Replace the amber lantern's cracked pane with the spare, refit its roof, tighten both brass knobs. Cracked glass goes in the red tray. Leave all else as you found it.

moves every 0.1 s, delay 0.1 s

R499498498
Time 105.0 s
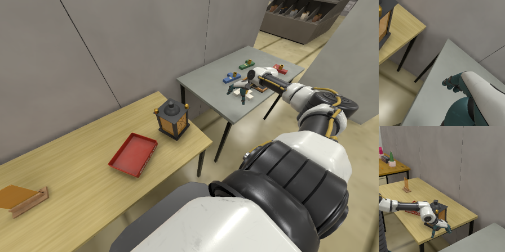C553 R567640404500600500440500580096t515488623i521606624m504606625r487607622l472604602e589570309 E463552

E510500
E535499
E566499
E587499
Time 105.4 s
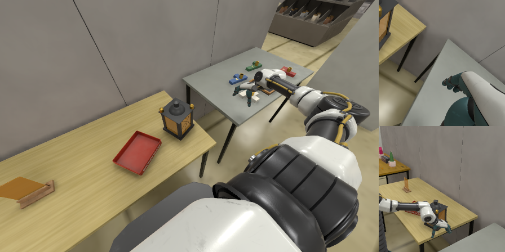C553 R581640398500600500446500584096t515488623i521606624m504606625r487607622l472604602e595571301 E467552

E590499
E571499
hold
hold
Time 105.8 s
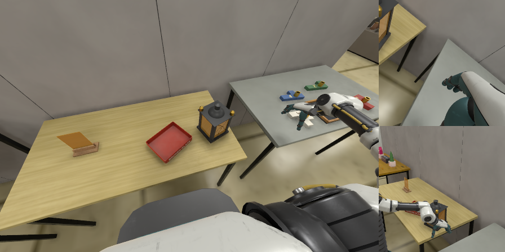C552 R635640358500600500479500598096t515488623i521606624m504606625r487607622l472604602e615571262 E488552

hold
hold
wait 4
Ri501500500r500494501l500499500
Ri502500500m501500500r500467498l502482507
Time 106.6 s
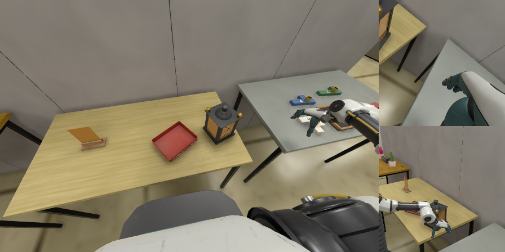C552 R640640352500600500483500599096t515488623i521606624m504606625r487607622l472604602e616571257 E490552

Rm502500500r502438474l505451500
Rm502500500r502444453l507437474
Ri501500500r503469452l505456455
Rl503484459
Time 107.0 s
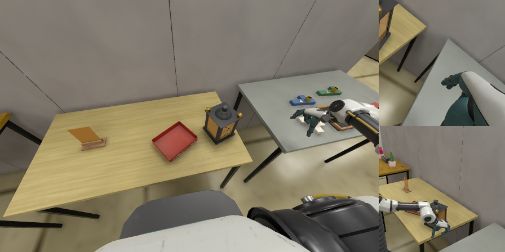C552 R640640352500600500483500599096t515488623i523606624m506606625r490542587l478544592e616571257 E490552

hold
Rl501500496
R498496498r501500498l500500498
R498489498l500500498e499495500
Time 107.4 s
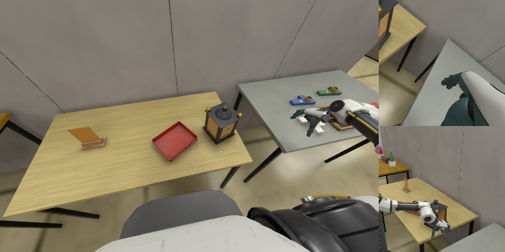C552 R640640352500600500483500599096t515488623i524605624m506606625r490540570l479539562e616571257 E490552

R499482499r500500498e498491501
R499479499r500501497e498488501
R498487497r500500498e498494500
hold
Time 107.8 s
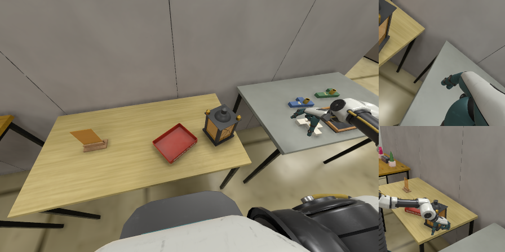C552 R640639353500600500483500599096t515488623i524605624m506606625r490540567l479539560e616571257 E490552

Rr500500499
hold
hold
R498497499
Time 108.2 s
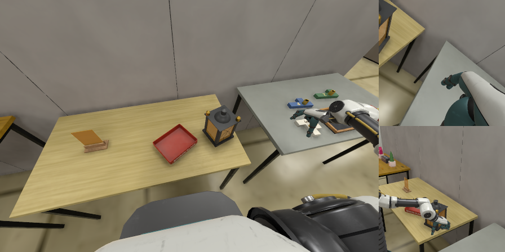C552 R640640353500600500483500599096t515488623i524605624m506606625r490540566l479539560e616572257 E490552

R494496500t500508501i500489501m500492500
R486492504499499500500t500512501i500485501m500488500
R474487508498498501500t500513501i500487500m500488500
R459481513497498502500t500512500i500489500m500488500
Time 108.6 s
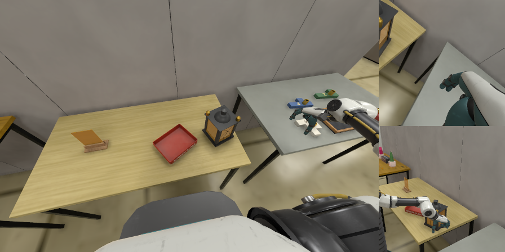C552 R638639354500600499482501598088t515495624i524595626m506599625r490540566l479539560e616571257 E490552

R450476516497498502500t500513500i500488500m500488500
R448475515497499501500t500513500i500488500m500488500
R451477513498500499500t500512500i500490500m500488500
R454479512499502498500t500509500i500495500m500493500
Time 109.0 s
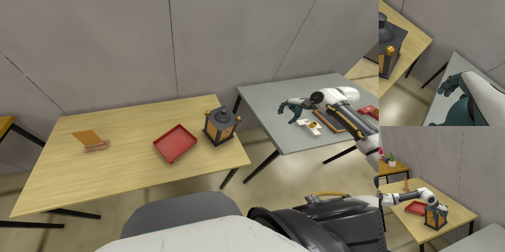C552 R619631360497600495480505598057t515510624i524580625m506584625r490540566l479539560e614576260 E490552

R456481511500504498500t500503500i500497500m500495500
R458481510501506498500t500502500m500496500
R458482509502507498500t500502500i500497500l500500499
R458482507503509499500t499500500i500499500m500499500
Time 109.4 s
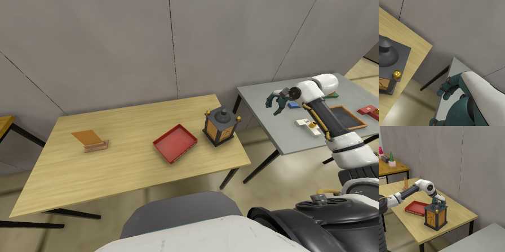C552 R597621366500600495487505599042t515518624i524575625m506575625r490540566l479539560e607589265 E490552

R462484506504510500500t500501500
R471488504503508500500i500501500
R482492502502505500500l500500501
R492496500
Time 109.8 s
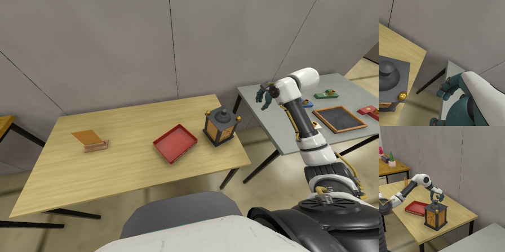C552 R584616368500600499499501600041t515519624i524574625m506575625r490540566l478539559e595602272 E490552

R498498499
hold
hold
hold
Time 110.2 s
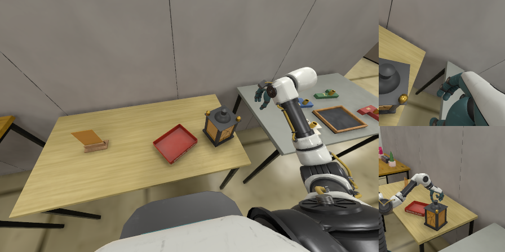C552 R582615369500600500501500600041t515519624i524574625m506575625r490540566l478539560e593603273 E490552

hold
R497498499
R497497499
hold
hold
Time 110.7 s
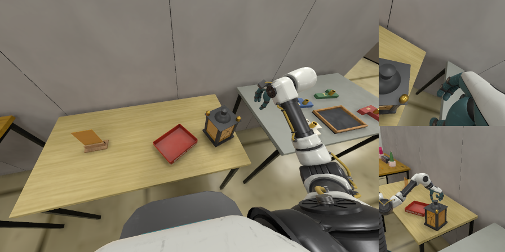C552 R582615368500600500501500600041t515519624i524574625m506575625r490540566l478539560e593603273 E490552

hold
B502503499
B509513497
B517526495
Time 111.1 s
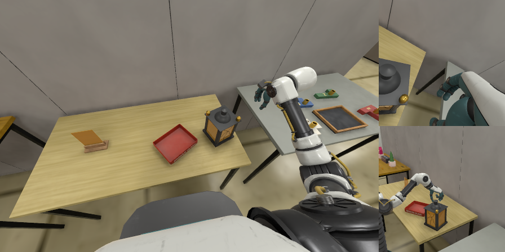C552 R582615368500600500501500600041t515519624i524574625m506575625r490540566l478539560e592603274 E490552

B524537493
R490498504 B528543492
B529543492
B526539492
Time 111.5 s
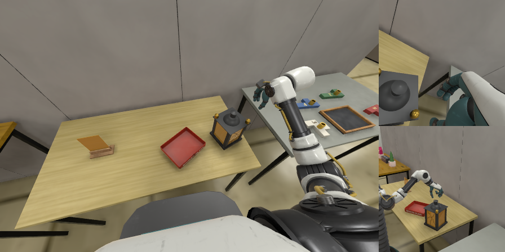C552 R581615368500600500501500600041t515519624i524574625m506575625r490540566l478539560e594604273 E490552

B519529494
B510515497
hold
hold
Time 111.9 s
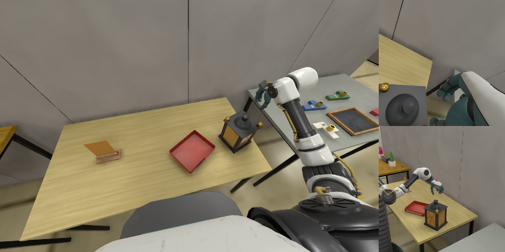C552 R584615368501600500501500600041t515519624i524574625m506575625r490540566l478539560e597603271 E490552

hold
hold
hold
hold
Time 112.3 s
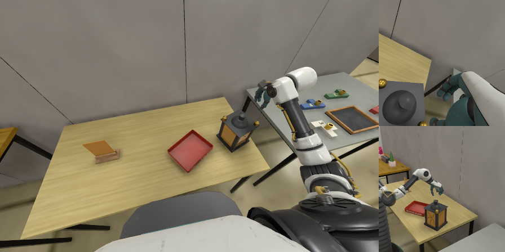C552 R582615369500600500501500600041t515519624i524574625m506575625r490540566l478539560e592603274 E490552

hold
hold
hold
hold
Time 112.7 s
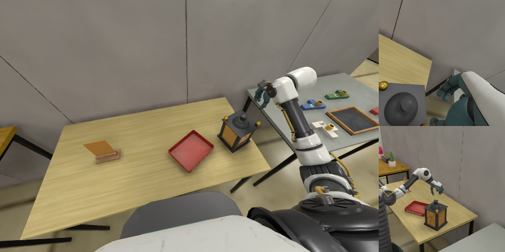C552 R582615368500600500501500600041t515519624i524574625m506575625r490540566l478539560e593603273 E490552

R501503498500509500500
R503509498500520500500
R505515498500530500500
R508519498500537499500
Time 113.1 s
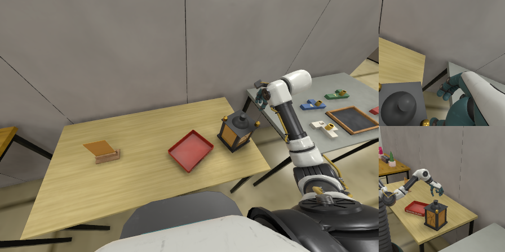C552 R583617368500600500515500599041t515519624i524574625m506575625r490540566l478539560e589607274 E490552

R510521498500540499500
R510521497500539500500
R510522497500540500500
R510521497500540499500
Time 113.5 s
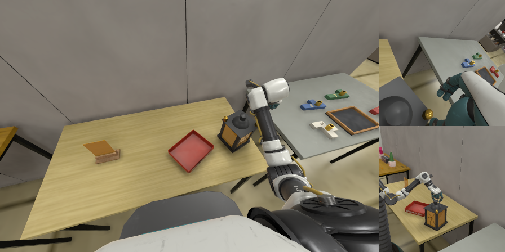C552 R588628367499600500572500570041t515519624i524574625m506575625r490540566l478539560e574616277 E490552

R510520497499540499500
R509520497499538499500
R507517498500532499500
R506512498500524499500
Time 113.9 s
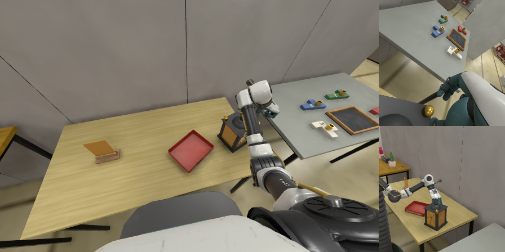C552 R593638366500600500598500518041t515519624i524574625m506575625r490540566l478539560e561617285 E490552

R503505498500514499500
hold
R499498498
hold
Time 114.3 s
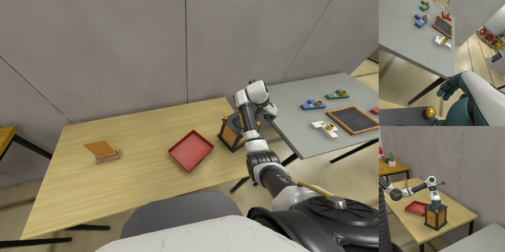C552 R594640366500600500600500501041t515519624i524574625m506575625r490540566l478539560e558615288 E490552

hold
hold
R499502499500509500500t500504500i500498500m500498500l501500499
R498506499500519501500t501513498i500494499m500494498r500500498l501501498
R497509499500526501500t500505499i500497499m500497499r499500500l501500500
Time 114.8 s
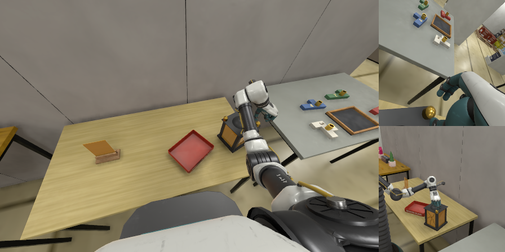C552 R594641366500600500600500496040t515520624i524574625m506575625r490540566l478539560e557614290 E490552

R497510498501532500500t501513497i499493499m500493498r500500498l500500498
R498510498500535499500t500495501i500501501m500501501r500500501l500500501
R499510499500534500500
R499508499500530500500
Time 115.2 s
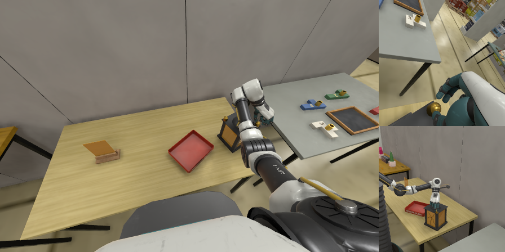C552 R593646365500600500588500452023t516531623i523568625m506568624r490540564l479539558e553606299 E490552

R500506498500523500500
R499502498500513500500
hold
R499498498
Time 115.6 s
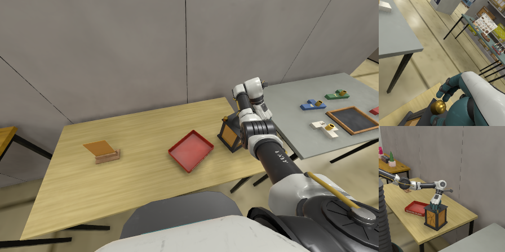C552 R593650365499600500567500426033t515523624i523571626m506571625r490540566l479539560e551594308 E490552

hold
hold
hold
hold
R500498497
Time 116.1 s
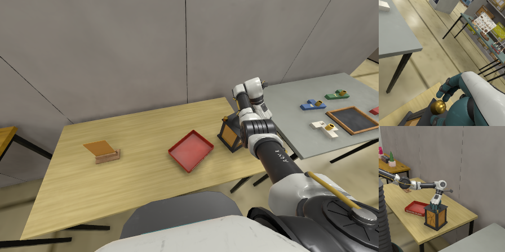C552 R593650365500600500566500425033t515523624i523571626m506571625r490540566l479539560e551594308 E490552

hold
hold
hold
Rt500505500i500494500m500495500
hold
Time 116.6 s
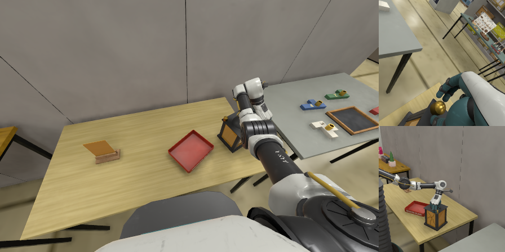C552 R594650365500600500566500425033t515523624i524571626m506571625r490540566l479539560e551595308 E490552

Ri500494500
Rt500501500i500494500m500495500
Rt500499500i500494500
Ri500494500m500495500
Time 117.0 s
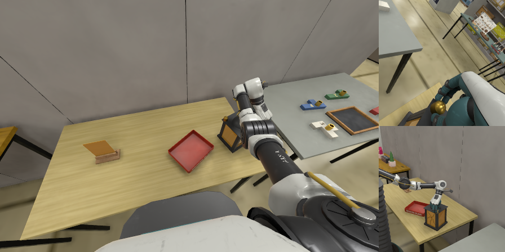C552 R594650365500600500566500425023t515527624i524563626m506565625r490540566l479539560e552595308 E490552

Ri500499499m500495500
Rm500495500
R498498499t500505499i499495499m500499499
Rt501513497i499491498m500496497r500500498l500500498
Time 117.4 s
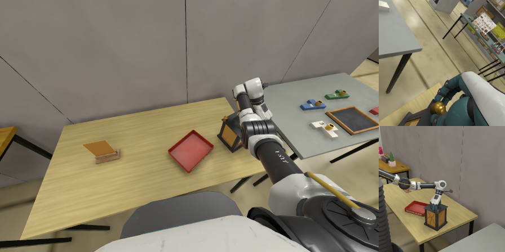C552 R594650365500600500566500425021t515525625i524561625m506561626r490540566l479539560e551595308 E490552

Rt501518495i498488497m500493496r500500497
Rt501518495i498488496m500491496l501500497
R498497499501495500500t501515496i498489496m500493497r500500497
R498497500501485499500t502517496i498488496m500492497r500500497l501501498
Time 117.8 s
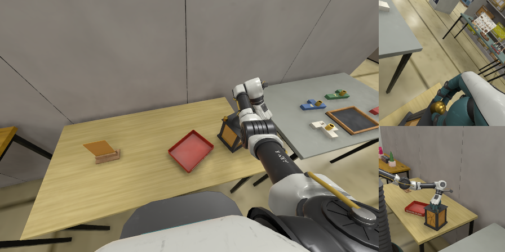C552 R593650365500600500567500426018t515528624i524560626m506562625r490540563l479539557e551595308 E490552

R498496500501473499500t502518494i497487495m499491496l500500498
R498496499500463500500t502519494m499490496r500500497l500500498
R498497499500456500500l500500498
R498497499500452500500i498486495r500501497l500501498
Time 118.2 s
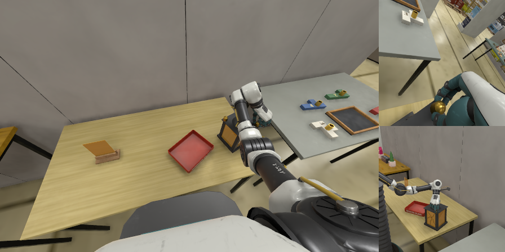C552 R593650365500600500592500462017t515529624i524561626m506562625r490540560l479540554e552607298 E490552

R498497498501449500500
R499497498501447500500l500501498
R499497498500447500500r499501499
R499497498500447500500
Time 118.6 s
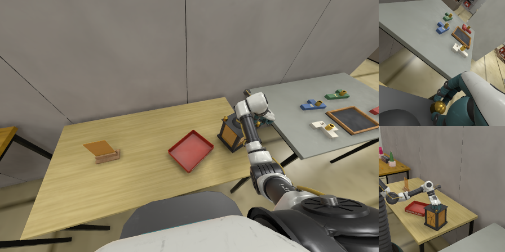C552 R593650365500600500593500536017t516529624i525560626m506561625r490541557l478541552e561620280 E490552

R499497498501446500500
R499497498501447500500r500501499l500501499
R499497498500448500500
R499497498500451500500
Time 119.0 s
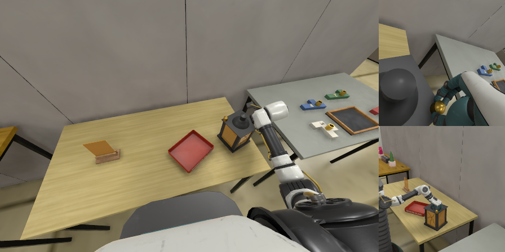C552 R593650366500600500539500592017t516529624i525560626m506561625r490542556l478542551e581618264 E490552

R500497497500453501500
R500496497500456501500
R500497498500460500500
R501497498501462500500
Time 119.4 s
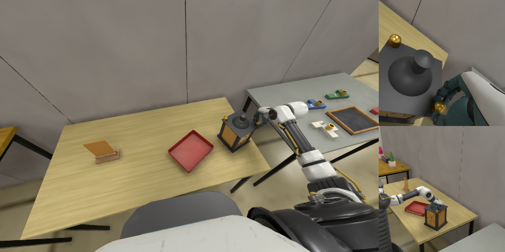C552 R593650365500600499472501596017t516529624i525560626m506561625r490542556l478542551e596606262 E490552

R501497498500462500500
R502497498500460500500
R502497498500458500500
R502497499500460500500
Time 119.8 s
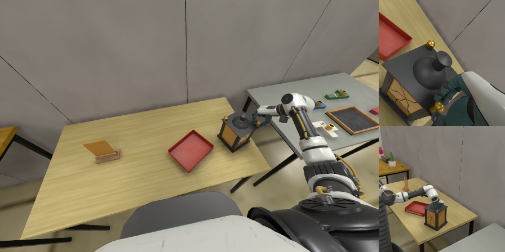C552 R593650366500600500424500565017t516529624i525560626m506561625r490542556l478542551e595602273 E490552

R502497499500463500500
R502497498500468500500t500518494i496485494r500501500
R501497498500474499500
R501496498500484499500
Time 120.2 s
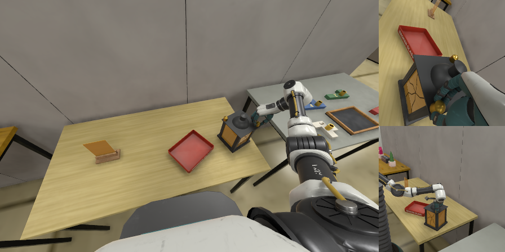C552 R593650366499600500402499519017t517529624i525561626m506561625r490543556l478542551e584595292 E490552

hold
hold
R501496498500501499500t499516495i497486495m500492496
R501497499500502499500t499507498i499493498m500496498
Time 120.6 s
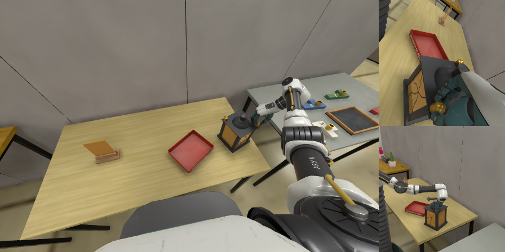C552 R593650365499600499400499510017t517529624i524561626m505561625r490543556l478542551e580591299 E490552

R501497499500504499500t500499500i500501500m500501500
R501496499501507499500t500497500i500503500m500502500
R502497498501513499500t500496500i500504500m500504500
R501498498500520500500t499495500i499507499m500506500r500499502l500499501
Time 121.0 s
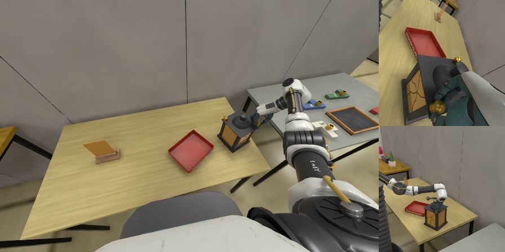C552 R593650366500600500402500518022t517527624i524564626m506564625r490543556l478542551e582593296 E490552

R500498498500529500500t499499500r500500504l501498505
R499498498500536500500i499504499m501503500r500499504l500498504
R498498497500539500500i500500499m501500500r500498506l501498504
R498497497501539500500i500498500r500498505l501498503
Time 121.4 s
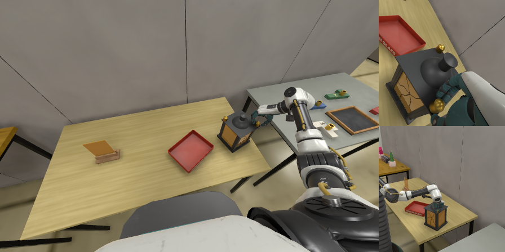C552 R593650365500600499420501560030t516525624i523570625m506569625r490542560l478540555e591600280 E490552

R498498498501538500500r500499504l501499503
R498499499500537500500
R498499500500538501500r500500502l500500501
R498499500501538501500l500500501
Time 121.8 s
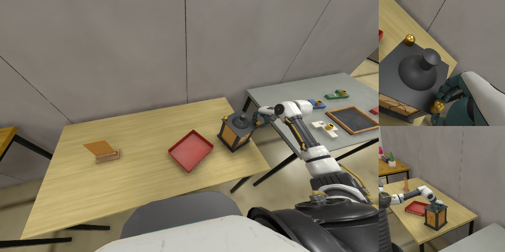C552 R593650365500600499459501591028t516525624i524568625m507568625r490540565l479538558e597603265 E490552

R498499500500542500500
R499499499500546499500l500501501
R499498500500549499500
R498498500500551500500
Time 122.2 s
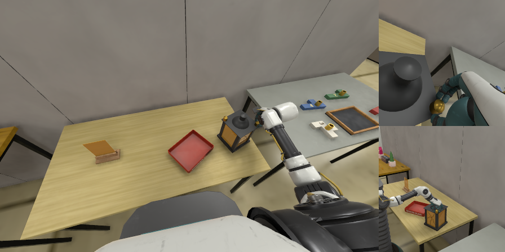C552 R593650365499600500530500595028t516525624i524568625m507568625r490540566l479539559e589613262 E490552

R498499500499551500500
R499500500499552500500
R498499500499552499500
R498499500499551499500
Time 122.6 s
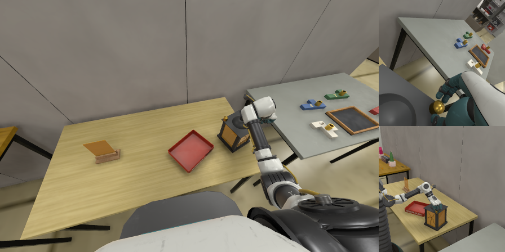C552 R593649365499600501583500556028t516525624i524568625m507568625r490540566l478539559e569621272 E490552

R498499500499551500500
R498499500499552501500
R498498499499548500500
R499498499499544500500
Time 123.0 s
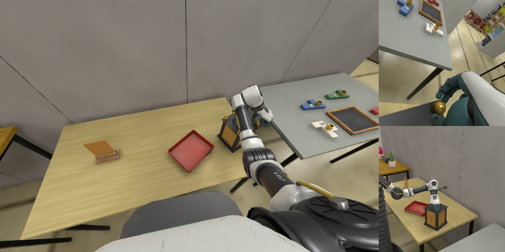C552 R593650366500600501596501472028t516525624i524568625m507568625r490540566l478539559e555614291 E490552

R499497498499539500500
R499497498500532500500
R499497498500522500500
hold
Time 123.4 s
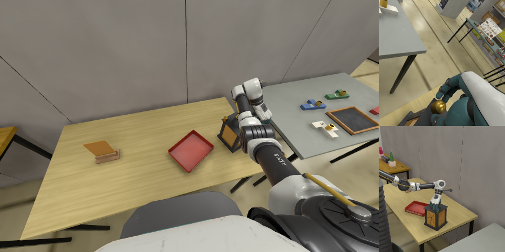C552 R593650366500600501568500427028t516525624i524568625m507568625r490540566l478539559e551598306 E490552

R499498498500502500500
hold
hold
R499498499500499500500t499503500i500495500m500495500
R499498499500498500500
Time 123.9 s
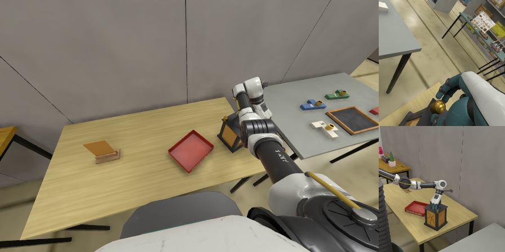C552 R593650366500600500565500424028t516525624i524568625m507568625r490540566l478539559e551594308 E490552

R499498498500497500500t500503500i500495500m500495500
R499498498500495500500t500503501i500495500m500500499
R499498499501487500500i500500499
R499498499501477500500t501506499i499497499m500496499r500500499
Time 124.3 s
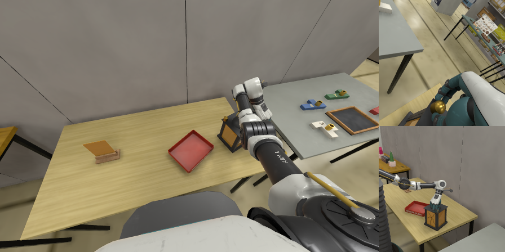C552 R593650366500600500568500427021t515528624i524564626m507565626r490540566l478539559e551596307 E490552

R499498498500466500500t501513495i499493497m499490497r500500497l501500497
R499498498500458500500t502519493i498489497m499488496
R499498498500454500500r500500497
R499498498500451500500t500519494i499489497m500489496r500500497l501500498
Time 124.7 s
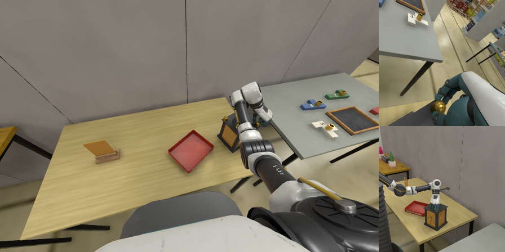C552 R593650365500600500594501467018t516530624i524562625m506563625r490540564l479539557e554611294 E490552

R499498498501449500500r500500497l500500498
R499498498501448500500r500500497l500500498
R500498498500448500500t499520493i498491497r500500497l500500498
R500498499500448500500
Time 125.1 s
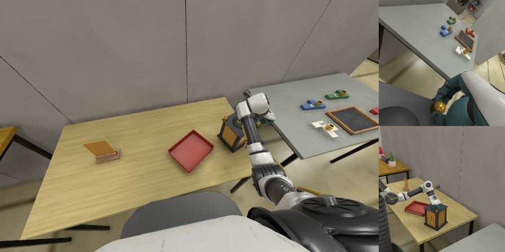C552 R593650365500600500591500542017t516530624i524561625m506562625r490540561l479539555e565621276 E490552

R500498499500448500500m500491496r500501497l500501498
R500498498500449501500
R500498498500451501500
R501498499500454501500i498490497m499490496r499501499l500501499
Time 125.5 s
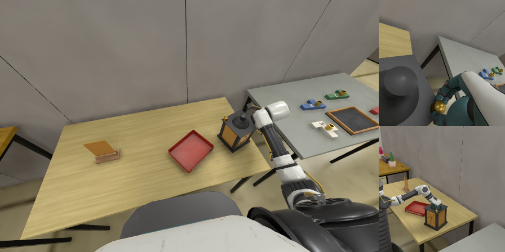C552 R593650366500600500543500590017t516530624i524562625m507563625r490541558l479540553e585616263 E490552

R501498499500458501500
R501498499500460501500
R501498500500462501500r500502499l500501499
R501498500500463501500
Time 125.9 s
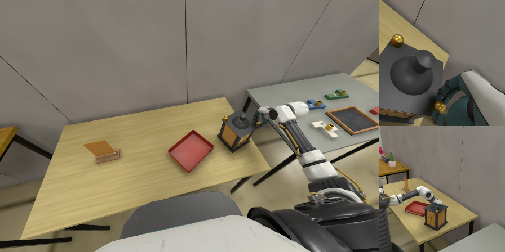C552 R593650365500600500477500597017t516531624i524562625m506563625r490542557l478541552e597605263 E490552

R502498500499462501500
R502498500499460500500
R501498500500461500500
R501498501500464500500
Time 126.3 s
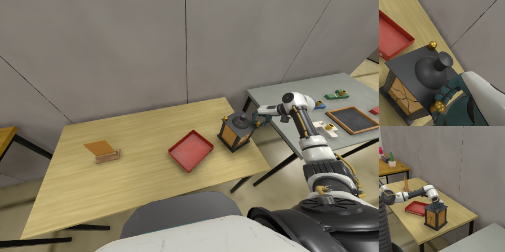C552 R593650366500600500427500568017t516531624i524562625m506563625r490543556l478542551e593601276 E490552

R501498501499467500500t498518493
R501498500499473500500
R500498500499481500500
R500498500499490500500
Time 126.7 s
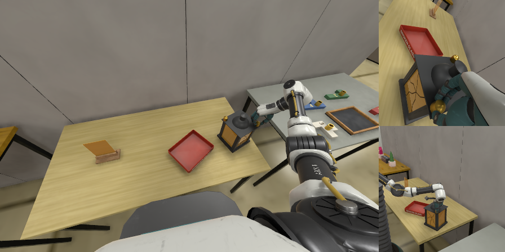C552 R594650366500600500403500522017t516531623i524563626m506563625r490543556l478542551e583594295 E490552

hold
hold
Rt497516495m500490497
R499497500500503500500t499507498i499495499m500496499
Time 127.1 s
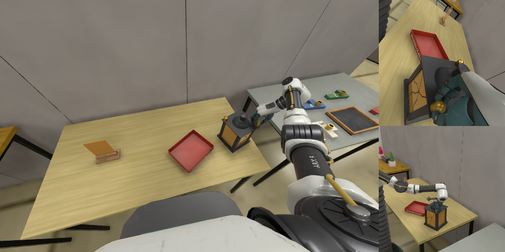C552 R594650366500600500400500509017t516531623i524563626m506563625r490543556l478542551e580590300 E490552

R499498500500506500500t500499500i500501500m500501500
R500498500500508499500t500498500i500503500m500503500
R500498499500513499500t500496500i500504500m500504500
R499498499499520500500
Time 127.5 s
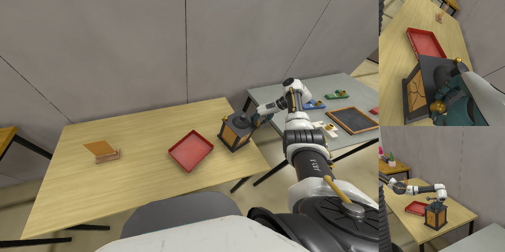C552 R594650366500600500401500515021t516530623i524566626m506565626r490543556l478542551e582593296 E490552

R499497498499529501500t500499500
R498497498500536500500
R498498497501539500500
R498497498501540501500i500501500
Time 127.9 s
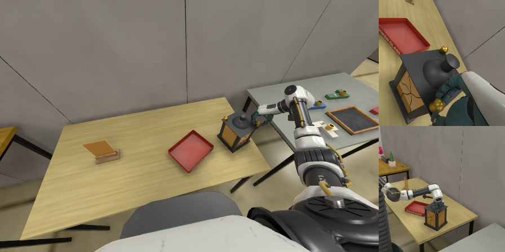C552 R594650365501600499412501547026t516527623i524568626m506568626r490543556l478542551e591600280 E490552

R498497499501539501500t499499500r500499502l500499501
R498498499500538500500
R498499499500537500500t499498501r500498506l501498505
R497499500500539500500r500499504l501499503
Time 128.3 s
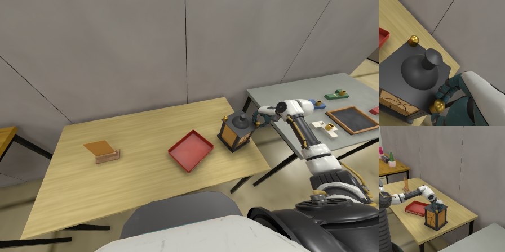C552 R593649365500600499459501591027t516527623i524569626m506568626r490542557l478541551e597603265 E490552

R498499500500542500500r500497504l501499506
R499499500500544500500r500498503
R499499500500547500500r500499503l500499504
R498499500500551500500r500500502l500500502
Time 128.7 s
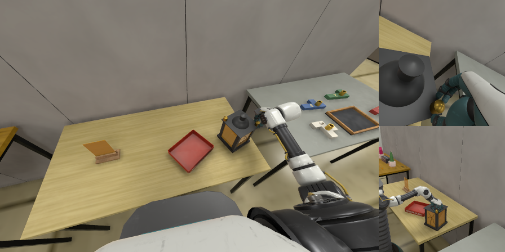C552 R593649365499600500519500598028t515525624i524569626m506568626r490539563l479540557e590613262 E490552

R498499500499552499500r500500502l500500501
R498499500499552499500r500501502
R498499500499551500500
R499500500499551500500
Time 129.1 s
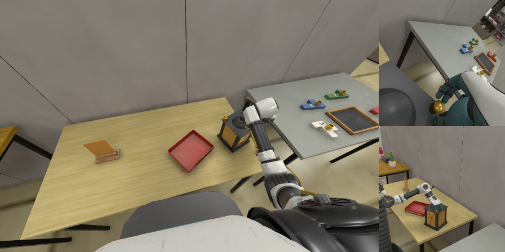C552 R593649366499600501577500564028t515525624i524569626m506568626r490539565l478539559e569621272 E490552

R499499500499551500500
R498499500499551500500
R498498499499549500500
R498497499499546500500
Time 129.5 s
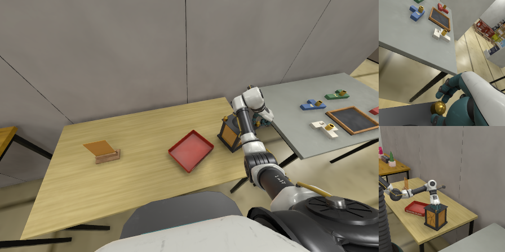C552 R594650366500600502599500483028t515525624i524569626m506568626r490540566l478539559e555614290 E490552

R498497499499539500500
R499497498500531500500
R499498498500522500500
R500498498500511500500
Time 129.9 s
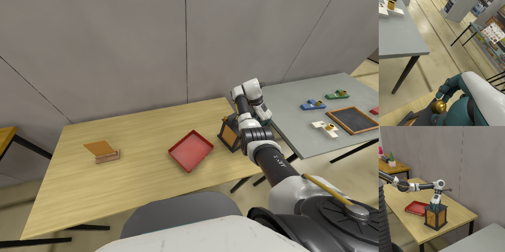C552 R593650366500600501572500431028t515525624i524569626m506568626r490540566l478539559e551598305 E490552

R499497498
hold
R499498498
R499498498500499500500t500505500i500493500m500494500
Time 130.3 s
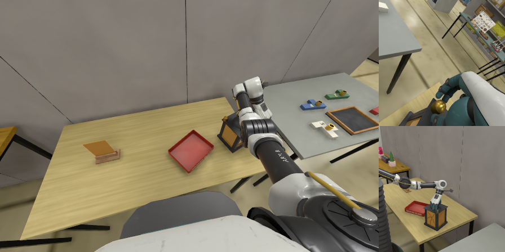C552 R593649366500600501565500424028t515525624i524569626m506568626r490540566l478539559e551594308 E490552

R499498498500498500500
R499498498500498500500t500505500i500493500m500494500
R499498498500498500500t499500500i499492499m500500499
R499498498500493500500t500507498i499495498m500495498r500500499
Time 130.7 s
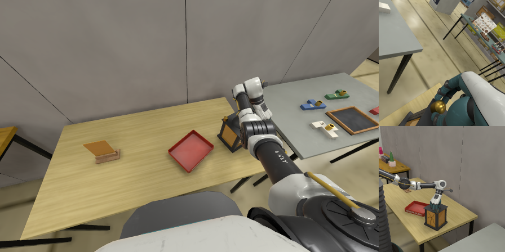C552 R593649366500600500567500425020t515528625i524563626m506564626r490540566l478539559e551595308 E490552

R498498499500483500500t501516495i498492497m500492496r500500497l501500498
R498498499500472500500t501518495m500491497
R499498498501462500500t501515495r500500497l501500497
R499497498501457500500t501514496m499492497r500500497
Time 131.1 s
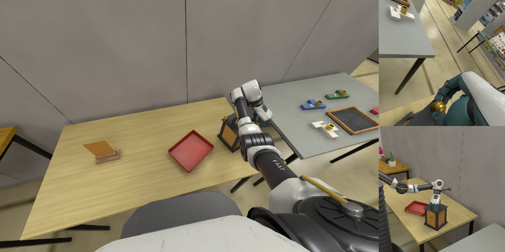C552 R593650365500600500583500444018t516530624i524562626m507564625r490540564l479539558e552604301 E490552

R499497498500453500500r500500497l501500498
R499497498500450500500t500516495i499491497m499492497r500500497l500500498
R499497498500448500500t500519494i498490497m500491497r500500497l500500498
R500497498500448500500t500521493i498489496m500490496l500500498
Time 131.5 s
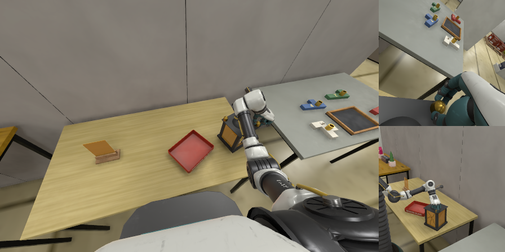C552 R593650365500600500598500521018t517530624i524562626m506563625r490540560l479540555e559618283 E490552

R500497498501448500500r500501497l500501498
R500497498501448500500t499520493l500501498
R500497498500449501500
R500496499500450501500
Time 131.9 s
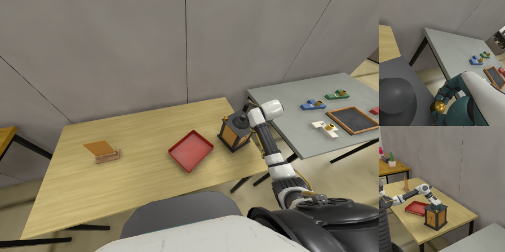C552 R593650365500600500554500584017t517531624i524563626m506563625r491541557l479540552e576620267 E490552

R500496499500452501500i498488496r499501499l500501499
R500496499500455501500
R501496499500459501500
R501496499501461501500t499519493r500502499
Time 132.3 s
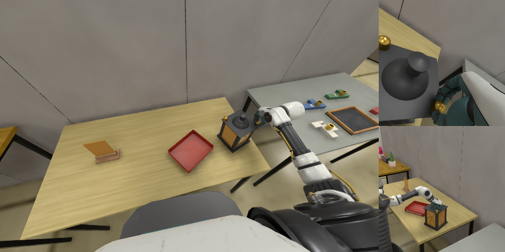C552 R593649365500600499486501599017t516531624i524562626m506563625r490542556l478541551e594609261 E490552

R501496499500463501500
R501496499500462501500
R502496500500461501500
R502495500500461500500
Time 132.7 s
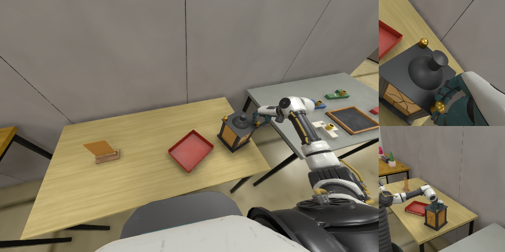C552 R593650365500600500434500575017t515531624i524562626m506563625r490543556l478542551e597602269 E490552

R501495500500461500500
R501495500499463500500
R501495500499468501500
R500495500499475501500
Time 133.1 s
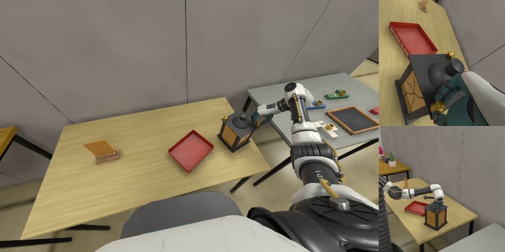C552 R593649365500600500404500528017t516531624i524563626m506563625r490543556l478542551e587598287 E490552

R499494499500485500500
hold
hold
R500496499t499517494i498489496m500491496
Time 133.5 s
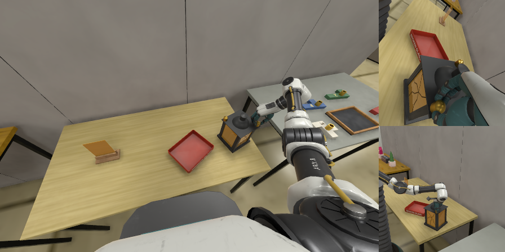C552 R593649365500600500400500509017t516531624i524563626m506563626r490543556l478542551e581591297 E490552

R499498499500502500500t499508498i499495499m500496499
R499498500500505500500t500499500i500501500m500501500
R500498500499508500500t500498500i500503500m500503500
R500498499499514500500t500496500i500504500m500504500
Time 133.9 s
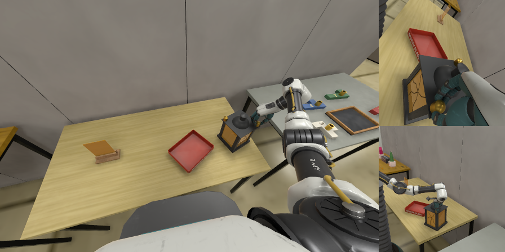C552 R593650366500600500401500512019t516530624i524563626m506564626r490543556l478542551e581592297 E490552

R499498499500521500500m500503500
R500498498500529500500t500498500
R499497497500536500500i500501500
R498497497500539500500
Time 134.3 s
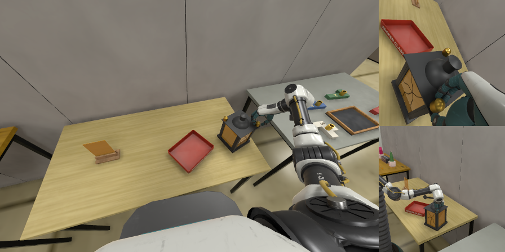C552 R594650365501600499412501547027t516527624i524568626m506568626r490543556l478542551e588599284 E490552

R497497498501540500500
R498498499501539500500
R498498500501537501500i500501500r500499501l500500501
R498498500501537501500i499500499r500498504l500500503
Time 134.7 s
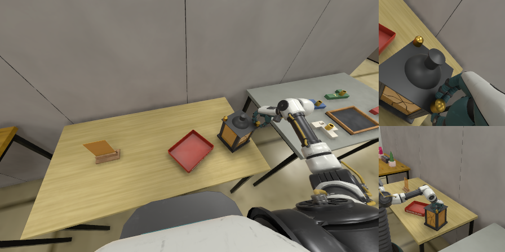C552 R593650365500600499453501588027t516526624i525568626m506568626r490543556l478542551e597602267 E490552

R498499500500538500500t499499500l500499503
R498499500500542500500r500498506l501498505
R498499500500547500500r500499504
R498499500500549500500l500500503
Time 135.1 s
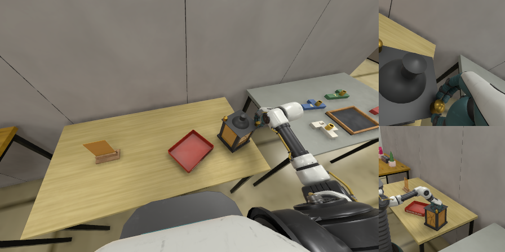C552 R593649365499600500512500599028t515526624i524568625m506568626r490540561l478540556e593610261 E490552

R498499500500551500500r500500502l500500502
R499499500499551500500r500500502
R499499500499552500500r500500502
R498499500499552499500r500500502l501500501
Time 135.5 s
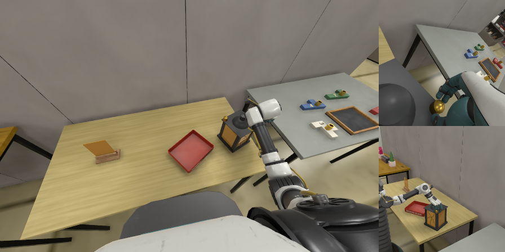C552 R593649365499600501577500564028t515526624i524568625m506568626r490540564l478540558e574620268 E490552

R498499500498552499500
R498499500498551500500
R498498500499551500500l500499501
R498498499499549500500
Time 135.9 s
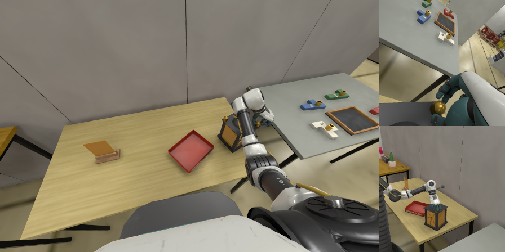C552 R593650366500600501600500491028t515526624i524568625m506568626r490540566l479540559e558617286 E490552

R498498499499546500500
R499497499500540500500
R499497498500532500500
R499497498500520500500
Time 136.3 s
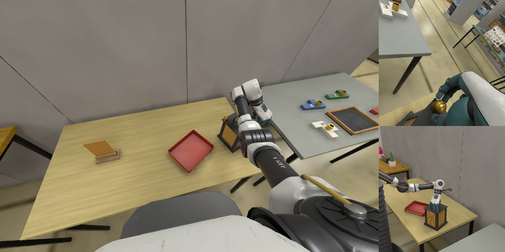C552 R593650366500600501574500433028t515526624i524568625m506568626r490540566l479539560e552601303 E490552

R499497498500508500500
R499498498500502500500
hold
R499498498
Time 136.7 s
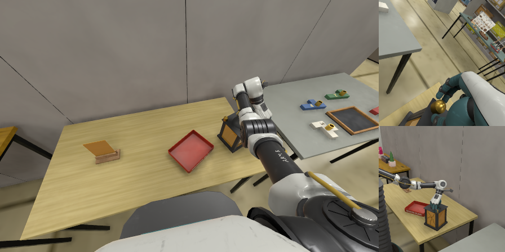C552 R593649366500600500565500424028t515526624i524568625m506568626r490540566l479539560e551594308 E490552

hold
Rm500498499
Rt500503500i500496500m500494499
R499498498500498500500
Rt500503500m500498500
R499498499501498500500t500503500i500496500m500501500
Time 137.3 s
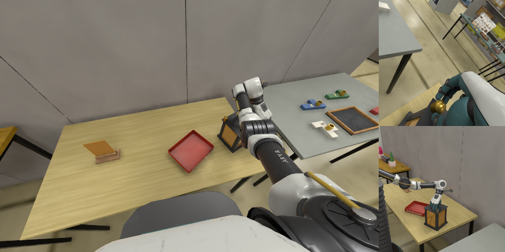C552 R593650366500600500566500425023t515528624i524566625m506565625r490540566l479539560e551595308 E490552

R499498499501491500500t500498500i500496500
R499498498500480500500t500502500i500499500m500497499
R499498498500470500500t501510498i499497499m500493498r500500498l500501498
R499497498500461500500t501516496i499494498m500491497r500500497l501500497
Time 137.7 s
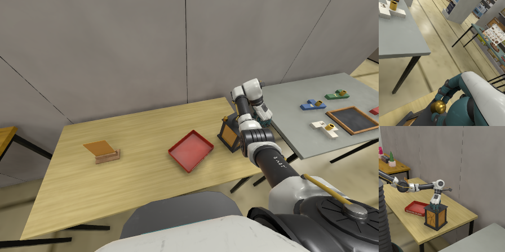C552 R593650365500600500581500441021t515528624i524564625m506565625r490540566l479539560e552601303 E490552

R499497498500456500500t501513497m500493498l501501497
R499497499500452500500r500500497l501501497
R499497499501449500500t500514496i499493498m500493497r500500497
R500497498501448500500t500515495m500492497l500500498
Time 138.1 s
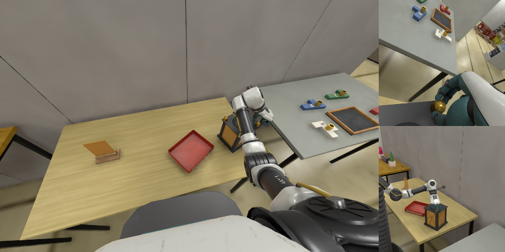C552 R593649365499600500600501505018t516530624i524563625m506564625r490540562l479540556e557616287 E490552

R500497498500448500500t500516494i499493497m499491496r500500497l500500498
R500497499500449500500t500518493i498492497l500500498
R500497499501449500500t500520493i498490497m499489496r500501497l500501498
R500496499501449500500l500501498
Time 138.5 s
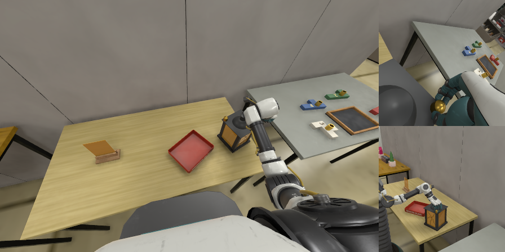C552 R593650365500600499567501575018t516531624i523563625m506563625r490540559l479540553e572621270 E490552

R500496499500450501500
R500496499500452501500t499519494r499501499l500501498
R500496499500455501500
R500496499500459501500
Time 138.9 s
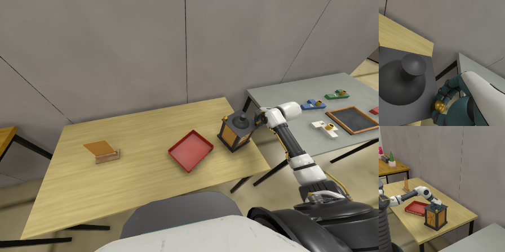C552 R593649365500600499499501600017t516531624i523563625m505563625r490541557l478541551e592611261 E490552

R501496500500462501500i499489497r500501499
R501496500500463501500
R501496500500462501500
R501496500500461501500
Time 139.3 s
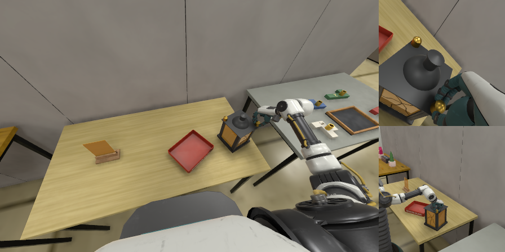C552 R593649365500600499443501582017t516531624i524563625m505563625r490542556l478542551e597603266 E490552

R501495500500461500500
R501495500500461500500
R500495500499463500500
R500495500499470500500
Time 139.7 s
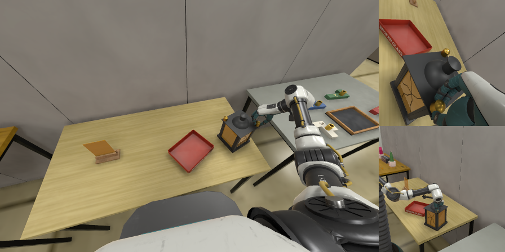C552 R593649365500600500407500537017t516531624i525563626m506563625r490542556l478542551e590599283 E490552

R500495500499477500500
R499495499499487500500
R499495499500495500500
Rt498518494r500501500
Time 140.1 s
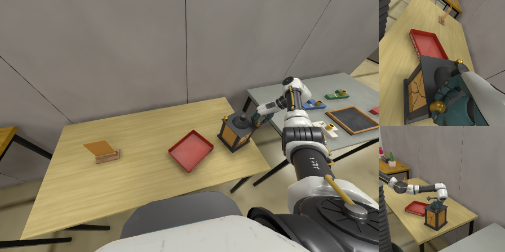C552 R594649365500600500400500509017t517531624i525563626m506563625r490542556l478542551e581591298 E490552

hold
R499495499t498515495i498491497m500491496
R499496499499502500500t499506499i499497499m500496499
R499498499499503500500t500499500i500501500m500501500r500499500
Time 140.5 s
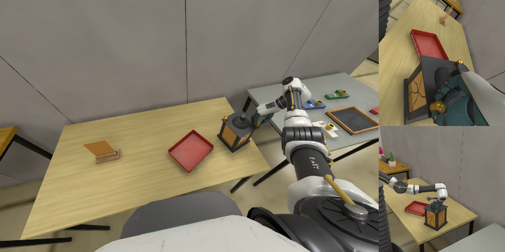C552 R593649366500600500400500509017t516531624i525563626m506563625r490543556l478542551e580591298 E490552

R499498499500504500500t500497500i500503500m500503500
R499498499500507500500t500496500i500504500m500504500
R499498498500513500500
R499498498500519500500i500502500
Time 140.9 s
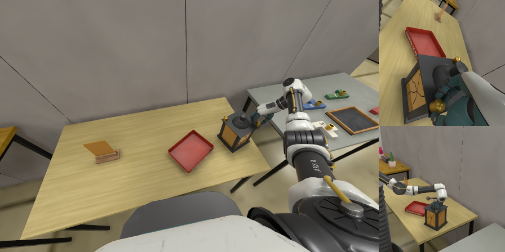C552 R594649366500600500402500518025t517528624i525568626m506567626r490542556l478542551e582592296 E490552

R499498497500528500500
R498498497500535500500m500501500r500499502l500499501
R498498497500539501500t499499500i499500500l501498505
R498497498500540501500r500499506l500499504
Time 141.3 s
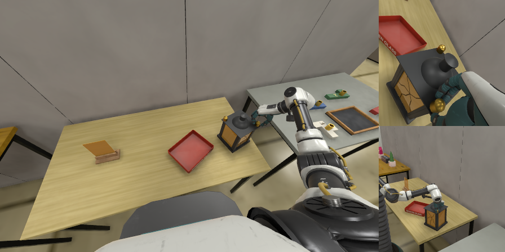C552 R593650365501600499419501559027t516527624i525569626m506568626r490542557l478541551e591600280 E490552

R498498499500538500500r500499504l501498504
R498499499501537500500t499499500l500499504
R498498500501537500500r500500502l501499504
R498498500500538500500r500500502
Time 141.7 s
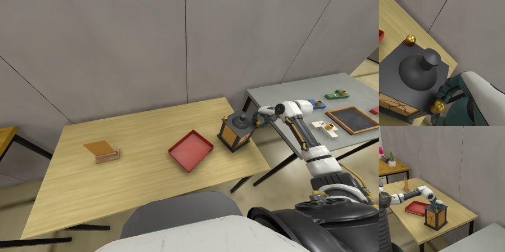C552 R593649365500600500464500593028t515526624i524569626m506569626r490540562l478539557e598603265 E490552

R498499500500542500500r500500502
R498499500500546500500r500500502l500500501
R498499500500548500500r500500502
R498499500500551500500r500500502
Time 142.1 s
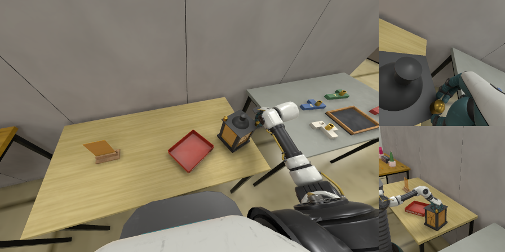C552 R593649366499600500528500596029t515525624i524569626m506569626r490540564l479539559e590612262 E490552

R499500500499552500500
R499500500499552500500
R498499500499551500500
R498499500499551500500
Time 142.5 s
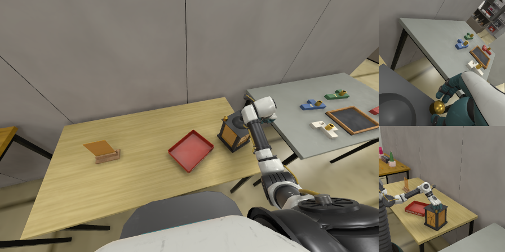C552 R593649366499600502587500549029t515525624i524569626m506569626r490540566l479539559e569621272 E490552

R498499500498552500500
R498499499498551500500
R498498499499549500500
R498498499499546500500
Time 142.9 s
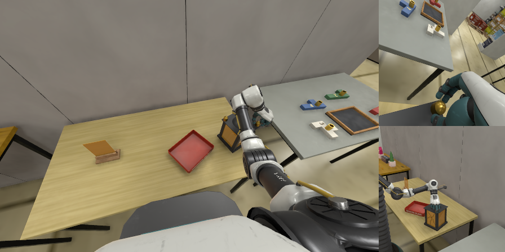C552 R594650366500600501597501474029t515525624i524569626m506569626r490540566l479539559e555614290 E490552

R498497499499541500500
R499497498500533500500
R499497498500521500500
R499497498500509500500
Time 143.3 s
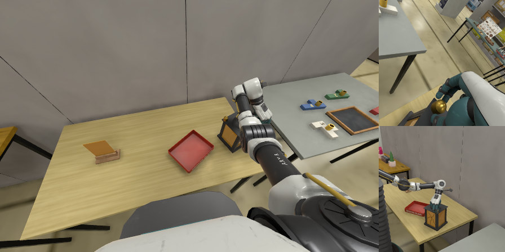C552 R593650366500600501568500427029t515525624i524569626m506569626r490540566l479539559e551598306 E490552

hold
hold
hold
R499498498500499500500t500505500i500494499m501494499
R499498498500498500500
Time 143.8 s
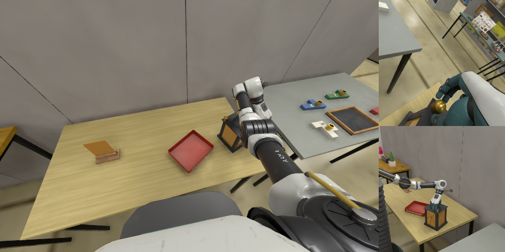C552 R593649366500600501565500424029t515525624i524569626m506569626r490540566l479539559e551594308 E490552

R499498498500497500500i500494500m500494500
R499498498500496500500t500499500i500501500m500499500
R499498499500487500500t500508498i499497499m500496498r500500499l500500499
R499498499500476500500t501516495i499494497m500493496r500500497l501500498
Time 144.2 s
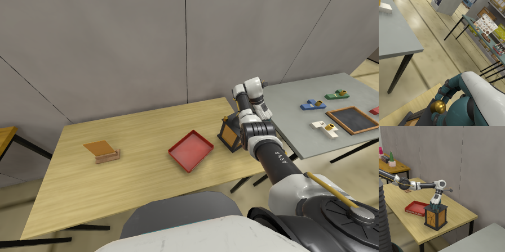C552 R593649366500600500568500427021t515528625i524564626m506564626r490540566l479539559e551596307 E490552

R499498498501465500500t501518494i499492497m499492496l501500497
R499497498501458500500t501513496i499494498m499493497r500500497
R500497498500453499500r500500497l501500497
R500497498500450499500t500514496i499493499
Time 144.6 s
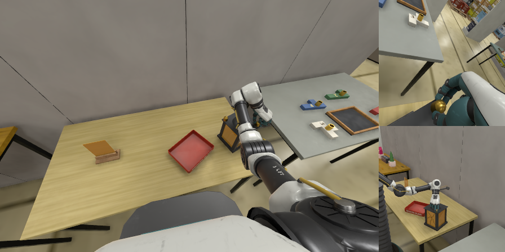C552 R593649365499600501595501468018t516531624i524563624m506564625r490540563l479539557e554611294 E490552

R500497498500448500500t500517494i499493498m500492497r500500497l500500498
R500497498500448500500t500519494i499491498m500491497r500500497l500500498
R500497499501449500500l500500498
R500496499501449501500r499501498l500501498
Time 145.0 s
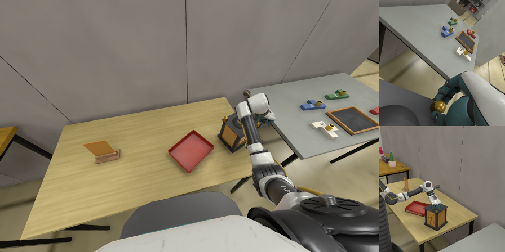C552 R593649365500600500590500543018t516531624i524563625m506563625r491540559l479539554e565621276 E490552

R500496499500448501500r499501498
R500497499500448500500
R500496499500450501500
R500496499500454501500t499518494i498491497r500501499l500501499
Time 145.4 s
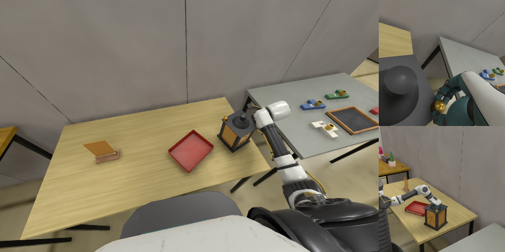C552 R593649365500600499533500594017t517531624i524563625m506563625r490541557l479540552e585615263 E490552

R500496500501458501500
R500496500500461501500
R501496500500463501500
R501496500500462501500t499518494r500502499l500501500
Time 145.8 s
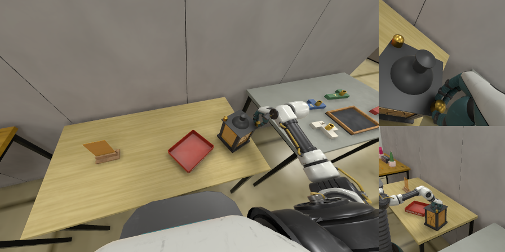C552 R593649365501600499469501595017t516531624i524563625m506563625r490542556l478541551e597605263 E490552

R501496500500462501500
R501496500500461501500
R501495500500461500500
R500495500500462500500
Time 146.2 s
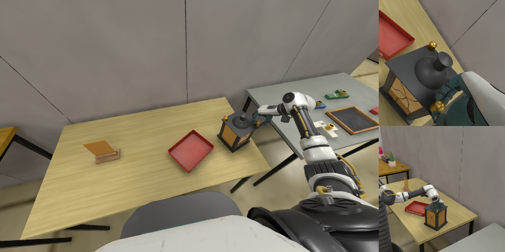C552 R593649365500600500422500562017t516531624i524564625m506563625r490543556l478542551e594601276 E490552

R500495500499466500500t498517494
R499495500499473500500
R499495499499482500500
R499495499500492500500
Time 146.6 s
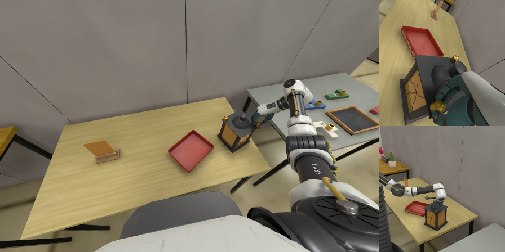C552 R594649365500600500401500517017t516532624i524564625m506564625r490543556l478542551e583594294 E490552

R499495499500498500500
hold
Rt497516494
Rt498509497i499494498m500494497
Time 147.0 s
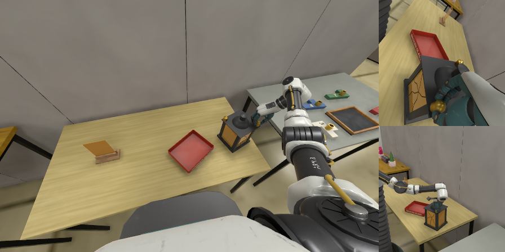C552 R594649365500600500400500509017t516532624i524564625m506564625r490543556l478542551e580590298 E490552

R498497499500502500500t500501500i500499500m500499500
R499498499500504500500t500498500i500502500m500502500
R499498499500506500500t500497500i500504500m500504500
R499498499500510500500
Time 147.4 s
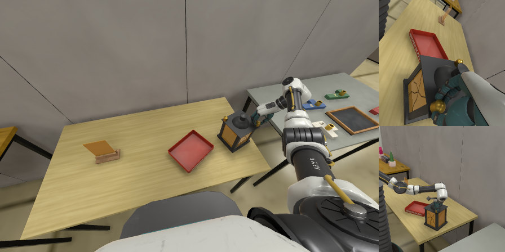C552 R593649366500600500401500510019t516530624i524565625m506564625r490543556l478542551e581591297 E490552

R499498498499516500500t500498500i500502500
R499498498500523500500m500501500
R499498497500532500500t500499500r500499502l500499501
R499498497500538500500t499498500r500498506l501498505
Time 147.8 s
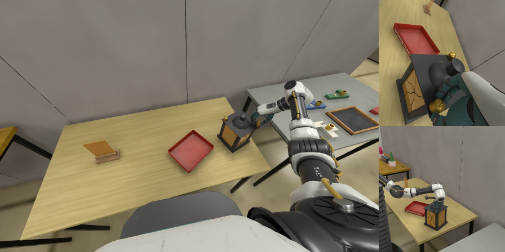C552 R594649366500600499404501529025t516528624i524568625m506568625r490543556l478542551e587597288 E490552

R498498498500539500500r500498504l500499503
R497498499501539500500l501498503
R498498499501539501500r500500502l501499503
R498498499501538501500m501500500
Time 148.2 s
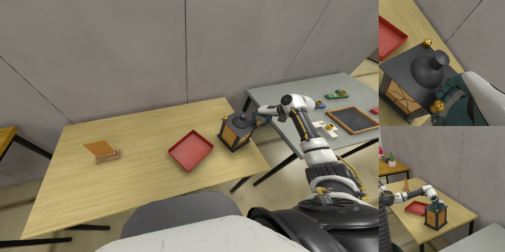C552 R593649366501600499440501580028t515526624i524569625m506568625r490541560l478540555e596602270 E490552

R498498500500537500500r500500502
R498499500500540500500r500500502l500500502
R498499500500544500500r500500502
R498499499500547500500r500500502l500500502
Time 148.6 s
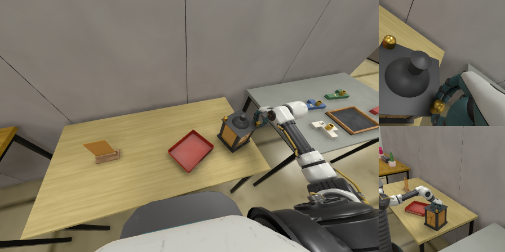C552 R593649365500600500486500599028t515526624i524569625m507568625r490541562l479539557e595608261 E490552

R498499500500550500500r500500502
R499499500499551500500
R499500500499552500500r500499501
R498500500499551499500
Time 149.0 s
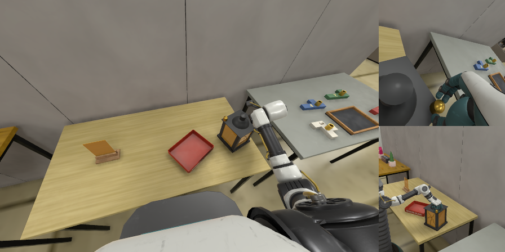C552 R593649366499600501555500584028t515526624i524569625m507568625r490541565l479539560e577619267 E490552

R498499500499551499500
R498499500499552500500
R498499500498551500500
R498498499498550500500
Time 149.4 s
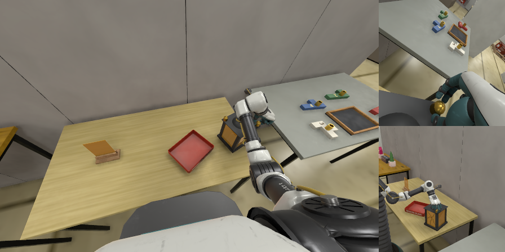C552 R594649366500600502599500512028t515526624i524569625m507568625r490540566l479539560e559619283 E490552

R498498499499548500500
R498498499500544500500
R499497498500536500500
R499497498500528500500
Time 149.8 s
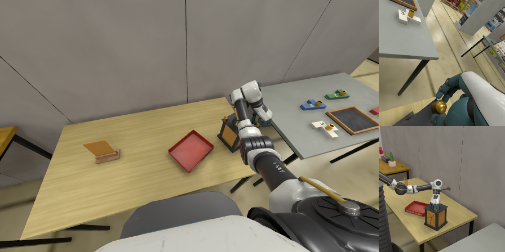C552 R593650366500600501583500444028t515526624i524569625m507568625r490540566l479539560e552604301 E490552

R499497498500516500500
hold
hold
R500498498500499500500t500504500i500495500m500495500
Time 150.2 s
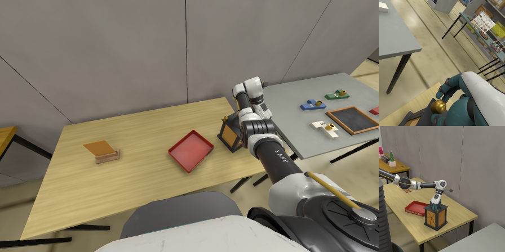C552 R593649366500600500565500424028t515526624i524569625m507568625r490540566l479539560e551594308 E490552

R499498498500498500500
R499498498500497500500i500495500m500495500
R499498499500495500500t500498500i500495500m499500500
R499498499500487500500t500503499i499498499m500497499
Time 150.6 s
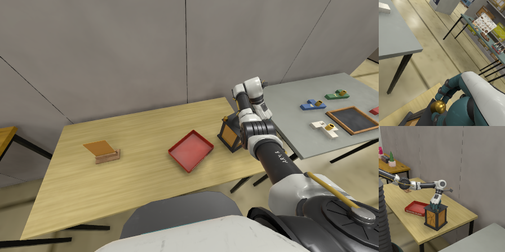C552 R593649366500600500567500426022t515528624i524564626m507565626r490540566l479539560e551595307 E490552

R498498498500476500500t501512497i499495498m500494497r500500498l500500498
R498498498500465500500t502519495i498492497m500490496r500500497l501500497
R499498498501458500500t501517495i499491497
R499497498501453500500i499490497r500500497l501501497
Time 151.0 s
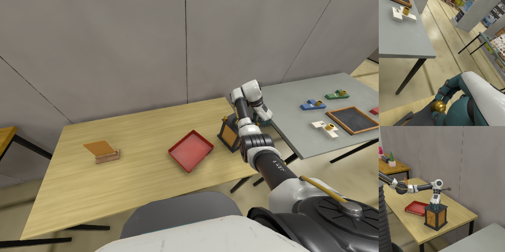C552 R593649365500600500588500453018t516530624i524563625m507564625r490540564l479539558e552607298 E490552

R500497498500450500500t500517494m499490496r500500497
R500497499500449500500t500518494i498489497l500500498
R500497499500449500500i498490497r500500497l500500498
R500497498500448500500t500519494l500500498
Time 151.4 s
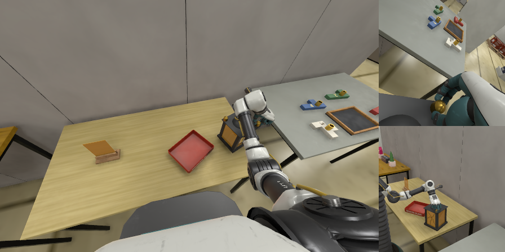C552 R593649365500600500597500524017t516530624i524562625m506563625r490540561l479540555e561620280 E490552

R500497498501448500500
R500497499501449501500r500501498l500501498
R500496499500449501500
R500496499500451501500
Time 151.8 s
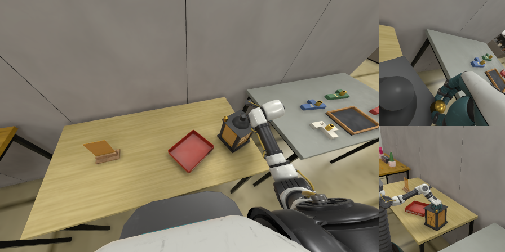C552 R593649365500600500551500586017t516530624i524562625m506563625r491540558l479540553e580618265 E490552

R500497499500454501500t499519494r499501499l500501499
R500497499500458501500
R501497499500461501500
R501497500500462501500t501518494r500501499
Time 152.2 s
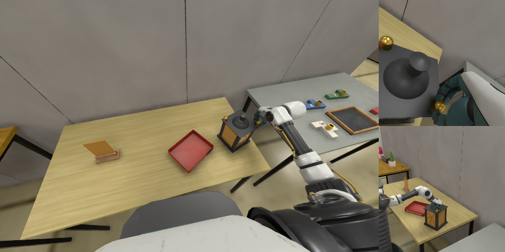C552 R593649365500600499483501599017t515531624i524562625m506563625r490542557l478541551e596606262 E490552

R501497500500463501500
R501497500500462501500
R501497500500461501500
R501496500500461500500
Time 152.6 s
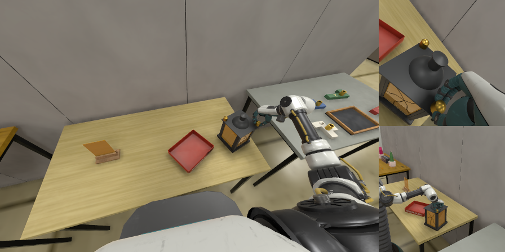C552 R593649365500600499432501573017t515531624i524562625m506563625r490542556l478541551e596601271 E490552

R500496500500462500500
R500496500499466500500
R500496500499473500500
R499496499499482500500
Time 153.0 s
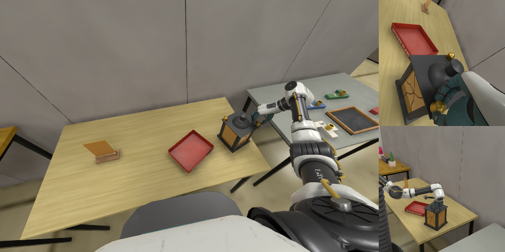C552 R594649366500600500403500526017t515531624i524563625m506564625r490542556l478541551e585596291 E490552

R499496499500492500500
R499496498500498500500
R499496498
hold
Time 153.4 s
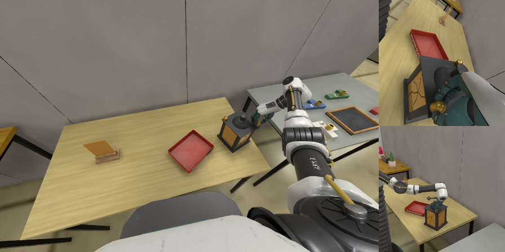C552 R594649365500600500400500509017t516531624i524563625m506563625r490542556l478541551e581591298 E490552

R499497499t500510497i499494498m500494498
R499499499500502500500t500501500i500499500m500499500
R499500499500504500500t500498500i500502500m500502500
R499499498500506500500t500496500i500504500m500504500
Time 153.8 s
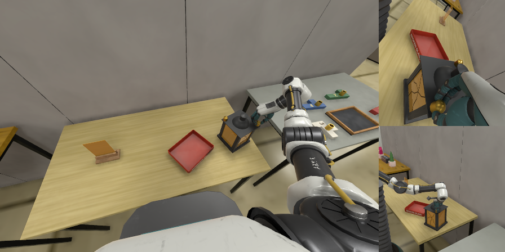C552 R594649366500600500400500510018t516530624i525563625m506564626r490542556l478541551e581591298 E490552

R499498498500510500500
R499498498499515500500m500502500
R499498498500523500500i500501500r500500501l500500501
R499498498500532500500t499499500i499501500r500500503l500500502
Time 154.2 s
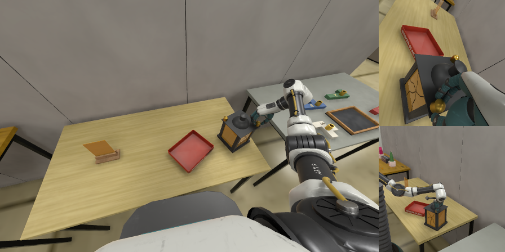C552 R594649366501600499403501524026t516527624i525567625m506568626r490542556l478541551e584595292 E490552

R499497497500538501500
R498497498501540501500m500501500r500500503
R498498498501539500500r500500503l501498503
R498499499500538500500r500498506l501498504
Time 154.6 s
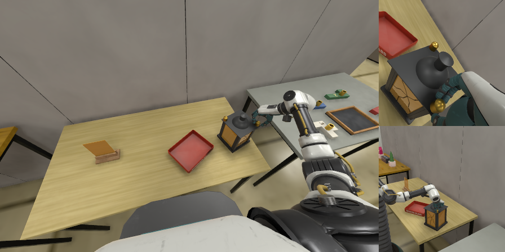C552 R593649365500600499429501570027t515526624i524568625m506568625r490542559l478541553e595601273 E490552

R498498500500538500500r500498504l500499503
R498498500501538500500r500498503l500500503
R498499499501540500500r500500502
R498499499500543501500
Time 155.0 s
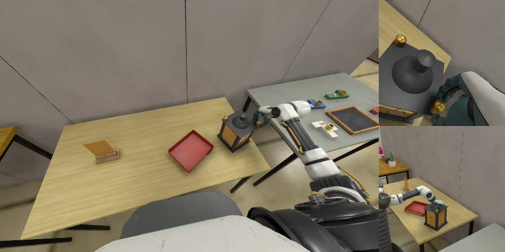C552 R593649365500600499471501596028t515526624i524568625m506569626r490540564l478540557e597605262 E490552

R499499500500548500500m501500500l500500501
R499499501500550500500
R498499500499551500500
R498499500499552499500
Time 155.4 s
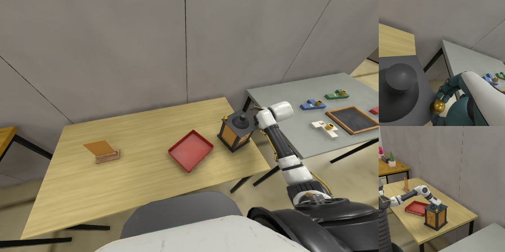C552 R593649366499600501546500589028t515526624i524568625m506569626r490540566l478540559e583617264 E490552

R498499500499552499500l501499501
R498499500499551500500
R499499500499551500500
R499499500499552500500
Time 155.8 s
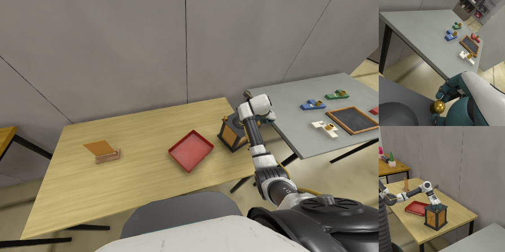C552 R593649365499600502595500532028t515526624i524568625m507569626r490540566l479539560e563620278 E490552

R498499499499550500500
R498498499499547500500
R498497499499545500500
R499497499499537500500
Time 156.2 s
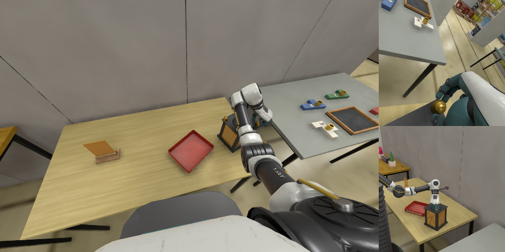C552 R593649366500600501591500458028t515526624i524568625m507569626r490540566l479539560e553609297 E490552

R500497498500527500500
R500497497500515500500
R499498498500505500500
hold
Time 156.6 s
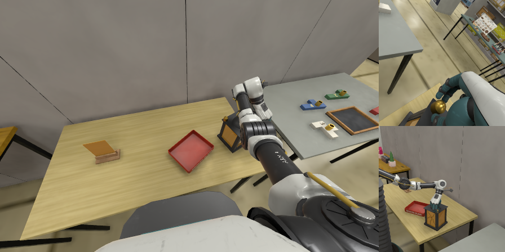C552 R593649365501600500566500425028t515526624i524568625m507569626r490540566l479539560e551595308 E490552

hold
R499498499500499500500t500503501i500495500m500494500
R499498499500498500500
R499498498500498500500t500504500i500495500m500494500
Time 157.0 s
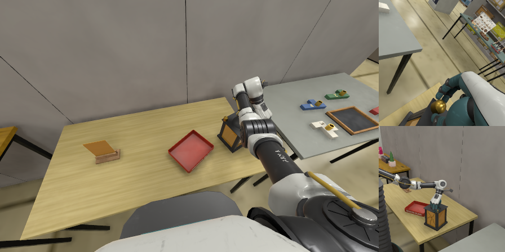C552 R593649366500600500566500425024t515527624i524566625m507566626r490540566l479539560e551594308 E490552

R499498498500496500500t500505500i500495500m500500499
R499498499500487500500t500502499i500499500m500498499
R498498499500476500500t501510498i499496499m499494498r500500499l500500499
R499498498501466500500t502516495i498493497m499489496r500500497l500500497
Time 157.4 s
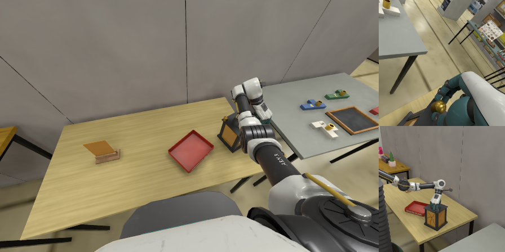C552 R593649366500600500576500435021t515529625i524563626m507565626r490540566l479539560e551598306 E490552

R499498498501459500500m499490496l501500497
R499497498500454500500t501516495i499492497r500500497
R499497499500451500500t501518494i499491497m500490496r500500497l501501497
R500497499500449500500t501520493i499490497m500489496
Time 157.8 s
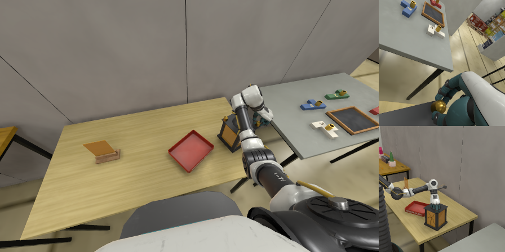C552 R593649366500600500600500493018t516530624i524563625m506564625r490540563l479539557e555614290 E490552

R500497498500448500500r500500497l500500498
R500497499501448500500r500500497l500500498
R500497499501449500500l500500498
R500497499500448500500
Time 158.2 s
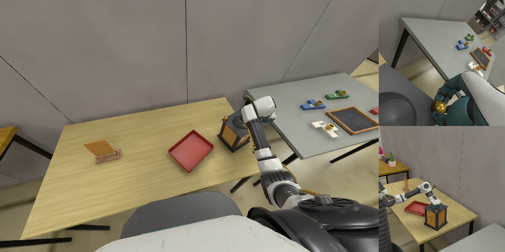C552 R593649366500600500575500566017t516530624i524562625m506563625r491540559l479540553e569621273 E490552

R500497499500449501500r499501498l500501498
R500497500500451501500
R500497500500454501500
R500497500500457501500r500501499l500501499
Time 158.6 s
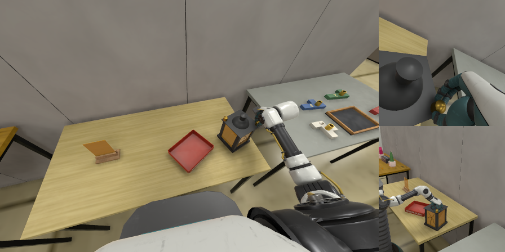C552 R593649366500600499509501600017t516531624i524562625m506563626r490541557l479541551e590612262 E490552

R500497500501460501500
R500497500500462501500
R501497500500463501500r500502499
R501497501500462501500
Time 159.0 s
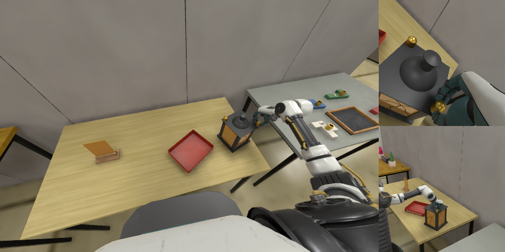C552 R593649365500600499450501587017t516531624i524562625m506563626r490542556l478541551e597603265 E490552

R500497500500460500500
R500497500500460500500
R500497500500463500500
R500497500500466500500
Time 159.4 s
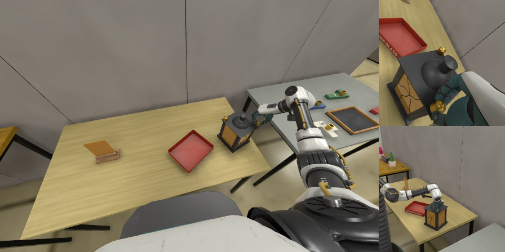C552 R593649366500600500410500545017t516531624i524563625m506563626r490543556l478541551e591600281 E490552

R499497500500472500500
R499497499499481499500
R499497499499491499500t499519493
hold
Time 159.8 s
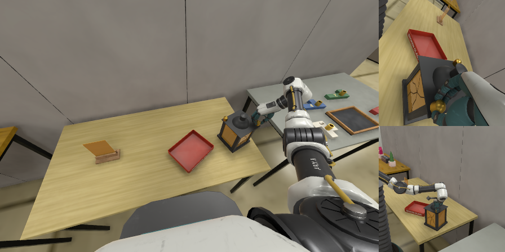C552 R594648366499600500401500510017t517531624i524563625m506563626r490543556l478541551e581591297 E490552

hold
R499498499500501499500t499516495i498491497m500491496
R499500499500503499500t499507498i499496499m500496498
R499500499500505499500t500499500i500501500m500501500
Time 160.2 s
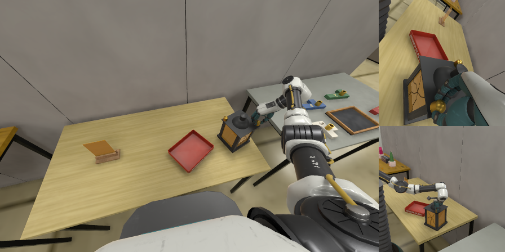C552 R593649366500600499400500510017t516531624i524563625m507564626r490543556l478541551e580590299 E490552

R499499499500508500500t500497500i500503500m500503500
R499498499500513500500t500496500i500504500m500504500
R499499498500520499500i500503500
R500499497500529499500
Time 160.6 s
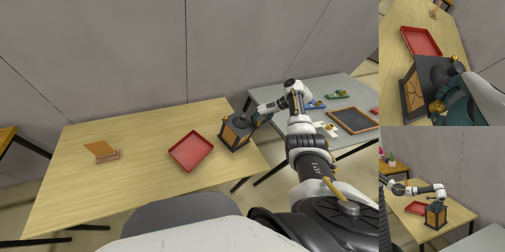C552 R593649366500600499403500525025t516527624i525567625m507567626r490543556l478541551e583594293 E490552

R499498497500536500500m500501500r500499502l500499501
R499497497500539501500t499499500i499501500r500496503l500499503
R498498498501540501500r500499505l501498506
R498499499501539500500r500499504l500500504
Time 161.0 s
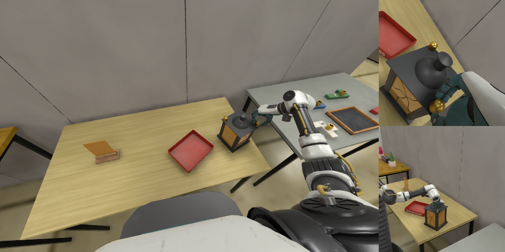C552 R593649366500600499430501571028t516526624i524568625m507569626r490541558l478540552e594601275 E490552

R498499499500537500500m500500499r500500507l500499503
R498498500500537500500r500499505l500500502
R498498500500539500500
R498499499500542500500r500500502l501500502
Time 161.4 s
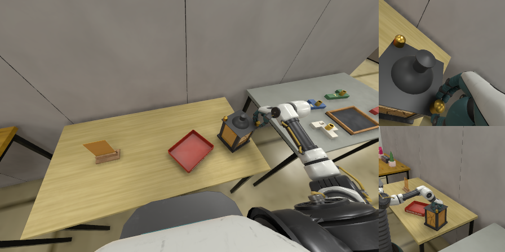C552 R593649366500600499479501598028t516526624i524569625m507569625r490540565l478539557e597605263 E490552

R498499499500546500500
R499499500500549500500l500500502
R499499501500551500500
R498499500499552499500l500500501
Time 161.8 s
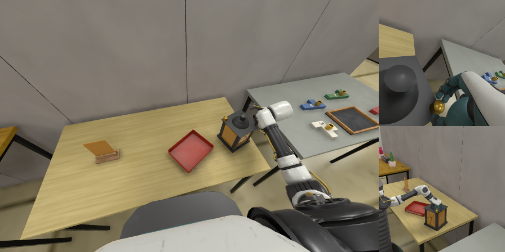C552 R593649366499600501547500588028t516526624i524569625m507569625r490540566l478539559e585616263 E490552

R498499500499552499500
R498500500499552500500
R498500500499551500500
R498499500499551500500
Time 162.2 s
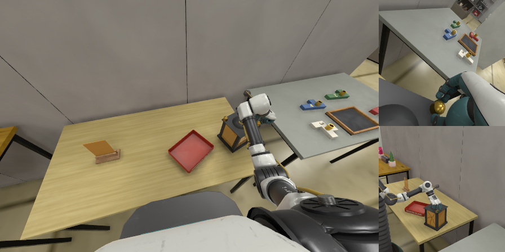C552 R593649366499600502596500530028t516526624i524569625m507569625r490540566l478539559e564621277 E490552

R498498499499551500500
R498498499499548500500
R498498499499544500500
R499497499499539500500
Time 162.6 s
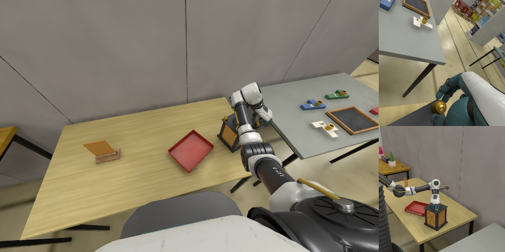C552 R593649366500600501590500457028t516526624i524569625m507569625r490540566l478539559e553610295 E490552

R500497499500532500500
R500497498500522500500
hold
R499498498500502500500
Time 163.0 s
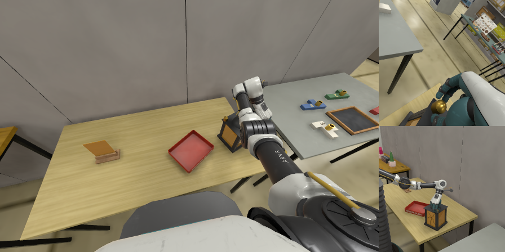C552 R593649366500600500565500424028t516526624i524569625m507569625r490540566l478539559e551595308 E490552

hold
hold
R499498498500499500500t499504500i500495500m500496500
R499498498500498500500
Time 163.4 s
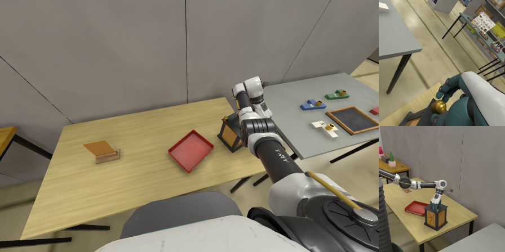C552 R593649366500600500565500424028t516526624i524569625m507569625r490540566l478539559e551593309 E490552

R499498498500497500500i500495500m500496500
R499498498500496500500t500504500i500494500m500501500
R498498499501487500500t500499500i500494500m500501500
R498498499500476500500t501503499i500498499m500497499r500500499
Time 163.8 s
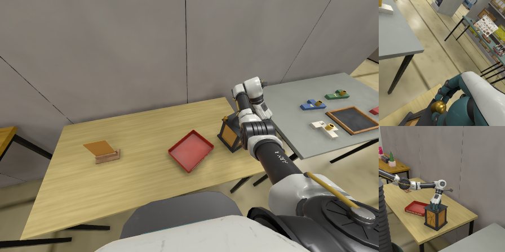C552 R593649366500600500570500429021t515529624i524563626m507567625r490540566l478539559e551595307 E490552

R499498498500466500500t502511497i499494498m499493498r500500497l500500498
R499498498500459500500t503520493i498491496m499490496l501500497
R499497498500454500500t502520493i498490496m499490496r500500497
R499497498500450500500t502520493i498489496r500500497l501501497
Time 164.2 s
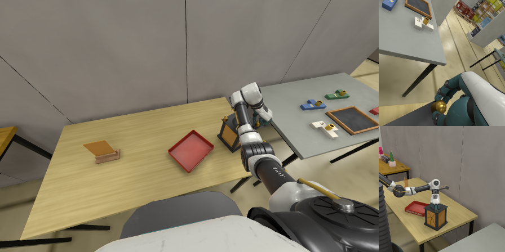C552 R593649366500600500597500476018t515531624i524562625m506565625r490540564l479539557e553610295 E490552

R500497498501449500500t502519494r500500497
R500497498501448500500r500500497l500500498
R500497499500449500500m500491497r500500497l500500498
R500497499500449500500
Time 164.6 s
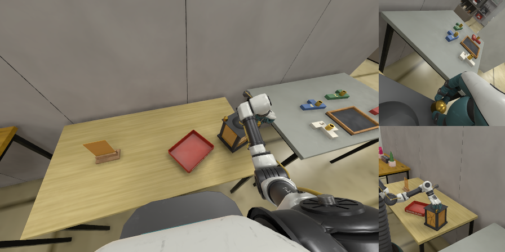C552 R593649366500600500587500550017t515531624i524562625m506564625r490540560l479540555e565621276 E490552

R500497499500448500500t501520494r500501497l500501498
R501497499500448501500
R501497500500451501500
R501497500501454501500r499501499l500501499
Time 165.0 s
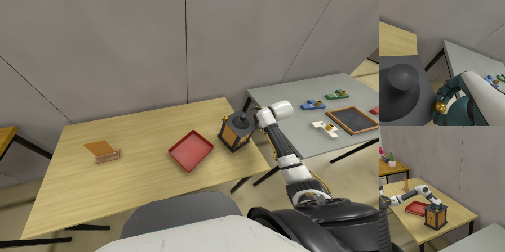C552 R593649366500600499526501597017t515531624i524562625m506564625r491541557l479541552e585616264 E490552

R501497500501458501500
R501497500500460501500
R501497501500462501500r500501499l500500499
R501497501500463501500
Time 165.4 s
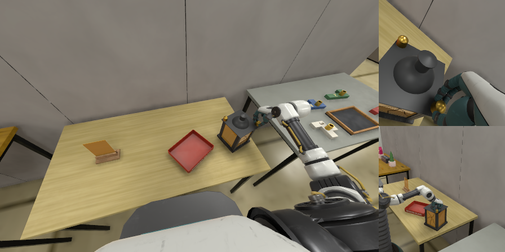C552 R593649365500600499463501593017t515531624i524562625m506564625r490542557l478542552e597605263 E490552

R501496501500462501500
R501496501500461501500
R501496501500461500500
R500497501500462500500
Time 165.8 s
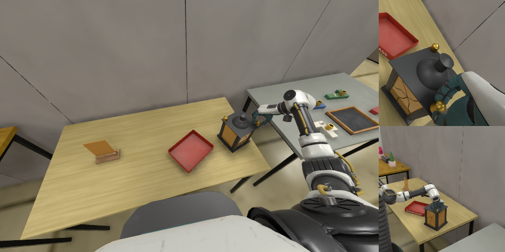C552 R593649366500600500418500557017t516531624i524562625m506564625r490542556l478542551e594601276 E490552

R500497501500466501500t500519493r500501500
R499496501499472501500
R499496500499481500500
R498496500500491500500
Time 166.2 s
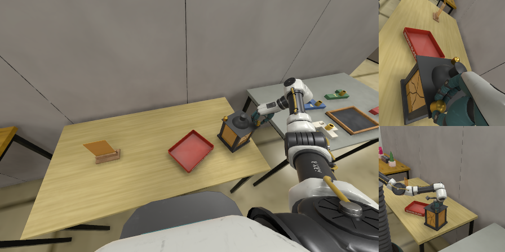C552 R594649366500600500401500514017t516532624i525563625m506564625r490543556l478542551e583593295 E490552

Rt499518494m500490496
hold
hold
R498498500t499511497i498493498m500494498
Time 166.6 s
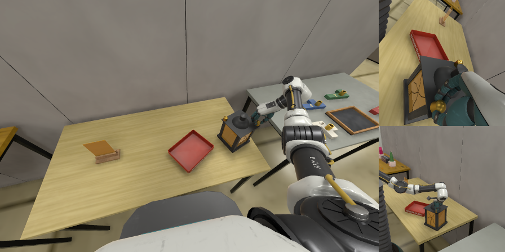C552 R594649366500600500400500509017t516532624i525563625m506565625r490543556l478542551e580590299 E490552

R498499500500503500500t500502500i500499500m500499500
R499499500500505500500t500498500i500502500m500502500
R499499500500508500500t500497500i500504500m500504500
R499499500500514500500t499497500i500504500m500504500
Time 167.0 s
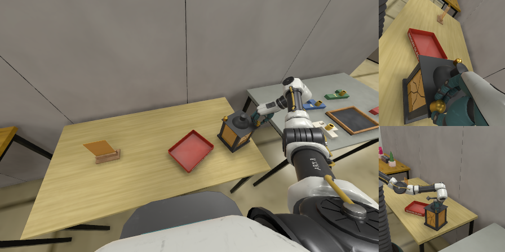C552 R594649366500600500401500513021t516530624i525565626m506566626r490543556l478542551e581591298 E490552

R499498498499520500500i500502500m500502500
R499497497500528500500
R498497497500535500500t500499500i500501500r500499501l500500501
R498498497500539501500r500498502l500499502
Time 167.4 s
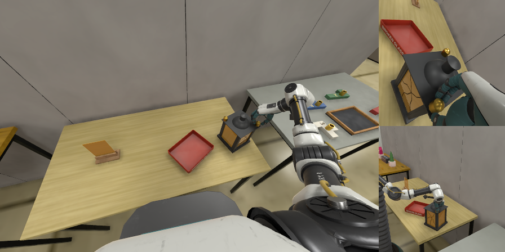C552 R594649366501600499409501541026t516527624i525568626m506569626r490543556l478542551e588598285 E490552

R498498498501540501500t500498500i499500500r500497504l500499503
R498498499501539500500r500499506l501498506
R498498500500538500500t499499500r500499504l501499504
R498498500500537500500r500500503l500500503
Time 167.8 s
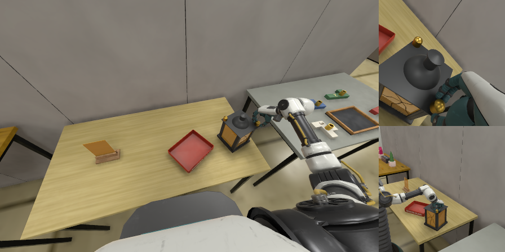C552 R593649366500600499453501588028t516526624i524568626m506569626r490540561l478540556e597602268 E490552

R497499500501538500500r500500502l500500502
R498499500501542500500r500500502
R499499499500546500500r500500502
R499499499500549500500r500500502l501500501
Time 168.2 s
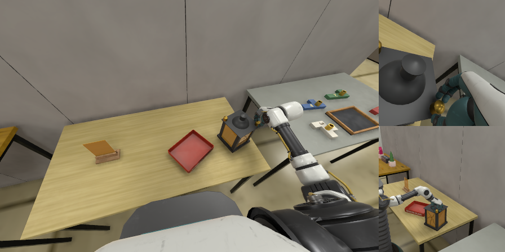C552 R593649366499600500512500599028t515526624i524568626m506569626r490540564l478540558e593610261 E490552

R498499500500551500500
R498499501499551500500
R498499501499551500500l500499501
R498499500499552500500
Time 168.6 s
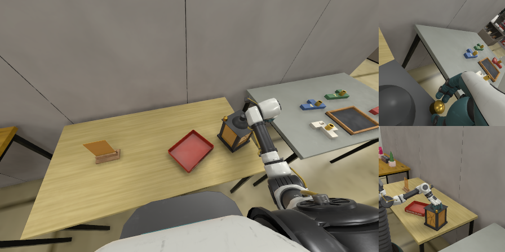C552 R593649366499600501571500571028t515526624i524568626m506569626r490540566l479540559e574620269 E490552

R499499500498551500500
R499499500498551500500
R498499499499551500500
R498498499499548500500
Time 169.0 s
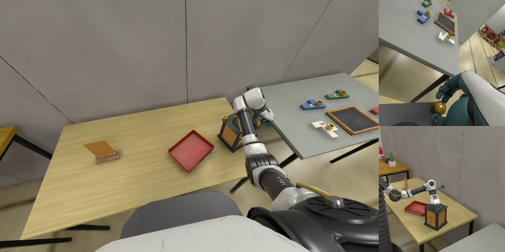C552 R593649366499600501600501491028t515526624i524568626m506569626r490540566l479539560e558617286 E490552

R498497499499545500500
R499497499499539500500
R499497499500532500500
R499497498500521500500
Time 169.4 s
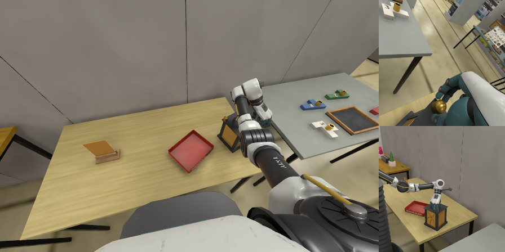C552 R593649366500600500579500438028t515526624i524568626m506569626r490540566l479539560e552601303 E490552

R499498497500509500500
hold
hold
hold
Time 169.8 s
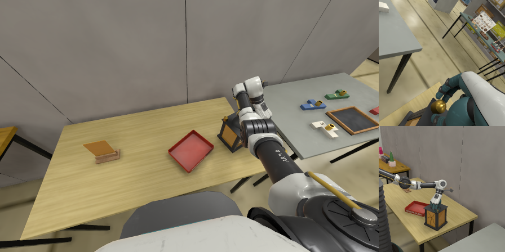C552 R593649366500600501565500424028t515526624i524568626m506569626r490540566l479539560e551594308 E490552

R499498499500499500500t500505500i500494500m500494500
R499498499500498500500
R499498498500498500500t500505500i500494500m500494500
R499498498500496500500t500504500i500499499m500500499
R499498499500487500500t500504499i499496499m500496498
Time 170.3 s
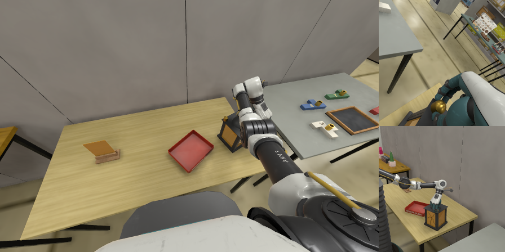C552 R593649366500600500567500426021t515529625i524564626m506566626r490540566l479539560e551595308 E490552

R498498499500476500500t501513496i499492498m500492497r500500498l500501498
R499498498501466500500t502519493i498488496m500488495r500500497l501500497
R499497498501459500500t500513496i499491498m500491497l501501497
R499497499501454499500t497514495i498491497m500491497r500500497l501501497
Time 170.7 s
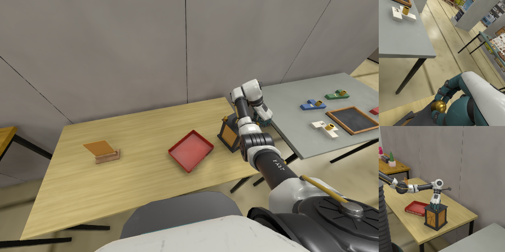C552 R593649366499600500588501452017t518531624i524563626m506564625r490540564l479539558e553606299 E490552

R499497500500450500500t494517494i498490497r500500497
R499497500500449500500t492519493i498489496m500492497l500500498
R499497498500448500500t491518493m500491496r500500497l500500498
R499496497501448500500t489517493l500500498
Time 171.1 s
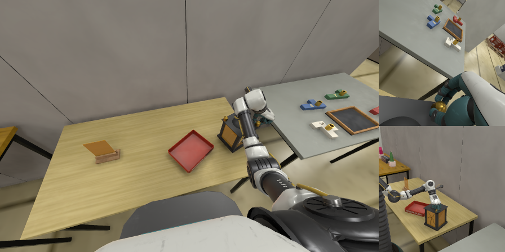C552 R593649366500600500597500523014t523533624i523560625m506563625r490540561l479540555e560619282 E490552

R500496496500448500500t487515494i499494498m500490496r500501497l500501498
R501495495500448500500
R502495496501448501500t496513495i500496499m500490496l500501498
R503497497500450501500t497513495m500489495r499501499
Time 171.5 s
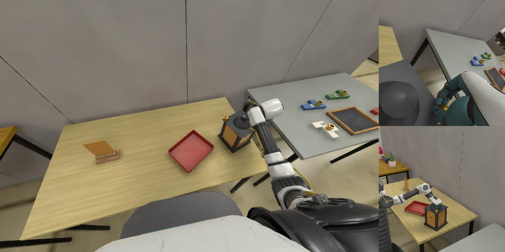C552 R593649366500600500553500585005t520538622i522553622m506563625r490541558l479541553e579619265 E490552

R504497499500454500500m499488495l500501499
R504497500500457500500t496513495i499497499r499501499
R504496500500461500500r500501499
R504496501500462500500
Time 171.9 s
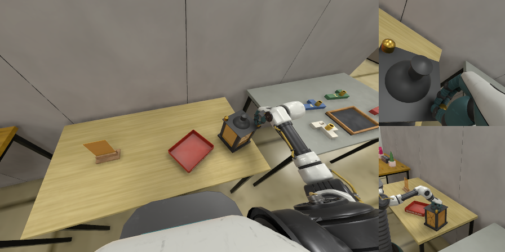C552 R592649366500600499484501599003t524539622i523553623m505561625r490542557l478542551e596607262 E490552

R505496501500463501500
R505496502500462501500
R504496502500460500500
R502496502500461500500
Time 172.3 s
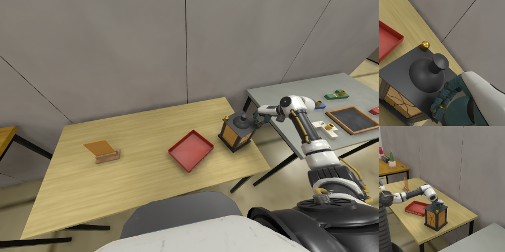C552 R593649366500600499433500574002t524540622i522553623m505561625r490542556l478542551e596601272 E490552

R500496502500463500500
R499496502500466501500
R498495503500472501500
R496495502500480500500
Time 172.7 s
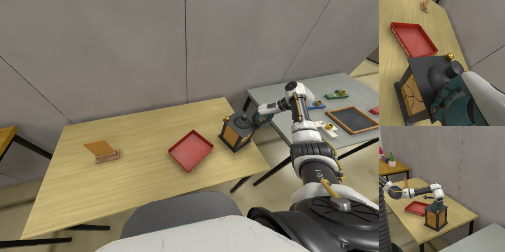C552 R594649366500600500404500527001t525540622i522553623m505560625r490542556l478542551e585596291 E490552

R496495501499490500500t493513495i499496499m500490496r500501500
hold
Ri499494498
hold
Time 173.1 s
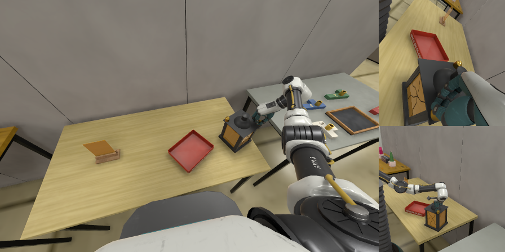C552 R594649366500600499400500509000t525543621i522554624m505556624r490543556l478542551e580590299 E490552

Rt494509497i500495498m500494498
R498498500t493499500i501503500m501502499r500498502l500499501
R499499499t490484503i501514502m501512501r500499504l500499504
R500499498t490477503i502517501m501517501r500498505l501498505
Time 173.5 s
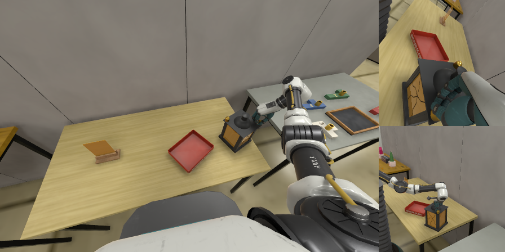C552 R594649366500600499400501509000t525543621i523554624m505556624r490543557l478542551e580590299 E490552

Rt489476503i500515501r500499504l500499503
R499498499t490482501i500508500r500500502l500500502
R500497498t495493500r500500502l500500502
R500496498t500501500r500500502
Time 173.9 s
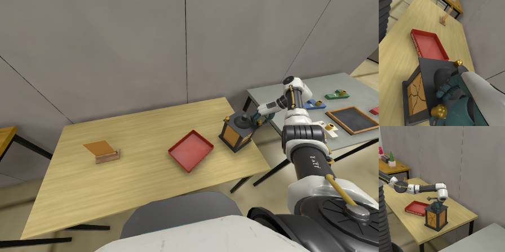C552 R594649365500600499400500509039t514519624i524572625m506573625r490541562l478540556e580589299 E490552

R500497498t502504500r500500502
Rr500500502l500500502
R499497499500502500500r500500502
R499498500500506500500
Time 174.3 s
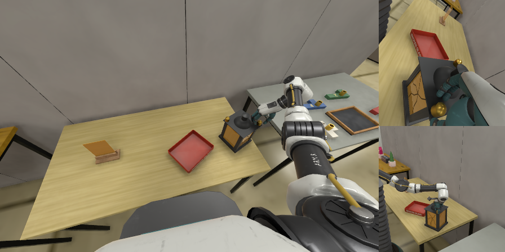C552 R595649366500600499400500509039t514520624i524573625m506573625r490541564l478540558e579587301 E490552

R499499500501513500500r500499501l501499501
R500500499501520500500
R499500498500524500500
R499499498500531500500
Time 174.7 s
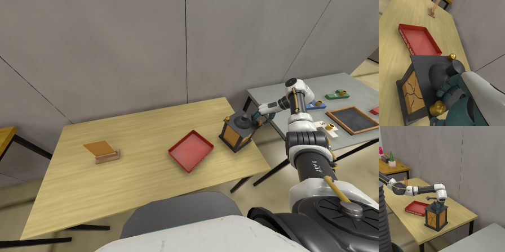C552 R596649367500600499403500523038t515520624i524573625m506573625r490540566l478539560e584594293 E490552

R499499499500537500500
R498498498500539500500
R498498499501537500500
R498498499501530500500
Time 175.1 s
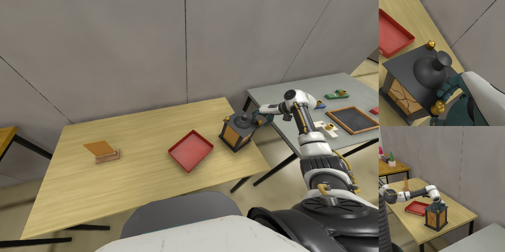C552 R596650367500600499425501567038t515520624i524573625m506573625r490540566l479539560e594601275 E490552

R498498499501520501500
R499498500500511501500
R499499500500505500500
hold
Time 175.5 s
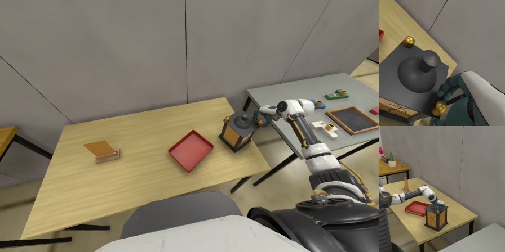C552 R595649367499600500457500590038t515520624i524573625m506573625r490540566l479539560e597603267 E490552

hold
hold
Rt500505500i500496500m500496500
hold
Rt500505500i500496500m500496500
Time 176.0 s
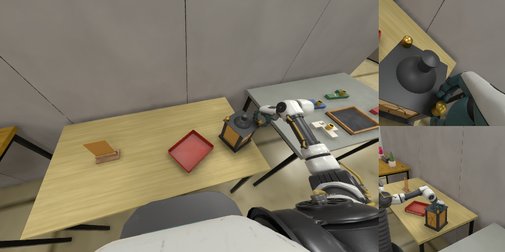C552 R595650367499600500458500591034t515522624i524571625m506572625r490540566l479539560e597603266 E490552

Rt500504500i500496500m500496500
Rt500504500i500496500m500496500
Rt500504500i500496500m500496500
Rt500502500i500496500m500496500
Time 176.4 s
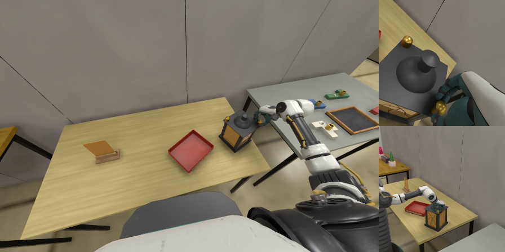C552 R595650367499600500458500591025t515527624i524566625m506566625r490540566l479539560e597603266 E490552

Rt500499500i500496500m500496500
Ri500496500m500496500
Ri500496500m500501500
Ri500495500
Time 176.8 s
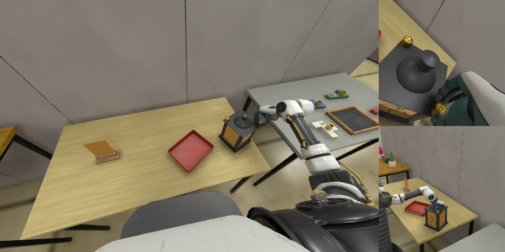C552 R595650367499600500458500591022t515526625i524562625m506563625r490540566l479539560e597603266 E490552

Ri500495500
Rt500506499i499499499m500497499
Rt501512497i499497498m500494498r500500498l500500498
Ri499497498r500500497l501500497
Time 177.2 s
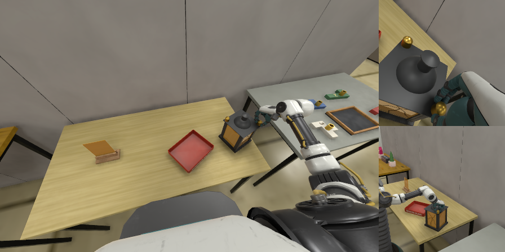C552 R595650367499600500458500591020t515527624i524560625m506564625r490540566l479539560e597603266 E490552

Ri499495498m500495498
R500498499500495500500t501512497i499494498m499493498r500500497l501501497
R501497498500487499500t501514497i499493498r500500497
R501497498500477499500l500500498
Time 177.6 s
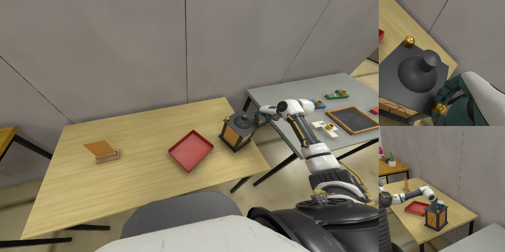C552 R595650367499600500453500588018t515529624i524560625m506563625r490540562l479540556e597603267 E490552

R501497499500467499500t500515495i498492497m500491496r500500497l500500498
R501497500500462500500t500516495i498490497m500489496l500500498
R501496500500461500500t500518494i498489496m500488495r500501497l500501498
R500495500500464500500l500501498
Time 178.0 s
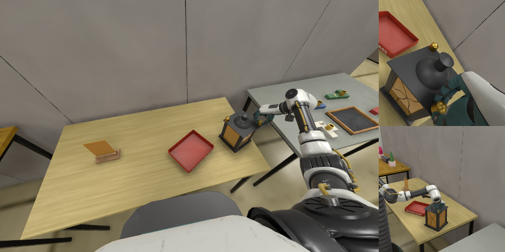C552 R596649367500600500422500562017t516530624i524560625m506564625r491540559l479540554e593600278 E490552

R500495500500471500500
R499495500500480499500r499501499
R499495499500490499500l500501499
hold
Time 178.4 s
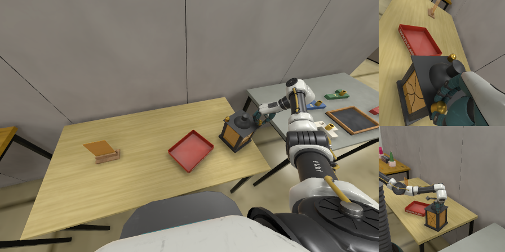C552 R596649366500600499402500522017t516530624i524560625m507563625r490541557l479541552e583592295 E490552

Rr500501499
hold
hold
R499494499
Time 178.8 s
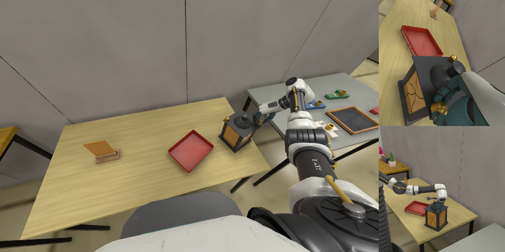C552 R596649367500600499402500521017t516530624i524559625m507563625r490542556l478542551e582591297 E490552

R499493499
hold
hold
R499493499501503500500
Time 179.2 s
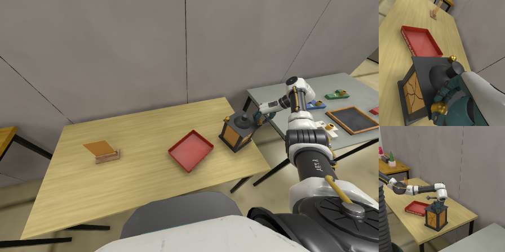C552 R596648366500600499402500521017t516530624i524559625m507563625r490542556l478542551e583591296 E490552

R499489499501506500500
R500486499500508500500
R500486498500510499500t499515495i498493498m499490495r500501499
R504491493501511497500t499512497i498495499m499491496
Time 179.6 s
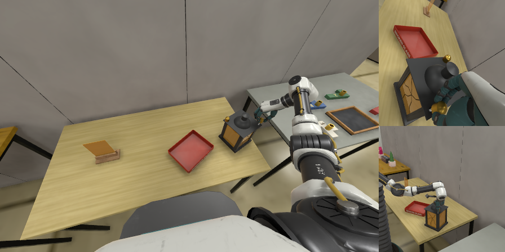C552 R596644367500600499405500530017t515530624i524559625m506563625r490542556l478542551e585593292 E490552

R510499487500512495500t500514496i498494498m499490496
R519505480500516492500t501517495i499493498m500490496
R525510475500522488500t502520494i499492497m500489495
R522513472501525486500
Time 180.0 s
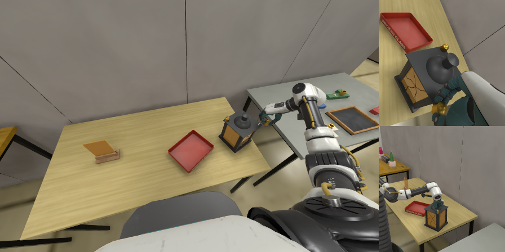C552 R603645361510599498414510551017t514529624i524558625m506563625r490543556l478542551e595597278 E490552

R516516472501526485500
R507519474501528490500
R500524475503530496500
R490529476505531501500
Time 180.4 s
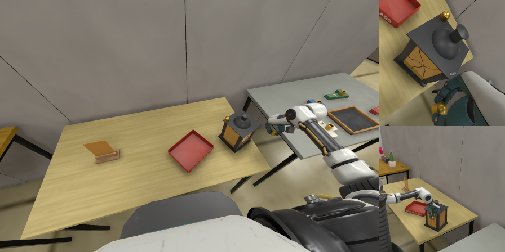C552 R609652351526596493440522577017t514529624i524558625m506563625r490543556l478542551e607593258 E490552

R480533478506532505500
R472536480507533506500
R466538481507533506500
R463538481507533506500
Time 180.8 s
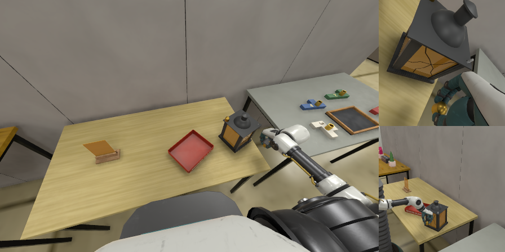C552 R600669340515598491488511599017t514529624i524558625m506563625r490543556l478542551e605600244 E490552

R462538482507533506500
R465536483506531505500
R468532485505527504500
R476525489504520503500
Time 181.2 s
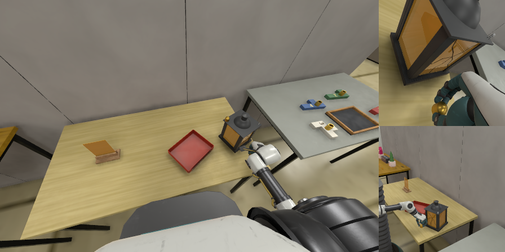C552 R586684333504600496529503596017t514529624i524558625m506563625r490543556l478542551e581622232 E490552

R486518493503513502500
R494514497501506501500
R498512499500502500500
R499507500
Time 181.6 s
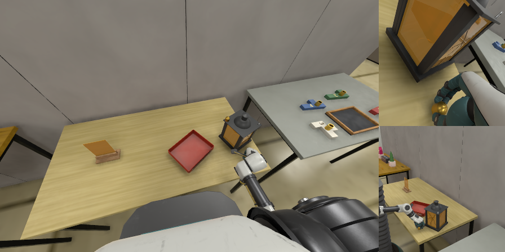C552 R579693330499600500549501587017t514529624i524558625m506563625r490543556l478542551e568629230 E490552

hold
hold
hold
hold
R499498501
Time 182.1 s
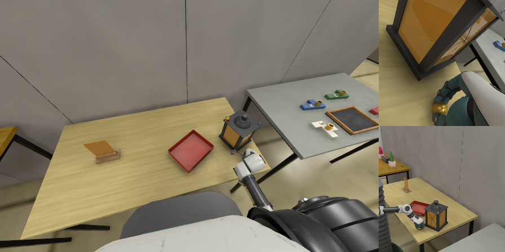C552 R579696330500600500550500587017t514529624i524558625m506563625r490543556l478542551e567629230 E490552

R500499502
R500499502
hold
hold
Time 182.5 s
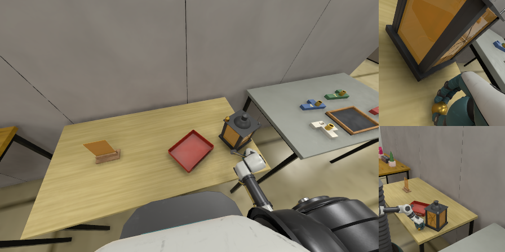C552 R579696330500600500550500587017t514529624i524558625m506563625r490543556l478542551e567629230 E490552

Rt503519494i499494498
Rt501509498i499497499m500494498
Rt500499500i500501500m500501500
Rt499498500i500502500m500503500
Rt499496500i500504500m500504500
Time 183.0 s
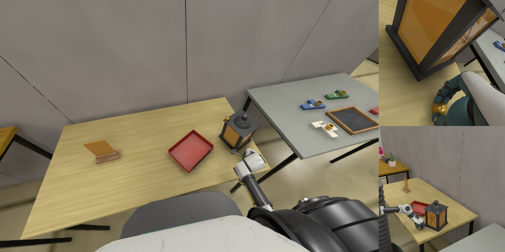C552 R579696330500600500550500587018t515528624i524559625m506563625r490543556l478542551e567629230 E490552

Rt500490500i501514500m500511500r500498502l500499502
Ri500514500m500509500r500499503l500499503
Rt501495500i500510500r500498507l501497504
Rl501499505
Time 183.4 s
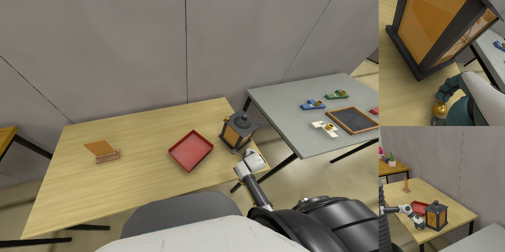C552 R579696330500600500550500587037t514519624i524571625m506573625r490541557l478541553e567629230 E490552

Rt501501500
Rr500500502l500500503
Rr500500502
Rr500500502l500500502
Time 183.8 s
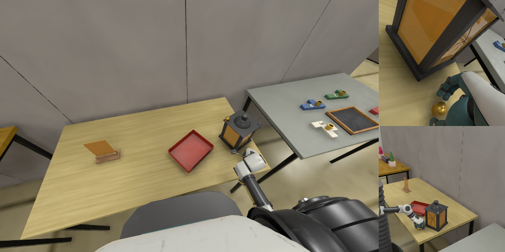C552 R579696330500600500550500587040t515519624i524574625m506574625r490540563l479539558e567629230 E490552

R499493500r500500502
R499484500
R496472501500503500500
R491460503500508500500
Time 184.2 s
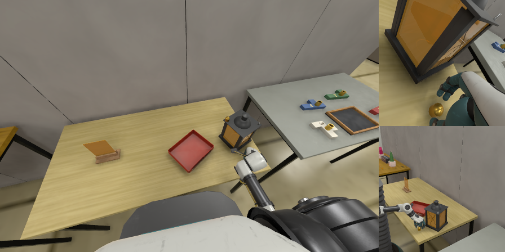C552 R579691330500600500550500587040t515519624i524574625m506574625r490540566l478539559e568629230 E490552

R485450504500513500500
R481445505499517500500
R479443506499519499500
R479442507500520499500
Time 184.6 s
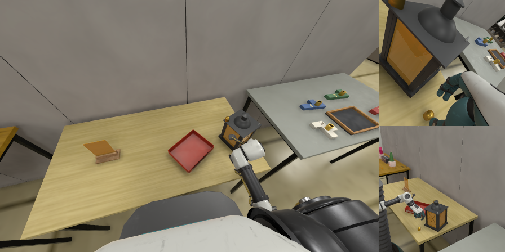C552 R574673332499600500564500577040t515519624i524574625m506574625r490540566l478539559e564630233 E490552

R479443510500521500500
R478445516499522500500
R477452527499520500500
R477462540499517500500
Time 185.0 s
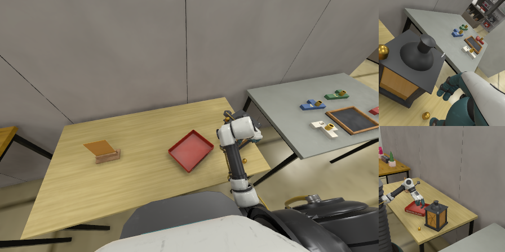C552 R564646338500600501587500549040t515519624i524574625m506574625r490540566l478539559e546634250 E490552

R479474550499514500500
R482487556500511500500
R485496555500509500500
R487501551500508500500
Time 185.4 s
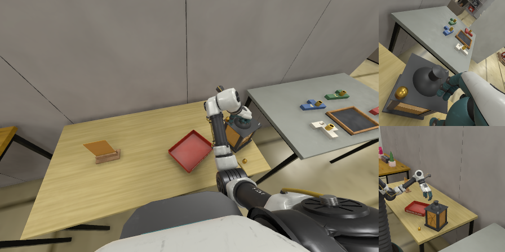C552 R556637360500600500595500531040t515519624i524574625m506574625r490540566l478539559e533625277 E490552

R489505540501507500500
R492508524501504500500
R496507511
hold
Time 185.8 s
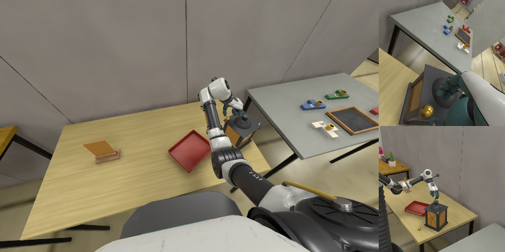C552 R553640374500600499597500523040t515519624i524574625m506574625r490540566l478539559e528614291 E490552

R500499499501500500500
hold
hold
hold
hold
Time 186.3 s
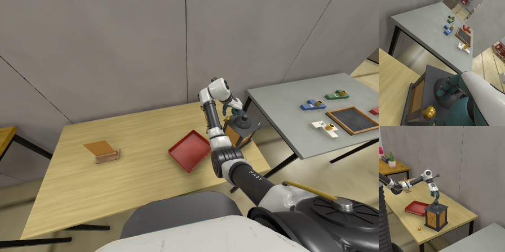C552 R553640375500600500597500523040t515519624i524574625m506574625r490540566l478539559e528614292 E490552

R498498498
hold
hold
R499499498500502500500t500502500i500499500
R499503498500509500500t500504500m500499500
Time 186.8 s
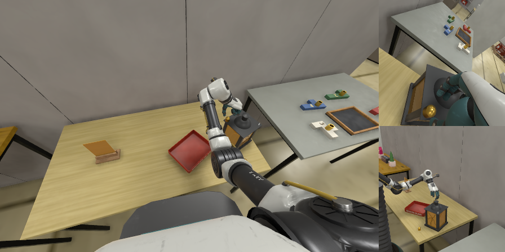C552 R552640375500600500597500523040t515519624i524574625m506574625r490540566l478539559e528614292 E490552

R499507498500519500500t501510498i499496499m500496499r500500499l501500499
R499510498500528500500t500504499i500499500m500499500r499500500l501500500
R499511499500534499500t500510498i499495499m500495499r500500498l500500498
R499511499500536499500t499499501i500501501m500500501r500500501l500500501
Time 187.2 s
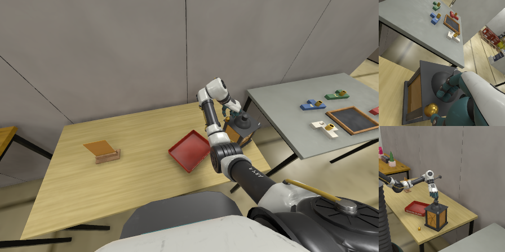C552 R552643375499600500600501503032t516525624i523572625m506572624r490540565l479539559e527610296 E490552

R499510498501536500500t500506500i500497500m500497500r500500499l500500499
R500508498501531500500t500493501i501501501m500501501r500500502l500500501
R500506499500525500500r500500501
R499503498500515500500t500493500
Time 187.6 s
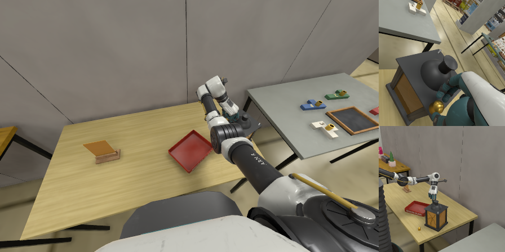C552 R552649375500600500585500447027t515528624i524570625m506570625r490540565l479539559e527596307 E490552

R499499497t500497500i500501500
hold
hold
hold
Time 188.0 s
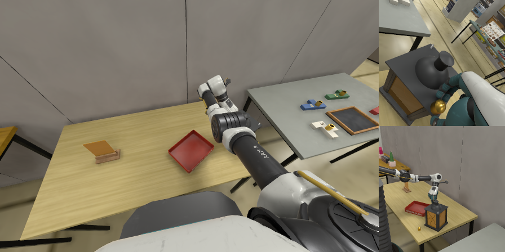C552 R552650374500600500577500437034t515522624i524571626m506571625r490540566l478539559e527589311 E490552

hold
hold
R500497498
hold
hold
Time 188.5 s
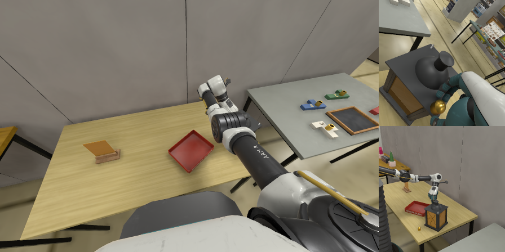C552 R552650374500600500577500437035t515522624i524571625m506571625r490540566l478539559e527589311 E490552

Rt500504500i500495500m500495500
hold
Rt500504501i500494500m500495500
R499498498t500504501i500494500m500495500
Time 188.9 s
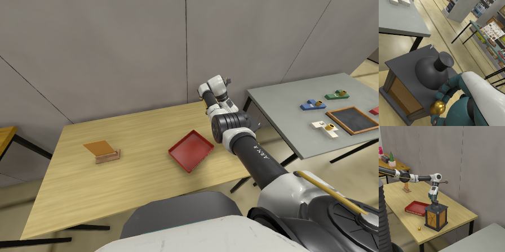C552 R552650374500600500577500437029t515524624i524568626m506567625r490540566l478539559e527589311 E490552

Rt500504500i500494500m500495500
Rt500506500i500494500m500495500
Rt500501500i500499500m500495500
Rt500508498i499496498m500497498
Rt501516495i498492497m500494497r500500497l501500498
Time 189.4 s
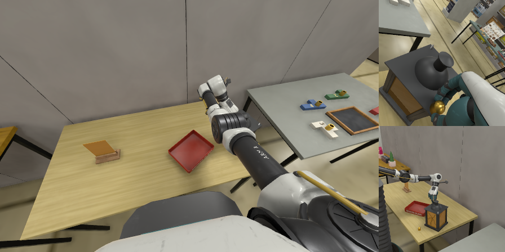C552 R552650374500600500577500437020t515527625i524562626m506562626r490540566l478539559e527590311 E490552

Rt501518494i498491497m500494496
R499498498500499500500t501516495r500500497l501500497
R499498498500491500500r500500497
R499498498500481500500r500500497l500500498
R498498498500470500500m500493497r500500497l500500498
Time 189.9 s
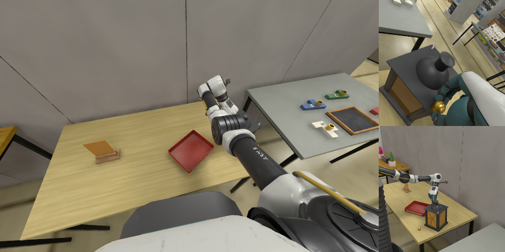C552 R552650374500600500581500441018t515529624i524562625m506562625r490540562l479540556e527593309 E490552

R498498498500462500500t501517495i498490497r500500497l500500498
R498498498500457500500t501519494i498489497m499491497l500501498
R498499498500452500500t501520493i498488496m499490496r500501497l500501498
R499499498500449500500l500501498
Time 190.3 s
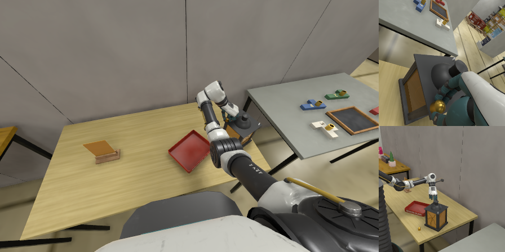C552 R552650374500600500600500491018t516530624i524563626m506562625r490540559l479540554e527610296 E490552

R499499498500448500500l500501498
R499499498500448500500r499501499
R499498498501447500500
R499498498501448500500
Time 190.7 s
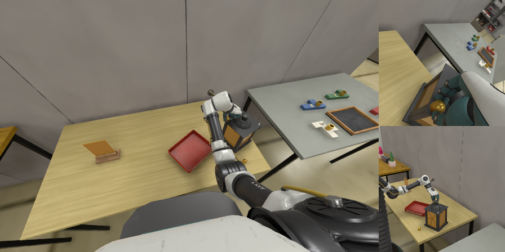C552 R552650374500600499577500563017t516531624i524563626m506562625r490541557l478541552e533623281 E490552

R499499498500449501500t500519494i498487496r500502499
R499499498500448501500
R499498498500448501500
R499498498499448501500
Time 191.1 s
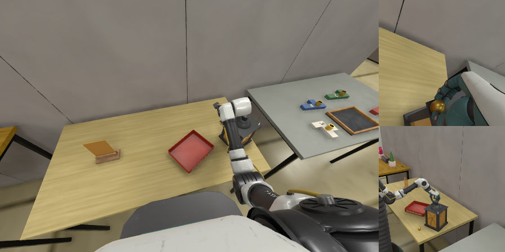C552 R552650374501600500510500600017t516531624i525563626m506562625r490543556l478541551e549626274 E490552

R499499498499448501500
R499498498500449501500
R500498497500450501500
R500498498499451501500
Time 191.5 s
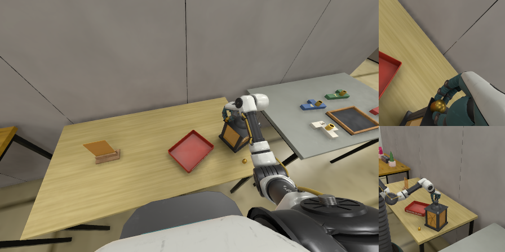C552 R552650374501600501437500578017t514531624i525562626m506563625r490543556l478541551e565619279 E490552

R500498498499452501500
R500498498499455501500
R500498498499460500500
R500498498499465500500t504519494
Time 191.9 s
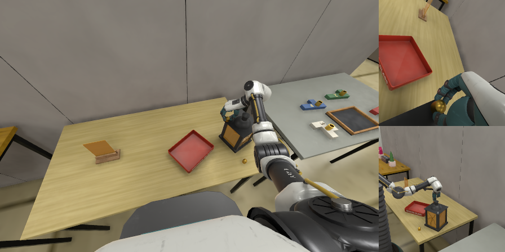C552 R552650374500600501402500518017t514530624i525562626m506563625r490543556l478541551e563607295 E490552

R500498498500471500500
R500498498500478500500
R500498497500488499500
hold
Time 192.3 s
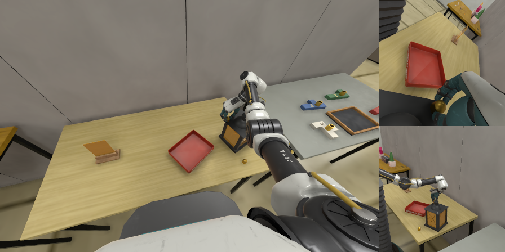C552 R552650374499600500404499474017t515530624i525562626m506562625r490543556l478541551e555591309 E490552

hold
R500498497500502500500t502515496i498491497m500492497
R500498497500503500500t501505499i499497499m500497499
R500498497500505500500t500499500i500501500m500501500
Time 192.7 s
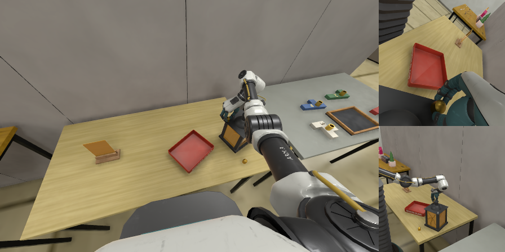C552 R552650374500600500404500471017t514530624i524562626m506562625r490543556l478541551e554590310 E490552

R500498498500508500500t501497500i500503500m500503500
R500498498500514499500t501495500i500505500m500505500
R500498498501521499500
R499499498501529500500t500498500
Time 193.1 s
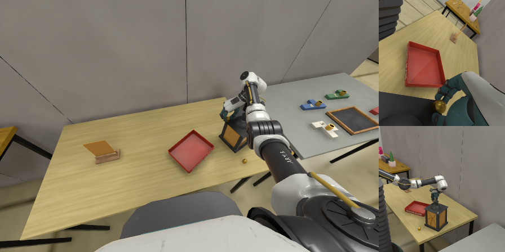C552 R553650374500600500401500483024t515527624i524565626m506566625r490543556l478541551e557596306 E490552

R498498498500537501500
R498498498500542501500
R498498498501544500500i500501500
R498498498500546500500r500499502l500499504
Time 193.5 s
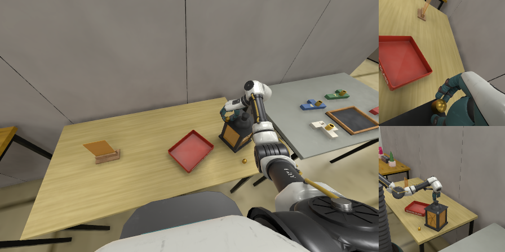C552 R552650374500600500406500535028t515525624i524568626m506568626r490543556l478541551e565610291 E490552

R498498499500547500500
R498499499500548500500
R498499499500549500500r500500502l501499503
R498499499500550500500r500497504l501499503
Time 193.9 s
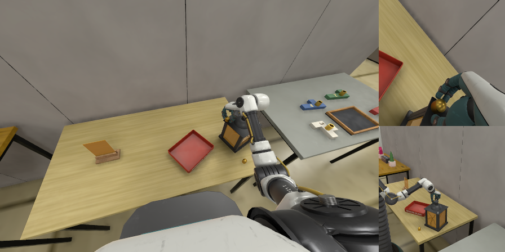C552 R552650374500600500452500588029t515525624i524569626m506568626r490542558l478540555e563621277 E490552

R498499499500551499500r500498506l501499503
R498499499500550499500i499500500r500499505
R498499499500550499500l500500502
R499499500499550499500r500500502
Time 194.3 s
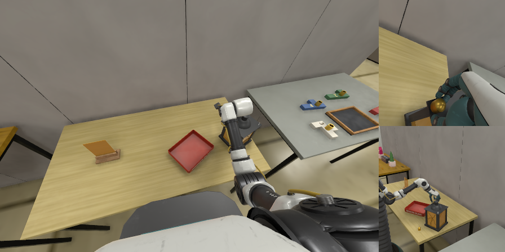C552 R552650374499600500525500597029t515525624i524569626m506568626r490540564l479539558e546626274 E490552

R499499500499550499500
R498499500499551499500r500500501
R498499500499551500500
R498498500499551500500
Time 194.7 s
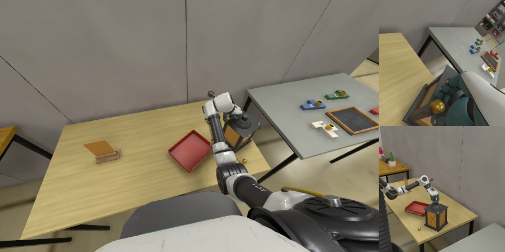C552 R552650374500600501585500552029t515525624i523569626m506568626r490540565l478539559e531622283 E490552

R499498499499550500500
R499497499499546499500
R500497499500542499500
R500497499500537500500
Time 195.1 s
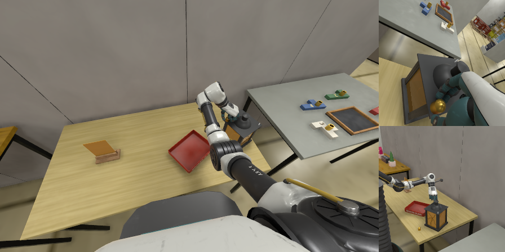C552 R552650374500600500598500481029t515525624i523569626m506568626r490540566l478539559e527607299 E490552

R500498499500531500500
R499497498500522500500
R499498497500511500500
R499498498
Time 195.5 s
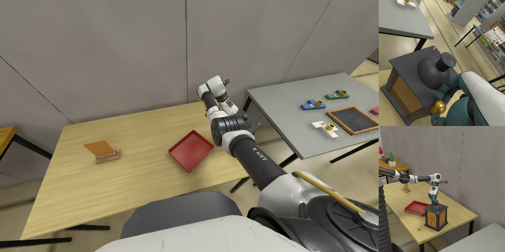C552 R552650374500600500579500439029t515525624i523569626m506568626r490540566l478539559e527590310 E490552

R499498498
hold
hold
R499498498500499500500t500505500i500494500m500495500
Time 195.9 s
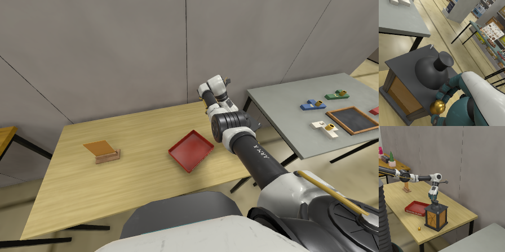C552 R552650374500600500578500437029t515525624i523569626m506568626r490540566l478539559e527589311 E490552

R499498499500498500500
R499498499500498500500t500505500i500493500m500495500
R500498498500496500500t501500500i500498500m500494500
R499498498500488500500t500501499i500497499m500499499
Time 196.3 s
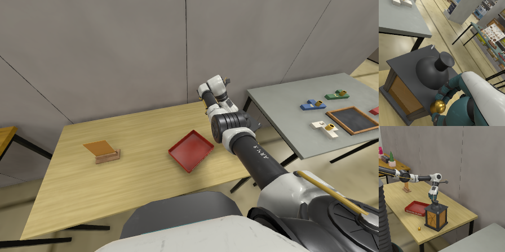C552 R552650375500600499579500439021t515528625i524564626m506564626r490540566l478539559e527589311 E490552

R499498498500479500500t501509498i499494498m500497498r500500499l501500499
R499499499501469500500t501518495i499490497m500494497r500500497l501500497
R499498499501463500500i499491497
R499498498500458500500i499490497m500493497r500500497
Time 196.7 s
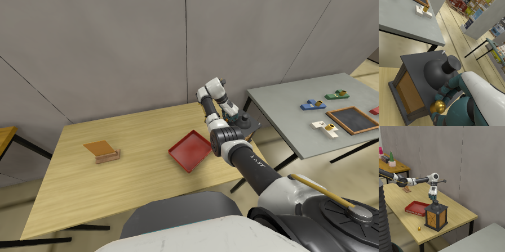C552 R552650374500600500594500465019t515529624i524563626m506562625r490540565l479539558e527602303 E490552

R499498498500453500500t501518495i498489497m500492497r500500497l501500498
R499498498500450500500t502520493i498488496m500491496l501501498
R499498498500448500500t502520493r500500497l501501498
R499498498501448500500r500500497l500500498
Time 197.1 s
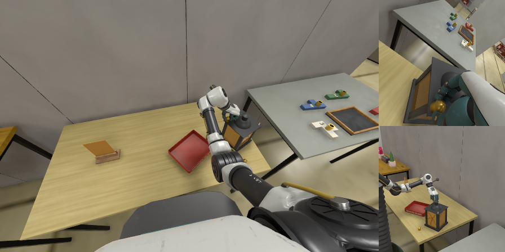C552 R552650374500600499595500533017t515530624i524563626m506562625r490540561l479540555e529618287 E490552

R499498498501449500500l500500498
R499498498500449500500
R499498498500448500500i497487496r500501498l500501498
R499498498500448501500
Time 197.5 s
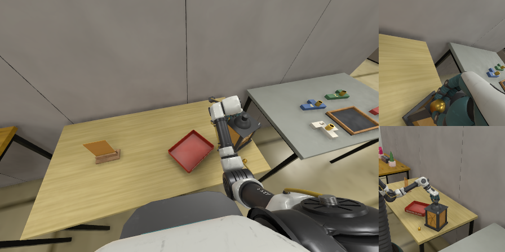C552 R552650374501600500553500585017t515531624i525563626m506563625r490540558l479540553e540626276 E490552

R499498498500449501500
R499498498500449501500i497486495m500490496r499501499l500501499
R499498498499448501500
R499498498499450501500
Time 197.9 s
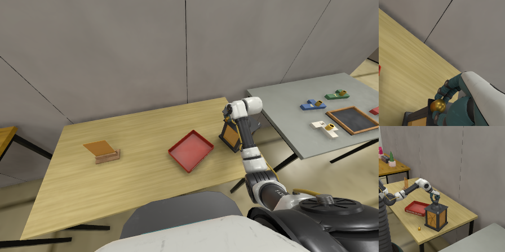C552 R552650374501600501469500595017t515531624i524564626m506563625r490541557l479541551e559623275 E490552

R499498498499451501500r500502500
R500498498499452501500
R500498498499453501500
R500498498499456501500
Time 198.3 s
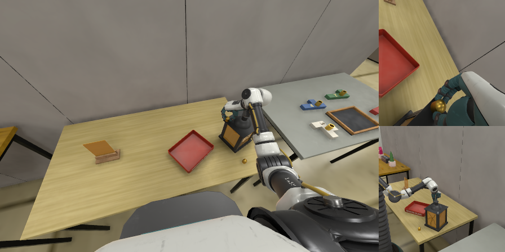C552 R552650374501600501413500549017t514531624i524563626m507563625r490543556l478542551e566613287 E490552

R500498498499461500500
R500497498499465500500t503516495i498489496m499491496r500500499
R499497498499471500500t503513496i499491497m499492497
R499497498500479500500
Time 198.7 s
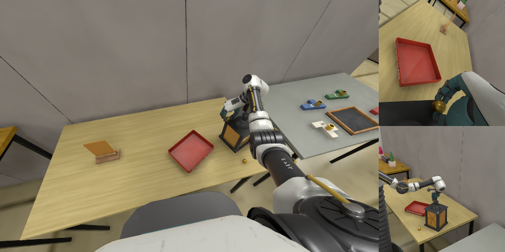C552 R552650374500600500400500490017t514531624i524563625m506563625r490543556l478542551e558599303 E490552

R500497497500489500500
R500497497m500494497
Rt503515496i498490497m500493497
Rt503517495i498489497m500492497
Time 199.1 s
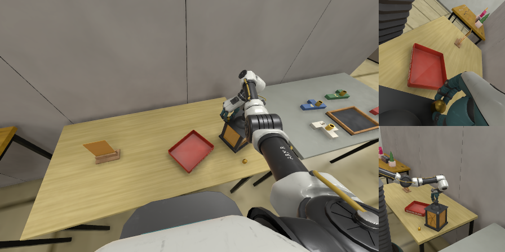C552 R552650374499600500404499471018t514530624i524563625m506562625r490543556l478542551e554590310 E490552

Rt502514497i498492498m500493498
Rt501505499i499497499m500498499
R499497497500502499500t500499500i500501500m500501500
R499498497501505499500t500497500i500503500m500503500
R500498498501508500500t501496500i500504500m500504500
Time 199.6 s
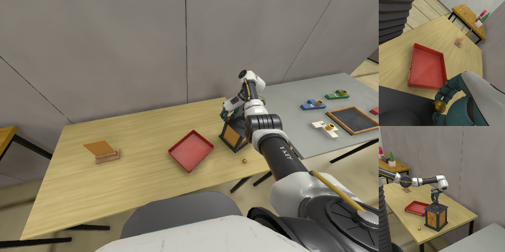C552 R552650374500600500404500472020t514529624i524564626m506564625r490543556l478542551e554590310 E490552

R500498498500514500500
R499498498500521500500t500499500
R499498498500529500500i500502500r500500501l500500501
R499498498500536500500r500499502
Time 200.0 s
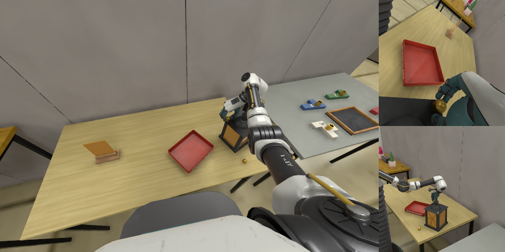C552 R553650374500600500400500492027t515526624i524567626m506568625r490543556l478542551e559600303 E490552

R499498498501542500500r500500503l500499503
R498498498501545501500r500500503l500500502
R498498498500546501500r500500502l500500501
R498498499500547500500t500499500l500500501
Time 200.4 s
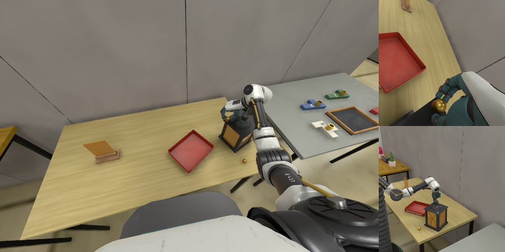C552 R552650374500600500414500551027t514526624i524569626m506568625r490542559l478541553e566613286 E490552

R497499499500548500500r500499501
R498499499500549500500r500499502l500500501
R498499499500550500500t501500500l500500502
R498499499500550499500m501500500r500500502
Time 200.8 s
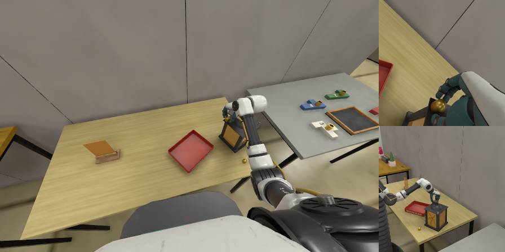C552 R552650374500600500469500595028t514525624i524569626m506568625r490541560l478541554e560623275 E490552

R499499499500550499500r500500502l501498503
R499499500499550499500l501498503
R498499500499550499500r500500502l501499503
R498499500499551499500m500501500r500500502
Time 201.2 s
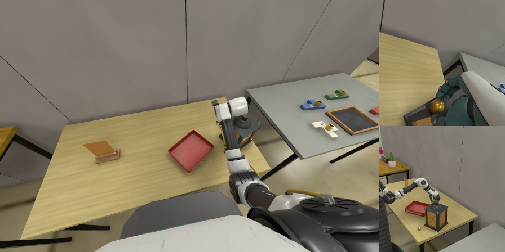C552 R552650374499600501543500590028t515525624i524569626m506568625r490541563l478539557e541626276 E490552

R498499500499550499500l500500501
R498498500499550499500r500499501
R498498499499551500500r500499501
R499498499499551500500
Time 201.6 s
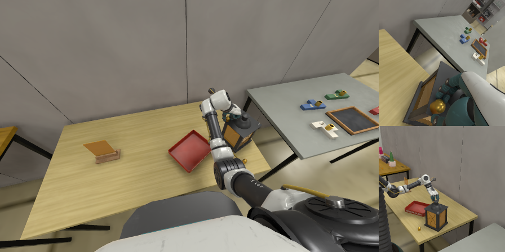C552 R552650374500600500593500536029t515525624i524569626m507569625r490541565l478539559e530619286 E490552

R499498499499547500500r500500501
R499497499500542499500
R500497499500537499500
R500497499500531500500
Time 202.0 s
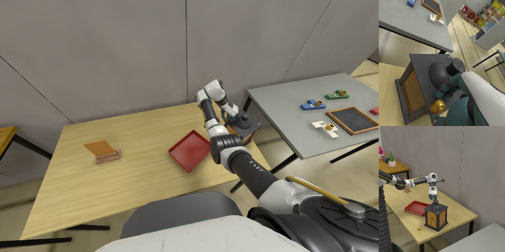C552 R552650374500600500594500466029t515525624i524569626m506569625r490540566l478539559e527603302 E490552

R500497498500522500500
R499498498500511500500
hold
hold
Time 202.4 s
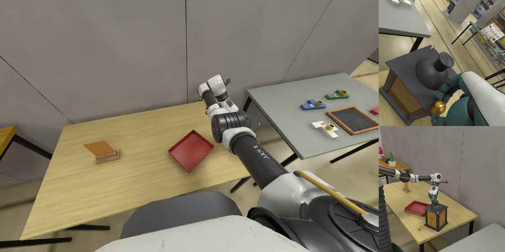C552 R552650374500600500578499437029t515525624i524569626m507569625r490540566l478539559e527588311 E490552

R499497498500499500500t500503500i500495500m500496500
R499498499500498500500t500505500i500494500m500495500
R499498499500497500500i500493500m500495500
R499498498500496500500t500504500i499493500m500495500
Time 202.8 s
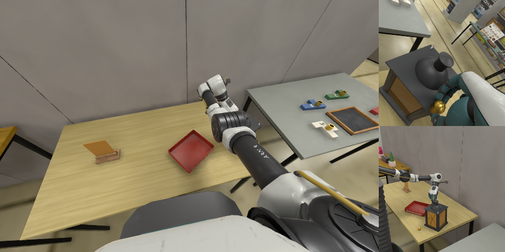C552 R552650374500600499578499437025t515527624i524567626m506567625r490540566l478539559e527589312 E490552

R499498498501488500500t500503499i499496499m500498499
R499499498501479500500t501512496i498493497m500495497r500500498l501500499
R499499498500469500500t502520494i498490496m499492496r500500497l501500497
R498498499500463500500t502521493i498489496m499491496
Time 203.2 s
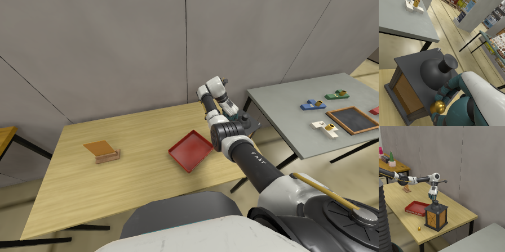C552 R552650374500600500588500453020t515529624i524563626m507564625r490540566l479539559e527598306 E490552

R499498498500458500500t502521493r500500497
R499498498500453500500i498488496m500491497r500500497l501500498
R499498498500450500500l501501498
R500498498501449500500t501519494r500500497l500501498
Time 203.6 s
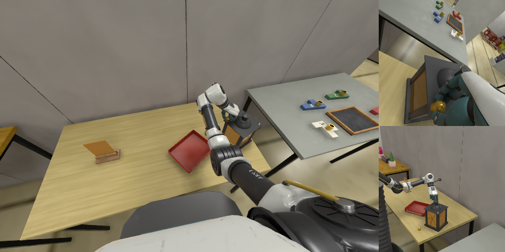C552 R552650374500600499599500514018t516531624i524563626m506563625r490540562l479539556e528615291 E490552

R500498498501448500500l500500498
R499498498500448500500r500500497l500500498
R500498498500448500500
R500498498501449500500
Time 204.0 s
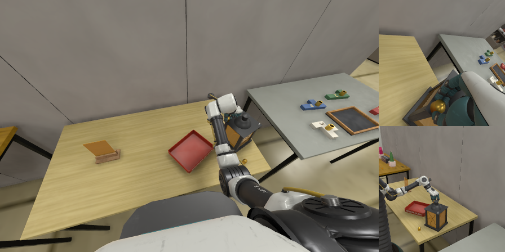C552 R552650374500600499561500579018t516531624i524564626m506563625r491540559l479540553e537625278 E490552

R500498498500449501500r499501499l500501499
R500498499500448501500
R500498499500449501500
R500498498500449501500t500519493r500501499l500501499
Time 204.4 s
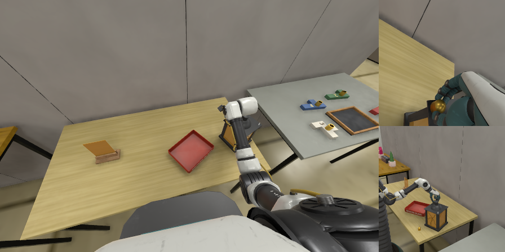C552 R552650374501600500488500599018t515531624i524563626m506563625r490541557l479541552e555625274 E490552

R500498499499450501500
R500498499499451501500
R500498499500452501500t502519494m500490496r500502499
R500498499500453501500
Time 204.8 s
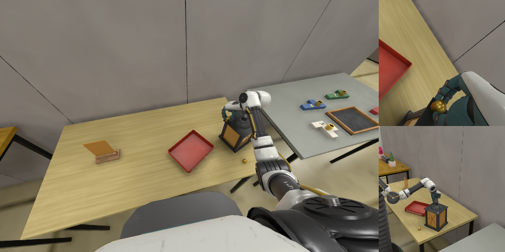C552 R552650374501600500429501570018t514531624i524563626m506564625r490542556l478542551e566616283 E490552

R500497499499456501500
R500498499499460500500
R500498499500466500500
R500497499500472500500
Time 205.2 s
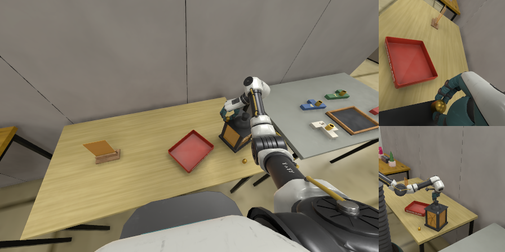C552 R552650375500600500400500502018t514531624i524563625m506563625r490543556l478542551e560602300 E490552

R499497499500479500500
R499497498500489500500
hold
hold
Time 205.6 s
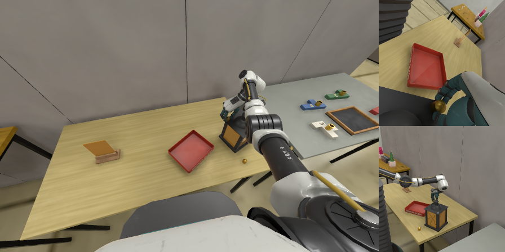C552 R552650374499600500404499471018t514531624i524563625m506563625r490543556l478542551e554590310 E490552

hold
hold
Rt501510497i499494498m500495498
R499497498500502499500t500501500i500500501m500499500
R499498498500504499500t500498500i500502500m500502500
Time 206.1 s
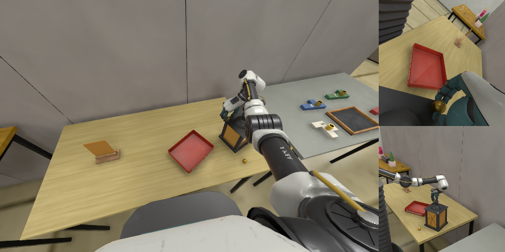C552 R552650374500600500404500472018t514530624i524563626m506564625r490543556l478542551e554590310 E490552

R500498498501507500500t500496500i500504500m500504500
R500498498501513500500i500504499
R499498498500520500500m500503500
R499499498500529500500i500502500m500501500r500498502l500499502
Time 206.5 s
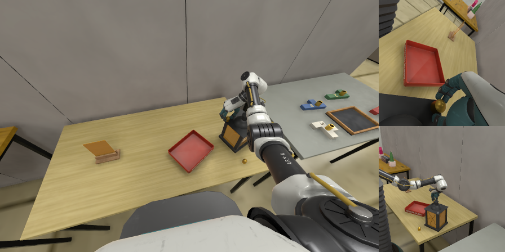C552 R553650375500600500401500487026t514526624i524567625m506568625r490543556l478542551e557596306 E490552

R499498498500537500500t501499500r500499504l500499503
R499498497500542501500r500498507l501498506
R498498498500545501500
R498498498500546500500r500500504l500500503
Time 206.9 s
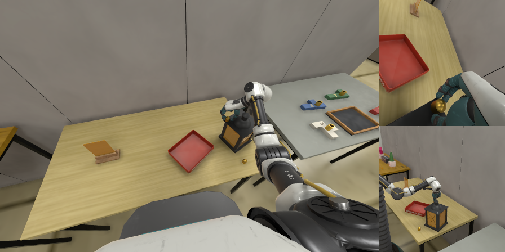C552 R552650374500600500406500535028t514526624i524569626m506568625r490542560l478540554e565610291 E490552

R498498499500547500500r500500502l500500502
R498499499501548500500r500500502l500500502
R498499499500549500500
R498498499500550500500
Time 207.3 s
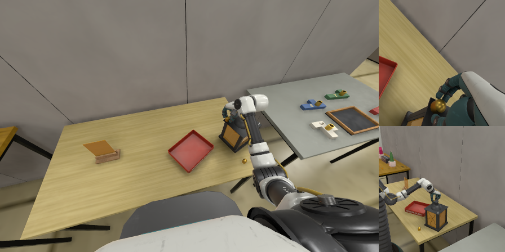C552 R552650374500600500460500592028t515525624i524569626m506568625r490541564l478540558e563621277 E490552

R498498499500551499500r500499501l500499501
R499499499499551499500
R499500500499550499500
R498499500499551499500
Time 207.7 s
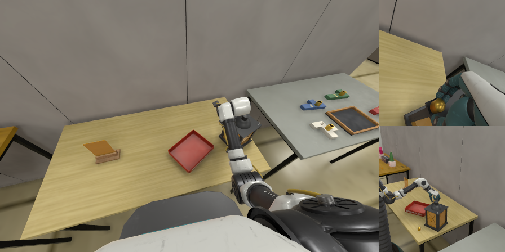C552 R552649374499600500526500597028t515525624i524569626m506568625r490540566l478539560e546626275 E490552

R498499500499551499500
R498499500499550499500
R498499500499551499500
R499498500499551499500
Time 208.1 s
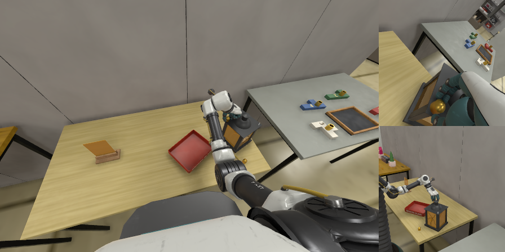C552 R552650374499600500585500552028t515525624i524569626m506568625r490540566l478539560e531621283 E490552

R499497499499550500500
R499497499500546500500
R499497499500541500500
R500497499500536500500
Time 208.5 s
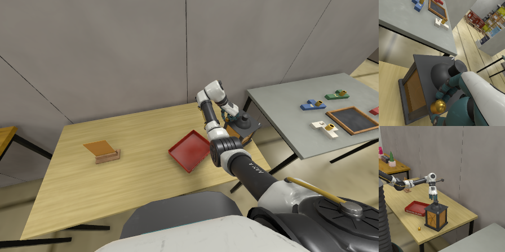C552 R552650375500600500596500473028t515525624i524569626m506568625r490540566l478539560e527607299 E490552

R500497499500530500500
R499498498500522500500
R499498498500512500500
hold
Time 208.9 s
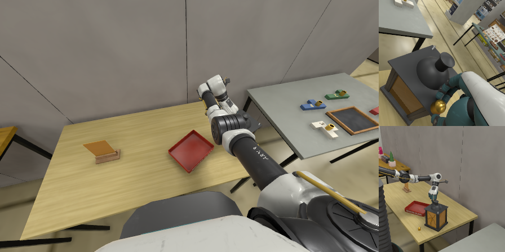C552 R552650375500600500580500440028t515525624i524569626m506568625r490540566l478539560e527591310 E490552

hold
R499498498500498500500t500502500i500497500m500497500
Rt500504500i500494500m500495500
R499498498500498500500i500494500m500495500
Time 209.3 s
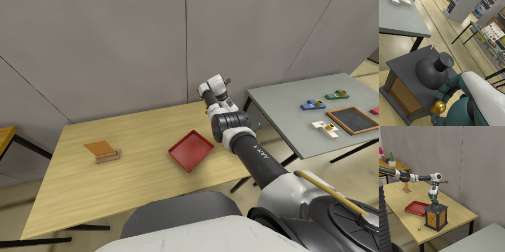C552 R552650375500600500578500438026t515526624i524567626m506567625r490540566l478539560e527589311 E490552

R500498498500496500500t500504500i500494500m500495500
R499498498500488500500t500502499i500497499m500498499
R499498498500478500500t501511497i499494498m500495498r500500498l501501498
R499499498500469500500t502519494i498491497m499492496r500500497
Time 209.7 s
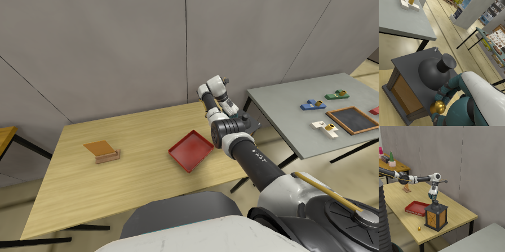C552 R552650374500600500586500449021t515528624i524563626m506564626r490540566l478539560e527594309 E490552

R499498498500463500500t502521493i498490496m499491496l501501497
R499498498501458500500i498489496m499490496r500500497
R499498498501453500500r500500497l500500498
R499498498500450500500r500500497l500500498
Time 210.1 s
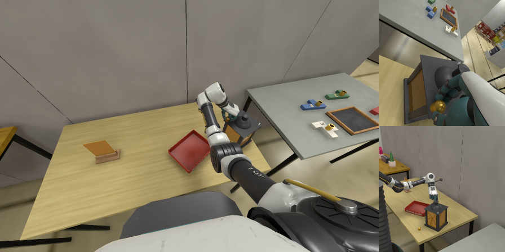C552 R552650374499600500600501496018t515530624i524563625m506563625r490540563l479540557e527611295 E490552

R499498498500449499500r500500497l500500498
R499498498501448500500
R500498498500448500500t501519494r500501497l500501498
R500498498500449500500
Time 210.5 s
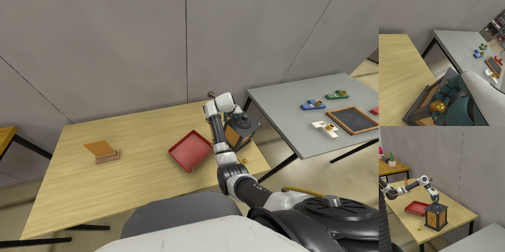C552 R552650374500600500568500573018t516530623i524564625m505563625r490540559l479540554e533623280 E490552

R500498498500448500500
R500498498500448501500t500519494i498487496r499501499l500501498
R500498498500448501500
R499498499500448501500
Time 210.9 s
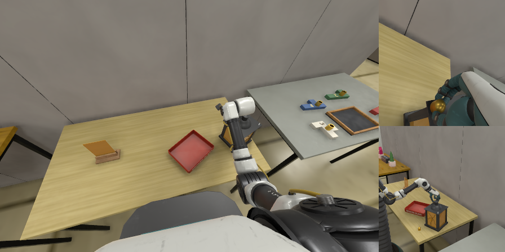C552 R552650374501600500498500600018t515531624i524564625m505563625r490541557l478541552e550626274 E490552

R500498499500449501500t500518494r500501499
R500498499499451501500
R500498499499451501500
R500497499499452501500
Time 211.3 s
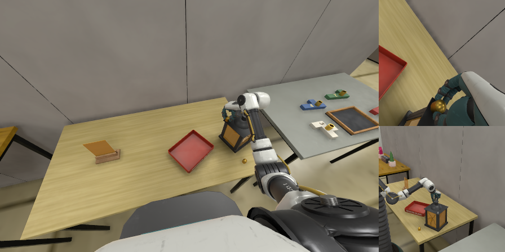C552 R552650375501600500429501570017t513531624i524563625m505563625r490542556l478542551e565619280 E490552

R501497499499453501500
R501498499499456501500
R500498499500460501500
R500497499500465501500t503519494r500501500
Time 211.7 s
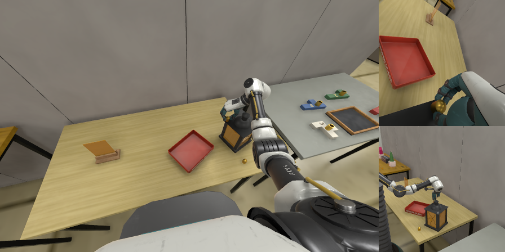C552 R552650375500600501400500510017t513531624i524563625m505563625r490542556l478542551e563606296 E490552

R500497499499472500500
R500497498499480500500
R499497498500489500500
R499497498500496499500
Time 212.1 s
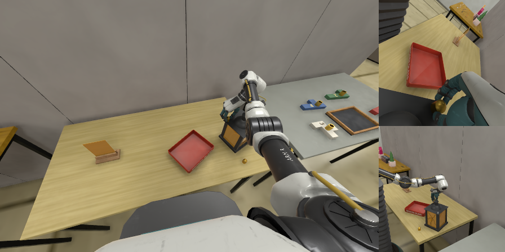C552 R553650374499600500404499472017t514531624i524563625m505563625r490543556l478542551e555592309 E490552

hold
hold
R499497498500501500500t502514496i498491497m500493497
R499497498500503500500t501505499i499497499m500497499
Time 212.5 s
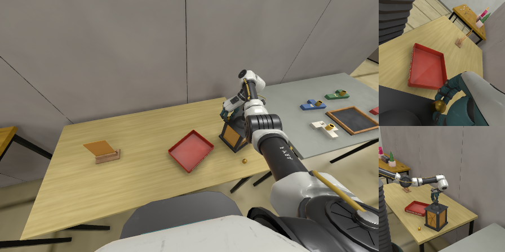C552 R552650374500600500404500471017t514531624i524563625m505563625r490543556l478542551e554590310 E490552

R500497498500505500500t500499500i500501500m500501500
R500498498500507500500t500497500i500503500m500503500
R499498498500513500500t500496500i500504500m500503500
R499498498500520500500
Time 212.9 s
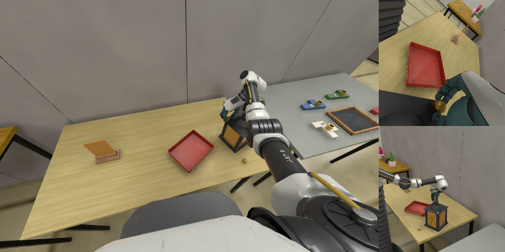C552 R552649375500600500402500480023t514528624i524565625m505566625r490543556l478542551e556593308 E490552

R500499498500529500500t500499500m500502500r500500501l500500501
R499499498501537500500t501499500i500501500r500498503l501498503
R499498497501541500500m501501500r500497504l501498505
R498498497500545500500r500499503
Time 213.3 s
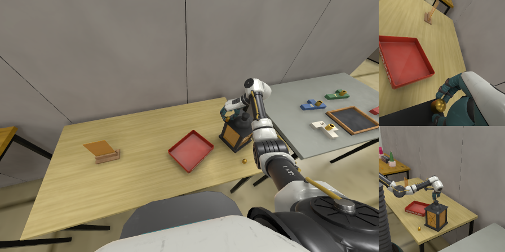C552 R553650374501600500404501527027t514526624i524568625m505568625r490542558l478540553e563607295 E490552

R497498498500547501500r500500502l500500503
R498498499500547501500r500500502l500500502
R498498499500548500500
R498499499500550500500r500500502l500500502
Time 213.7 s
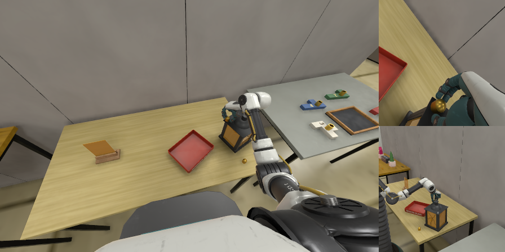C552 R552649374500600500444500583028t514526624i524568625m506568625r490541562l478540557e566618280 E490552

R498499499500550500500r500500502
R498499499500551499500r500500502
R499499500499551499500r500500502l501500501
R499499500499551499500r500500502
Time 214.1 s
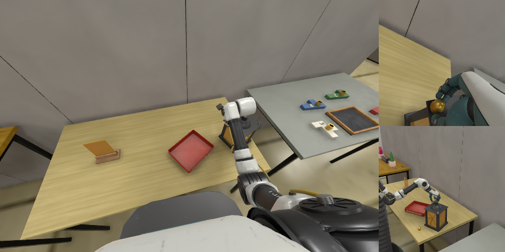C552 R552649374499600500517500599028t514526624i524568625m506568625r490541564l478540558e551626274 E490552

R498498500499550499500
R498499499499551499500l500499501
R498499500499551499500
R498499500499551499500
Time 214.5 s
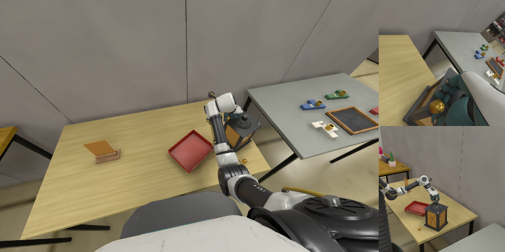C552 R552649374499600501580500560028t514526624i524568625m506568625r490541566l479539560e534624280 E490552

R499498500499550499500
R499498499499550500500
R499497499500547500500
R499497499500542500500
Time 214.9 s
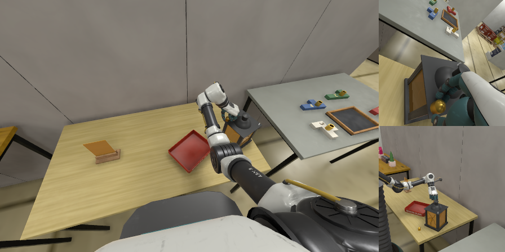C552 R552650374500600500599500488028t514526624i524568625m506568625r490541566l479539560e527611295 E490552

R500497499500537500500
R500497499500530500500
R499498498500521500500
R499498498500510500500
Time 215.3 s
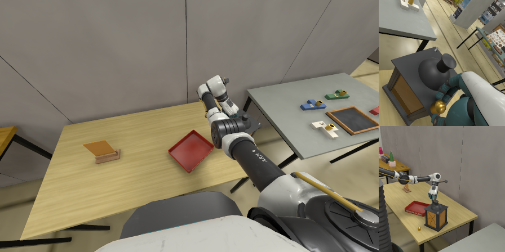C552 R552649375500600500581500441028t514526624i524568625m506568625r490541566l479539560e527594309 E490552

hold
hold
R499498498500499500500t501502501i500496500m500496500
R499498498500498500500t501504501i500495500m500495500
R499498498500498500500i500494500m500495500
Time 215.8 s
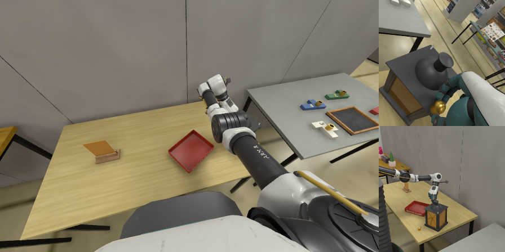C552 R552649375500600500578500437027t515526624i524568625m506568625r490541566l479539560e527589311 E490552

R500498498500496500500t500506500i500494500m500494500
R499498498500488500500t500505498i499498499m500498499
R499498498500479500500t501513496i499495498m500495497r500500498l500501498
R499498498500469500500t502521493i498491497m499492496r500500497l501500497
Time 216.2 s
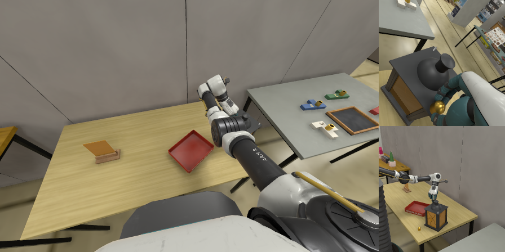C552 R552649374500600500584500445020t515528625i524563626m506563626r490541566l479539560e527594308 E490552

R499498498500461500500t501523493i498489497m499491496l501500497
R499498498501457500500m500490496r500500497l501501497
R499497498501452500500i498488496r500500497l501500497
R500497498500450499500l500500498
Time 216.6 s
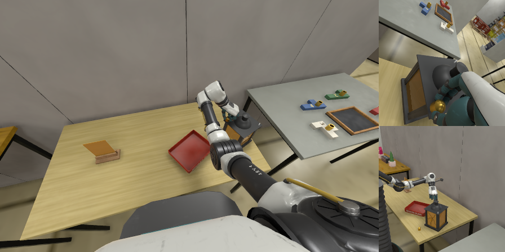C552 R552649374499600500600501497018t516531624i524564626m506563625r490541562l479539557e527611295 E490552

R500497498500449499500t500520493r500500497l500500498
R500497498500449500500
R499497498500449500500t499520493r499501497l500501498
R499497498501450501500
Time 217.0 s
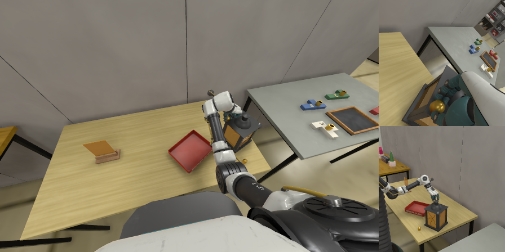C552 R552649374500600499574500568018t517531624i524564626m507563625r491541559l479540554e534623280 E490552

R500497498501449501500
R499497499500448501500m499490496r500501499l500501499
R499497499500448500500
R499496498500449501500
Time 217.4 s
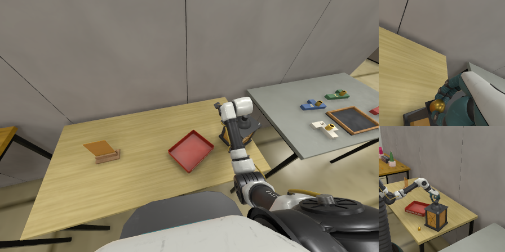C552 R552649374501600500507500600018t516531624i524564626m507563625r490541557l478541552e550626274 E490552

R500496498499449501500t499519493r500501499l500501499
R500496499499450501500
R500496499500451501500
R500496498500452501500
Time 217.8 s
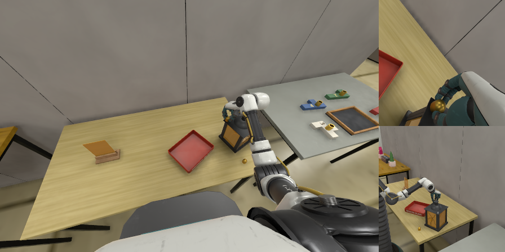C552 R552649374501600500435501576018t515531624i524564626m506564626r490543556l478542551e565618280 E490552

R500495499499452501500
R500495499499456501500
R500495499499460501500
R500495498499464500500
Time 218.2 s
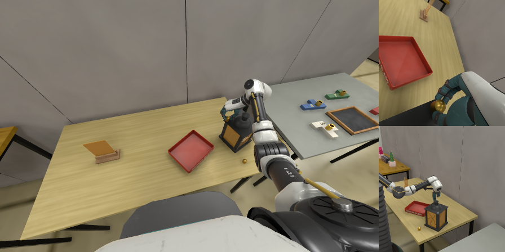C552 R552649374500600501401500517018t515531624i524564626m506564625r490543556l478542551e563606295 E490552

R499496498500472500500
R499497498500480500500
R499497498500489500500
hold
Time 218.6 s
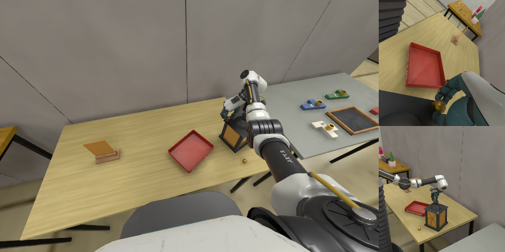C552 R553649374499600500404500473018t514531624i524563625m506564625r490543556l478542551e555592308 E490552

hold
hold
hold
R499494498500503500500
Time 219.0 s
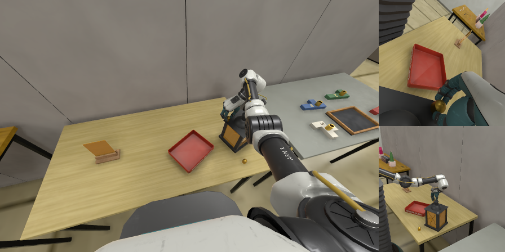C552 R552648374499600500404499470018t514531624i524563625m506563625r490543556l478542551e555590310 E490552

R499490498500506500500
R499487498500509499500
R499485497500511500500
R494489490500508500500
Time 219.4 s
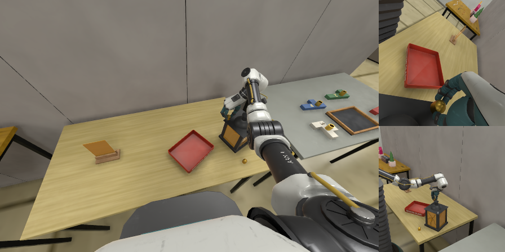C552 R552645374500600500402500481018t514531624i524563625m506563625r490543556l478542551e557594307 E490552

R488496482500504500500
R483502473500504500500
R480505466500505500500
R480512460500510500500
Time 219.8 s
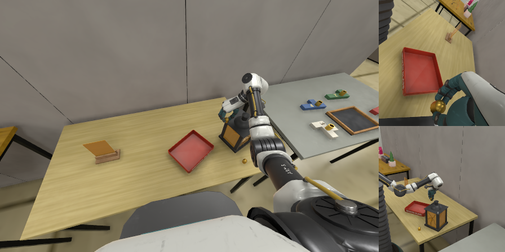C552 R547644366500600500401500489018t514531624i524563625m506563625r490543556l478542551e561606297 E490552

R483524456500518501500
R490536455500525501500
R499545461500530501500t502520493m500489495
R505551467500532500500
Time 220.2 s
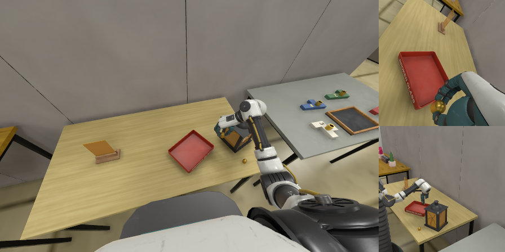C552 R542655350500600500401500513018t514531624i524563625m506563625r490543556l478542551e569621272 E490552

R509553471500531500500
R510552473500530500500
R510549476501528500500
R508542480501523499500
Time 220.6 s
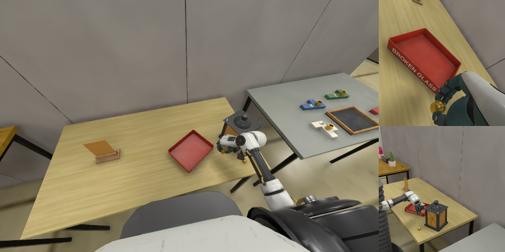C552 R545681336499600500421500562018t514531624i524563625m506563625r490543556l478542551e572627247 E490552

R505530486500515499500
R502520493500508500500
R501515498
R500510500500501499500
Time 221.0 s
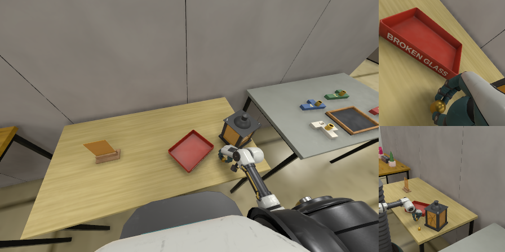C552 R548693330499600500435499576018t515530624i524563625m506563625r490543556l478542551e568629236 E490552

hold
hold
hold
hold
hold
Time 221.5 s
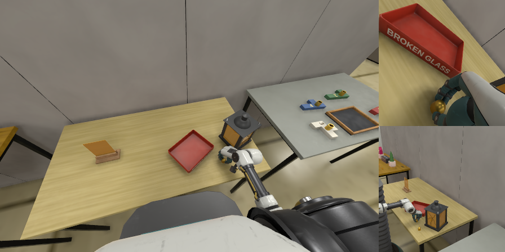C552 R548695330500600500436500576018t514530624i524563625m506563625r490543556l478542551e567630236 E490552

R499499501
R499499502t503520494
R499499502
hold
hold
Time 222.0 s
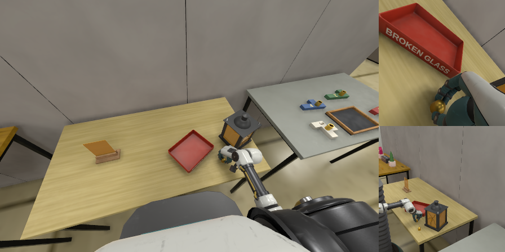C552 R548695331500600500436500576018t516530624i524563625m506562625r490543556l478542551e567630236 E490552

R499498500t501518495i498490497m499492497
Rt500507498i499496499m500497499
R499498500t500499500i500501500m500501500
R499496500t500497500i500503500m501503500
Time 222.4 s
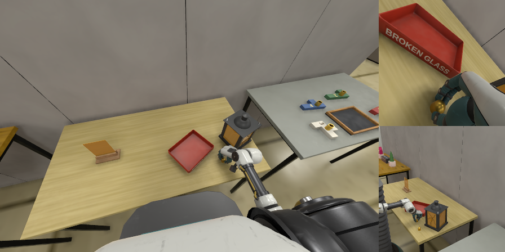C552 R548695331500600500436500576019t516529625i524563626m506563625r490543556l478542551e567630237 E490552

R499490500t500496500i500505500m500505500
R500481500500501500500t500487500i500514500m500514500r500500503l501498502
R501468501500505500500t500484500i500516500m500517500r500499504l500499503
R503457503500510500500t500487500m500513500r500498507l501498506
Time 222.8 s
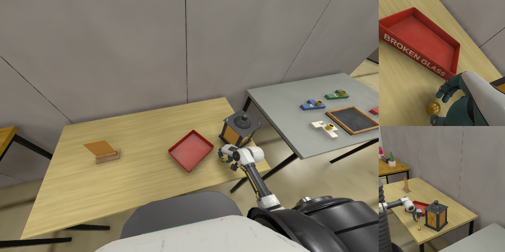C552 R548689331500600500437500578037t516521625i524573626m506573625r490542557l478541552e568629236 E490552

R506447505500516500500t499494500l500499504
R508441507500520500500m500501500r500500503
R508439508500522500500r500500502l500500502
R508439508499523500500r500500502
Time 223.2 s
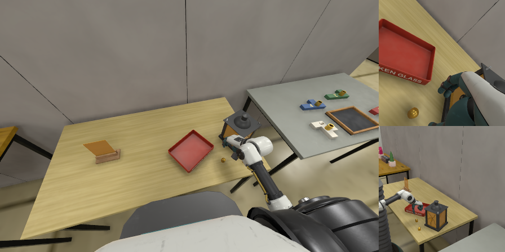C552 R551669333500600501455499589056t515512625i524582626m506582625r490541563l478540557e576626234 E490552

R508438508499523500500
R510440510500523500500r500500502l501500501
R517445516500525500500
R526451522499527500500
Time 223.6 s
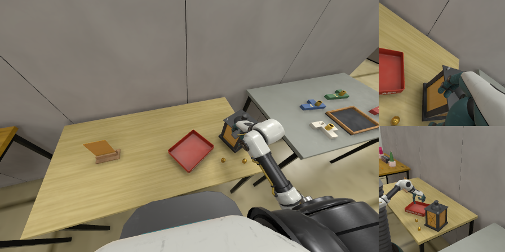C552 R556640338500600501493499600056t515512625i524582626m506582625r490541566l479540559e582622241 E490552

R535464529499527500500l500499501
R541477534500525499500
R541488534500523499500
R538495532500520499500
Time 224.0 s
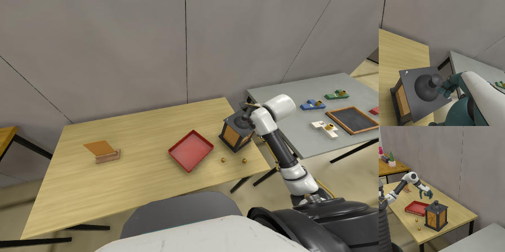C552 R573626350500600500532500595056t515512625i524582626m506582625r490541566l479539560e587616257 E490552

R529499524500514499500
R518500515500508500500
R508499507501504500500
hold
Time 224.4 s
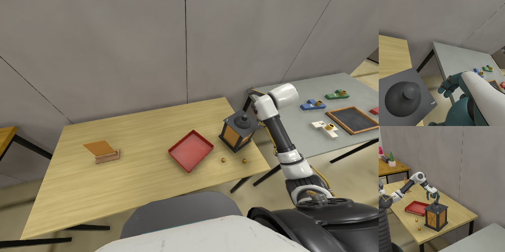C552 R585626359499600499549501587055t515512625i524582626m506582625r490541566l479539560e585614267 E490552

hold
hold
hold
hold
B502500505
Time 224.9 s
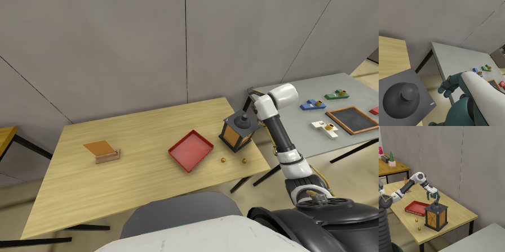C552 R585626360500600500550500587055t515512625i524582626m506582625r490541566l479539560e585614267 E490552

B507500517
B512499528
B512499529
B508499518
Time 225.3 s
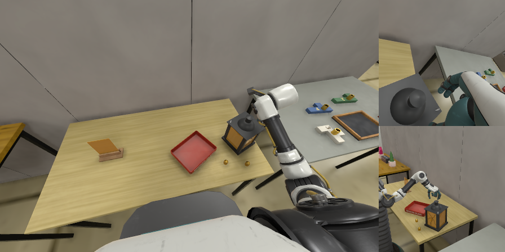C552 R585625360500600501550499587055t515512625i524582626m506582625r490541566l479539560e584614271 E490552

hold
hold
hold
hold
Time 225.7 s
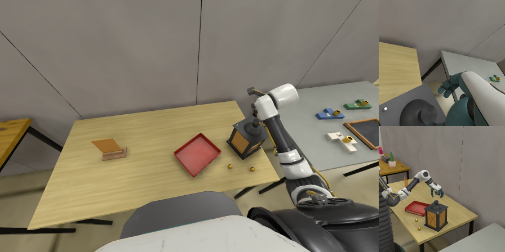C552 R585626359500600500550500587055t515512625i524582626m506582625r490541566l479539560e585614265 E490552

hold
hold
hold
R499499500
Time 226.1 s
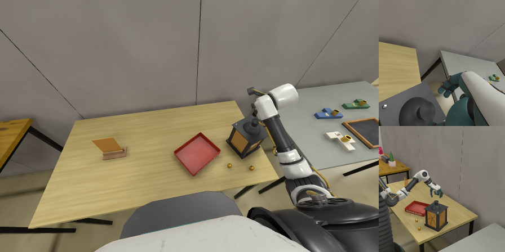C552 R585626360500600500550500587055t515512625i524582626m506582625r490541566l479539560e585614268 E490552

hold
hold
R499505499
R498515500
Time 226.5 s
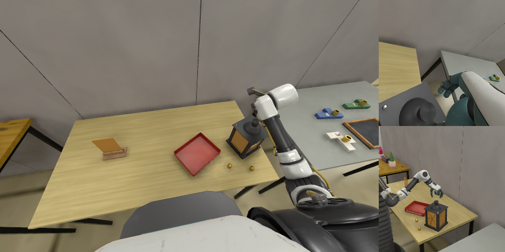C552 R585626360500600500550500587055t515512625i524582626m506582625r490541566l479539560e585614267 E490552

R498523500
R499527500
R499525499
R499522499
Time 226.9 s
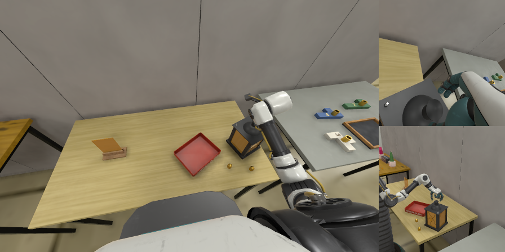C552 R585635360500600500550500587055t515512625i524582626m506582625r490541566l479539560e582618264 E490552

R499513499
R498504499
hold
R499498500
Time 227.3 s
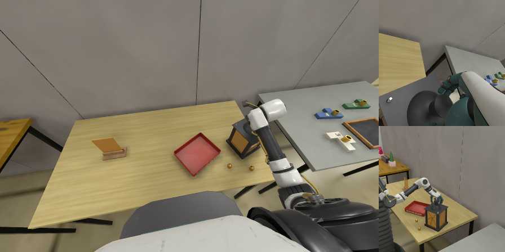C552 R585642360500600500550500587055t515512625i524582626m506582625r490541566l479539560e580620262 E490552

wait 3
R499498499
hold
hold
Rt500501500i500498500m500498500
Rt500504500i500495500m500495500
hold
Rt500504500i500495500m500495500
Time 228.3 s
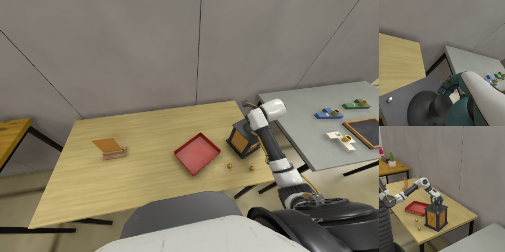C552 R585642360500600500550500587053t515513625i524580626m506580625r490541566l479539560e580620262 E490552

Rt500505500i500495500m500495500
Ri500495500m500495500
Rt500505500i500494500m500495500
Rt500505500i500494500m500495500
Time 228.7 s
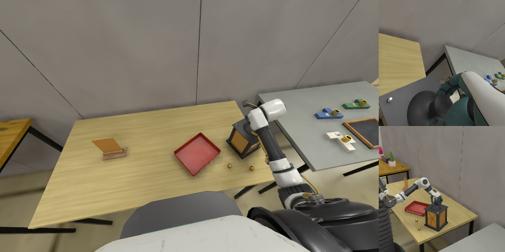C552 R585642360500600500550500587041t515518625i524574626m506573625r490541566l479539560e580620262 E490552

Rt500506500i500494500m500495500
Rt500506500i500494500m500495500
Rt500506500i500494500m500495500
Rt500506500i500499500m500499500
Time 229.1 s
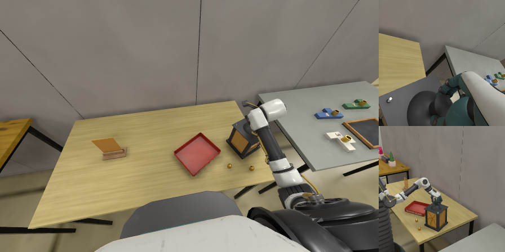C552 R585642360500600500550500587028t515524625i524567626m506568625r490541566l479539560e580620262 E490552

Rt501509498i499495499m500497499r500500499
Rt502520494i498490497m500492497r500500497l501501498
Rt503529489i498485495m499486494
R499494500i498484494r500500497l501500497
R499488500t503529489i498483494m499485494r500500497l500500497
R499482500
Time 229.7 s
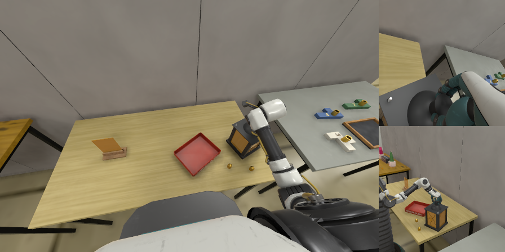C552 R585642359500600500550500587024t515528624i524566626m506567625r490541563l479539557e580620262 E490552

R499479501r500500497l500500498
R498481509r500500497l501501498
R496485521
R489489534r500501497l500501498
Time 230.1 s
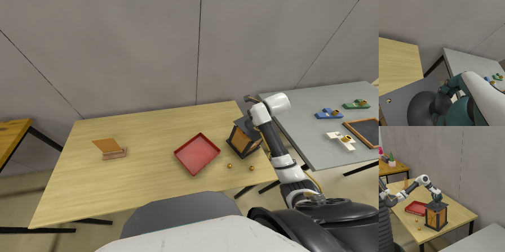C552 R585636360500600500550500587023t515528624i524565626m506566625r490541560l479539555e580618266 E490552

R480489543
R465491542
R453493535t503528490m500485494r499501499l500501499
R446498527
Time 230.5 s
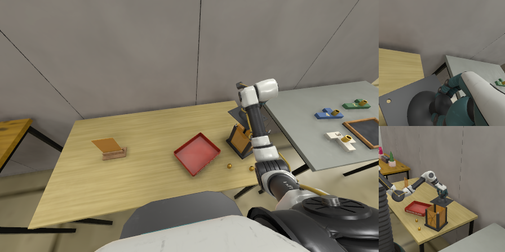C552 R576631378499600500550500587023t515528624i525565626m506566625r490541557l479541552e561617284 E490552

R445504522
R451518517r500501499l500501499
R460533514
R474546509
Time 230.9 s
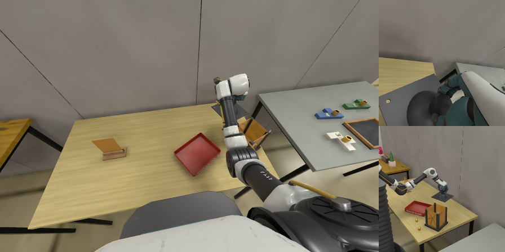C552 R554635389500600500550500587023t515528624i525565626m506566625r490542557l478542552e540615292 E490552

R486553505
R495557500
R499558498
R501554498
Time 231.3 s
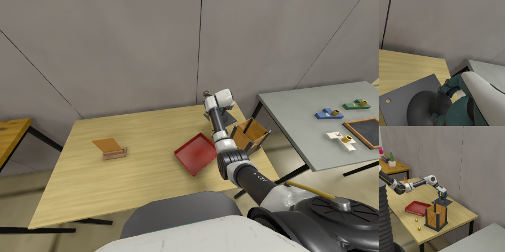C552 R547658392500600500550500587023t515528624i525565626m506566625r490543556l478542551e533616290 E490552

R501548498
R500537498
R500524498500501500500
R501514499
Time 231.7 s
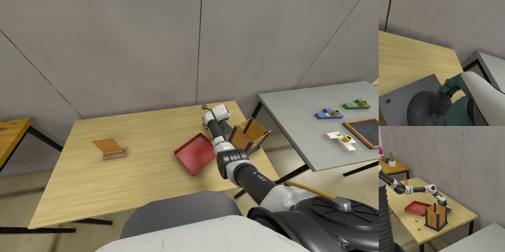C552 R546681392500600500549500587023t515528624i525565626m506566625r490543556l478542551e533615291 E490552

R501510499
R501505499
R500500499
hold
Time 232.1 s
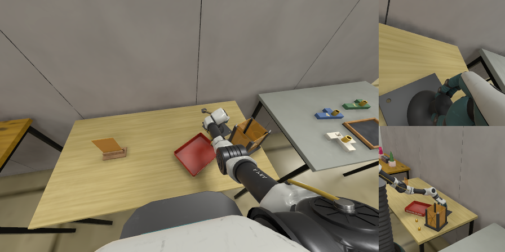C552 R547686392500600500550500587023t515527624i525565626m506566625r490543556l478542551e533613294 E490552

hold
R500499499500500500500t503526491i497485495m499486494
Rt501512497i499493498m500494498
R500498498t500499500i500501500m500501500
Rt500498500i500503500m500503500
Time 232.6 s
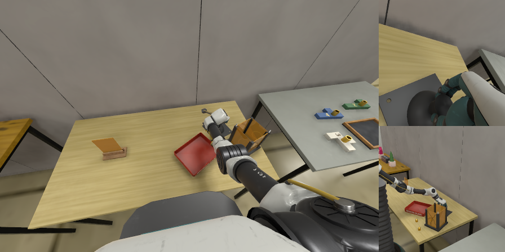C552 R547686392500600500550500587025t515526625i525565626m506566625r490543556l478542551e533613295 E490552

R499498498t500496500i500505500m500505500
Rt500488500i500513500m500513500r500498502l500499501
Rt500485500i500515500m500514500r500497504l501498505
Rt500490500i499510500m500510500r500498506l501497505
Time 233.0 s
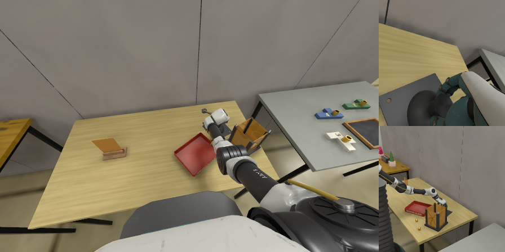C552 R547686392500600500550500587036t515521625i525572626m506573625r490542556l478542551e533613294 E490552

Rm500503500l500499504
Rl500500503
Rr500500502l500500503
Rr500500502l500500502
Rr500500502
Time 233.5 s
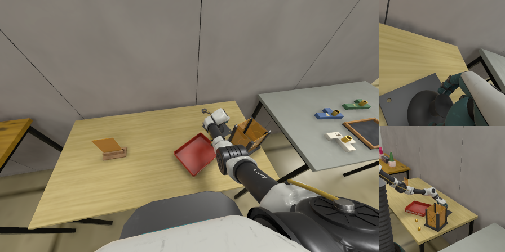C552 R547686392500600500550500587056t515511625i524582626m506582625r490540563l478540558e533613294 E490552

Rr500500502l501500501
R499497499r500500502
R499492499
R500485499l500499500
R501475499500498500500
R504466499500496500500
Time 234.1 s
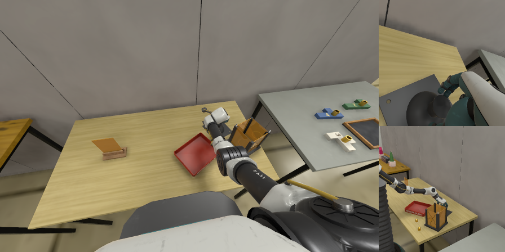C552 R547685392500600500550500587055t515511625i524582626m506582625r490540566l479540559e533614293 E490552

R511459499501489500500
R519454499501481500500
R524449498501476499500
R526447496501473499500
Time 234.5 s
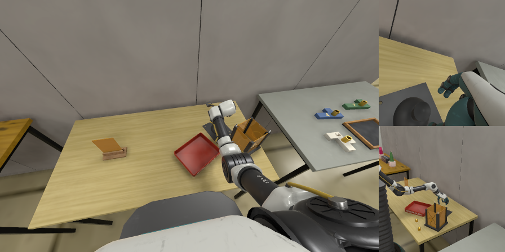C552 R552667392500600501535499594055t515511625i524582626m506582625r490540566l479539559e540618288 E490552

R528453486501471500500
R530460475501470501500
R530471462501469501500
R528481453501469501500
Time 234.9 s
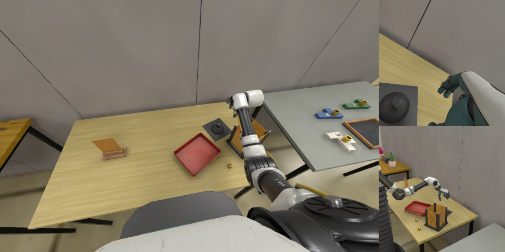C552 R564647386500600503493497600055t515511625i524582626m506582625r490540566l479539559e561618283 E490552

R524490451501472501500
R520495454501477501500
R514498464500483501500
R510499475500488501500
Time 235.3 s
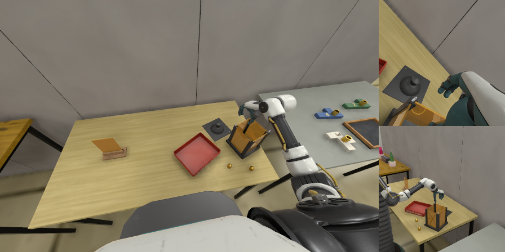C552 R574643367498600505453495588055t515511625i524582626m506582625r490540566l479539559e591609266 E490552

R505499487500494501500
hold
hold
hold
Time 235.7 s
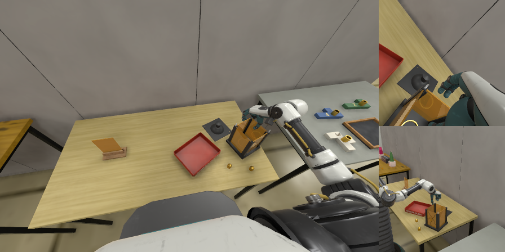C552 R577643360497600505443494582055t515511625i524582626m506582625r490540566l479539559e601601260 E490552

hold
R500499499
R501499499
hold
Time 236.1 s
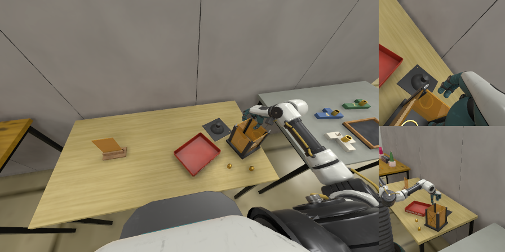C552 R577643360497600504443494582055t515511625i524582626m506582625r490540566l479539559e601601259 E490552

hold
hold
B496498494
B489494481
R500498498 B483491470
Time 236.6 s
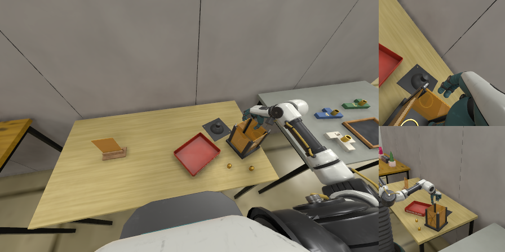C552 R578643359497600504443495582055t515511625i524582626m506582625r490540566l479539559e602601259 E490552

B482491470
B489494482
hold
hold
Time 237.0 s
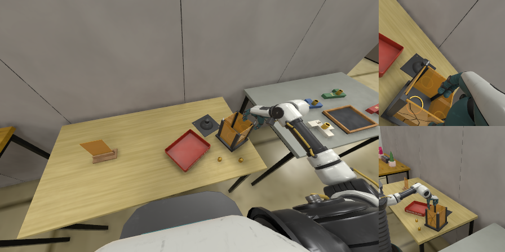C552 R577643360496600505443494582055t515511625i524582626m506582625r490540566l479539559e600600261 E490552

hold
hold
hold
hold
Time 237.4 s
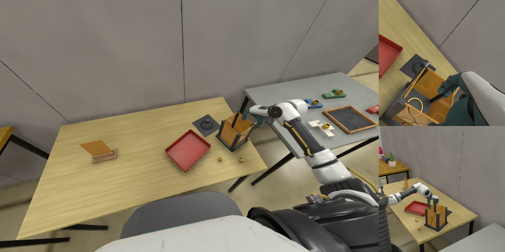C552 R578643360497600504443495582055t515511625i524582626m506582625r490540566l479539559e602601258 E490552

hold
hold
hold
R498505500t500502500i500498500m500498500
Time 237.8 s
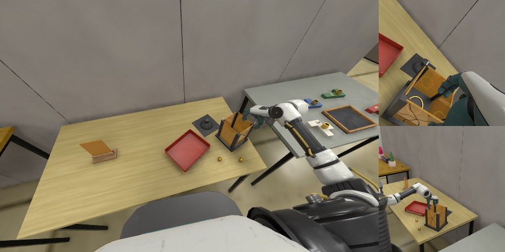C552 R578643360497600505443494582055t515511625i524582626m506582625r490540566l479539559e601601260 E490552

R498512499t500512500i500488500m500488500
R498519498m500488500
R498523498t500511500i500487500m500488500
R498522499t500510500m500495500
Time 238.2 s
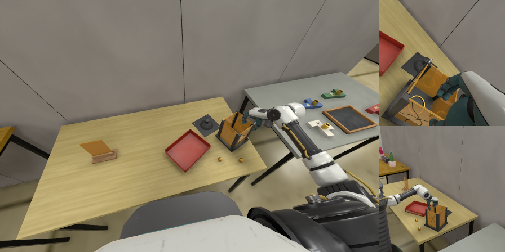C552 R577648359497600504443494582038t515520625i524573626m506572625r490540566l479539559e599604259 E490552

R498518500t500504500i500494500m500495500
R499515500t500504500m500496500
R499512499t500503499i500496499m500497499
R499506499t501511497i499494498m500495498r500500498l500501499
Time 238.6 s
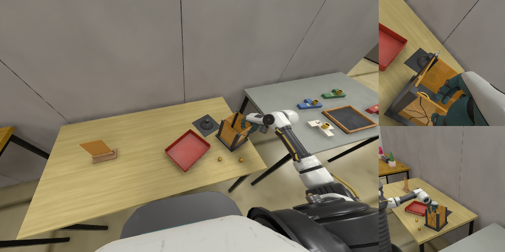C552 R577656359497600504443495582023t515527625i524565626m506566625r490540566l479539559e594609259 E490552

Rt500502500i500499500m500499500r500500501l500500501
Ri500502501r500500501
Rr500500501
hold
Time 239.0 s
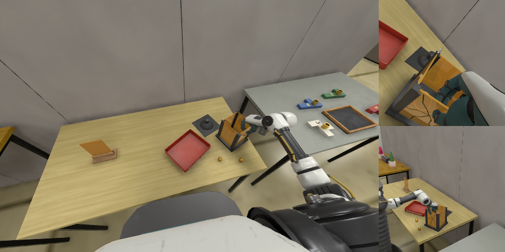C552 R577659359497600505443494582017t515531624i524563626m506563625r490540566l478539560e594610259 E490552

Rl501500500
Rt500506500i500494500m500495500
hold
Rt500506500i500493500m500495500
Rt500505500i500493500m500495500
Rt500505500i500493500m500495500
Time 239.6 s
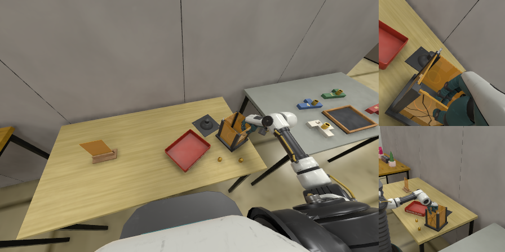C552 R577659359497600504443494582007t515536625i524558626m506558625r490540566l479539560e594610259 E490552

Rt500505500m500495500
R499495500t500503499m500499500
R500489499t501511496i498493497m500497498r500500499l500500499
R500482499t502519493i497490496m499493496r500500497l500500497
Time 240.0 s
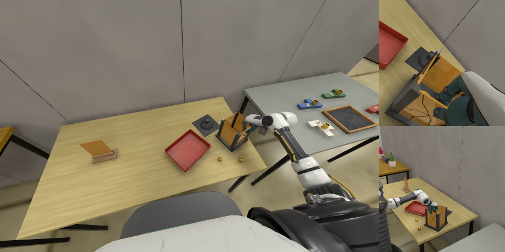C552 R577659359497600504443495582001t515538626i524553627m506554626r490540566l479539560e594610259 E490552

R499477499t502524490i497487495m499491495l501500497
R499472499m499491495r500500497
R499464499i496486494m499490495r500500497l501501497
R499459499
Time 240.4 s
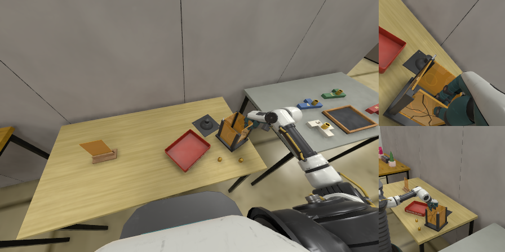C552 R578650359497600505443494582000t515540625i525553626m506554625r490540563l479539557e599605258 E490552

R499458499r500500497l500500498
R499458499m500491495r500500497l500500498
R499458500
R499458500r500501497l500501498
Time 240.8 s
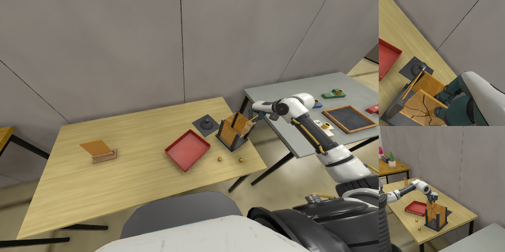C552 R578633359497600505443495582000t515540625i523553626m505554625r490540560l479539554e607592259 E490552

R499459499
R499463499
R498470500r499501499l500501499
R498480500
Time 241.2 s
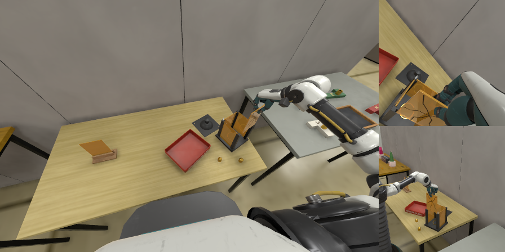C552 R578616359497600504443495582000t514540625i523553626m506554625r490541557l479540552e614577261 E490552

R499491500
R499497500r500502499l500501499
hold
hold
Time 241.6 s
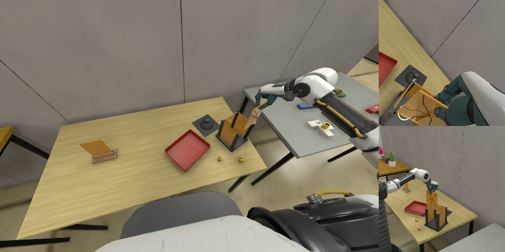C552 R578611359497600504443495582000t514540625i523553626m506554625r490542556l478541551e615574261 E490552

hold
hold
R498498500
hold
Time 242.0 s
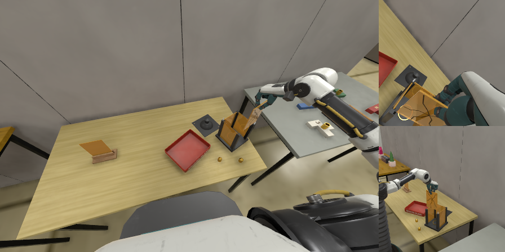C552 R578611359497600504443495582000t514540625i523553626m506554625r490543556l478542551e615574261 E490552

R498498499
hold
hold
B500501501
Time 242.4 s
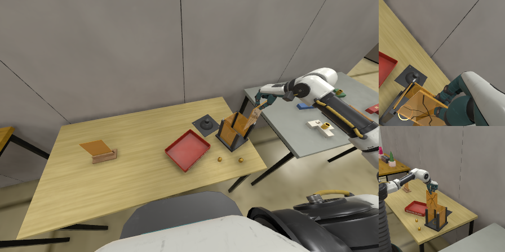C552 R577611359497600504443495582000t514540625i523553626m506554625r490543556l478542551e615574261 E490552

B497507508
R498497500 B492518522
B486529536
B482538546
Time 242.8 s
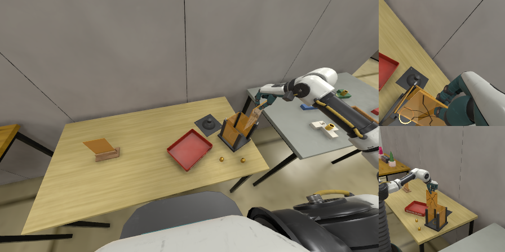C552 R576612358496600504443494582000t514540625i523553626m506554625r490543556l478542551e612574260 E490552

B479543552
R498498498500500499500 B479543553
B482538547
B486531538
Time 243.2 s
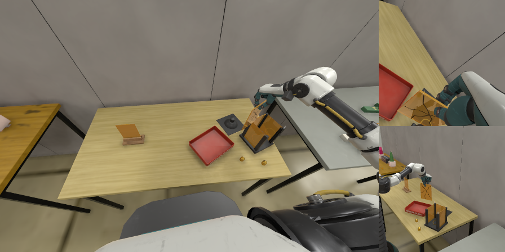C552 R577611359498600504443495582000t514540625i523553626m506554625r490543556l478542551e616575261 E490552

B491519524
hold
hold
hold
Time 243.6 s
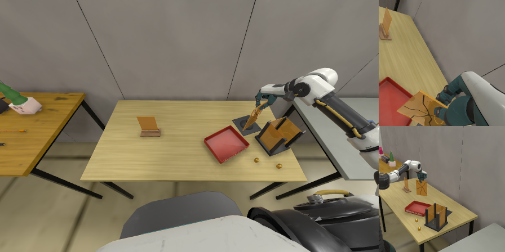C552 R579611359498600504443495582000t514540625i523553626m506554625r490543556l478542551e617575262 E490552

hold
hold
hold
hold
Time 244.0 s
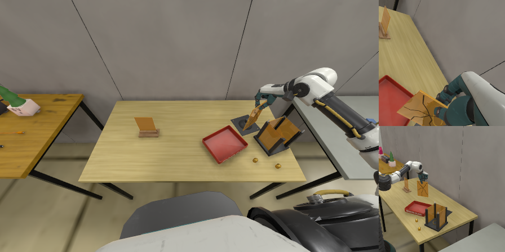C552 R577612359497600504443495582000t514540625i523553626m506554625r490543556l478542551e613575261 E490552

hold
hold
R492499499498506499500
R482499497497512499500
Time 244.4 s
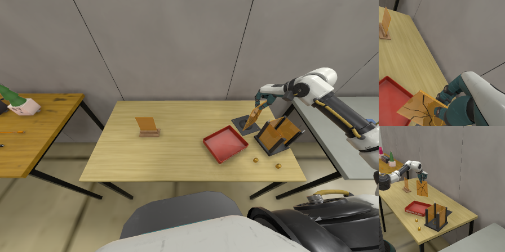C552 R577611359497600504443495582000t514540625i523553626m506554625r490543556l478542551e614575261 E490552

R475502497496516498500
R474505497495519497500
R473507497495522498500
R474511497494524499500i498487495
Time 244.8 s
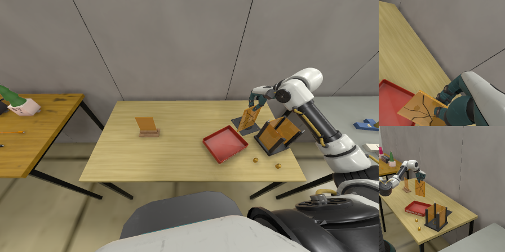C552 R569613358500600499463501593000t514540625i523553626m506554625r490543556l478542551e603595267 E490552

R476517497492527500500
R477523497491530501500
R478528497491532503500
R480534496490534504500
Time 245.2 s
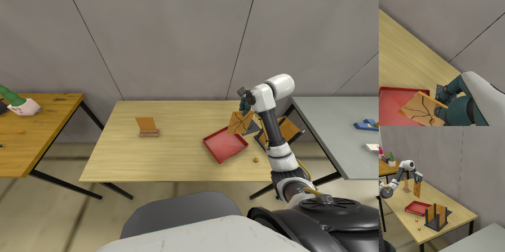C552 R559621356496599489503511599000t515540625i524552626m506554625r490543556l478542551e572618275 E490552

R482539496490535503500
R484542496490534503500
R484543496490534504500
R485542496491534504500
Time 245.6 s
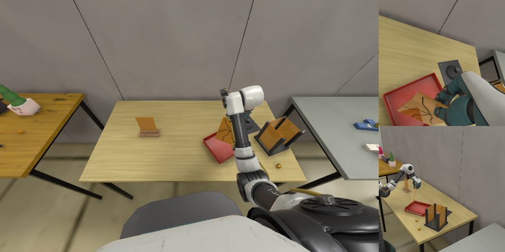C552 R551637355481596480550527582000t515540625i525552626m506554625r490543556l478542551e549625275 E490552

R486537496492530503500t504523490i496488495
R490530497494522502500
R494523498497511501500
R498518498499504500500
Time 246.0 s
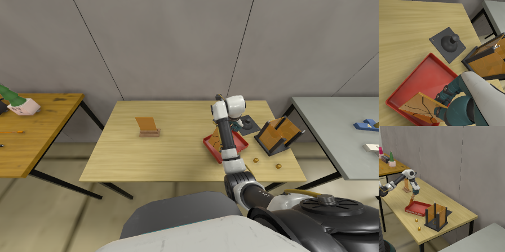C552 R545654354467592480578538549000t515540625i524552626m506554625r490543556l478542551e539627274 E490552

R499517498
R499516499
R499514499
R499510499
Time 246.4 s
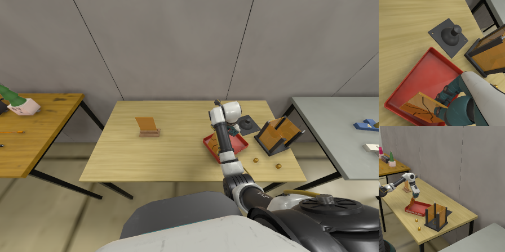C552 R544662353466592480580539546000t515540625i523553626m506554625r490543556l478542551e538627273 E490552

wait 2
R499499499
hold
Rt502512496i499493498m500495498
R500499499t501500500i500499500m500499500
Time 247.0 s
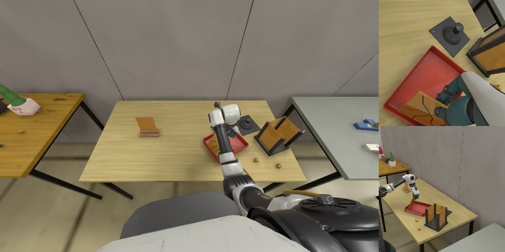C552 R544666354467592481580539546000t515540624i523553626m506554625r490543556l478542551e538628272 E490552

R502501501500500501500t500498500i500502500m500502500
R506503504t500496500i500506501m500504500
R510506506t500491499i500512499m500511500r500499502l500499501
R513509507t500477499i500528498m500522500r500497503l501497503
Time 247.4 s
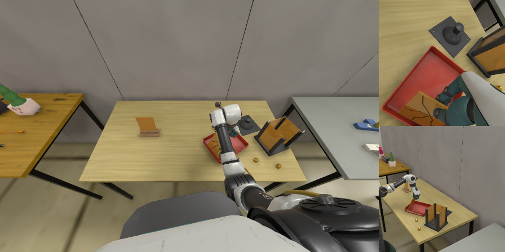C552 R546667355466592480579540546003t515537625i523553627m506556625r490543556l478542551e540627273 E490552

R514513508t500473499i500534494m500523500r500498506l500499504
R514515508t500480500i499530494m500520500r500499504l500499503
R513518507t500491500i500510499m500513499l501499506
R512520506i500498502m500509499r500500502
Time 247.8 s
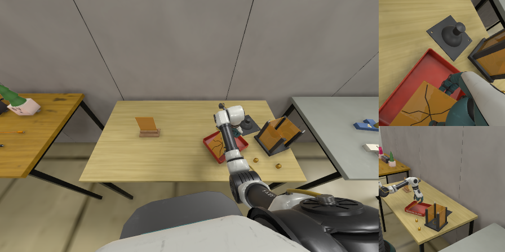C552 R552673358465592480579540546058t515512624i523588623m506582626r490540561l478540554e544626275 E490552

R509521505501500499500i500493503r500500502
R506521504501500498500i500495502r500500502
R504520502501500498500i500496501m500496500r500500502
R502519500502500498500m500494501r500500502
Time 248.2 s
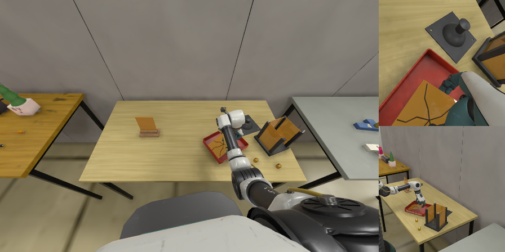C552 R557683361466592480580539546064t515509624i523586625m506590625r490541563l479539559e546625278 E490552

R500517499502500497500i500497501r500500502
R498514498502500497500
R498508499502500497500
R500503500502500497500i501498500
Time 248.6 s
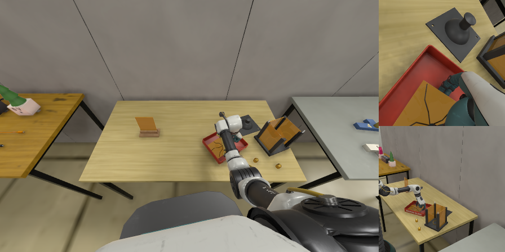C552 R557692361470594482581535547061t515509624i523585626m506586626r490540566l479539559e544625278 E490552

R502499501502500497500i501498499
R504498501502500497500
R503498501i500501499
hold
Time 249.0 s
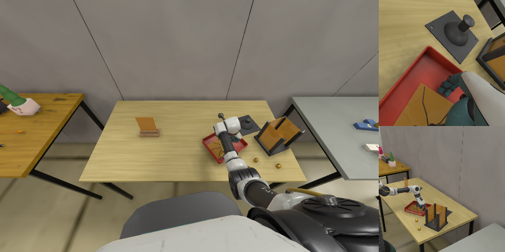C552 R559693362474595485582530548059t515509624i524582625m506585626r490540566l479539559e543625277 E490552

R500498500
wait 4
R500498499
hold
R500498498
hold
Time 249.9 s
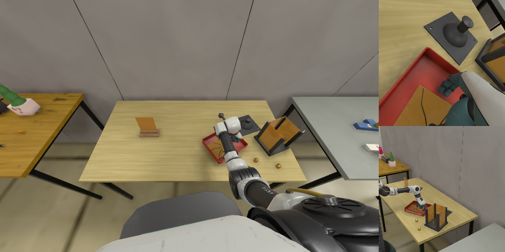C552 R559693362474595485582530548060t515509624i524584625m506585626r490540566l479539559e543625278 E490552

hold
R499489499t500505500i500494501m500495500
R498478500
R492469505501497499500t500505500m500495500
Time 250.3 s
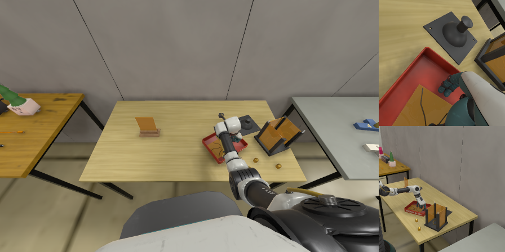C552 R559692362474595485582530548060t515509624i524583625m506585626r490540566l479539559e544625277 E490552

R483464511502493497500t500504500i500497500m500496500
R470461520504488495500t500505499i499497499m500497499
R461463526504484495500t500502500i500499500m500498500
R457463530505482494500m500499500
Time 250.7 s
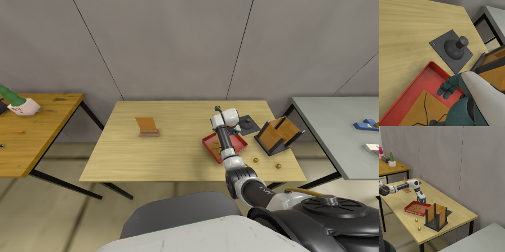C552 R552677367480597486578525558046t515516624i524577626m506578625r490540566l479539559e539624279 E490552

R457464530506482494500i500501500
R457464529506482495500
R457463529507482495500
R458463528508482496500
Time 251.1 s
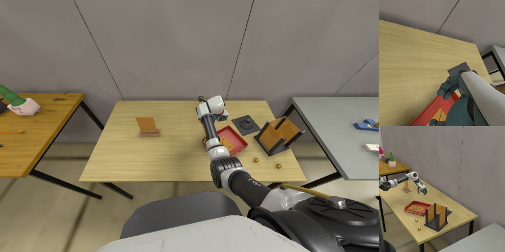C552 R537664379490599489563515576045t515517624i524577626m506577625r490540566l479539559e526618286 E490552

R457464528508481496500
R460466527507482497500
R464469524506484497500
R473476518505488498500
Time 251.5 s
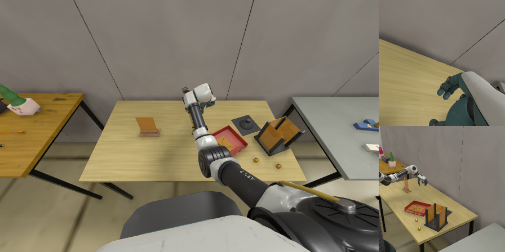C552 R517647394499600499537501593045t515517624i524577625m506577625r490540566l479539559e516610293 E490552

R482483511504493499500
R491491504502497500500
R497496500501499500500
hold
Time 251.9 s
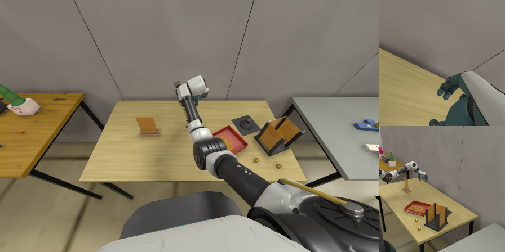C552 R509639400502600505525495597045t515517624i524577625m506577625r490540566l479539559e513605296 E490552

hold
B500501501
B499507507
B498519519
B496532531
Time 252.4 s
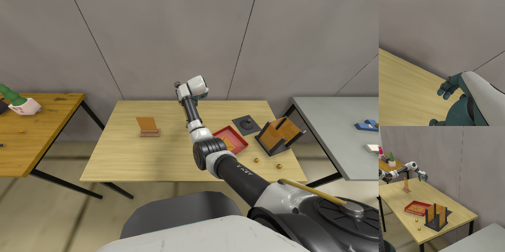C552 R508639401501600505525495597045t515517624i524577625m506577625r490540566l479539559e511605296 E490552

B494543541
B493549548
B493550549
B493548546
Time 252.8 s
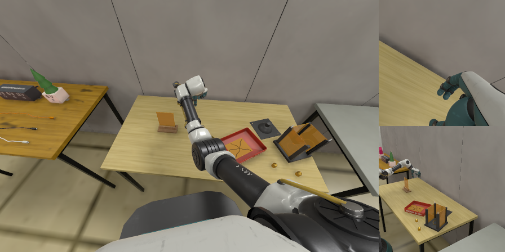C552 R507639400502600505525495597045t515517624i524577625m506577625r490540566l479539559e511605295 E490552

B494540539
B496529530
B497516517
hold
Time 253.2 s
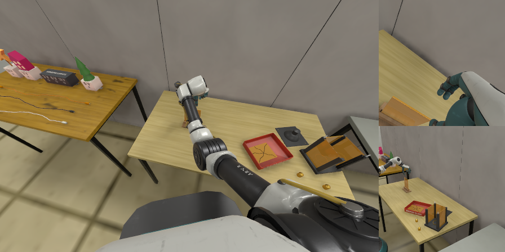C552 R510639401502600505525494597045t515517624i524577625m506577625r490540566l479539559e515605296 E490552

R504500500
hold
hold
hold
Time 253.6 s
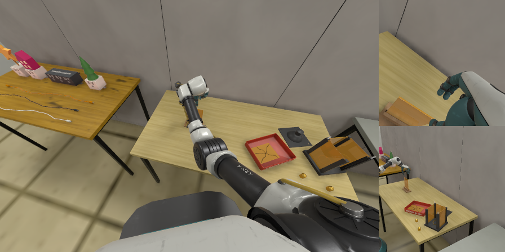C552 R509640401501600505525495597045t515517624i524577625m506577625r490540566l479539559e512605296 E490552

hold
hold
hold
hold
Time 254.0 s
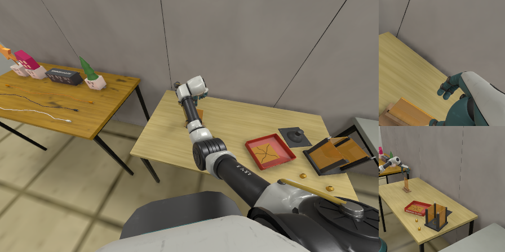C552 R508639400502600505525495597045t515517624i524577625m506577625r490540566l479539559e513605296 E490552

R497506500t500511500i500489500m500489500
R494515502t500504500i500498500m500498500
R492523503500501500500t501511498i500495499m500495498r500500498l500501498
R492528503t500504500i500495500m500495500r500500501l500501500
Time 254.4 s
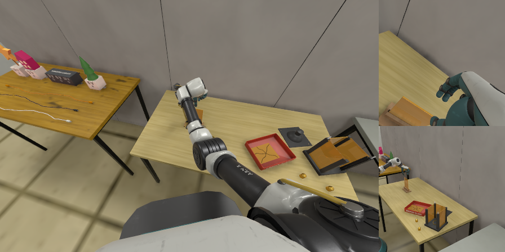C552 R507643401501600505525495597033t515523624i524570626m506571626r490540566l479539559e512605296 E490552

R494528501t500503500i500496500m500495500r500500501l500500501
R497524500t500501501i500496501m500496501
R499521499t500503499i500498499m500498499
R500516499t501512497i499494498m500494498r500500497l500500498
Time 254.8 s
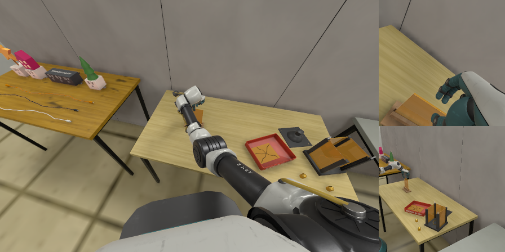C552 R505656402502600505526495597025t515527624i524567625m506567625r490540566l479539560e513603297 E490552

R499508499t500502499i500498499m500498499r500500499l500500499
Rt500506498i500496499m500496499r500500498l500500498
R499498498t499494502i501504501m500503501r500500502l500500501
Rt500501500i500501500m500499500r500500501l501500500
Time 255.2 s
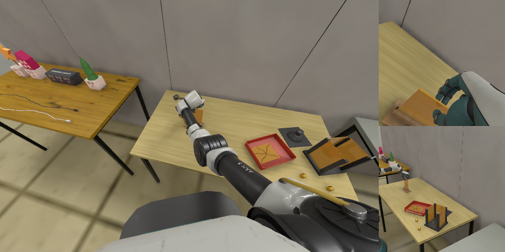C552 R505661402501600505526495597015t516533622i523563624m506563624r490540565l479539559e513603298 E490552

Rt501507499i499498500m500497499r500501498l500501498
Rt500502501i500498501m500497501r500500501l500500501
Rm500498501r500500501
Rt499499502i501498501m500498502
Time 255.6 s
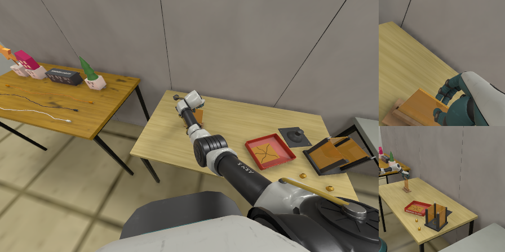C552 R505661402501600505526495597010t516537623i523562625m506561624r490541564l479540558e513603298 E490552

R499498499t499502500i500495500m500496500
Rt500504500i500494500m500495500
Rt500504500i500494500m500495500
Rt500504500i500495500m500495500
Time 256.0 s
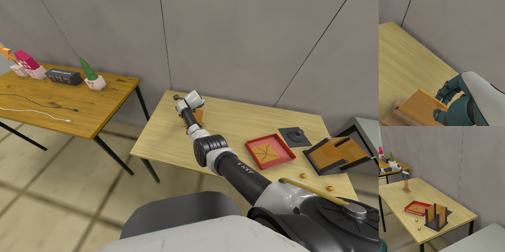C552 R505661402501600505526495597007t515536624i524559626m506557625r490540566l478539560e513603298 E490552

Rt500504500i500494500m500495500
Rt500503499i499498499m500498499
Rt501511496i498495498m499495497r500500498l500500498
Rt502519492i498493496m499492495r500500497l501500497
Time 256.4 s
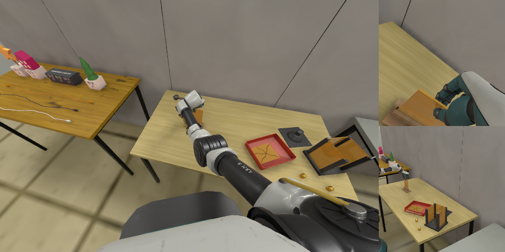C552 R505661402501600505526495597001t515538625i524554626m506554626r490540566l478539560e513603298 E490552

Rt502521491i498491496m499491495
R500496499i498490496m499490495r500500497l501501497
R500489499r500500497
R499481499l500500498
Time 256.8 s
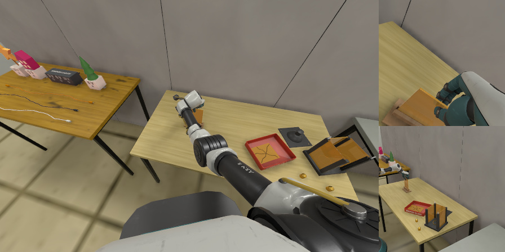C552 R505661402501600505526495597000t515540624i523554625m506554625r490540563l479539557e513603298 E490552

R499476498r500500497l500500498
R503474496500499500500
R514475490500493500500r500501497l500501498
R526477484500487500500
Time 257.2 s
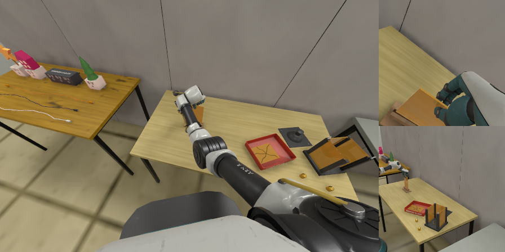C552 R506652402501600505525495597000t515540624i523554625m505553625r490540559l479540554e513605296 E490552

R536478479500483500500
R542475475500481500500r499501498l500501498
R544474473500479500500
R546472472500477500500
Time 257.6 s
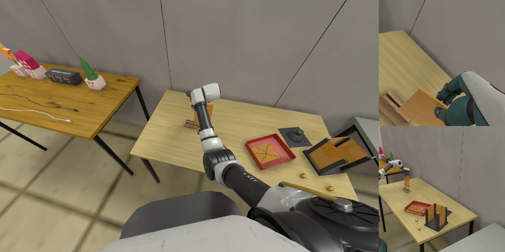C552 R521643394500600506502494600000t515540624i523554625m505553625r490541557l479541552e523615289 E490552

R547471472499477500500
R547471472499479500500
R547472472500483501500
R548472471500488501500
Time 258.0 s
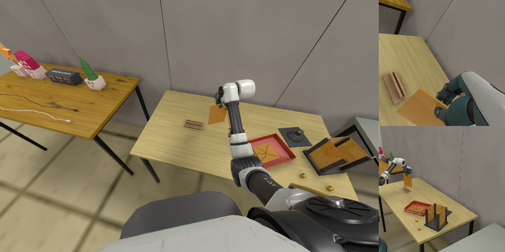C552 R541631381499600505468494595000t515540624i523554625m505553625r490542556l478541551e549619285 E490552

R547472472499490500500
R544474474499492500500
R540475476499493501500
R536477479499493501500
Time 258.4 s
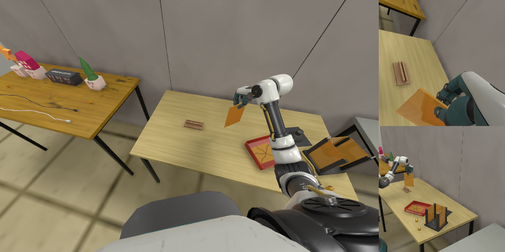C552 R561621370498600505453495588000t515540624i523554625m505553625r490542556l478541551e583610277 E490552

R532479481500494501500
R526483484500495501500
R519486488500497500500
R510491494500498500500
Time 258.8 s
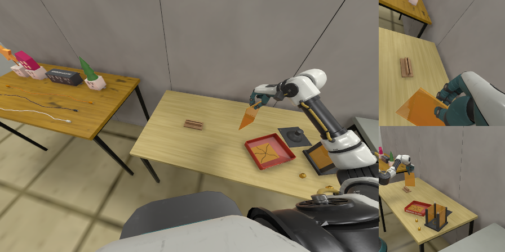C552 R574613361497600504444495583000t515540624i523554625m505553625r490542556l478541551e608586265 E490552

hold
hold
hold
Rt501519492m501490494r500501500
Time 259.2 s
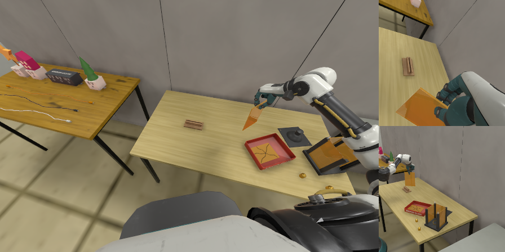C552 R577611360497600504443495582000t515540624i523554625m505553625r490542556l478541551e613578262 E490552

hold
R499498500
hold
hold
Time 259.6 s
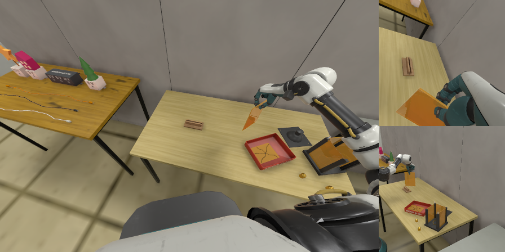C552 R577611360497600504443495582000t515540624i523554625m507553625r490543556l478541551e613578262 E490552

hold
B501497497
B502490489
B504481479
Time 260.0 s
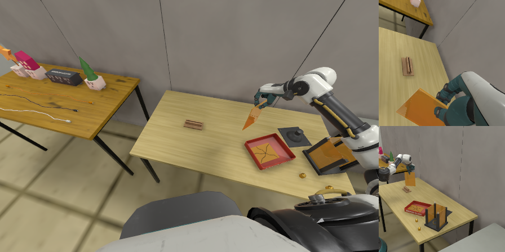C552 R578611360497600504443495582000t515540624i523554625m507553625r490543556l478541551e613579263 E490552

B506472471
B508465463
B509458456
B509453451
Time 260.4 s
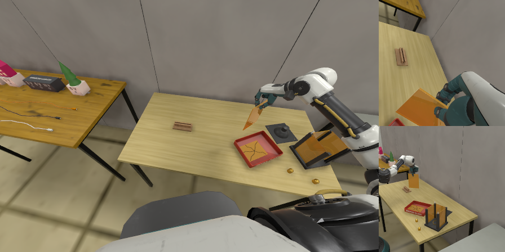C552 R579611360497600504443495582000t515540624i523554625m507553625r490543556l478541551e614578263 E490552

B510450447
B510449445
B510447444
B510447443
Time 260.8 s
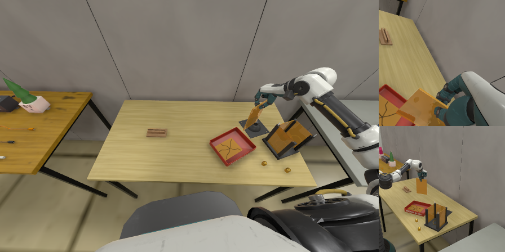C552 R578612360496600504443495582000t515540624i523554625m507553625r490543556l478541551e613578262 E490552

B509449446
B509452449
B508458455
B508464461
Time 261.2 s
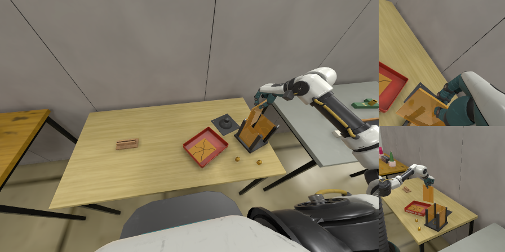C552 R577612360496600504443495582000t515540624i523554625m507553625r490543556l478541551e612578262 E490552

B506471468
B505478477
B503487486
hold
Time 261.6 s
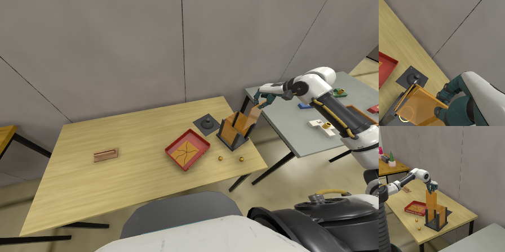C552 R576612360496600504443495582000t515540624i523554625m507553625r490543556l478541551e612579262 E490552

Rt502519492
hold
hold
hold
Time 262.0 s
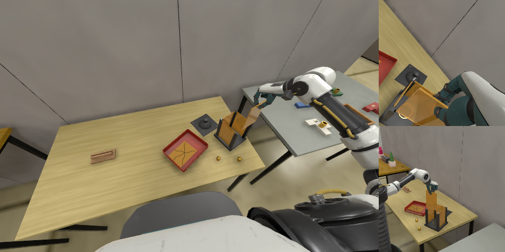C552 R577611360497600504443495582000t515540624i523554625m507553625r490543556l478541551e613579263 E490552

hold
hold
hold
hold
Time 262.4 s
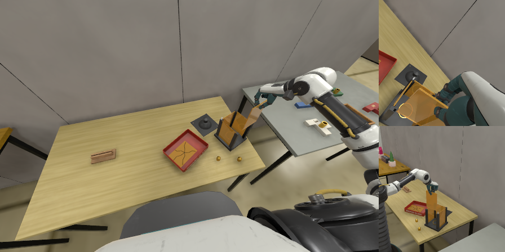C552 R578612360496600504443495582000t515540624i523554625m507553625r490543556l478541551e613579263 E490552

R494499499502499499500
R491501499503499498500
R492503499503499498500
R493505499503499499500
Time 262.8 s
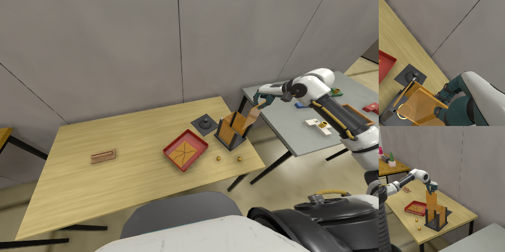C552 R576612360498600506442494581000t515540624i523554625m507553625r490543556l478541551e613579262 E490552

R495508499
R497509499
R499505500
hold
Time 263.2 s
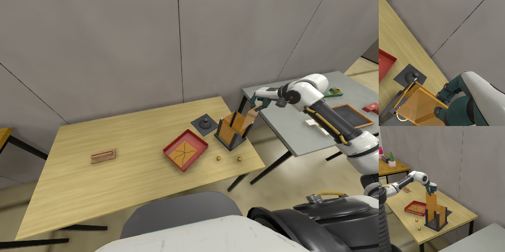C552 R574616360499600509441492580000t515540624i523554625m507553625r490543556l478541551e612582261 E490552

hold
hold
R498500501
R498503503
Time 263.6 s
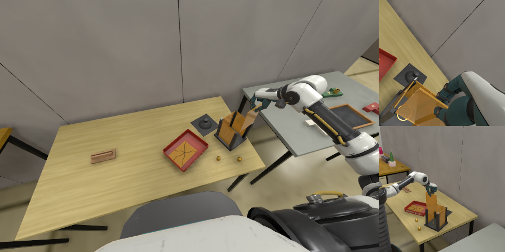C552 R574617360499600509441492580000t515540624i523554625m507553625r490543556l478541551e612582261 E490552

R498503502
R498502501
R498502499
R498501499
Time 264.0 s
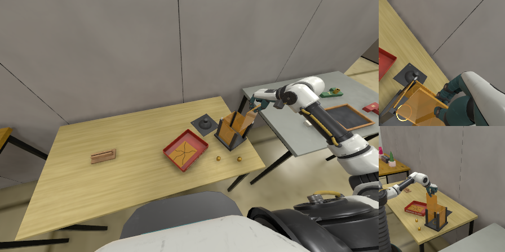C552 R574619361499600509441492580000t515540624i523554625m507553625r490543556l478541551e610587262 E490552

R497500498
R496498498
R497498498
hold
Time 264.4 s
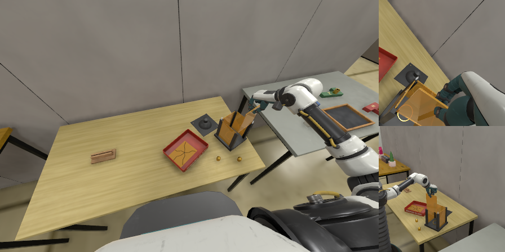C552 R573619360499600509441492581000t515540624i523554625m507553625r490543556l478541551e609587261 E490552

Rt502519492i499491496m498489494
hold
hold
R499497498i497492497m498489495
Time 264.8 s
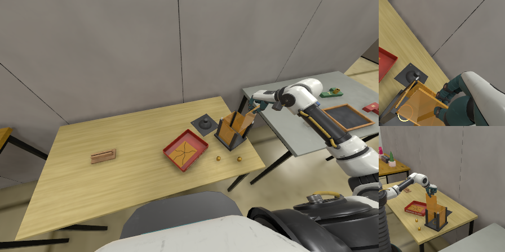C552 R573620360499600509441492580000t515540624i525553625m507553625r490543556l478541551e610587261 E490552

R499497497500499500500
R499499498
R499501499
R499502500i498490496m500491495
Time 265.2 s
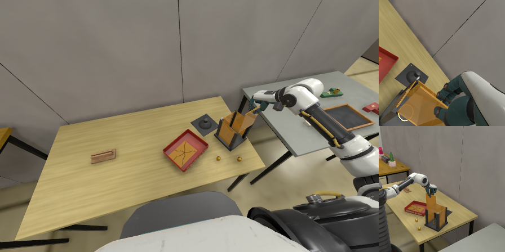C552 R573619360499600509440492580000t515540624i523554625m506553625r490543556l478541551e611585261 E490552

R500503501499500501500
R502503502498500502500
R502502502498500502500
R501501501
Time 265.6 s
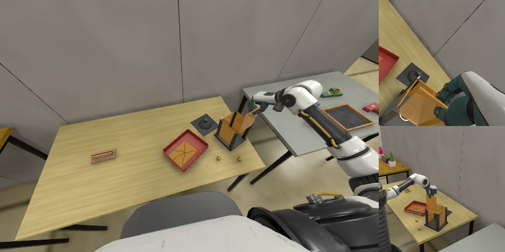C552 R574621360498600508441492580000t516540624i524554625m507553625r490543556l478541551e610587261 E490552

hold
hold
R501496501
R501491501
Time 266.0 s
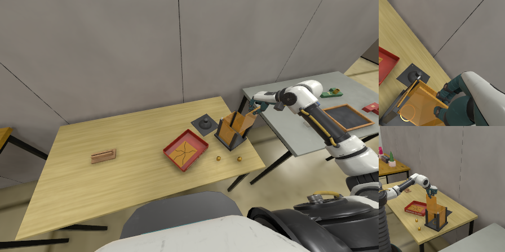C552 R575621360496600507441492580000t516540624i524554625m507553625r490543556l478541551e609588262 E490552

R499488500
R498487499
R497491499
R498495499
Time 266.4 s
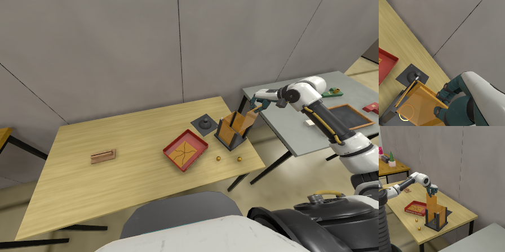C552 R575618360496600506441493580000t516540624i524554625m507553625r490543556l478541551e610585262 E490552

hold
hold
R499498499501499500500
R498497499503497499500
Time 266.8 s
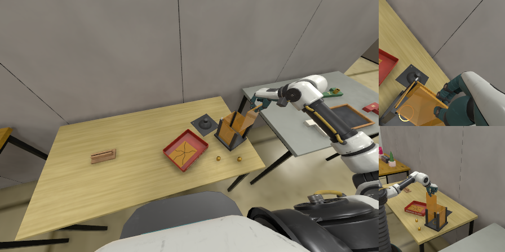C552 R575617360496600507441492580000t516540624i524554625m507553625r490543556l478541551e611584262 E490552

R498497498503497499500
R498497498502498499500
hold
hold
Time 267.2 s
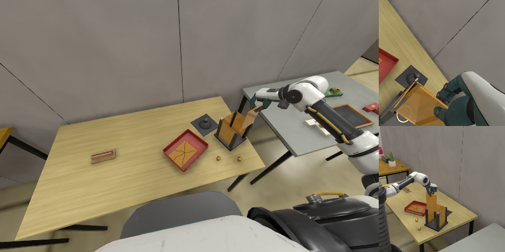C552 R575617360497599510438490578000t516540624i524554625m507553625r490543556l478541551e612581261 E490552

R499498500500499500500
hold
hold
R499500501
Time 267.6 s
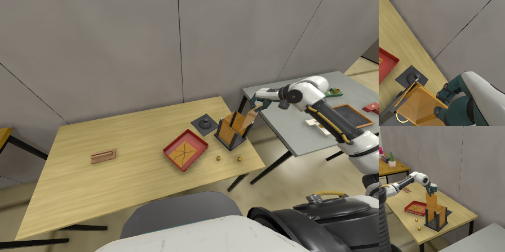C552 R575617360497599510437490577000t516540624i524554625m507553625r490543556l478541551e612581261 E490552

R499502502
R498503501
R498503500
R498502499
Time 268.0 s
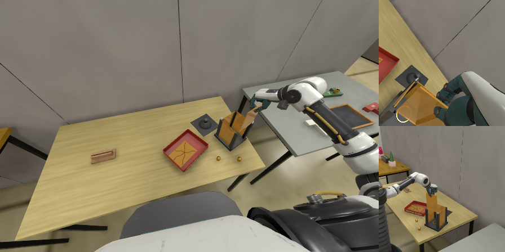C552 R575618361497599510437490577000t516540624i524554625m507553625r490543556l478541551e611584261 E490552

R498501499t500519492i498491496m498490494
R497500498
R496498498
Rm500491496
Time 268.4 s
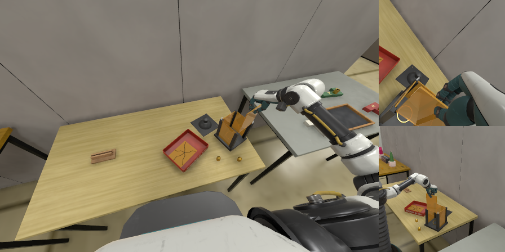C552 R574620360497599510437490577000t515540624i524554625m506553625r490543556l478541551e611584261 E490552

R498498499
hold
Ri498491497m499489495
hold
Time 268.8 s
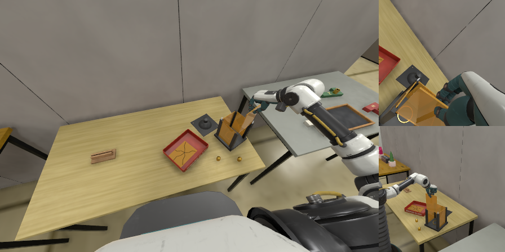C552 R574619360497599510437490577000t515540624i524554625m507554625r490543556l478541551e611584261 E490552

R499498498
R499498497500502500500
R498499497
R498500499t501519492m498489493
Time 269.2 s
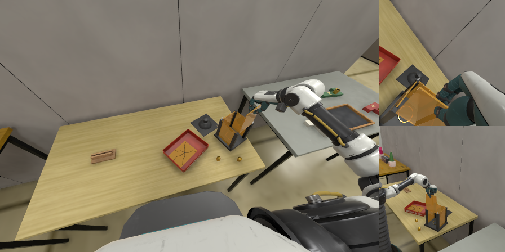C552 R574620359497599510438490578000t515540624i524554626m507553626r490543556l478541551e612582260 E490552

R499502500
R500504501499500501500
R501505501498500502500m499490495
R501506501498500502500
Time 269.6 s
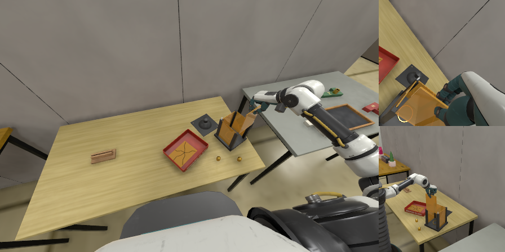C552 R574620360497599510438490578000t515540624i524554626m506553625r490543556l478541551e612583260 E490552

R500506501
R498505499499499501500
hold
hold
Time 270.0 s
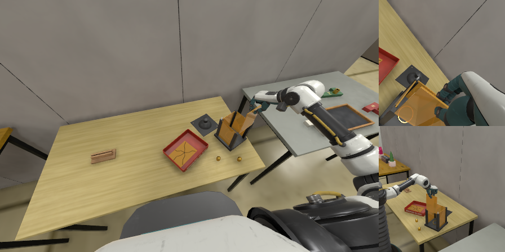C552 R575621361495599509438489578000t514540624i524554626m506553625r490543556l478541551e611585261 E490552

R498500498
R498495498
R498491499
R499488500
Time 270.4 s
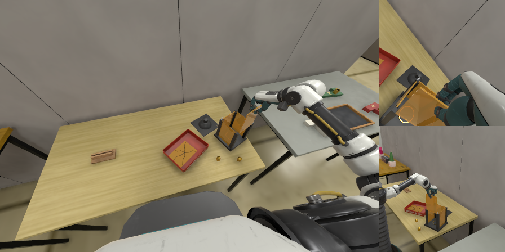C552 R575620360494599509438490578000t515540624i524554626m506553625r490543556l478541551e611583261 E490552

R499491500
hold
hold
hold
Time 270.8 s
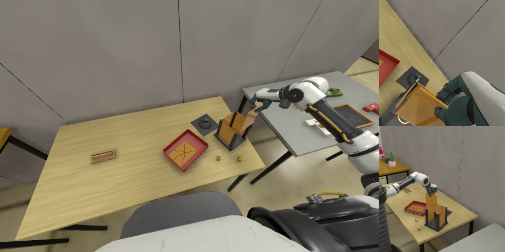C552 R575617360494599508438490578000t515540624i524554626m506553625r490543556l478541551e612581261 E490552

R499496499502501499500
R498495498503502499500
hold
R497497498502501500500
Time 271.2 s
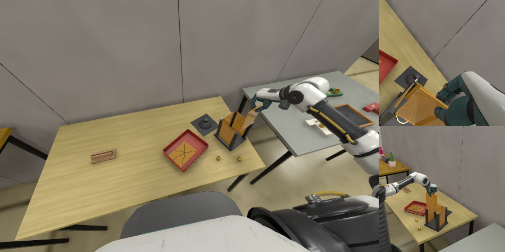C552 R575617360495599511439489578000t515540624i524554626m506553625r490543556l478541551e614577259 E490552

Rt502518493
hold
hold
R500501502
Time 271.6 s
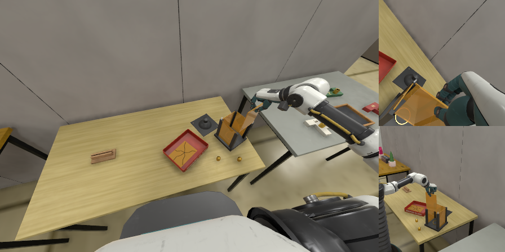C552 R574616360495599512440487579000t515540624i524554626m506553625r490543556l478541551e615574259 E490552

R500504503
R499504502
R498502500
R498502499
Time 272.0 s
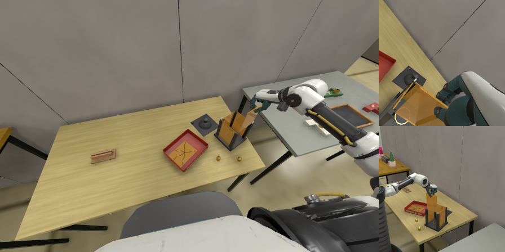C552 R575618360495599512440487579000t515540624i524554626m506553625r490543556l478541551e614579259 E490552

R498501499
R497500498
R496499497
hold
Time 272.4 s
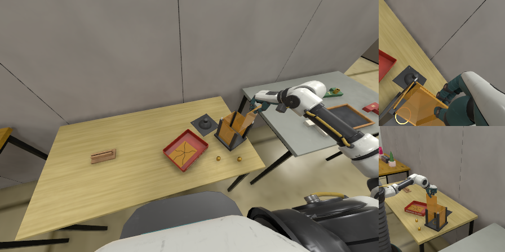C552 R574620360495599512440487579000t515540624i524554626m506553625r490543556l478541551e613580259 E490552

hold
hold
R498499500
R497500499500499500500
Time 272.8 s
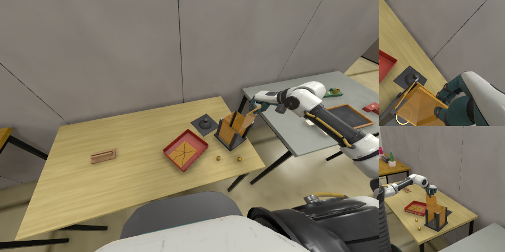C552 R574620360495599512440487579000t515540624i524554626m506553625r490543556l478541551e614579259 E490552

R498501500
R500502501499499501500
R501502501
R502502501499500501500
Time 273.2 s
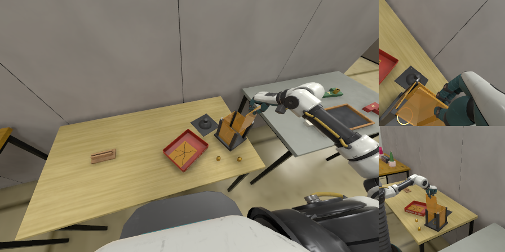C552 R574621360494599512439487578000t515540624i524554626m506553625r490543556l478541551e613581259 E490552

R501501501
R499499501500500501500
hold
hold
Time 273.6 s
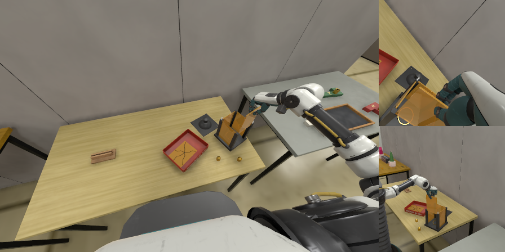C552 R575622360493599511439487578000t515540624i524554626m506553625r490543556l478541551e612583259 E490552

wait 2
R500505500499500500500
R501512500499500501500
R501517500499500502500
R501521500
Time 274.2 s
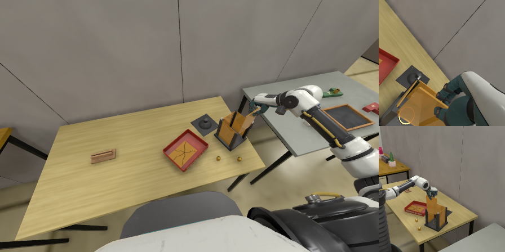C552 R575624361492599510439487578000t515540624i524554626m506553625r490543556l478541551e611586260 E490552

R500526500
R499530500
R499533499
R499533499
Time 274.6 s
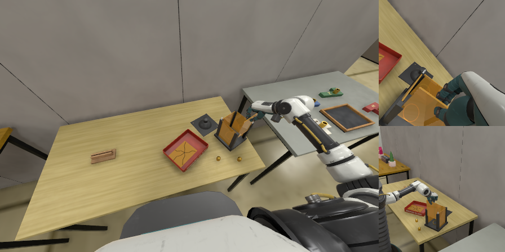C552 R576637361491599509439487578000t515540624i524554626m506553625r490543556l478541551e605595259 E490552

R499533500500501500500
R499532500
R499524499500500500500
R499516499
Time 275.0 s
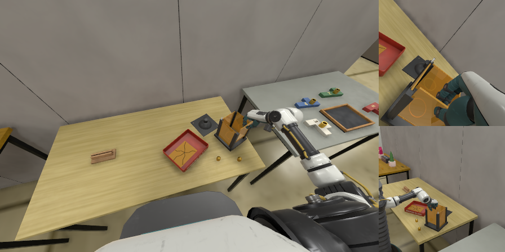C552 R576653361490599509440487579000t515540624i524554626m506553625r490543556l478541551e598606259 E490552

R499511499
R499508499
R499503499
hold
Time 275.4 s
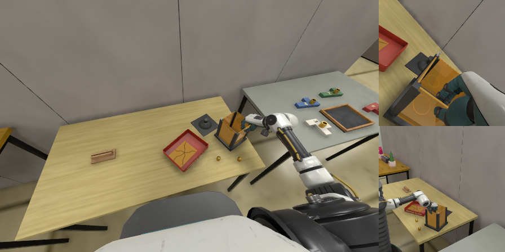C552 R576659361490599509440487579000t515540624i524554626m506553625r490543556l478541551e594609259 E490552

hold
Rt501514495i499493497m499492496
Rt500505499i500498499m500497499
Rt500499500i500501500m500501500
Rt500497500i500503500m500503500
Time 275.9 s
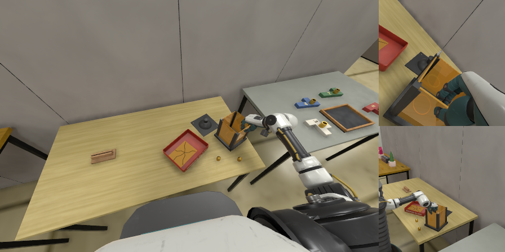C552 R576659361490599509440487579000t515539624i524554625m506553625r490543556l478541551e594609259 E490552

Rt500495500i500505500m500505500
Rt500482500i500518500m500518499r500499502l500500503
Rt500474500i500521500m500523500r500498506l500499503
Rt500479500i499521500m500521500r500499505l501498506
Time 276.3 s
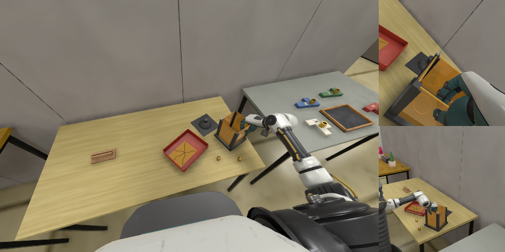C552 R576659361490599509440487579014t515533624i524561626m506561625r490542557l478541551e594609259 E490552

Rl500499504
Ri499505500r500500502l500500503
Rr500500502l500500502
Rr500500502
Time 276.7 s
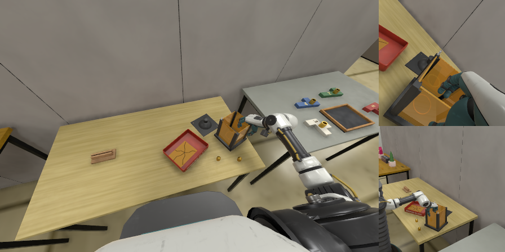C552 R576659361490599509440487579055t515512624i523582626m506582625r490541562l478540557e594609259 E490552

Rr500500502
Rr500500502l501500501
R499497500
R499490500r500499501
R499481499r500499501l500499501
R501471499499504499500
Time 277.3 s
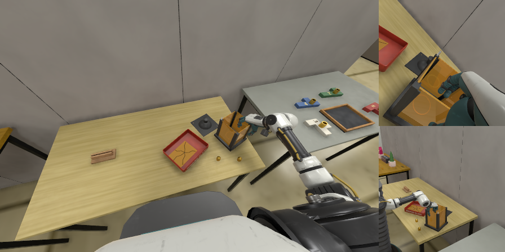C552 R576658361490599509440487579055t515512624i523582626m506582625r490541565l479540559e595608259 E490552

R504464499497508497500
R511462498495515496500
R518465497493520495500
R519478497494517496500
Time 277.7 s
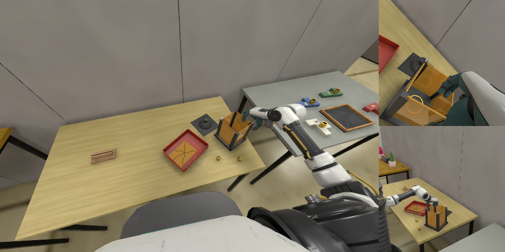C552 R579644360495600506450492586055t515512624i523582626m506582625r490540566l479539560e602601258 E490552

R516491498496511497500
R509497499
hold
hold
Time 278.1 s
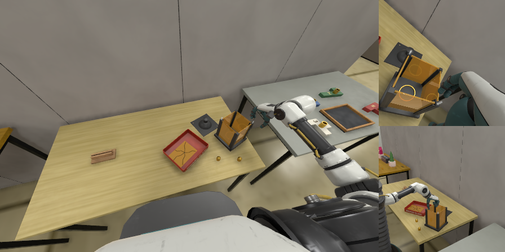C552 R586638359500600500466500594055t515512624i523582626m506582625r490540566l479539560e606596258 E490552

R499499499
hold
hold
B501500501
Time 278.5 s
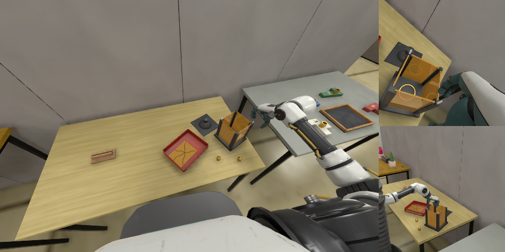C552 R586639359500600500466500594055t515512624i523582626m506582625r490540566l479539560e606595257 E490552

B505504511
B513509526
B518512535
B517511533
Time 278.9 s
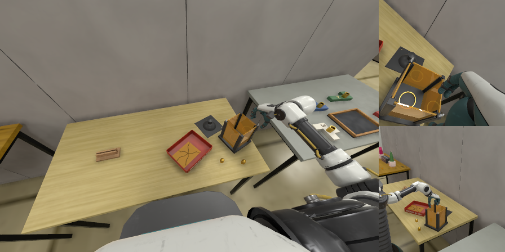C552 R585638360500600501466499594055t515512624i523582626m506582625r490540566l479539560e604595259 E490552

B511507520
hold
hold
hold
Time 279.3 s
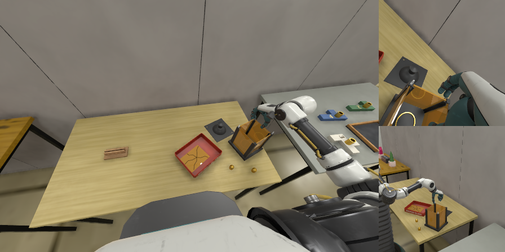C552 R587639358501600500466500594055t515512624i523582626m506582625r490540566l479539560e608595255 E490552

hold
hold
hold
hold
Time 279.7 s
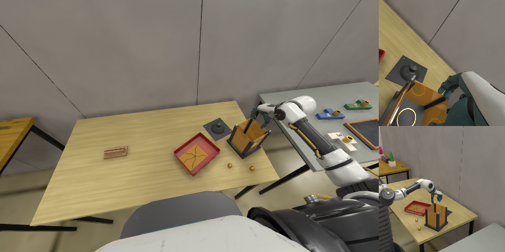C552 R586639359500600500466500594055t515512624i523582626m506582625r490540566l479539560e606595258 E490552

hold
hold
R497498506500503500500
R492498515500506500500
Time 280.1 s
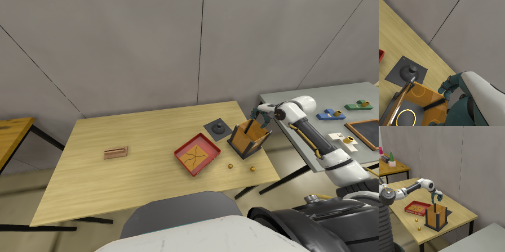C552 R586639359500600500466500594055t515512624i523582626m506582625r490540566l479539560e606595257 E490552

R485500528500511500500
R480503538500516499500
R472510543500520500500
R467518542500523500500
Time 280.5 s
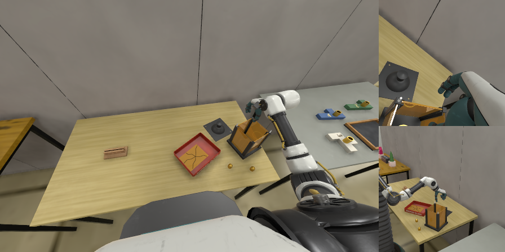C552 R580640373500600500485500599055t515512624i523582626m506582625r490540566l479539560e588611270 E490552

R464527534500524499500
R463534525500523498500
R464540516501522499500
R465542509501521499500
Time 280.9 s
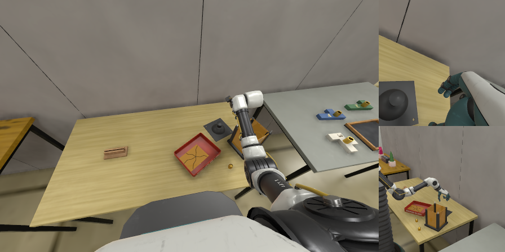C552 R565653387499600499520501598055t515512624i523582626m506582625r490540566l479539560e557619284 E490552

R467542506501519499500
R471537506501517499500
R478528504500513499500
R486516502501508500500
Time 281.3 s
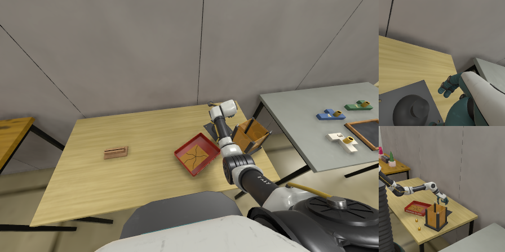C552 R552671390500600499546501589055t515512624i523582626m506582625r490540566l479539560e539618288 E490552

R493507500
R498501498500501500500
hold
hold
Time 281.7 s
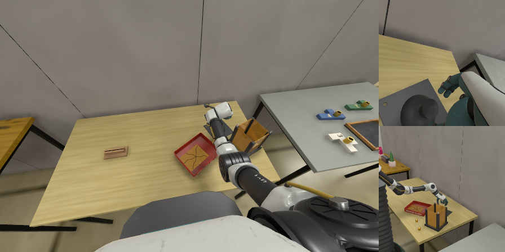C552 R549674391500600500550500586055t515512624i523582626m506582625r490540566l479539560e535617289 E490552

hold
hold
R498506500
R498513502
R498518502
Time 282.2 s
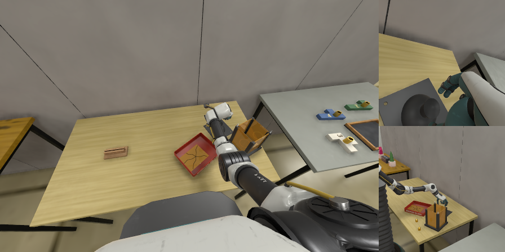C552 R549677391500600500550500586055t515512624i523582626m506582625r490540566l479539560e535617290 E490552

R499519500
R499519499
R499514499
R499507498
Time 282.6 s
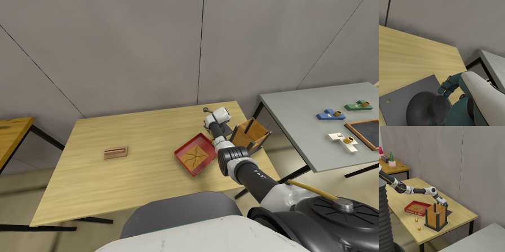C552 R549685392500600500550500586055t515512624i523582626m506582625r490540566l479539560e534614293 E490552

hold
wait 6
Rt500505500i500495500m500495500
hold
Rt500505500i500495500m500495500
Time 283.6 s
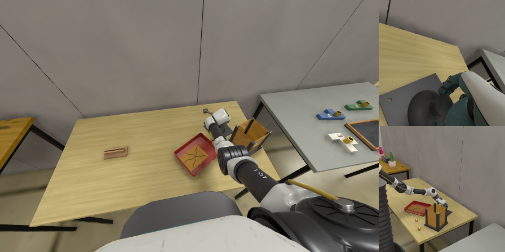C552 R549687392500600500550500586055t515512624i523582626m506582625r490540566l479539560e534613294 E490552

Rt500504500i500494500m500495500
Rt500504500i500494500m500495500
Rt500504500i500494500m500495500
Rt500504500i500494500m500495500
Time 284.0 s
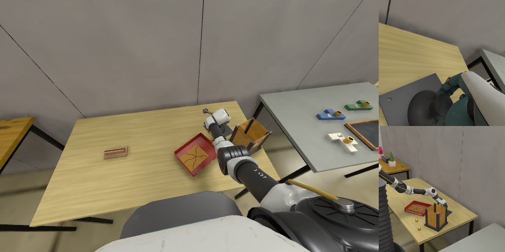C552 R549687392500600500550500586040t515518624i523573626m506574625r490540566l479539560e534613294 E490552

Rt500504500i500494500m500495500
Rt500504500i500494500m500495500
Rt500504500i500498500m500495500
R500498498t500505500i500499499m500499500
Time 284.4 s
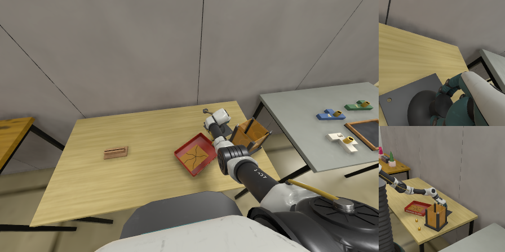C552 R549687392500600500550500586030t515523624i523567626m506568626r490540566l479539560e534613294 E490552

Rt500502500
Rt500510498i499492498m500494498r500500499l500500499
Rt501520494i499486496m499488495r500500497l501500497
Rt502528490i498483495m499485494
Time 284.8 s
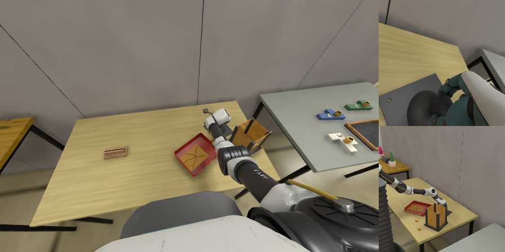C552 R549687392500600500550500586027t515525625i523567625m506567626r490540566l478539560e534613294 E490552

Rr500500497l501501497
R499492499i498484495r500500497l501501497
R499483499
R499468500m500486494r500500497l500500498
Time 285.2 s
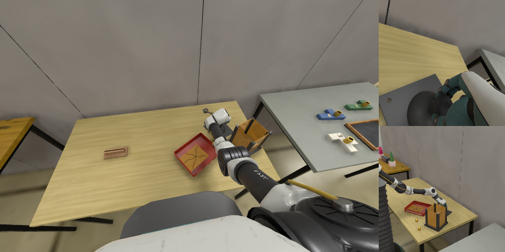C552 R549685391500600500550500586024t515527624i524565625m506566625r490540561l479540555e534614293 E490552

R499452499i497484495r500501497l500500498
R499439499
R499434499t503527490r500501498l500501498
R501433498
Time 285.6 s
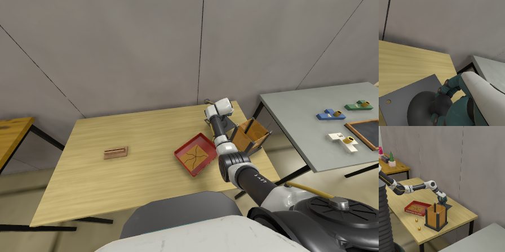C552 R549664391500600500550500586024t515527624i524565626m506566625r490541558l479540553e535617289 E490552

R503433497
R511436490r500501499l500501499
R522445479
R535460469
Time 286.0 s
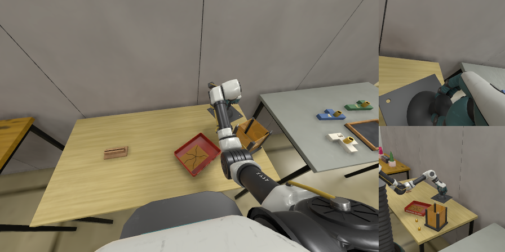C552 R553638388500600500550500586023t515527624i524565626m506566625r490541557l478541552e537616291 E490552

R543478462r499501499
R548491457
R549498457
R545502460
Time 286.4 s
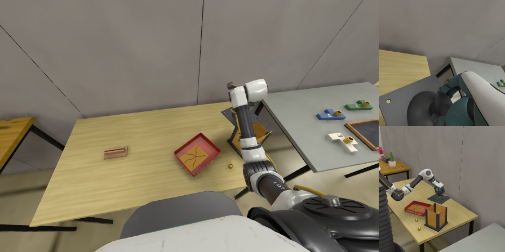C552 R571630372500600500550500587023t515527624i524565626m506566625r490542556l478541551e556620282 E490552

R537505467500499500500
R525507476
R512508486
R504506494
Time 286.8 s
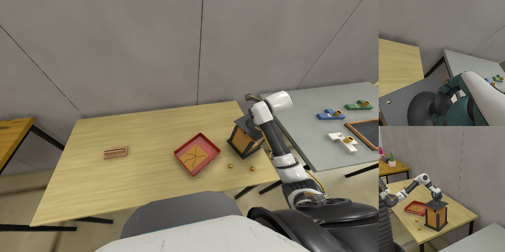C552 R585634359500600500549500587023t515527624i524565626m506566625r490542556l478541551e582617265 E490552

hold
hold
hold
hold
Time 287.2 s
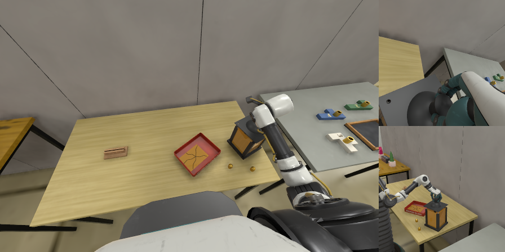C552 R586636358500600500549500587023t515527624i524565626m506566625r490542556l478541551e585616262 E490552

R499500500502501500500
R499503500503501500500t504527490i497483494r500501499
R499504500502501500500
R499503500
R499503500
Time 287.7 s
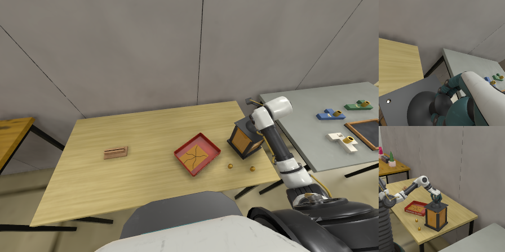C552 R586637359500600503550498586023t516527624i524565626m506565625r490543556l478541551e585617261 E490552

R499502499
R499500499
R499498499501500500500
hold
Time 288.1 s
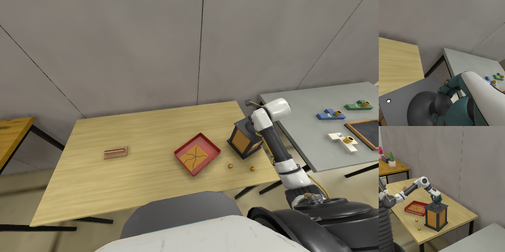C552 R586639359499600503551498586023t516527624i524565626m506565625r490543556l478541551e584618260 E490552

hold
hold
hold
R498497500
hold
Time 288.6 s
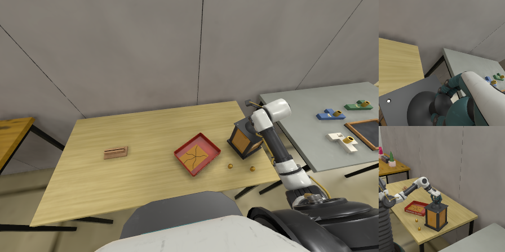C552 R586639359499600504551497586023t516527624i524565626m506565625r490543556l478541551e584617260 E490552

hold
hold
R498501500
R498504500
R499506500
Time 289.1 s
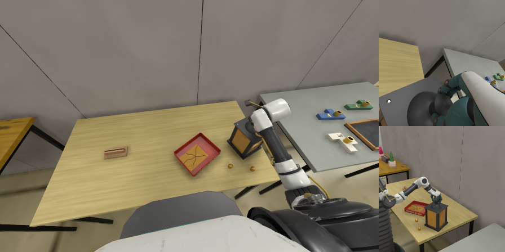C552 R586640359499600504551497586023t515527624i524565626m506565625r490543556l478541551e584618260 E490552

R499506499
hold
hold
R499499500t503521494i497487496m500489496
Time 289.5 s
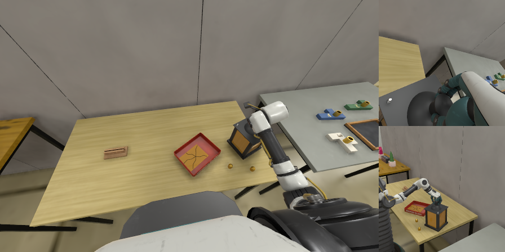C552 R586642359499600504550497586024t515526624i524565626m506566625r490543556l478541551e583619259 E490552

Rt501507499i499496499m500496499
Rt500499500i500501500m500501500
Rt500497500i501503500m500503500
Rt500496500i500505500m500505500
R499497499t500485499i500518499m500517499r500498504l500499502
R499491499t500487500i499515500m500514500r500499504l501498505
R499484500t500491500m500509500r500498507l500499504
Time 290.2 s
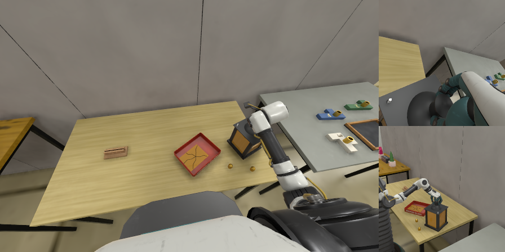C552 R586642359499600504551497586038t515520624i524572626m506573625r490542556l478541552e583619259 E490552

R498475501500498500500i500502500r500500504
R496467502500496500500r500500503l500500502
R492464506499489499500t500501500r500500502
R487465512499481499500r500500502
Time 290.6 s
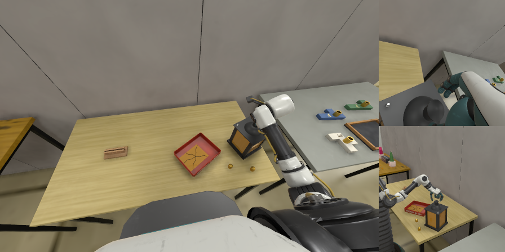C552 R586632360499600504548497588056t515511624i524582626m506582625r490541563l478540556e587615262 E490552

R483476516499473500500r500500502l500500502
R482490517498468500500r500500502
R484500516499465499500
R486505513499467499500r500499501l501500501
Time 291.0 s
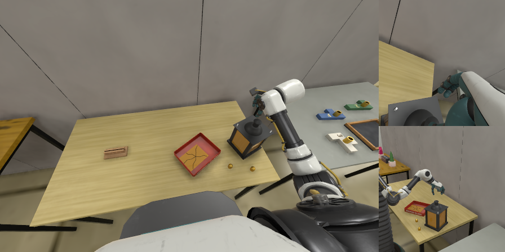C552 R579623366499600501512499599055t515512624i524582625m506582625r490541565l478540558e589609270 E490552

R489507509500472499500
R492506506500479500500
R496502503500488500500l500499501
hold
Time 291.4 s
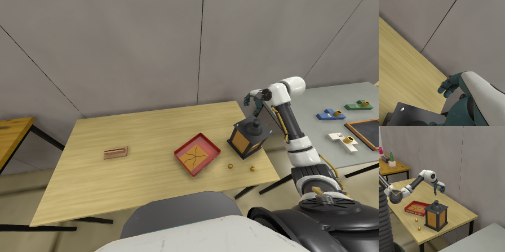C552 R575626370500600500470500595055t515512624i524582625m506582625r490540566l479540559e589607274 E490552

hold
hold
hold
hold
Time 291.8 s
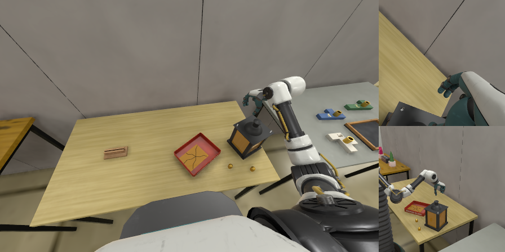C552 R575626371500600500467500594055t515512624i524582625m506582625r490540566l478539560e589607274 E490552

R499499499
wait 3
B498500495
B493501483
B489501471
B488501470
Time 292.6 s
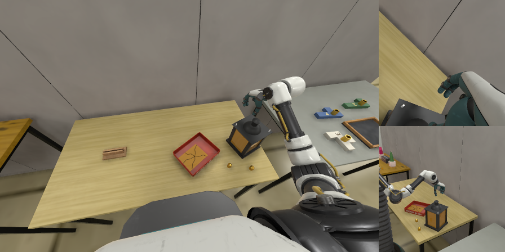C552 R575627370500600500467501594055t515512624i524582625m506582625r490540566l478539560e589607273 E490552

B492500481
hold
hold
hold
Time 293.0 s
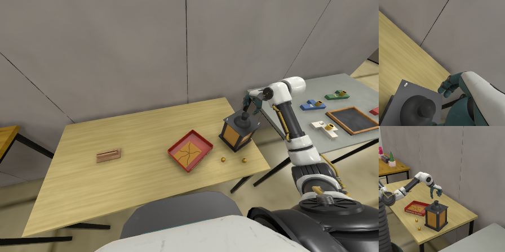C552 R575626371500600501467499594055t515512624i524582625m506582625r490540566l478539560e588607277 E490552

hold
hold
hold
hold
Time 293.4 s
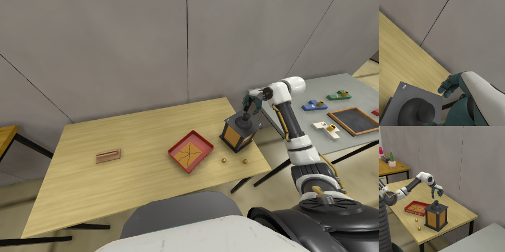C552 R575626370500600500467500594055t515512624i524582625m506582625r490540566l478539560e589607274 E490552

hold
hold
R501499493499504498500t500503500i500498500m500497500
R505500482498510497500t500505500i500495500m500495500
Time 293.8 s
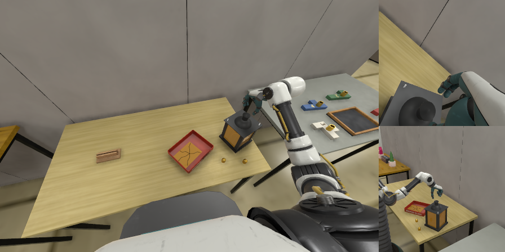C552 R575626371500600500467500594055t515512624i524582625m506582625r490540566l478539560e588607275 E490552

R511503468497517494500t500505500m500495500
R514505458496523492500t500504500i500495500m500495500
R515512452495529490500t500501500i500499500m500499500
R514521451494533490500t500507499i499496499m500496499r500500499l501500499
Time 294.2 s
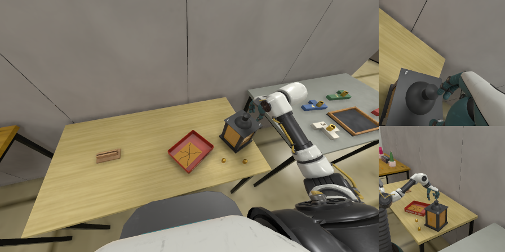C552 R580628358508600495491506599045t515517624i524577626m506576625r490540566l478539560e596606263 E490552

R509533457497527494500t500502500i500498500m500499500r500501500l501500500
R505543464501519499500t500507499i499495499m500495499r500500499l501500499
R501551473504513503500t500498500i500501500m500501500r500500501l500501500
R496555481505509504500i500501500
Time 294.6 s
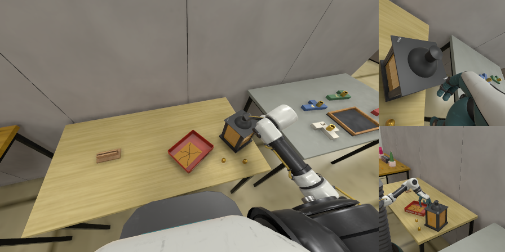C552 R585642339512598487531509595038t515521624i524574625m506573625r490540566l479539560e596611247 E490552

R493558485505508504500t500497501
R492557487506508504500
R493554488505507504500l500499500
R493550489505507503500
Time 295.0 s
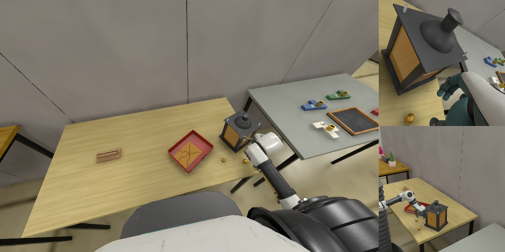C552 R582667332504600494543503590041t515519624i524575625m506575625r490540567l479540559e583621233 E490552

R495537493504505502500
R496524495502503502500r500500499
R498510498501502501500
hold
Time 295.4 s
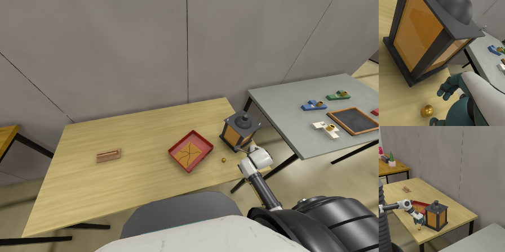C552 R581684329500600499550500587041t515519624i524575625m506575625r490540567l478539560e573626228 E490552

hold
hold
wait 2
R500499502
hold
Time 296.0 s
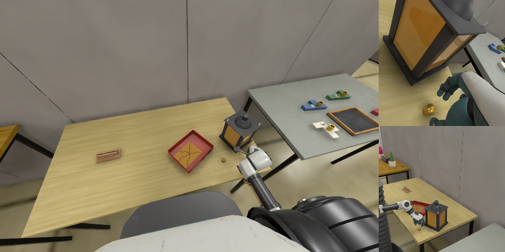C552 R580685329500600500550500586041t515519624i524575625m506575625r490540566l478539559e573627228 E490552

R499498501
hold
hold
R499506500
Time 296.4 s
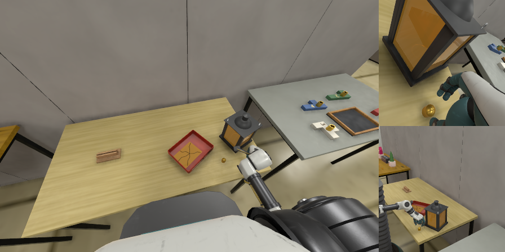C552 R580685329500600500550500586041t515519624i524575625m506575625r490540566l478539559e573627228 E490552

R499513501
R499515501
R499515501
R499515500
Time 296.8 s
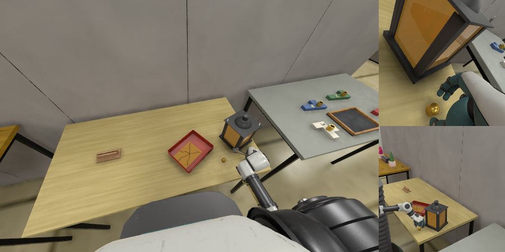C552 R581691329500600500550501586041t515519624i524575625m506575625r490540566l478539559e570628229 E490552

R499513500
R498507500
hold
hold
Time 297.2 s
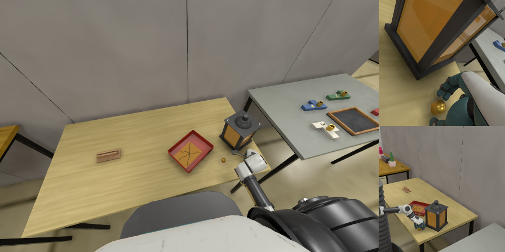C552 R580696329500600500550500586041t515519624i524575625m506575625r490540566l478539559e568629230 E490552

hold
Rt500505500i500496500m500496500
hold
Rt500505500i500496500m500496500
Rt500504500i500496500m500496500
Rt500504500i500496500m500496500
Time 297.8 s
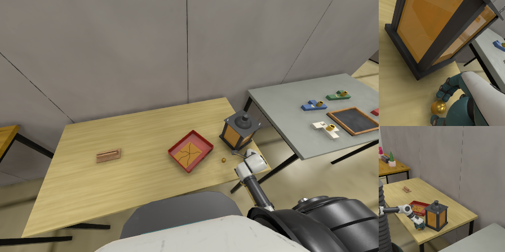C552 R580696329500600500550500586031t515524624i524570625m506570625r490540566l478539559e568629230 E490552

Rt500504500i500496500m500496500
Rt500504500i500496500m500496500
Rt500504500i500496500m500496500
Rt500505500i500496500m500496500
Rt500499500i500498500m500501500
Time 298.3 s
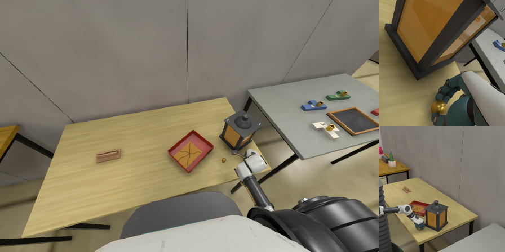C552 R580696329500600500550500586022t515528625i524565625m506565625r490540566l478539559e568629230 E490552

Rt500508498i499498499m500497499
Rt501516495i499494498m500493497r500500497l501501498
Rt502520494i499493498m500491497
Rt501514495i499494498m500493497r500500497l501501497
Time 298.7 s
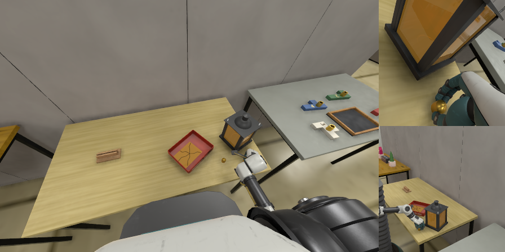C552 R580696329500600500550500586019t515530624i523564625m506565625r490540564l479539558e568629230 E490552

R501495501500499500500t501514496i499493498m499492497r500500497
R502487502499497499500r500500497l500500498
R508478505498490499500r500500497l500500498
R517469509496480498500
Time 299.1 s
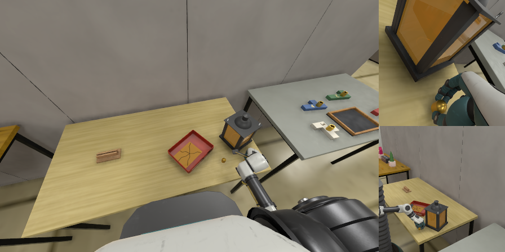C552 R581692330500600499547501588018t516531624i524563625m506565625r490540561l479540555e570628229 E490552

R524463512494473498500t501516495i499493498m500491497r500501497l500501498
R526460513493471497500t501518494i499492497m500490496l500501498
R525459513493470497500t501520493i499491497m500489496r500501498l500501498
R524459514493469498500r500501498l500501498
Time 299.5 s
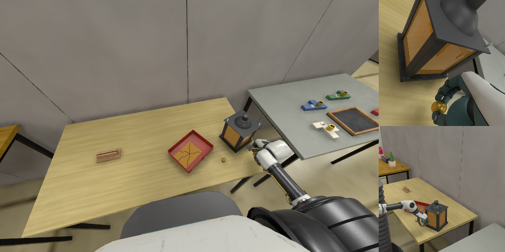C552 R592677334506599491509508599018t516531624i524563625m506564625r490541558l478541553e591615234 E490552

R524459514492469498500
R525459513492470497500r499501499
R522461514493470497500
R517463516493470497500
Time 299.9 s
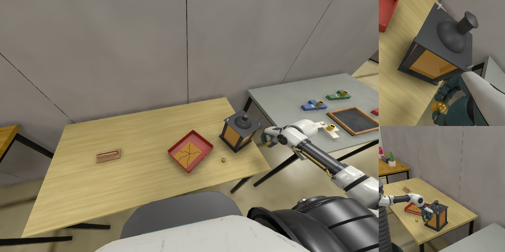C552 R602662339515598485469519593018t516531624i524563625m506565625r490542556l478542551e611590246 E490552

R511467519494470499500r500501499
R503472521495470501500
R496477523498470505500
R489481526502472511500
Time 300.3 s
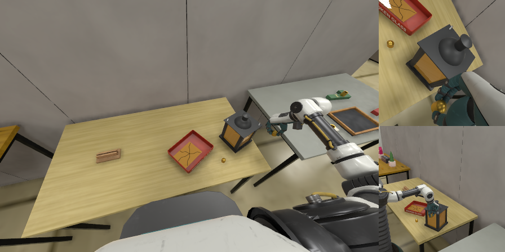C552 R608648347523596486432527568017t516531624i524563625m506565625r490542556l478542551e608591260 E490552

R484485529504474513500
R480489529504476513500
R478493526503479511500
R481495520503485508500
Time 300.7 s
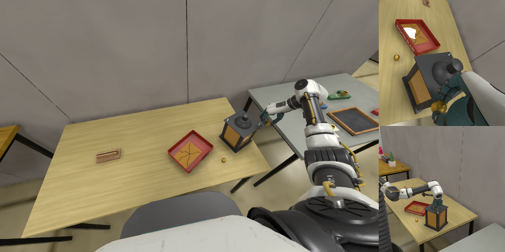C552 R601642361506600498406507532017t516531624i524563625m506565625r490543556l478542551e594595281 E490552

R487496512502491505500
R495496504501496502500
hold
hold
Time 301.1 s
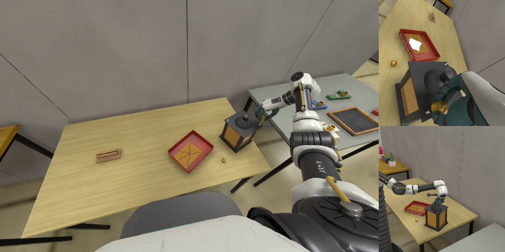C552 R596641366500600500402500521017t516531624i524563625m506565625r490543556l478542551e585591294 E490552

hold
R498498498500500500500
hold
R499502497
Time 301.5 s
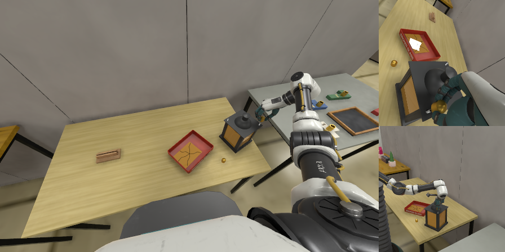C552 R596641366500600500402500521017t516531624i524563625m506565625r490543556l478542551e585591294 E490552

R501507496
R501509496
R500508497
R499506497
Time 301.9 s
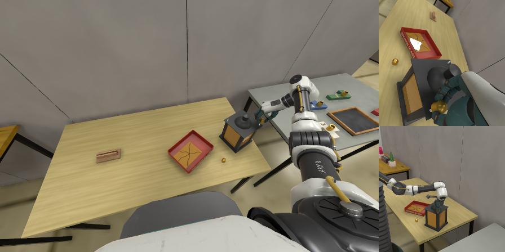C552 R597645366500600500402500521017t516531624i524563625m506565625r490543556l478542551e585591294 E490552

R499504497
R499502498
R498499498
hold
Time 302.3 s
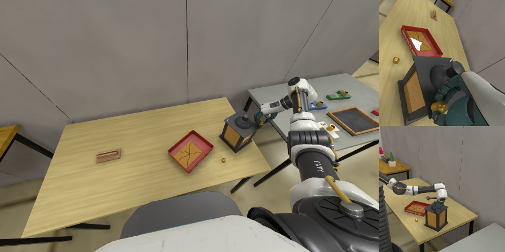C552 R597648366500600500402500521017t515531624i524563625m506565625r490543556l478542551e584591295 E490552

hold
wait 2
Rm500488495
R498497495
hold
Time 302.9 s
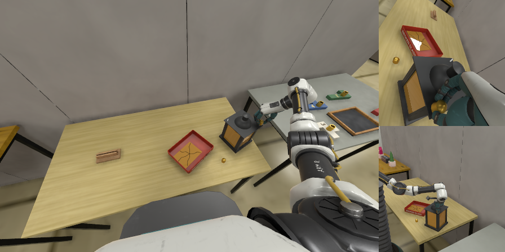C552 R597648366500600500402500521017t516531624i524563625m506565625r490543556l478542551e584592295 E490552

hold
R499502497
R499506497500501500500
R499504497500508500500
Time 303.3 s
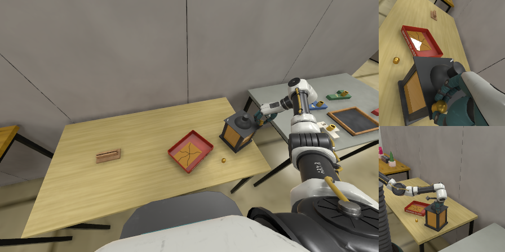C552 R597648365500600500402500521017t515531624i524562624m506565625r490543556l478542551e584592294 E490552

R499501497500517499500
R500499496500527499500t503520493i498493498
R500499496500535500500
R500499497500539500500
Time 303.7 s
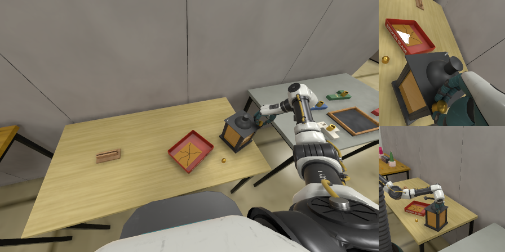C552 R597650365500600500410500543017t514531624i524562624m507565625r490543556l478542551e590598284 E490552

R499499497500539500500t504519494m499487494
R499500497500538500500
R499500497500538500500
R499499497500538500500
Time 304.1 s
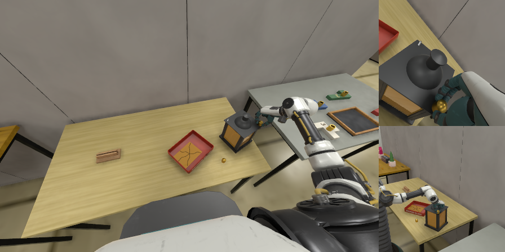C552 R597650365500600500448500585017t515532624i524563625m506566625r490543556l478542551e598601267 E490552

R499499497500538500500
R500499497500540500500t502517494i498489497m500486494
R500499497500544499500
R500499497499547499500
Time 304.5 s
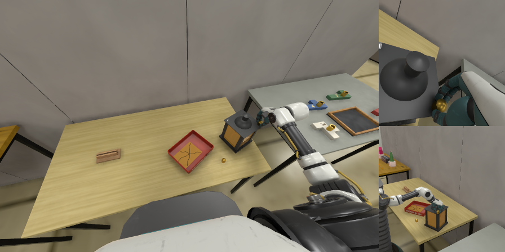C552 R597650365499600500503500600017t517533624i524564625m506566625r490543556l478542551e596607260 E490552

R500500497499551499500t499516494
R500500497499552499500
R500499497499552499500
R500500496499552499500
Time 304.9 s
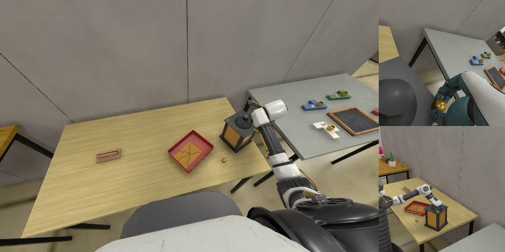C552 R597650365499600501562500579017t518533624i524564625m506565624r490543556l478542551e577619268 E490552

R500500496499552499500
R500499496499552500500t497518494m500489496
R500499495498552500500
R499499495498549499500
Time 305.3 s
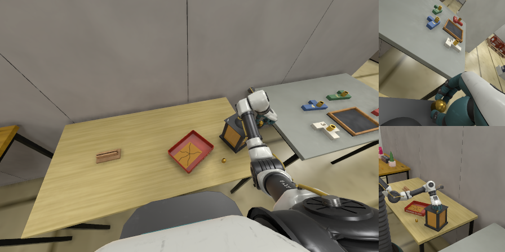C552 R597650365499600501599500513017t519531624i524563625m506564624r490543556l478542551e560617285 E490552

R499499495498545499500t496520493i498491497
R498499495499539500500
R498499495499532500500
R498499495499522500500
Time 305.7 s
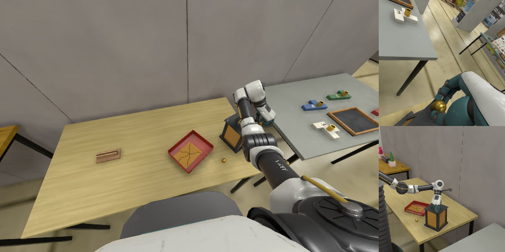C552 R597650365500600501580500441017t518530624i524562625m507563624r490543556l478542551e554602302 E490552

R498499495499511500500
hold
hold
R497498495t497517495i499493498m499492497
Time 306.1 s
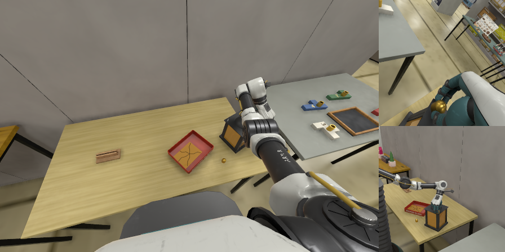C552 R597650365500600500567500426018t517530624i524562625m507563624r490543556l478542551e553594308 E490552

R497497495499498500500t498507498i499497499m500497499
R497497495499495500500t500499500i500501500m500501500
R497497496499493500500t500497500i500503500m500503500
R497497496500485500500t499497500i500504500m500504500
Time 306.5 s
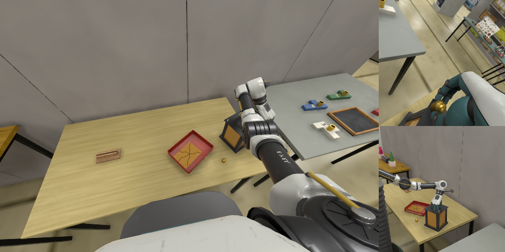C552 R597650365500600500569500428020t518529625i524563625m507564625r490543556l478542551e553595306 E490552

R497498497500476500500m500502500
R499499498500466500500
R500499499500458501500
R500498499500454500500
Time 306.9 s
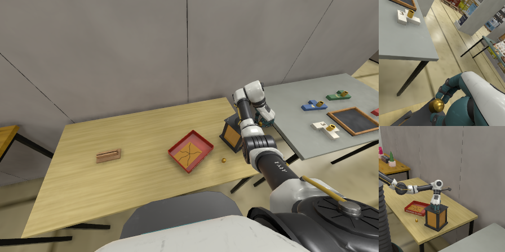C552 R597650365500600500590500456026t517526625i524567625m507567625r490543556l478542551e555607298 E490552

R499498498500452500500
R499498498500451500500
R499498499501451500500i500499500
R499498499501450500500
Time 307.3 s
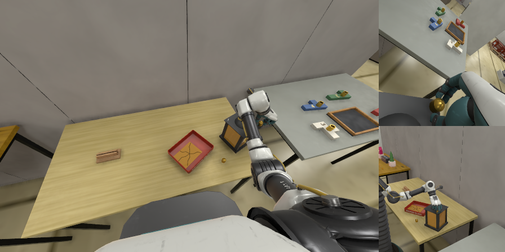C552 R597650365500600499596500526026t517526625i524568625m507567625r490543556l478542551e564619280 E490552

R499498498500450500500i499498500
R499498499500450501500
R498498499500450501500i499497499
R498498499500452501500i500496499
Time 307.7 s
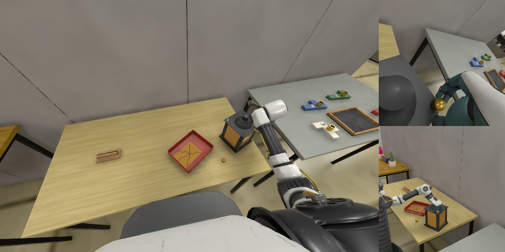C552 R597650365501600500552500586027t517526625i523568626m507567625r490543556l478542551e582617265 E490552

R499498499500454501500
R500498499500459501500
R500498499500463501500i500497499
R500499499500465501500m501497499
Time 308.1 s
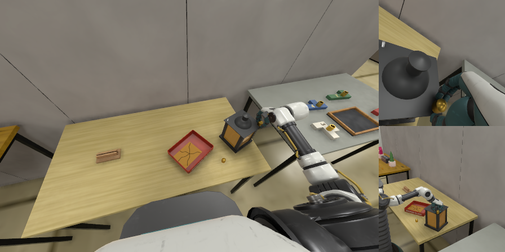C552 R596650365501600500485500599027t517526625i524566625m506568625r490543556l478542551e597605261 E490552

R501499499500465501500
R501498499500464500500
R500498499500462500500i499500500m500497499
R499498499500462500500
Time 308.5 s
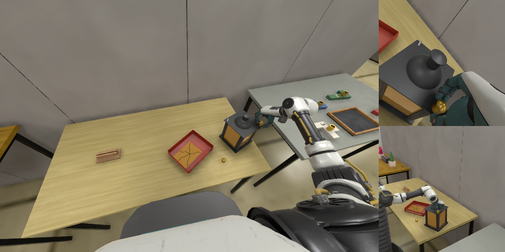C552 R597650365500600500437500577026t517526625i524565624m507568625r490543556l478542551e597600270 E490552

R499498499500463500500
R499498499500468500500i500501500
R498497498500475500500i501501500
R498497497500485499500
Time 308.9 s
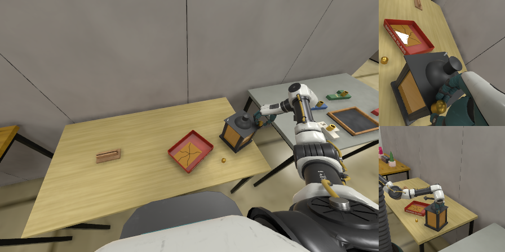C552 R597650365499600500406499534025t517526625i523565624m507566624r490543556l478542551e587596288 E490552

R499498497500494499500
Ri500501501m499502501r500499502l500499501
hold
Rt498503500i500500501m499502502r500498506l501498506
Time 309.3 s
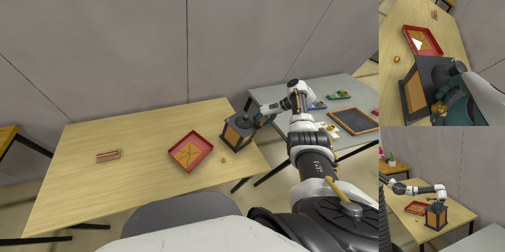C552 R597650365500600500402500520026t517526625i524567625m507566624r490542556l478541551e584592295 E490552

R499498499500501500500t498505500i500495500m500501501r500499509l501498508
R499497500500503499500t498505500r500499508
R499497499500503499500t499505500i500494500
R499498498500503500500t500503499i500498499m500498499r500500501
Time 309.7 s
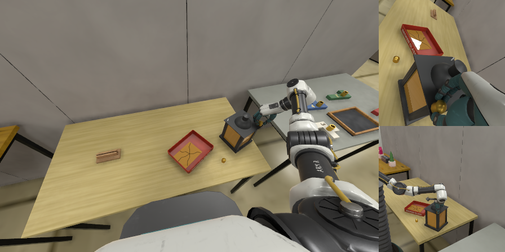C552 R597650366500600500402500522022t515529625i524564626m506568626r490540565l479539559e584592295 E490552

R499498499500508500500t501511497i499495498m500494498r500500498l500500498
R499498499500515500500t502518494i498491497m499491497r500500497l501500497
R500498498500525500500t502522493i498489497m499491497r500500497
R500497498501534499500t501517494i498490497m500493497r500500497l501501497
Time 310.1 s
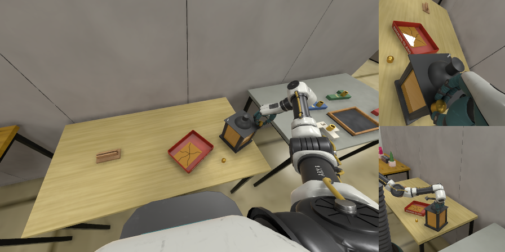C552 R597650366500600499406501534019t516531624i524564625m506565625r490540564l479539558e587595289 E490552

R499497498501538499500t501515495m500493498r500500497
R499497499501539500500t501517494i498489496m500492497r500500497l501500498
R499498499500538501500t502519493i498488496m500490496r500500497l500500498
R499497499500536500500m500491497l500500498
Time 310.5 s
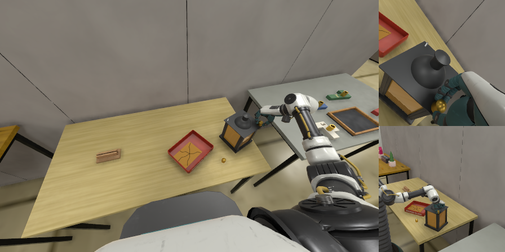C552 R597650366501600499438501578018t515532624i524563625m506565625r490540561l479540555e597601270 E490552

R499497499500536500500t503517494i498490497m500492497r500501497l500500498
R499497499501537500500t503514495i498491497m500493497l500501498
R499498499500541500500t503513496m500493498
R499498499500545500500r499501499l500501499
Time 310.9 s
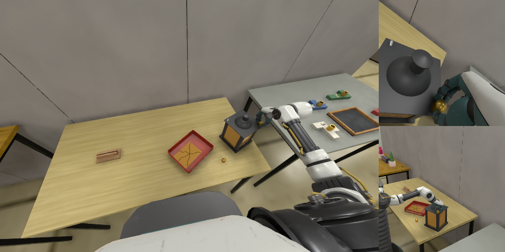C552 R597650365500600499481501598018t515532624i525563625m506565625r490541558l479540553e597605261 E490552

R499497499500548499500t502515495m500492497l500501499
R499497499499549499500t503517495i497489497m499491497r500501499
R499498499499551499500t503519493i497488496m499490496r500501499l500501499
R500498499500551499500t503520493
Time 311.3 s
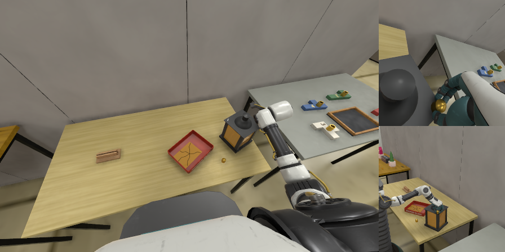C552 R597650366499600500555501583018t515532624i524564625m506565625r490542557l478541551e582617265 E490552

R500497498500551499500t502520493r500501499
R500497498499551500500t502519494m500492497
R500498499499550500500t501514496i498490497m500495498
R500498498499550499500t500515495m500494498
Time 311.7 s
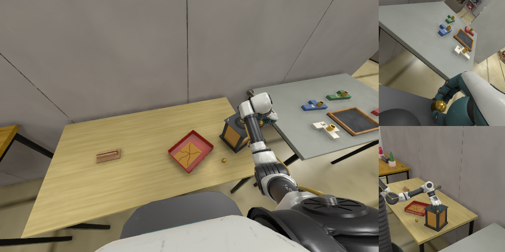C552 R597650366499600501595501530018t516532624i524564625m506564625r490543556l478542551e563618281 E490552

R499497498499547499500t500514496i499491498m500495498
R499497498500542500500t500515495
R499497498500537500500t501518494i498489496m500493497
R499497497500530500500t502520493i498489496m500492497
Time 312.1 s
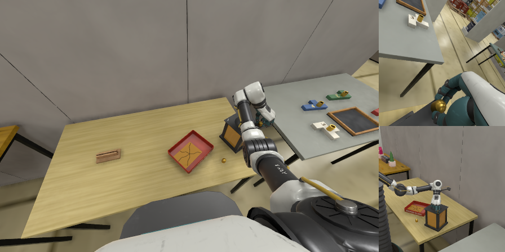C552 R597650366500600500588501452018t516531624i524563626m506564625r490543556l478542551e554606299 E490552

R499498497500523500500t502521493i498489496
R499497497500512500500
hold
hold
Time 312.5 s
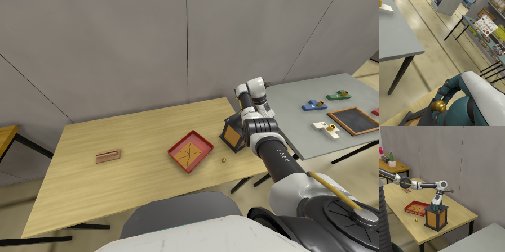C552 R597650365500600500566500425018t516531624i524563625m506564625r490543556l478542551e552593308 E490552

Rt501515496i498492498m500494498
R499498497500498501500t500504499i499498499m500498499
R499498497500495501500t500499500i500501500m500501500
R499498498501492500500t500497500i500503500m500504500
R499498498501484500500t500497500i500504500m500504500
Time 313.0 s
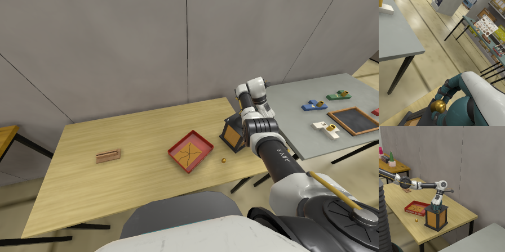C552 R597650365500600499568500427020t516529625i524564625m506565625r490543556l478542551e553594308 E490552

R499498498500475500500
R500499498500466500500t500498500m500501500
R499499499501459501500t499498500r500499502l500499501
R500499498501454500500r500498506l501498505
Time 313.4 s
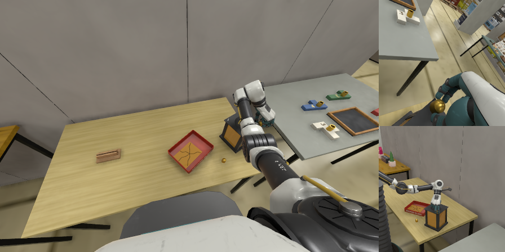C552 R597650366500600500586500449026t516527625i524568625m506568625r490543556l478542551e555606298 E490552

R500498498500452500500r500499504l500498504
R499498498500450500500i499500500r500499507l501498506
R499498499500450500500
R499498499500450500500r500499505l501500504
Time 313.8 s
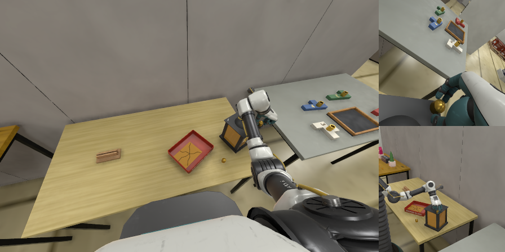C552 R597650366499600500597501526028t515525625i524568625m506568625r490541561l478539555e564619280 E490552

R499498499501450500500l500500502
R499498499501450501500
R500498499500450501500
R500498499500452501500
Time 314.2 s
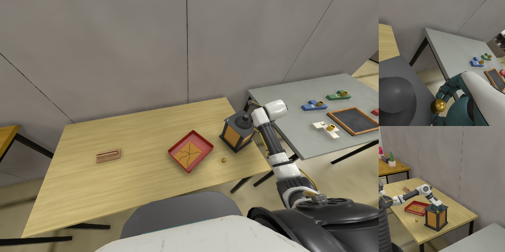C552 R597650365500600499552500585028t515525625i523568625m506568625r490540566l479539559e582617265 E490552

R499498500500454501500
R500498500500459501500
R500498500501463501500
R500498500500465501500
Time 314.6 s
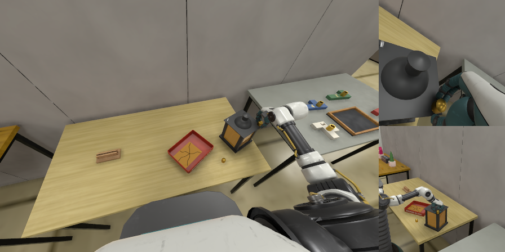C552 R597650365501600499486501599028t515525625i523568625m506568625r490540566l478539559e597606262 E490552

R500498500500465501500
R500498501500464501500
R500498500500463500500
R499498500500462500500
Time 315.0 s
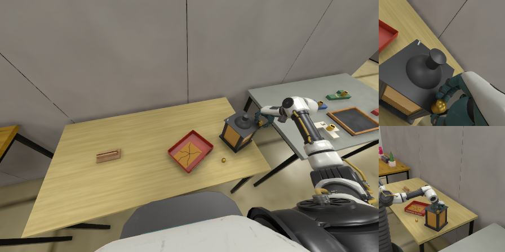C552 R597650366500600499437501578028t515525625i523568625m506568625r490540566l478539559e597601271 E490552

R499498500500462500500
R498498499500467500500
R498497499500475499500
R499497498500485499500
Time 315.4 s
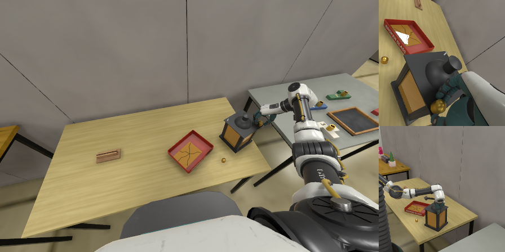C552 R597650366499600500406500534028t515525625i523568625m506568625r490540566l478539559e586595290 E490552

hold
hold
hold
hold
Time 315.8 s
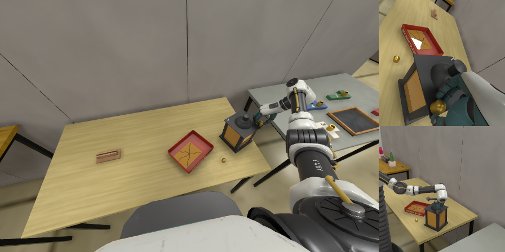C552 R597650366500600500402500521028t515525625i523568625m506568625r490540566l478539559e583591296 E490552

R498498498501501500500t500506500i500495500m500496500
R498498497501502500500
R499498497500502500500t500506500i500495500m500496500
R499498498500504500500t500501500i500499500m500501500
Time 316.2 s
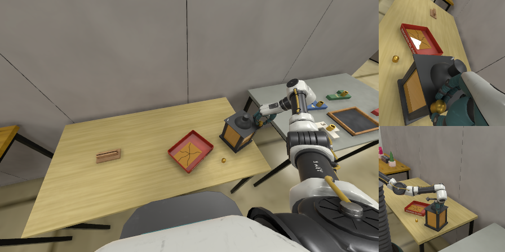C552 R597650366500600500403500522022t515528625i523565626m506566625r490540566l478539559e584592294 E490552

R499498498500510500500t501508498i500495499m500497499r500500499
R499498497500518499500t502516494i499492497m500493497r500500497l501501498
R500498497500528499500t502515495
R499498498501536500500t503516495i498491497m500492497r500500497l501501497
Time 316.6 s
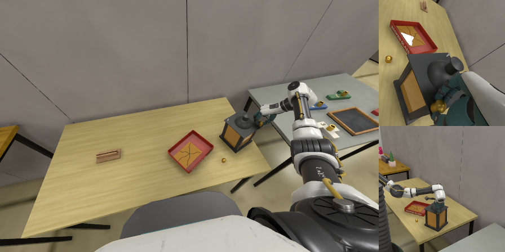C552 R597650365501600500407501537019t514531624i524564626m506565625r490540565l479539559e588596287 E490552

R499497498501538500500t503517495i498490497r500500497
R499497498501538500500t503519494i498489497m499491497r500500497l500500498
R499498498500537500500r500500497l500500498
R498497499501537500500r500500497l500500498
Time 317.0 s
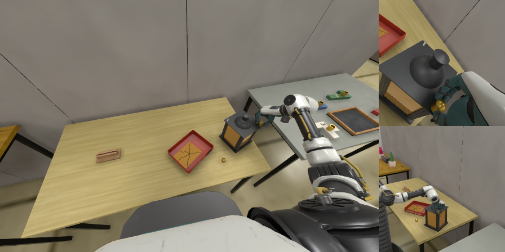C552 R597650365501600500440501580018t514532624i524564625m506565625r490540561l479540556e597601269 E490552

R499498499501537500500i498488496m500490496l500501498
R499498499500538500500t504518494r500501498l500501498
R499498499500542500500
R499498499500545499500r499501498l500501498
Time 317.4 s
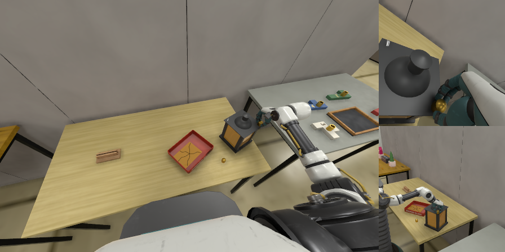C552 R597650365500600500492500600017t514532624i524564625m506565625r490540558l479541553e596606261 E490552

R499498499500548499500
R499498499499550499500
R499498499499552499500r500502499
R499498499499552499500
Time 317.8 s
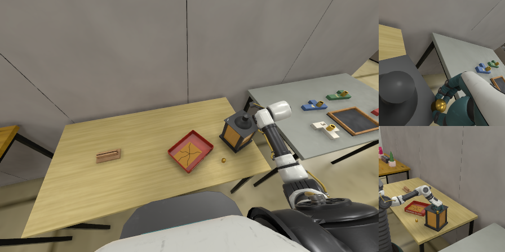C552 R597650365499600500559500581017t515532624i524564625m506564625r490541556l478542551e580618266 E490552

R500498499499551499500
R500498499499551499500
R500498498499551499500
R499498498499550500500t501519493m500493497
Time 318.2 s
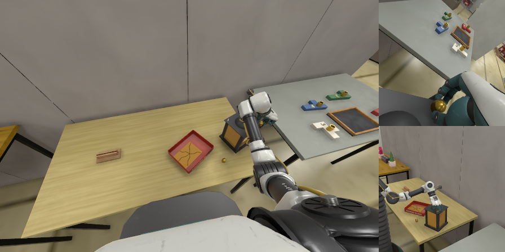C552 R597650366499600500597501525017t516531624i524564625m506564624r490543556l478542551e562618283 E490552

R499497498500545500500
R500497498500540499500
R500497498500536499500
R499497498500529500500
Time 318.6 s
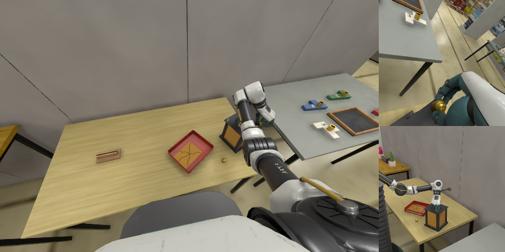C552 R597650365499600500590501455018t516531624i524564625m506563624r490543556l478542551e554605300 E490552

R499497497500519500500
R499497497500509500500
hold
hold
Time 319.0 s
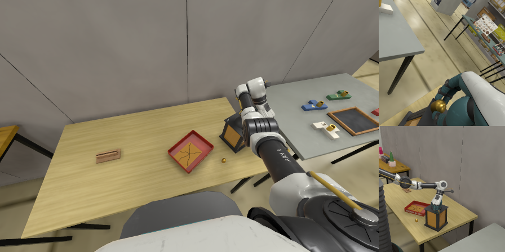C552 R597650365500600500566500425018t515531624i524563625m506563624r490543556l478542551e553592308 E490552

R499497497500499500500t502516495i498492497m500494498
R499498497500497500500t501506498i499497499m500498499
R499498497500495500500t500499500i500501500m500501500
R499497497500492500500t500497500i500503500m500503500
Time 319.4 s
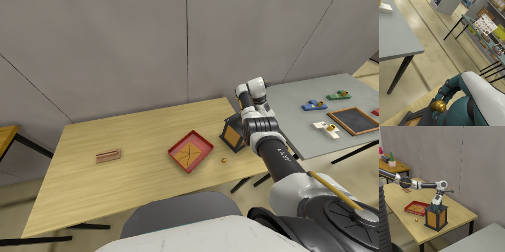C552 R597650365500600500567500426018t515530624i523564625m506564624r490543556l478542551e553593308 E490552

R499498498500484500500t499497500i500503500m500504500
R499498498501476500500m500503500
R499499498501467500500m500501500
R499499498500460500500t500499500i500501500r500500503l501498502
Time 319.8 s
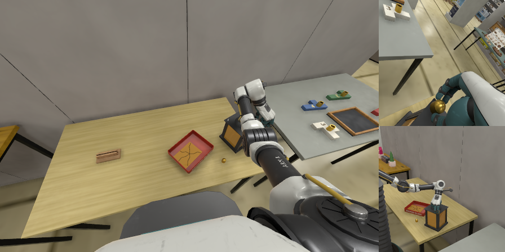C552 R597650365500600500582500443026t515527624i524567625m506567624r490543556l478542551e554602302 E490552

R499498499500456500500r500499504l501498503
R499498499500453500500t500499500i500501500m500501500r500498507l500498505
R499498498500451500500m500501501l500499504
R500498498500450500500r500500504
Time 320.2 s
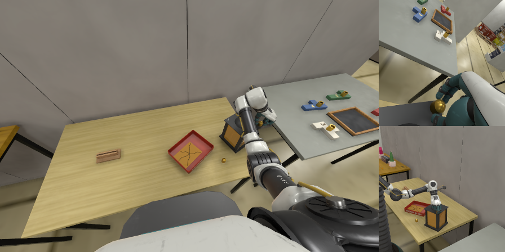C552 R597650366500600499600500505027t515526624i524568625m506567624r490541560l479540554e560617285 E490552

R500498499500450500500r500500502l501500502
R499498499500450501500r500500502
R499498499501450501500l500500502
R499498499501451501500r500500502l500500502
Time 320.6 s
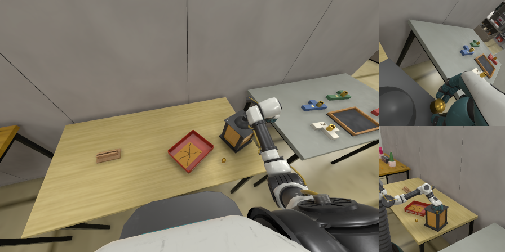C552 R597650365501600499568501573028t515526624i524568625m506568625r490541564l479539558e576619269 E490552

R499498499500453501500r500499501
R500498500500454501500
R500498500500459501500
R500498500500462501500
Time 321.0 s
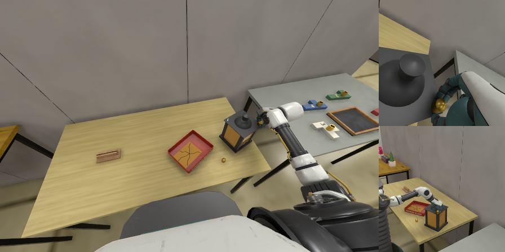C552 R597650365501600499503501600028t515526624i524568625m506568625r490540566l479539560e594608261 E490552

R500498500500464501500
R501498500500465501500
R500498500500464500500
R499498500500462500500
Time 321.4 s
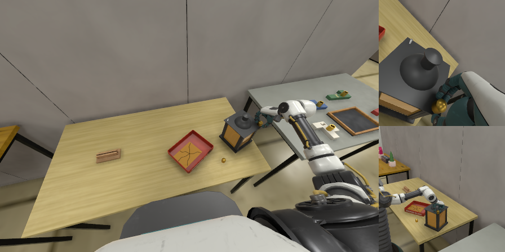C552 R597650365501600499450501586028t515526624i524568625m506568625r490540566l479539560e598601267 E490552

R499498500500462500500
R499498500501462500500
R498498499500467500500
R498497499500475500500
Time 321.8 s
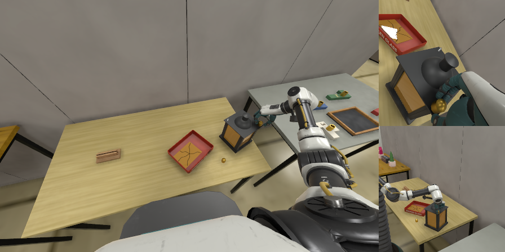C552 R597650366501600500414501552028t515526624i524568625m506568625r490540566l479539560e590598284 E490552

R498497498500484500500
hold
R499498497500499499500
R500498497
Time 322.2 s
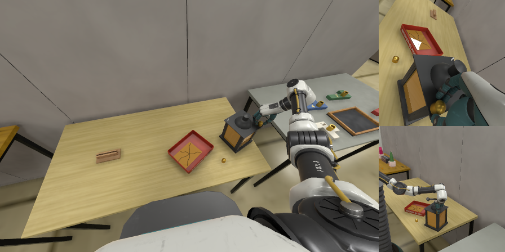C552 R597650366499600500402499521028t515526624i524568625m506568625r490540566l479539560e583592295 E490552

Rm500499500
Rt500504500i500496500m500495500
R499498498500501500500
R499498498500502500500t500504500i500496500m500495500
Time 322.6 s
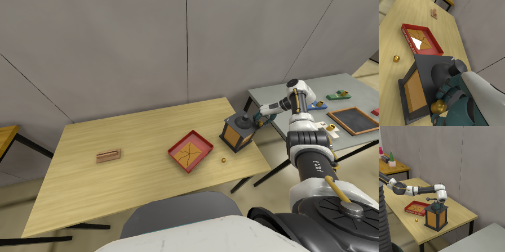C552 R597650366500600500402500521026t515526624i524568625m506567626r490540566l479539560e583592295 E490552

R500498498500503499500t500504500i500496500m500500499
R500498498500507499500t500504499i500498499m500497498
R500498497500514500500t501511497i499495498m500493497r500501498l500500498
R500498497500524500500t502518494i498491497m500489496r500500497l501500497
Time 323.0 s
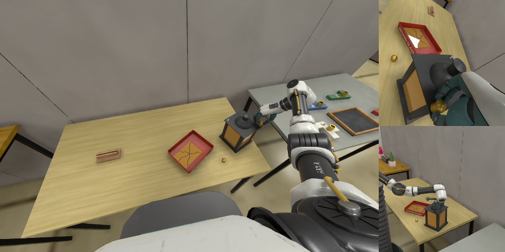C552 R598650366501600500404501527021t515529624i524565625m506565625r490540566l479539560e585594293 E490552

R500498498500534500500t503519494i498490497m500489496r500500497
R500498498501539500500m500488496r500500497l501501497
R499498498501539500500r500500497
R499498498500537500500t502517494i498489497r500500497l500500498
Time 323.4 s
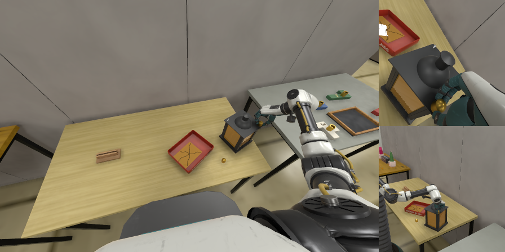C552 R597650365501600499426501567018t515532624i524565625m506564625r490540563l479539556e595600275 E490552

R499498498500536500500r500500497l500500498
R499498498500536500500
R499498498500538500500r500501497l500501498
R499498498500540499500
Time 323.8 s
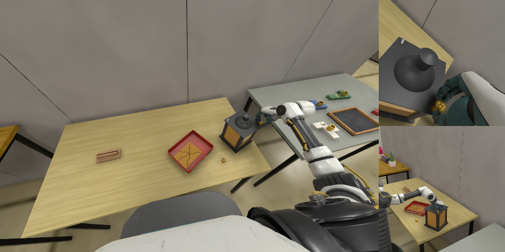C552 R597650365500600499465501594018t515532624i524564625m506564625r490540559l479540554e598603263 E490552

R499498498500544499500
R499498499500548499500r499501499l500501499
R499498499500550499500
R500498499500551499500
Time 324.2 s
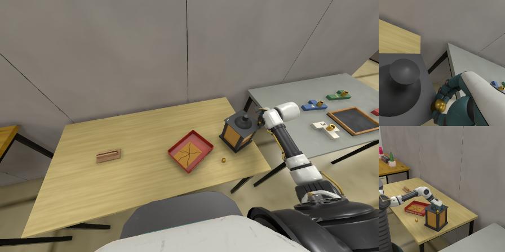C552 R597650365499600500536501593018t515532624i524564625m506564625r490541557l479541552e587614263 E490552

R500498499499551499500r500501499l500501499
R500498499499551500500t500515495i499491497m499492496
R500498499500551500500t500512496i499493498m499494497r500501499
R500498498500550499500i499494498
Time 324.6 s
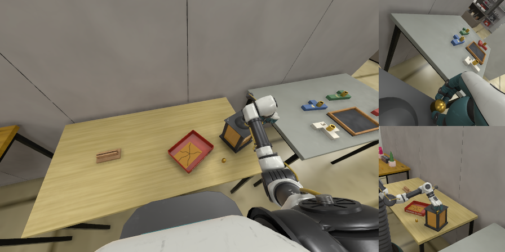C552 R597650366499600500591501542018t516531624i524564625m506563625r490542556l478542551e568620276 E490552

R499498498499550499500t500514496m500495498
R499498499499548500500r500501500
R500498499500543500500
R500498498500539499500
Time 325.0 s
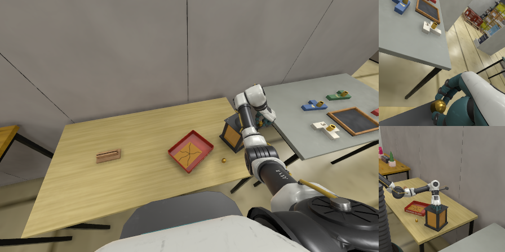C552 R597650366499600500595501468018t515530624i524563625m506563625r490543556l478542551e556610294 E490552

R500498497500532499500
R500498498500524500500t502516495i499494498m500493498
R500498497500512500500t502514496i499495499m500494498
R499498497
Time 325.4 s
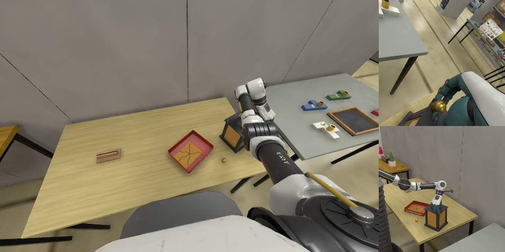C552 R597650366500600500569500427018t514530624i524563625m506563625r490543556l478542551e553594308 E490552

R499497497500500500500t502515496
Rt502517495i499493498m500493497
Rt501513496i499495498m500495498
R500498498500499500500t500504499i500499499m500498499
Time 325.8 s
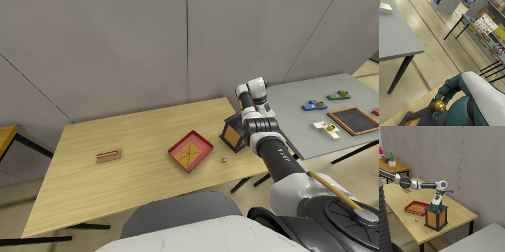C552 R597650366500600500566500425018t515530624i524563625m506563625r490543556l478542551e553593309 E490552

R500498498500497500500t500499500i500502500m500501500
R499498498500495500500t500497500i500504500m500504500
R499498498500492500500t500497500
R499499498500484500500
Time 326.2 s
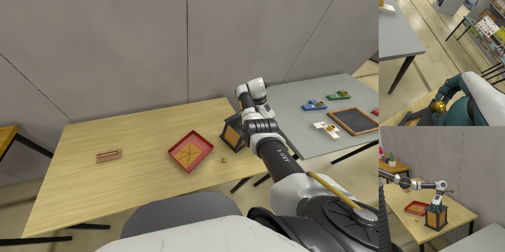C552 R597650366500600500569500428022t515528624i524565625m506564625r490543556l478542551e553594308 E490552

R499498498501475500500
R499498498501466500500m500501500r500499501l500499501
R499498498500460500500m500501500r500500503l500500503
R499498498500455500500i500501500m500501500r500498505l500499504
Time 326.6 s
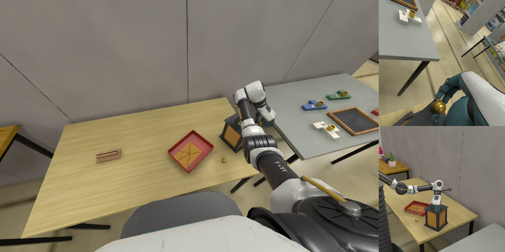C552 R597650366499600500587501450026t515526624i524567625m506567625r490543556l478542551e555607298 E490552

R499498498500452500500r500499503l501498505
R499499498500451500500r500497504
R499498499500450500500r500498504l500499502
R499498499501450500500l500500502
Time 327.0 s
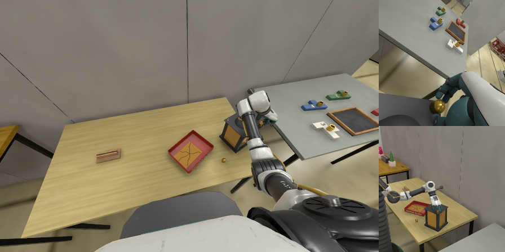C552 R597650365500600499596501527027t515526624i524568625m506568625r490541561l478540556e564619280 E490552

R499498499501450501500r500500502
R499498499500451501500r500500502
R499498499500451501500l501500501
R500498500500452501500i500500501r500501502
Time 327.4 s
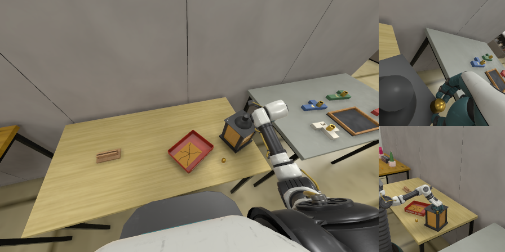C552 R597650365500600499551501586027t515526624i524568625m506568625r490540565l478540558e582617265 E490552

R500497500501455501500r500501501
R500497500501459501500l500499501
R500498500500463501500
R500498500500465501500
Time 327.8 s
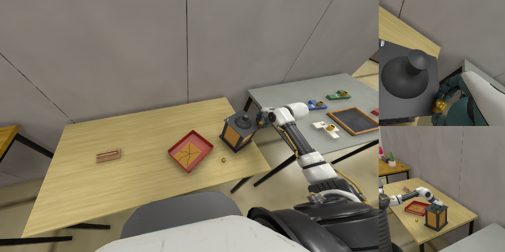C552 R597650365501600499485501599028t515526624i524568626m506568625r490540566l479540559e597605262 E490552

R500498500500465500500m501500500
R500498500500464500500
R500498500500462500500
R499498500500462500500
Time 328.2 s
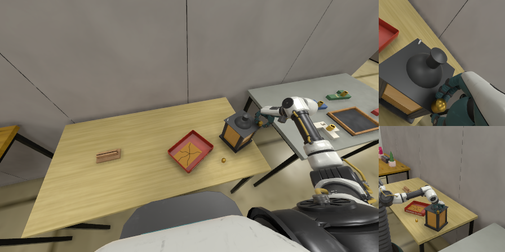C552 R597650365501600499436501577028t515526624i524568626m507568625r490540566l479539560e597601271 E490552

R499498500500462500500
R498498499500468500500
R498497498500476500500
R499497497500485499500
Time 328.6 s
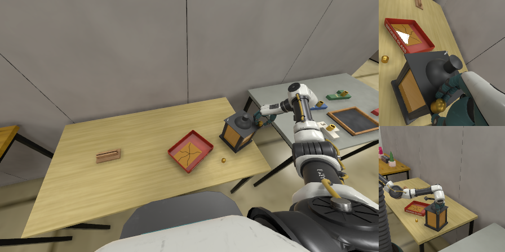C552 R597650366500600500406500534028t515526624i524568626m507568625r490540566l479539560e586595290 E490552

hold
R499498497
hold
Rt500501500i500496499m499498500
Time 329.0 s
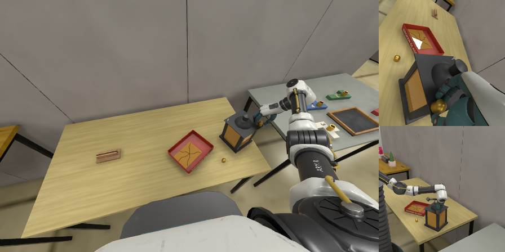C552 R598650365500600500402500521028t515526624i524568626m507568625r490540566l479539560e583592295 E490552

R498498499500501500500t500504500i500494499m499495500
R498498499500502501500i500494500m500495500
R498497498500502500500t500504500i499501500m500495500
R499497497500503500500t501501500i499500500m500499500
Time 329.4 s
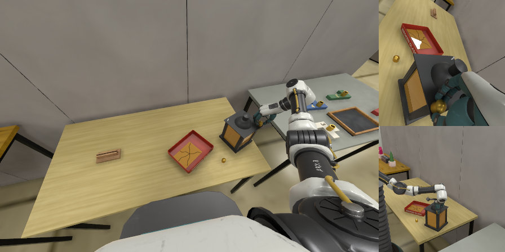C552 R597650366500600500402500522022t515528624i524564625m506565625r490540566l479539560e583591296 E490552

R500498497500508500500t501509498i499496499m500496498r500500498l500500499
R500498498500515500500t502515496i499492498m500493497r500500497l501500497
R500498498500524499500m500493497
R499498497501533499500t502515495i499492497m499492496r500500497l501501497
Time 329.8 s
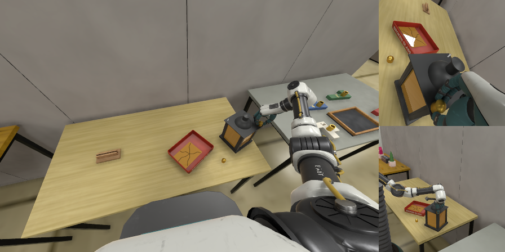C552 R597650366500600499406500534019t515530624i524564625m506564625r490540565l479539559e587595289 E490552

R499498497501538500500t502517494i499491497m499490496r500500497l501501497
R499498498501539501500t502517494i498490497
R499498498500537500500r500500497l500500498
R498497498500536500500l500500498
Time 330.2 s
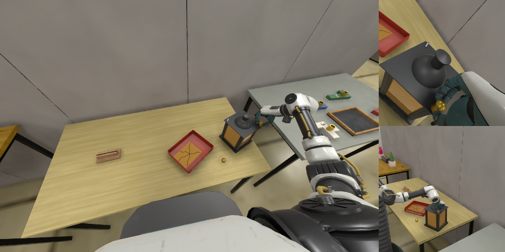C552 R597650366500600500436500577018t514532623i524564625m506564625r490540561l479540555e597601271 E490552

R498498499501536500500r500501497l500500498
R499498499501538500500
R499497498500540500500r499501498l500501498
R499498499500544499500
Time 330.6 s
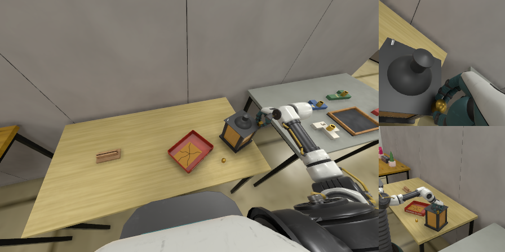C552 R597650365499600500486500599018t514532623i523564625m506564625r491541558l479540553e597605261 E490552

R499498499500547499500
R499497499500550499500r500501499l500501499
R499498499499551499500
R499498499499551499500
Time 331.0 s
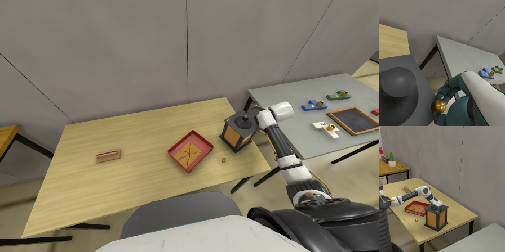C552 R597650366499600501553500585018t515532623i523564625m506564625r490541557l478541551e582617264 E490552

R499498499499551500500
R499498499499551500500
R500498499499550499500
R499498498499550499500
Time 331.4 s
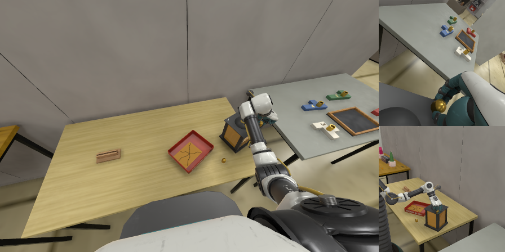C552 R597650366499600500595501532018t515531624i523564625m506564625r490542556l478542551e563619281 E490552

R499498498500547499500
R499498498500542500500
R499497498500538500500
R499497498500532500500
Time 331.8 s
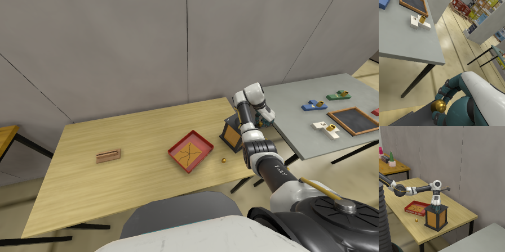C552 R597650366500600500589500455018t515531624i523564625m506563625r490542556l478542551e555606298 E490552

R499498498500524500500
R499497498500513500500
R499497497500504500500
hold
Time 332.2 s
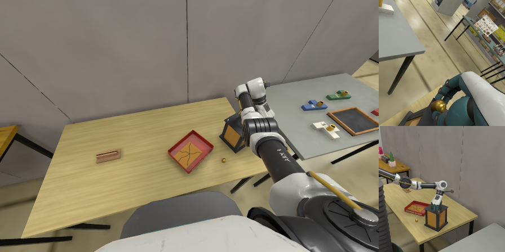C552 R597650366500600500567500426018t515531624i523564625m506563625r490542556l478542551e552592309 E490552

hold
R499497497500499500500t500509497i499495498m500496498
R499497497500498500500t500501500i500499500m500499500
R499497498500496500500t500498500i500502500m500502500
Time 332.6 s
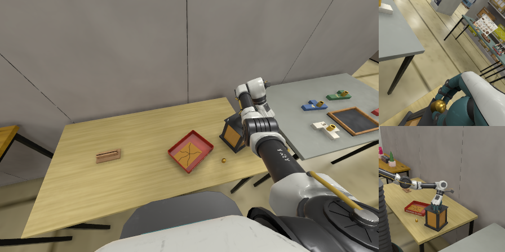C552 R597650365500600500567500426019t515530624i523564625m506563625r490542556l478542551e552593309 E490552

R499498498500492500500t500497500i500504500m500504500
R499498498501484500500
R499498498501476500500
R499498498500468500500t500499500m500501500r500499502l500499501
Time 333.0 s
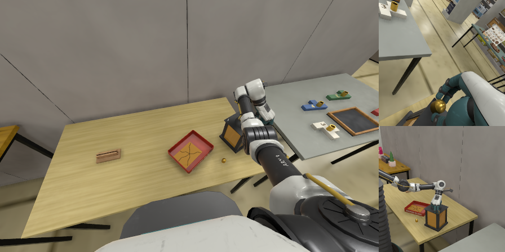C552 R597650366500600500579500439025t515527624i523567625m506567625r490542556l478542551e553599305 E490552

R499499498500460500500m500501500r500498506l500498505
R500499498500455500500r500499506l500499504
R500498498500452500500t500499500l500500504
R499497498500450500500r500500502l501499504
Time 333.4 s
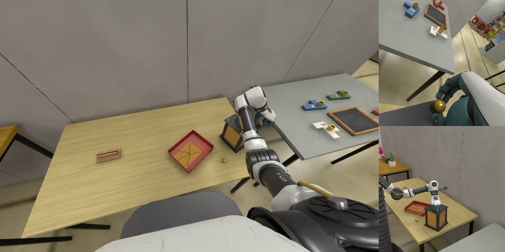C552 R597650366500600500600500496027t515526624i523568625m506568625r490540562l478540555e558614290 E490552

R499498498500450500500r500500502l501499504
R499498499501450500500r500500502l501499503
R499498499501450500500i500501500r500500502
R499498499500451501500r500500502
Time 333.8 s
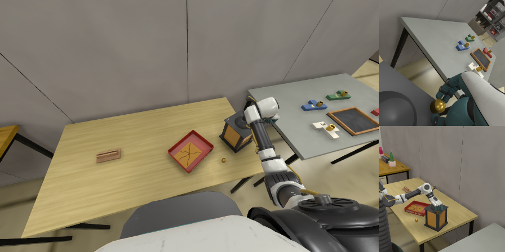C552 R597650365500600500581500559027t515526624i523568625m506568625r490540564l479539559e572620272 E490552

R499498500500450501500
R500498500500451501500
R500498499500455501500
R500497500501459501500
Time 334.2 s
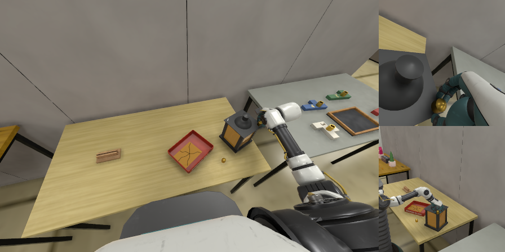C552 R597650365501600499510501599028t515526624i523569625m506568625r490540566l479539559e591611262 E490552

R500498500501463501500m501500500
R501498500500465501500
R500498500499465501500
R500498500500464500500
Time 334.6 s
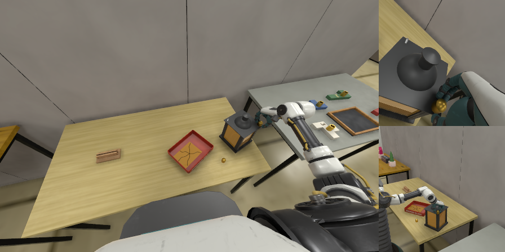C552 R597650365500600500455501589028t515526624i523569625m507568625r490540566l479539559e598602264 E490552

R499498500500463500500
R499498500500463500500
R499498500500463500500
R499498499500467500500
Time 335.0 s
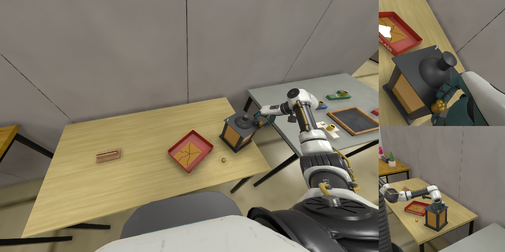C552 R597650366500600500415500552028t515526624i523569625m507568625r490540566l479539559e592599279 E490552

R498497499500475500500
R498497498500484500500
R498497497500493499500
R499498497500498499500
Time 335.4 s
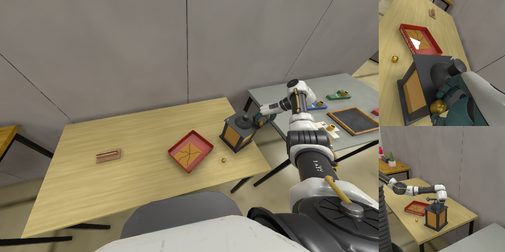C552 R597650366499600500402499522028t515526624i523569625m507568625r490540566l479539559e583592295 E490552

hold
hold
hold
R498497498500501500500t500503500i500496500m500495500
R498497498501502500500
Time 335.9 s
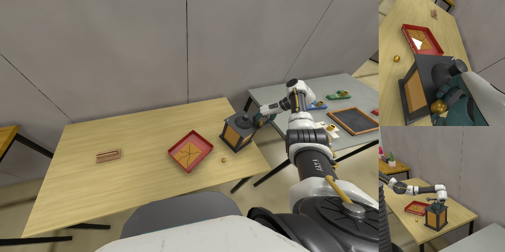C552 R597650366500600500402500521028t515526624i523569625m507568625r490540566l479539559e583591296 E490552

R499498498501503499500i500496500m500495500
R499498498500504499500t500498500i500496500m500495500
R499498498500509500500m499500500
R500498498500516500500t500499500i500501500m499499499
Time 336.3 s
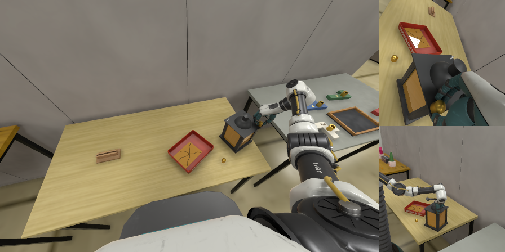C552 R597650366500600500403500524022t515528624i523565625m507564626r490540566l479539559e584593294 E490552

R501498497500525500500t501509499i500498499m499496498r500500499l500500499
R500498497500533500500t501517496i499493498m500491497r500500497l500500497
R499498497501536500500t502520494i499490497m500489496l501500497
R499498498501536500500i498490497r500500497
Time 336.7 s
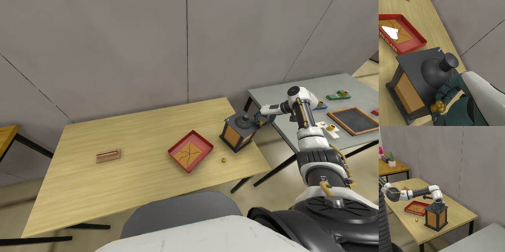C552 R597650366501600499418501557019t515530624i524564625m506564625r490540565l479539558e592599279 E490552

R498498498500534500500t502517495i498489497m499488495r500500497l501501498
R498498498500533500500l500500498
R498498499501533500500r500500497l500500498
R499498499501533500500r500500497l500500498
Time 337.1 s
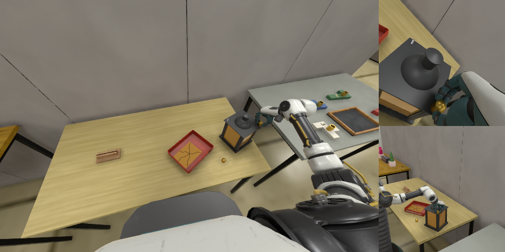C552 R597650366500600499457501590017t515531624i524563625m505563625r490540561l479540555e598602265 E490552

R499498498500528500500
R499498498500521499500t502518494r500501498l500501498
R499498499500512499500
hold
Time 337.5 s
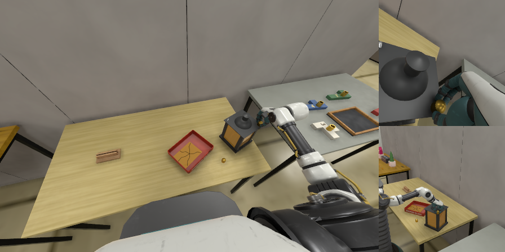C552 R597650366500600500497500600017t515531624i524563625m505563625r490540558l479540553e596607261 E490552

Rr499501498l500501499
Rt501511497i499493498m501492497
R499498498500501500500t502514495i499492497m501490496l500501499
R499498498500506500500t501512496m501491496r500502499
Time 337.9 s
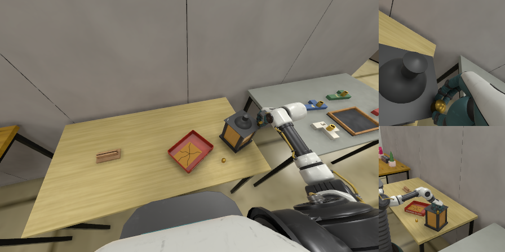C552 R597650366500600500501500600017t515531624i524563625m505563625r490542556l478541551e595608261 E490552

R499498498500512500500t501515495m500490496
R498498498500519500500t502517495i498490497m499489495
R498498498500524500500t502518494m499488495
R498497499500523500500
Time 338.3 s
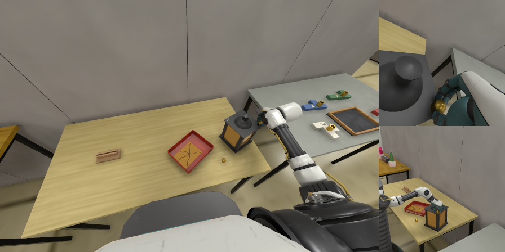C552 R597650365500600500522500597017t515531623i524563625m506563625r490543556l478542551e592611261 E490552

R498497499499518499500
R499498499500510499500
hold
R499497498500501500500t502514496i498492498m500490496
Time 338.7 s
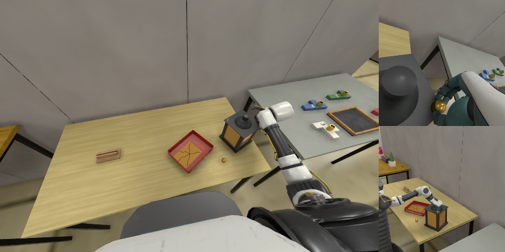C552 R597650366500600500543500590017t516531624i524563625m506563625r490543556l478542551e585615263 E490552

Rt501512497m500491497
Rt501514496i498491497m500490496
R498498499500501500500t501518494i499489496m499488495
R498498499500509500500
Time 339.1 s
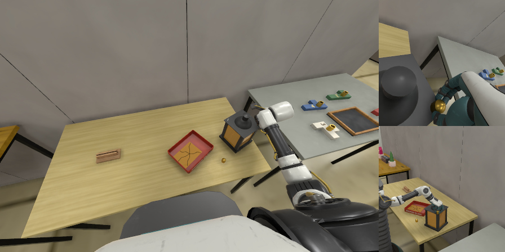C552 R597650366500600500543500590018t516531624i523563625m506563626r490543556l478542551e585615263 E490552

R499498498500519500500
R499498499500528500500
R498498499499535500500
R498498499499532499500
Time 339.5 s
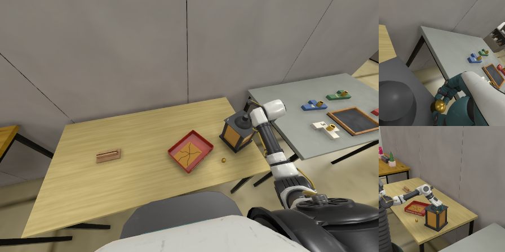C552 R597650366499600500570500572017t516531624i524563625m505562625r490543556l478542551e578619267 E490552

R498498499500524499500
R499497498500513500500
R499497498
hold
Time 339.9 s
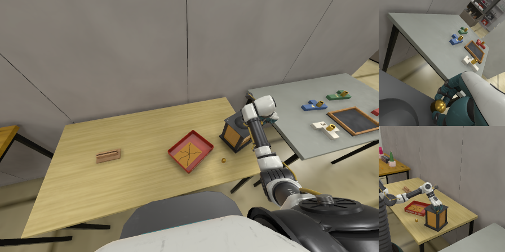C552 R597650366500600500587500548017t516531624i524563625m505562625r490543556l478542551e569620274 E490552

hold
R499498499500509500500
R499498499500520500500
R498498499500529499500t501515496i498492498m501490496
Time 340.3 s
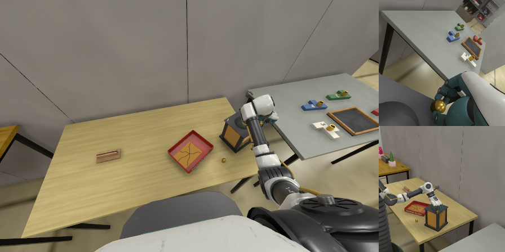C552 R597650366499600500592501539017t516531624i524563625m505562625r490543556l478542551e567620276 E490552

R498498499500535499500t501512496i498493498m501491496
R499497499500531500500t501515496i498492498m500490496
R499498499500524500500t501517494i498491497m499489495
R499498499500513500500t501518494i498490497
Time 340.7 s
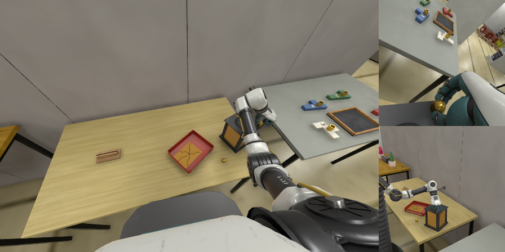C552 R597650366500600500600500495018t516530624i524563625m506563625r490543556l478542551e559616287 E490552

Rt501512496i499493498m500492496
hold
hold
R498497499500509500500t500512497m500492497
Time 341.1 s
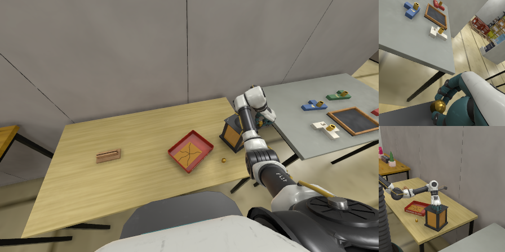C552 R597650366500600500599500487018t516530624i524563625m506562625r490543556l478542551e557614290 E490552

R498497499500520500500
R499498499500530500500t500513497i498493498
R499498499500535500500t501515495i498492497m500490496
R499497499500531500500t501518494i498491497m500489495
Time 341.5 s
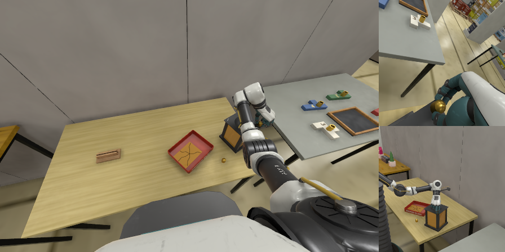C552 R597650366500600500589500455018t515530624i524563625m506563625r490543556l478542551e555608297 E490552

R499497499500523500500t502519494
R499497498500513500500
Rt502518494
Rt501515496i498492498m499490496
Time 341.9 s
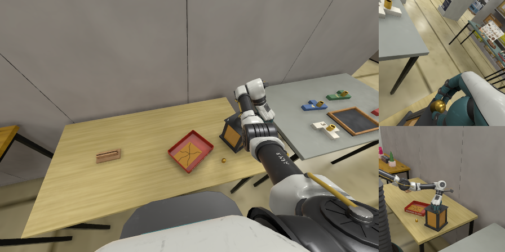C552 R597650366500600500572500431018t516530624i524563625m507563625r490543556l478542551e553597306 E490552

Rt501512496i499494498m499492496
hold
Rm500492497
R499497499
hold
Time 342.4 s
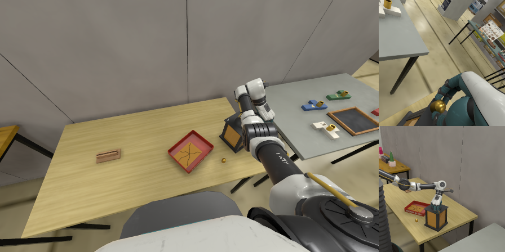C552 R597650366500600500573500431018t516530624i524563625m506562625r490543556l478542551e553596306 E490552

hold
R499497499500499500500t500509498i499495499m499494498
R499497499500498500500t500503499i500498499m500498499
R499497499500496500500t500499500i500501500m500501500
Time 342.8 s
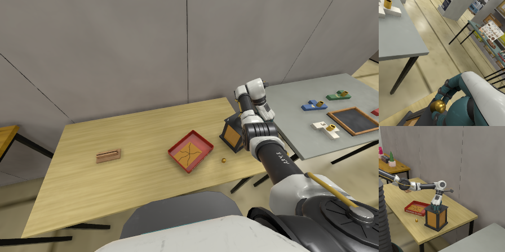C552 R597650366500600500573500432018t516530624i524563625m506563625r490543556l478542551e553596307 E490552

R499497499500493500500t500497500i500503500m501503500
R499497499501486500500t500497500i500503500m500503500
R499498498501479500500
R500499498500470500500t500499500
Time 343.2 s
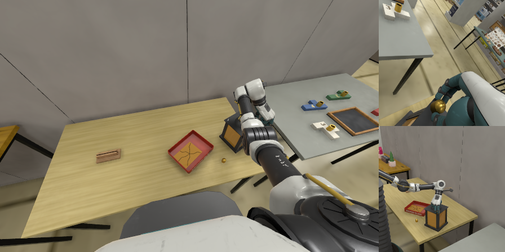C552 R597650366499600500581500441024t516527624i524566625m507566626r490543556l478542551e554601303 E490552

R500499498500463500500
R499499498500459500500m500501500
R499498498500459500500i500501500m500502499r500499502l500499501
R499498498500467500500t500499500r500498506l501498505
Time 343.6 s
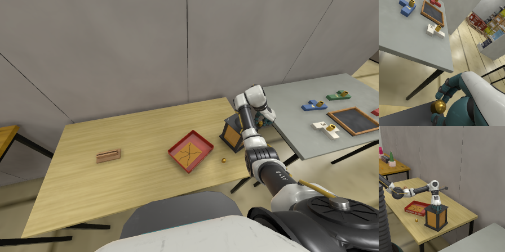C552 R597650366499600499600501490026t516526624i524567625m506567626r490543556l478542551e558614289 E490552

R499498498501476499500m500501500r500498504l500498504
R499498499501487500500i499501500r500498506
R499498500500496500500r500499505l501499503
Rt500500501l501499503
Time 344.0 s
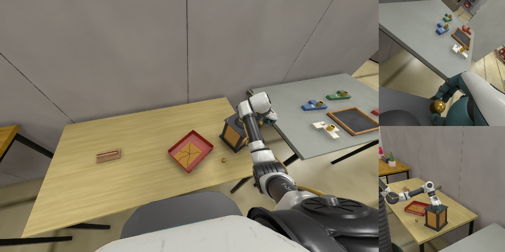C552 R597650366500600500596500528028t515526624i524568625m506569625r490541561l478539555e564619280 E490552

R498499499500500500500
Rr500500501l500500502
Rt500505500i500496500m500495500r500500501l500501502
R500498499500501500500t500506500
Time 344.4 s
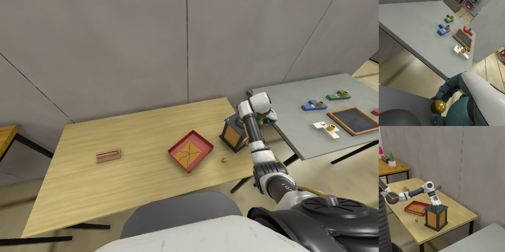C552 R597650366500600500596500529028t515525625i523569625m506569625r490540565l479538558e564619280 E490552

R500499499501502500500i500496500m500494500
R499499499501502500500t499500500i500496500m500494500
R499499499500503500500i500496500m500499499
R499499499500509500500t500507498i500499499m500497498
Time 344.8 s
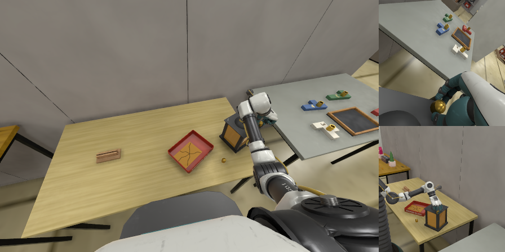C552 R597650366500600500596500527021t515529625i524565625m506564626r490540566l479539560e564619280 E490552

R498499499500516500500t502516496i499496499m500494497r500500497l500500498
R498498499500524500500t503521493i499493497m499491496l501500497
R499498499500529500500t502516495i499494498m499492497r500500497
R500498500500526500500i499493498r500500497l501501497
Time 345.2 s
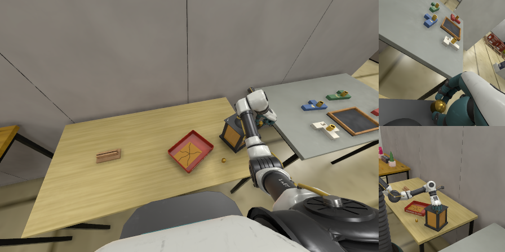C552 R597650366500600500600500509019t515530624i524564625m507564625r490540565l478539559e560617286 E490552

R500498499500520500500r500500497
R499497499500511500500t502516495i499493498m500491497l500500498
Rt502518495i499492498r500500497l500500498
Rl500500498
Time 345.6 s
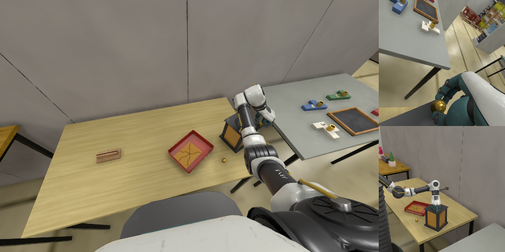C552 R597650366500600500596500474018t515531624i524564625m506564625r490540561l479540555e556611293 E490552

Rr500501497l500501498
hold
R500498499
Rm500490496r500501499l500501498
R501499499t502518494
hold
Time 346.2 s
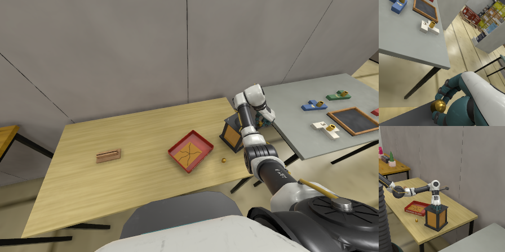C552 R597650366500600500596500474018t515531624i524564625m506563625r490541557l478541552e556611293 E490552

Rt503520493i498492497r499501499
R500499500t503522493i498491497m499490496
hold
R500499499500505500500r500501500
R500499499500515500500
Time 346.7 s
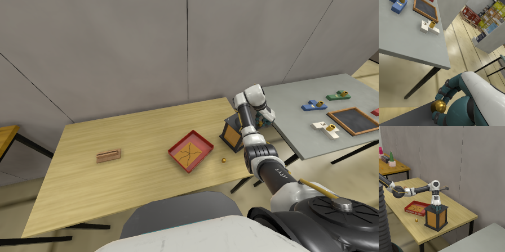C552 R597650366500600500596500474018t515531625i523563625m506563625r490542556l478542551e556611294 E490552

R500499499500523499500
R500499500500528499500
R500499500500530500500
R500499499500525500500
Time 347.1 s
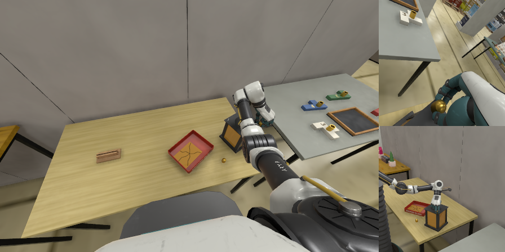C552 R598650366500600500584500446017t514531624i523563625m505563625r490543556l478542551e554603302 E490552

R500499499500518500500
R500498499500510500500
hold
hold
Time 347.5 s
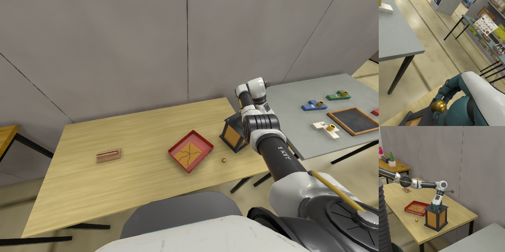C552 R598650366500600500566500425017t514531624i523563625m505564625r490543556l478542551e553590311 E490552

Rt504517495i499493498m500491497
R500499498500498500500t502507498i500497499m500496499
R500499498500495500500t500499500i500501500m500501500
R500499499501493500500t500497500i500503500m500503500
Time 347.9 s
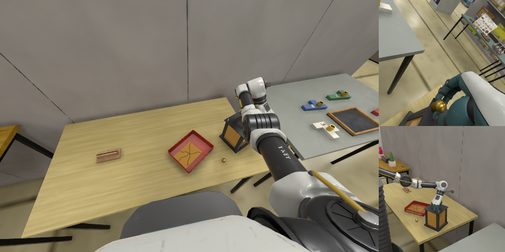C552 R597650366500600500567500425018t514531625i523564625m505564626r490543556l478542551e553590311 E490552

R499499498501488500500t500496500i500505500m500505500
R499498498500482500500
R499498498500473500500t500496500i500501500r500500501l500500501
R499498498500465499500t501498500r500498503l500499504
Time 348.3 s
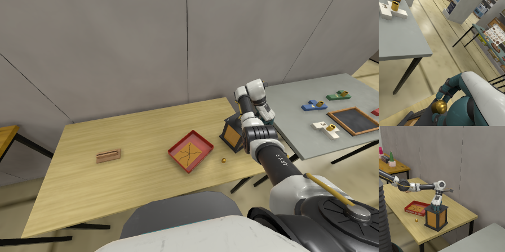C552 R597651366500600500576501436025t514527625i523567625m505568626r490543556l478542551e554600304 E490552

R499498497500461499500m501500500r500499503l501497504
R499498498500459500500r500498506l500499504
R499498499500464500500i500501501
R499498499501472500500r500500504l500500502
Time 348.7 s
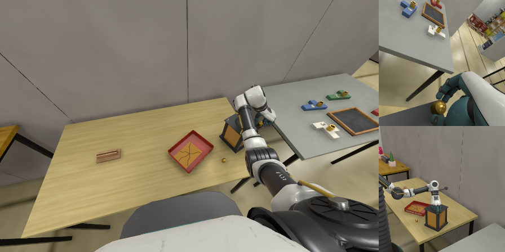C552 R598650366500600500600500492028t515525625i523568625m506569626r490541560l478540555e558614289 E490552

R499498499500484500500r500500502
R498498499500494500500r500500502l501500502
hold
R499499499r500500502l500500502
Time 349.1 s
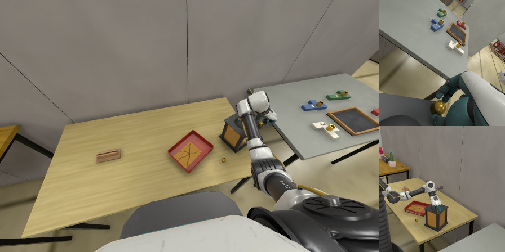C552 R597650366500600500598500519029t515525625i523569626m506569626r490541564l478540557e562618282 E490552

Rt500504500i500495500m500495500l500499502
R499498499500502500500t500506500i500493500m500494500
R498497499500503500500i500493500m500494500
R498498499500503500500t501500500i500493500m500494500
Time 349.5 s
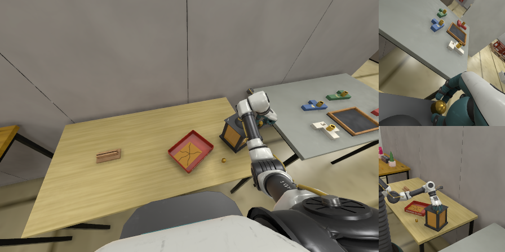C552 R597650366500600500598500518023t515527625i523565626m506565626r490541566l478539559e562618282 E490552

R499498499500503500500t501506498i500495498m500496498
R498498499500507500500t502515496i499492497m500493496r500500497l501501498
R498498499500514500500t502523493i498490496m499490495
R498498499500522500500r500500497l501501497
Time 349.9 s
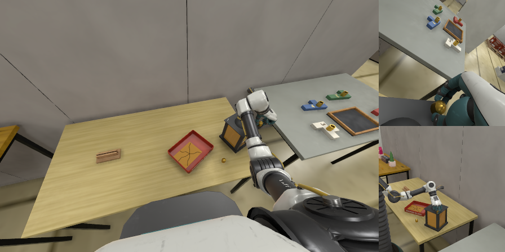C552 R597650366500600500599500511019t515529624i524562626m506563626r490541566l478539559e560617284 E490552

R499497499500529500500t503522493i498488496m499489495r500500497
R499497499500527500500t504521493m500488495r500500497l500500498
R499497498500521500500r500500497l500500498
R499497498500512500500r500500497l500500498
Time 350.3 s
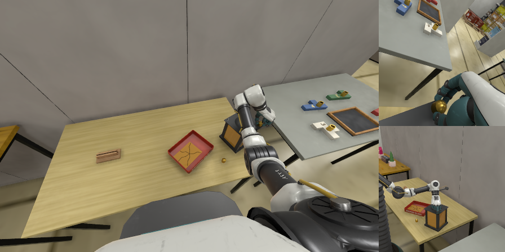C552 R597651366500600500597500474017t513530624i525561626m506564626r490541562l479540556e556611293 E490552

R499497498500505500500
Rt506521493r500501497l500501498
hold
hold
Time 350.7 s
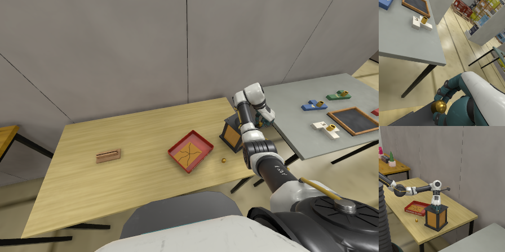C552 R597650366500600500593500463017t513530624i525561626m507564626r490541559l479540554e555608296 E490552

R498497498500505500500t506521493i497489496r500501498l500501498
R498497499500512500500
R499498499500520500500
R499498499500525500500
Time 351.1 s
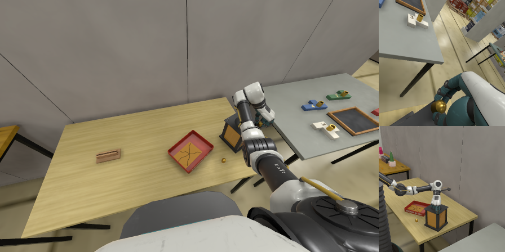C552 R597650366500600500591500458018t514530624i525562626m507564626r490542557l478542552e554606299 E490552

R498497498500523500500
R498497498500517500500t508521493r499501500
R498497497500510500500
hold
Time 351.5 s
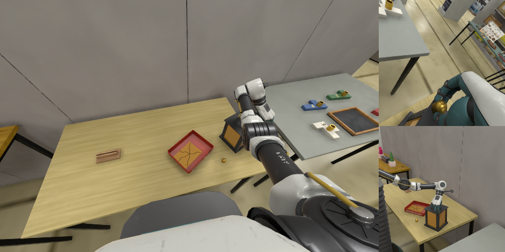C552 R597651366500600500571500430017t512531624i524561625m507565626r490542556l478542551e552595307 E490552

hold
Rt508518494i498491497m499488495
R498498498501498500500t503508498i499496499m500495498
R499498498501496500500t500499500i500501500m500501500
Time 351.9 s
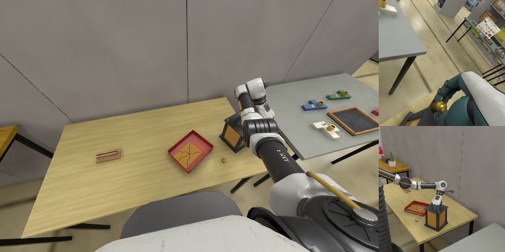C552 R597650366500600500569500428017t512531624i525561625m507564626r490543556l478542551e552593308 E490552

R499498498500493501500t500497500i500503500m500503500
R499498498500486501500t500495500i500505500m500504500
R499498498500478500500t501495500i499506500m500504500r500498503l501498502
R499498498500469500500t502497500m500502499r501497504l501498503
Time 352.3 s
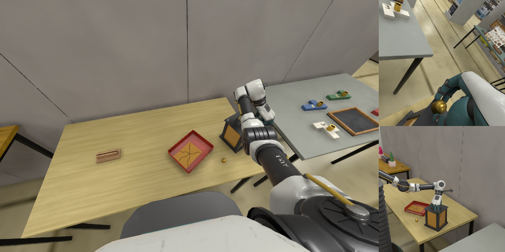C552 R597650366499600500581501441026t512526624i525566626m507568626r490543556l478542551e553599304 E490552

R499499498500461500500m500500499r500498506l501498506
R500498497501457500500t502501500i499500500
R500498498501457500500
R499498499500464499500r500500502l500500502
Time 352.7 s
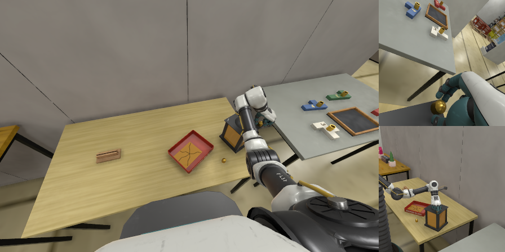C552 R597650366499600500600501496029t514525624i524569626m507569625r490540562l479539557e558614290 E490552

R499498499500474499500r500500502l500500502
R498498499500486500500r500500502
R499498499500495500500r500500502
Rl500500501
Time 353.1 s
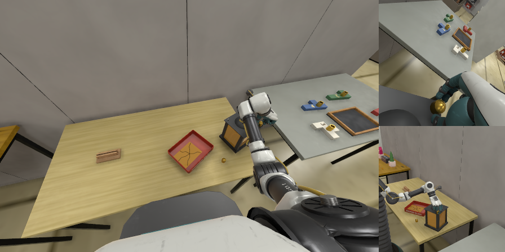C552 R597650366500600500596500529029t515525624i523568626m507569625r490540565l478539559e564619280 E490552

hold
hold
R499498499
hold
R498498499
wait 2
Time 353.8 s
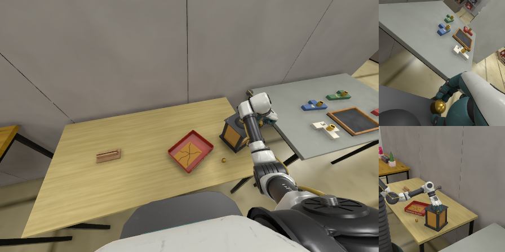C552 R597650366500600500596500529029t515525624i523568626m507569625r490540566l478539559e564619280 E490552

hold
Rt500505500i500494500m499495500
R499498500501500501500
Ri500494499m500495500
R499498499500502500500t500501500i500499499m500498500
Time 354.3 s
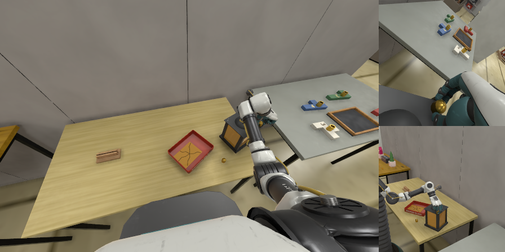C552 R597650366499600500596501529021t515529624i523564626m506565625r490540566l478539559e564619280 E490552

R499498499500504499500t501507498i500495499m500497499l501500499
R498498499500507500500t502515495i499492497m500494497r500500497l501500497
R499498499500512500500t503521493i498488497m500491496
R499498499500516500500r500500497
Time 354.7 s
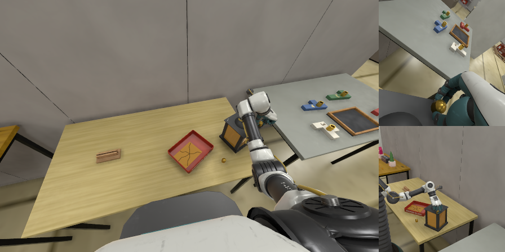C552 R597650366499600500598501521018t514531624i524563625m506564625r490540564l479539558e563619281 E490552

R499497499500518500500m499490497r500500497l501500498
R499498499500518500500l501501498
R499498498500516499500t507519494m499490496r500500497l501501498
R499498497500514500500r500501497l500500498
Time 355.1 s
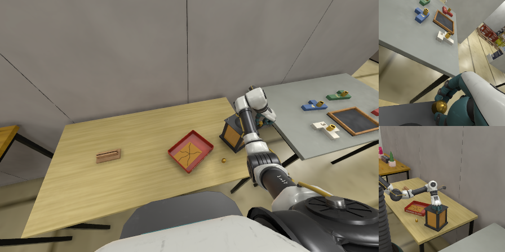C552 R597650366499600501600501498017t511531623i524562625m506565625r490540561l479540555e559615287 E490552

R499498497500509500500
Rt510520494r500501497l500500498
hold
hold
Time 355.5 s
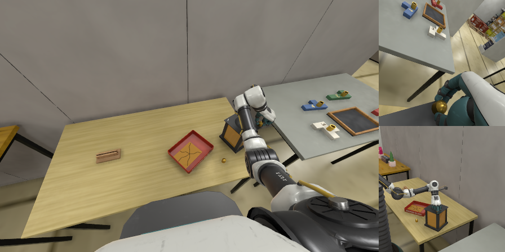C552 R597650366500600501599500484017t510531623i524561625m506565625r490541558l479540553e557613290 E490552

Rt506510498i499495499m500494498
Rt499500500i500499500m500499500r500500501l500500501
Rt500498500i500502500m500502500
Rt500496500i500504500m500504500
Rt502490500i500512500m500510500r500500502l500500502
R499498498t504490500i500513499l501498503
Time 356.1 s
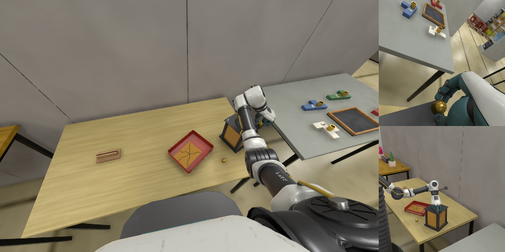C552 R597650366500600501599500484022t510529624i524564626m507567625r490541558l478540553e557613290 E490552

Rt504493500i499509499m500505499l501498503
Ri499502500r500500502l501499503
Rm500499500l500500502
Rt501500500r500500502
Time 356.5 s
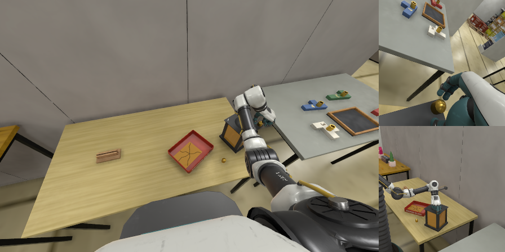C552 R597650366500600501599500484041t514519624i524576625m507575625r490541560l479538556e557613291 E490552

Rr500500502l500500502
hold
R499496499500498500500r500500502
R499492499500494500500r500500502l500501501
R499487499500489500500
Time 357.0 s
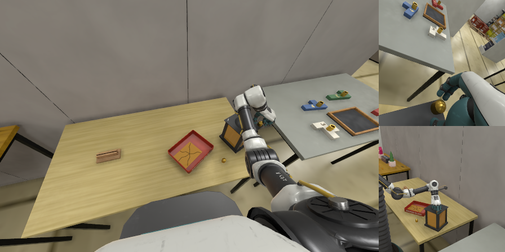C552 R597650366500600500599500485040t514519624i523574626m507574625r490541563l479538559e557613290 E490552

R499480498500485500500r500500502
R498477497500484500500r500499501
R496478496500485500500
R488479491500482500500
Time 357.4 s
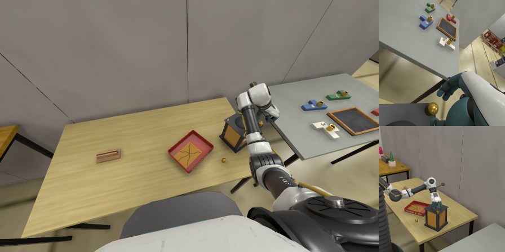C552 R596642366500600500600500508040t515519624i523574626m507574625r490540566l479539560e561615287 E490552

R477481483500475500500
R467485474500468500500
R459490468500464500500
R454496465500461501500
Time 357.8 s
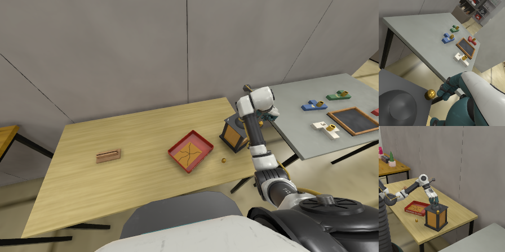C552 R585635357500600500588500548040t515519624i523574626m507574625r490540566l479539560e565621275 E490552

R452503464500460501500
R454513466500460501500
R458524469500459501500
R465535475500459501500
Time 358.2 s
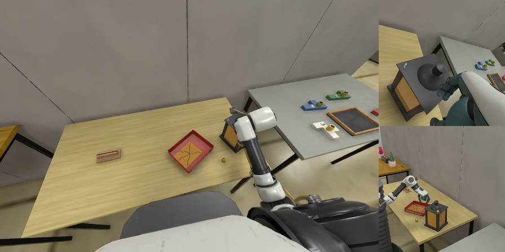C552 R566639343500600500545500589040t515519624i523574626m507574625r490540566l479539560e567628254 E490552

R471546480499460501500
R477554484499461501500
R482560487500461501500
R485560489500463501500
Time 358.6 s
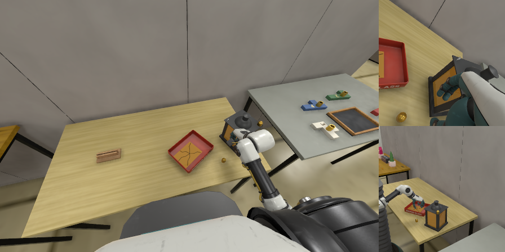C552 R555656335500600499493501600040t515519624i523574626m507574625r490540566l479539560e572628236 E490552

R486557490500465501500
R488547492501471501500
R492532495501480501500
R495518498500489501500
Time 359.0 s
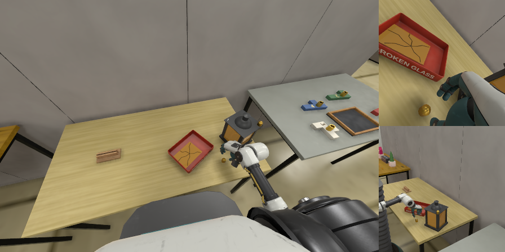C552 R549682330500600500441500581040t515519624i523574626m507574625r490540566l479539560e572627233 E490552

R497507499
R499501500500499500500
hold
hold
R499505501
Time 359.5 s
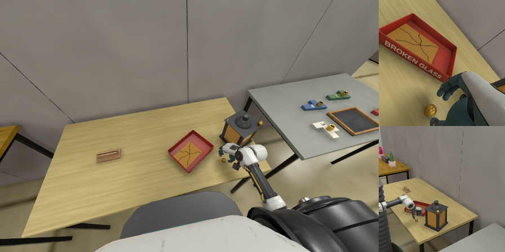C552 R548685330500600500436500577040t515519624i523574626m507574625r490540566l479539560e572628234 E490552

R499512503
R499515502
R499516501
R499515500
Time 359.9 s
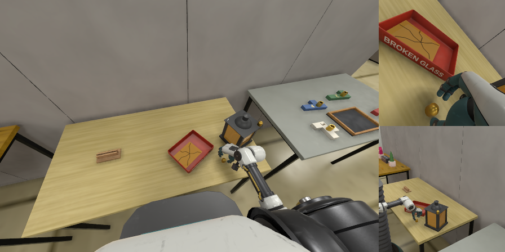C552 R548690331500600500436500577040t515519624i523574626m507574625r490540566l479539560e570629235 E490552

R499512500
R499506500
R499501500
hold
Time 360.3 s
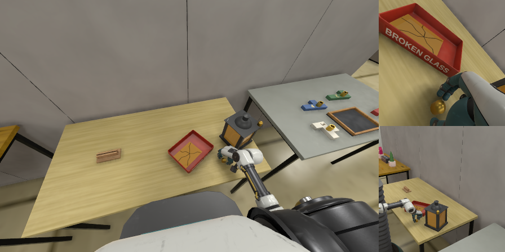C552 R548695331500600500436500577040t515519624i523574626m507574625r490540566l479539560e567630236 E490552

hold
hold
R499499500
R499500501
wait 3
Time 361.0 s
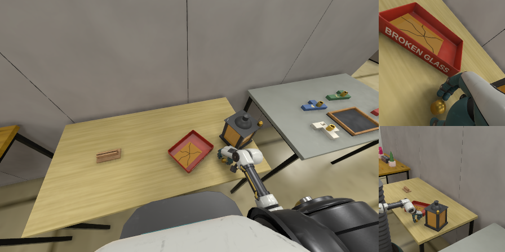C552 R548696331500600500436500577040t515519624i523574626m507574625r490540566l479539560e567630236 E490552

Rt500504501i500494500m500495500
hold
Rt500504501i500494500m500495500
Rt500505500i500494500m500495500
Rt500506500i500494500m500495500
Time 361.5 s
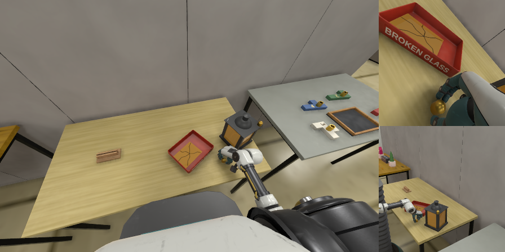C552 R548696331500600500436500577030t515523625i523568626m507569625r490540566l479539560e567630236 E490552

Rt500506500i500494500m500495500
Rt500506500i500494500m500494500
Rt500501500i500498500m500495500
Rt500503499i500497499m500499499
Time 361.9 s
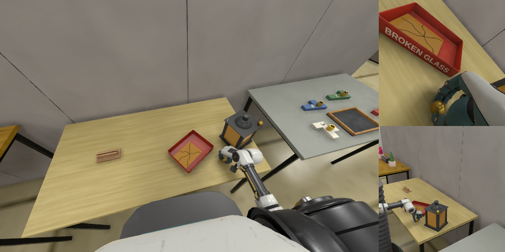C552 R548696331500600500436500577020t515528625i524563626m507563626r490540566l479539560e567630236 E490552

Rt501512497i499494498m499497498r500500499l500500499
Rt502521494i499490497m499494497r500500497l500500497
Rt503525492i498488496m499490496l501500497
R499493501500499500500t503523492r500500497
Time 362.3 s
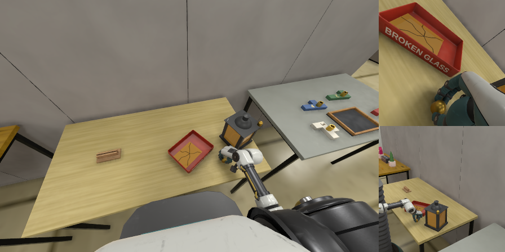C552 R548696331500600500436500577018t514530625i524562626m506563625r491540564l478539558e567630236 E490552

R499484503500497500500i498487495r500500497l501501498
R500472508500490500500l500500498
R502458516500481499500m500489496r500500497l500500498
R502448522499475499500i497487496r500500497l500500498
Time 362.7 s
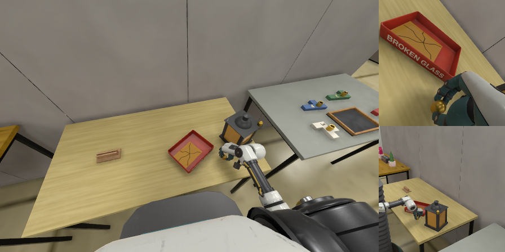C552 R549687333500600500428500569017t515530624i525562626m506563625r491540561l479540555e571628239 E490552

R502442526499471500500
R502440527500469500500r499501498l500501498
R502439528500468500500
R502445531500469500500
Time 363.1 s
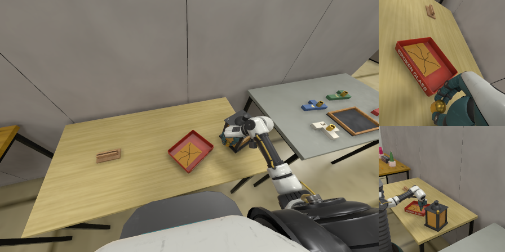C552 R550663344501600500405501532017t515530624i524562626m506562625r490540558l479540553e579622257 E490552

R503452537500470500500r500501499l500501499
R503462540499474500500
R503474539499482500500
R503484537500489500500r500501499
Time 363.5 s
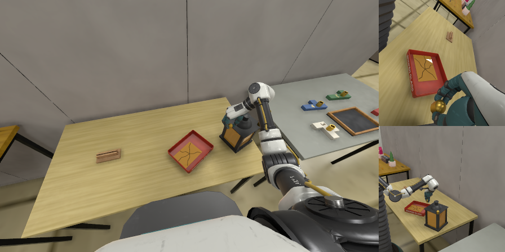C552 R552646358500600500400500494017t515530624i524562626m506562625r490541557l478541552e570612286 E490552

R503489533501492500500
R503493526501493499500
R502496517500495499500
R500497507
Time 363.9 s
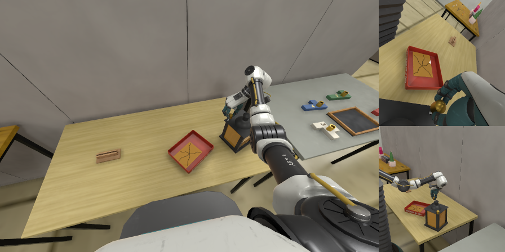C552 R554641373500600500402500479017t515530624i524562626m506562625r490542556l478542551e559597304 E490552

hold
R499499498
hold
hold
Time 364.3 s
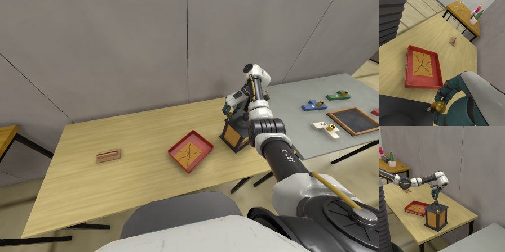C552 R554641375500600500403500478017t515530624i524562626m506562625r490542556l478542551e557593308 E490552

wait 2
R499497497
hold
R499497497
hold
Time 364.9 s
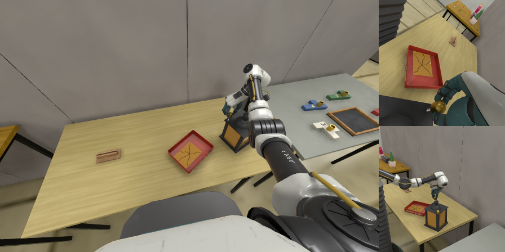C552 R554641375500600500403500478017t515530624i524562626m506562625r490542556l478542551e557593307 E490552

R499498498
hold
R498503498
R498509497
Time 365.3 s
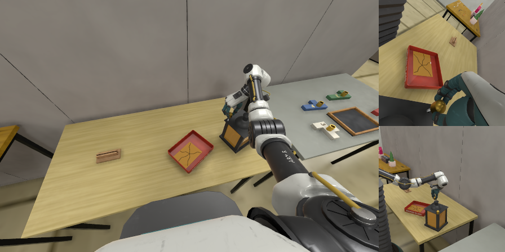C552 R554641374500600500403500478017t515530624i524562626m506562625r490542556l478542551e557593307 E490552

R498510497
R498508498
R498506498i497486495r500501499l500500499
R498505498
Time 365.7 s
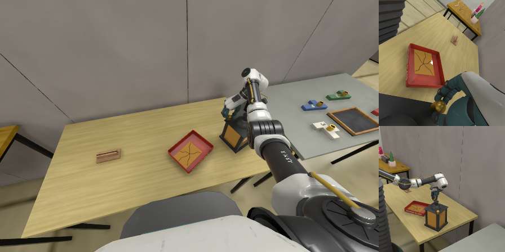C552 R553646374500600499402500478017t515530624i524562626m506562625r490542556l478542551e557594307 E490552

hold
hold
hold
R500498498
R500499498
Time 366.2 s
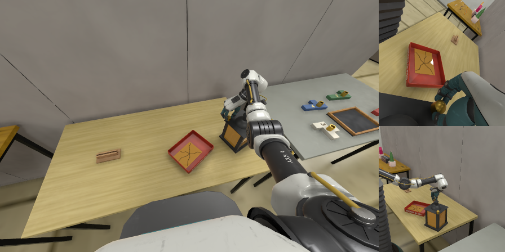C552 R553648374500600500403500478017t515530625i524562626m506562625r490543555l478542551e556594307 E490552

R499502498
R499505498501501500500
R499504499501508500500
R499501499500518500500
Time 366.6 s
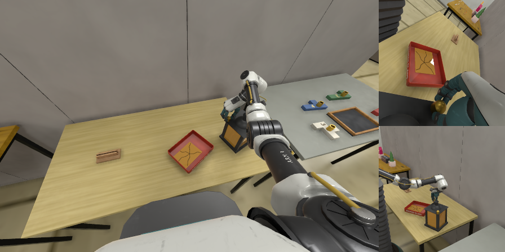C552 R553650374500600500402500478017t515530625i524561626m506562625r490543555l478542551e556594307 E490552

R500500498500528500500
R500500498501536500500
R499500498500542500500
R499500498500546500500
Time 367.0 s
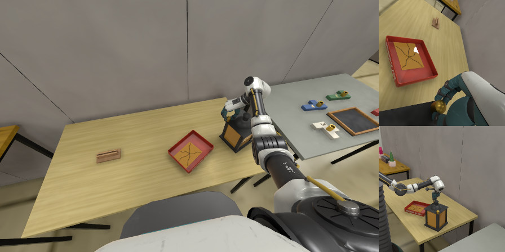C552 R553650375501600500401501517017t515530625i524561626m506562625r490543555l478542551e563606296 E490552

R499500498500547500500
R499500498500548500500
R499500498500548500500
R499500498500549500500
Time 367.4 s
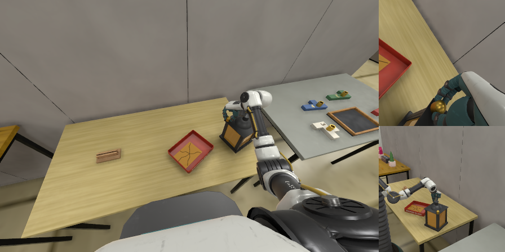C552 R553650375501600500435501576017t515530625i524561626m506562625r490543555l478542551e566618281 E490552

R499500498500551500500
R499500498500551499500
R499500498500551499500
R499500497500552499500
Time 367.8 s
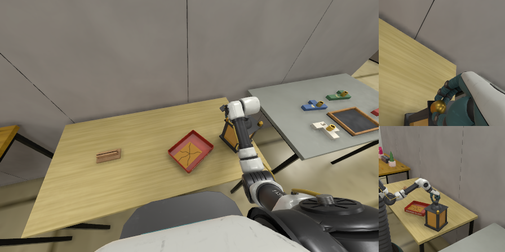C552 R553650375500600500504500600017t515530624i524561626m506562625r490543555l478542551e552625275 E490552

R499500497499552499500
R499500498499551499500
R499500497499551499500
R499500497500551500500t501522493
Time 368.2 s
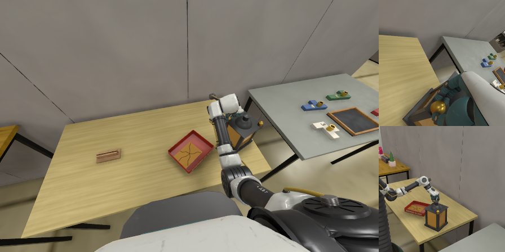C552 R553650374500600500565501576017t515530624i524562626m506562625r490543555l478542551e535623280 E490552

R499500498500551500500
R499500498499551500500
R499500497499548500500
R499500497499545500500
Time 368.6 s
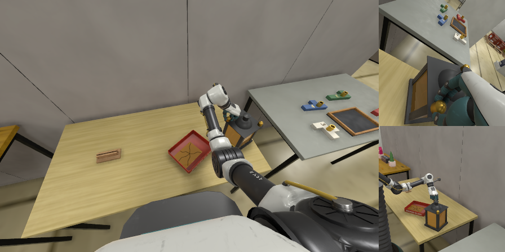C552 R554650375499600500600501500017t514530625i524561626m506562625r490543555l478542551e528612294 E490552

R499500497499539500500
R499499498499531500500
R499499497500522500500
R499499497500510500500
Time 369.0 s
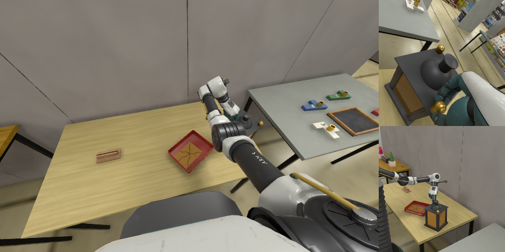C552 R554650374500600500583500444017t514529625i524561626m506562625r490543555l478542551e528594309 E490552

hold
hold
R498498498t502519494i498489496m500493496
R498497498500497500500t501507499i499496499m500497499
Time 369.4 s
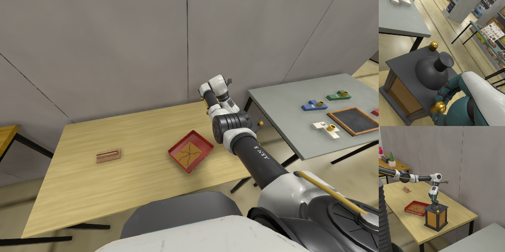C552 R554650374500600500577500437017t514529625i524561626m506561625r490543555l478542551e528590311 E490552

R498497498500495500500t500499500i500501500m500501500
R498497498500492500500t500497500i500503500m500503500
R498497498500484501500t499496500i500505500m500505500
R499497498501474500500t500495499i500506499m500506500r500500503l500499501
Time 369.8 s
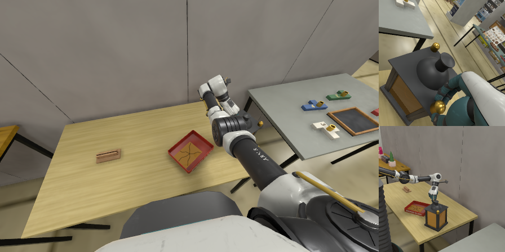C552 R553650374500600499581500442021t515527625i524564626m506563625r490543555l478542551e527593309 E490552

R499498498501464500500t500498499i500505499m500504500r500499503l501498505
R499499499500457500500i500502500r500498507l501499504
R499498499500452500500t500501500r500499504l501499506
R500498498500448500500
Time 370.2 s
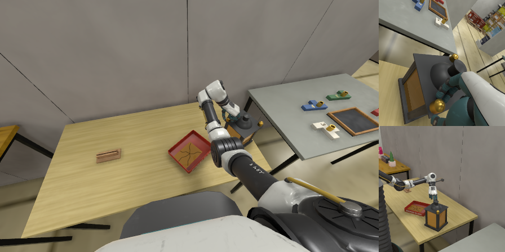C552 R553650374499600500598501480030t515524624i524569625m506568625r490542558l478540553e528610297 E490552

R500498498501447500500r500500502l500499504
R500498499501447500500t500501500l500500502
R500498499500447499500r500500502
R499498499500446500500r500500502
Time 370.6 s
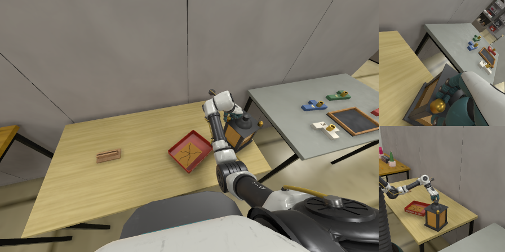C552 R553650374499600499577501564029t515525624i524569626m506569625r490541563l478539559e534623281 E490552

R499498499501446500500
R500498499501446500500r500500502
R500498499500446501500r500499501
R499498499499446501500
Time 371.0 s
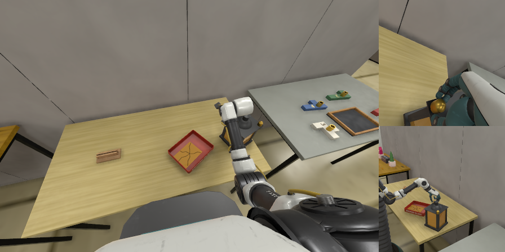C552 R553650374501600500507500600029t515525624i524569626m506569625r490541565l479539559e551626274 E490552

R499498499499447501500
R500498500500448501500
R500498500500449501500
R500497500499449501500
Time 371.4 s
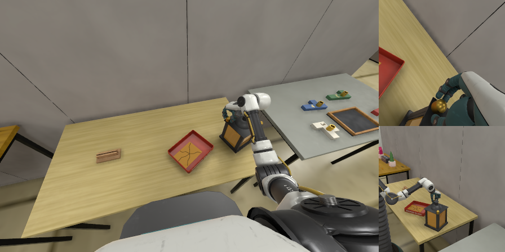C552 R553650374501600500440501580029t515525624i524569626m506569625r490540566l479539559e566618280 E490552

R500497500499452501500
R499497500500456501500
R499498499500461500500
R499497498500469500500
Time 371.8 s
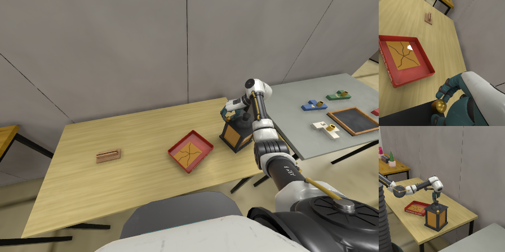C552 R553650374500600500402500519029t515525624i524569626m506569625r490540566l479539559e562605297 E490552

R499497498500479500500
R499497498500490500500
hold
hold
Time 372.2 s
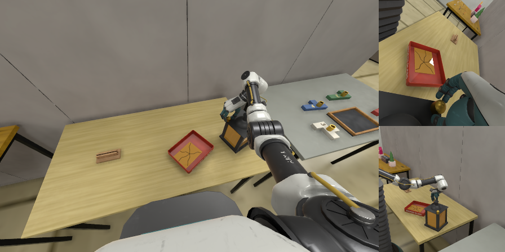C552 R553650374499600500402499478029t515525624i524569626m506569625r490540566l479539559e557594307 E490552

hold
hold
R499498499501501499500t500505500i500494500m500495500
R499498499501502499500
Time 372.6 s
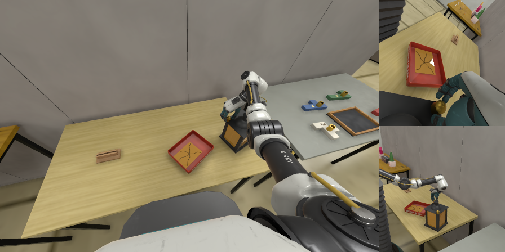C552 R553650374500600500402500478029t515525624i524569626m506569625r490540566l479539559e556594307 E490552

R500498498500503499500i500493500m500495500
R500498498500504500500t500499500i500498499m500495500
R500499498500511500500t501504499i499496499m500498499
R500499498500520500500t502513496i499493497m500495497r500501498l500500498
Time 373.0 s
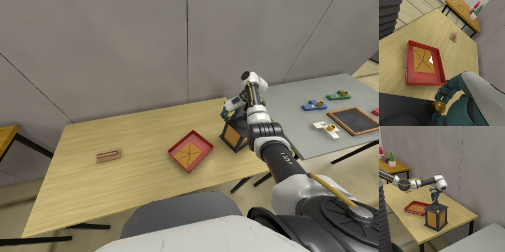C552 R553649374501600500402501481021t515528624i524564626m506565626r490540566l479539559e557596306 E490552

R500499498500531500500t503521494i498489497m500492496r500500497
R500498498500540500500t503521493m500491496l501500497
R500498498500544500500i498489497m500490497r500500497
R499498498500546500500t503518494i498488496m499490496r500500497l501501498
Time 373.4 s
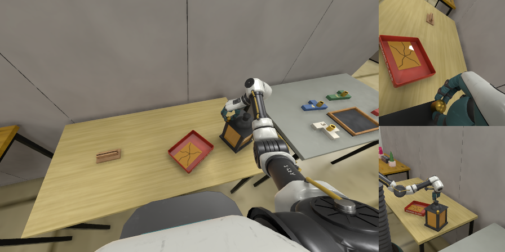C552 R554650374501600500402501517018t515531624i524563625m506564625r490540563l478539557e565608293 E490552

R499498498500547500500l500501498
R499498498501547500500r500500497l500500498
R499498498501548499500l500500498
R499498499500549499500
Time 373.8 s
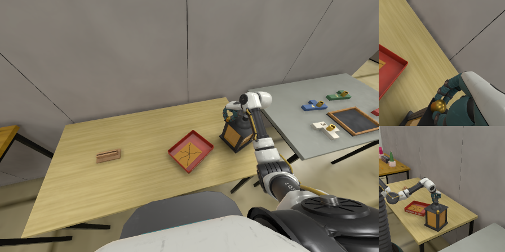C552 R553650374500600499442501582018t514531624i525563626m505564625r491540560l479540554e566619279 E490552

R499498499500550499500r499501498l500501498
R499498498500550499500
R499498498500550499500
R500498498500550499500r500501499l500501499
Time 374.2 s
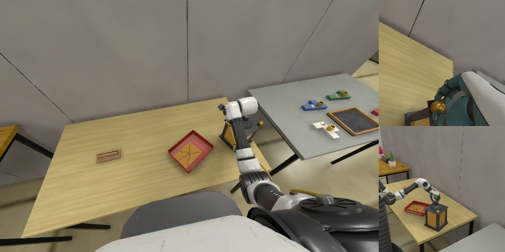C552 R553650374499600499513501599017t515531624i525563626m505564625r490541558l479541552e550626274 E490552

R500498498499550499500
R499498498499550499500t502515495i497489496m501492497r500501499
R499498499499550499500t501517494i497488496r500501499
R499498499499549499500t501515495i498489496
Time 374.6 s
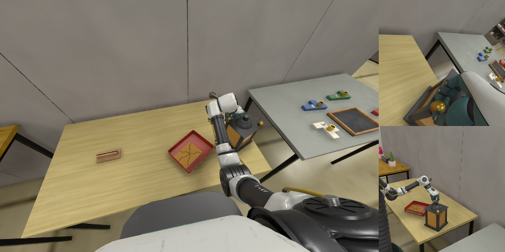C552 R553650374499600500578501563017t516531624i525563626m506563625r490542557l478542551e534623281 E490552

R499498499500549500500t501518495r500501499
R499498498500549500500t502519494i498489497m499491497
R499497498500547500500
R499497499500544500500
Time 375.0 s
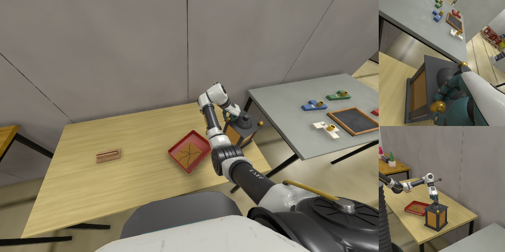C552 R553650374499600500600501494018t515530624i525563625m506563625r490543556l478542551e528611295 E490552

R500498498500537500500i497488496
R499498498500528500500
R499497498500517500500
R499497498500507500500
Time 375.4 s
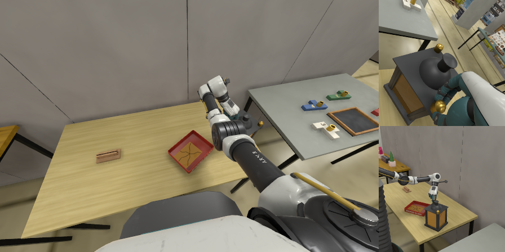C552 R553650374499600500581501441017t515530624i524562626m506563625r490543556l478542551e528593309 E490552

hold
hold
R499498497500498500500t502517494i498490496m500492496
R499498498500497500500t501508498i499495499m500497499
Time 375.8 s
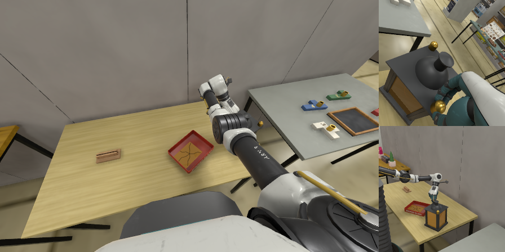C552 R553650374499600500577501436017t515530624i524562626m506563625r490543556l478542551e528590311 E490552

R499498498500496500500t500499500i500501500m500501500
R499498498500493500500t500498500i500503500m500503500
R499498498500484500500t500496500i500504500m500504500
R499498498500474500500
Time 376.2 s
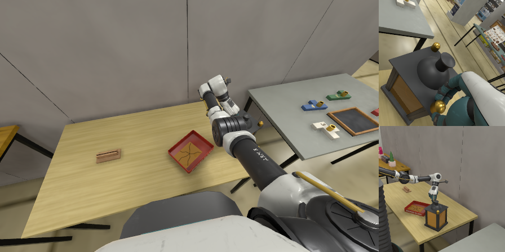C552 R553650374499600500581500442021t515528624i524564626m505564625r490543556l478542551e528593309 E490552

R499498498501465500500
R499498498501457500500i500502500m500501500r500498504l501498502
R499499498500452500500r500499503l501497503
R500499498500449500500m501501500r500498507l501498506
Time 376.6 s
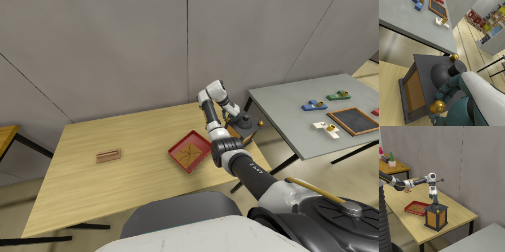C552 R553650374499600500599501489027t515526624i524567626m505567625r490542556l478541551e528610296 E490552

R500498499500447500500r500499504l500499505
R500498499500446500500
R500498499501446500500r500500502l500500502
R499498498501445500500r500500502l500500502
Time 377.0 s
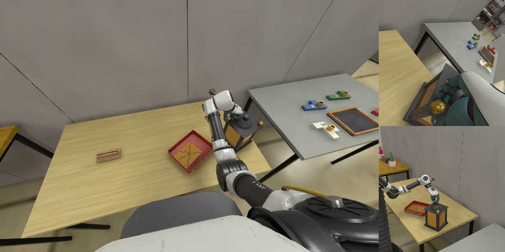C552 R553650374499600499584502555028t515525624i524569626m506568625r490540562l479539557e534622282 E490552

R499498499500445500500r500500502
R499498499500446500500r500500502
R500498499500447501500
R500498499500446501500
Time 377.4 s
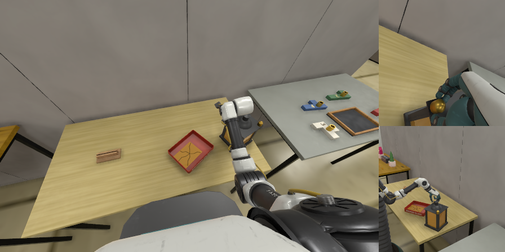C552 R553650374501600499507501600028t515525624i524569626m506568625r490540565l478539559e551626275 E490552

R500498500500446501500
R499498500500448501500
R499498500499449501500
R500497500499450501500
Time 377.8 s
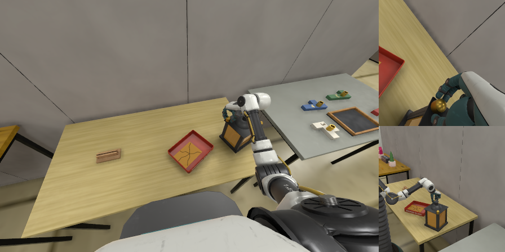C552 R553650374502600500433501574028t515525624i524569626m506568625r490540566l478539559e566618281 E490552

R500497499500452501500
R500497499500455500500
R499497499500461500500
R498497499500469500500
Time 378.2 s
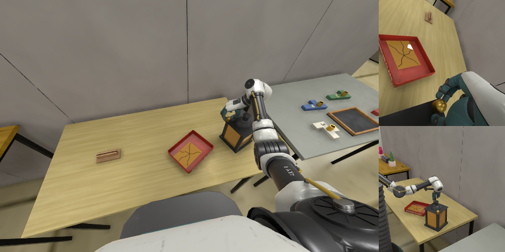C552 R554650374501600500401501511028t515525624i524569626m506568625r490540566l478539559e562605297 E490552

R498498498500478500500
R499497498500490500500
hold
hold
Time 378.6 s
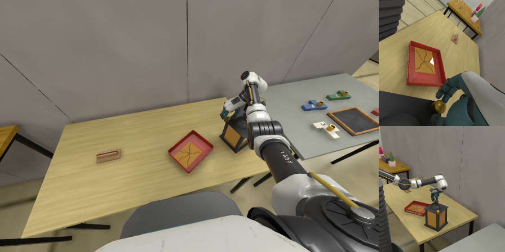C552 R553650374500600500402500478028t515525624i524569626m506568625r490540566l478539559e557594307 E490552

hold
hold
Rt500504500i500494499m500495500
R499499499500501500500
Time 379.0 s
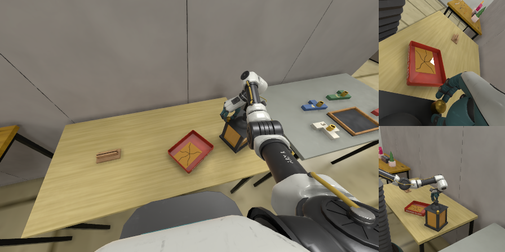C552 R553650374500600500402501478028t515525624i524569626m506568625r490540566l478539559e556594307 E490552

R499499498500502500500t500504500i499494500m500495500
R499498498500504500500t500504500i499501500m499500500
R500498498500511500500i499499500m500498499
R500499498500520500500t501511497i499495498m500494497r500500498l501501498
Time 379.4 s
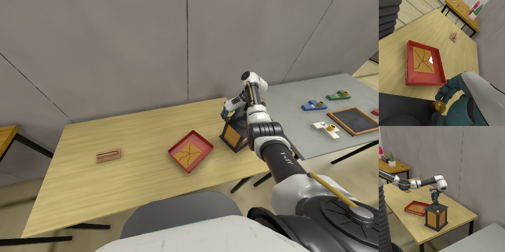C552 R553650374500600500401500484021t515529624i524565625m506565626r490540566l478539559e557595306 E490552

R499499498500530500500t502518494i499490497m500490496r500500497
R499498498500538500500t503519494i499489497m499489496l501500497
R499498498501542500500t503519494i498489497m499488496r500500497l500500498
R499498498501545500500i498489497r500500497l500500498
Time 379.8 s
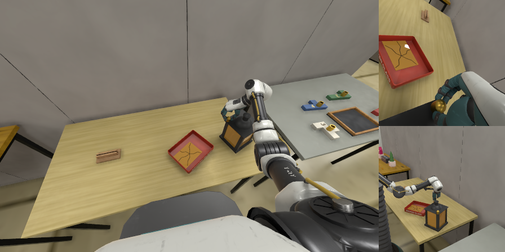C552 R553650374501600499405501532018t515531624i524563625m506564625r490540563l479540557e564607294 E490552

R499498498500546500500m500489496l500500498
R499498498500547500500r500500497l501501498
R499498498500548500500
R499498498500549500500t502519493r500501497l500501498
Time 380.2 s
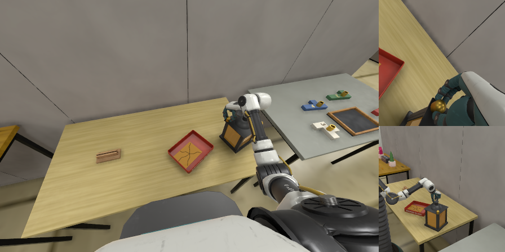C552 R553650374500600499448500585017t515531624i524563625m506563625r491540559l479540554e566619279 E490552

R499498498500550499500
R499498498500550499500
R499498499500550499500r499501499l500501498
R499498499499550499500
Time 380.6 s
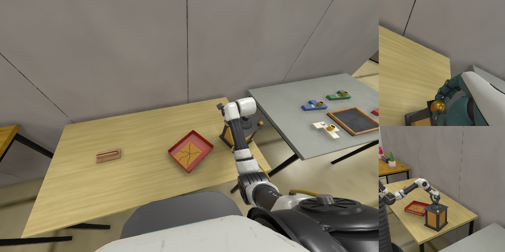C552 R553650374499600500511500599017t515531624i524564625m506564625r491541557l479541553e551626274 E490552

R499498499499550498500
R499498499499549498500r500501499
R499498499499550499500
R499498499499550500500
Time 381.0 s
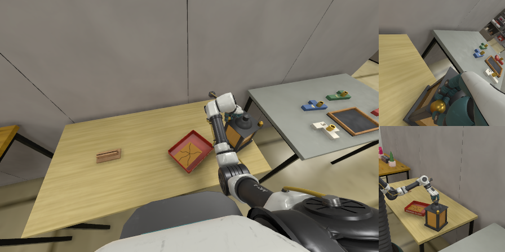C552 R553650374499600500581500558017t515531624i524563625m506563625r490542556l478542551e535623280 E490552

R499498499500550500500
R499498499500549499500
R499498498500547500500
R499498499500544500500
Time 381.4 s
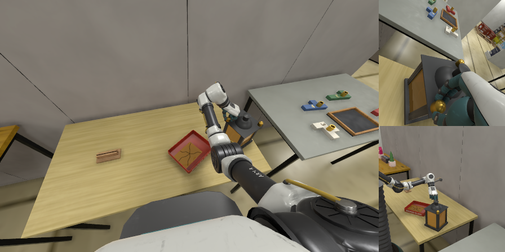C552 R553650374500600500599500487017t515531624i524563625m506563625r490542556l478542551e528611295 E490552

R499497499500538500500
R499497498500529500500
R499497498500518500500
R499497498500508500500
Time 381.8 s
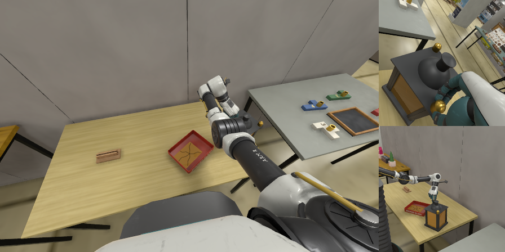C552 R553650374500600500582500443017t515531624i524563625m506563625r490542556l478542551e527594309 E490552

hold
hold
R499498498500499501500t501514496i499493497m500493497
R499498498500497501500t500504499i500498499m500498499
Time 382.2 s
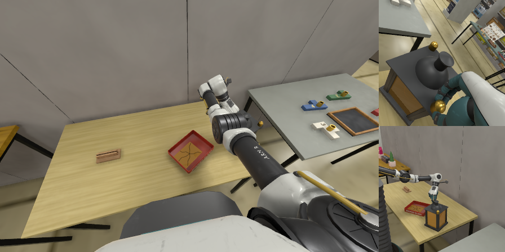C552 R553650374500600500578500437017t515531624i524563625m506563625r490542556l478542551e527590311 E490552

R499497498500495500500t500499500i500501500m500501500
R499497498500493500500t500497500i500503500m500503500
R499498498501485500500t499496500i500504500m500504500
R500498498501475500500
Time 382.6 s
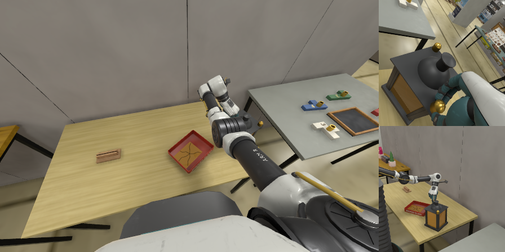C552 R553650374499600500583500445023t515528624i524565625m506565625r490542556l478542551e528593309 E490552

R500499498500464500500t500499500m500503500
R499499498500457499500r500498503l500499501
R498499498500452499500t500499500i499501500m500501500r500498506l501498505
R499498498500448500500t500499500l500498504
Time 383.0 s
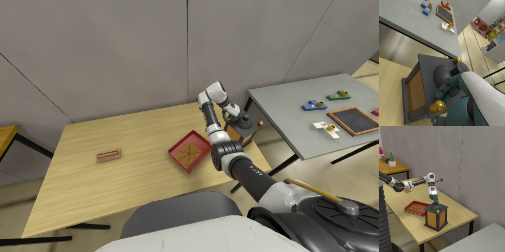C552 R553650374500600500600500498027t515526624i524568625m506569625r490541557l478541551e528610296 E490552

R500498499500446500500l501498504
R500498499501446500500r500500502l501498503
R500498499501447500500r500500502l501499503
R500498498500446500500r500500502
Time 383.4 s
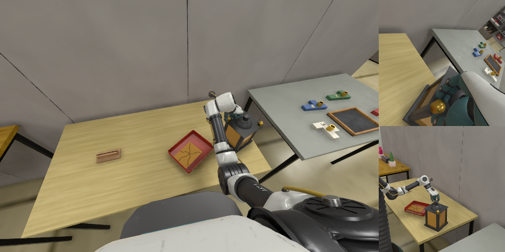C552 R553650374500600500570501571029t515525624i523569625m506569625r490540563l479538557e534623281 E490552

R499498499500446500500r500500502
R499498499500446501500r500500502l500500501
R499498499500446501500r500500502
R500498500500446501500l500501501
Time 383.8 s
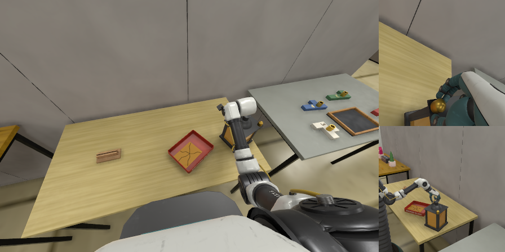C552 R553650374501600499496501600029t515525624i523569625m506569625r490540565l479538559e551626274 E490552

R500498500500447501500
R500497500500448501500
R499498499499449501500
R499498500499450501500
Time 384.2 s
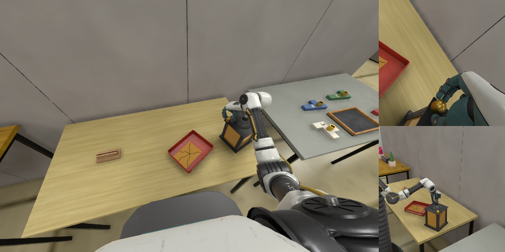C552 R553650374501600500425501567029t515525624i523569625m506569625r490540566l479539559e566618280 E490552

R499497500500453501500
R500496500500457501500
R499497499500461500500
R499497498500468500500
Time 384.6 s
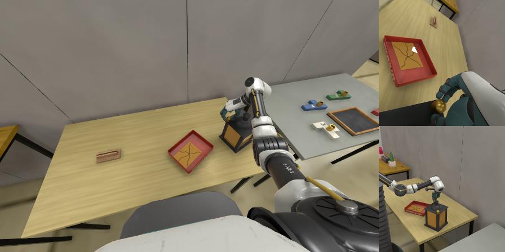C552 R553650374500600500400500505029t515525624i523569625m506569625r490540566l479539559e563605297 E490552

R499497498500478500500
R499497498500489499500
hold
hold
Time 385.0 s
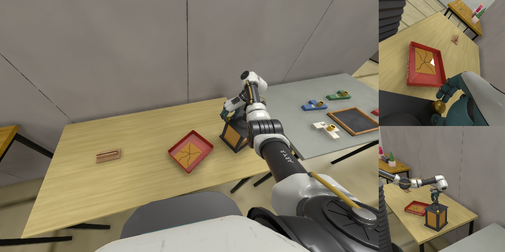C552 R553650374500600500403500477029t515525624i523569625m506569625r490540566l479539559e556593307 E490552

R500498498
hold
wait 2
R500498498
hold
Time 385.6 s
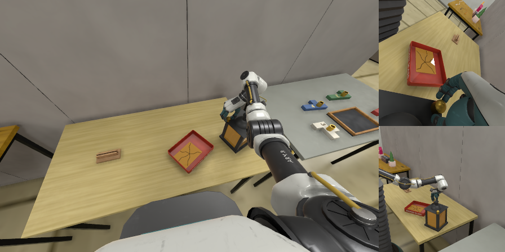C552 R553650374501600500403500477029t515525624i523569625m506569625r490540566l479539559e556594307 E490552

hold
hold
R498498498500501501500t500504500i500496500m500495500
R498498498500502501500
R499498498500503500500t500504500i500496500m500495500
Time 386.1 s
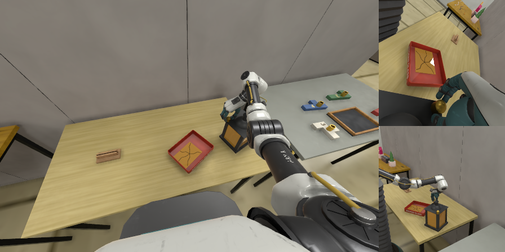C552 R553650374500600500402499478025t515527624i523567625m506566626r490540566l479539559e556594307 E490552

R499497498500504500500t500504500i500495500m500499500
R499498498501511500500t500499500
R500498498501520500500t500502500i500499500m500497499
R500498498500530500500t501511497i499496498m500493497r500500498l500500499
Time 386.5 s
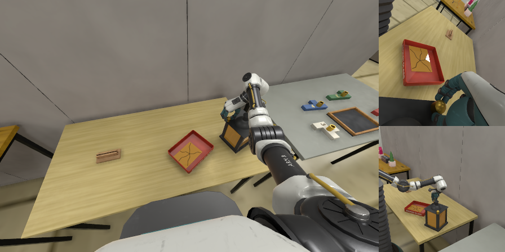C552 R553650374500600500401500487022t515528624i524564626m506565626r490540566l479539559e559598304 E490552

R500499499500538500500t502519494i499492497m499489496r500500497l500500497
R499498499500543500500t502520493i498490497m499488495l501500497
R499498498500545500500m499487495r500500497
R499498498501546500500i498490497r500500497l501501498
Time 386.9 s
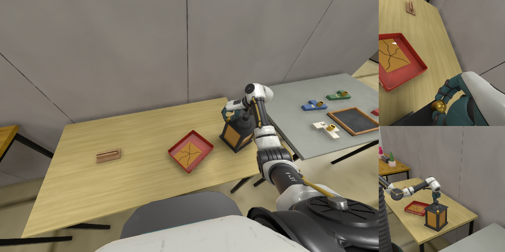C552 R553650374500600500412500548018t515531624i524563625m506564626r490540563l479539557e566611289 E490552

R499498499500546500500l500500498
R499498499500548500500r500500497l500500498
R499498499500549499500t501518494l500500498
R499498498500549499500r500501497l500501498
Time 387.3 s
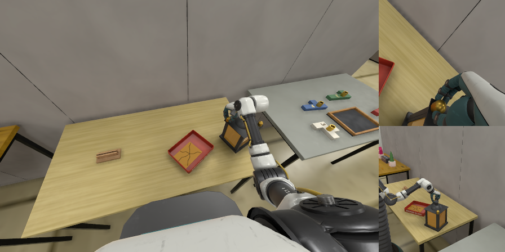C552 R553650374500600500465500594018t515531624i524563625m506564626r490540560l479540554e564621276 E490552

R500498498500550499500
R500498498500550499500
R500498498499550499500r499501498l500501498
R500498498499550499500
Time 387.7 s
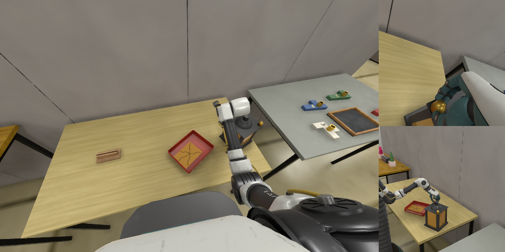C552 R553650374500600501538500593018t515531624i524563625m506564626r490541558l479541553e546626274 E490552

R500498498499550499500
R500498498499549499500r500502499
R500498498499550499500
R500498498499551500500
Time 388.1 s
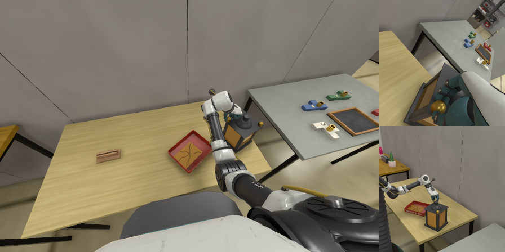C552 R553650374500600501591500542018t516531624i524563625m506564625r490542556l478541551e532621283 E490552

R500498498499550500500
R500498498499546500500
R500497497499543500500
R499497497499538500500t499519494m500489496
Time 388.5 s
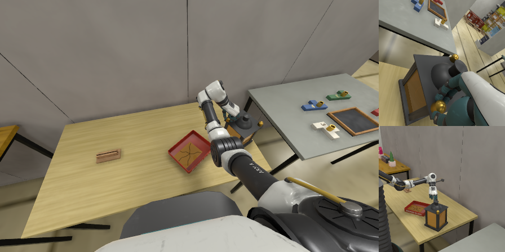C552 R553650374500600500598500480018t516531624i524563625m506563625r490543556l478541551e528607299 E490552

R499498498499530500500
R499497497500520500500
R499497496500509501500
hold
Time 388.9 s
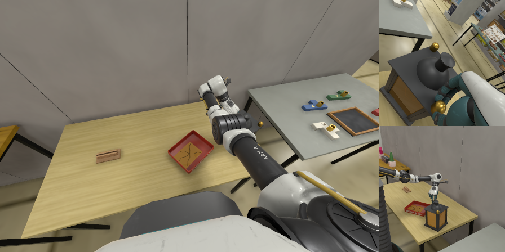C552 R553650374501600500579499438018t514530624i523562625m506563626r490543556l478541551e527590310 E490552

hold
R498498497500499500500t501515495i499494498m500492497
R498498497500497500500t500505499i500498499m500497499
R498498497500495501500t500499500i500501500m500501500
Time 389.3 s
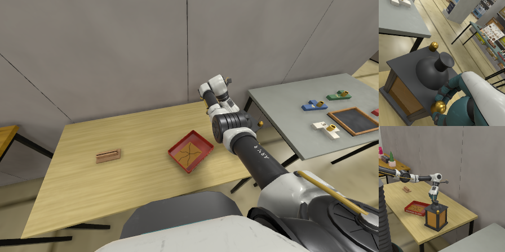C552 R553650374501600500578499437018t514530624i524562625m506563626r490543556l478541551e527589311 E490552

R498498497500492501500t500497500i500503500m500503500
R498498497500484500500t499496500i500504500m500504500
R499499498500474500500
R499499499500465500500m500503500
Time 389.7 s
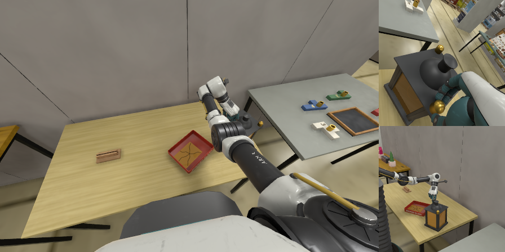C552 R553650374500600499588499452025t515526624i524566625m506567626r490543556l478541551e527596307 E490552

R499498499500458500500i500501500r500499502l501498503
R499499498500454500500i500501500r500498506l500498505
R499499498501449500500t501500500m500500499r500498504l500499504
R499498498501447500500r500499506l500500502
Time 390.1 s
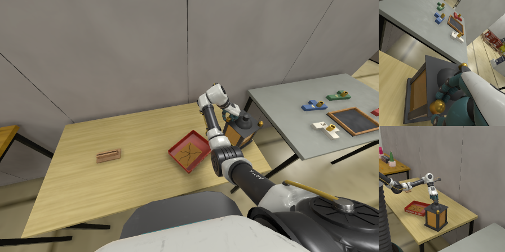C552 R553650374500600499599500516028t514525624i524567625m506569626r490541560l478539554e528613293 E490552

R500498498500447500500i500501500r500499505l500500502
R500498499500447500500
R500498499500446500500
R500498499500446500500r500500501l501500502
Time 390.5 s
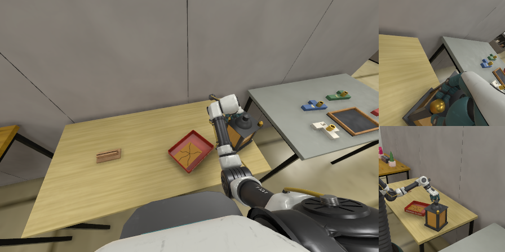C552 R553650374500600500557500582029t515525624i524568625m506568625r490540565l478539557e537625278 E490552

R500498499501446500500
R499498499500446501500
R499498499500448501500l500500502
R500498500500449501500
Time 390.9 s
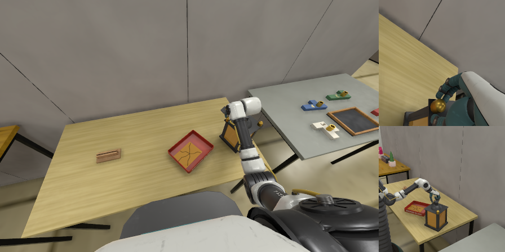C552 R553650374501600500478500598029t515525624i524569625m506568625r490540566l479539558e556625274 E490552

R500498500499449501500
R500498500499449501500
R500498500499450501500
R499497500500452501500
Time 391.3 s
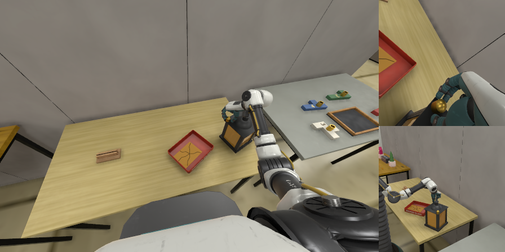C552 R553650374501600500422500563029t515525624i524569625m506569625r490540566l479539560e567616283 E490552

R499497499500456501500
R499497499500461500500
R499497499500467500500
R499497498500476500500
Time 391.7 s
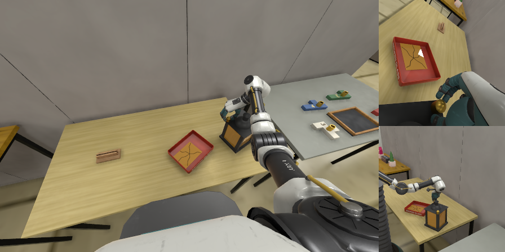C552 R553650374500600500400500495029t515525624i524569625m506569625r490540566l479539560e561602300 E490552

R499497498500487500500
hold
hold
Rt500501500
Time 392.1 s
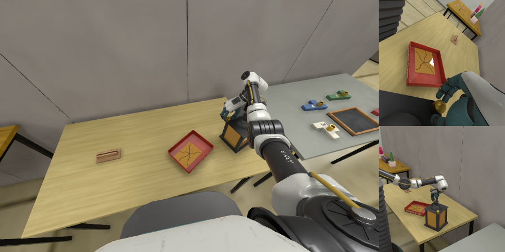C552 R554650374499600500402499478029t515525624i524569625m506569625r490540566l479539560e557594307 E490552

R499498498t500505500i500496500m500496500
R499498498500501499500
R499498498500502499500t500505500i500496500m500496500
R499498498500504499500t500504500i500496500
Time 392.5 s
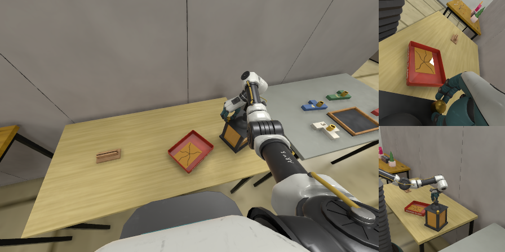C552 R553650374500600500402500479022t515529624i524565625m506566625r490540566l479539560e557594307 E490552

R499499498500511499500t500499500i500496500m500501500
R499499498500520500500t500504499i499499500m500498499
R500499498500530500500t501512497i499496499m500494498r500500498l500500498
R500498498500538500500t502521493i498493497m500491496r500500497l501500497
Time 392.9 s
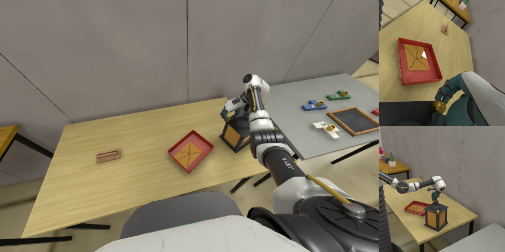C552 R554650374501600500400501502021t515529625i524564626m506565625r490540566l479539560e560600302 E490552

R499498498501543500500t503521492i498490496m500490496
R499498498501545500500t503521493i498489497m500489496r500500497l501501497
R499498498500546500500t503520493r500500497
R499498498500547500500l500500498
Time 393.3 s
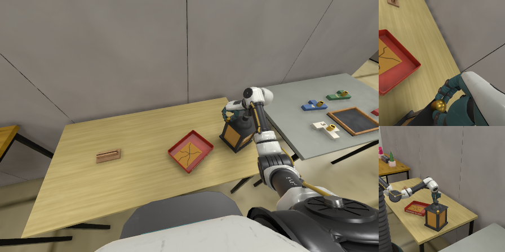C552 R553650374501600500416501555018t515532624i524564625m506565625r490540563l479540557e567614285 E490552

R499498498500548500500i498489496r500500497l500500498
R499498499500549500500
R499499499500550499500r500501497l500501498
R499498498500550498500
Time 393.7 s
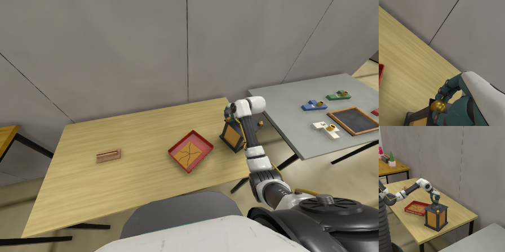C552 R553650374499600499482501598018t516532624i524564625m507565625r490540559l479540554e560623275 E490552

R499498498500550499500m499489496l500501498
R499498499499550499500t501519494r499501498
R500498499499550499500
R500498499499550499500
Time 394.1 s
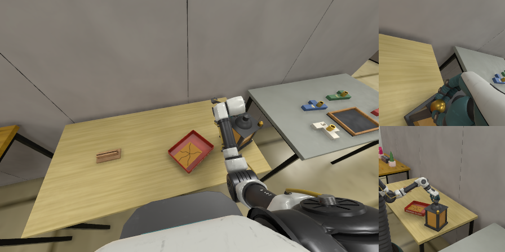C552 R553650374499600500554501584017t516532624i524564625m506564625r490541557l478541552e542626275 E490552

R500498498499550499500t500520493r500502499l500501499
R500498498499549499500
R500498498500549499500
R500498498500550500500
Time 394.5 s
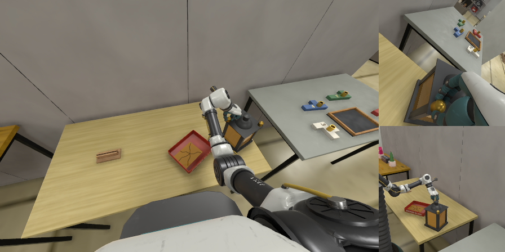C552 R553650374499600500597501524017t517531624i524564625m506563625r490543556l478542551e531619286 E490552

R500498498499547500500
R500498498499544500500
R500498498500538500500
R500498498500530500500t499520493m500491497
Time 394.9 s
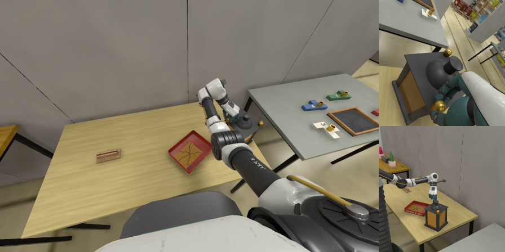C552 R553650374500600500593500463017t517531624i523564625m506563625r490543556l478542551e528603302 E490552

R500497497500519501500
R500497497500508501500
hold
hold
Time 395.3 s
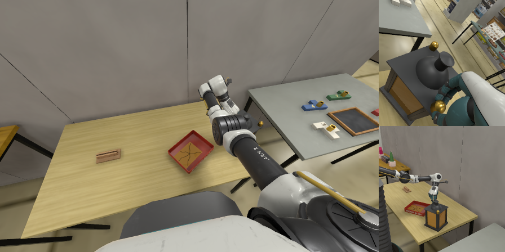C552 R553650374500600500578500437017t516531624i523563625m506563625r490543556l478542551e528591310 E490552

R500498497500499501500t499515495i499493498m500494497
R500498497500497501500t500504499i500498499m500498499
R499498497500495500500t500499500i500501500m500501500
R499498497500492500500t500497500i500504500m500504500
R499498498500484501500t499497500i500505500m500505500
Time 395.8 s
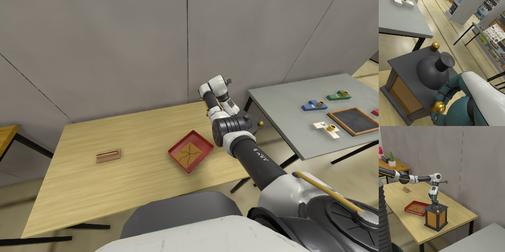C552 R553650374500600500580500440020t516529625i524563625m506563625r490543556l478542551e528593309 E490552

R499499498500475501500i500503500
R499499498500465500500i499500500
R499499499500457500500i500499500
R498499499500451500500t500499500r500499502l500499501
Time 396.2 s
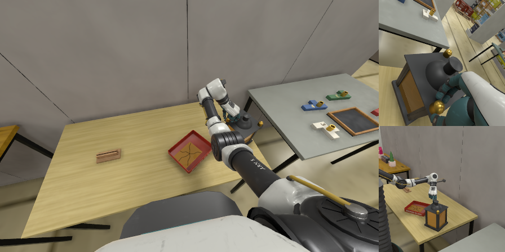C552 R554650374499600500596501472027t516526625i523567625m506568625r490543556l478542551e528606300 E490552

R499499498500447500500i501501500r500496503l501498505
R500499498500447500500r500499505l500499503
R500498498501446500500r500499504l501498505
R499498499501446500500r500500503l501499504
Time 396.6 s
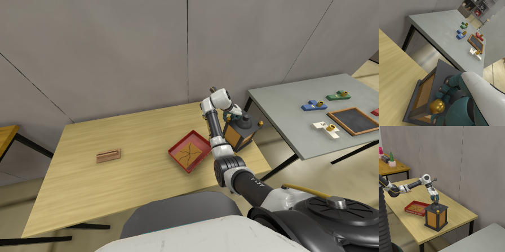C552 R554650374499600499593501538028t516525625i524567625m506568625r490541558l478541553e532621284 E490552

R499498499500446500500
R499498499500447500500r500500502l500500502
R500498499500446500500r500500502
R500498499500445501500t499500500i500500501r500500502
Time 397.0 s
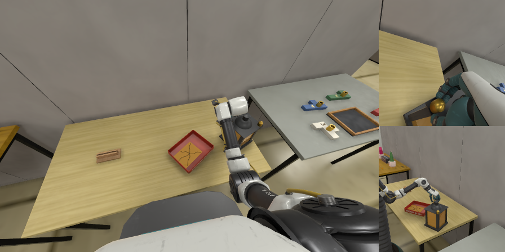C552 R553650374501600499527501596028t516525625i524568625m506568625r490540562l479540558e546626275 E490552

R499498499500446501500r500500502
R499498499500447501500
R500498500499448501500
R500498500499449501500m501500500
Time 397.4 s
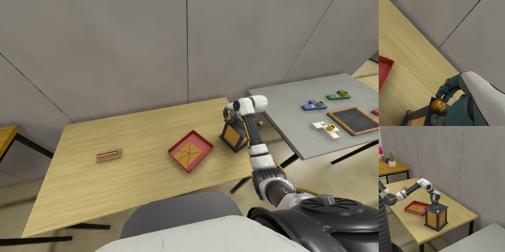C552 R553650374502600500448501586028t515525625i524568626m506568625r490540565l478540559e564620277 E490552

R499498500499450501500
R499497500500452501500
R499497499500455501500
R499497499500461500500r500500501l500500501
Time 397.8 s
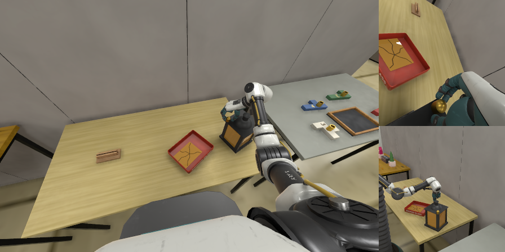C552 R553650374501600500406501535028t515525625i524568626m507568625r490540565l478540559e564608293 E490552

R499497499500469500500
R499497498500479500500
hold
R499498498500498500500
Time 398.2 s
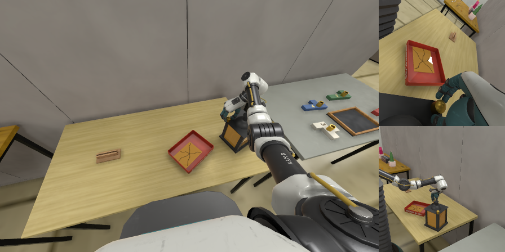C552 R554650374500600500402500479028t515525625i524568626m507568625r490540566l478540559e557595306 E490552

hold
hold
hold
R499498498
Rt500506500i500494500m500495500
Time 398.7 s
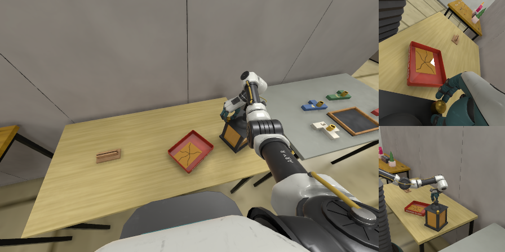C552 R553650374500600500403500478028t515525625i524568626m507568625r490540566l478540559e556594307 E490552

R500498498500501499500i500493500
R500498499500502499500t500506500i500493500m500495500
R499498499501503500500t500501499i499497499m500499499
R499498498501504500500t501508497i499495498m499496498r500500499l501500499
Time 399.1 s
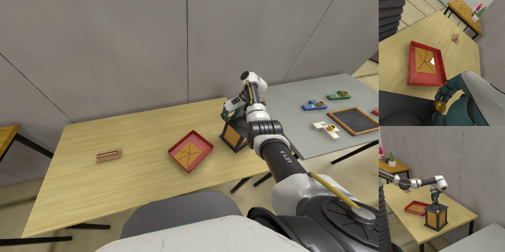C552 R554650374501600500402501479021t515529625i524563626m507565626r490540566l478540559e556594307 E490552

R500499498500510500500t502517495i498491497m499492497r500500497l501500497
R500498499500519500500t502519494i498490497m499491497
R500498499500530500500t502515495i498491497m500492497r500500497
R499498499500538500500t501517494i498489496m500491496r500500497l500500498
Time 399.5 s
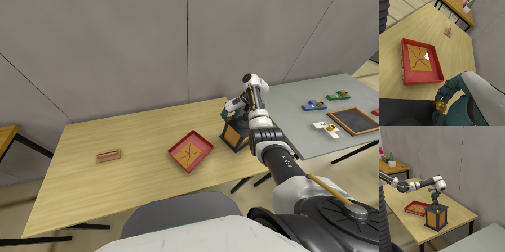C552 R554650374501600500400501491018t515531624i524563626m506565625r490540564l479540558e560600302 E490552

R499498499500543500500t501519494i498488496m500489496l501500498
R500498499501547500500r500500497l501501498
R500498499501549499500i498490497m499490496r500500497l500501498
R500498499500549499500t501518494l500500498
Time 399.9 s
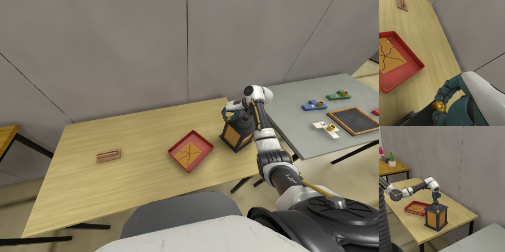C552 R553650374500600499417501555018t515531624i524562625m507565625r490540560l479540555e567614285 E490552

R500498499500550500500t502519493i498489496r500501497l500500498
R500498499501551500500m500489495l500501498
R500498499501546499500
R501497499500536499500m500488495r499501499l500501499
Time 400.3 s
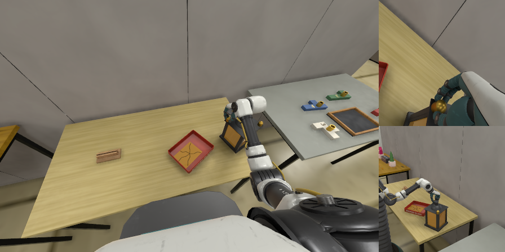C552 R553650374499600499477501597017t513532624i525562625m506566625r490541557l479541552e559624275 E490552

R502497499500522499500t507518494
R502497499500509499500
Rt509519494r500502499
hold
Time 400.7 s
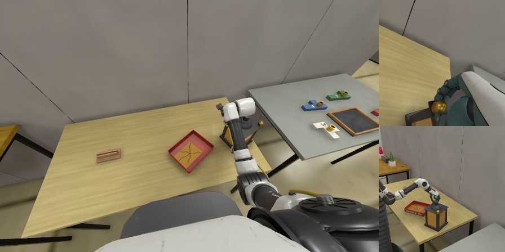C552 R553650374499600500512500599017t510532623i525561625m507565625r490542556l478542551e551626273 E490552

Rt510519494m498488495
R501497498499506499500
R501497498499513499500
R501497499500517499500
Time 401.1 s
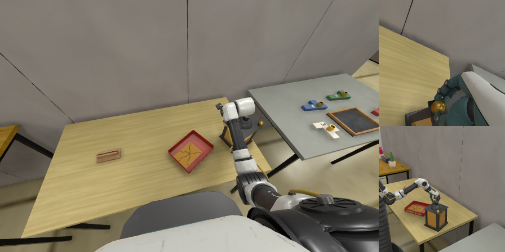C552 R553650374499600499516501599017t511532623i525562625m506565625r490543556l478542551e549626274 E490552

R501497498500517499500t510519494i497489497
R501497498500512499500
hold
Rt512519494i496489496
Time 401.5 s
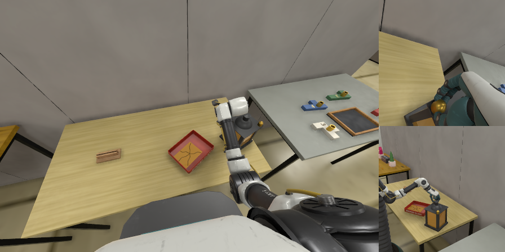C552 R553650374500600500537500593016t511532624i525561625m506565625r490543556l478542551e544626275 E490552

hold
hold
R501498498499507500500
R501498498499515500500
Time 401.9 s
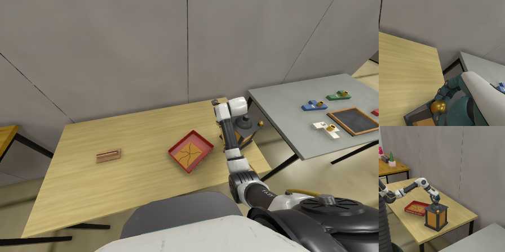C552 R553650374500600500537500593017t512532624i524562626m506565625r490543556l478542551e544626275 E490552

R501498498499520499500
R501498498499521499500t513520493i497488496
R501498498500515500500
R501498497500507500500
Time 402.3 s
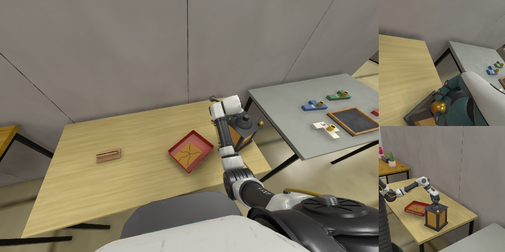C552 R553650374500600500559501580017t512531624i524562625m506565625r490543556l478542551e538625277 E490552

hold
hold
R501498498499510499500
R501498498499519499500
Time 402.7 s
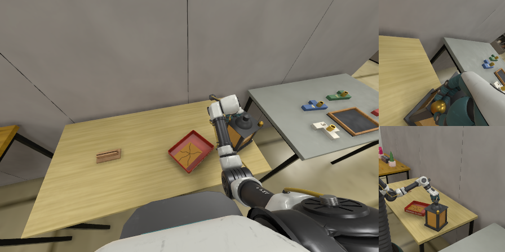C552 R553650374499600500564500577017t512531624i524562626m506565625r490543556l478542551e537625277 E490552

R500498498499522500500
R501498497499520500500
R501498497499513500500
hold
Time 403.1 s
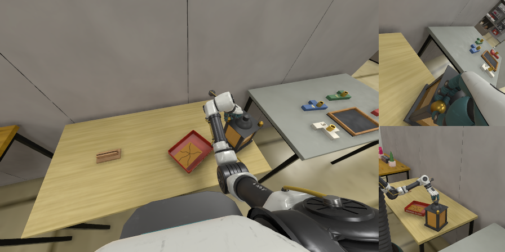C552 R553650374499600500582501557017t516531624i524562626m506564624r490543556l478542551e533622282 E490552

hold
R500498497499506499500
R500498497499511499500
R501499497499513500500
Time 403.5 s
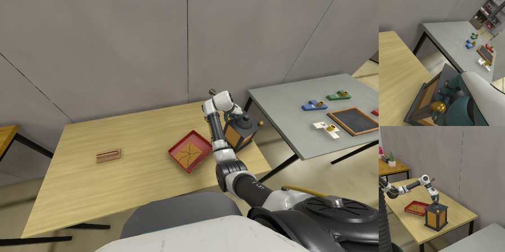C552 R553650374499600500585501552017t516531624i524562626m506564624r490543556l478542551e532621283 E490552

R501498496499513500500t503519493m500490496
R501498496499509500500
Rt502519493i498490496
hold
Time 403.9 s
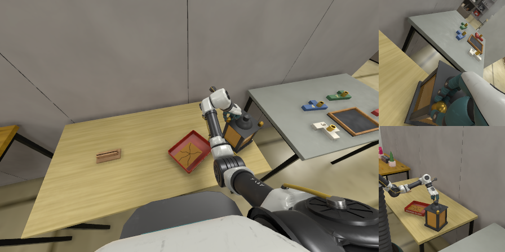C552 R553650374499600500593500536016t519531624i523560625m506564625r490543556l478542551e531619285 E490552

hold
R501499495499499500500t502510497i499496498m500495498
R501499495499498500500t501500500i500501500m500500501
R501499495499497500500t501498500i500502500m500502500
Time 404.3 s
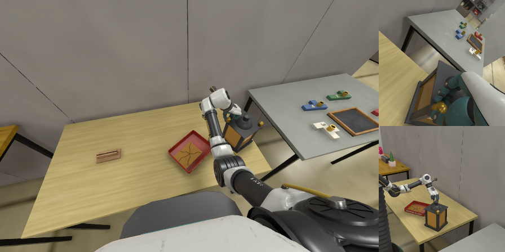C552 R553650374499600500593501537016t518531624i524560625m506564625r490543556l478542551e531619285 E490552

R501499496499493500500t500496500i499504500m500504500
R500500497499486500500i499503500
R499500498499479500500m500501500
R499500498499471500500
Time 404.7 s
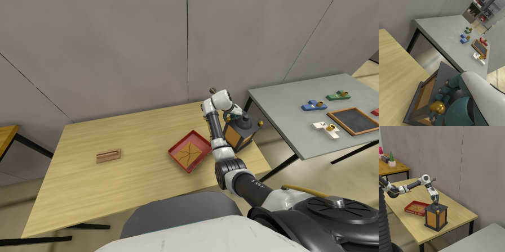C552 R554650374499600500588501547025t519527624i523564625m506568625r490543556l478542551e532621284 E490552

R499499499500465500500
R499498499501467500500
R499498499501475500500
R499498499500487500500
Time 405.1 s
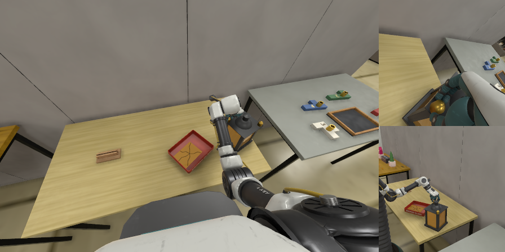C552 R554650374500600499557501582025t518527624i523565625m506567625r490543556l478542551e539625277 E490552

hold
hold
hold
hold
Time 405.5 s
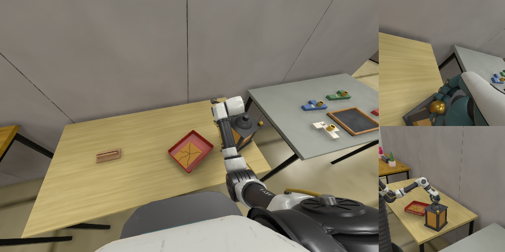C552 R553650374500600499547501588025t518526624i523565625m506567625r490543556l478542551e541626276 E490552

R499498498t497504500i500495500m500496500r500497511l501497509
R498499498501500500500
Rt497504500i500501500m500496500
Rt498499500i500501499
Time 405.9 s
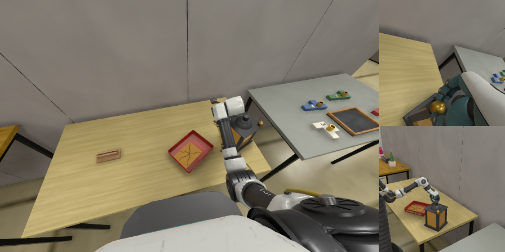C552 R553650374500600500547500588021t517528624i524564626m506565625r490540564l479539558e541626276 E490552

Rt500511497i499492498m500495498r500500499l500501499
Rt502521493i498486496m499491496r500500497l501500497
R499499499500501500500t502520494i499488497
R499498499500503500500t502522492i498488496m499491496r500500497l501500497
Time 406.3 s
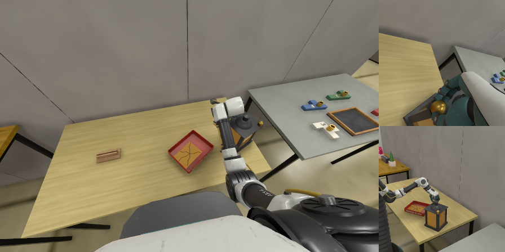C552 R553650374500600500547500588019t516529624i524563625m506564625r490540565l479539559e541626275 E490552

R499498499500508500500r500500497l501500497
R499498499500513500500
R499498499500517500500t503522492i498488496m500490496r500500497l500500498
R500498499500519500500t505525491i498486496m500487495l500500498
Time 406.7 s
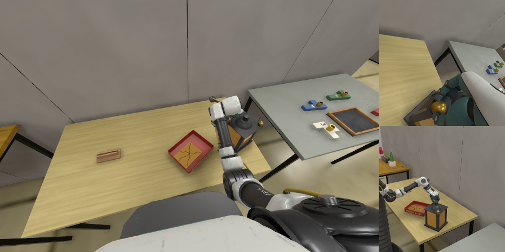C552 R553651374500600500559500580018t514531624i524562625m505564625r490540561l480539555e538625277 E490552

R500498499500519500500t507528489i497485495m500485494r500501497l500500498
R499498498500519500500t508530488l500501498
R499498498500516499500r500501498
R499498498500513499500t511530488i497485494m499485493
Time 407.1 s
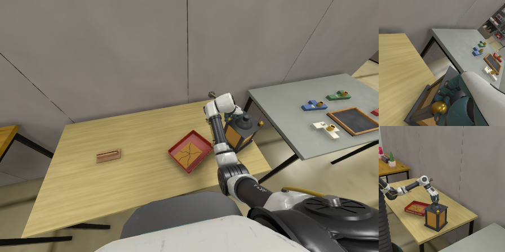C552 R553650374499600500580500561016t510531623i524561625m506564625r490541558l479539552e534623280 E490552

R500498498500508500500t513530488m499484493r499501498l500501499
hold
Rt515530487l500501499
Rt516530487r500502499l500501499
Rt513523492i498490496m499488495r500501500l500501500
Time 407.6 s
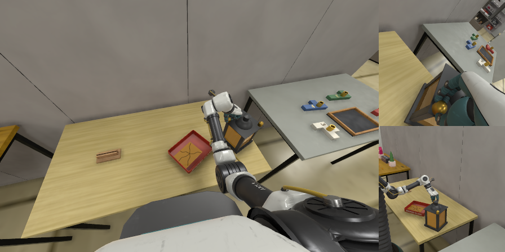C552 R553650374500600501585500553016t509531623i524560625m506564625r490542556l478541551e532622282 E490552

Rt504508499i499496499m500496499l500500501
Rt499499500i500501500m500501500r500499500l500499501
Rt499497500i500503500m500503500r500499500
Rt500495500i500505500m500505500
R499498499t504490500i500512500m500510500r500498503l501499503
Rt505492500i499511500m500506500r500499506
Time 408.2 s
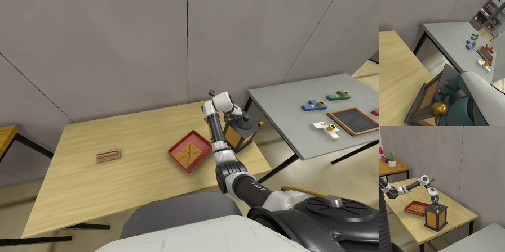C552 R553651374500600500585500553023t508528624i524563625m506568625r490542556l478541552e532622282 E490552

Rt505496500i499506500m500502500
Ri500501500r500500503l501499505
Rr500500502
Rr500500502
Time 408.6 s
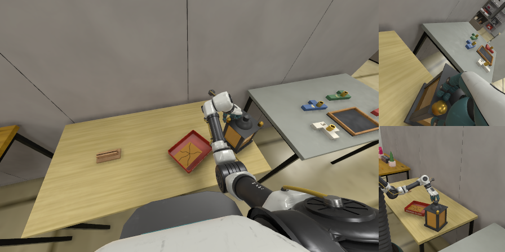C552 R553650374500600500585500553037t514521624i523573625m506573625r490540562l478539555e532622282 E490552

Rt501500501r500500502
R499497499r500500502l500500501
R499494499r500500502
R499490499
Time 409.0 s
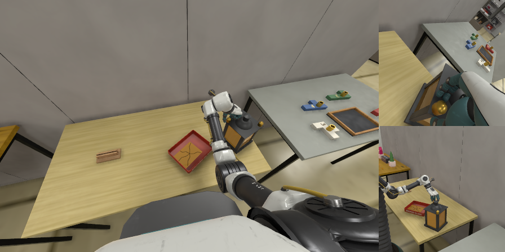C552 R553650374500600500585500553037t515521625i524572625m506573625r490540565l479539559e532622282 E490552

R499484499500496500500
R500479498500493500500
R504477498500492500500
R509476497500492500500
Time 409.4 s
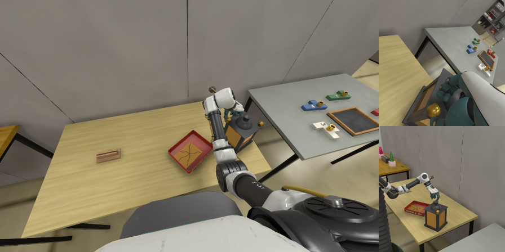C552 R553644374500600500582500557037t515521625i524572625m506573625r490540566l479539559e533622283 E490552

R519468495500489500500
R529460493500486500500
R540461492500486500500
R549469490500489500500
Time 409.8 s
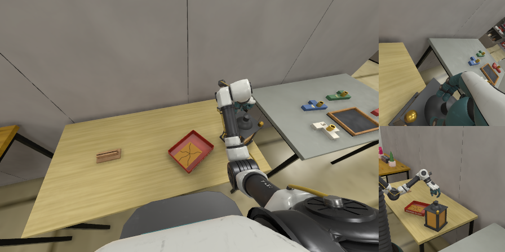C552 R564629372500600500569500572037t515521625i524572625m506573625r490540566l479539559e543621284 E490552

R554489488500491500500
R554509488500493500500
R546526490500494500500
R537533492500494500500
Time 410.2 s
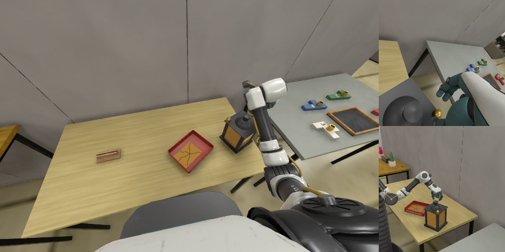C552 R584627368500600500560500580037t515521625i524572625m506573625r490540566l479539559e572617277 E490552

R525529494501496500500
R514519496501498500500
R506510498
hold
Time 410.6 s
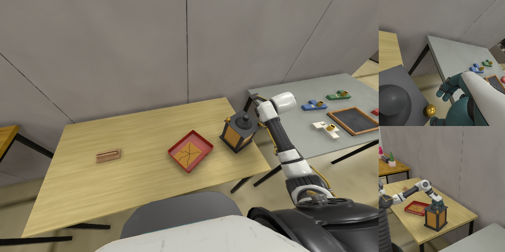C552 R596639365499600500555500584037t515521625i524572625m506573625r490540566l479539559e585614267 E490552

hold
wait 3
R498498500
R498498501
hold
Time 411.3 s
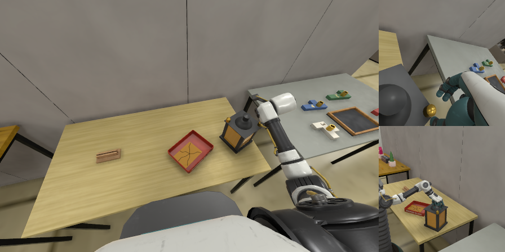C552 R597640366500600500555500584037t515521625i524572625m506573625r490540566l479539559e585614267 E490552

hold
hold
R500505499t500504499i500499500m500499500
R500511499t501509498i499496499m500496499r500500499l500501499
R500515499t500504499i500499500m500499500r500500501l500501500
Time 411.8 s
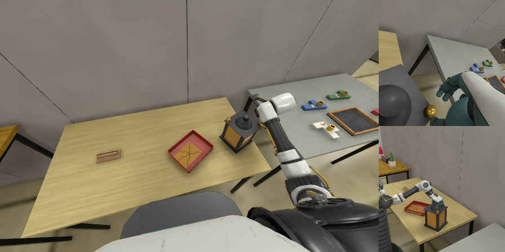C552 R597641366500600500555500584036t515521625i524572625m506572625r490540566l479539559e585614267 E490552

R500515499t500507499i499497500m500497499r500500498l500500499
R499514499t499496501i500500501m500500501r500500501l501500501
R499511499t500496501
R499506499t500495501
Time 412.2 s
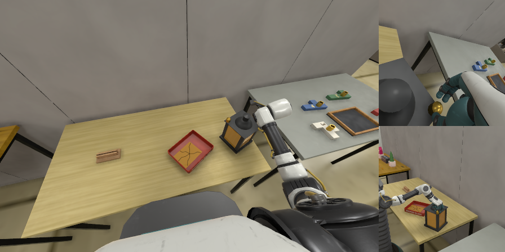C552 R597648366499600500555500584027t515528623i523569625m506569625r490540565l478539559e583616265 E490552

hold
hold
hold
Rt500506500i500494500m500494500
R498497499500500499500
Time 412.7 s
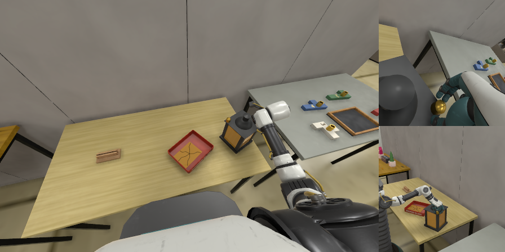C552 R597650366499600500555500584032t515523624i523570626m506570626r490540566l479539560e582617265 E490552

Ri500494500m500494500
Rt500505500i500493500m500494500
Rt500504499i500496499m500497499
Rt501515495i499492497m500492496r500500497l500500498
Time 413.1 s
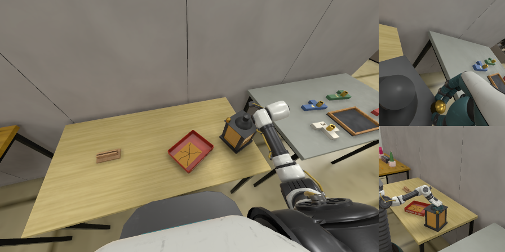C552 R597650365500600500555500584021t515528625i524564626m506565626r490540566l479539560e582617265 E490552

Rt503525491i498488495m499488494
R499498499500502500500t503528489i498487495m499487493r500500497l500500497
R499498499500506500500t503524491i498488496m499487494r500500497l501500497
R499498499500511500500t502519494i498491497m500489496r500500497
R499498499500516500500r500500497l501501498
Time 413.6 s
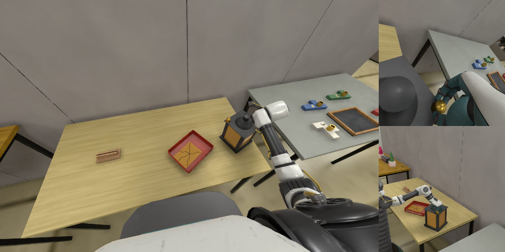C552 R597650365500600500558500581017t515531624i524562625m506564625r490540563l479539557e580618266 E490552

R499498499500521500500t503521493i498489497m500488495r500500497l500500498
R499498499500525499500t505524491i498488496m499486494l500500498
R499498499500527499500t507527489i497487495m499484493r500501497l500500498
R499498499499526500500l500501498
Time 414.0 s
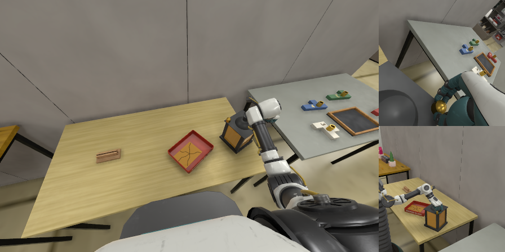C552 R597650366500600500580500560017t511531624i524561625m507564626r490540559l479540554e572620271 E490552

R499498499499525500500t511526490
R499497498500521500500t513526490i498489496r499501499l500501499
R499497497500516500500t516526490m498483492r499501499l500501499
R499497497500509500500
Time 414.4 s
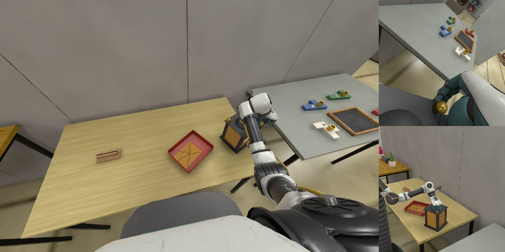C552 R597650366500600500596500529015t507532623i524559624m507565626r490541557l479541552e564619279 E490552

Rt517526490m498482492r500501499
hold
Rt519526490r500501499
Rt514520493i497492497m499486494
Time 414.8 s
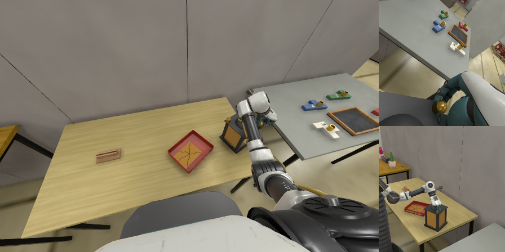C552 R597650366500600500598500521015t507532623i525559624m507565626r490542556l478542551e562619281 E490552

Rt505507498i499497499m500495498
Rt499499500i500501500m500501500r500499500
Rt499497500i500503500m500503500
Rt500495500i500505500m500504500
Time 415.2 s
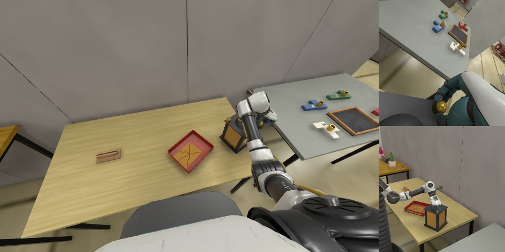C552 R597650366500600500598500521019t507531623i525561625m507567626r490542556l478542551e562619281 E490552

R500498498t504485500i501515500m499513499r500499502l500499504
Rt505487501i500517500m500510499r500499506l500499503
Rt506491501i498512500m500506499r500499505l501498506
Ri498503500l501499504
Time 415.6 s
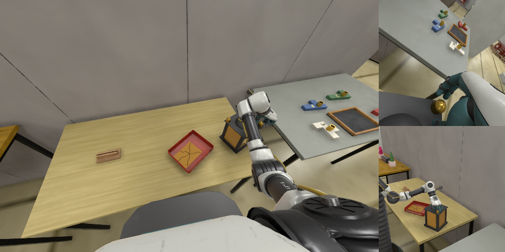C552 R597650366500600500598500521045t511518624i526577625m506578625r490541560l478541554e562619282 E490552

Rm500499500r500501504l500500503
Rt501500500i500498500l500500502
Rr500500502
R499496499500499500500r500500502
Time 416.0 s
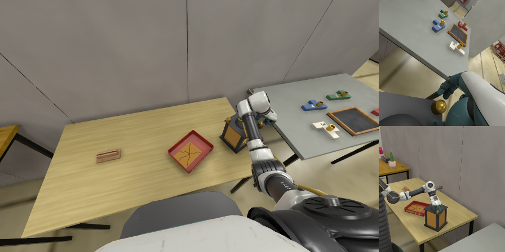C552 R597650366500600500598500521046t514516624i524577625m507577625r490541564l478540558e562618281 E490552

R499489499500494500500t501500500r500499501l500500501
R500481498500489500500r500499501
R502470498500486500500
R505461497500487500500
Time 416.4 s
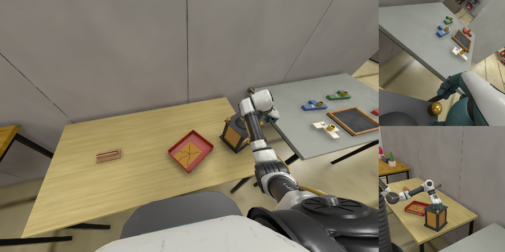C552 R597645365500600500595500532046t515516624i524577625m507577625r490540566l478540559e565618280 E490552

R510453497500492500500
R513449497
R511457497
R506472497
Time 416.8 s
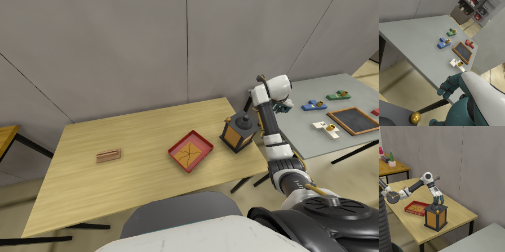C552 R602625365500600500591500541046t515516624i524577625m507577625r490540566l478540559e574613281 E490552

R502486498
R500494499
hold
hold
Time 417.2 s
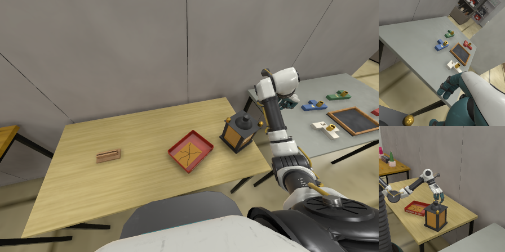C552 R603620364500600500591500541046t515516624i524577625m507577625r490540566l478540559e577610283 E490552

hold
R499498499
hold
hold
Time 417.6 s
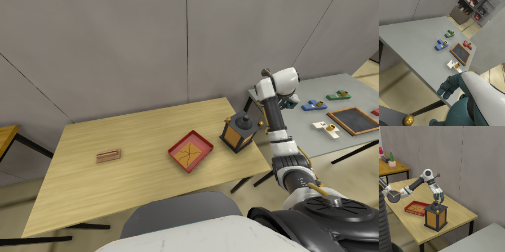C552 R603620364500600500591500541046t515516624i524577625m507577625r490540566l478540559e577610283 E490552

hold
hold
hold
hold
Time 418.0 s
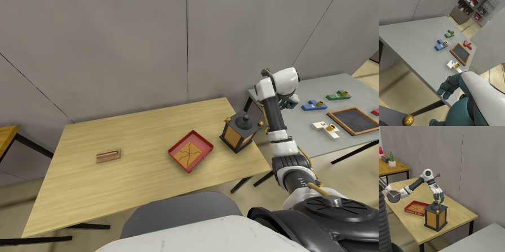C552 R603620364500600500591500541046t515516624i524577625m507577625r490540566l478540559e577610283 E490552

done
